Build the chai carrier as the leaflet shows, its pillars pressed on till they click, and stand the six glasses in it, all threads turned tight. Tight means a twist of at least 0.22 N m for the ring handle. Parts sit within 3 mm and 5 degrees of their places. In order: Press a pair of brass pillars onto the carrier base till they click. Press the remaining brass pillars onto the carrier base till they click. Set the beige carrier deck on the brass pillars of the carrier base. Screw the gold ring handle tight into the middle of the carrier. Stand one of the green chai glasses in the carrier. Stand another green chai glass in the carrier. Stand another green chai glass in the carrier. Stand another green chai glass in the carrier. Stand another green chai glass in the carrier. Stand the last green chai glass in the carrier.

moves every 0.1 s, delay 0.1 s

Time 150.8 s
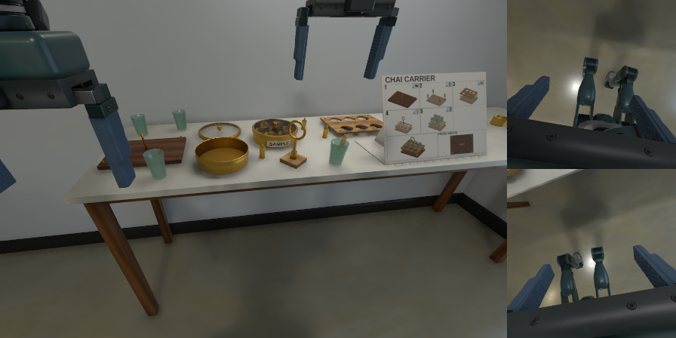C534 R534519347499600500600501508110e574485286 L455534294501600500600499508110e391494255

hold
R500498500 L500498500
R500492500e500492500 L500492500e500492500
R500484500e500483500 L500483500e500483500
R500477500e499478500 L500477500e500478500
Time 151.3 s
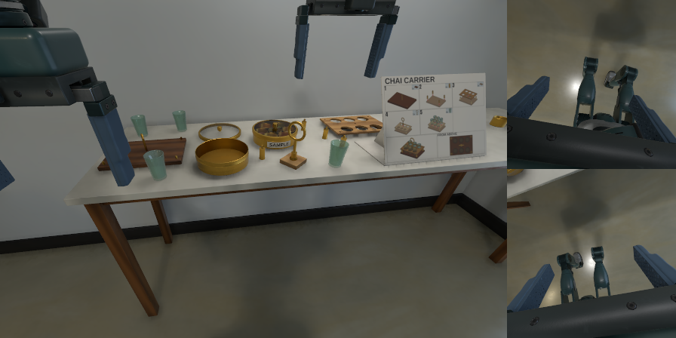C534 R534519347499600500600501508110e573486286 L455534294501600500600499508110e391495255

R500473500e498478500 L500473500e501477500
R500474500e498479501 L500475500e501478500
R500479500e500480500 L500479500e500479500
R500481500e500480500 L500481500e500480500
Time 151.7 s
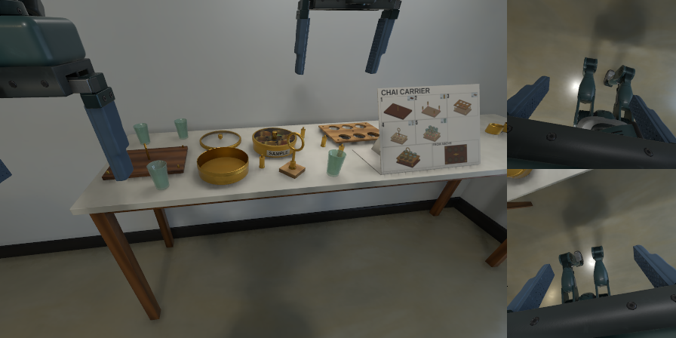C534 R534517347499600500600501508110e573486286 L455532294501600501600499508110e392495255

R500481500e500480500 L500481500e500480500
R500481500e500480500 L500481500e500480500
R500483500e501480500 L500483500e499481500
R500487500e503481500 L500487500e498482500
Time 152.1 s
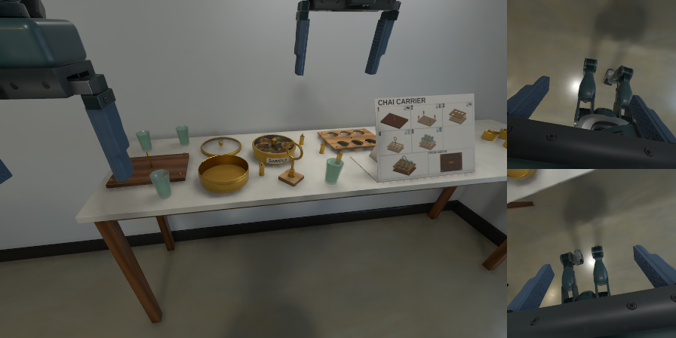C534 R534518347499600500600501508110e573486286 L455533294501600500600499508110e392495255

hold
hold
hold
hold
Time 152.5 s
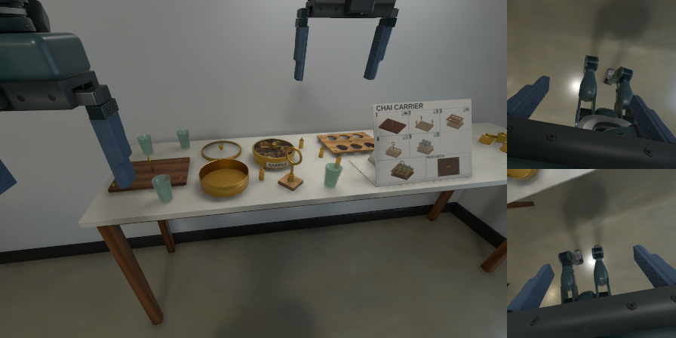C534 R534520347499600500600501508110e574485286 L455535294501600500600499508110e391494255

hold
B501500500
B508499497
B520497492
B533494487
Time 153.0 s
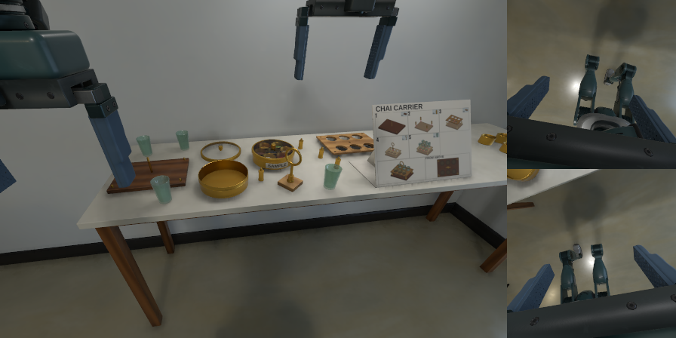C533 R534519347499600501600501508110e573485286 L455534294501600501600499508110e391494254

B545491483
B553490480
B559489478
B561489476
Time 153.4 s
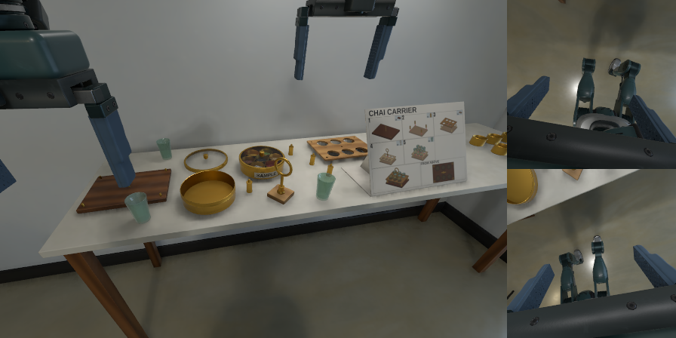C534 R534519347499600500600501508110e573485284 L455534294501600501600499508110e391494251

B560489477
B557489478
B551490481
B542492484
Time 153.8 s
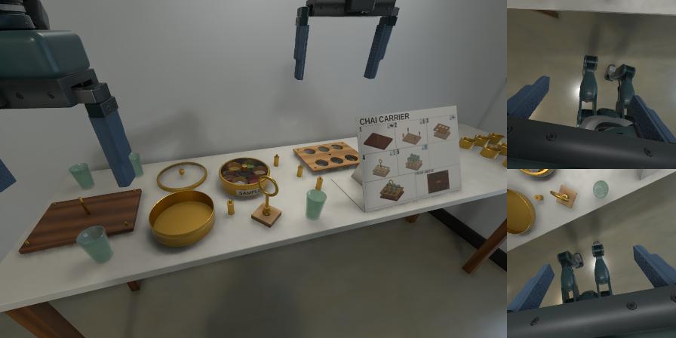C534 R534519347499600500600501508110e573485284 L455534294501600500600499508110e391494251

B530495488
B517497493
B507499497
B510500496
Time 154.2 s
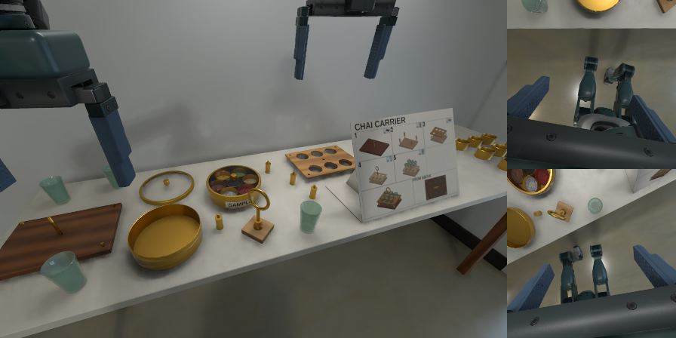C534 R534520347499600500600501508110e574485286 L455534294501600500600499508110e391494254

B521500491
B536500486
B548499482
B557498479
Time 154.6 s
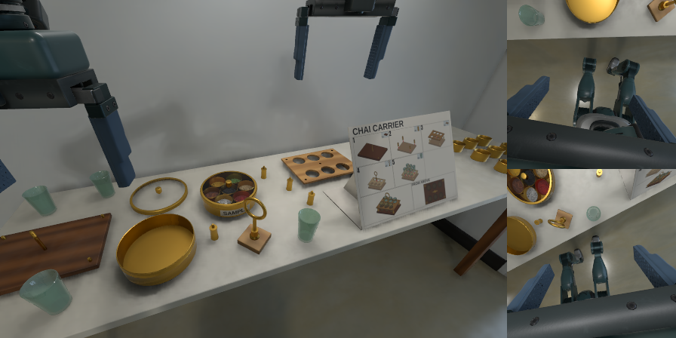C534 R534519347499600501600501508110e573485284 L455534294501600501600499508110e391494252

B562498477
B563498477
B561499477
B557499478
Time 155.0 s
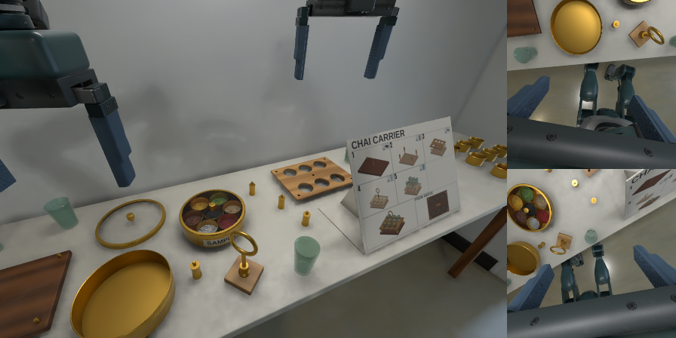C534 R534519347499600500600501508110e573485283 L455534294501600500600499508110e391494250

B549499481
B539499485
B527499489
B513499495
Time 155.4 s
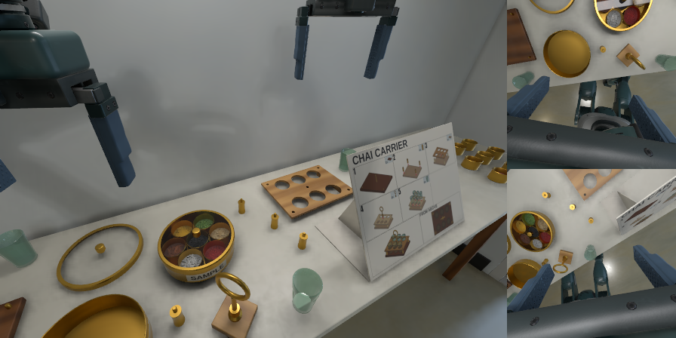C534 R534520347499600500600501508110e573485285 L455534294501600500600499508110e391494252

hold
hold
hold
hold
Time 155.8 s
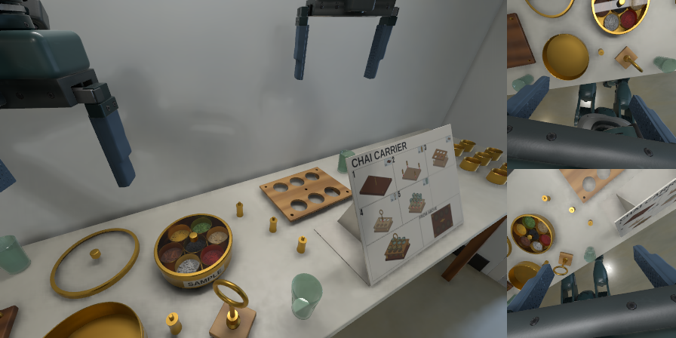C534 R534519347499600500600501508110e574485287 L455534294501600501600499508110e391494255

hold
hold
R500500499501500500460 L501501501500500500460
R498500498506499500460e511498494 L504508511501501500460
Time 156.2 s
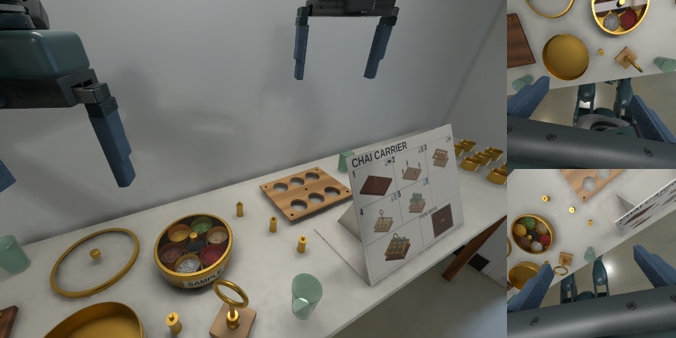C534 R534519347499600500600501508110e574485286 L455534294501600501600499508109e391494255

R495500497512498501460e521497489 L508516522503502500460
R494501496516498501460e525499487 L512523531504502501460
R494504495516498501460e526501487 L515527537504503501460
R494516496514498501466e526505491 L516529540505503500468
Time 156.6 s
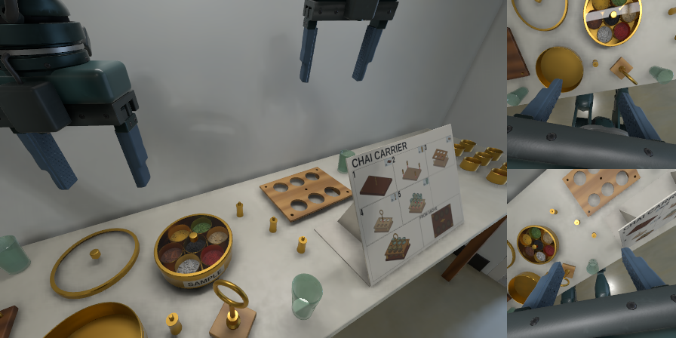C534 R532520346498598519599500511075e581484282 L459542304500600505600500506073e394494260

R495528497511498501500e526511498 L516529541506503500500
R497539498507498501500 L516530541506503500500
R499545499504499501500 L517530541505503500500
R499548499 L516530541505503500500e521509527
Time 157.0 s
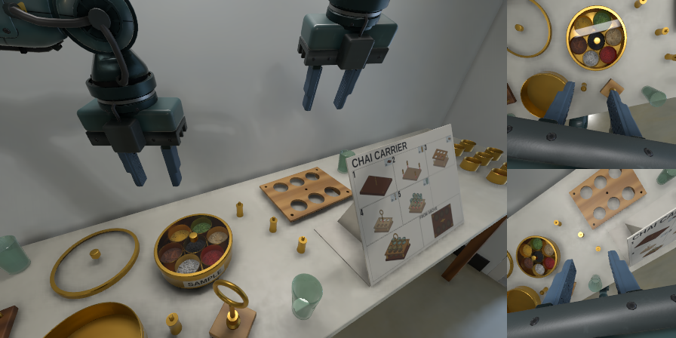C534 R530533344496594533599500513046e591488281 L466555322500599512600499501046e402496272

R500548500 L516529541506503500500e522509525
R500548500500500500500 L516528541506503500500e522512525
R500547500 L516529541506503500500e523515524
R500547499 L516529541506503500500e523517524
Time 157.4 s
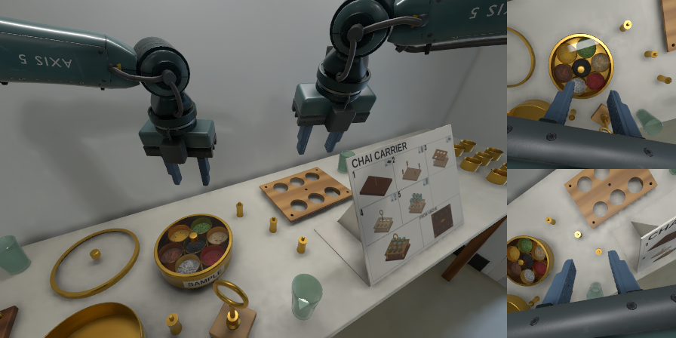C534 R530554344496594534599500513046e595494284 L473567340501598519600500497046e411501284

R500548499e504519515 L516529541505503500500e524519523
R500548500e504522517 L517529541505503500500
R501547500e504525517 L517530540506503500500
R500547500e503526517 L516531539506503499500
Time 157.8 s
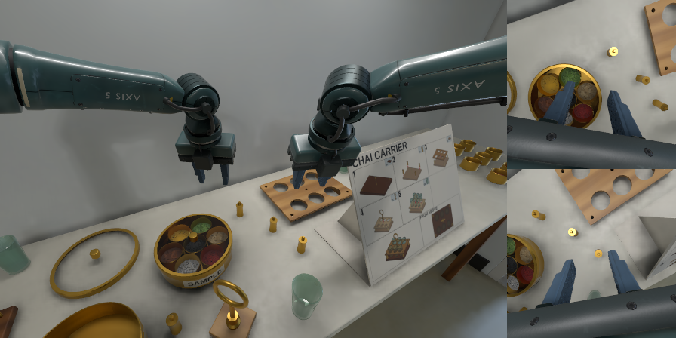C534 R530575344496594534599500513046e596501290 L480580357502597526600500492046e422509294

R500547500e500526517 L515533538505503499500
R500547500e501530517 L513536535505503500500
R500545500e500528515 L512538529504503500500
R500537499e498522512 L508535518
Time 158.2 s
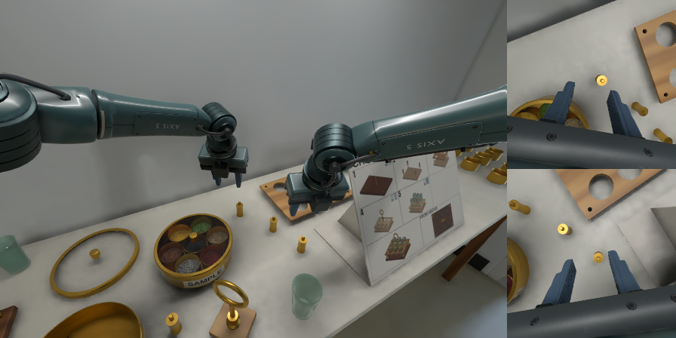C534 R530595344496594533599500513046e597513298 L487595373504595532599500488046e433521302

R500526500e500518508 L503528508502500499500
R500514500 L500515502
L500506500501500500500
hold
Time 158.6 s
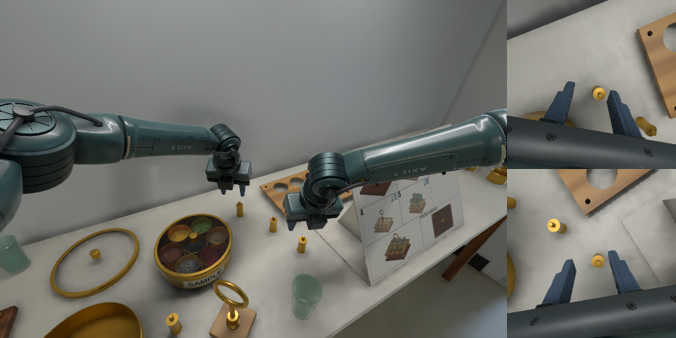C534 R530605344496594534599500513046e596521302 L488605376505594534599500488046e437530305

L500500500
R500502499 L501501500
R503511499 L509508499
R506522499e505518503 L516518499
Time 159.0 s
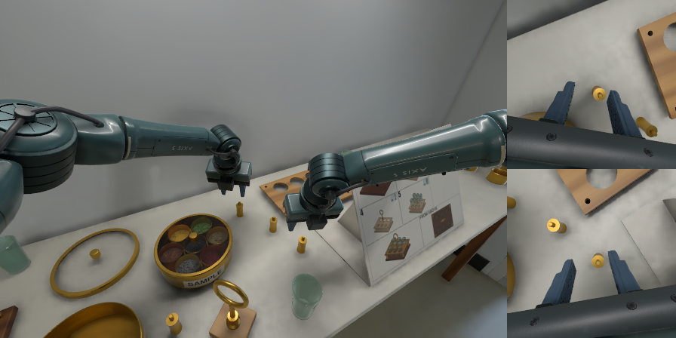C534 R530606344496594534599500513046e596521302 L489606376504594534599500488046e437530305

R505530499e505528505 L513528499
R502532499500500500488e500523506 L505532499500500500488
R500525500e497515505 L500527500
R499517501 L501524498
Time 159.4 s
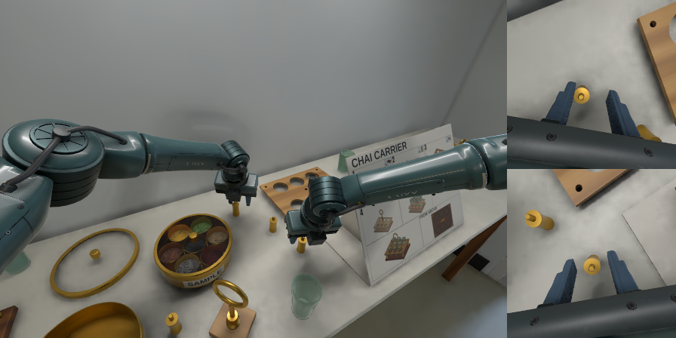C534 R532618344496594534599500513039e597530304 L492615377504594535599501488039e442536306

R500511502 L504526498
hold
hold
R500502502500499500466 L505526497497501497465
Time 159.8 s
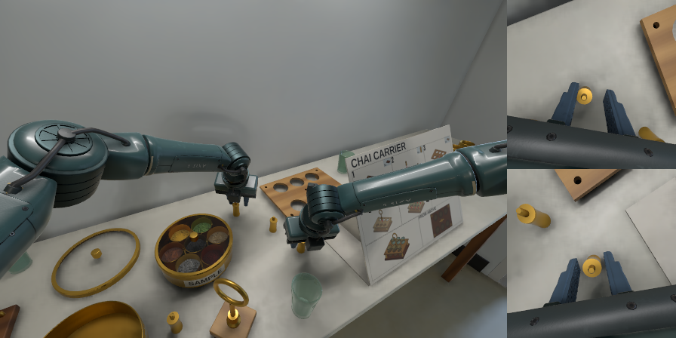C533 R532621344496594534599500513034e596533306 L492615378502593537599503488035e443536307

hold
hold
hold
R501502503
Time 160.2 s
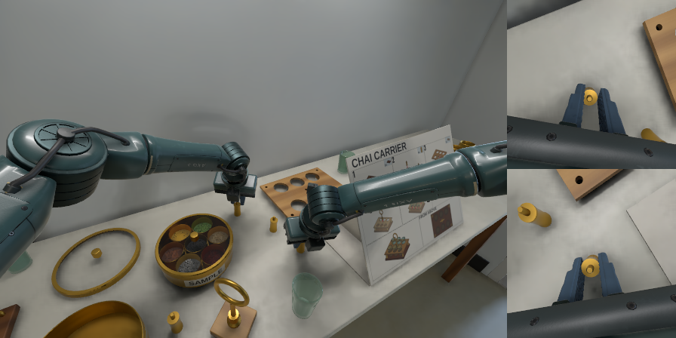C533 R532621344496594535599500514020e597533306 L491614378501593537599504489017e443536307

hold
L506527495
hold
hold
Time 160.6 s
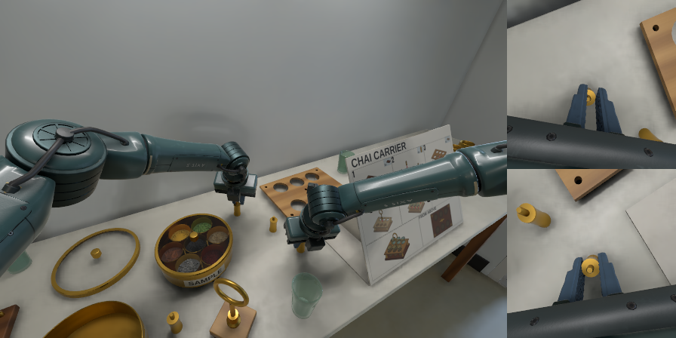C533 R532621344495594535599500514020e597533306 L491614378502593537599502489013e443536307

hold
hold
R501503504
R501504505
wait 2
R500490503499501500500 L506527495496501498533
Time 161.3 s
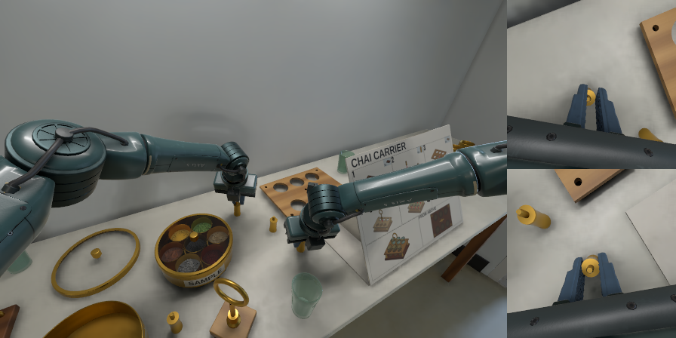C533 R532621345495594534599500514020e597533306 L491614378502593537599502489013e443536307

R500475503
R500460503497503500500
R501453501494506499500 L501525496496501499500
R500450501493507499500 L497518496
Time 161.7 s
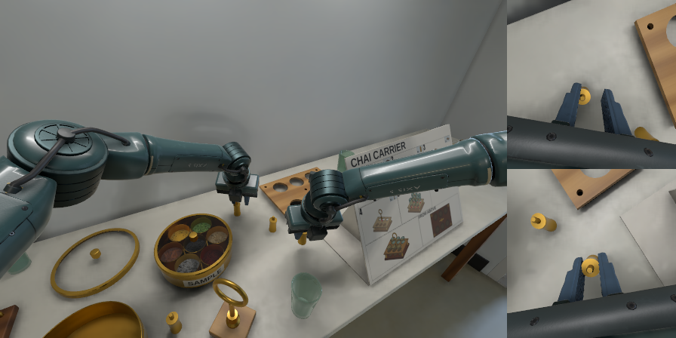C533 R532611345496594533599500511020e598527304 L493614378503593537599501488033e443536307

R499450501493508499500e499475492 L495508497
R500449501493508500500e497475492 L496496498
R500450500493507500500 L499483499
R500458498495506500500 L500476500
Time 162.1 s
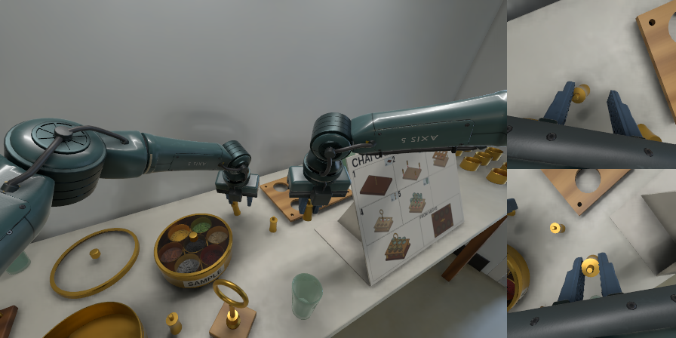C534 R532588344500597523600500500020e598517299 L493614376503594534599501487046e443535306

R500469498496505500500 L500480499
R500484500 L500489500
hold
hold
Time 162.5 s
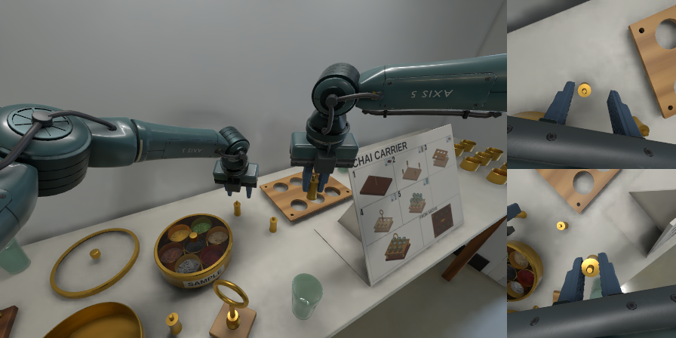C534 R532574343501599517600500493020e597512297 L493606376504594534599500487046e441531305

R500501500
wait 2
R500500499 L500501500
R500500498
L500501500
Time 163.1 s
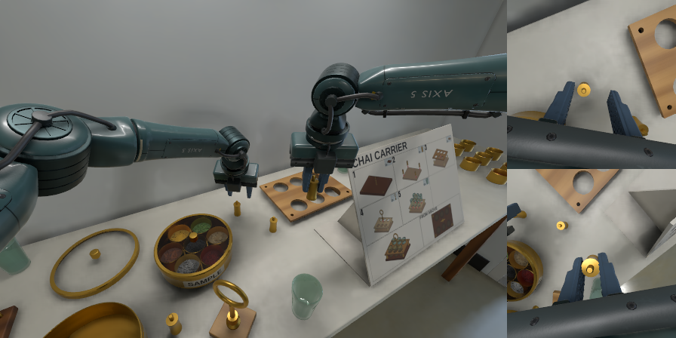C534 R532575343501599517600500493020e597512297 L493606376505594534599500487046e441531305

hold
hold
R500500500 L495511501
L492521503
L494528503
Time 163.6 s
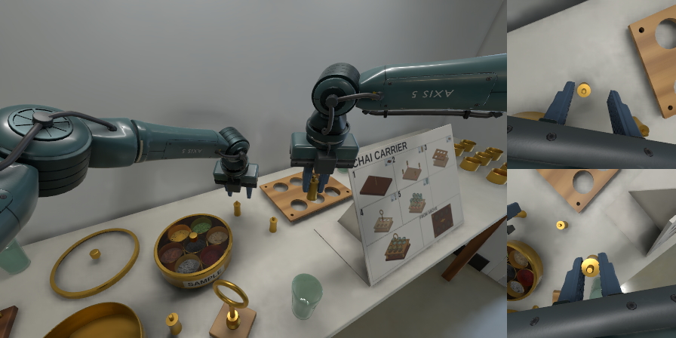C534 R532575342501598517600500493020e597512297 L492608376505594534599500487046e440532305

L498529501500500500488
L500524499
L500516500
L500509500
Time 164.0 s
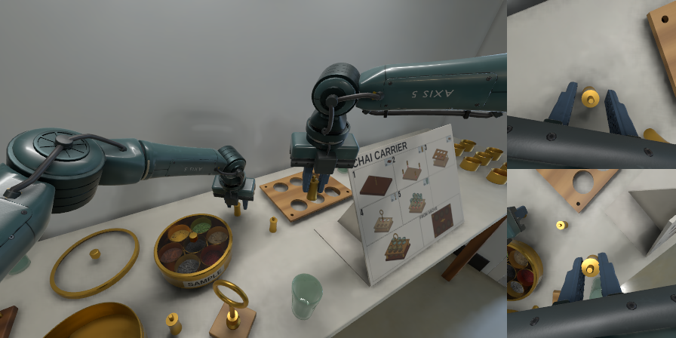C534 R532575342501598517600500493020e597512297 L491619376505594534599500487035e441539306

hold
hold
L500499500500500500466
hold
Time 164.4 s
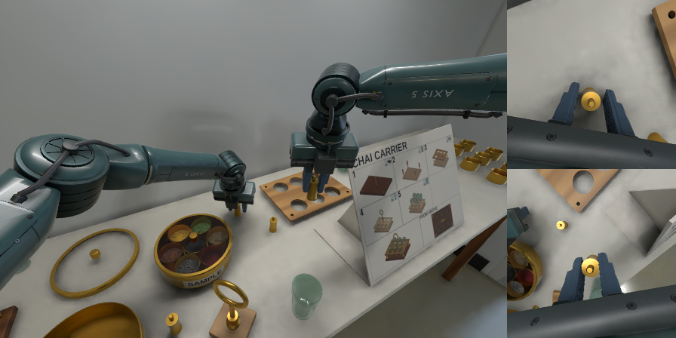C534 R532575342501598517600500493020e597512297 L491621376505594534599500487034e442541306

L500500500
hold
hold
hold
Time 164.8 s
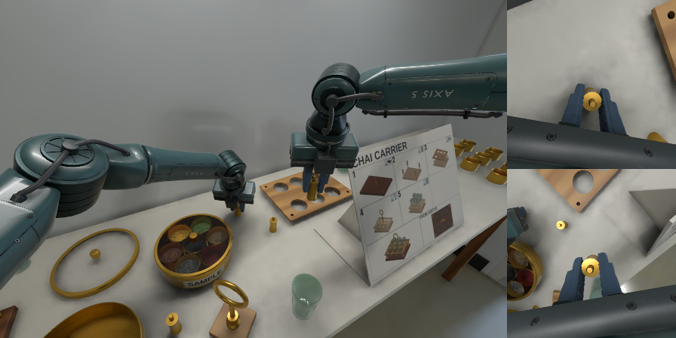C534 R532575342501598517600500493020e597512297 L491621376505594534599500487020e442540306

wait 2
L500487500
L500472500
L500461500
L500458500
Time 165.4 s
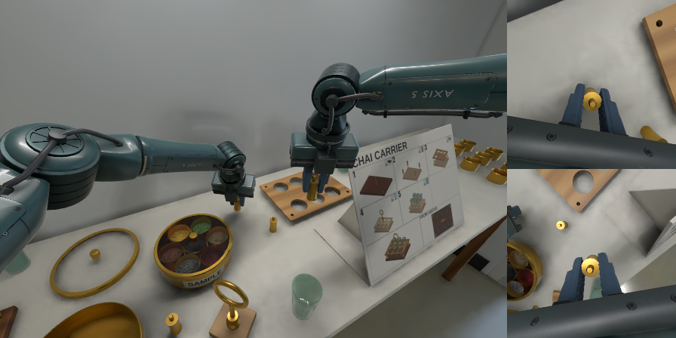C534 R532575342501599517600500493020e597512297 L491613376505594534599500487020e440537306

L500456500e498474496
L500457500
L500462500
L500470500
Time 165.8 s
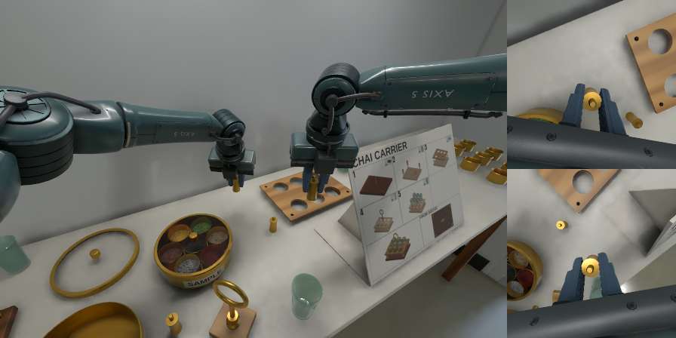C534 R532575342501599517600500493020e597512297 L491595376505594534599500487020e439526304

L500483501
hold
L501500500
hold
hold
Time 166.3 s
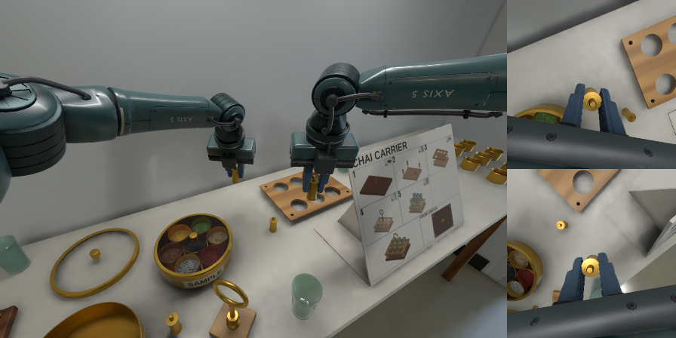C534 R532575342501598517600500493020e597512297 L491589376505594534599500487020e438523303

hold
B499501501
B497504504
B495509507
B492515511
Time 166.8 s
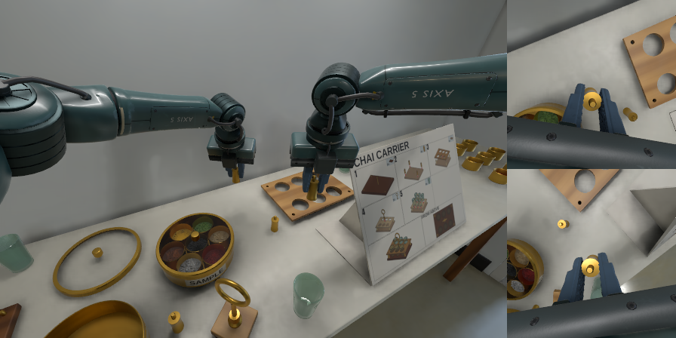C534 R532575342501599517600500493020e598512297 L491589376504594534599500487020e439523303

B490520515
B487524519
B485527522
B484530524
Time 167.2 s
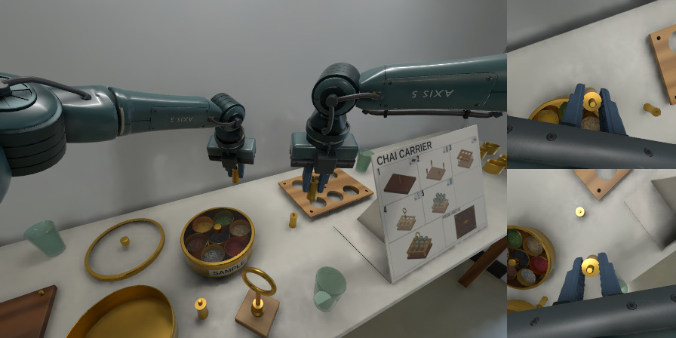C534 R532575342501599517600500493020e599512297 L491589376505594534599500487020e440523304

B482533526
B481535527
B480536529
B480536529
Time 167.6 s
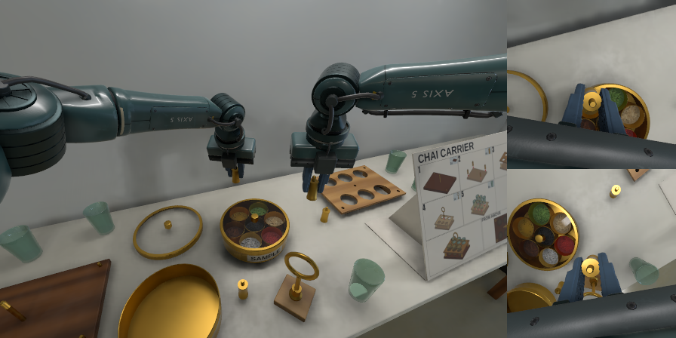C534 R532575342501599517600500493020e600512297 L491589376505594534599500487020e441523305

B480536529
B481535528
B481534527
B482532526
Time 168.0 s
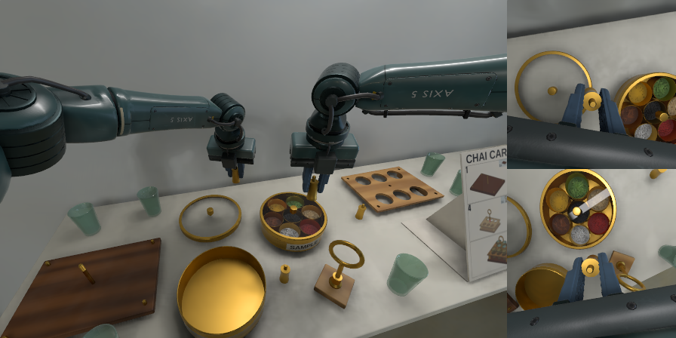C534 R532575342501599517600500493020e600512297 L491589376505594534599500487020e441523305

B484529523
B486526521
B489522517
B491518514
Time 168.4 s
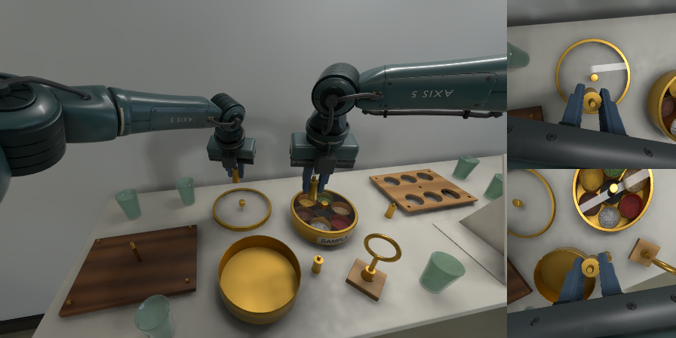C534 R532575342501598517600500493020e599512297 L491589376505594534599500487020e440523304

B493513510
B496508506
hold
hold
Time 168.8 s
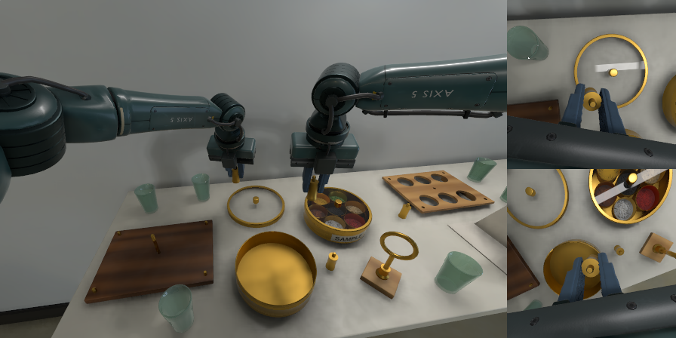C534 R532574343501598517600500493020e598512297 L491589376505594534599500487020e439523303

hold
hold
hold
hold
hold
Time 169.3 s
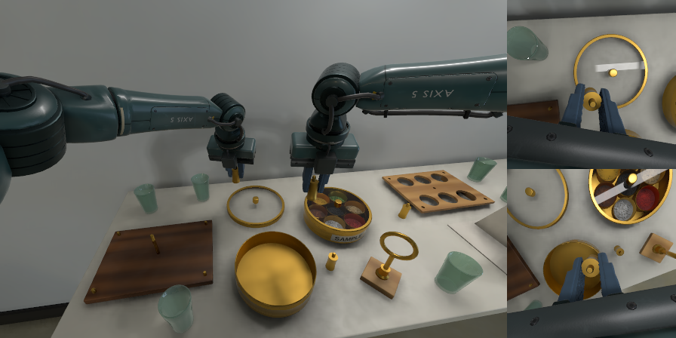C534 R532575342501598517600500493020e597512297 L491589376505594534599500487020e438523303

R491503497501500500500 L487501496
R481506494502500500500 L472502491
R470508491503500500500 L459502488
R464510489503500500500 L452503486499499500500
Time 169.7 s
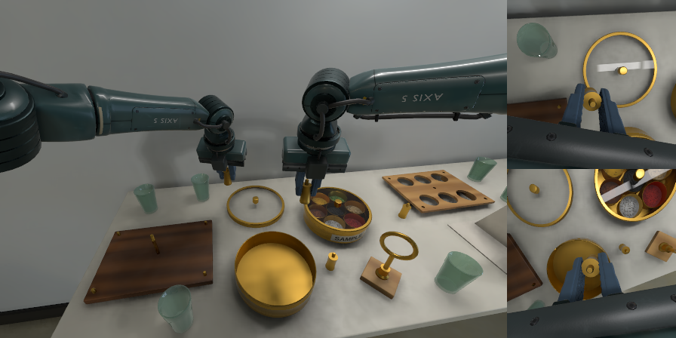C534 R527576341501598519600500493020e595512298 L483589374505594534599500487020e432521302

R462512488503501500500 L450503484
R462513488503501500500e466495511 L450503484500499500500
R462512488503500500500 L450503485500499500500e461495480
R461512488504500500500 L450503485e463497478
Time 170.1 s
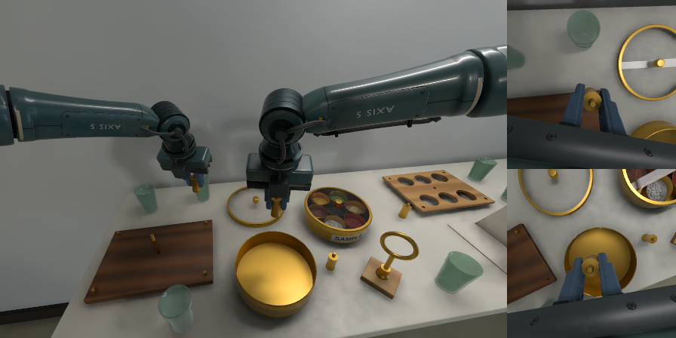C534 R510582335502597523600500492020e582510303 L461590368504594535599500488020e413519295

R461512488504500500500 L451503484499499500500e464500477
R461513488503500500500 L450504484e462508475
R462513489503500500500 L450503485e462514474
R462514488503501500500 L450504485500499500500e465514472
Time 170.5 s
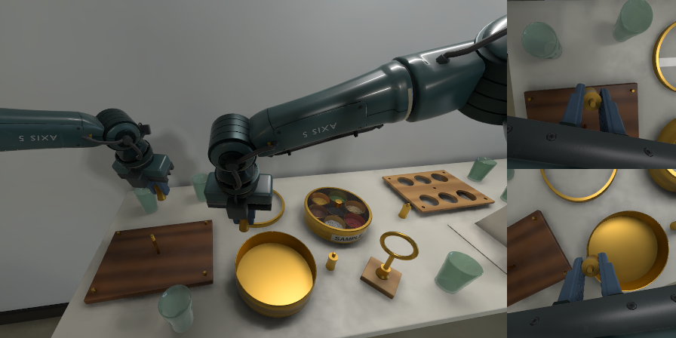C534 R494587330502596528600500492020e565510307 L439592361504594534599500489020e397519285

R463516489504501500500 L450506485e471509472
R465519489504500500500 L452509485e473514472
R470523491 L454514486499499500500e475522474
R475527492502500500500 L458521487e480520477
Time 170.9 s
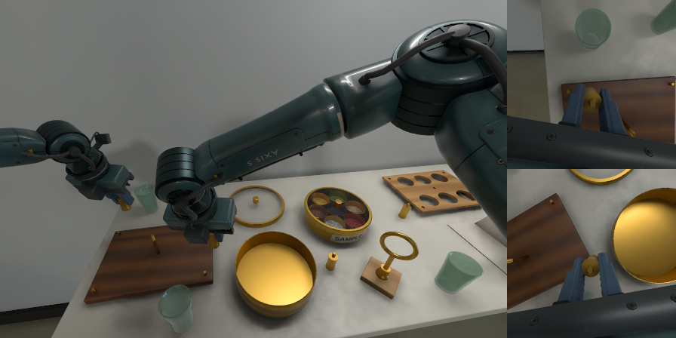C534 R478595325503594533600500491020e547513308 L418595355504594534600500490020e383525272

R485526496 L473525492
R495521498 L489524496
R500511500 L497515499
L499505499
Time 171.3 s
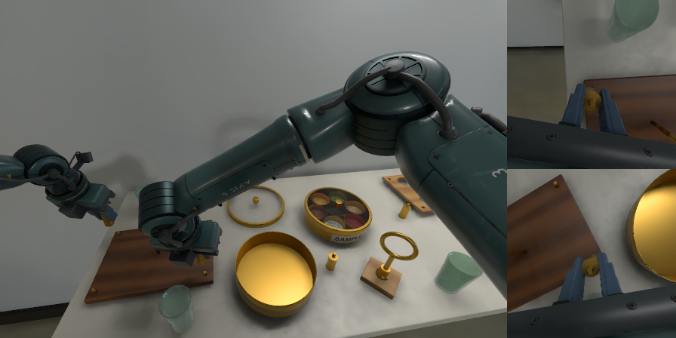C534 R473606323503594534600500491020e538519308 L408605352503594534600500491020e378532266

hold
L501500500
hold
hold
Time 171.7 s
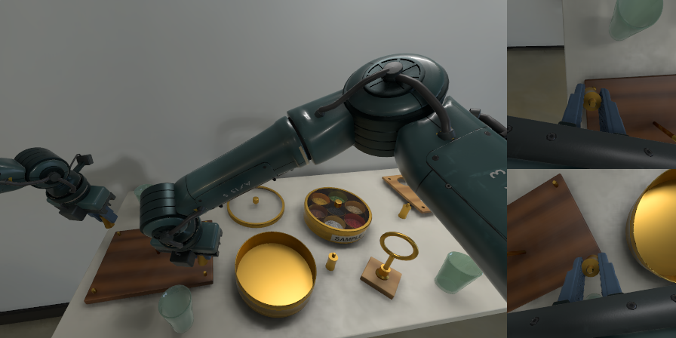C534 R473606323503594534600500491020e538520308 L408606352503594534600500491020e378533266

L500499501
R501499501 L501499501
hold
hold
hold
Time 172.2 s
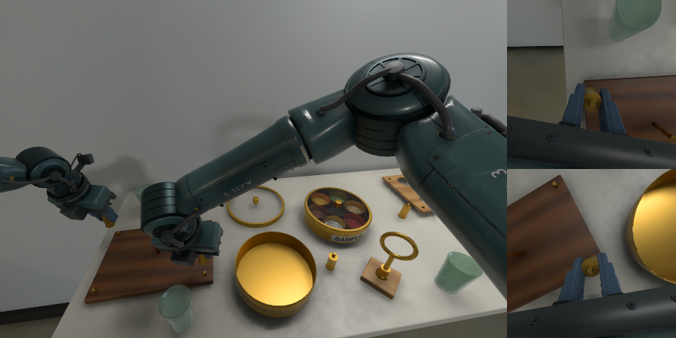C534 R473605324503594534600500491020e538519308 L408605352503594534600500491020e378533267

R499509497 L504507502
R499518495 L507515503
R500520496 L506519502
R500518498 L502517501
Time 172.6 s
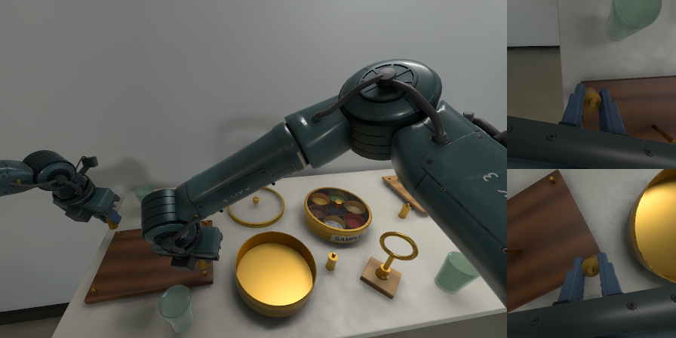C534 R473609323503594534600500491020e537521309 L410609353503594534600500491020e379534268

R500514499 L500513502
R500510500 L500509503
R500508501 L500508502
R500509500 L500511501
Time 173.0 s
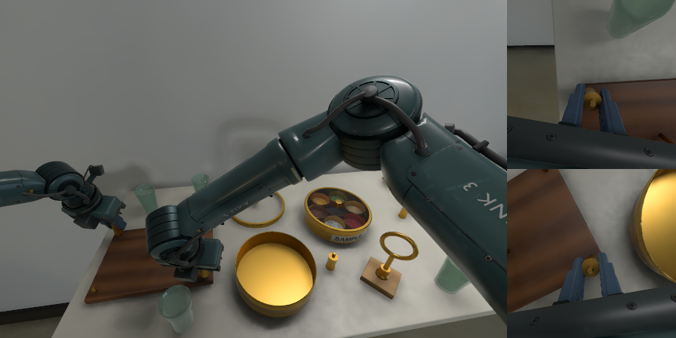C534 R473615322503594534600500491020e535525309 L410614353503594534600500491020e380536271

R500510500 L500514502
R500512500 L500512501
R500516500 L500517501
R500518500 L500520501
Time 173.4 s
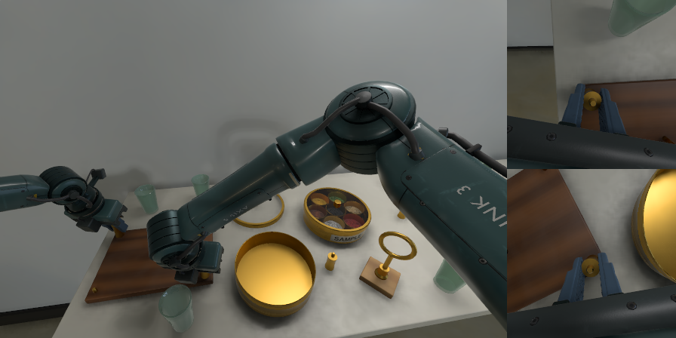C533 R472617323503593535600500491020e534526310 L410617354503594535600500491020e379537272

R500518500 L501520502
hold
hold
R500512500 L501514502e504498505
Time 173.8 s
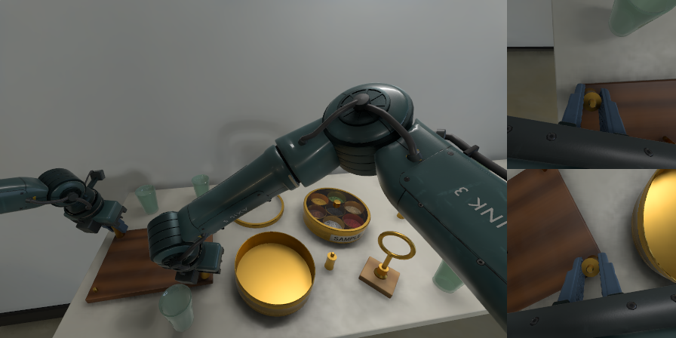C533 R472617324503593536600501490020e534527311 L409617355504593536600499492020e379538272

R500506500 L501508502e503497504
R500502500 L501503502
R500498500 L501499502
R500495500 L501496502
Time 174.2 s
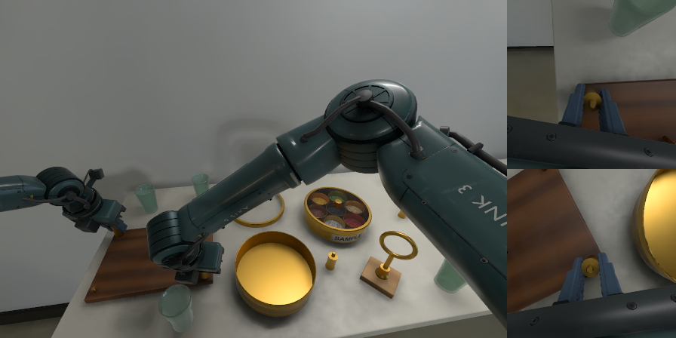C534 R473617323503593536600501490020e535526310 L410616353504594535600499492020e379536271

R500494500 L501494502
L501494501
L500496500501500501500
hold
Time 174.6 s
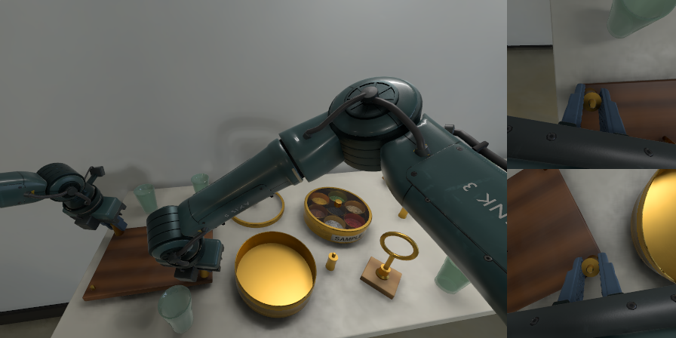C534 R473615322503594534600501490020e536525309 L410615353504594534600499491020e380536271

hold
R501495500
R500492500
R500493500
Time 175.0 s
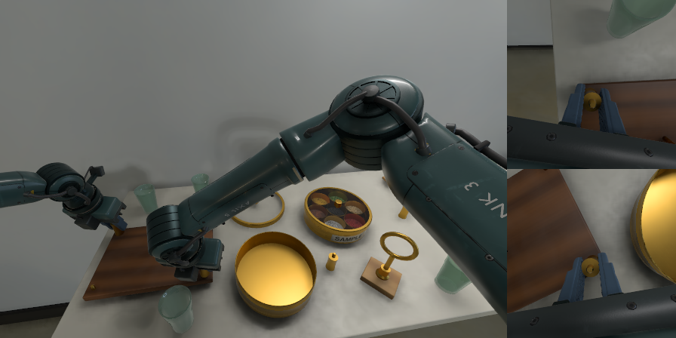C534 R473614322503594534600500491020e536525309 L411615353504594534600499491020e380536271

hold
hold
R499491500 L499502500
R500483500 L499504500
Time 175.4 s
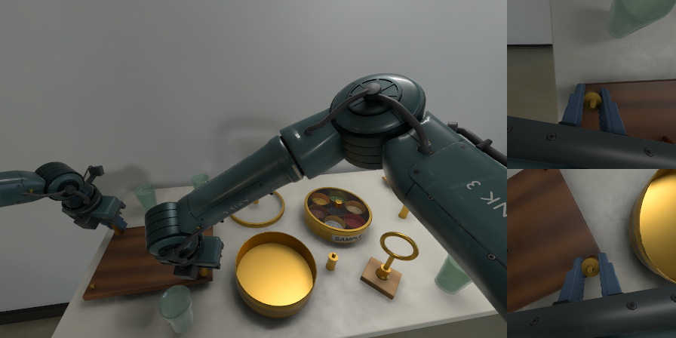C534 R473614322504594534600499491020e536524309 L411615353505594533600498491020e380536270

R501475503 L499504500502500504500
R503472507502499503500 L498504500501500504513
R505477509
R506484508 L497502501501499504500
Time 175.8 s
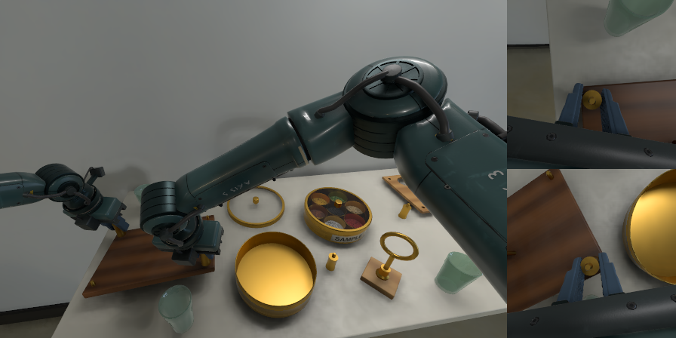C534 R474604324505594533600497491022e538520309 L411616353506594533599497490029e380536270

R504497505501499503500
R503506502 L497500500
R502507500 L496488500
R501502499 L497473500
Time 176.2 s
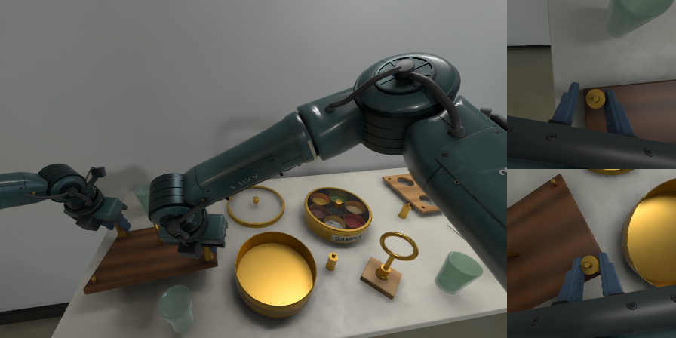C534 R475604326504594533600498493021e541519309 L411615353504594534600499491034e380536271

L498462500499497501500
L499458500496494501500
L499463499493489501500
L500472498491487500500e510484509
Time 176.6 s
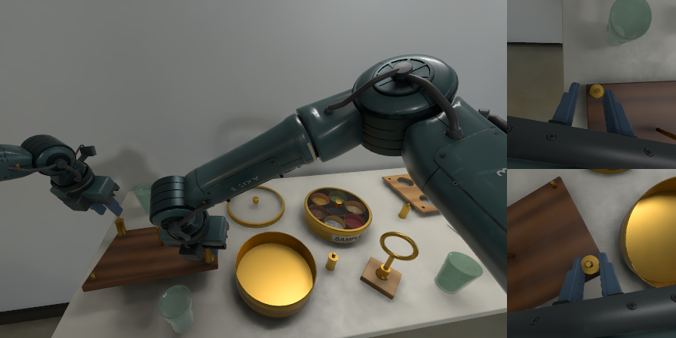C534 R476605326506594533600497492020e541520309 L410599353501595530600500497034e379531269

L499477497491486500500e511485510
R498497500 L499480498492487500500e510488509
L500488499495492500500
hold
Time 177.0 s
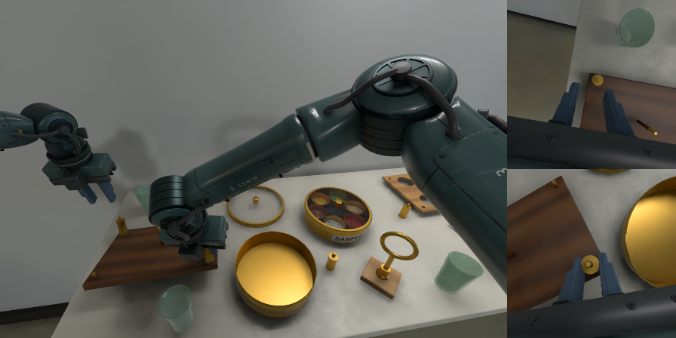C534 R476605326505594533600497492020e540520309 L410590352497598518599500516034e384525273

hold
L500500499
hold
hold
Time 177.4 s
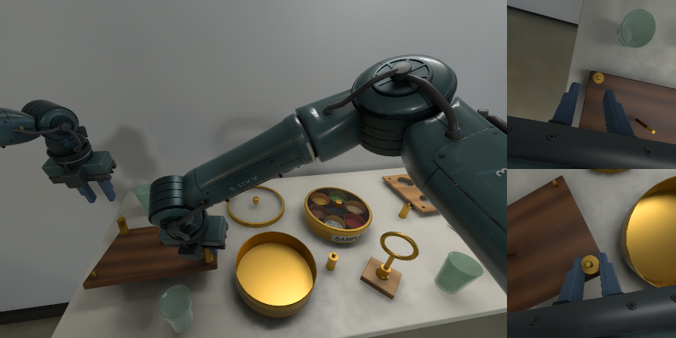C534 R476605326505594533600497492020e540520309 L410590352497598517599500517034e384524273

hold
hold
hold
hold
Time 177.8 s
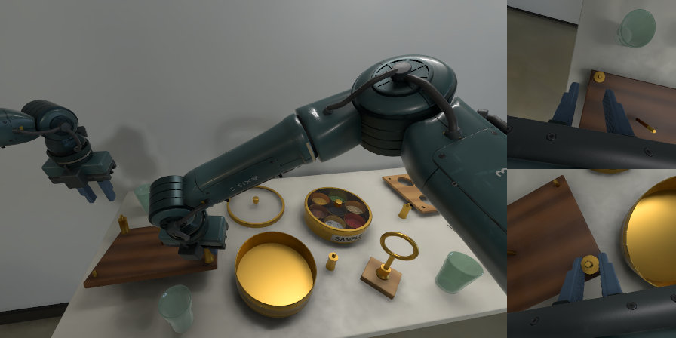C534 R476605326505594533600497492020e540520309 L410590352497598517599500517034e384524273

hold
hold
hold
hold
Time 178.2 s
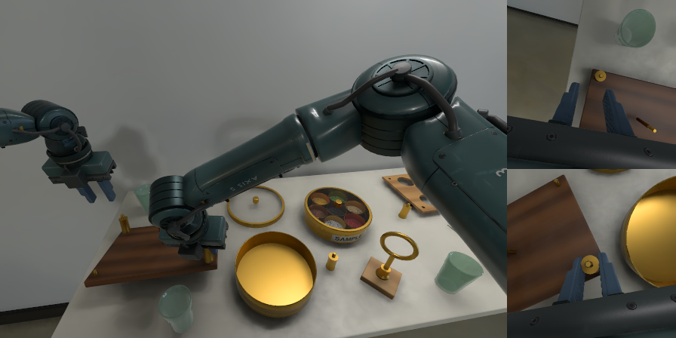C534 R476605326505594533600497492020e540520309 L410590352497598517599500517034e384524273

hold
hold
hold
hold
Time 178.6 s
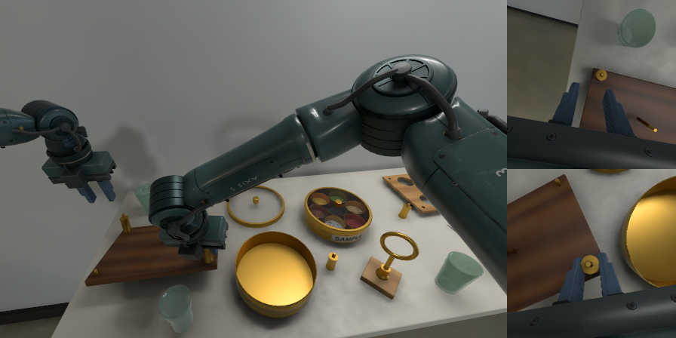C534 R476605326505594533600497492020e540520309 L410590352497598517599500517034e384524273

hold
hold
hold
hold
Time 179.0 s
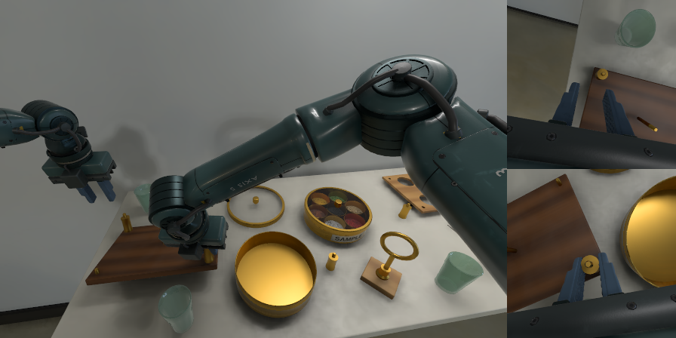C534 R476605326505594533600497492020e540520309 L410590352497598517599500517034e384524273

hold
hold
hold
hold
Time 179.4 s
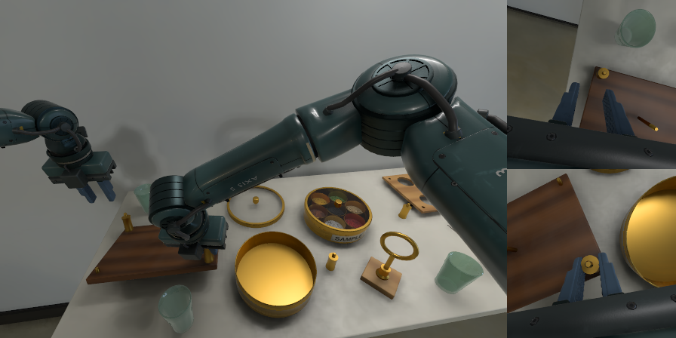C534 R476605326505594533600497492020e540520309 L410590352497598517599500517034e384524273

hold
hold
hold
R498504498
R496511496
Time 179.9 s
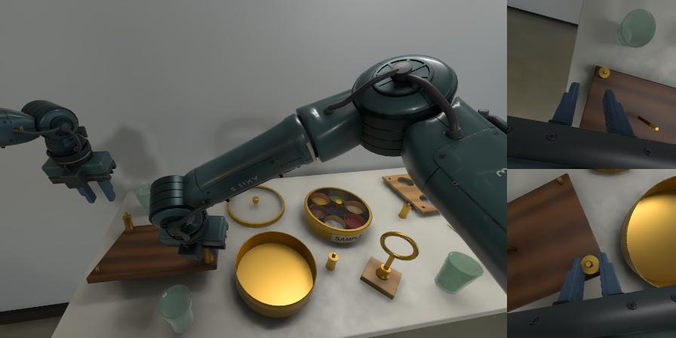C534 R476605326505594533600498492020e541520309 L410590352497598517599500517034e384524273

R495515494
R495516494500501501500
R496516495
R497514496
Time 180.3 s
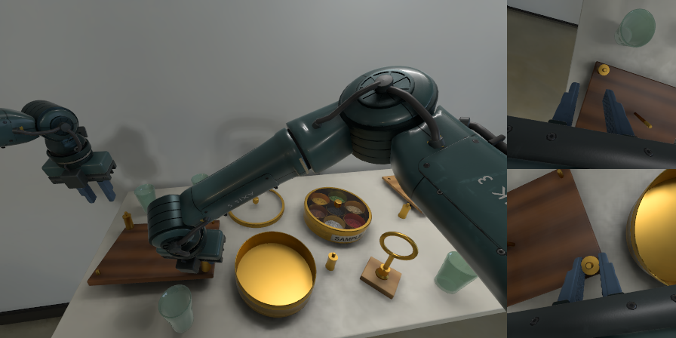C534 R473611324503594535600500491020e538523309 L410589352497598517599500517034e384524273

R498511497
R498509497
hold
R499503499
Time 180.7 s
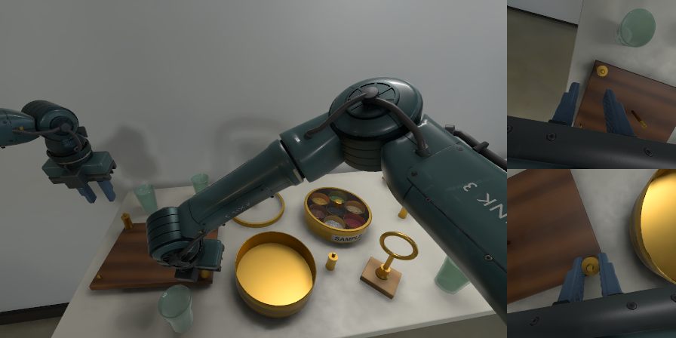C534 R473615322503594535600501491020e536525310 L410589352497598517599500517034e384524273

hold
hold
R499498500
R499496500
hold
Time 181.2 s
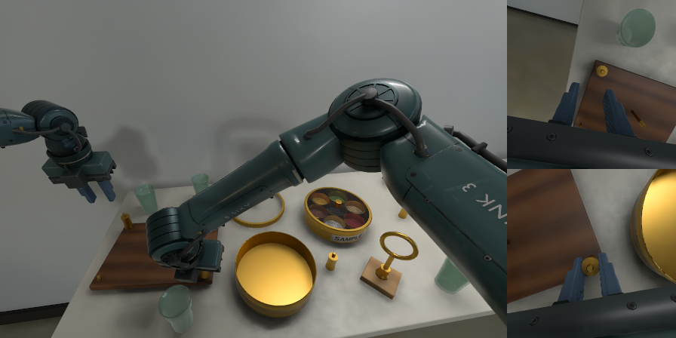C534 R473615322503594534600500491020e536525309 L410590352497598517599500517034e384524273

R500502501500500500514
hold
hold
hold
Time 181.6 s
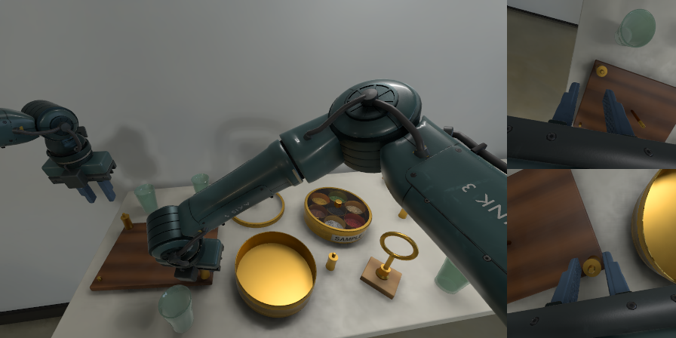C534 R472615322503594534600501491034e536526310 L410589352497598517599500517034e384524273

hold
hold
R501498500
R500486500e501489497
R501472500
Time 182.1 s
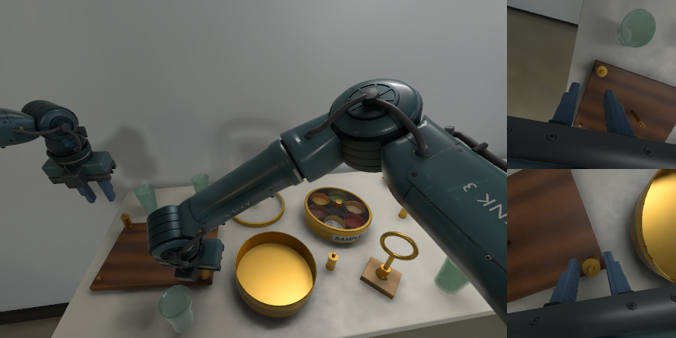C534 R473614322503594534600500491034e536526310 L410590352497598517599500517034e384524273

R507462502
R516459506500500500512
R530468511500501500500
R543481515 L503500500500501500512
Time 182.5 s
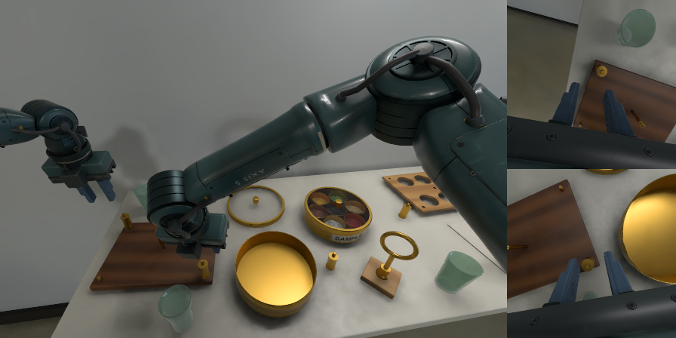C534 R478598324503594534600501491040e542516308 L410589352497598517599500517034e384524273

R549491517499501499500 L515500498500503500500
R550496517 L530501496501507500500
R550498517500501500500e546495495 L543502494502510500500
R550499518 L551502493502512500500
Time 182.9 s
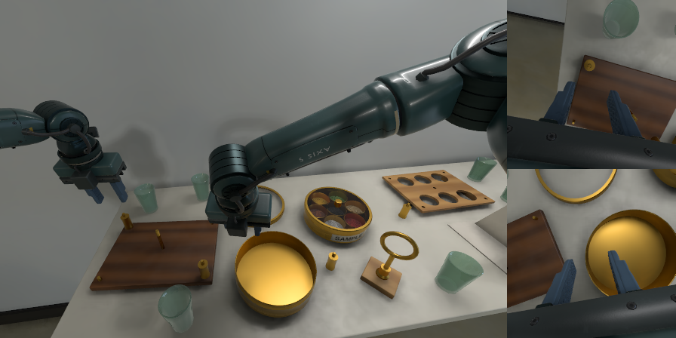C534 R499595332503594534599500490046e562512308 L419590351498598519600500510046e385524274

R550500518500501500500 L554501493502513500500e515492514
R551501517500502499500 L555502493502513500500e517494516
R550500517 L555502493502513499500e519494517
R549500517499501500500 L555502492501513499500
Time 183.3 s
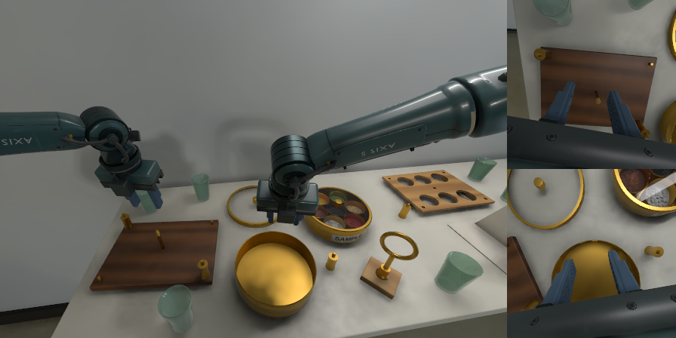C534 R520595340504594534599500488046e582512304 L442591348501598522600501490046e391522280

R550500518499501500500 L555502492502513499500
R550500518e539514482 L555502492502513499500
R550500518e538518481 L554502493502513499500
R550500517500501500500 L555501493502513499500
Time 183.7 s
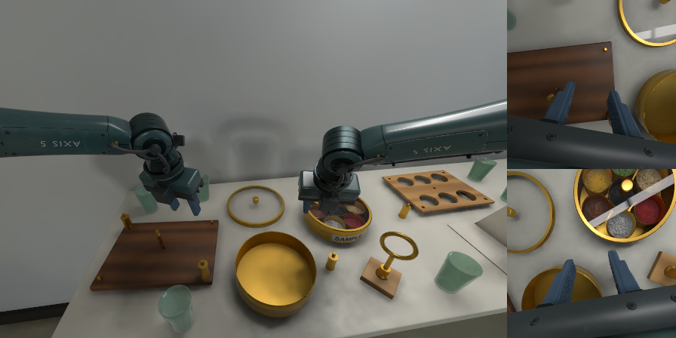C534 R539594347504594534599500487046e600516297 L463591345506597523596500474046e401520288

R550500517500502500500e530518480 L556502492502513499500e534497518
R550500518e527520481 L555502492502513499500
R550500518500501499500 L555502493502513499500
R550500518500501499500 L555502493501513499500
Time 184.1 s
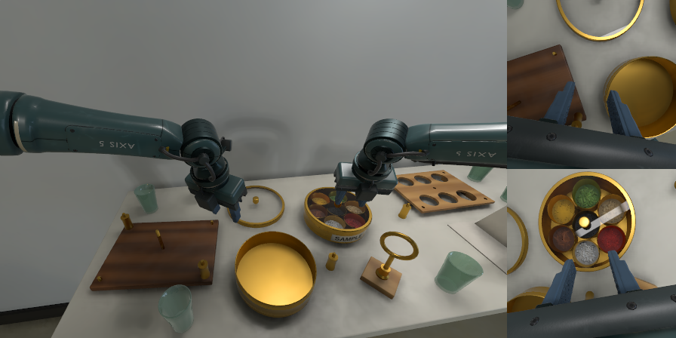C534 R564594356505594534599500485046e614524288 L490592341512596524588501453046e415519296

R550500518 L555502492501513499500
R550500517500501500500 L554502492502513498500
R549500517 L555501492502513498500
R549501518500501500500 L555502492502513499500e543507506
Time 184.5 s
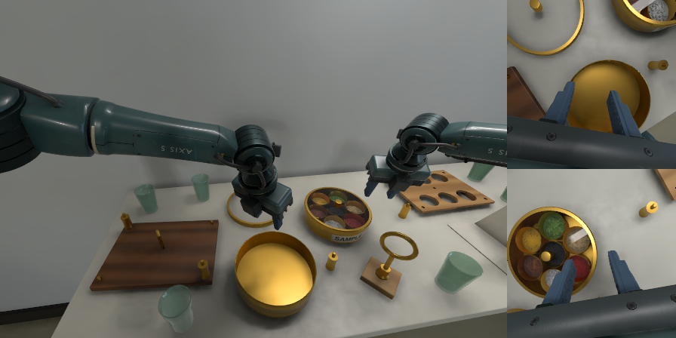C534 R586594363505594533599500484046e621529282 L514593337519595523578500437046e432522302

R550502518 L555504492502513499500e544507503
R549505517501501500500e501504500 L555507492501512498500e542512501
R547511517 L553513492501512498500e541518500
R543516516500501499500 L547519493501511498500e538519498
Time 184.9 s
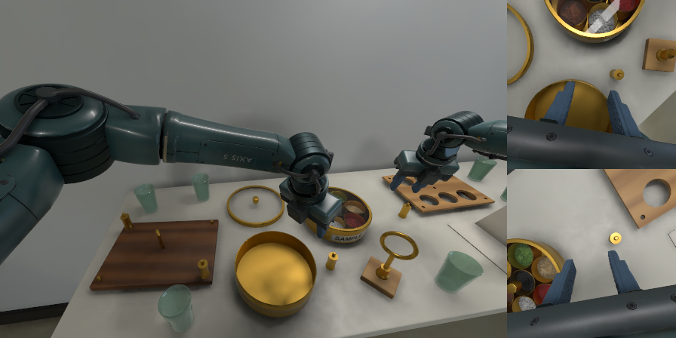C534 R607596371505594534599501483046e622531281 L538595334525595521564500423046e451525304

R528523510 L531525495501508499500e527519498
R512524505 L514526498501504499500
R503516501 L503516500
R500505500 L500505500
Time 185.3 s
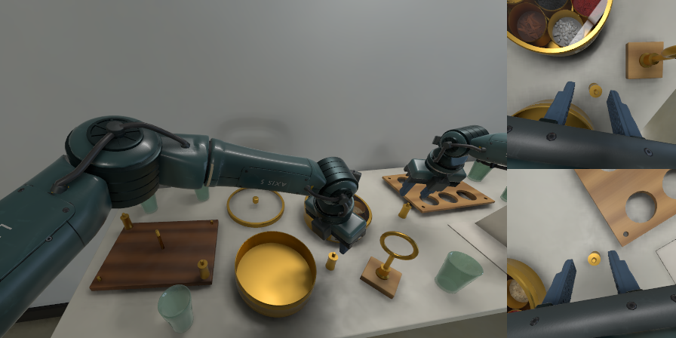C534 R618605375506594533598500482046e621535284 L550605332528594519557500418046e463534303

hold
hold
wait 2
L499500500
hold
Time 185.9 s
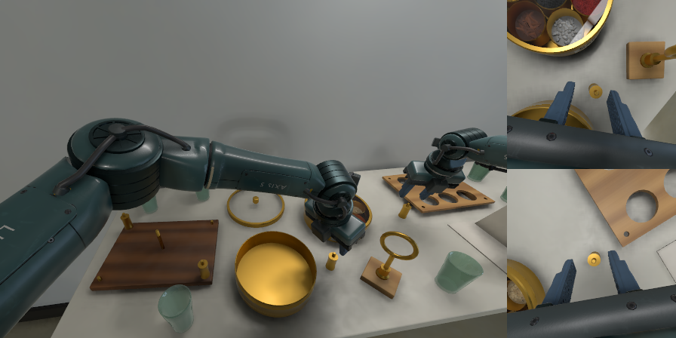C534 R617606375506594534598500482046e621536284 L550606332528594519557500418046e463534303

hold
hold
R501511502 L505509497
R501522503 L509519494
R501530502 L508527495
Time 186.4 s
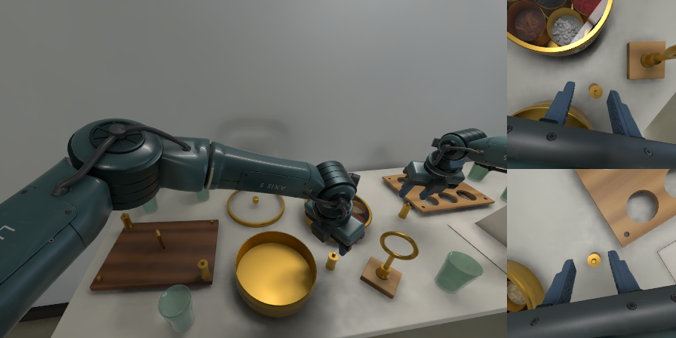C534 R618607375506594534598500482046e620536285 L550607331528594520557500418046e464535304

R500529500500500500488 L503529498500500500488
R500523500 L500524499
R500516500 L500517499
R500508500 L500508500
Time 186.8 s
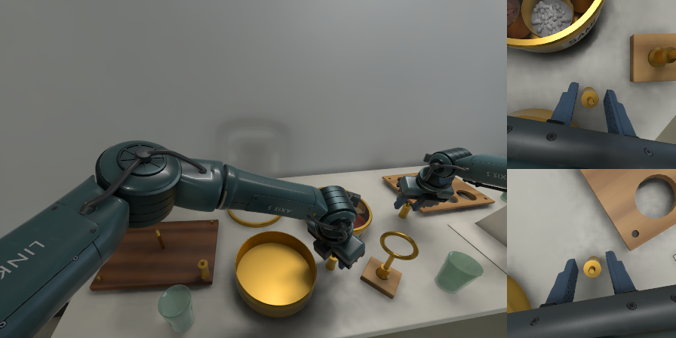C534 R618619376506594533598500482035e619541287 L552619330528594519557500418033e467542303

hold
R500500500
R500500500500500500466 L500500500500500500466
hold
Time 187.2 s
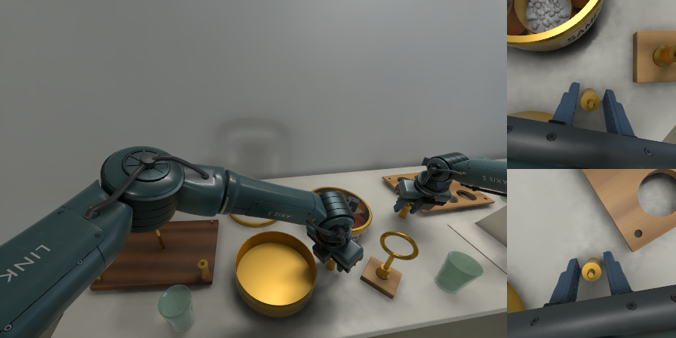C534 R618621376506594533598500482033e618542288 L552621330528594519557500418034e468543303

hold
hold
hold
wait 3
R500485500 L500487500
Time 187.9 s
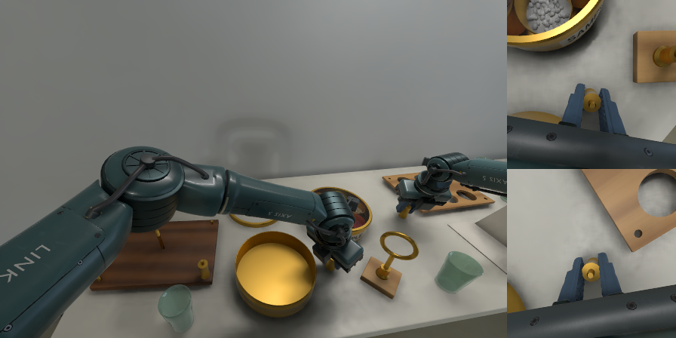C534 R618621376506594533598500482020e618542288 L552621330528594519557500418020e468543303

R498468500 L499472500
R491455499 L493459500500498500500
R483453498e503479492 L485455499500495500500
R470457498500499500500e500480496 L473458499500491500500
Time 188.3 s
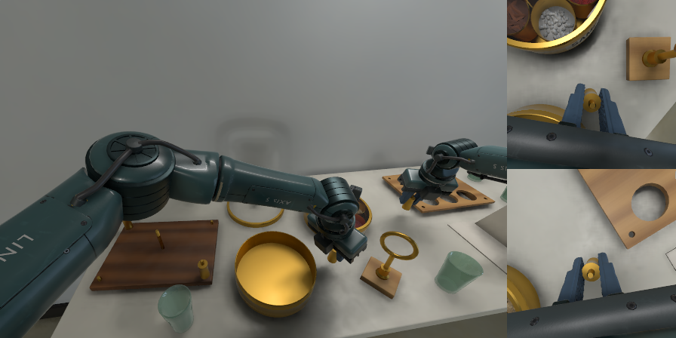C534 R616610376506594534598500482020e620538285 L551610330528594520557500418020e465537303

R459466497500498500500e497483500 L463466498500488500500
R451478496500497500500e494486504 L455476498500485500500
R447487495500497500500 L450485497500483500500
R445494495500497500500 L447493497499483500500
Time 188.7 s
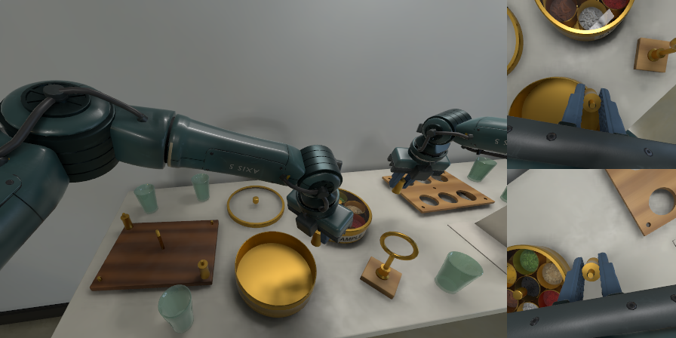C534 R600595374505594534599500485020e619530285 L536595329525594525571500429020e451523303

R444497496 L446497497499483500500
R444500496500498500500 L446500497500483500500e462485491
R444500496500497501500 L447500496500483500500
R445500495500497501500e477492519 L447500496499483500500
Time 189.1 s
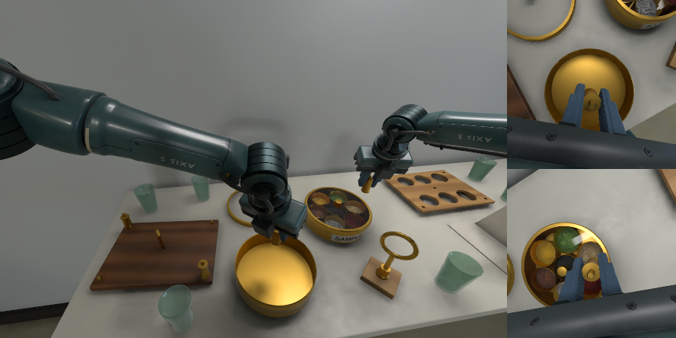C534 R576593372505594534599499488020e613527291 L513593328518594530586500449020e433516300

R445500495500497500500e474491519 L447500496499483501500
R444500496500497500500e471492520 L447500496500483501500
R444499496500497500500e469495520 L447500495500483500500
R444500495500497500500e467494518 L447500495500483500500
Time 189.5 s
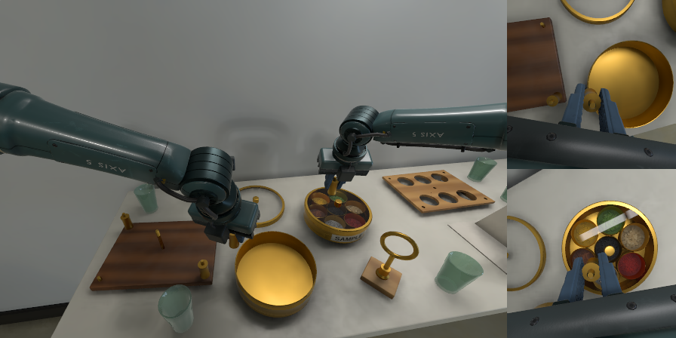C534 R552593370503594534600500492020e601523299 L490593326510594533596500473020e417513294

R445500495500497500500 L447501495500483501500
R445499496500497500500 L447500496500483501500
R445500496500497501500 L447500496499483500500
R444500496 L447500495500483500500e466503471
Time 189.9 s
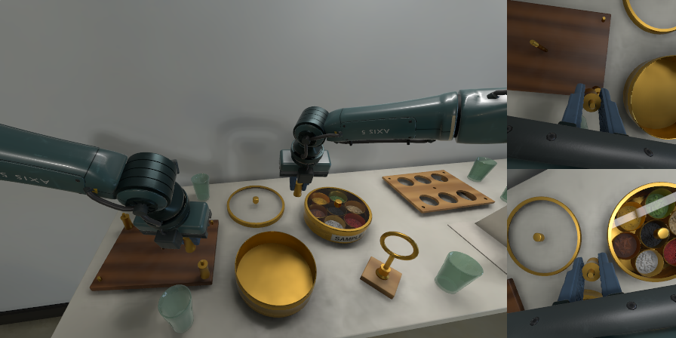C534 R527593367502594534600499497020e586521307 L467593324501594535600500498020e400513284

R445500495501498500500 L448500495500483500500e466510470
R445499495501497500500 L448500495500483500500e465519468
R444500496500497500500 L447501495499483501500e465527467
R444502496500497500500 L447503495500483501500e471527467
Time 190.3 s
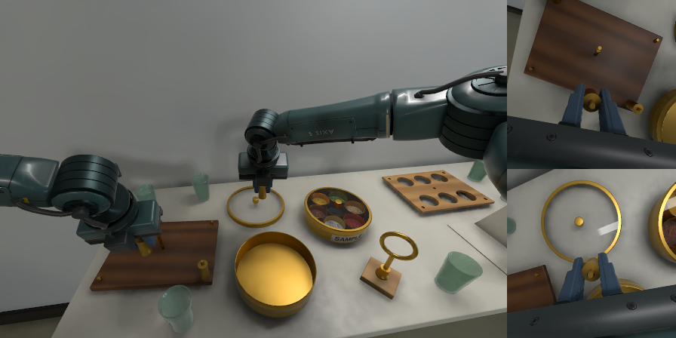C534 R503593365500594534600500500020e567522312 L444594322493594534597499524020e385518271

R445504495501497500500 L448506496500483501500e475524467
R447510495501497500500 L451512495500484500500e481525470
R451517496500497501500 L456518495500485500500e485523474
R467523498 L470523497500490501500
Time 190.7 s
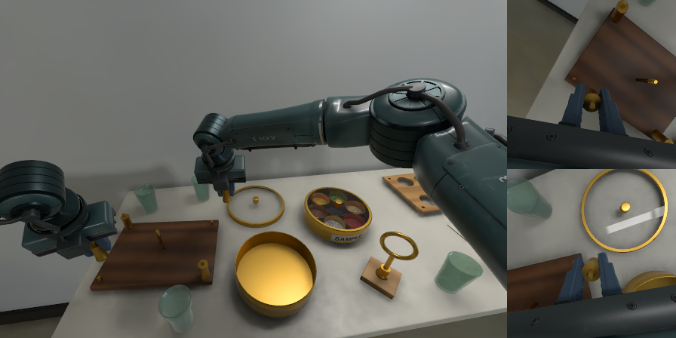C534 R479596363499594534600499504020e546527312 L421596320484594530588500547020e373529256

R486525499 L487523499500496501500
R497517500 L498514500
L501505500
hold
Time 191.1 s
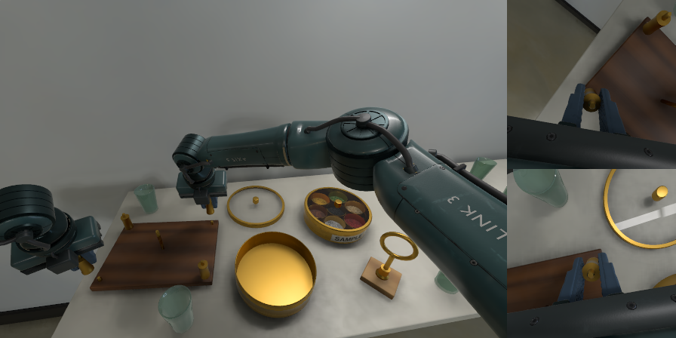C534 R470605362498594534600500506020e537534311 L413605319481594528583500555020e371535253

hold
R500508500 L503508503
R500517499 L505516505
R500521499 L504518504
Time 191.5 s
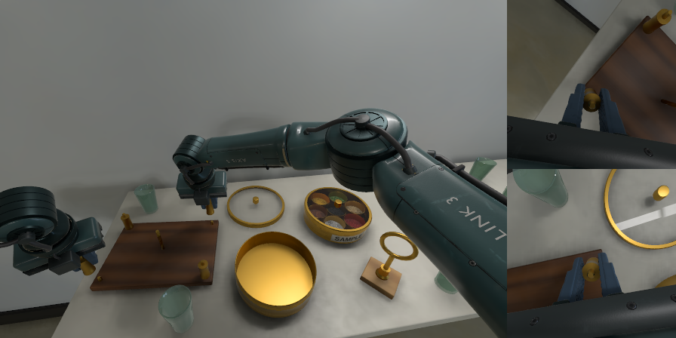C534 R470606362498594534600500506020e537535312 L413607320481594529583500555020e372535254

R500517500 L501516501e500511503
R500512501 L500513499e498512499
R500509503 L500510499e499508500
R500508502 L500507500
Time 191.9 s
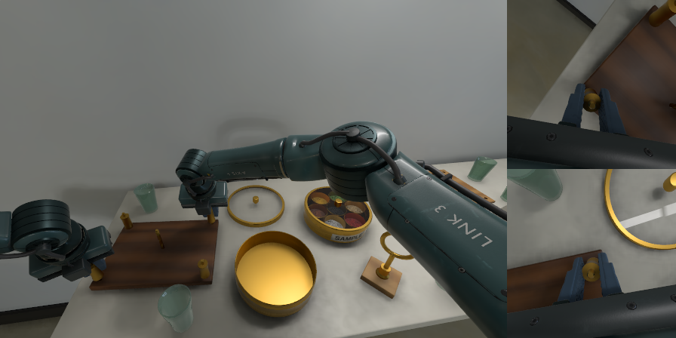C534 R470613362498594534600500506020e536539312 L414613321481594528583500555020e372538257

R500510499 L500508500
R500510499 L500509500
R500510500 L500510500
R500514500 L500514500
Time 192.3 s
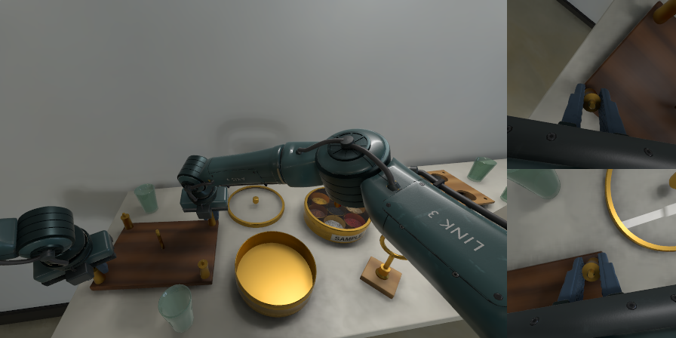C534 R470617363498594535600501506020e535541312 L414616321481594529583500555020e372539258

R500517500 L500516500
R499518499
L501516500
hold
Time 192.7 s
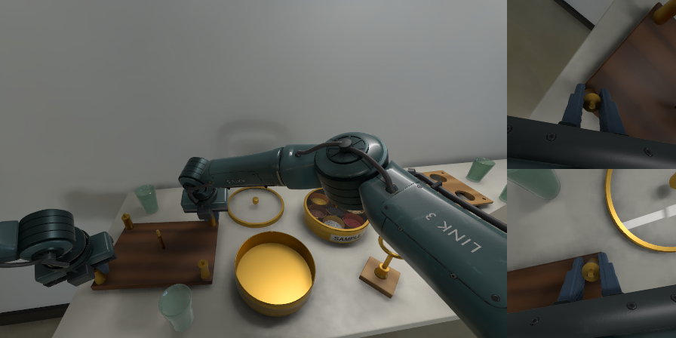C533 R470617364497593535600501506020e534542313 L414617322481593530583499555020e372540259

hold
R500512499 L501511500
R500506499 L501505500
R500502499 L501501500
R500498499 L501498500
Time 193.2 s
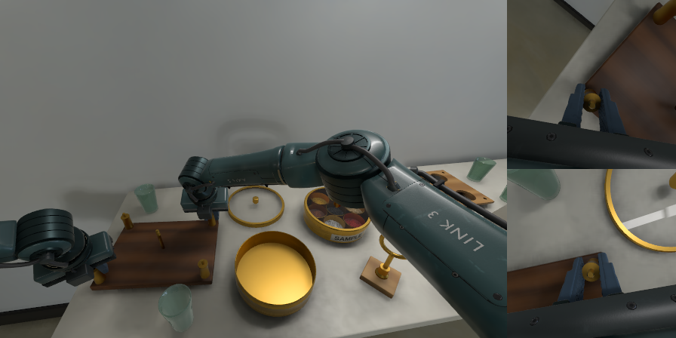C534 R470617363497594535600501506020e535541312 L414616321481593530583499555020e372540257

R500496499 L501496501
R500494499 L501494501
R499494499
hold
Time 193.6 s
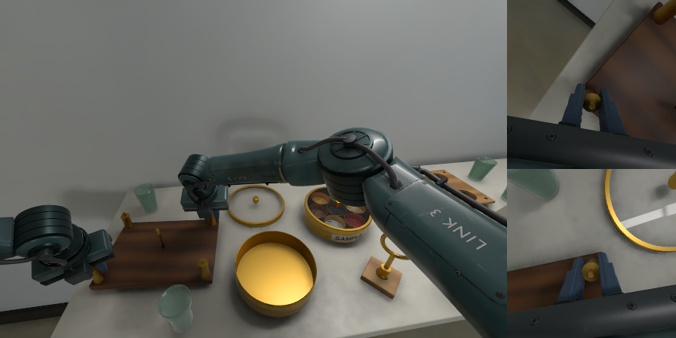C534 R470616362498594534600500506020e536540312 L414615321482594529583499555020e372539256

R499497499
hold
hold
R499499499 L501500500
R499502499 L500502500
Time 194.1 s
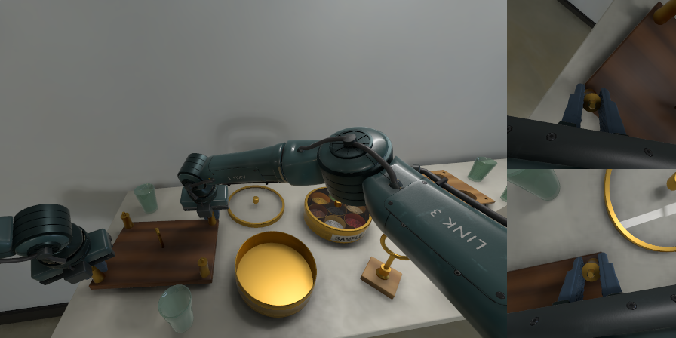C534 R470616362498594534600500506020e536540312 L414615321482594529583499555020e372539256

L500502500
R499499499500500500514 L501500500500500501514
L501500500
hold
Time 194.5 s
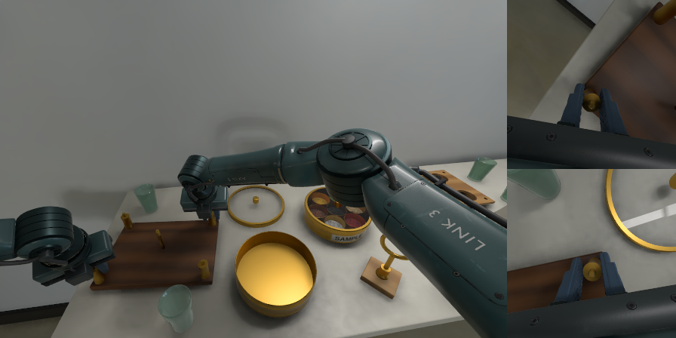C534 R470617362497594534600501506029e535541312 L414616321481594529583500555026e372540257

R501501500500500499500
R501499500 L500499499
R500486500 L500494500
R502471500 L500488500
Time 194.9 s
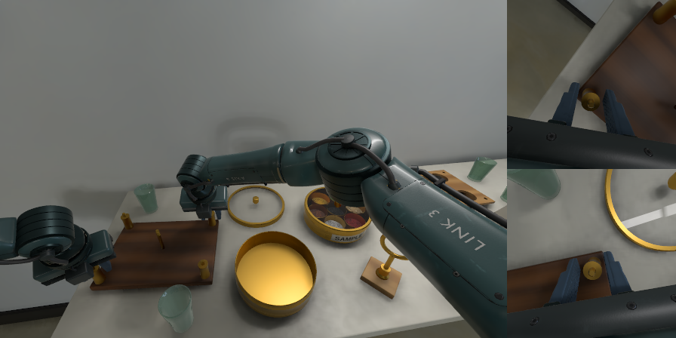C534 R470616362498594534600500506034e535541312 L414615321481594529583500555034e372539257

R509461501499503500500 L500480500
R518460501499507500500 L500475500
R531470501498512500500e523474501 L503472500
R541483501497517500500 L506472499499500499500
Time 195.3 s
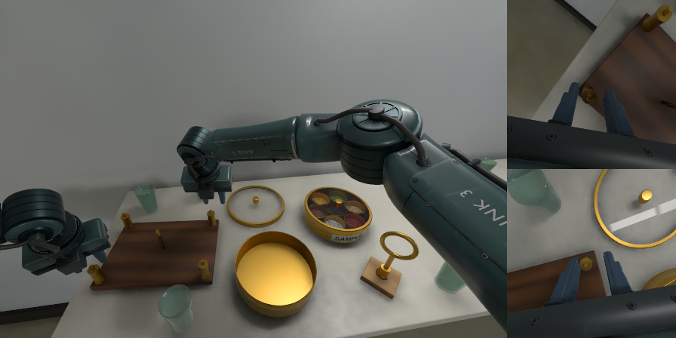C534 R475600362500594534600500499034e540532312 L415606321481594529583500555034e372538255

R546492502496519501500 L513475498498501499500
R545497502496518501500 L520480496497502499508
R540499502497516501500 L526484495497502498500
R536500501498515500500 L528487495497502498500e509486516
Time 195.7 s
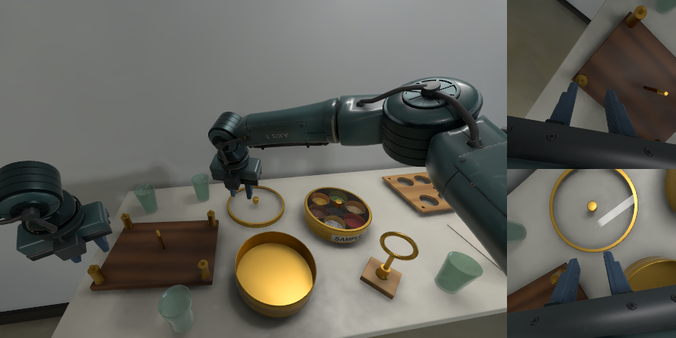C534 R495597363507596527596501472034e553526313 L421596319483595526584500554041e373534256

R537500501497515500500 L528489495497502498500
R540501500497516501500 L529490494497502498500
R543501498497517502500 L529491494496502498500
R543501497497518502500 L529492494496502498500
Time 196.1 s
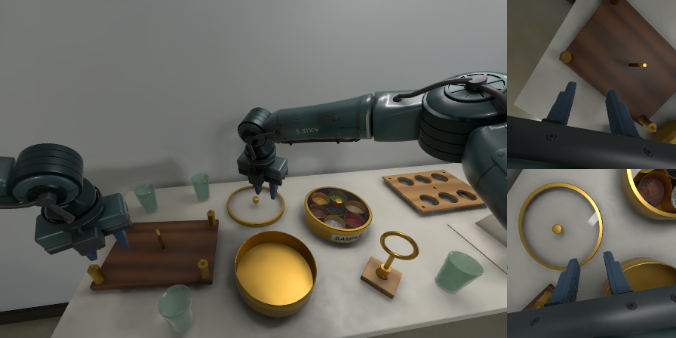C534 R511596364512597521587500451034e564524313 L434591317487597522586500551042e377528264

R543501496497518502500 L530493495496503498500
R543501494497518502500e530495492 L530493494496503498500
R544501493498519502500 L530493494496502498500
R543501492498519502540 L530493494497502497500
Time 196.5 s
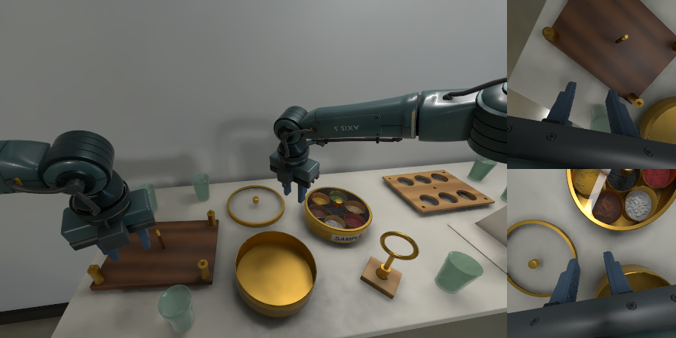C534 R530597362513598513570500429034e578523310 L447588314490598517588501547042e383525273

R542501491498518502540 L530494494497502498500
R542500489498518502536 L530493494496503498500e520490517
R542500488498518503500 L530493495496503498500
R541501488498518503500 L529493495497502498500
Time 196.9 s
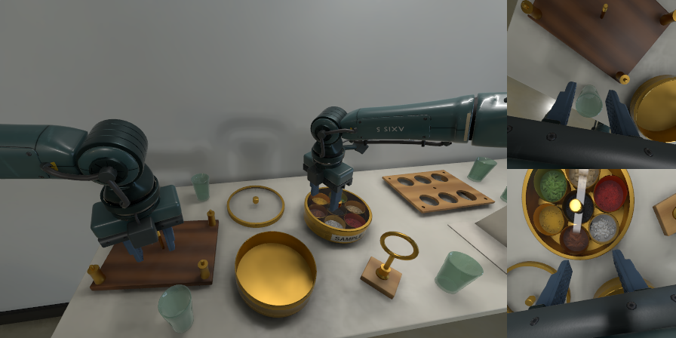C534 R549597358513599507548500412061e592522304 L460585311494599511590501544042e392521281

R541501487498518503500 L529494494497502498500
R541501486499518503500 L529494494496502498500
R541500486499518503500e529501476 L530493494496503498500
R540501485499518503500e529507475 L530493494496503498500
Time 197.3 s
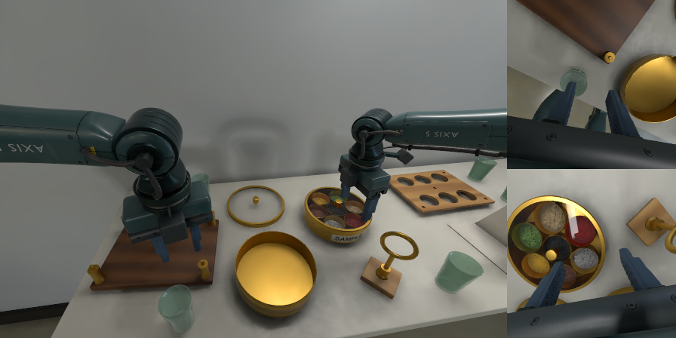C534 R567597352509600502522500402075e607524296 L473582309497600506591500541042e401519287

R539501484500518503500e530514473 L528494494497502498500
R541501484500518503500 L525494495497502498500
R541500483500519503500 L519495496
R539500484500518503500 L513497497498501499500
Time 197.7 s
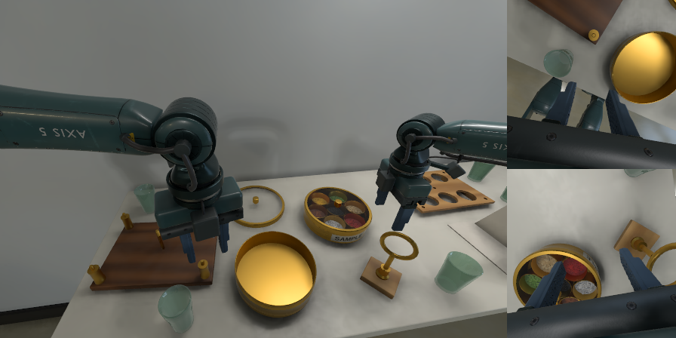C534 R585598345504600500494500400075e619528284 L485579306499600501593500538042e410517293

R533501486500515502500 L507499499
R527501488500512502500 L502500500
R516500493500507501500
hold
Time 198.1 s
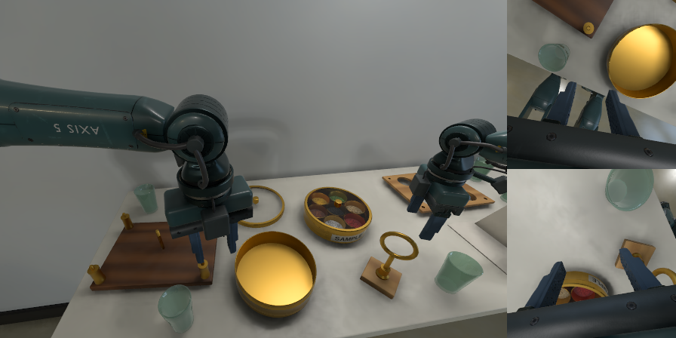C534 R598598340500600500474500404075e627533272 L487579306500600500593500537042e413517294

hold
hold
hold
B500497501
B501493503
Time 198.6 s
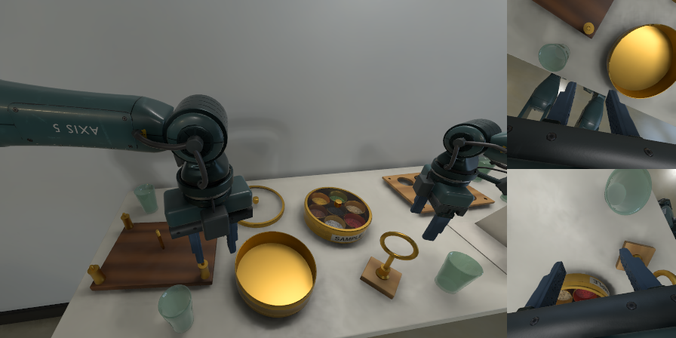C534 R599598340500600500473500404075e628533271 L487579306500600500593500537042e413517294

B501489506
B501484508
B501480510
B502476512
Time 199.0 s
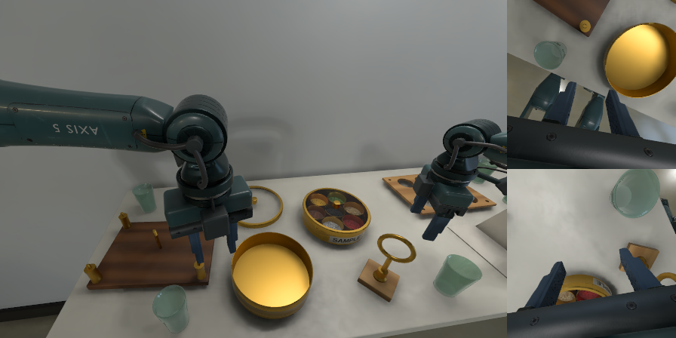C534 R599598340500600500473500404075e628533271 L487579306500600500593500537042e413517294

B503472514
B503469516
B503467517
B503465518
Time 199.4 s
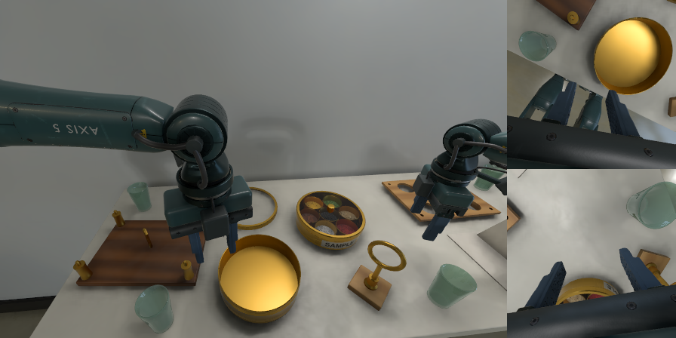C534 R599598340500600500473500404075e628533271 L487579306500600500593500537042e413517294

B503464519
B503463519
B503463519
B503463519
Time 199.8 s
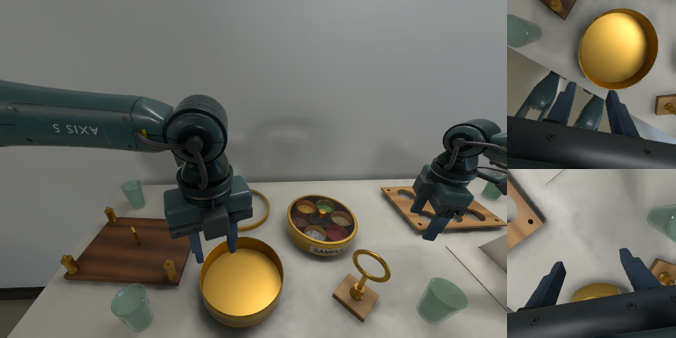C534 R599598340500600500473500404075e628533271 L487579306500600500593500537042e413517294

B503464519
B503466517
B503468516
B503470515
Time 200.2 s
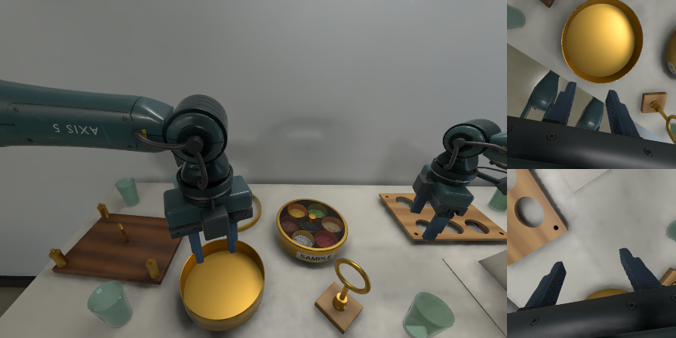C534 R599598340500600500473500404075e628533271 L487579306500600500593500537042e413517294

B502474514
B502477512
B501481509
B501486507
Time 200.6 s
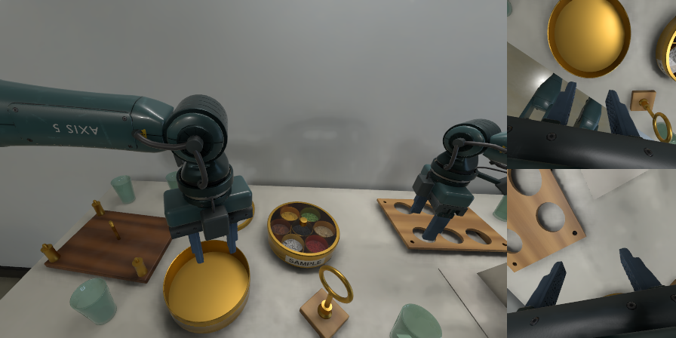C534 R599598340500600500473500404075e628533271 L487579306500600500593500537042e413517294

B501490505
hold
B500498501
B499496502
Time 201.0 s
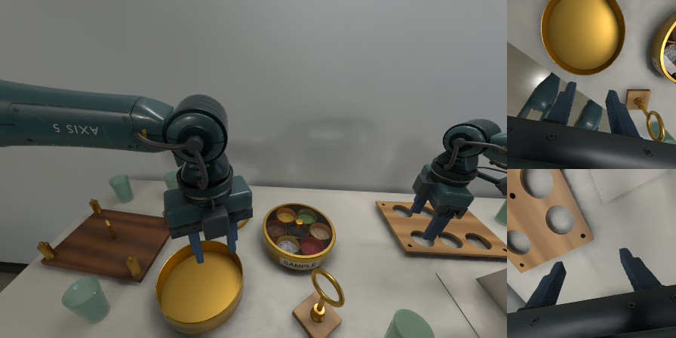C534 R599598340500600500473500404075e628533271 L487579306500600500593500537042e413517294

B498491505
B498486507
B497481509
B497477512
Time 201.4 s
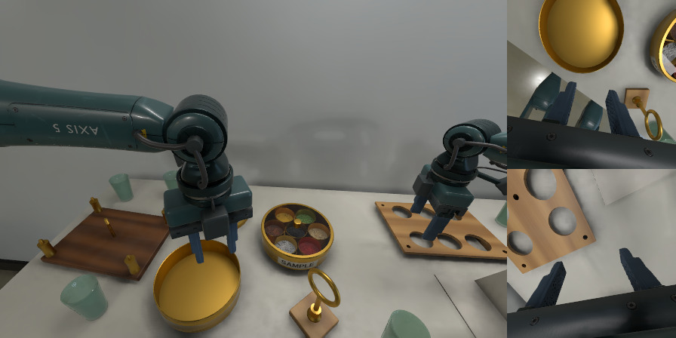C534 R599598340500600500473500404075e628533271 L487579306500600500593500537042e413517294

B496473514
B496470515
B495468516
B495466517
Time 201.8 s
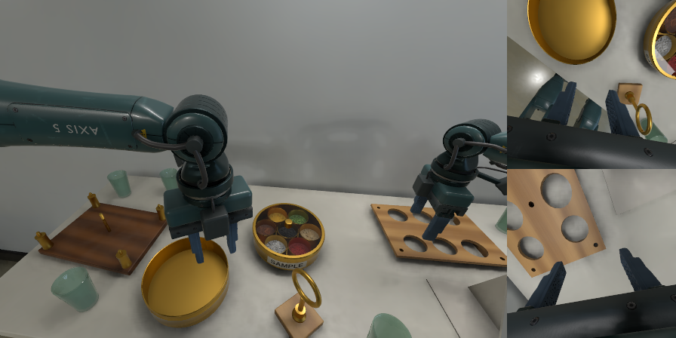C534 R599598340500600500473500404075e628533271 L487579306500600500593500537042e413517294

B495464518
B495462519
B495462519
B495463519
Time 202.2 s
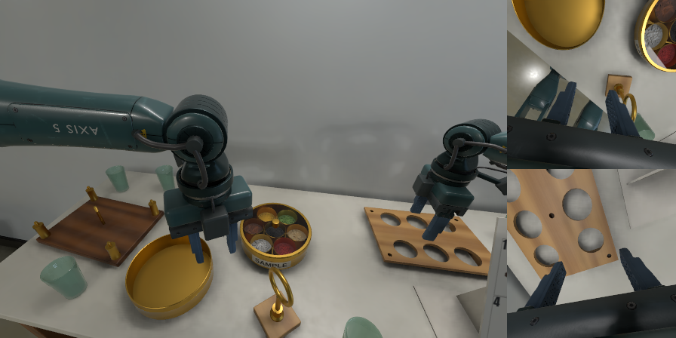C534 R599598340500600500473500404075e628533271 L487579306500600500593500537042e413517294

B495464518
B495465518
B495467517
B495470515
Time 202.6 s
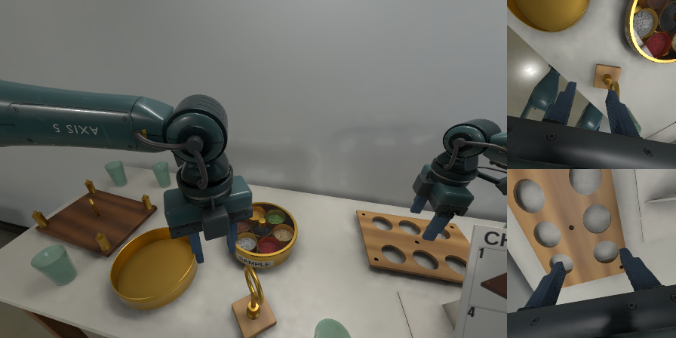C534 R599598340500600500473500404075e628533271 L487579306500600500593500537042e413517294

B496473513
B497477512
B497481510
B498485508
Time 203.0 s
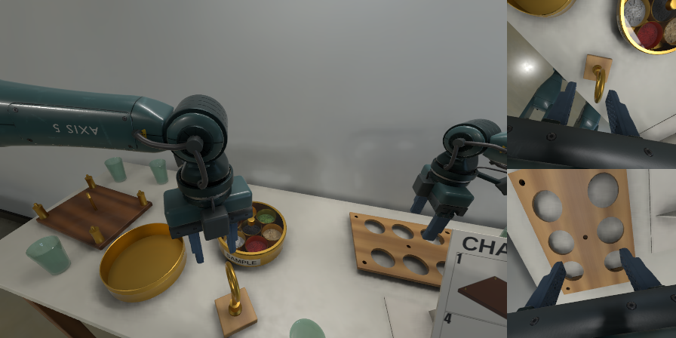C534 R599598340500600500473500404075e628533271 L487579306500600500593500537042e413517294

B499489505
B499494503
hold
hold
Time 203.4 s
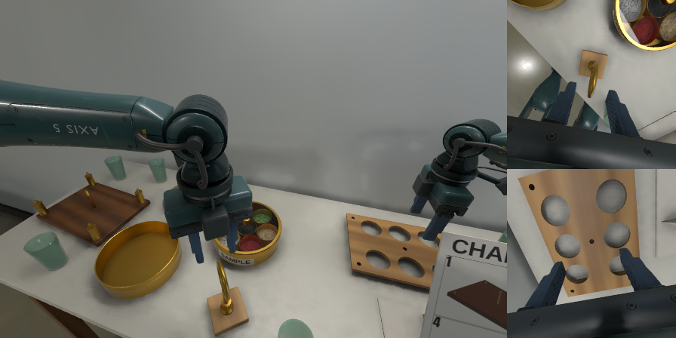C534 R599598340500600500473500404075e628533271 L487579306500600500593500537042e413517294

hold
hold
hold
hold
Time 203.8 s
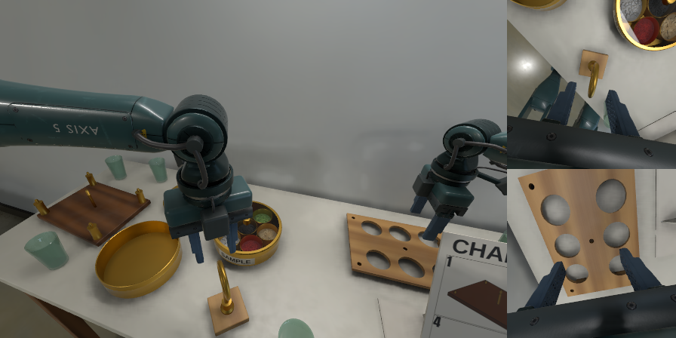C534 R599598340500600500473500404075e628533271 L487579306500600500593500537042e413517294

hold
Re498492501
Re497487501
Re496485502
Re496485501
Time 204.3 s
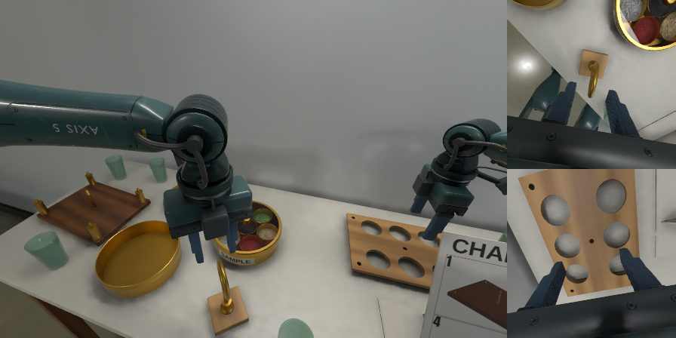C534 R599598340500600500473500404075e627530271 L487579306500600500593500537042e413517294

Re495484502
Re495485502
hold
hold
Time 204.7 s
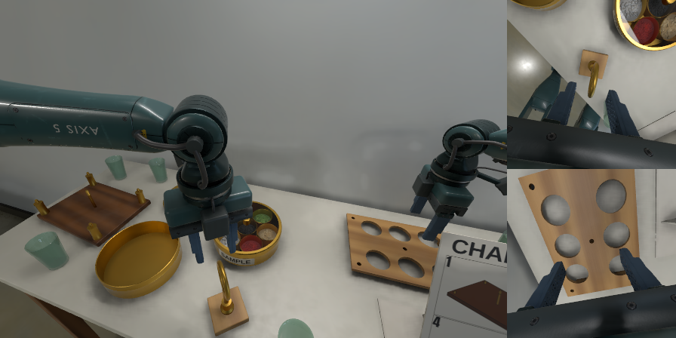C534 R599598340500600500473500404075e625524272 L487579306500600500593500537042e413517294

hold
R500513500 L505511497500499500500
R499527500e502517505 L508523494500498500500
R500536499e503524506 L506532496
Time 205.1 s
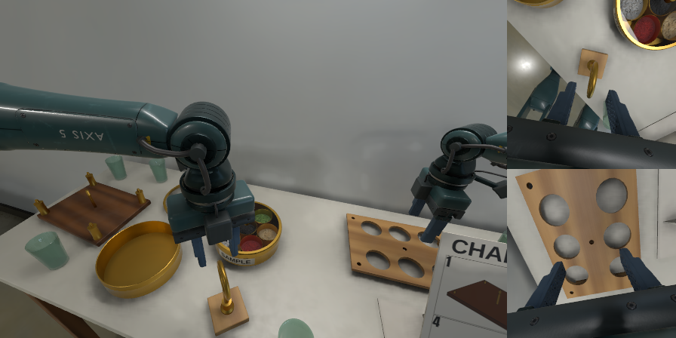C534 R599602340500600500473500404075e625524273 L489582305500600500592500538042e414518295

R500537500e503523504 L502535499
R500537500e501523506 L500537499
R500537500500500500488e500522506 L500536499500500500481
R501530500e500518504 L500528500
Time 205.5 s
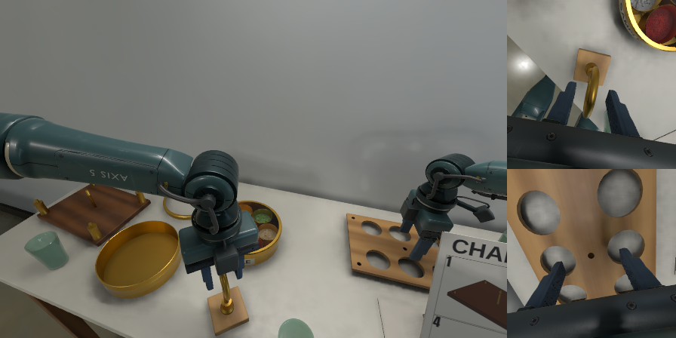C534 R599618340500600499473499404074e626534275 L490597304500600500592500539042e416524298

R500520500e500512502 L500519500
R500509500 L500510500
R500502500
hold
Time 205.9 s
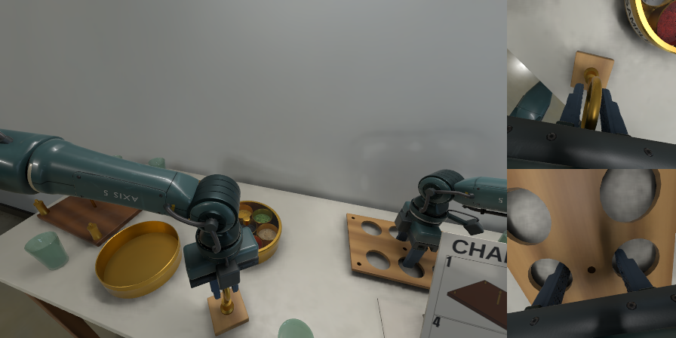C534 R599625340500600500473500404063e626540277 L490605304500600500592500539023e417529300

R500500500500500500460 L500499500500500500477
R500500500500500500460
R500500500500500500460
R500500499500500500460
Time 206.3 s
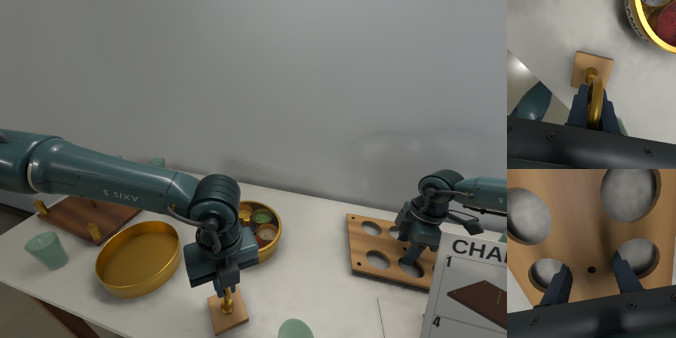C534 R599625340500600500473500404049e626540277 L490605304500600500592500539010e417529300

R500500500500500500490
R500500500500500500490
R500500500500500500490
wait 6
R499500500
hold
hold
hold
R500486500e504502493 L500493500
R500470500 L500486500
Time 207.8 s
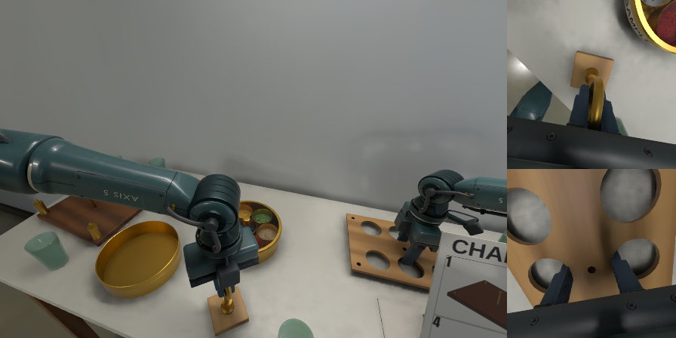C534 R598625340500600500473500404049e626540277 L490605304500600500592500539009e417529300

R499455500 L500478500
R496447501 L500474500
R488447504500501500500 L500473500
R479452507 L500473500
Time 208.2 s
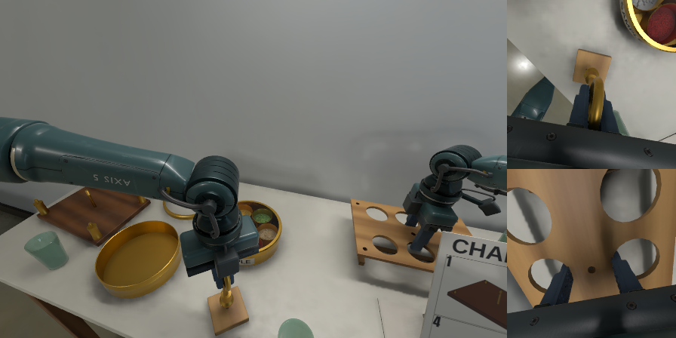C534 R598608340500600500473500404049e628537273 L490596304500600500592500539009e416525298

R467462510500501500500 L499473500
R459473513500502500500 L500472501
R458485513e480485526 L500473501e499485494
R461493512500501500500 L500473500e499485494
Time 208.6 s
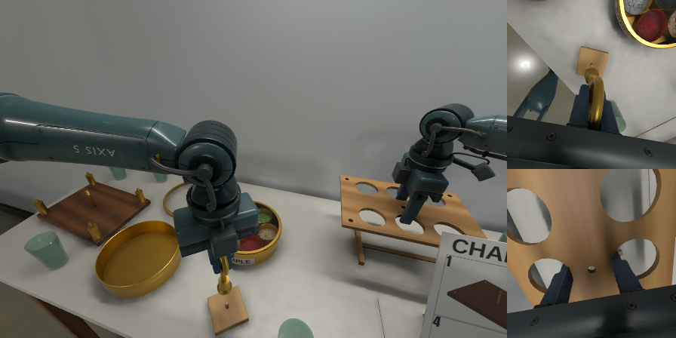C534 R585591344500600500471500404049e623532279 L490584304500600500592500539009e415520296

R462497511501501500500 L500472500e499486494
R460499510501502500500 L500473500
R454500508 L501473500500499500500
R448500506500502500500 L500473500
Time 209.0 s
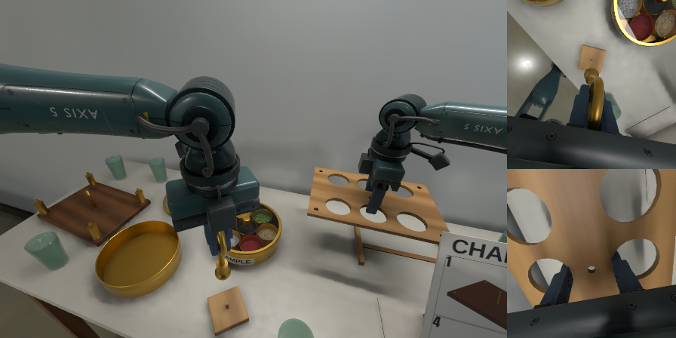C534 R567589348500600500469500405049e614527290 L490572304500600500592500539009e415514294

R445499502 L500473500
R446499498500502501500 L500475500
R447500493501502501500e470493518 L501479500
R447499489501502500500e468491516 L500485500
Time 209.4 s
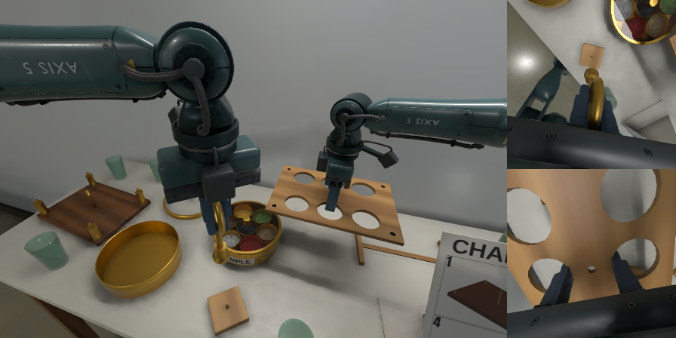C534 R544589349500600500466500406049e601525300 L490561304500600500592500539009e415509292

R448499486e467493515 L500492500
R448501484500501500500e466495514
R449505483500502501500
R452508484500502501500
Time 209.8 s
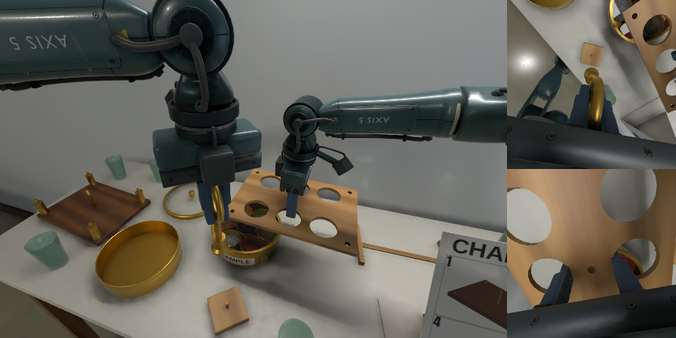C534 R521590343501600500464500407049e586522307 L490557304500600500592500539009e416508291

R464514488
R479519493
R492514497 L500500500
hold
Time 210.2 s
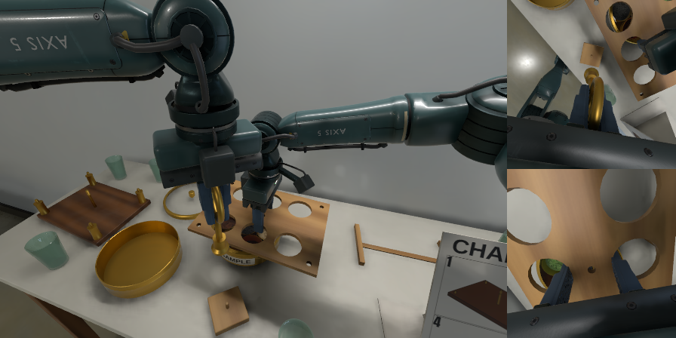C534 R506596337500600500462500407049e574525311 L490557304500600500592500539009e416508291

hold
hold
hold
B501502500
B502505500
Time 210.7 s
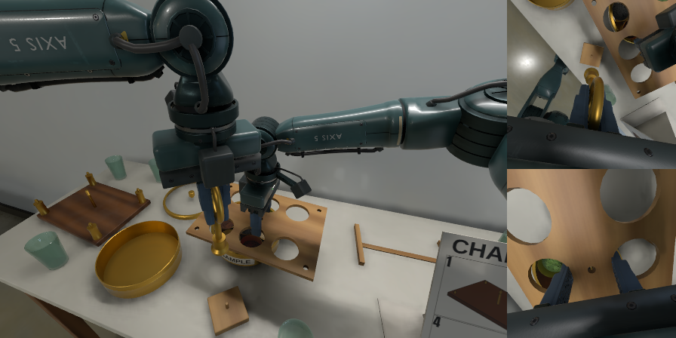C534 R505597337500600500462500407049e574525311 L490557304500600500592500539009e416508291

B503508500
B504511500
B506514500
B507517500
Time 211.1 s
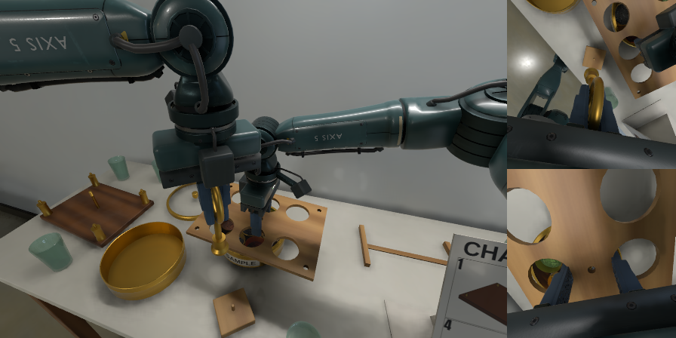C534 R505597337500600500462500407049e574525311 L490557304500600500592500539009e416508291

B508520500
B509523500
B510525500
B511527500
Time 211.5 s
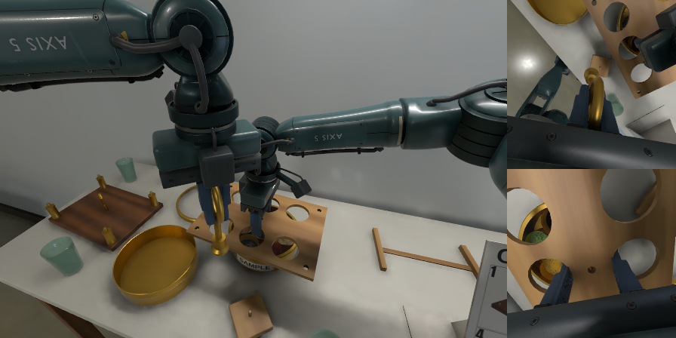C534 R505597337500600500462500407049e575525311 L490557304500600500592500539009e417508291

B512530500
B513532500
B514534500
B514535500
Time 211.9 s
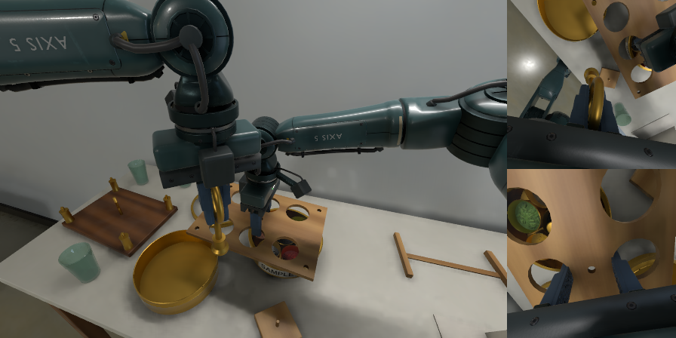C534 R505597337500600500462500407049e576525311 L490557304500600500592500539009e418508290

B515536500
B516538500
B516539500
B516539500
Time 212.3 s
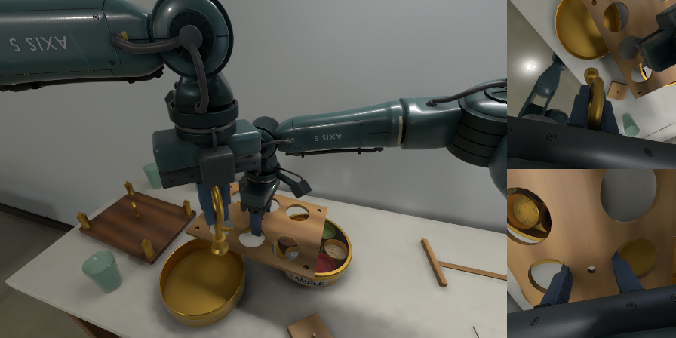C534 R505597337500600500462500407049e576525311 L490557304500600500592500539009e418508290

B515539500
B516539500
B516539500
B516538500
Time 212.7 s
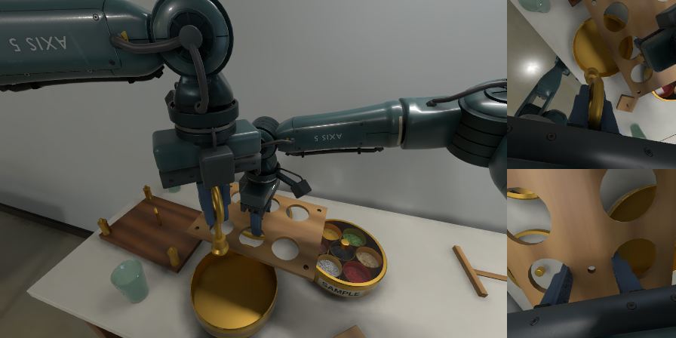C534 R505597337500600500462500407049e576525311 L490557304500600500592500539009e418508290

B515538500
B515537501
B514536500
B514534500
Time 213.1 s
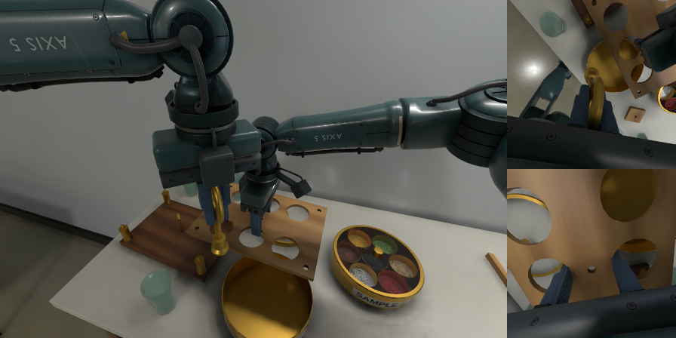C534 R505597337500600500462500407049e576525311 L490557304500600500592500539009e418508290

B513532500
B512530500
B511528500
B511526500
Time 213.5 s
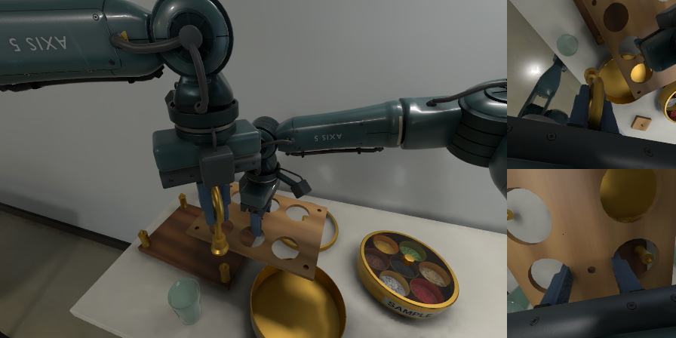C534 R505597337500600500462500407049e575525311 L490557304500600500592500539009e417508290

B510523500
B508521500
B507518500
B506515500
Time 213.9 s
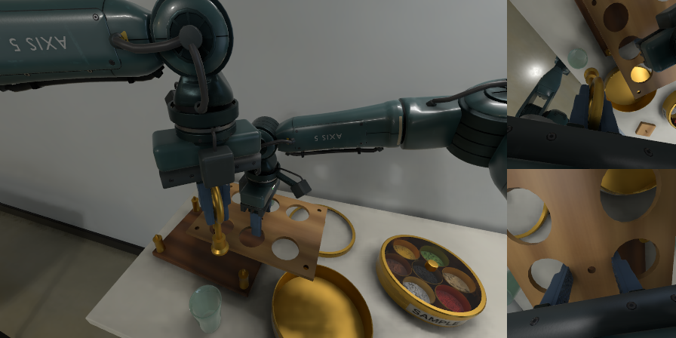C534 R505597337500600500462500407049e575525311 L490557304500600500592500539009e417508291

B505512500
B504509500
B502505500
hold
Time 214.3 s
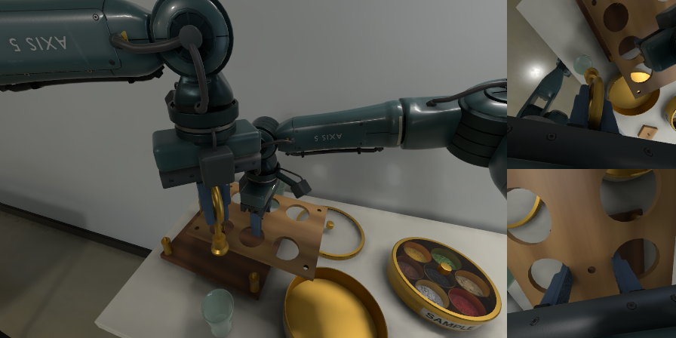C534 R505597337500600500462500407049e574525311 L490557304500600500592500539009e416508291

hold
R500506499 L487498498
R500512500 L472496498
R499510499 L459493497
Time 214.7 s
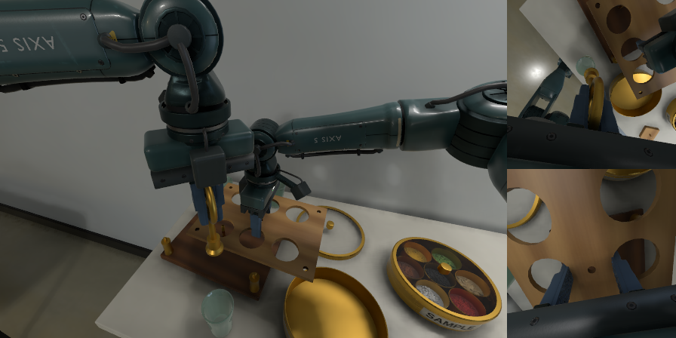C534 R505599337500600500462500407049e573526312 L486557304500600500592500539009e413508290

L453492496
L450492495e459509473
L451493495e463509471
L459494496499500500500e470509475
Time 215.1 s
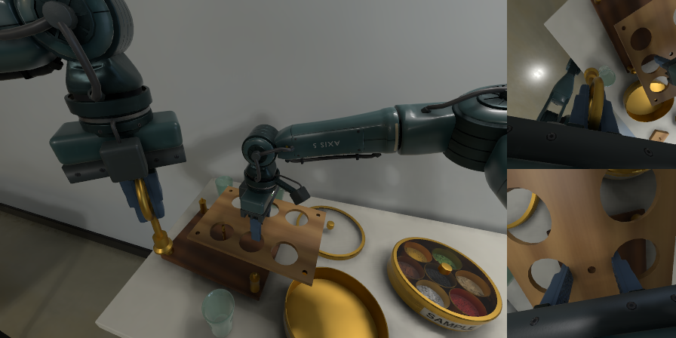C534 R505600337500600500462500407049e574527312 L466553302500600500592500539009e397512281

L470495497
L484498499
L495499500
hold
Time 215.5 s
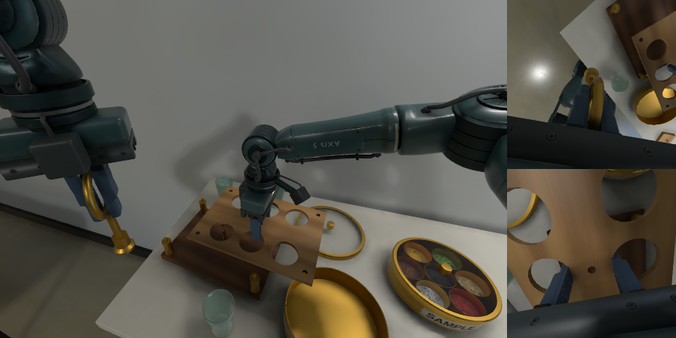C534 R505600337500600500462500407049e574527312 L455552301500600500592500539009e387515272

hold
R487501504
R472502508
R462504510
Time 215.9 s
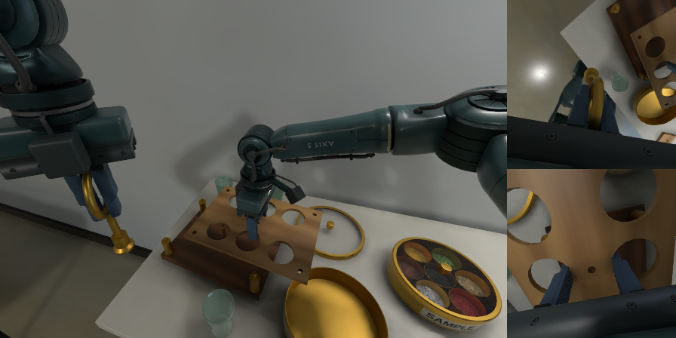C534 R501601338500600500462500407049e571527313 L455552301500600500592500539009e387515273

R459504511
R462508510
R469511508
R482514505
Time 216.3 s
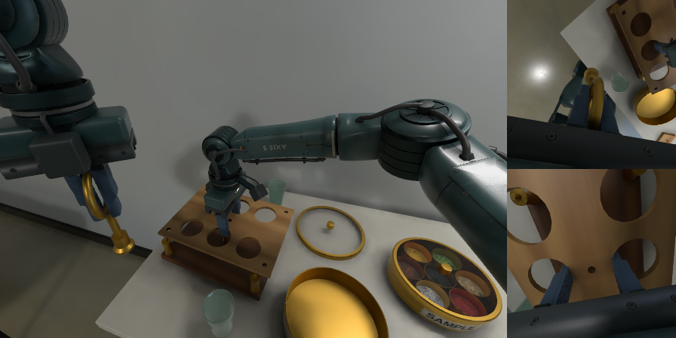C534 R485604342500600499462499407049e554532314 L455552301500600500592500539009e387515273

R494514502
R500514500
R500513500
R500512500
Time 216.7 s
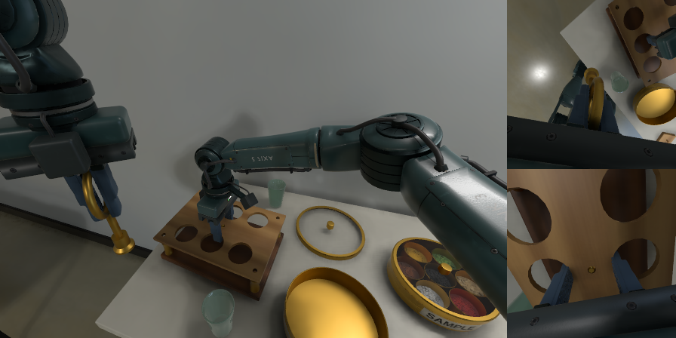C534 R482610343500600500462500407049e549536314 L455552301500600500592500539009e387515273

R500511500
R500507500
hold
hold
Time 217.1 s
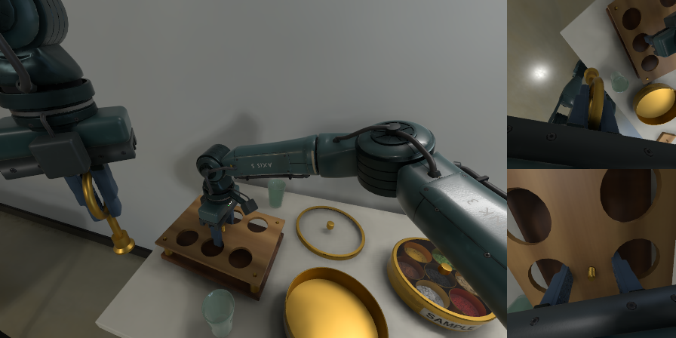C534 R482614343499600499462499407049e548539315 L455552301500600500592500539009e387515273

R501502500501500499519 L500500500
hold
hold
R500500500501500500500
hold
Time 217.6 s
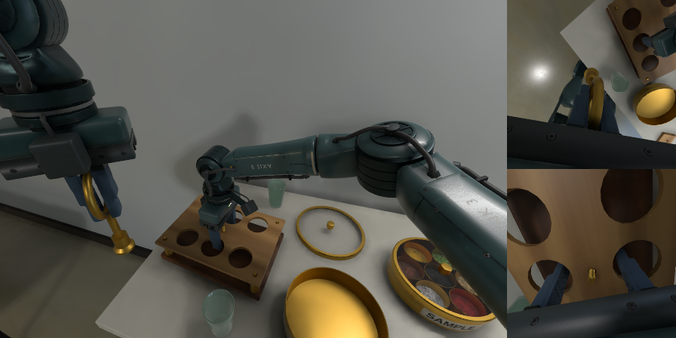C534 R482614343500600499462500408068e548539315 L455552301500600500592500539009e387515273

hold
R500497500
R500485500
R502472500500498500500
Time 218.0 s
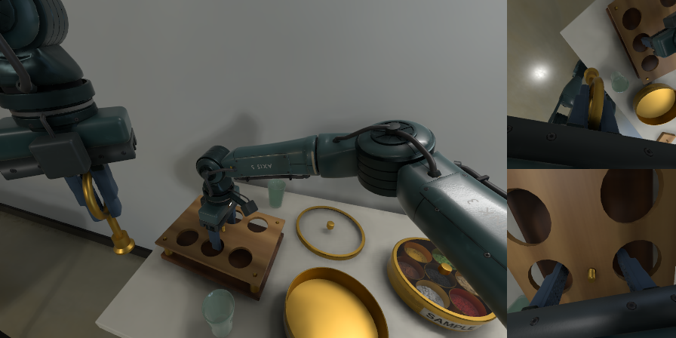C534 R482614343500600500462500407068e549539315 L455552301500600500592500539009e387515273

R511467499499487496500
R522469498498474492500
R528477499498465490500
R531486499498462489500
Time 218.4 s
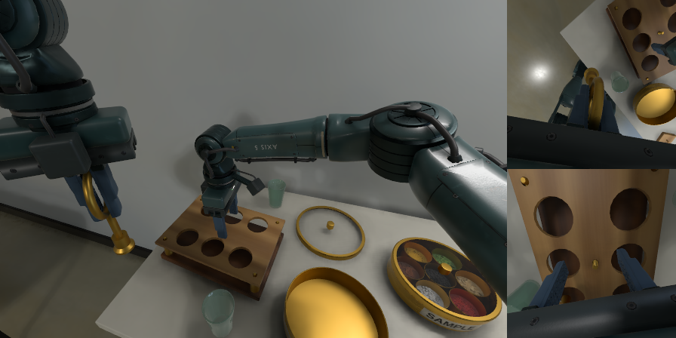C534 R487601343506600500481501402068e552532314 L455552301500600500592500539009e387515273

R530491498500461488500e512485497
R528492497503460488460
R523492494504460489460
R519492491505461489460 L501500501500499500500
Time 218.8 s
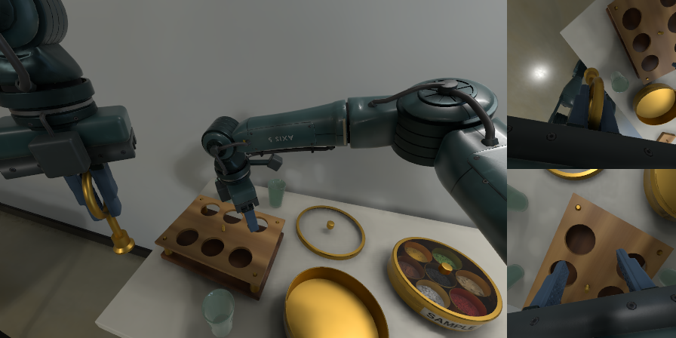C534 R499596342520597510539501408062e558525313 L455552301500600500592500539009e387515273

R514493487507461491460 L506502509500493501500
R509493483508460492460 L511504517500487501500
R505493480509461494465 L515505522501484500500
R501494477510461495500 L515506524501482500500
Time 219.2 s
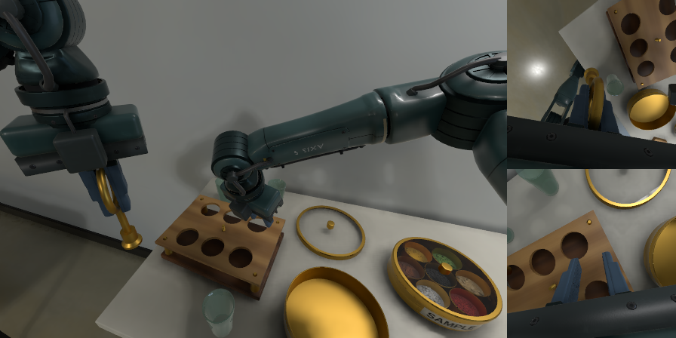C534 R506593337521592533584500446026e565518311 L457553305500600499588501548009e390514276

R498498474511461497500e517486492 L515506524501482500500e517494514
R496504475510463499500 L516506524501482500500e518493513
R497514482507474499500 L516506524501482500500
R499521491503487500500 L515506524500482500500
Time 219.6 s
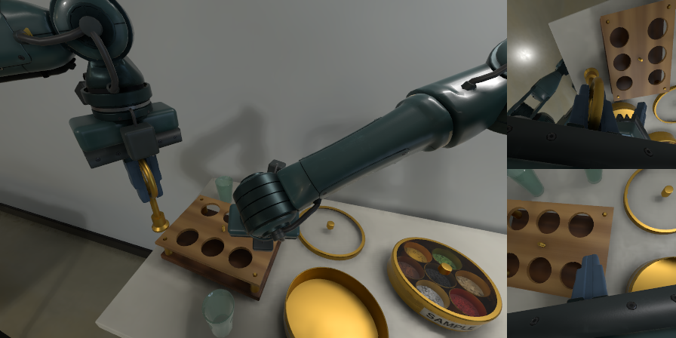C534 R506592326499584555600500502000e573513307 L464556316500600500571500570009e398513282

R499516496 L514506524500482500500
R500506499 L515506523501482500500
L515506523501482500500
R500500500500500500500 L515507524501482500500
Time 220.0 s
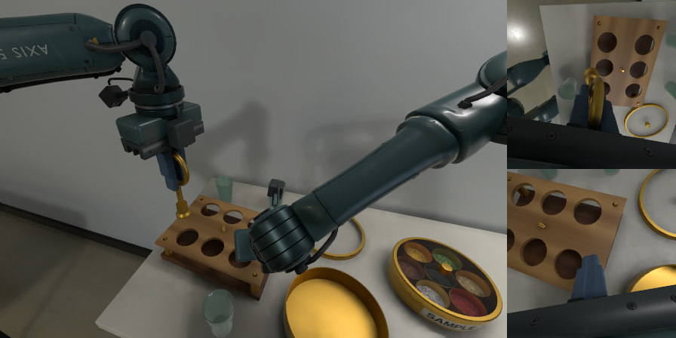C534 R505598324492582556599500513000e573516309 L471558326500600499550501587009e406512288

L515510524501482500500
L516511524501482500500
L515515523501482500500
L514520522501483500500e521505511
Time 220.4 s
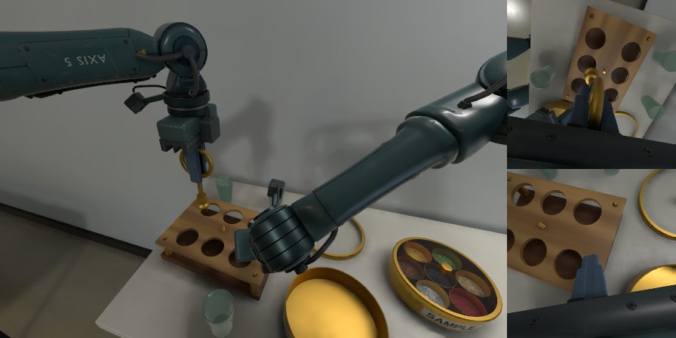C534 R505598324492582557599500513000e573516309 L477562336500600500524500597009e416513294

L510524515501489500500e514507508
L505524507500495500500e505509505
L501516501
L500505500
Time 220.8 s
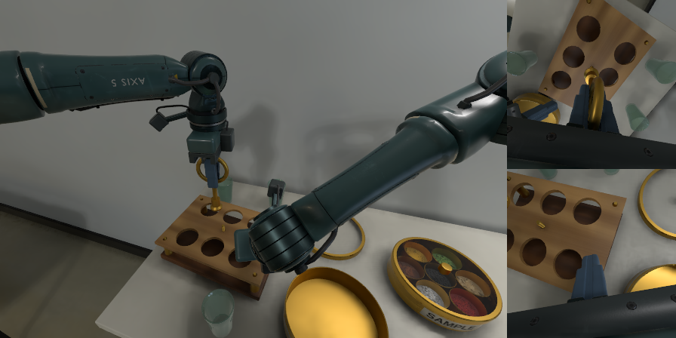C534 R505598324492582556599500513000e573516309 L482572343500600500507500600009e422516298

hold
hold
L505510500
L509521501500499500500
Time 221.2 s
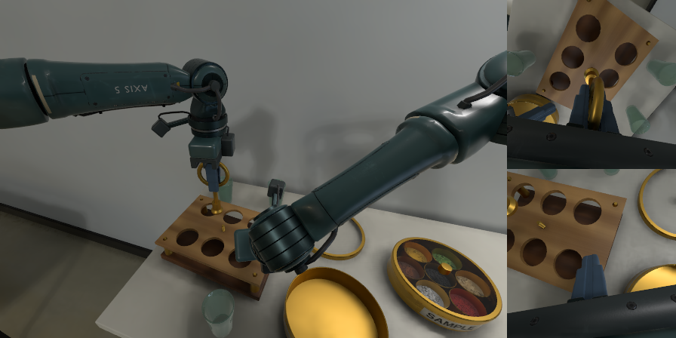C534 R505598324492582556599500513000e573516309 L482574343500600500506500600009e422517298

L506527501
L501527501
L500521500
L500515500
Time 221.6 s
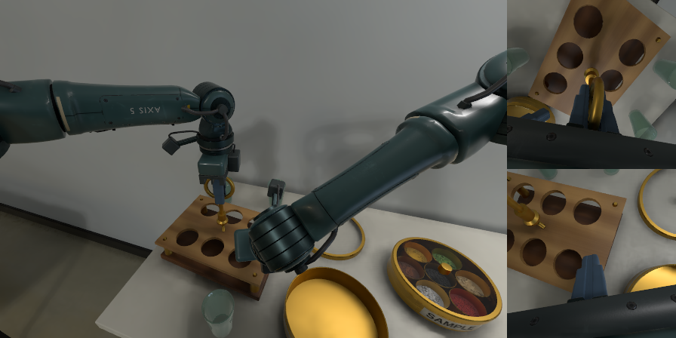C534 R505598324492582556599500513000e573516309 L484584343500600499505501600009e423522300

L500511499
L500510499
L500506500
hold
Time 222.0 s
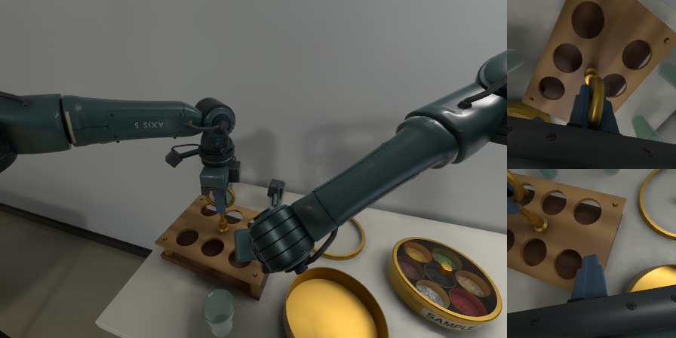C534 R505598324492582556599500513000e573516309 L484590343500600500505500600009e423525301

hold
L500502500500501500540
L500502500500501500540
L500502500500500500540
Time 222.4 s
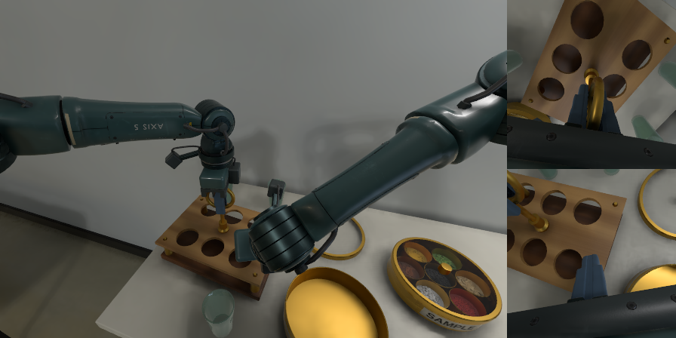C534 R505598324492582557599500513000e573516309 L484591343500600500506500600016e423525301

L500499500500500500540
L500499500500500500540
L500499500500500500536
hold
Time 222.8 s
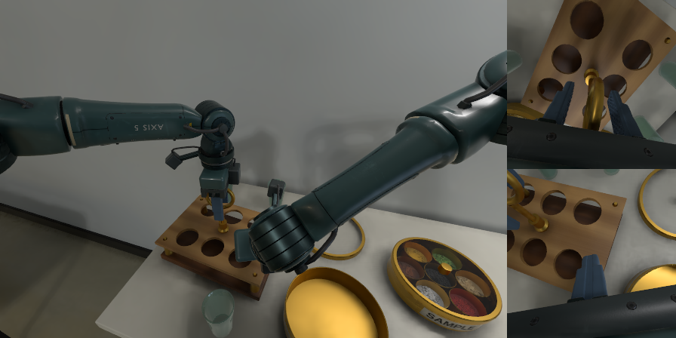C534 R505598324492582556599500513000e573516309 L484591343500600500506500600052e423525301

L500500500
hold
hold
R501502500 L500498501
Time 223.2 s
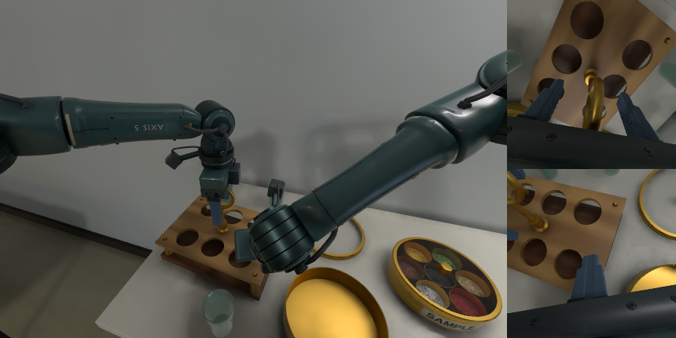C534 R505598324492582556599500513000e573516309 L484591343500600500506500600074e423525301

R502511501 L500487505
R504521502 L498476510
R503521502 L486482516500498500500
R501517500 L476494522500497500500
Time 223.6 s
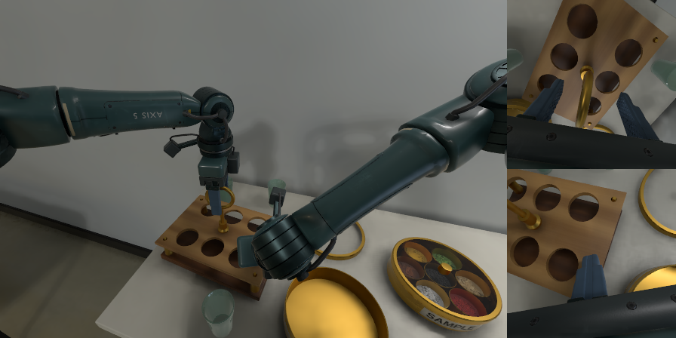C534 R506604324492582556599500513000e573519310 L483584346500600500506500600074e424523301

R499513500 L483500531500497500500
R500509500 L501500535500497501500
R501505500 L522500526500497501500
L534500511500497500500
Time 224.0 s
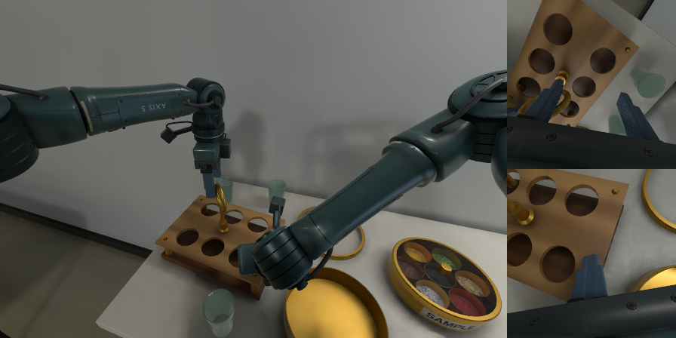C534 R506608325492582557599501513000e572523312 L479584359500600500501500600075e428526302

L533501490501497499500
L523501474501497500500e498489497
L502501466500497500500
L483501468500497500500
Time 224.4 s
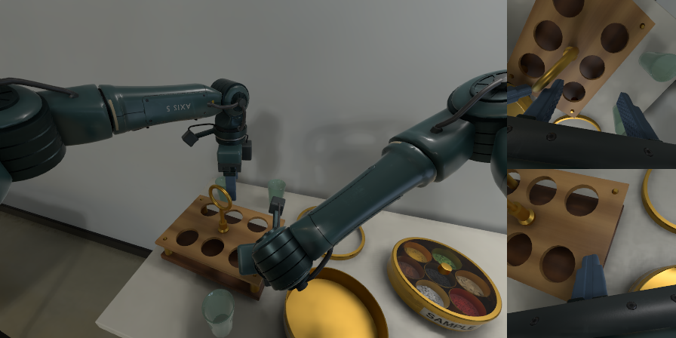C534 R506608325492582557599501513000e572523312 L491584353500600500497500600074e436525304

L467500485500497500500
L463500504499497500500
L472500523499497500500
L487501534500497500500
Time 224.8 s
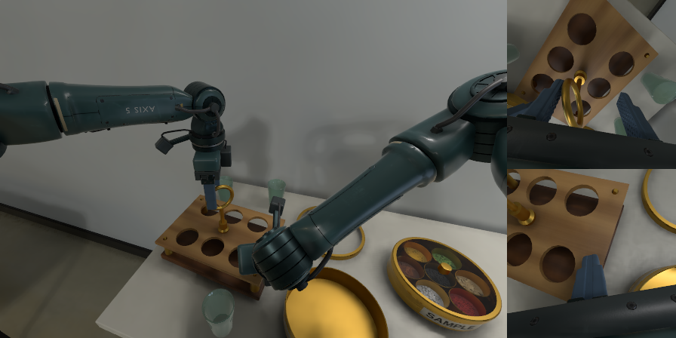C534 R506608325492582557599501513000e572523312 L478584350500600500492500600074e422522300

L510500532500497501500
L526500523500497501500
L534500504501498500500
L532501485501497500500
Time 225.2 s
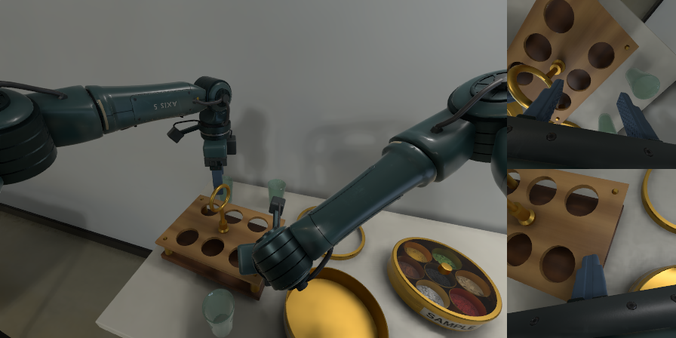C534 R506608325492582557599501513000e572523311 L483584361500600500488500599074e433526303

L515501470500497500500
L497501464500497499500
L477500474500497499500e464488489
L465500489499497500500
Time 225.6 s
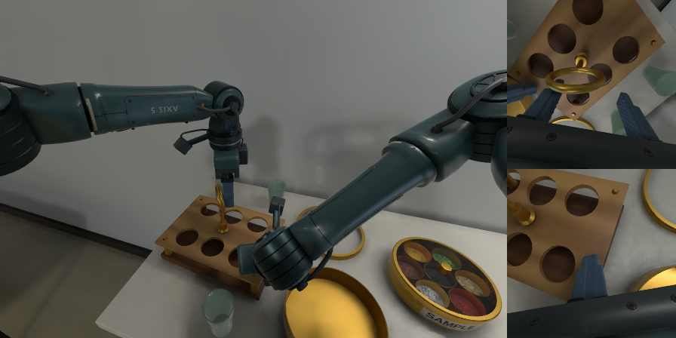C534 R506608325492582557599501513000e572523312 L487584348500600501484500599074e430523302

L466500511499497500500
L476500527499497500500
L496501534500497501500
L515501532500497501500
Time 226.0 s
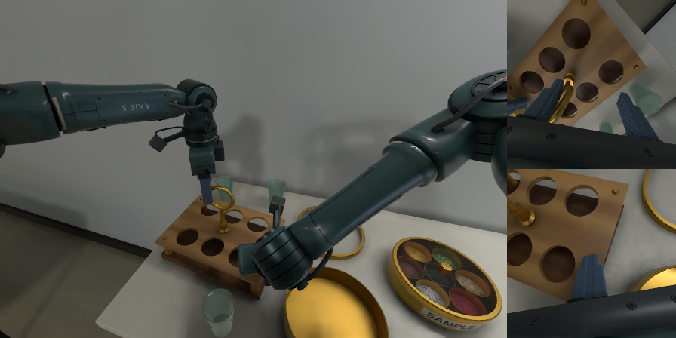C534 R506607325492582557599500513000e572523312 L475583354500600500479501598075e422523300

L530500516500497500500
L535500498501497500500
L526500478501497500500
L510501467500497500500
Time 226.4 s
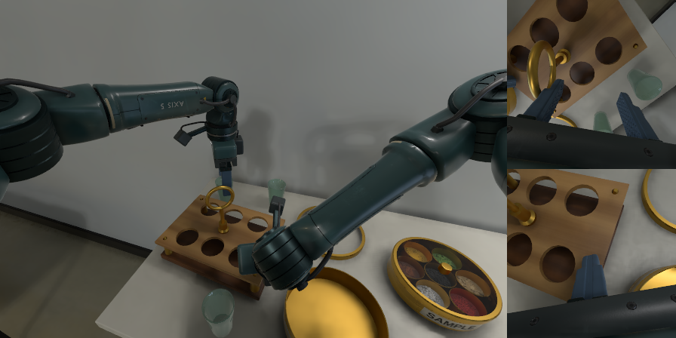C534 R506607325492582557599501513000e572523311 L486584358500600500475500597073e435525303

L490500467500497499500
L472500477500497500500
L464501497500497500500
L467501516499497500500
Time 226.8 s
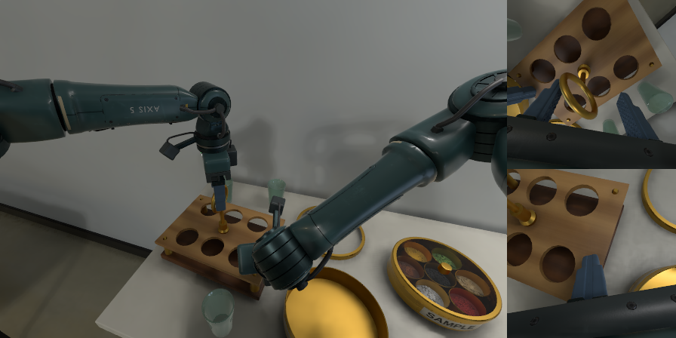C534 R506607325492582557599501513000e572523312 L480583347500600500471500596074e424521300

L483501530499497500500
L501500535500497500500
L521500527
L533500511500497500500e536501508
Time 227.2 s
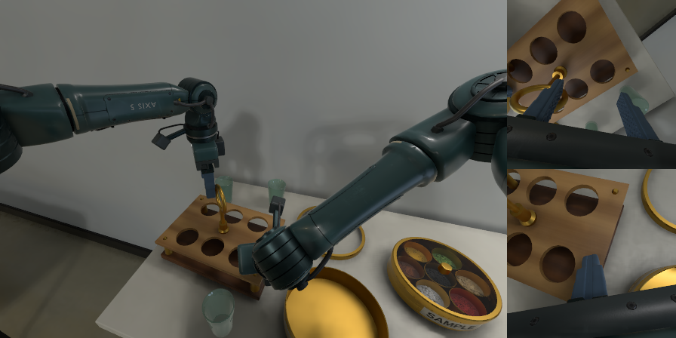C534 R506607325492582557599500513000e572523312 L476584358500600500466501594075e425524301

L534500490501497500500
L523500474501497501500
L503501465500497500500
L483501469500497500500
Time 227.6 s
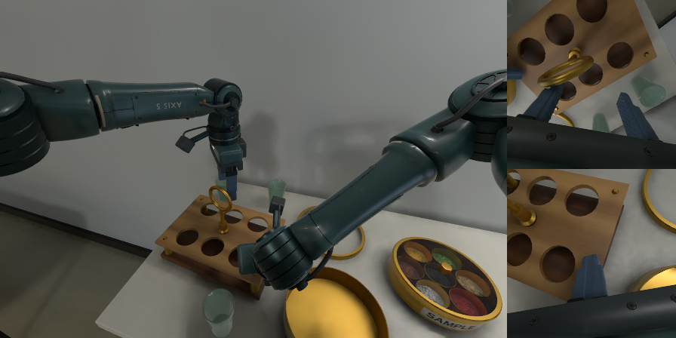C534 R506607325492582557599501513000e572523312 L487584352500600500463500593074e433523303

L468501484500497499500
L463501499499497500500
L475501504499498500500
hold
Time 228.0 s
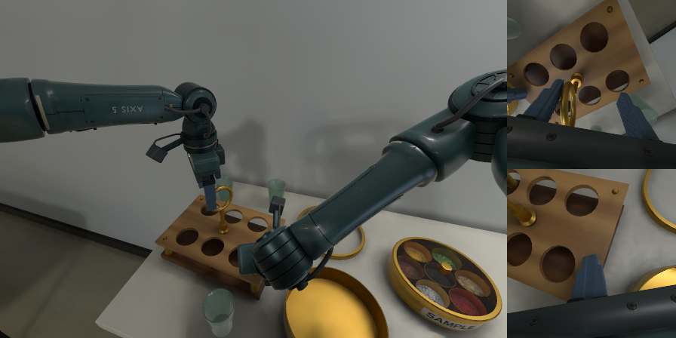C534 R506607325492582557599501513000e572523312 L474584347500600500458500591074e419520298

hold
hold
L500500501
hold
L500500502
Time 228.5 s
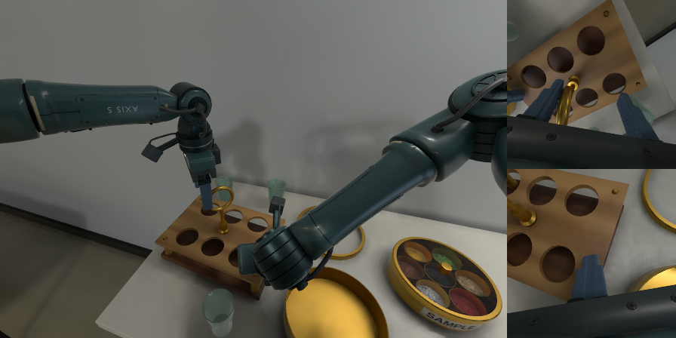C534 R506607325492582557599501513000e572523312 L474584347500600500458500591074e417521298

hold
hold
hold
L508503498500499500466
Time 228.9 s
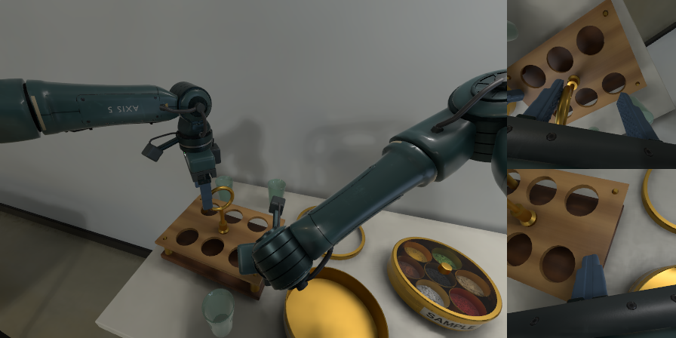C534 R506607325492582557599501513000e572523312 L474584348500600500458500591074e418521298

L517507494500498500500
L522509492500498500500
L522510492500498500460
L516514494500498500467
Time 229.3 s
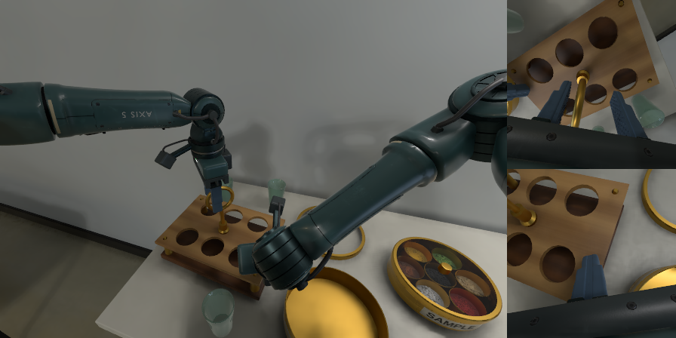C534 R506607325492582557599501513000e572523312 L481586345500600500456500590050e421521299

L508517497
L503512500
hold
hold
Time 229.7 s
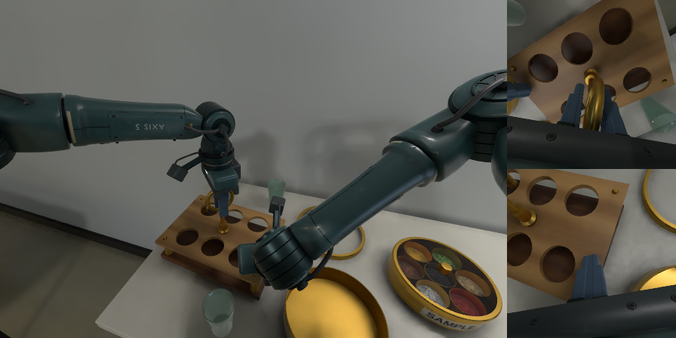C534 R506607325492582557599501513000e572523311 L484591344500600500455500589022e424523301

L499500500500500500478
hold
hold
hold
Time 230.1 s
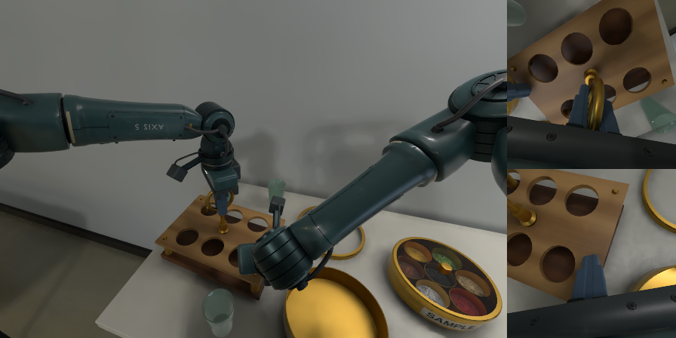C534 R506607325492582557599501513000e572523311 L484591344500600500455500589009e423523301

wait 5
L500501500
hold
hold
L500501500500507500506
L500501500500514500500
L500501500500517500500
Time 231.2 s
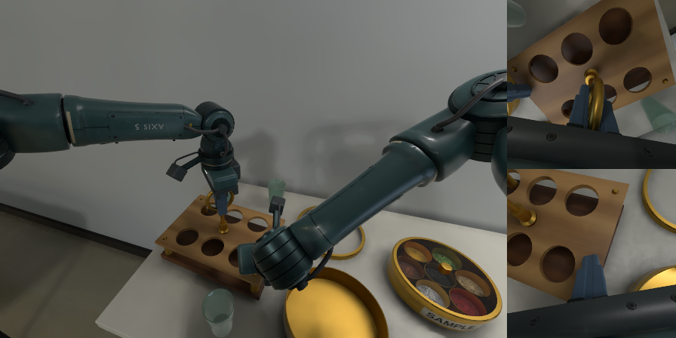C534 R506607325492582557599501513000e572523311 L484591344500600500458501591009e423524301

L500501500500518500500e500499500
L500501500500518500500
L500501500500518500500
L500501500500518500500
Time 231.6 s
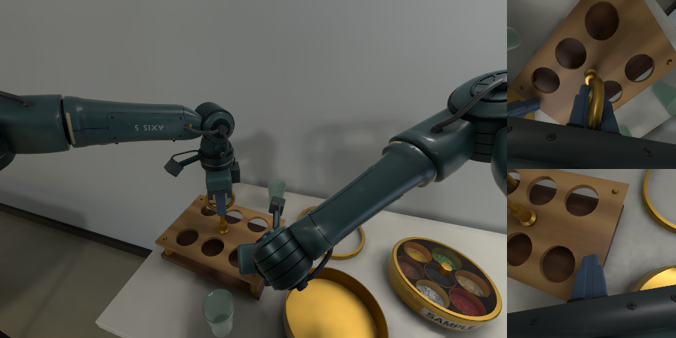C534 R506608325492582557599501513000e572523312 L484592344500600500483500599009e423524301

L500501500499518500500
L500501500499517500500
L500501500500517500500
L500501500500518500500
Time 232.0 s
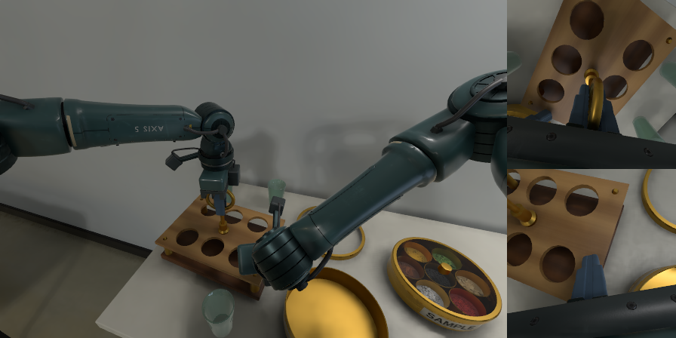C534 R506608325492582557599501513000e572523312 L484592344500600500510500600009e423525301

L500501500499518500500
L501501500499518500500
L501501500499518500500
L500501500499519500500
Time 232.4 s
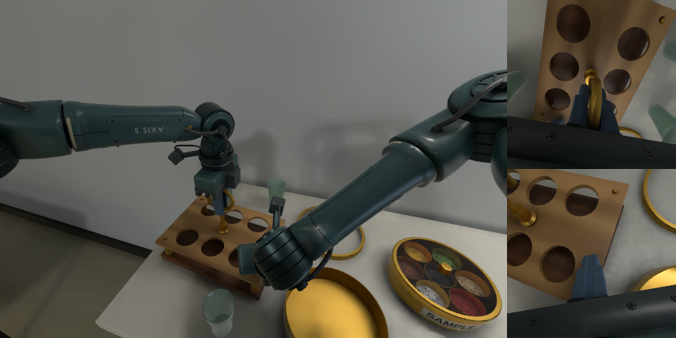C534 R506608325492582557599501513000e572523312 L484592344500600500534500594010e422526301

L500501500499517500506
L500501500499511500500
L501501500499505500506
hold
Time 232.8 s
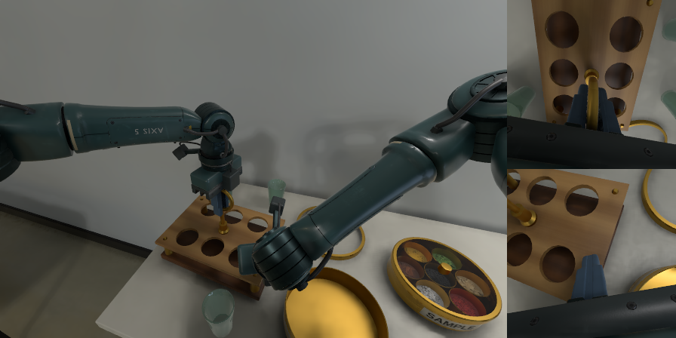C534 R506608325492582557599501513000e572523312 L484592344500600500553500585012e422527301

hold
hold
hold
R502492500 L500500500499501500522
R504479502498500499500
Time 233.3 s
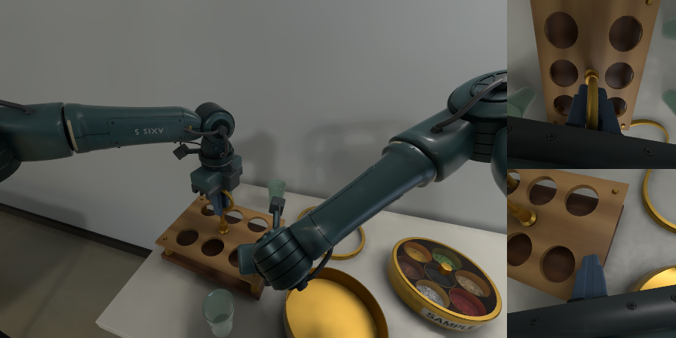C534 R506607324492582557599500513000e572523312 L484592344500600500554500584016e422527301

R514470509495501499500 L500500500
R526471515491501499500 L500498500
R536481521488501499500 L500491500
R540491526486501499500 L500482500
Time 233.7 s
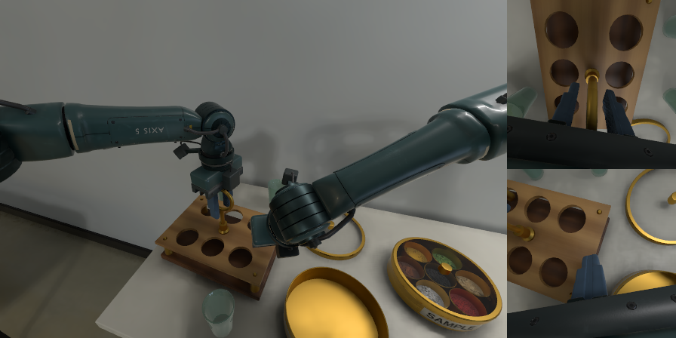C534 R512597328494586551599500512000e583516306 L484591343500600500554500584034e422527301

R536496532484502498500 L500474500
R530498536484501498540 L500470501
R522498540484501498540 L500468501e503482495
R515498544484501498540 L500468500
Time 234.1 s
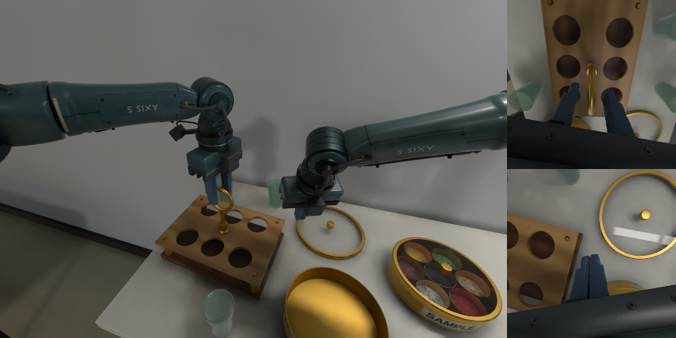C534 R529594344497596528599501510005e596517300 L484579343500600500554500584034e422523300

R508497547484501498540 L500467500
R504497545486501498540 L500469500
R501497538489501499540 L500474501
R500497528492501499540 L500481500
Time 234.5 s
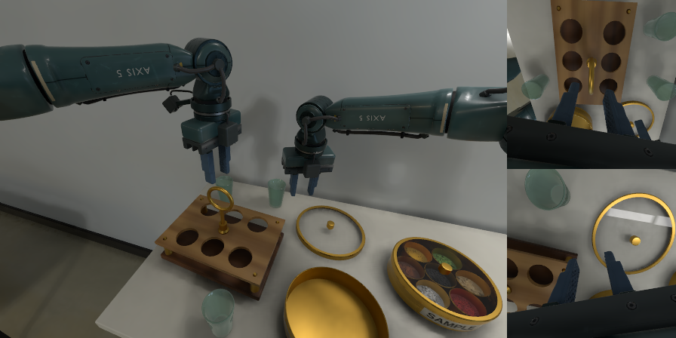C534 R532593363499600505600500508041e586523307 L484565343500600500554500584034e424516298

R500499516496500499535 L500489500
hold
hold
hold
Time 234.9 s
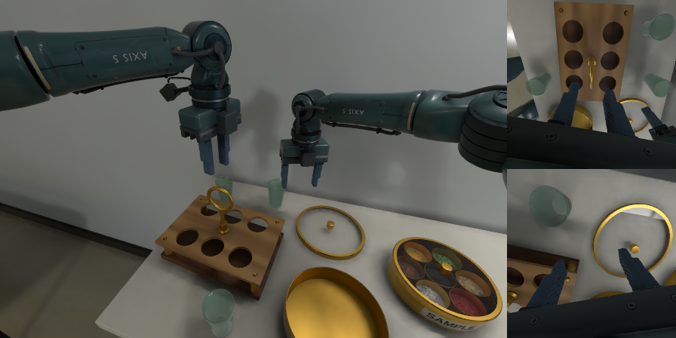C534 R532592369500600499600500508077e578527311 L484561343500600499555500584034e425514297

hold
B500499499
B499495498
B498491497
B497487495
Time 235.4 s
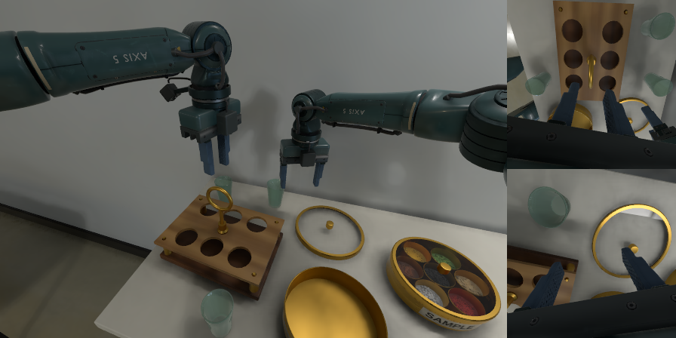C534 R532592369500600500600500508080e579526311 L484562343500600499555500584034e425514297

B497483494
B496480493
L501500500 B495477492
B494474490
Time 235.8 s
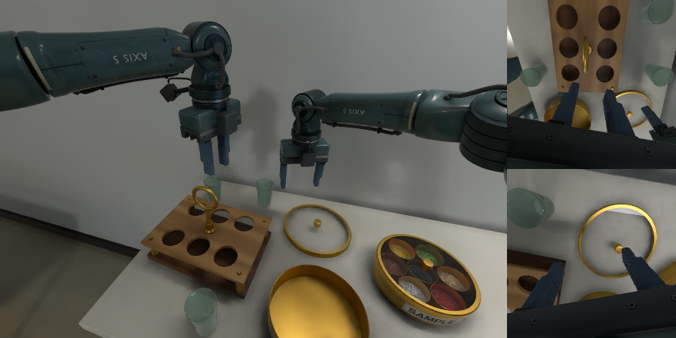C534 R532592369500600500600500508080e578526311 L484562343500600499555500584034e425514297

B494471489
B493469488
B493467487
B492466487
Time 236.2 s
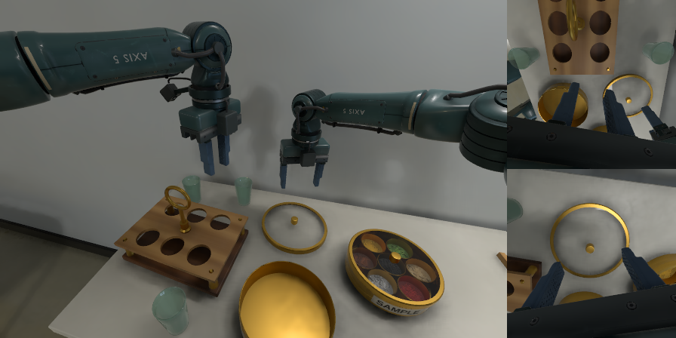C534 R532592369500600500600500508080e578526311 L484562343500600499555500584034e425514297

B492464487
B492463486
B492461485
B491461485
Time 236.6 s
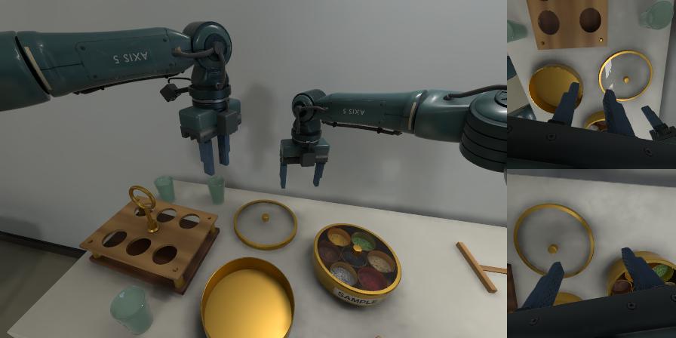C534 R532592369500600500600500508080e579526311 L484562343500600499555500584034e425514297

B491461486
B491462486
B492463486
B492464486
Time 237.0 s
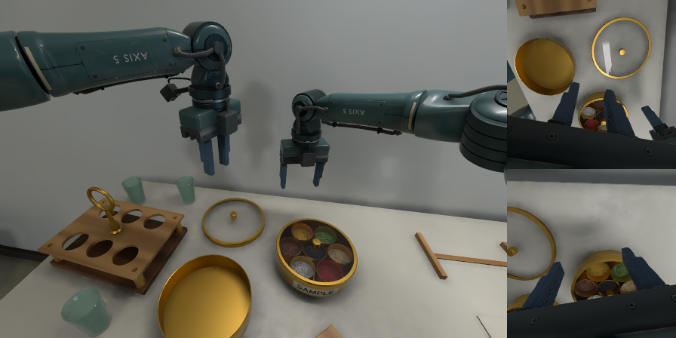C534 R532592369500600500600500508080e578526311 L484562343500600499555500584034e425514297

B493465487
B493467488
B493469488
B493471489
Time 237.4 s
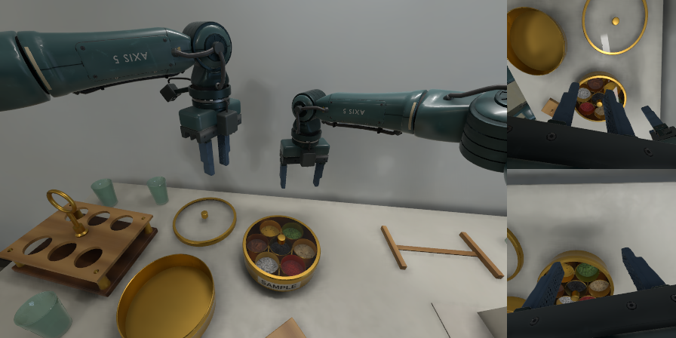C534 R532592369500600500600500508080e578526311 L484562343500600499555500584034e425514297

B494474490
B495477491
B496480492
B497483494
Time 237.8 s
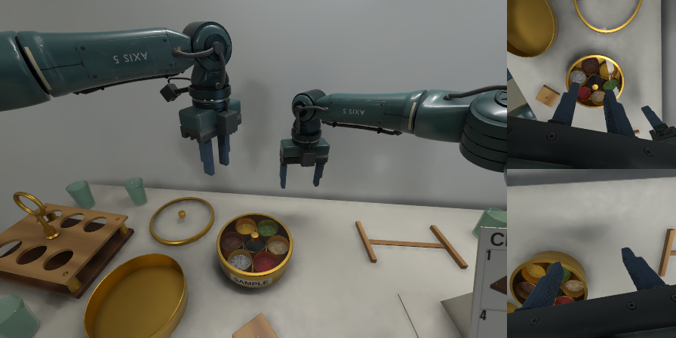C534 R532592369500600500600500508080e578526311 L484562343500600499555500584034e425514297

B498487495
B498491497
B499494498
hold
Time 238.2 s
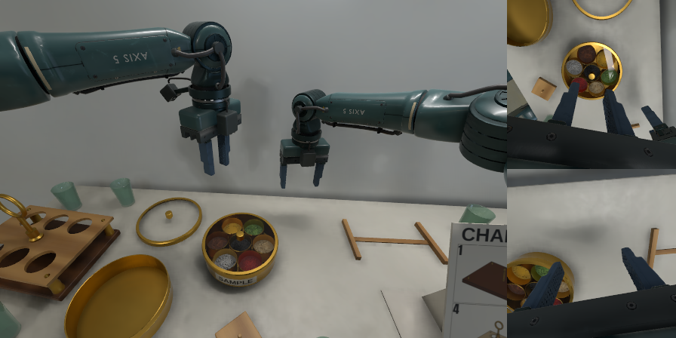C534 R532592369500600500600500508080e578526311 L484562343500600499555500584034e425514297

B500498499
B500495498
B500491496
B500487495
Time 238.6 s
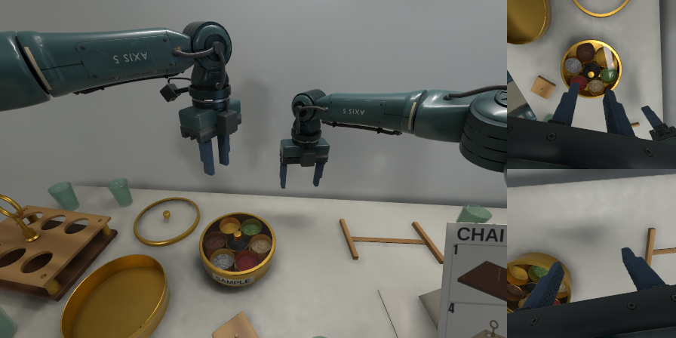C534 R532592369500600500600500508080e579526311 L484562343500600499555500584034e425514297

B500483494
B500480493
B500477491
B501474490
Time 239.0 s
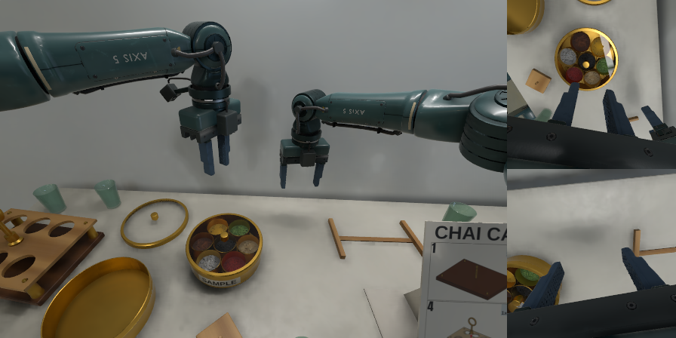C534 R532592369500600500600500508080e578526311 L484562343500600499555500584034e425514297

B501471490
B500469489
B500467488
R500499500 B500465487
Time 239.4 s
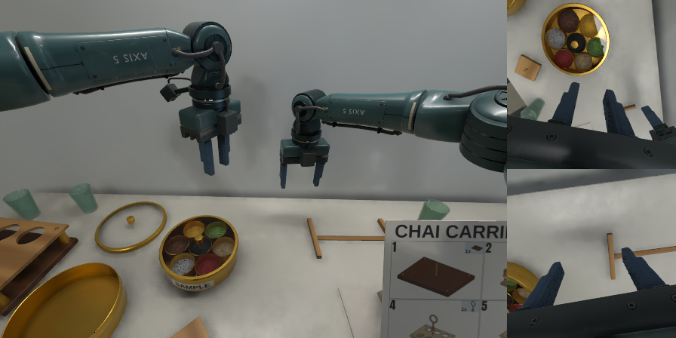C534 R532592369500600500600500508080e578526311 L484562343500600499555500584034e425514297

B500464486
B500463486
B501462485
B501462485
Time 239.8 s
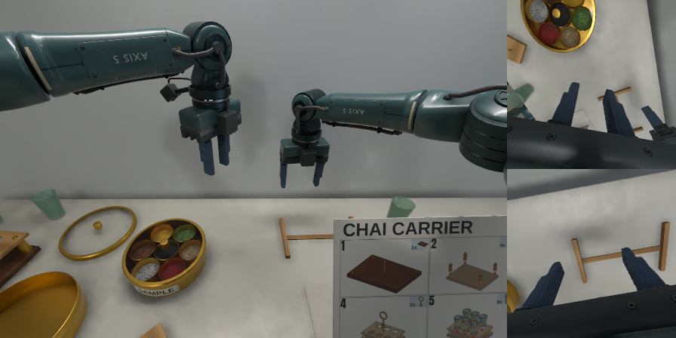C534 R532592369500600500600500508080e578526311 L484562343500600499555500584034e425514297

B500461486
B500461486
B500462486
B500463486
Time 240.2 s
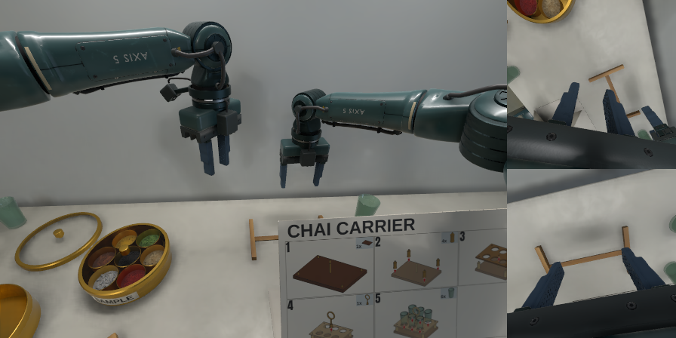C534 R532592369500600500600500508080e578526311 L484562343500600499555500584034e425514297

B500465487
B501466487
B501468488
B500470489
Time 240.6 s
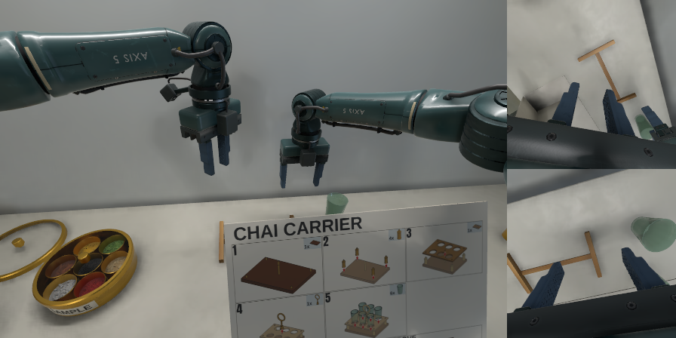C534 R532592369500600500600500508080e578526311 L484562343500600499555500584034e425514298

B500473490
B500476490
B501479492
B501482493
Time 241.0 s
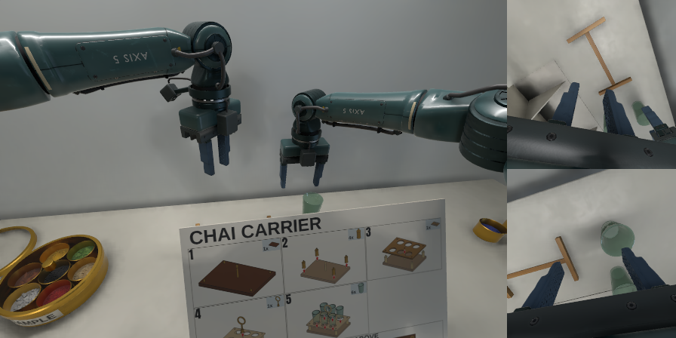C534 R532592369500600500600500508080e578526311 L484562343500600499555500584034e425514297

B500485495
B500489496
B500493497
B500496498
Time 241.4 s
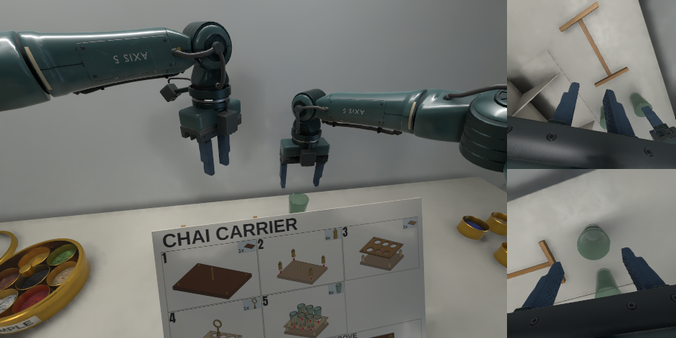C534 R532592369500600500600500508080e578526311 L484562343500600499555500584034e425514297

hold
hold
hold
R498512502
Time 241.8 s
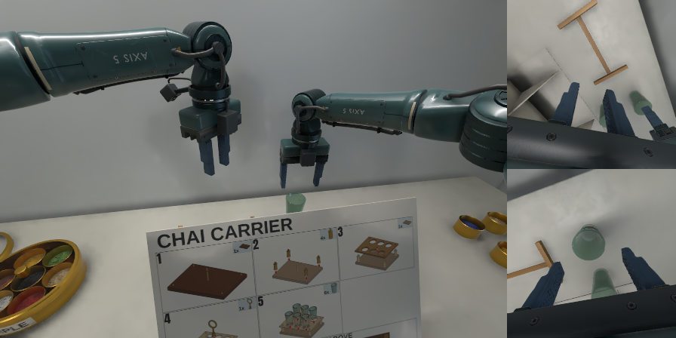C534 R532592369500600500600500508080e578526311 L484562343500600499555500584034e425514297

R497525504
R497534503
R498534501500500500491
R500528500
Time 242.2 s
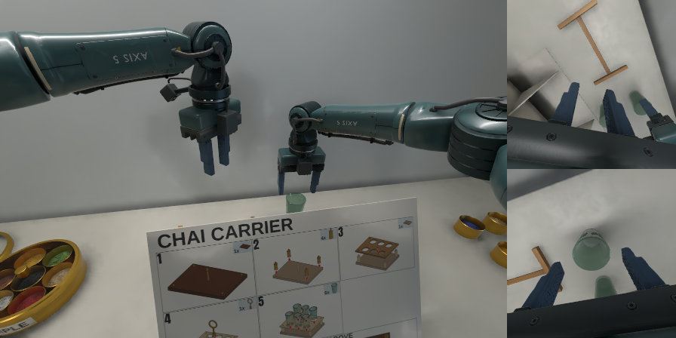C534 R531601370500600500600500508080e576531312 L484562343500600499555500584034e425514297

R501520500
R500510500
R500503500
hold
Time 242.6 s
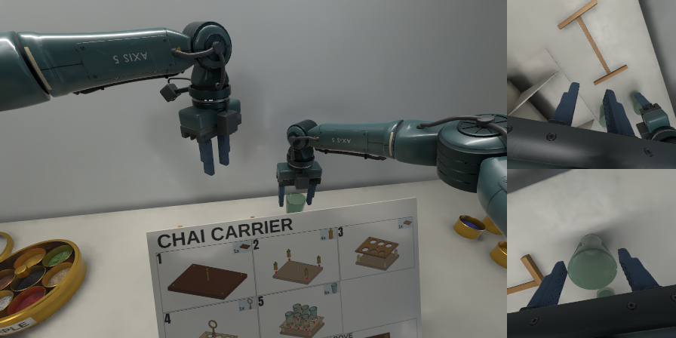C534 R531610370500600500600500508071e576536313 L484562343500600499555500584034e425514297

R500500500500500500480
hold
hold
hold
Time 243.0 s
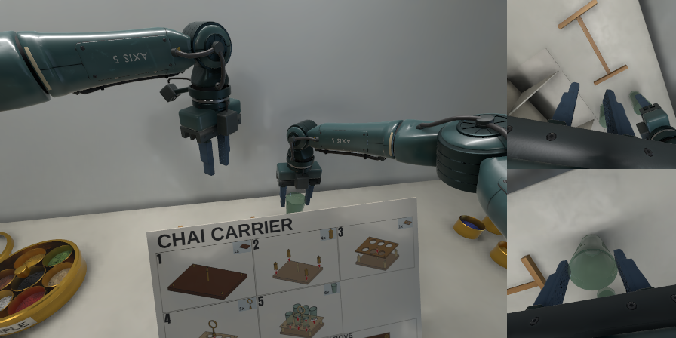C534 R531610370500600500600500508057e576536313 L484562343500600499555500584034e425514297

hold
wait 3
R500492500 L509504505501510502500
R501484500 L519509509502521503500
R507476501501501500500 L525512511503527503500
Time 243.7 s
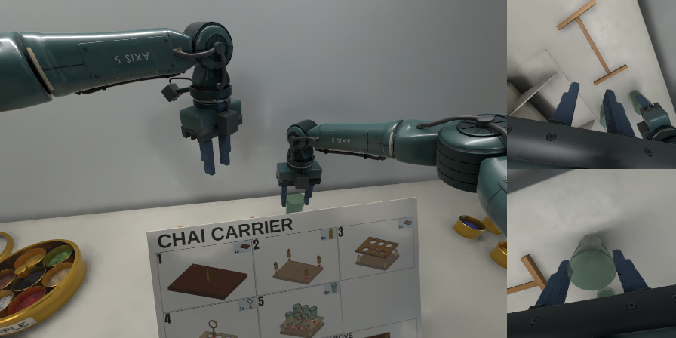C534 R531609370500600500600500508057e576535313 L486562344499600500559500581034e427514298

R513474501502502500500 L526511512504529503500
R520475502503503501500 L526511511504529503500
R528481503504504500500e522486490 L527512509505529503540
R533487504504505500500e524488488 L527512508505529502540
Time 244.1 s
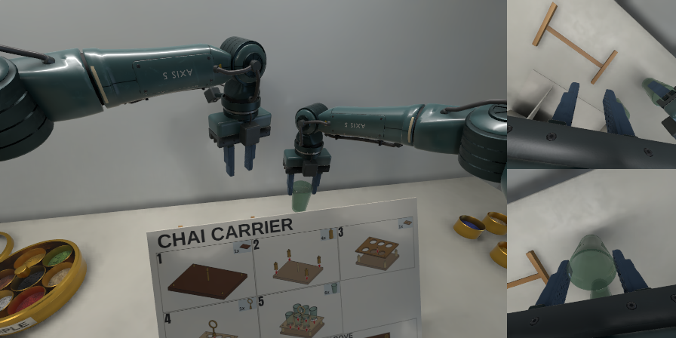C534 R536599370500600503600500506057e582530311 L496567349496600506587500550034e438518301

R534489503505505500500 L527512506505530501540
R535491504505505500500 L527512505505530501536
R535491504505505500500 L528512502505530500500
R534492504505505500500 L528512500505529499500
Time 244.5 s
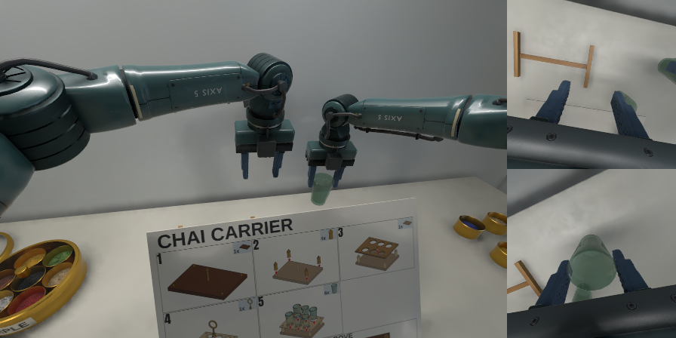C534 R550594372500600510600500498057e592526306 L508573352498599516600500507062e445521303

R530492503504504499500 L527512496505529499500
R524494502503503499500 L526513492505529499500
R517495501502502499500 L527513487505530498500
R508498501501501500500 L527514484504529497500
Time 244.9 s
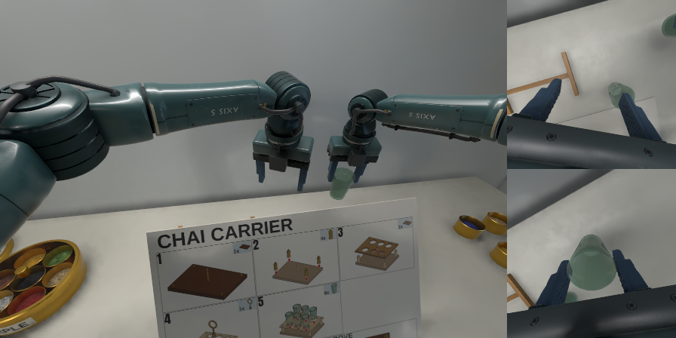C534 R563591374501599516600500492057e600525301 L520578350508597522593500464080e448525304

L526516483504529497500
R500500500 L526522482503528497500
L524528483503526496500
L515530488502517497500
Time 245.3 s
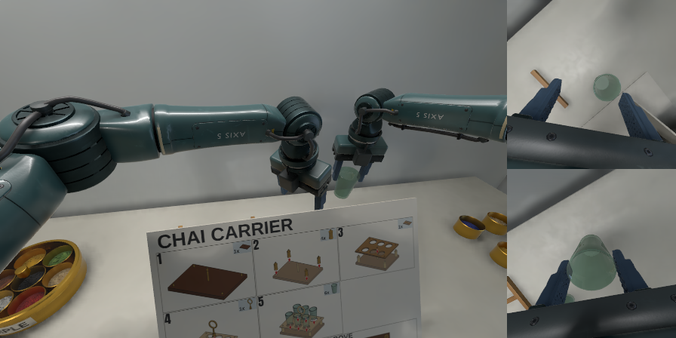C534 R566590374501599517600500491057e602526300 L532585343522595522570500428080e449531305

L505526495500507499500
L501516499
L500506500500500500500
hold
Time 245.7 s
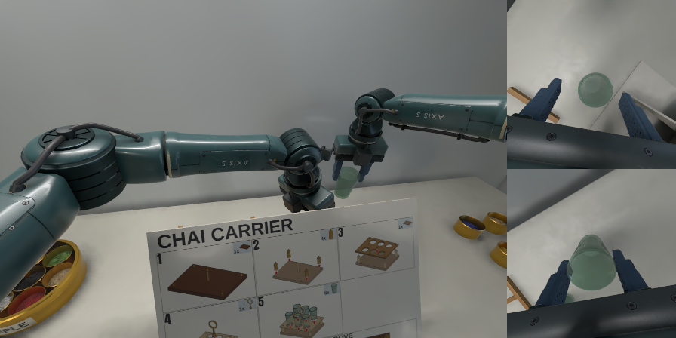C534 R566590374501599517600500491057e602525300 L536596340528594519557500418080e449537306

hold
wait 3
L501499500
hold
hold
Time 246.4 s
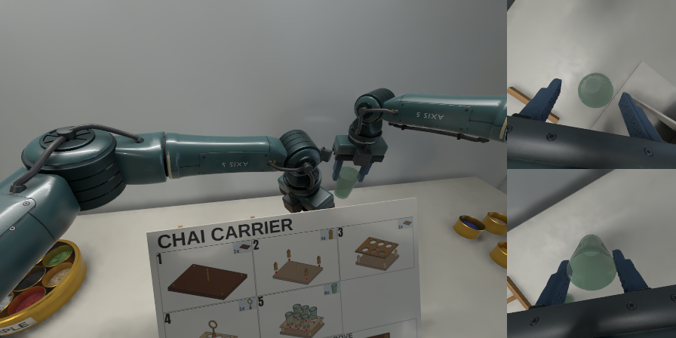C534 R566590374501599517600500491057e602526300 L536596340528594520557500418080e449537306

hold
Le502491499
Le504483498
Le505480497
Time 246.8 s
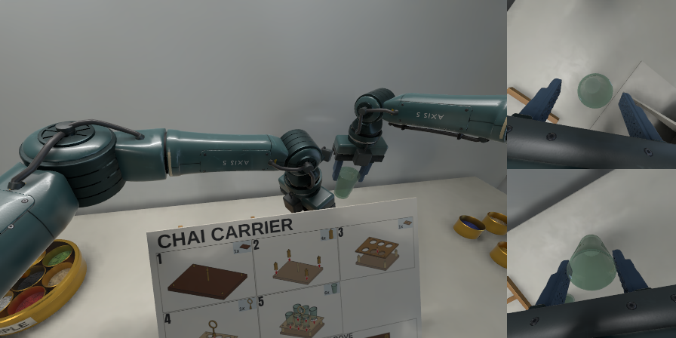C534 R566590374502599517600500491057e602525300 L536596340528594520557500418080e449536306

L499500500e504480496
Le502487497
hold
L500500500
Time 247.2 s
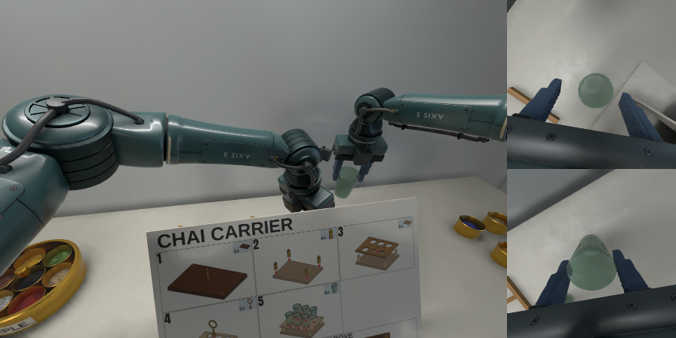C534 R566590374501599517600500491057e601526300 L536596340528594520557500418080e451528304

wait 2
L506508498
L511517497
L509524497
L504526499500500500491
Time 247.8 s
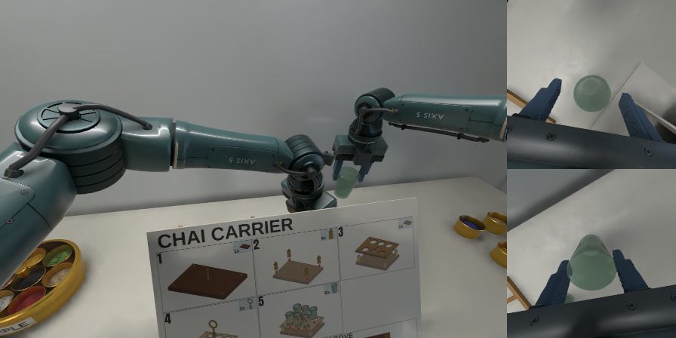C534 R566590374502599517600500491057e602525300 L538599339528594519557500418080e454530305

L500522500
L500515500
L500507500
hold
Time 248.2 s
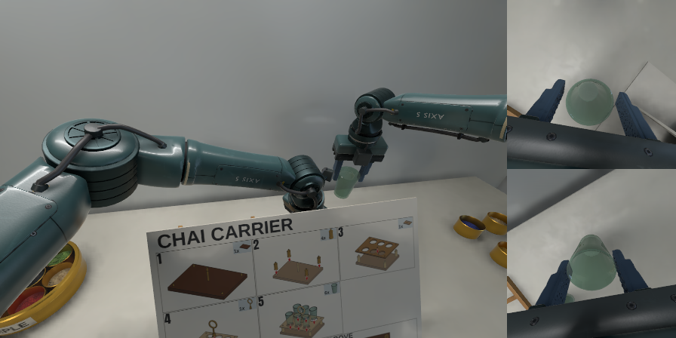C534 R566590374502599517600500491057e602525300 L539608339528594519557500418071e455536305

hold
L500500500500500500480
hold
hold
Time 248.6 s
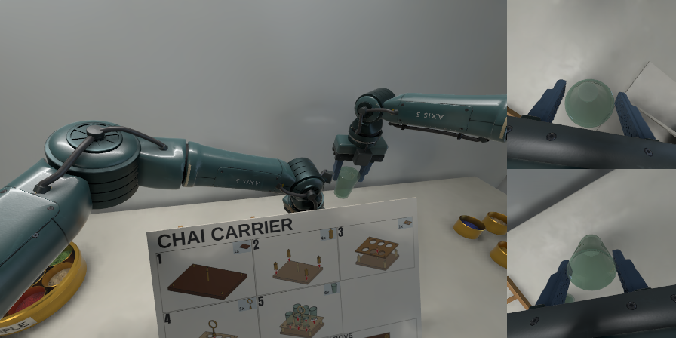C534 R566590374501599517600500491057e602525300 L539609339528594519557500418064e455536305

hold
hold
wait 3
L500488500
L500476500
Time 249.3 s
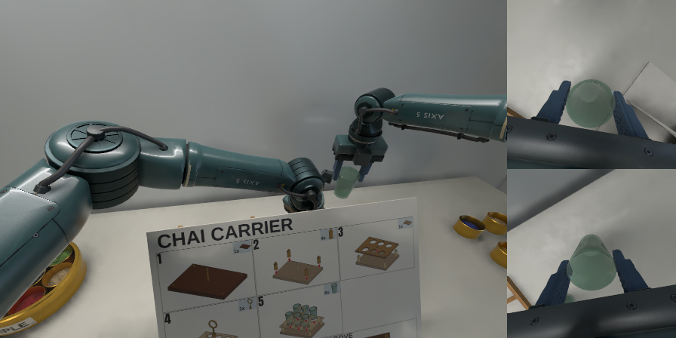C534 R566590374501599517600500491057e602525300 L539609339528594519557500418056e456536305

L500466500
L500463500
L500460501
L500461501
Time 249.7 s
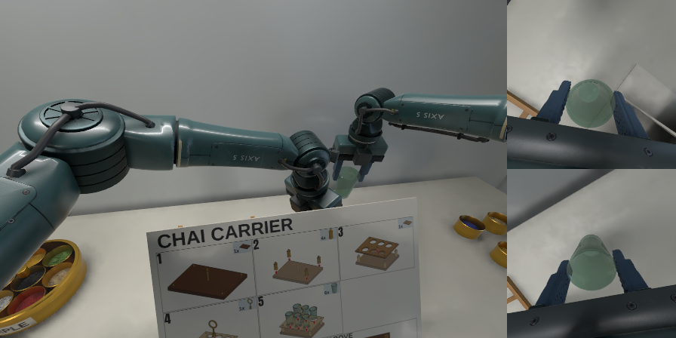C534 R566590374501599517600500491057e601525300 L539594339528594519557500418056e454529304

L500461500
L500461500
L501460501
L501462500
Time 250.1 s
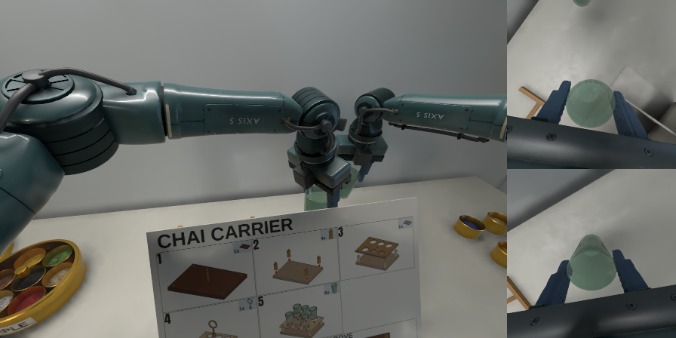C534 R566590374501599517600500491057e602525300 L539577339528594519557500418056e453522303

L500468499
L500475500e502486494
L500486500e502491496
hold
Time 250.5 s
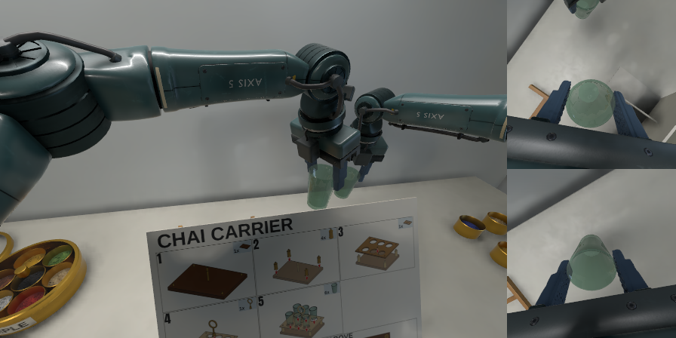C534 R566590374502599517600500491057e602525300 L539564339528594519557500418056e454515300

hold
hold
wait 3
B500503501
B500507503
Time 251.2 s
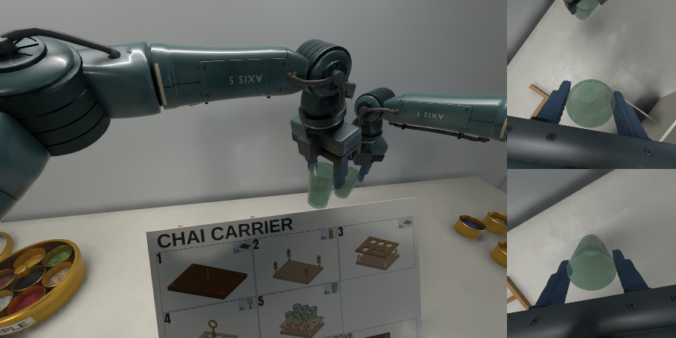C534 R566590374501599517600500491057e602525300 L539564339528594519557500418056e454515300

B500511504
B499515505
B499518507
B499521508
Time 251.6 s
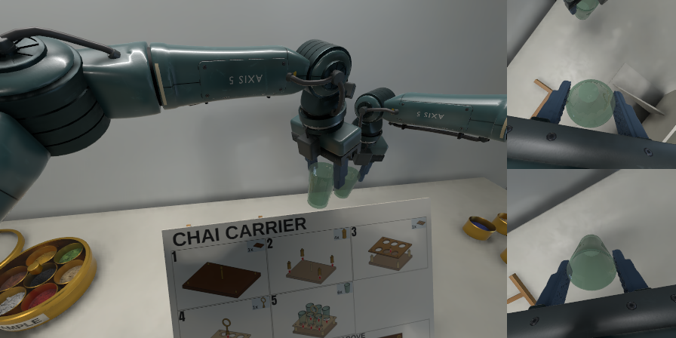C534 R566590374501599517600500491057e603525300 L539564339528594519557500418056e455515300

B500524509
B499528510
B499530511
B499532512
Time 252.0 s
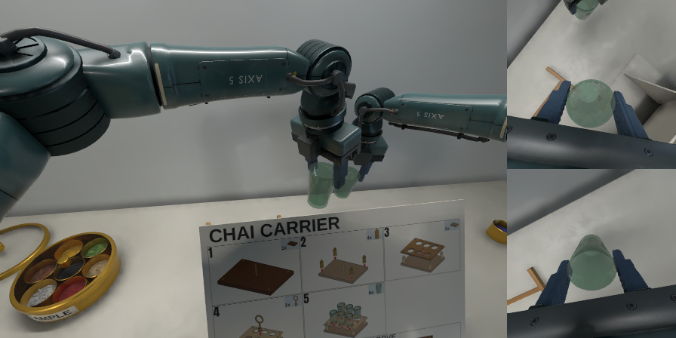C534 R566590374501599517600500491057e603525299 L539564339528594519557500418056e456515300

L500499500 B499533513
B499536513
B498537513
B498538514
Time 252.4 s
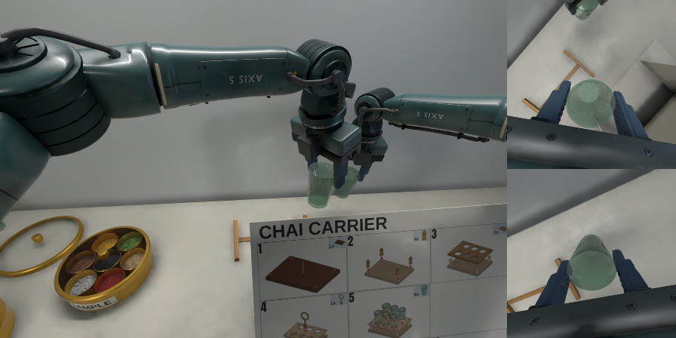C534 R566590374501599517600500491057e604525299 L539564339528594519557500418056e456515300

B498538515
B499539515
B499539514
B499538514
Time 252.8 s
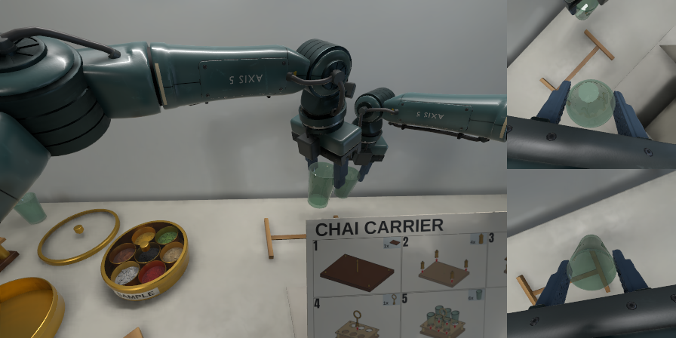C534 R566590374501599517600500491057e604525299 L539564339528594519557500418056e457515300

B499537514
B498536514
B498535513
B499533512
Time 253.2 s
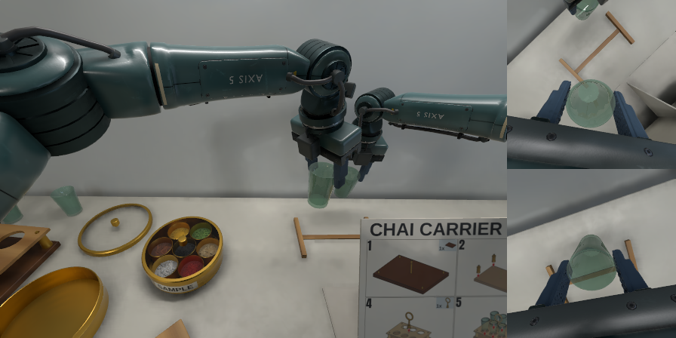C534 R566590374502599517600500491057e604525299 L539564339528594519557500418056e457515300

B499531511
B499529511
B499526510
B500522508
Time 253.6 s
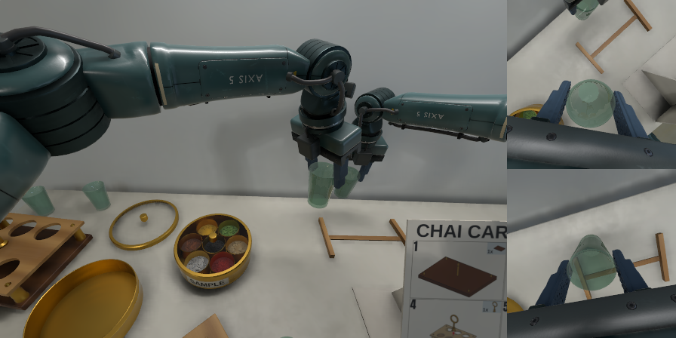C534 R566590374502599517600500491057e603525299 L539564339528594519557500418056e456515300

B500519507
B499516506
B499513505
B500510503
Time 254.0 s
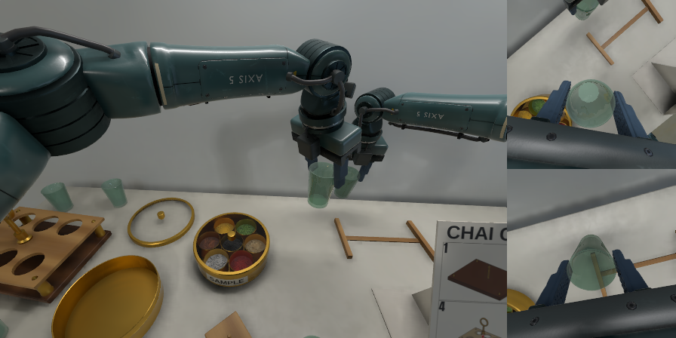C534 R566590374502599517600500491057e602525300 L539564339528594519557500418056e455515300

B500506502
hold
B500502501
B501505502
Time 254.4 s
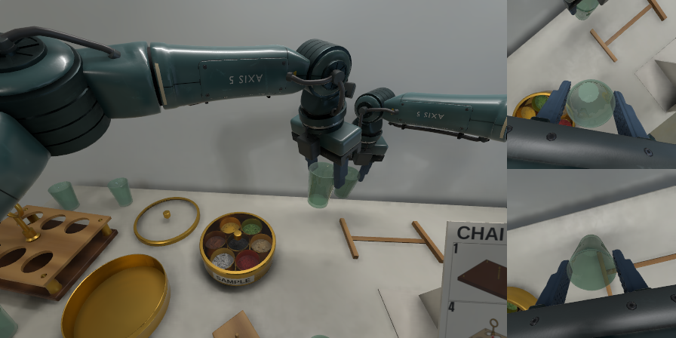C534 R566590374502599517600500491057e602525300 L539564339528594519557500418056e454515300

B502510504
B503514505
B504517506
B504520508
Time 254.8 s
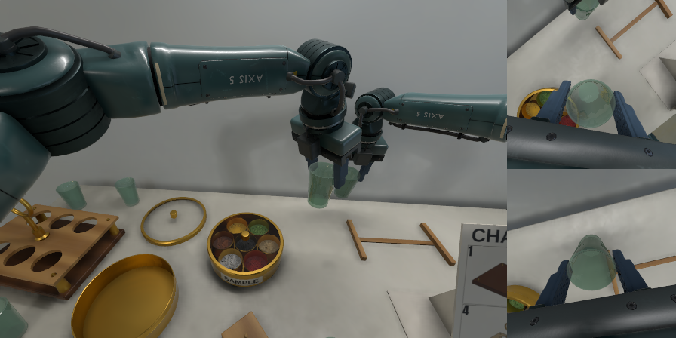C534 R566590374501599517600500491057e603525299 L539564339528594519557500418056e455515300

B505523509
B505527510
B506529511
B506531512
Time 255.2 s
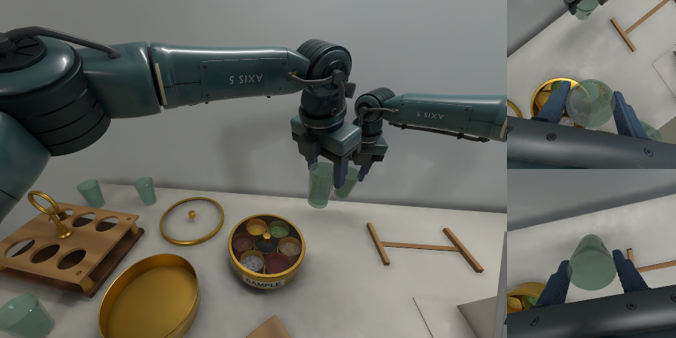C534 R566590374501599517600500491057e603525299 L539564339528594519557500418056e456515300

B506534513
B507536513
B507536514
B507537514
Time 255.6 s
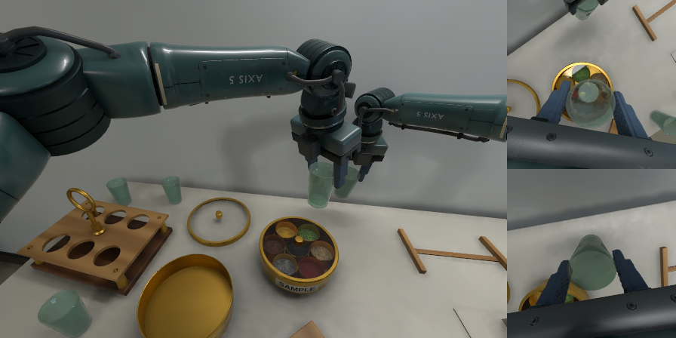C534 R566590374502599517600500491057e604525299 L539564339528594519557500418056e457515300

B507539515
B508539515
B508539515
B507538514
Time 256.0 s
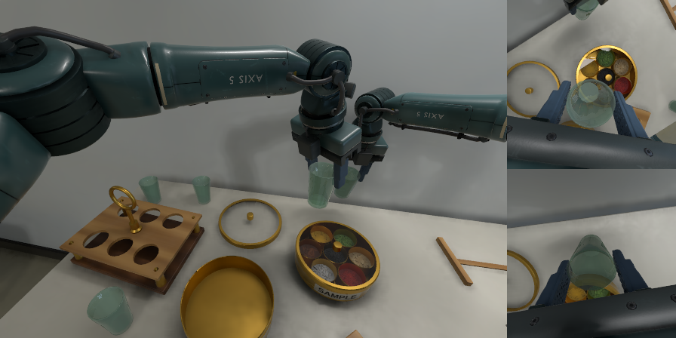C534 R566590374502599517600500491057e604525299 L539564339528594519557500418056e457515300

B507537514
B507536513
B507535513
B507533513
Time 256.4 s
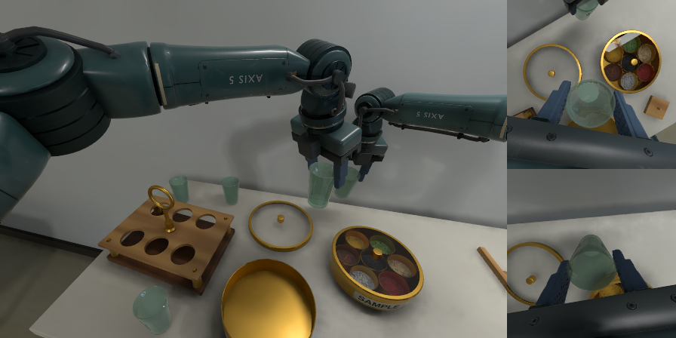C534 R566590374502599517600500491057e604525299 L539564339528594519557500418056e456515300

B506530512
B505528510
B505526509
B505523509
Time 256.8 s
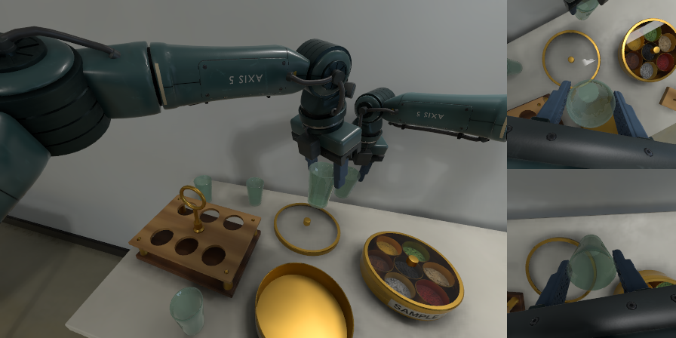C534 R566590374502599517600500491057e603525299 L539564339528594519557500418056e456515300

B504519508
B503516506
B502512504
B502509503
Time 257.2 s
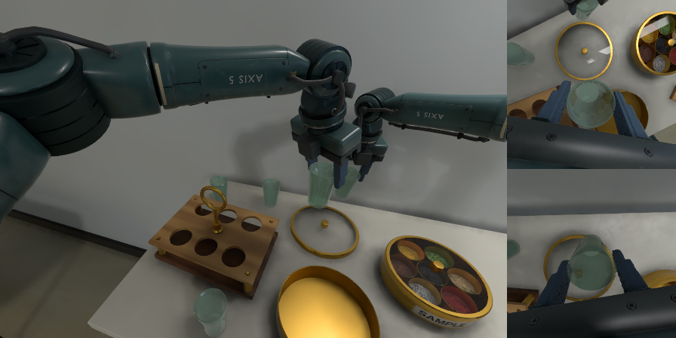C534 R566590374502599517600500491057e602525300 L539564339528594519557500418056e455515300

B501505502
hold
hold
R486497496499500500500 L491498490499495501500
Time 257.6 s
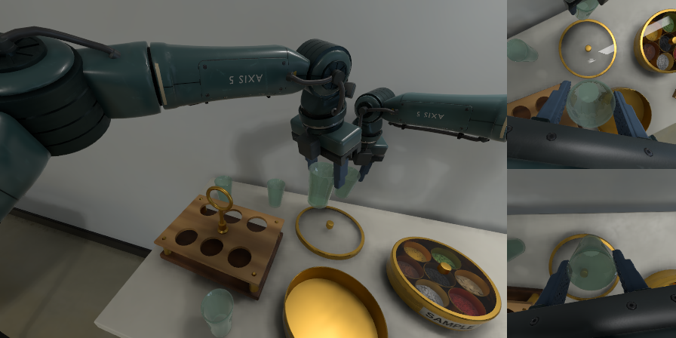C534 R566590374502599517600500491057e602525300 L539564339528594519557500418056e454515300

R470493493498500500500 L481497480499489502500
R457489490498501500500 L474496473498485502500
R451489489497501500500 L472496469497484503500
R448489489497501501500 L471496468496483503500
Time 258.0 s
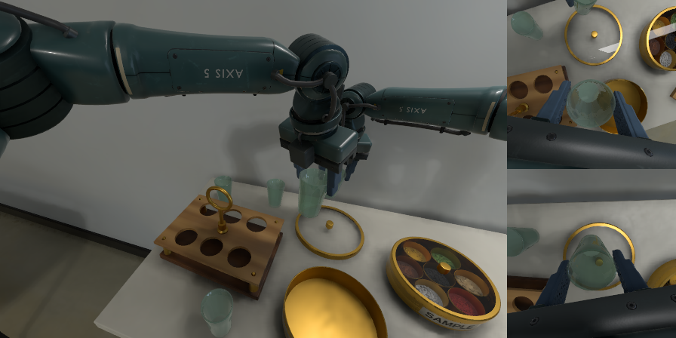C534 R552587371502599514600500490057e597524302 L531563330522595521570500428056e448510298

R447489488497501501500e469489511 L470496468496482503500
R447488488497501501500 L470495468496483503500
R448488488497500500500 L471495467496483503500e481481485
R448489488497500500500 L471495467496483502500e481481484
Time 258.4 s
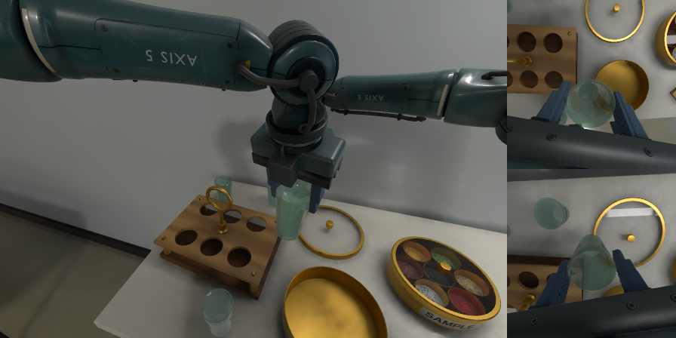C534 R529582365501600509599500489057e584519307 L518561316512597521586500448056e438502293

R448489488497501501500 L472496468496483502500
R447490488497501501500 L476496472497485501500
R447494488497501501500 L481497477497488501500
R448500489497501501500 L489498488
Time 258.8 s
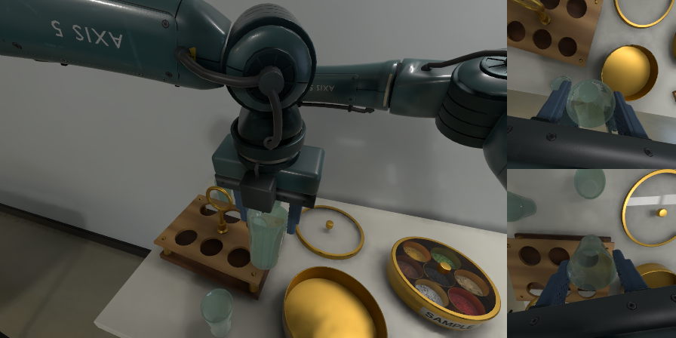C534 R506578360501600504599500488057e567518310 L507559303506598518595500470056e430495287

R451507489497500500500 L497499496499498501500
R467516493498500500500
R486522497
R497516500
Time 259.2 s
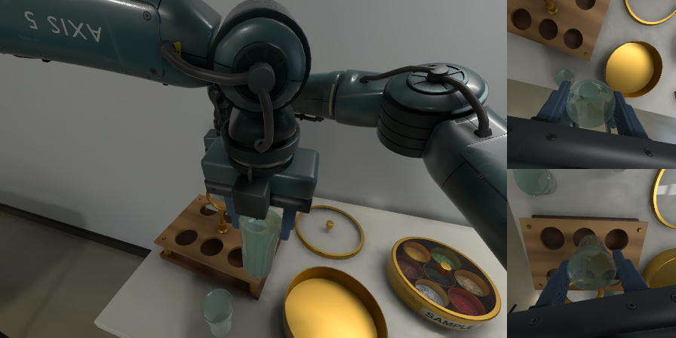C534 R489582356501600500599499487057e550522312 L505559301504598517596501474056e429494286

hold
R500500500
hold
R500502500
R495511500
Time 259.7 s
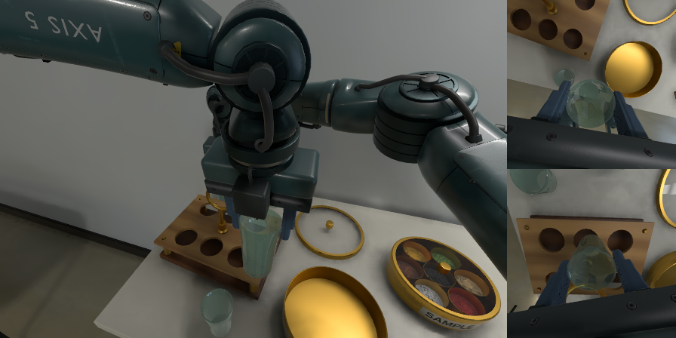C534 R488585356500600500599500487057e550524312 L505559301504598517596501474056e429494286

R491522501e489510501
R493531501e491514502
R497534500e496516503
R500529500e498514503
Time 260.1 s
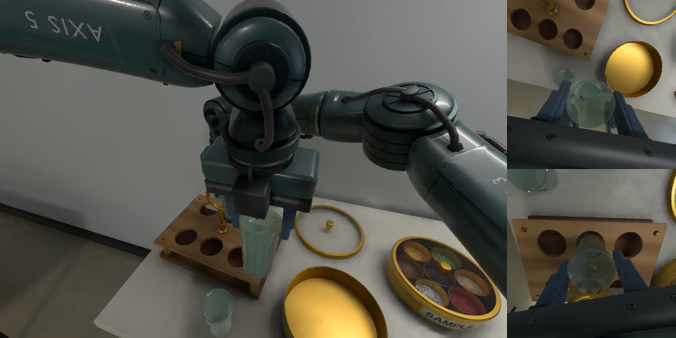C534 R486594356500600500599500487057e547528313 L505559301504598517596501473056e429494286

R501522500
R500515500
R500511500
R500506500
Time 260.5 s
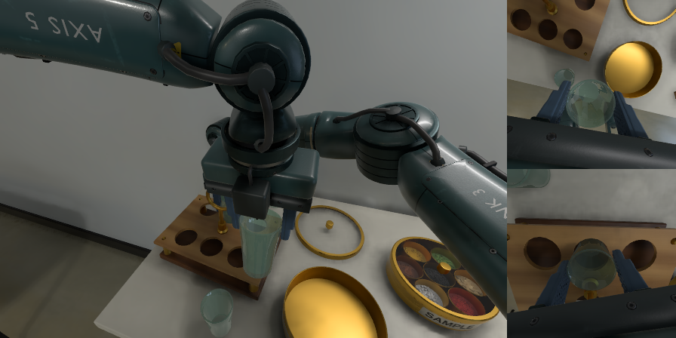C534 R486604356500600500599500487057e546533314 L505559301504598517596501474056e429494286

hold
hold
R500502500499500500510 L495502506501499499500
R500502500499500500509 L489506512
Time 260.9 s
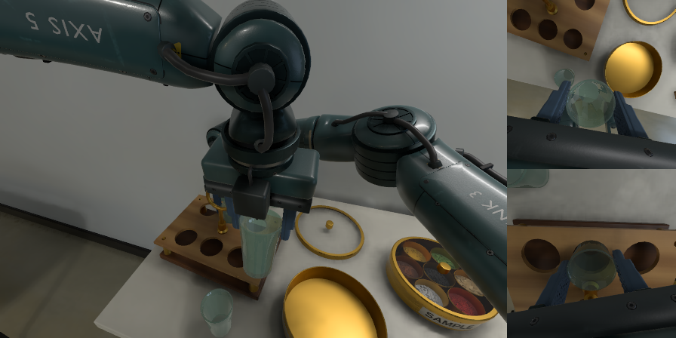C534 R486606356500600500599500487057e546534314 L505559301504598517596500474056e429494286

R500501499500500500500 L483509518502498499500
R500497500 L479511521504497499500
R500485500 L477512524504497500500
R501472502501500500514 L477512525504497500500e483507498
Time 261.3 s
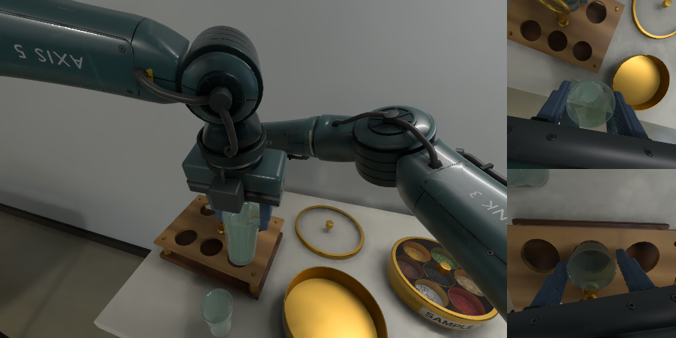C534 R486605356500600500599500487066e546534314 L498564310505598521597500477056e422497286

R512466512503500499500 L477512525504497499500e483507497
R524466522506500499500 L477513525504497499500e482508498
R533475531509499499500 L477514524504497499500
R538485537511499499500 L478514524504497500500
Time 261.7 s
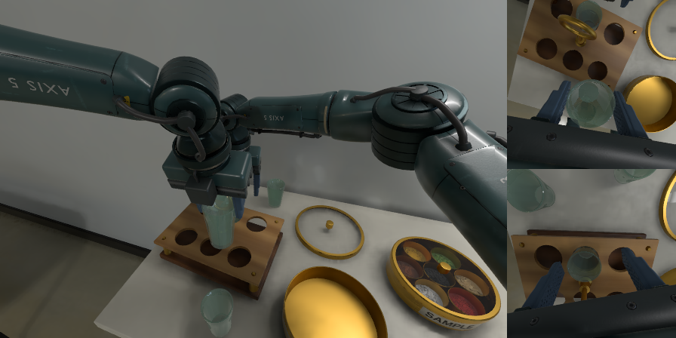C534 R493591363501600507599500487080e550527313 L488569321505596527598500482056e415501286

R541492539512499498500 L478516524504497500500
R541495539513499498500 L480519522503497500500
R540501538512499498500 L483522517503498500500
R537508535511500499500 L488525513
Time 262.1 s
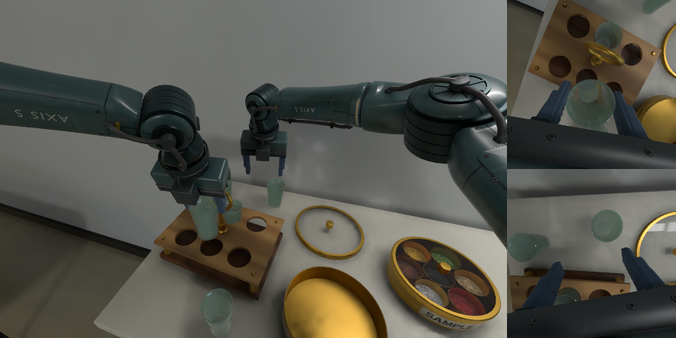C534 R510588380503597525599500489080e560524313 L478577331504595532599500486056e409506286

R525518523508500499500 L493522507501499500500
R511523511 L498516502
R502516503 L500508499
hold
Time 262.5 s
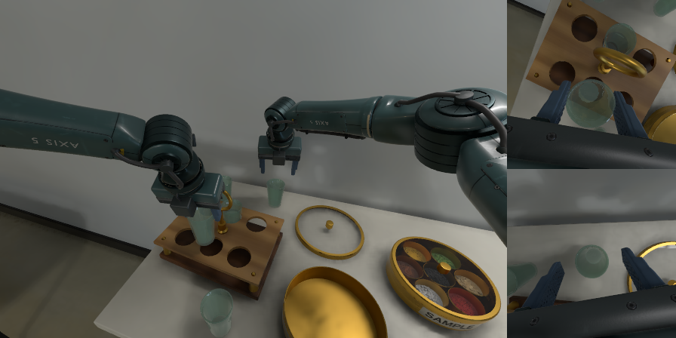C534 R519595388504594534599500489080e565528313 L476585334504594534599500487056e407511288

hold
hold
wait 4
R498507500 L505510502e506501505
R496514501 L509522503e512506510
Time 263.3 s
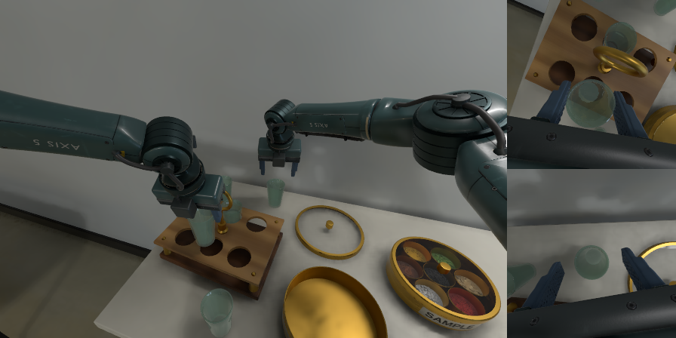C534 R519596388504594534599500489080e565529314 L476586333504594534599500487056e407511288

R497520502e495507502 L507531502e511512511
R500521501501500500491 L503533500e505514510
R500519500 L500527499
R500518499 L500520499
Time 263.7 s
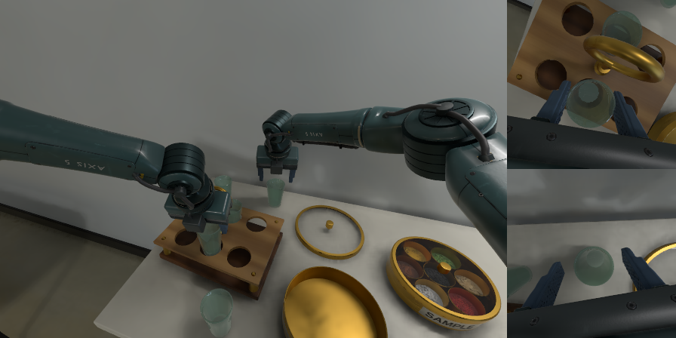C534 R518602389504594534599500489080e563532314 L479596334504594534599500487056e411515293

R500513500 L500514500
R500509500 L500511500
R500504500 L500505500
R500501500
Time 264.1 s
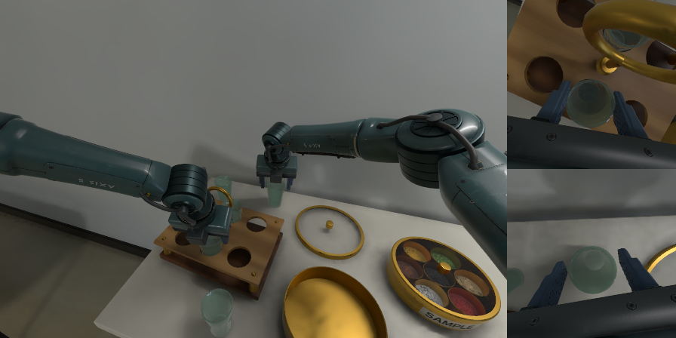C534 R518609388504594534599500489071e562536315 L479605334504594534599500487056e412519295

hold
R500500500499500500480
hold
hold
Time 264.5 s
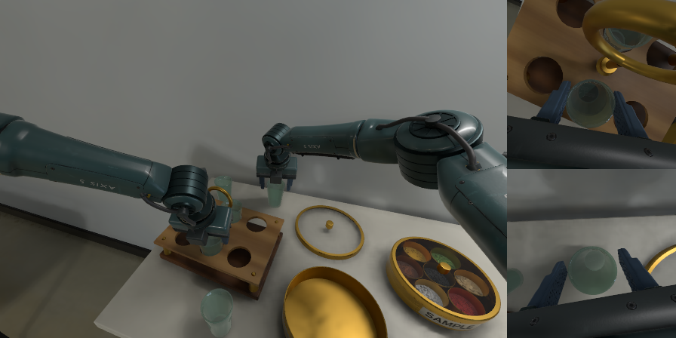C534 R518610388504594534599500489069e562536315 L479605334504594534599500487056e412519295

hold
hold
hold
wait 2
R500486500500499500500 L500502499500500500510
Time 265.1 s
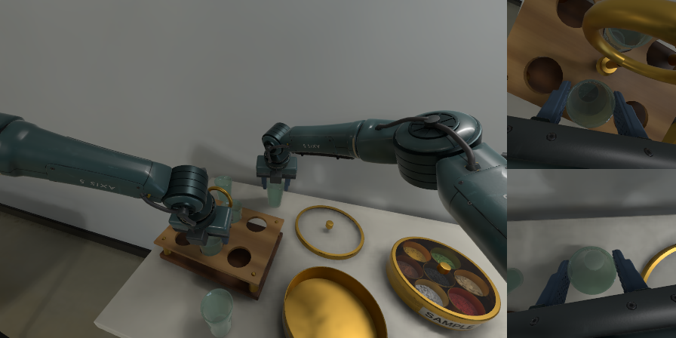C534 R518610388504594534599500489056e562536315 L479605334504594534599500487056e412519295

R499472497500497500500
R495465489500492500500
R492468481500486500500 L500497500
R492474477500482500500 L500486500
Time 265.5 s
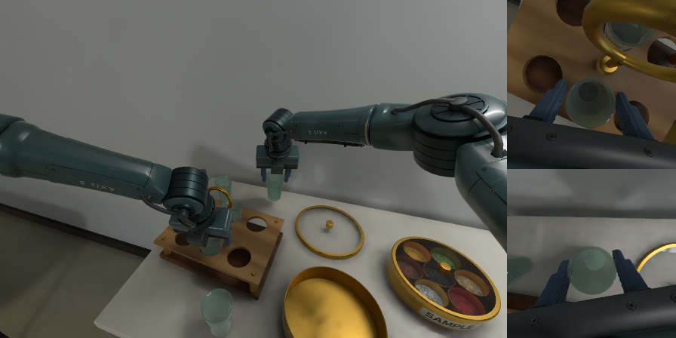C534 R516598385501594534600500498056e565530314 L479605334504594534599500487066e413519295

R492480476500481500500 L500474499499500500514
R491483476499481500500 L502469490497496500500
R491484477499481500500 L503470479494490500500
R491485476499482500500 L505478471492487500500e506482494
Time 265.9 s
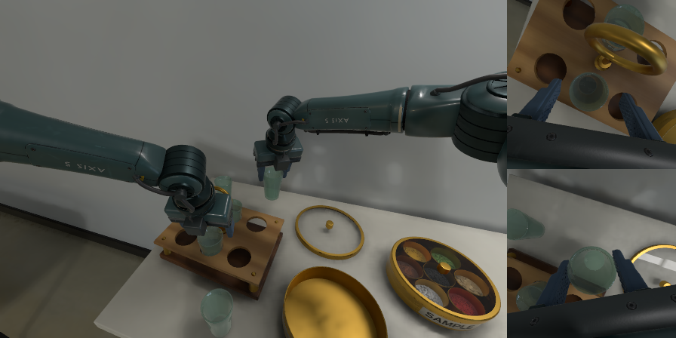C534 R513589375491594533597500526056e574523311 L479594331503595531600500492080e411515292

R491486476500482500500 L506487467491486500500
R490486476500481500500 L506493466491485500500
R491487476499481500500 L506495466491485499500
R491487476499482500500e510493494 L506496466491485498500
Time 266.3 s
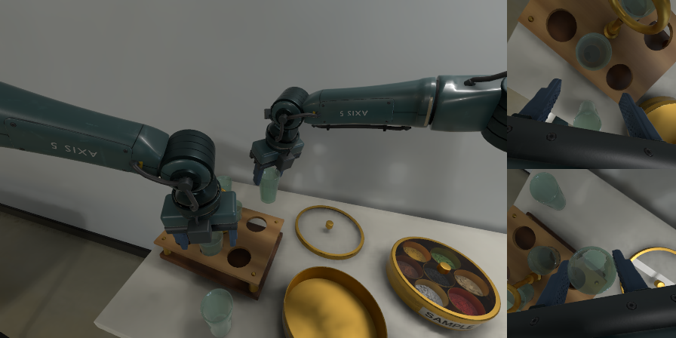C534 R509583364482594530585499552056e580520308 L482589317498598519599500513080e414509291

R492489476500482500500e509495495 L507498466490485498500
R491493475500481500500e509498496 L507503465490486498500
R492499477499483500500e507502498 L507509468492487497500
R494510484499488500500e505505500 L505517478495491498500
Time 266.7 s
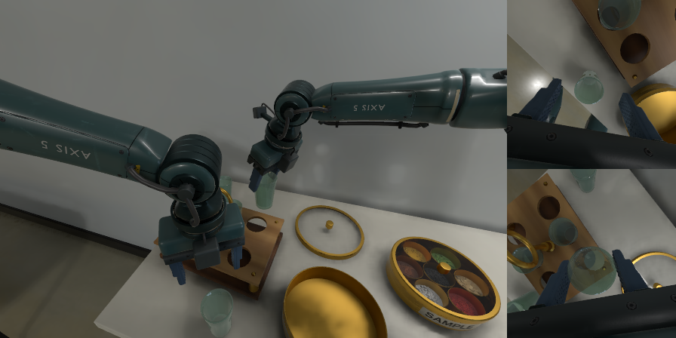C534 R505579354475594524568499574056e585518306 L484589302498600504594500534080e415508291

R497519491499493500500 L502521490497496499500
R499515497 L501515497
hold
L500500500500500500500
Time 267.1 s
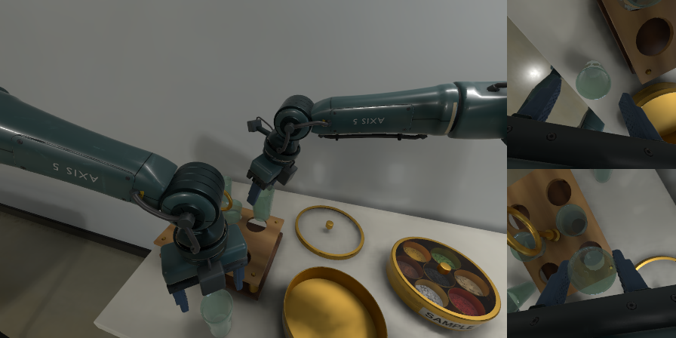C534 R504585350473594520561500579056e586521307 L486596297500600500592500540080e417511293

hold
hold
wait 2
R501500501
hold
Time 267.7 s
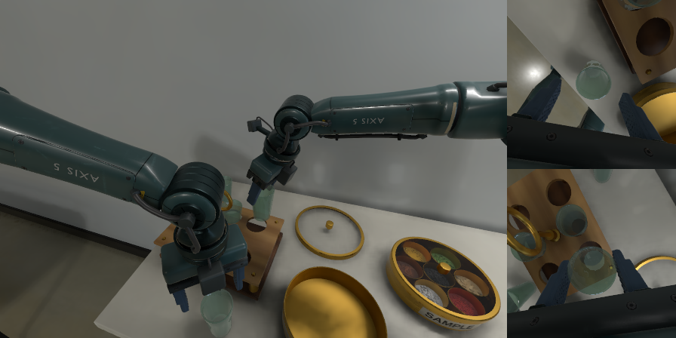C534 R504585350473594520561500579056e586521307 L486596298500600500592500540080e417511293

hold
hold
R493510499 L502507500
R488522499 L503514500e507504505
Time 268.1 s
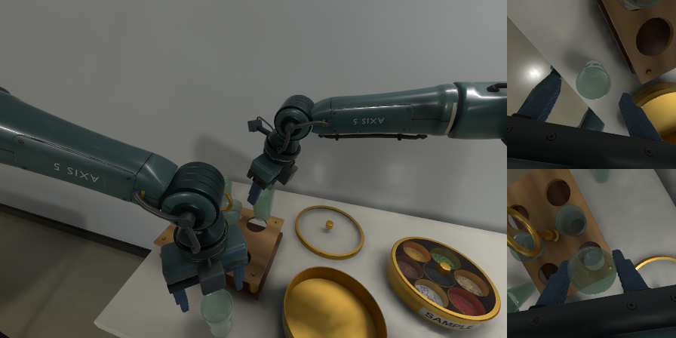C534 R504585351473594520561500579056e586521307 L486596298500600500592500540080e417511293

R491532499 L502519500e508506506
R497534500 L501521500500500500491e506510507
R500529499 L500520500e505509506
R500522500 L500517500
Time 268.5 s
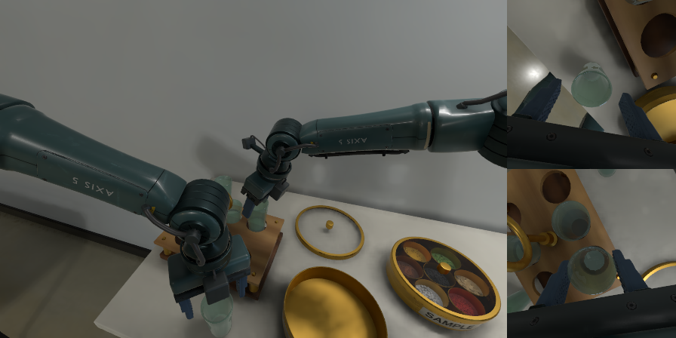C534 R501597350473594520561500579056e582526310 L487603298500600500592500540080e420514296

R499515500 L500512500
R500511500 L500508500
R501506500 L500505499
hold
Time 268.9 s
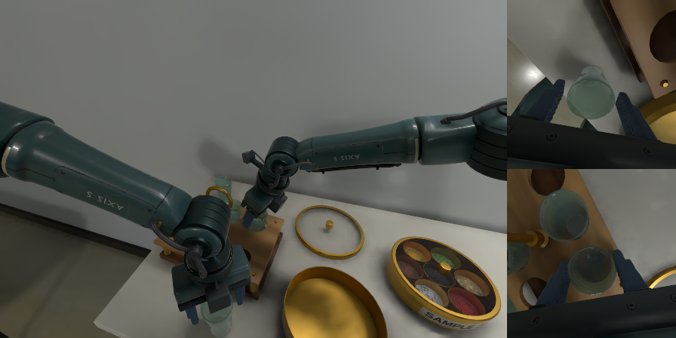C534 R501605350473594520561500579057e581530311 L487609298500600500592500540071e421516297

R500502500500500500500
L500500501500500500480
hold
hold
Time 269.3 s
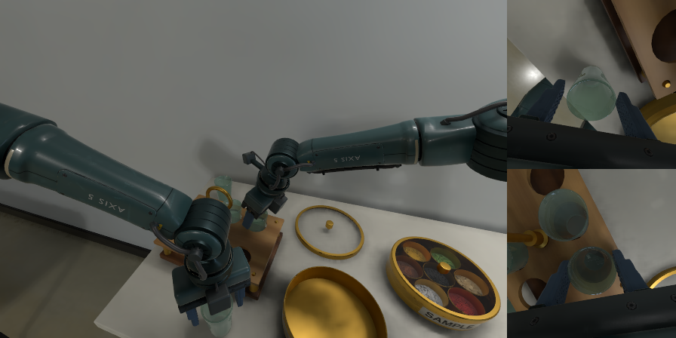C534 R501605350473594521561500579056e581530311 L487609298500600500592500540066e422517298

hold
hold
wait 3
R500502500500500500510 L499486500
L497473501500498500500
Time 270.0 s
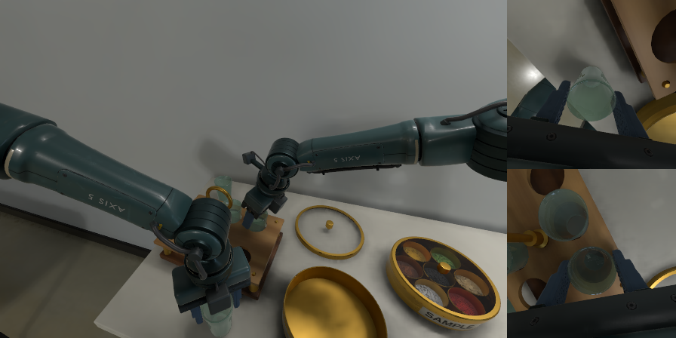C534 R501605350473594521561500579056e581530311 L487609298500600500592500540057e421517298

L490470505500492500500
R500498500 L482474509500486500500
R500487500 L478479510500482500500
R501475500500501500513 L477484510500482500500
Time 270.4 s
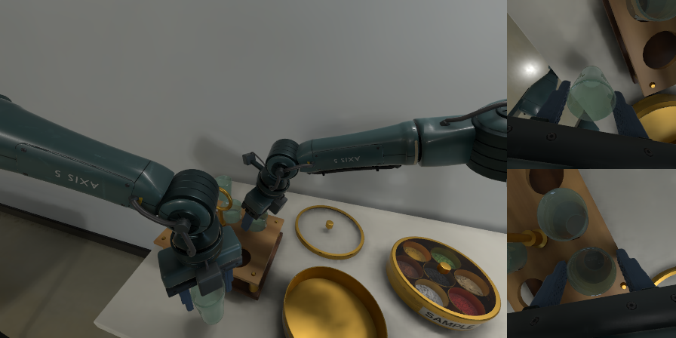C534 R501605350473594521561500579066e581530311 L482598300500600500587500550057e414511292

R509468498500505500500e509480492 L476488511500482500500e479493484
R518468497500510500500 L476490511500482500500
R525476496500514500500 L476492510500482500500
R528485495500516500500 L477493511500482500500
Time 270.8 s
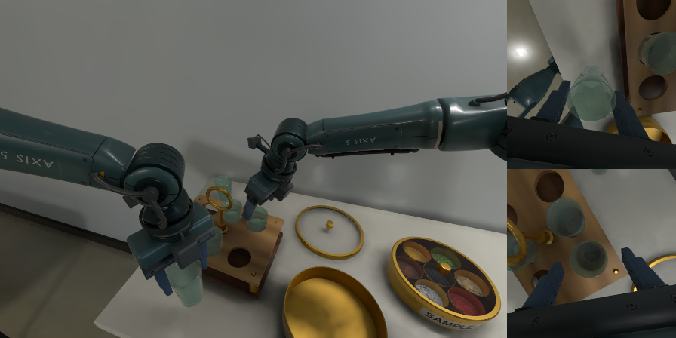C534 R505593350475594523567500574079e585523307 L472592304500600500570500572057e405509285

R529490495500517500500 L476493511500482501500
R529492495500517500500 L476493511500482501500
R530494495500517500500 L476493511500481500500
R530495495500517500500e517492486 L477493511500481500500e487498486
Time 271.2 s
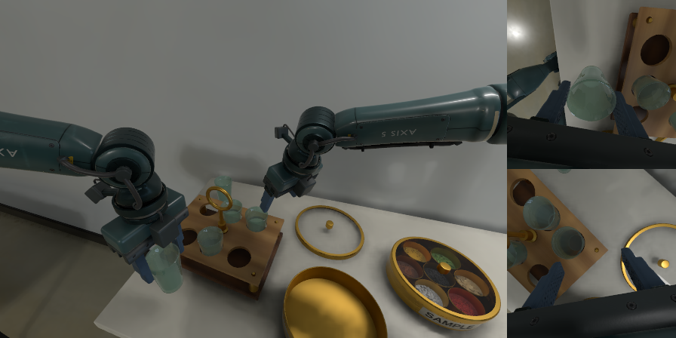C534 R517588348481594529583500556079e594519302 L461589309500600500548500588057e397509279

R529495495500517500500 L477493510500482500500
R529494495500517500500 L476493510501482501500
R530495495500517499500 L476493511501482501500e487506489
R530495495500517499500 L477493511500483500500e486511491
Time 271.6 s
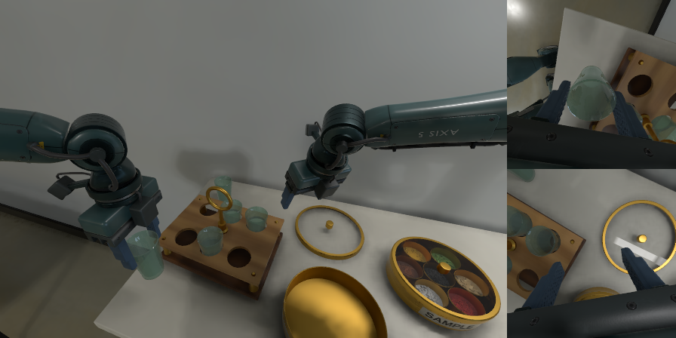C534 R530585346488594533595501532079e602516296 L451586314500600500521500598057e391509273

R527495495499515500500 L478494510500484500500e489509492
R522495495500513500500 L481495509500485500500
R513498497500508500500 L489496505500491501500
hold
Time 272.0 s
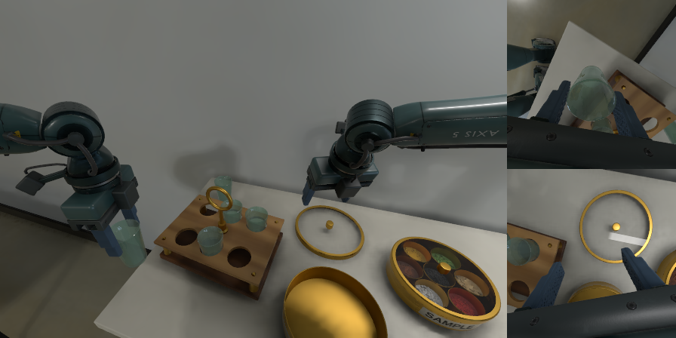C534 R542583343496594534599500510079e609516290 L442584318500600500497500600057e386513269

R501500500
L500500500
B500500499
B495500492
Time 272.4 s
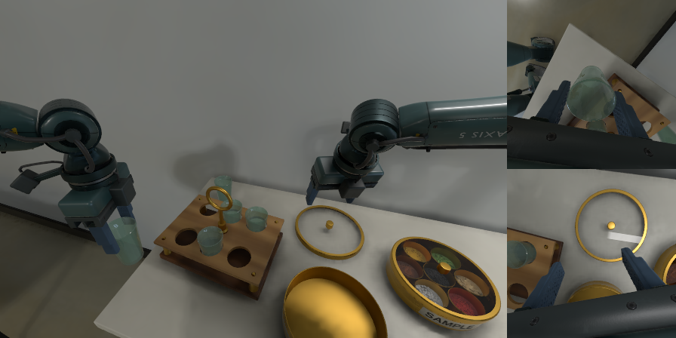C534 R543583343497594534600500508079e609516289 L441583318500600500494500600057e386512269

B488498478
B479497462
B471496449
B465495438
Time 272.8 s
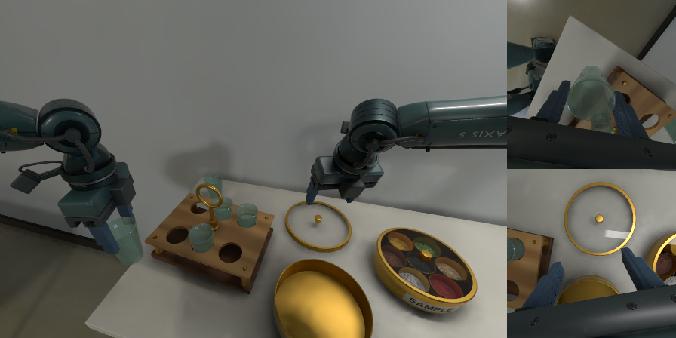C534 R543583343497594534600500508079e609516289 L441583318500600500494500600057e386512269

B462495432
B461495430
B461496431
B464496437
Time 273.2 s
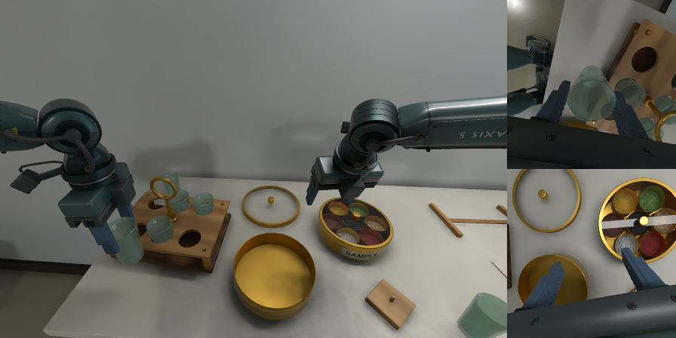C534 R543583343497594534600500508079e609516289 L441583318499600500495500600057e386512269

B470496446
B478497460
L499501502500500499500 B486498473
hold
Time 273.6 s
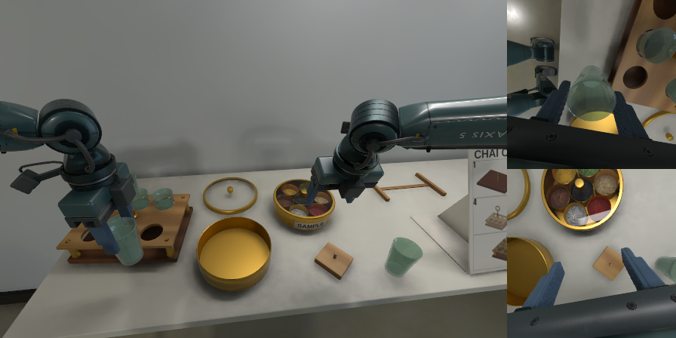C534 R543583343497594534600501508079e609516290 L441583318499600500495500600057e386512269

hold
hold
hold
hold
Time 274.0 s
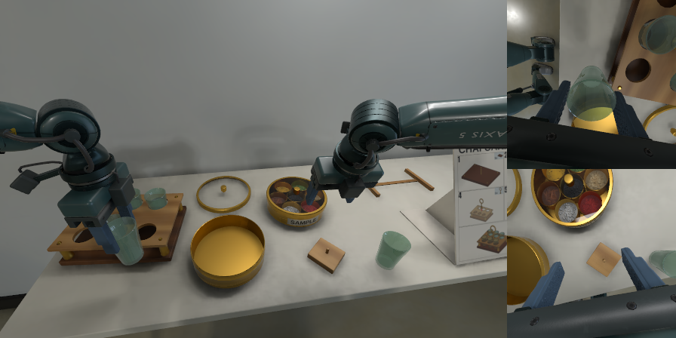C534 R543583343497594534600500508079e609516289 L441583318500600500495500600057e386513269

hold
hold
R511501498500506500500 L491498504
R523501495500513500500 L481496509e492509495
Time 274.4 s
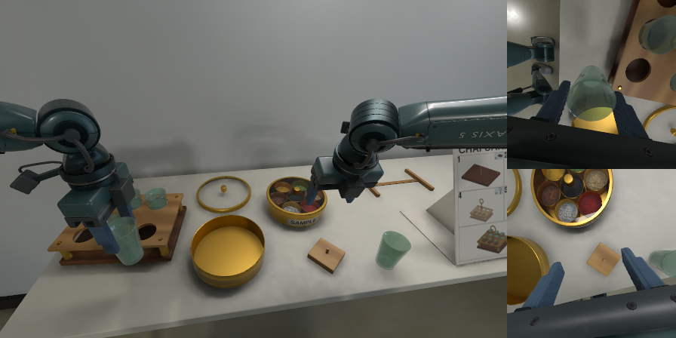C534 R543583343497594534600500507079e609516289 L440583319500600500495500600057e386513269

R530502494500516500500 L472494513e488515493
R532502493500517500500 L465493516
R532502493500517500500 L462493518
R532502493500518500500 L462493519
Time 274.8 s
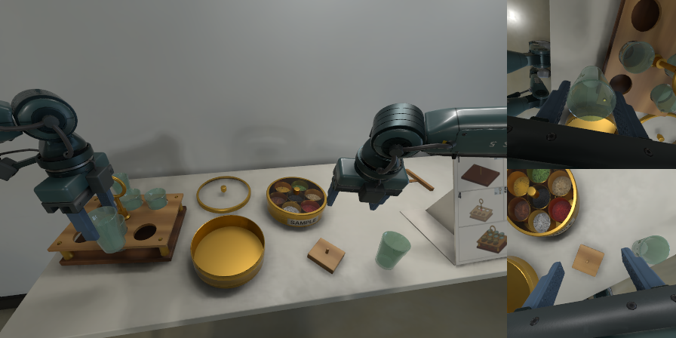C534 R556584341505594534598501483079e615518284 L427581325501600500494500600057e382518266

R532502493500518499500e515515487 L462493519
R533503493500518499500e515515486 L461493518
R533504493500517500500 L461495518
R532505493500517500500 L462499518
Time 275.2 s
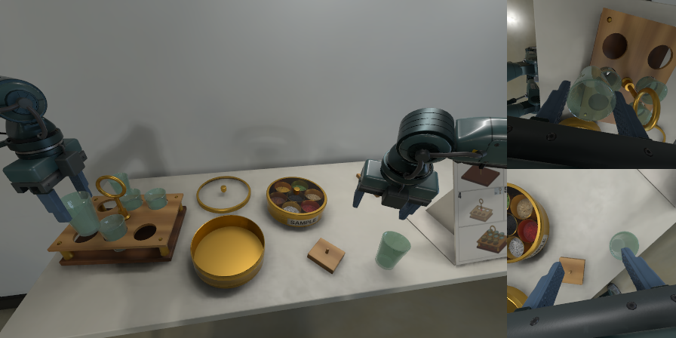C534 R571585338515594531590500457079e622523277 L410578333501600500495500600057e380520264

R531511493500517500500e510515487 L465506517
R529516493500516499500e510519489 L470513514500500501500
R520522495499511499500e506516495 L481518509
R509523498500505500500e502508499 L493519503
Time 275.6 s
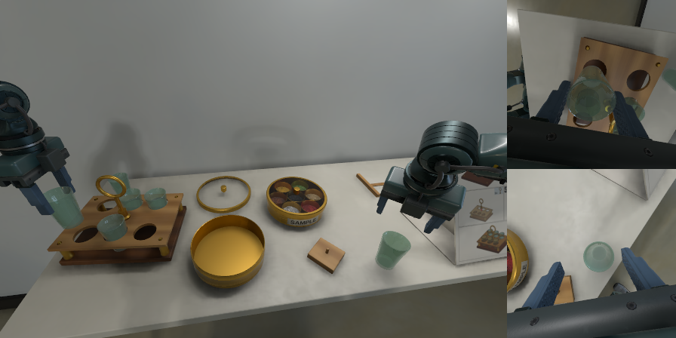C534 R583590335522594527577500437079e627530271 L396581340500600500494500600057e380523266

R503515499 L499512501
R500505499500500500500
L501499500
hold
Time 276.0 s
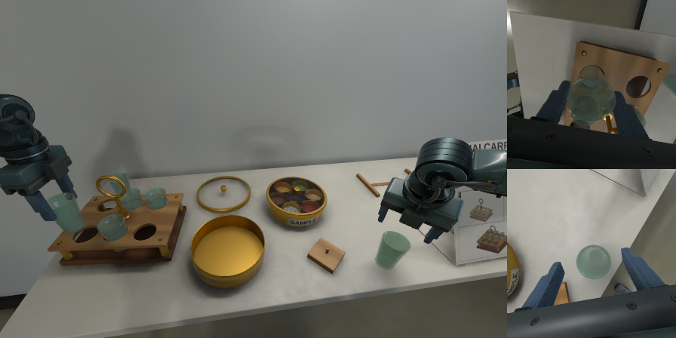C534 R585596335522594526576500435079e628532271 L395586340500600500494500600057e380524267

R500501501 L501501500
R500506501 L506510502
R501513501 L510521504
R501519501 L508530504
R500522501500500500491e500512504 L503533501500501500500
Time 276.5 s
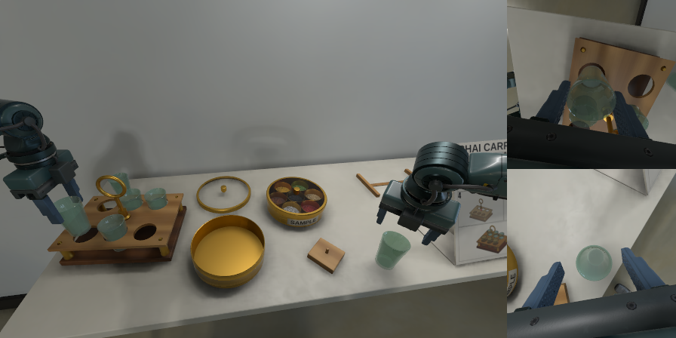C534 R585598335522594526576500435079e628532272 L398590341500600500494500600057e380526268

R499520500e500511504 L500527500e499514503
R500517500 L499519500
R500512500 L499514500
R501509500 L500511499
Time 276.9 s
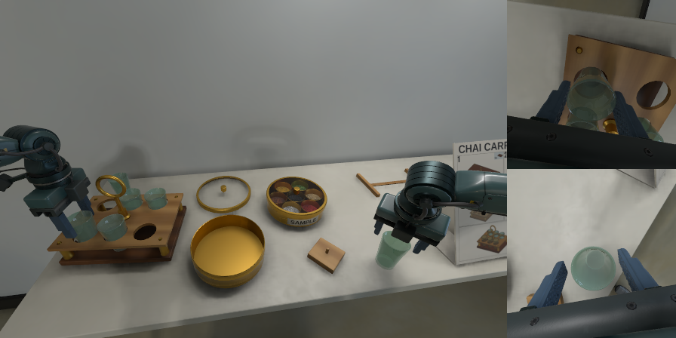C534 R585607335522594526576500435070e627536273 L398602342500600500495500600057e380531270

R501505500
R500502500
hold
R499500500500500500481
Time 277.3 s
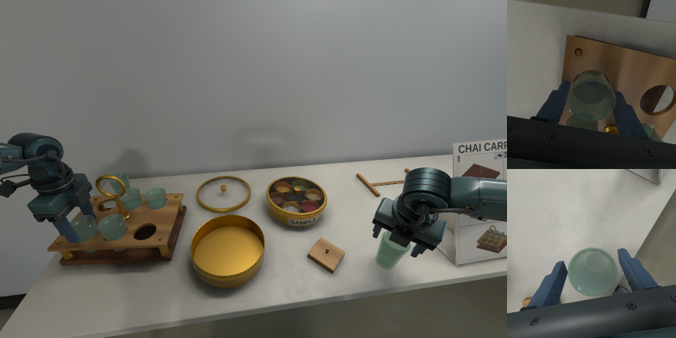C534 R585609335522594526576500435070e627537274 L398605341500600500495500600057e380532270

L500500500
hold
hold
hold
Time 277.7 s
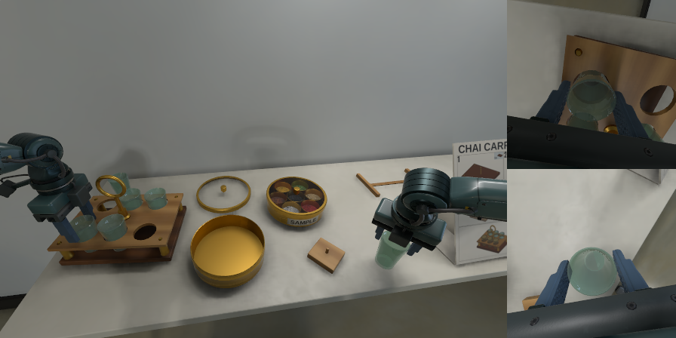C534 R585610335522594526576500435057e627537274 L398605341500600500495500600057e380532270

hold
R500492500 L500501500500500500510
R500483500 L500501500500500500509
R500476500
R500473500 L500498500
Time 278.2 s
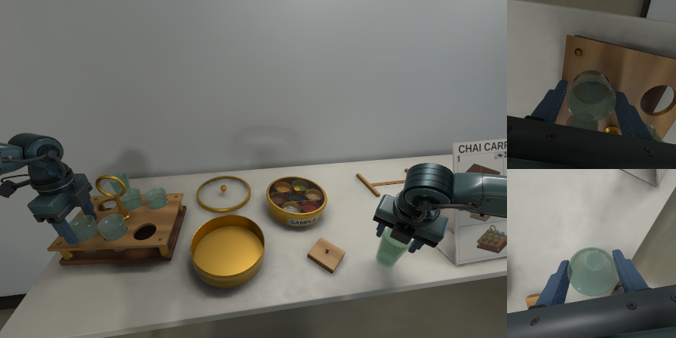C534 R585606335522594526576500435057e627536273 L398605341500600500495500600067e380532270

R500471500 L500486500
R500471500 L500473501500500500514
R500471500 L502461504
R500471500 L503454508500501500500
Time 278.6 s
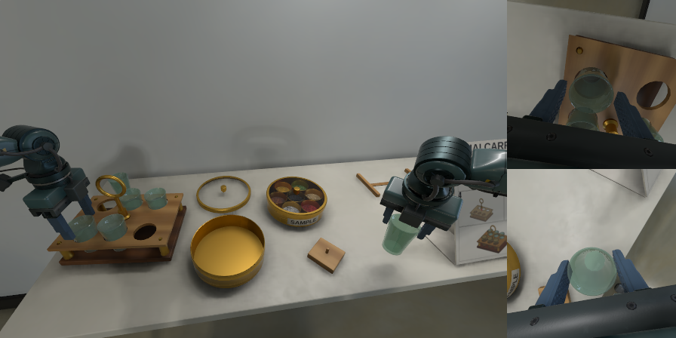C534 R585594335522594526576500435057e628534271 L398599342500600500495500600069e380530270

R501471500e499490498 L505451511500502500500e510480506
R501472500 L506452512500502500500
R500477500 L505460511500502500500
R499483500 L504471508
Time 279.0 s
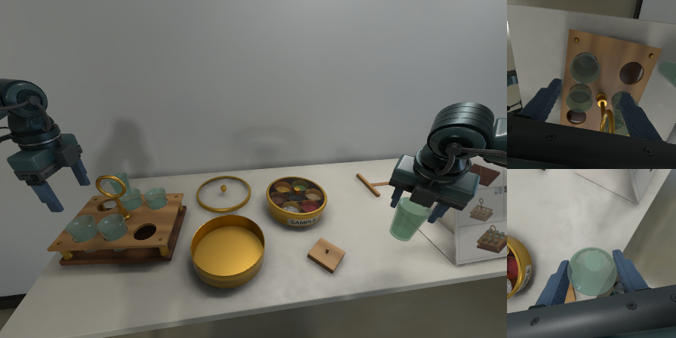C534 R585581335522594526576500435057e628530270 L400579345500600500498500600080e384522272

R500491501 L502485504
hold
R500500500
hold
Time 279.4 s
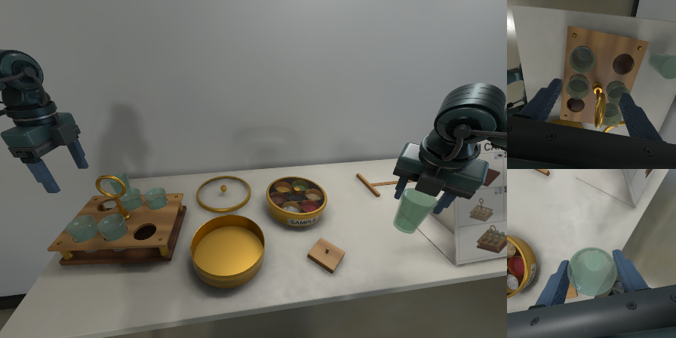C534 R585577335522594526576500435057e628529270 L401571348500600500499500600080e386520274

hold
hold
hold
L499501500
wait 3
B504500501
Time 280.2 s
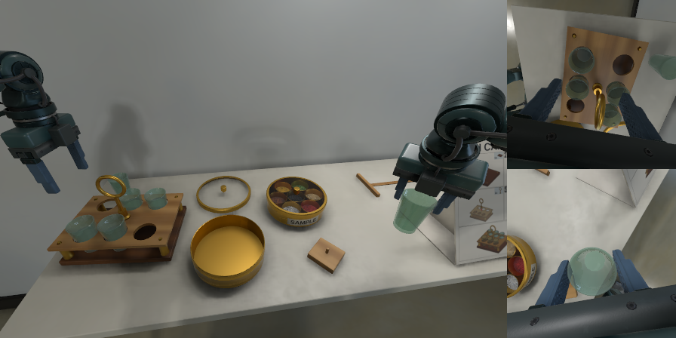C534 R585577335522594526576500435057e628529270 L401571348500600500499500600080e386520274

B514501503
B528501505
B542501508
B552502510
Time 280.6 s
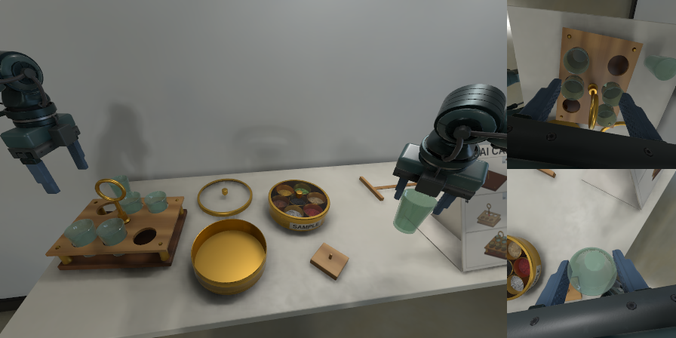C533 R585577335522594526576500435057e628529270 L401571348500600500499500600080e386520274

B558503511
B559503511
B556502511
B549502509
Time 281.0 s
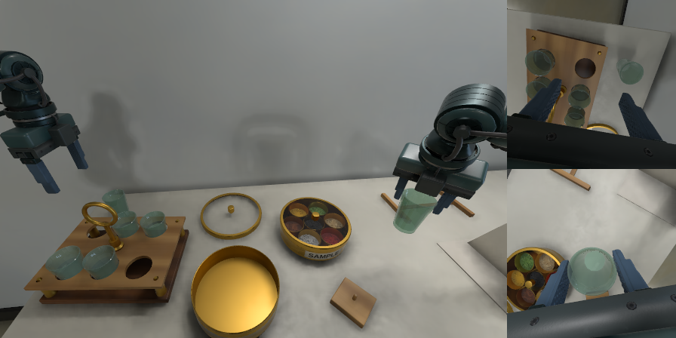C534 R585577335522594526576500435057e628529270 L401571348500600500499500600080e386520274

B538501507
B524501505
B510500502
hold
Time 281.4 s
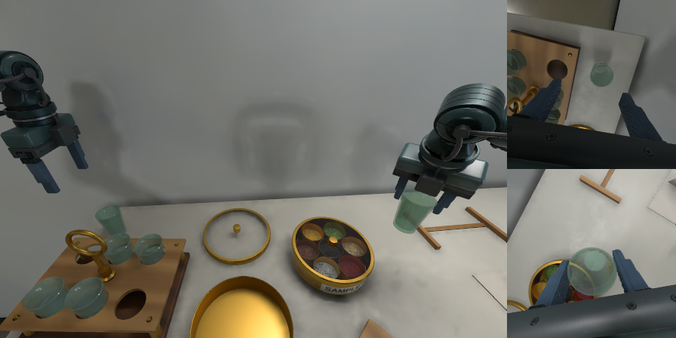C534 R585577335522594525576500435057e628529269 L401571347500600500499500600080e386520273

hold
hold
hold
hold
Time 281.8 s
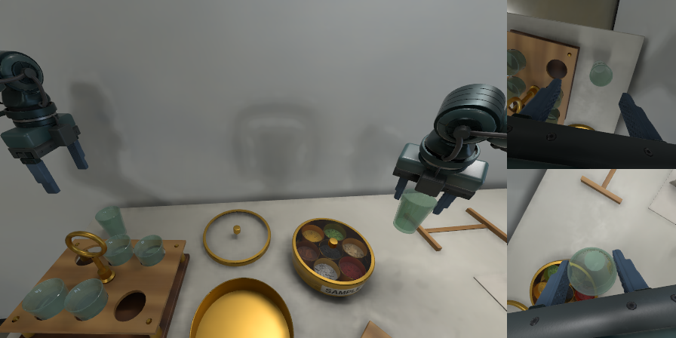C534 R585577335522594526576500435057e628529270 L401571348500600500499500600080e386520274

hold
L502513505
L505529510
L507541513
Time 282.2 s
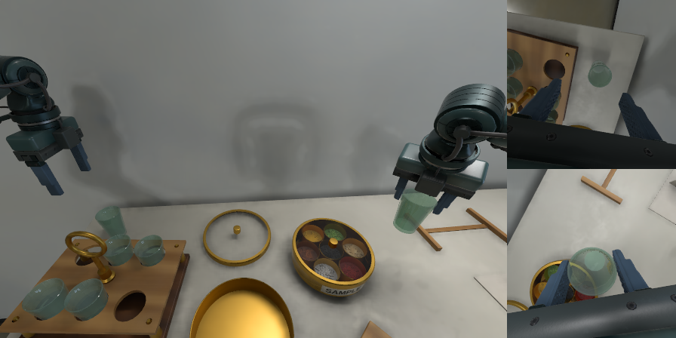C534 R585577335522594526576500435057e628529270 L402575349500600500499500600080e386521275

L507545514
L505542510
L502532504
L501517500
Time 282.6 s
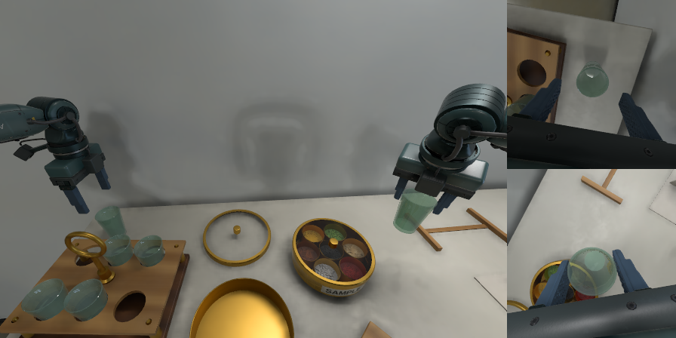C534 R585577335522594526576500435057e628529270 L404593354500600500498500600080e389528280

hold
L500500500
hold
L501502500
L504509501
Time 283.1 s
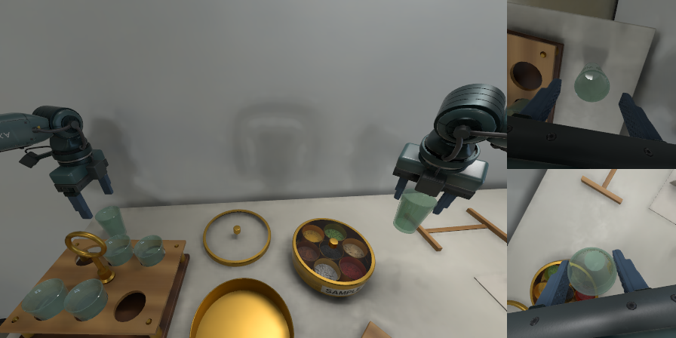C534 R585577335522594526576500435057e628529270 L404596354500600500498500600080e389530281

L506518503
L504524503
L501526501500501500491e503507504
L500521500
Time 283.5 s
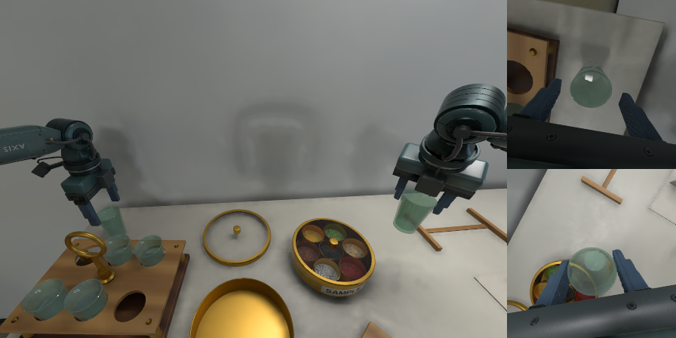C534 R585577335522594526576500435057e628529270 L406604355500600500499500600079e390533283

L500514500
L500507500
hold
hold
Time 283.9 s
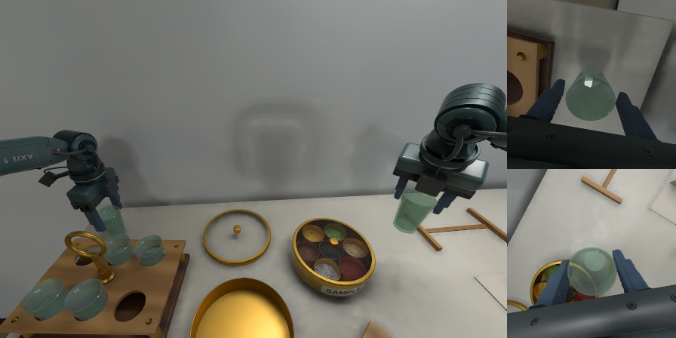C534 R585577335522594526576500435057e628529270 L406609355500600500499500600071e390535284

L500499500500500500480
hold
L499500500
hold
hold
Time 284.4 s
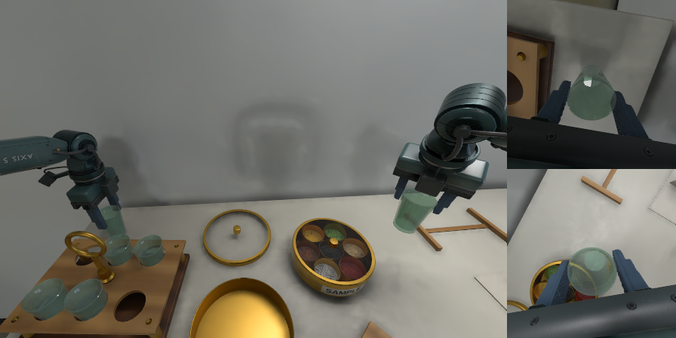C534 R585577335522594526576500435057e628529270 L406609355500600500499500600056e390535284

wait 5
L501500499
hold
hold
hold
R486499497500495500500 L500492500
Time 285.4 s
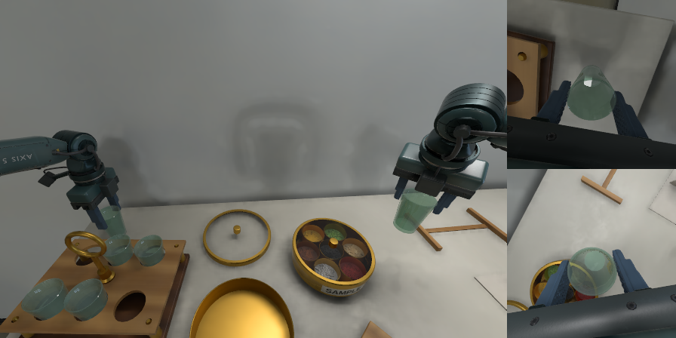C534 R585577335522594526576500435057e628529270 L406609355500600500499500600056e390535283

R471499494500490500500 L500484500
R459498491500486500500 L500474500
R452498490500483500500 L500468500
R450499489500482500500e483485521 L501464500
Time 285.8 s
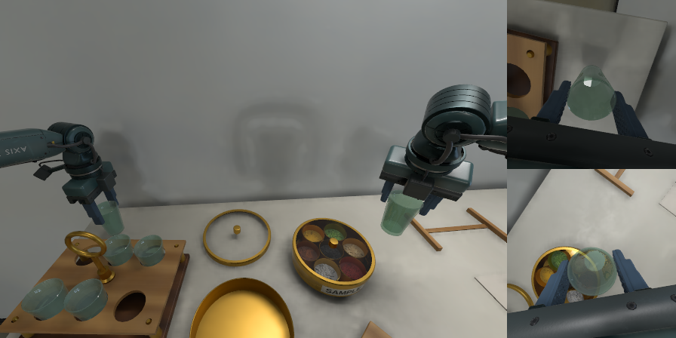C534 R574576333519594529584500445057e625527274 L406603354500600500499500600056e390532282

R449499489500481501500e479483522 L500464498
R449498489500481501500 L501465494
R449498489500482500500 L501466490
R449499489499482500500 L502469484
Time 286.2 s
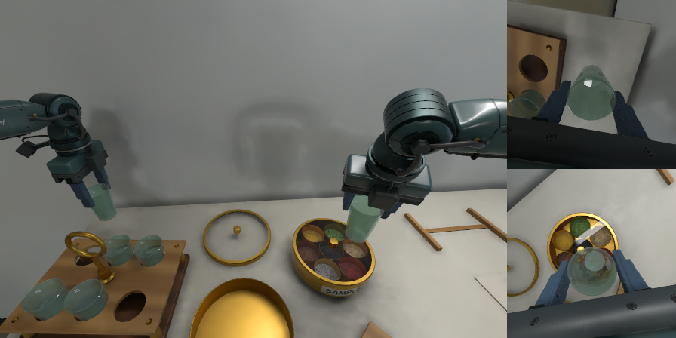C534 R552576328510594533596500470057e617520283 L407587353500600500500500600056e389526280

R449498489500482500500 L503475478
R449498489500482501500e467487522 L504484471
R449498488500482501500e465487520 L505492467
R449497489500482500500e464490520 L505499465
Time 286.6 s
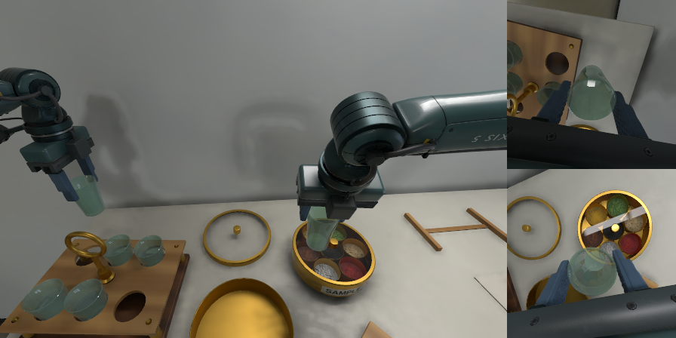C534 R530576323501594534600500497057e603515294 L408577344500600500500500600056e384522272

R449498489500481500500e462493519 L505504466499501500500
R449498489500481501500e461494516 L504512470
R449499488500482501500 L503518477
R449499488500482500500 L502518488500500499500
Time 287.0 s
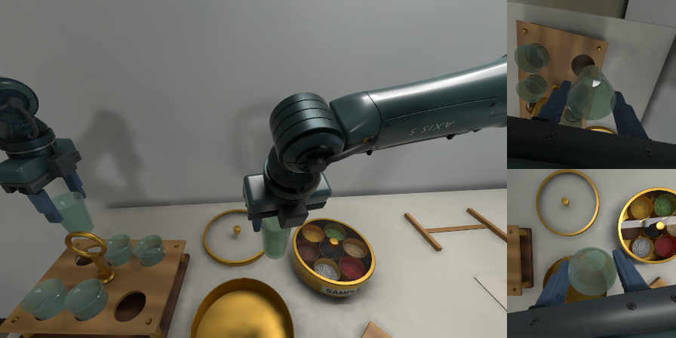C534 R507575317492594533597500525057e586511302 L410578330499600500501500600056e377523262

R449498488500482500500 L501515496
R450498488500482501500 L500509499
R450498488500482501500
R449498488500482500500e458500503
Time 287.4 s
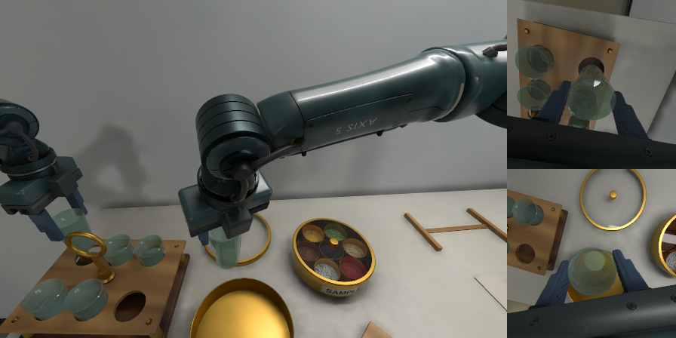C534 R485574312483594529587500550057e568511307 L410585326500600500500500600056e376526259

R449500488500482500500
R450501488500482500500
R450503487500482501500
R451510487500482501500
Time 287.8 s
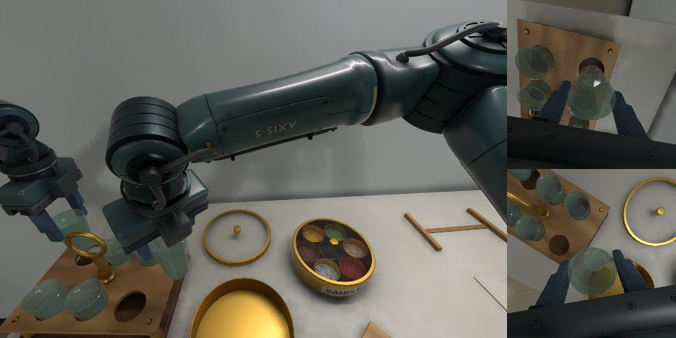C534 R463574306476594524570500572057e550513308 L410585326500600500500500600056e376526259

R455517489500483500500
R471522493500489500500
R487523497500495501500
R498515500
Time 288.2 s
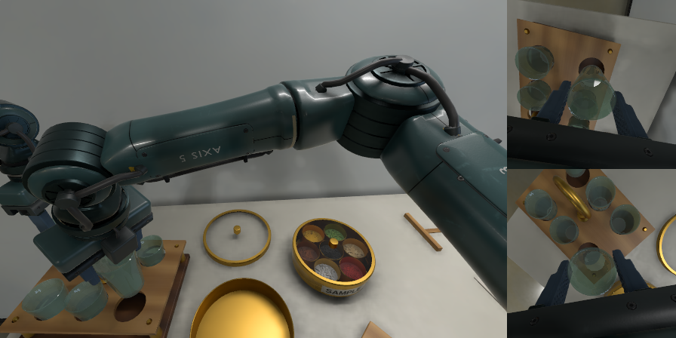C534 R445581301471594517552500586057e534520307 L410585326500600500500500600056e376526259

R500506500
hold
hold
hold
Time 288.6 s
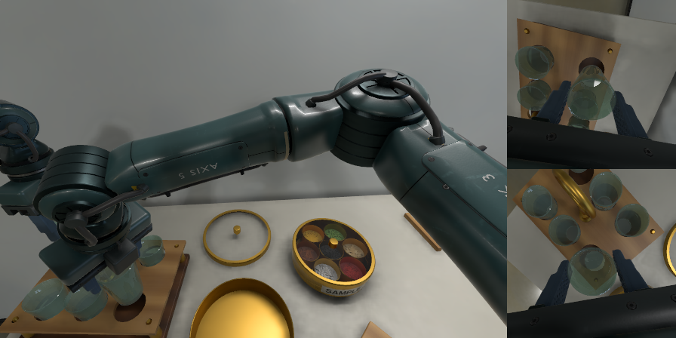C534 R444585301470594517551501586057e533522308 L410585326500600500500500600056e375526259

hold
R501499500
hold
R501500499
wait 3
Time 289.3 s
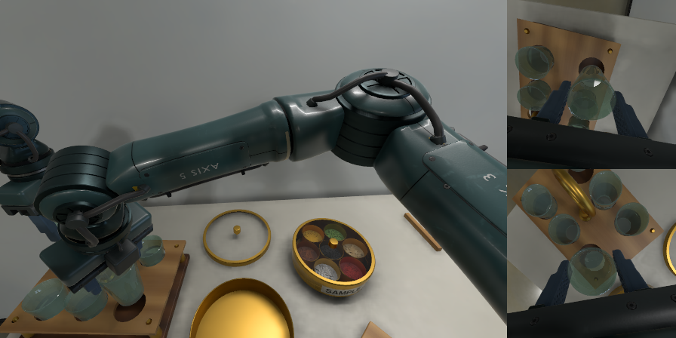C534 R445585301470594517551500586057e534522308 L410585326500600500500500600056e375526259

R495511498 L499512500e500500500
R490523496 L499525500
R492532496 L499532500
R498535498 L500533499
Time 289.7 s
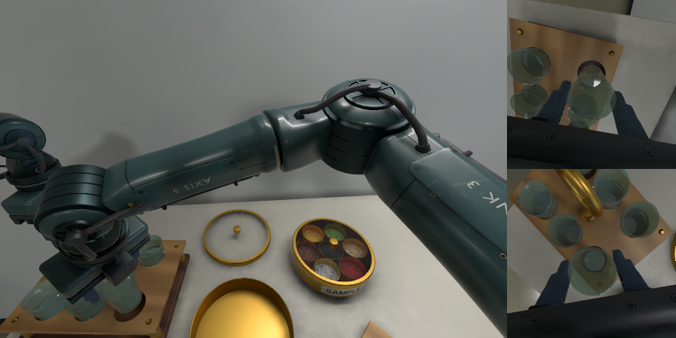C534 R442591300471594517551500586057e531525308 L410592326500600500500500600056e376527260

R500529500 L500527499
R500522500 L500520500
R500515500 L500513500
R501511499 L500510500
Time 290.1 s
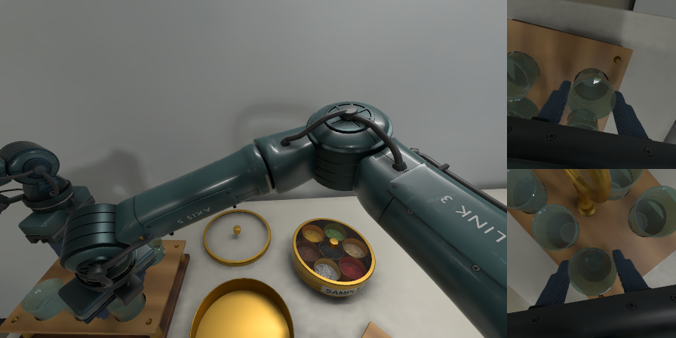C534 R442603300470594517551500586057e528531308 L410603326500600500500500600056e375531261

R501506500 L500505500
R500502500
L500502500500501500500
hold
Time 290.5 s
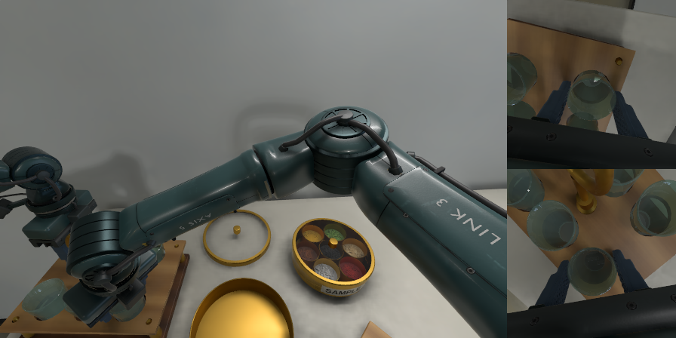C534 R442605300470594517551500586057e528532308 L410605326500600500500500600056e375532262

R500502500500500500510 L500502500500500500510
R500502500500500499509
hold
R500499500500500500500
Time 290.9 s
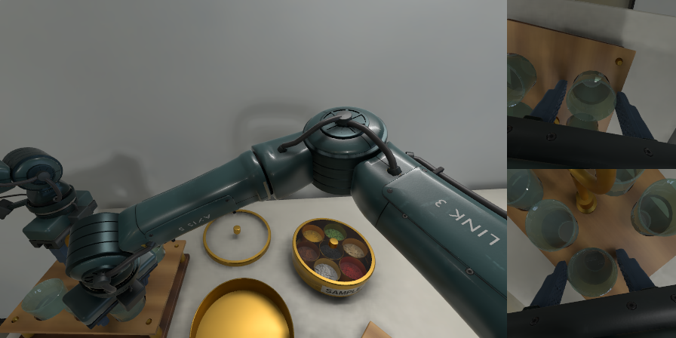C534 R442606300471594517551500586066e528532308 L410605326500600500501500600066e375532261

R500498500 L500497500
R500492501 L500486500
R501483501 L500473500500501500500
R503473500 L500462501500505501500e501486496
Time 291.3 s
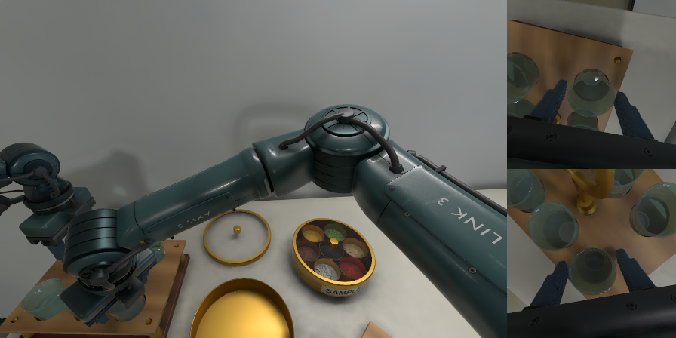C534 R442603300471594517551500586066e528532308 L410601326500600500501500600066e375531261

R505467500 L499456501500510503500e503483498
R511465500 L499455501500515505500e504483499
R517467501 L499457501500517505500
R521469502 L499458501501517505500
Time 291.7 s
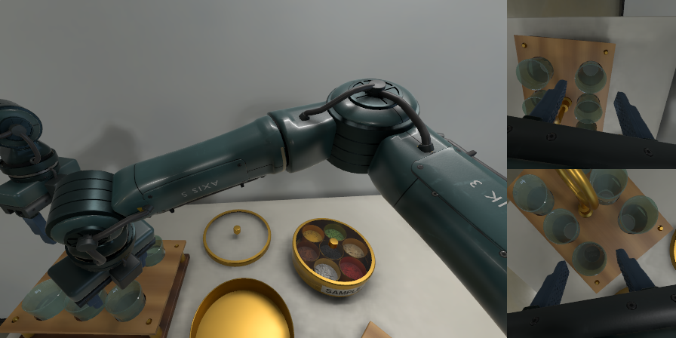C534 R445589300470594517551500586066e532525308 L409583326495600501518500598066e376525260

R523469502 L499459501501517505500
R522471501 L499460501501516505500
R521473501 L499460502502516505500
R517478502e518486498 L499464502502515504500e504486497
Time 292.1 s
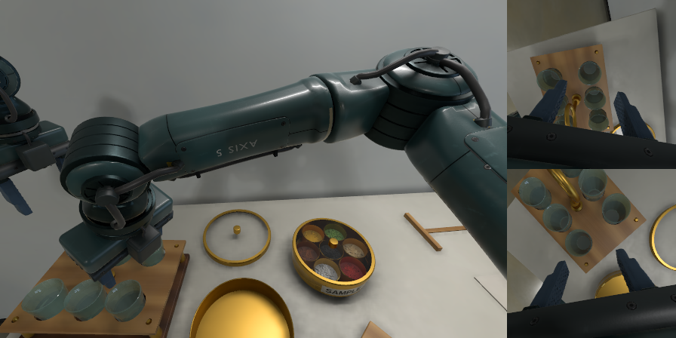C534 R455576301470594517551500586066e543518309 L409565327488599505542500591066e377520259

R511485501 L499472501501511503500
R505493500 L499485501501506502500
R501498500
L500500500
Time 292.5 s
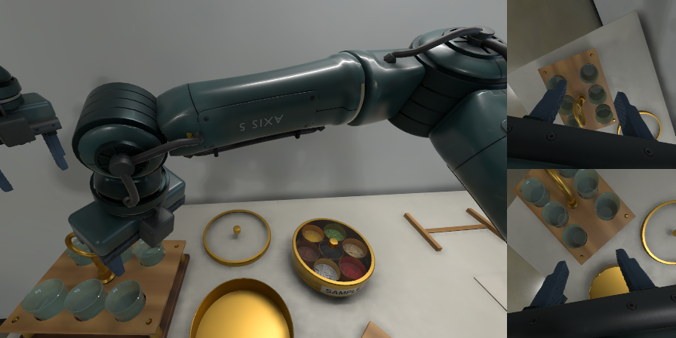C534 R459571301470594517550500586066e548514309 L408555327485598510554500584066e379515258

hold
hold
hold
hold
hold
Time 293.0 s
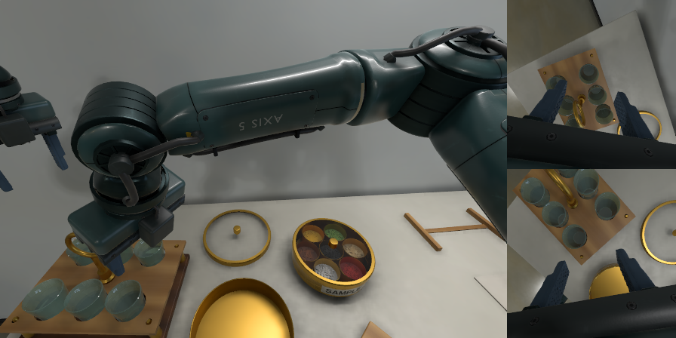C534 R459570301471594517551500586066e548514308 L409555327485598510554500584066e379515258

hold
hold
hold
hold
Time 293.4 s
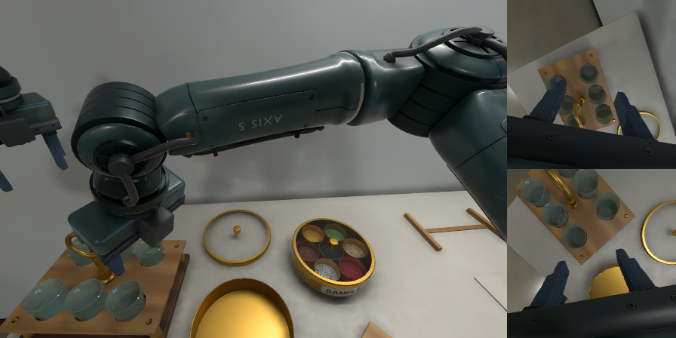C534 R459571301471594517551500586066e548514308 L409555327485598510554500584066e379515258

done
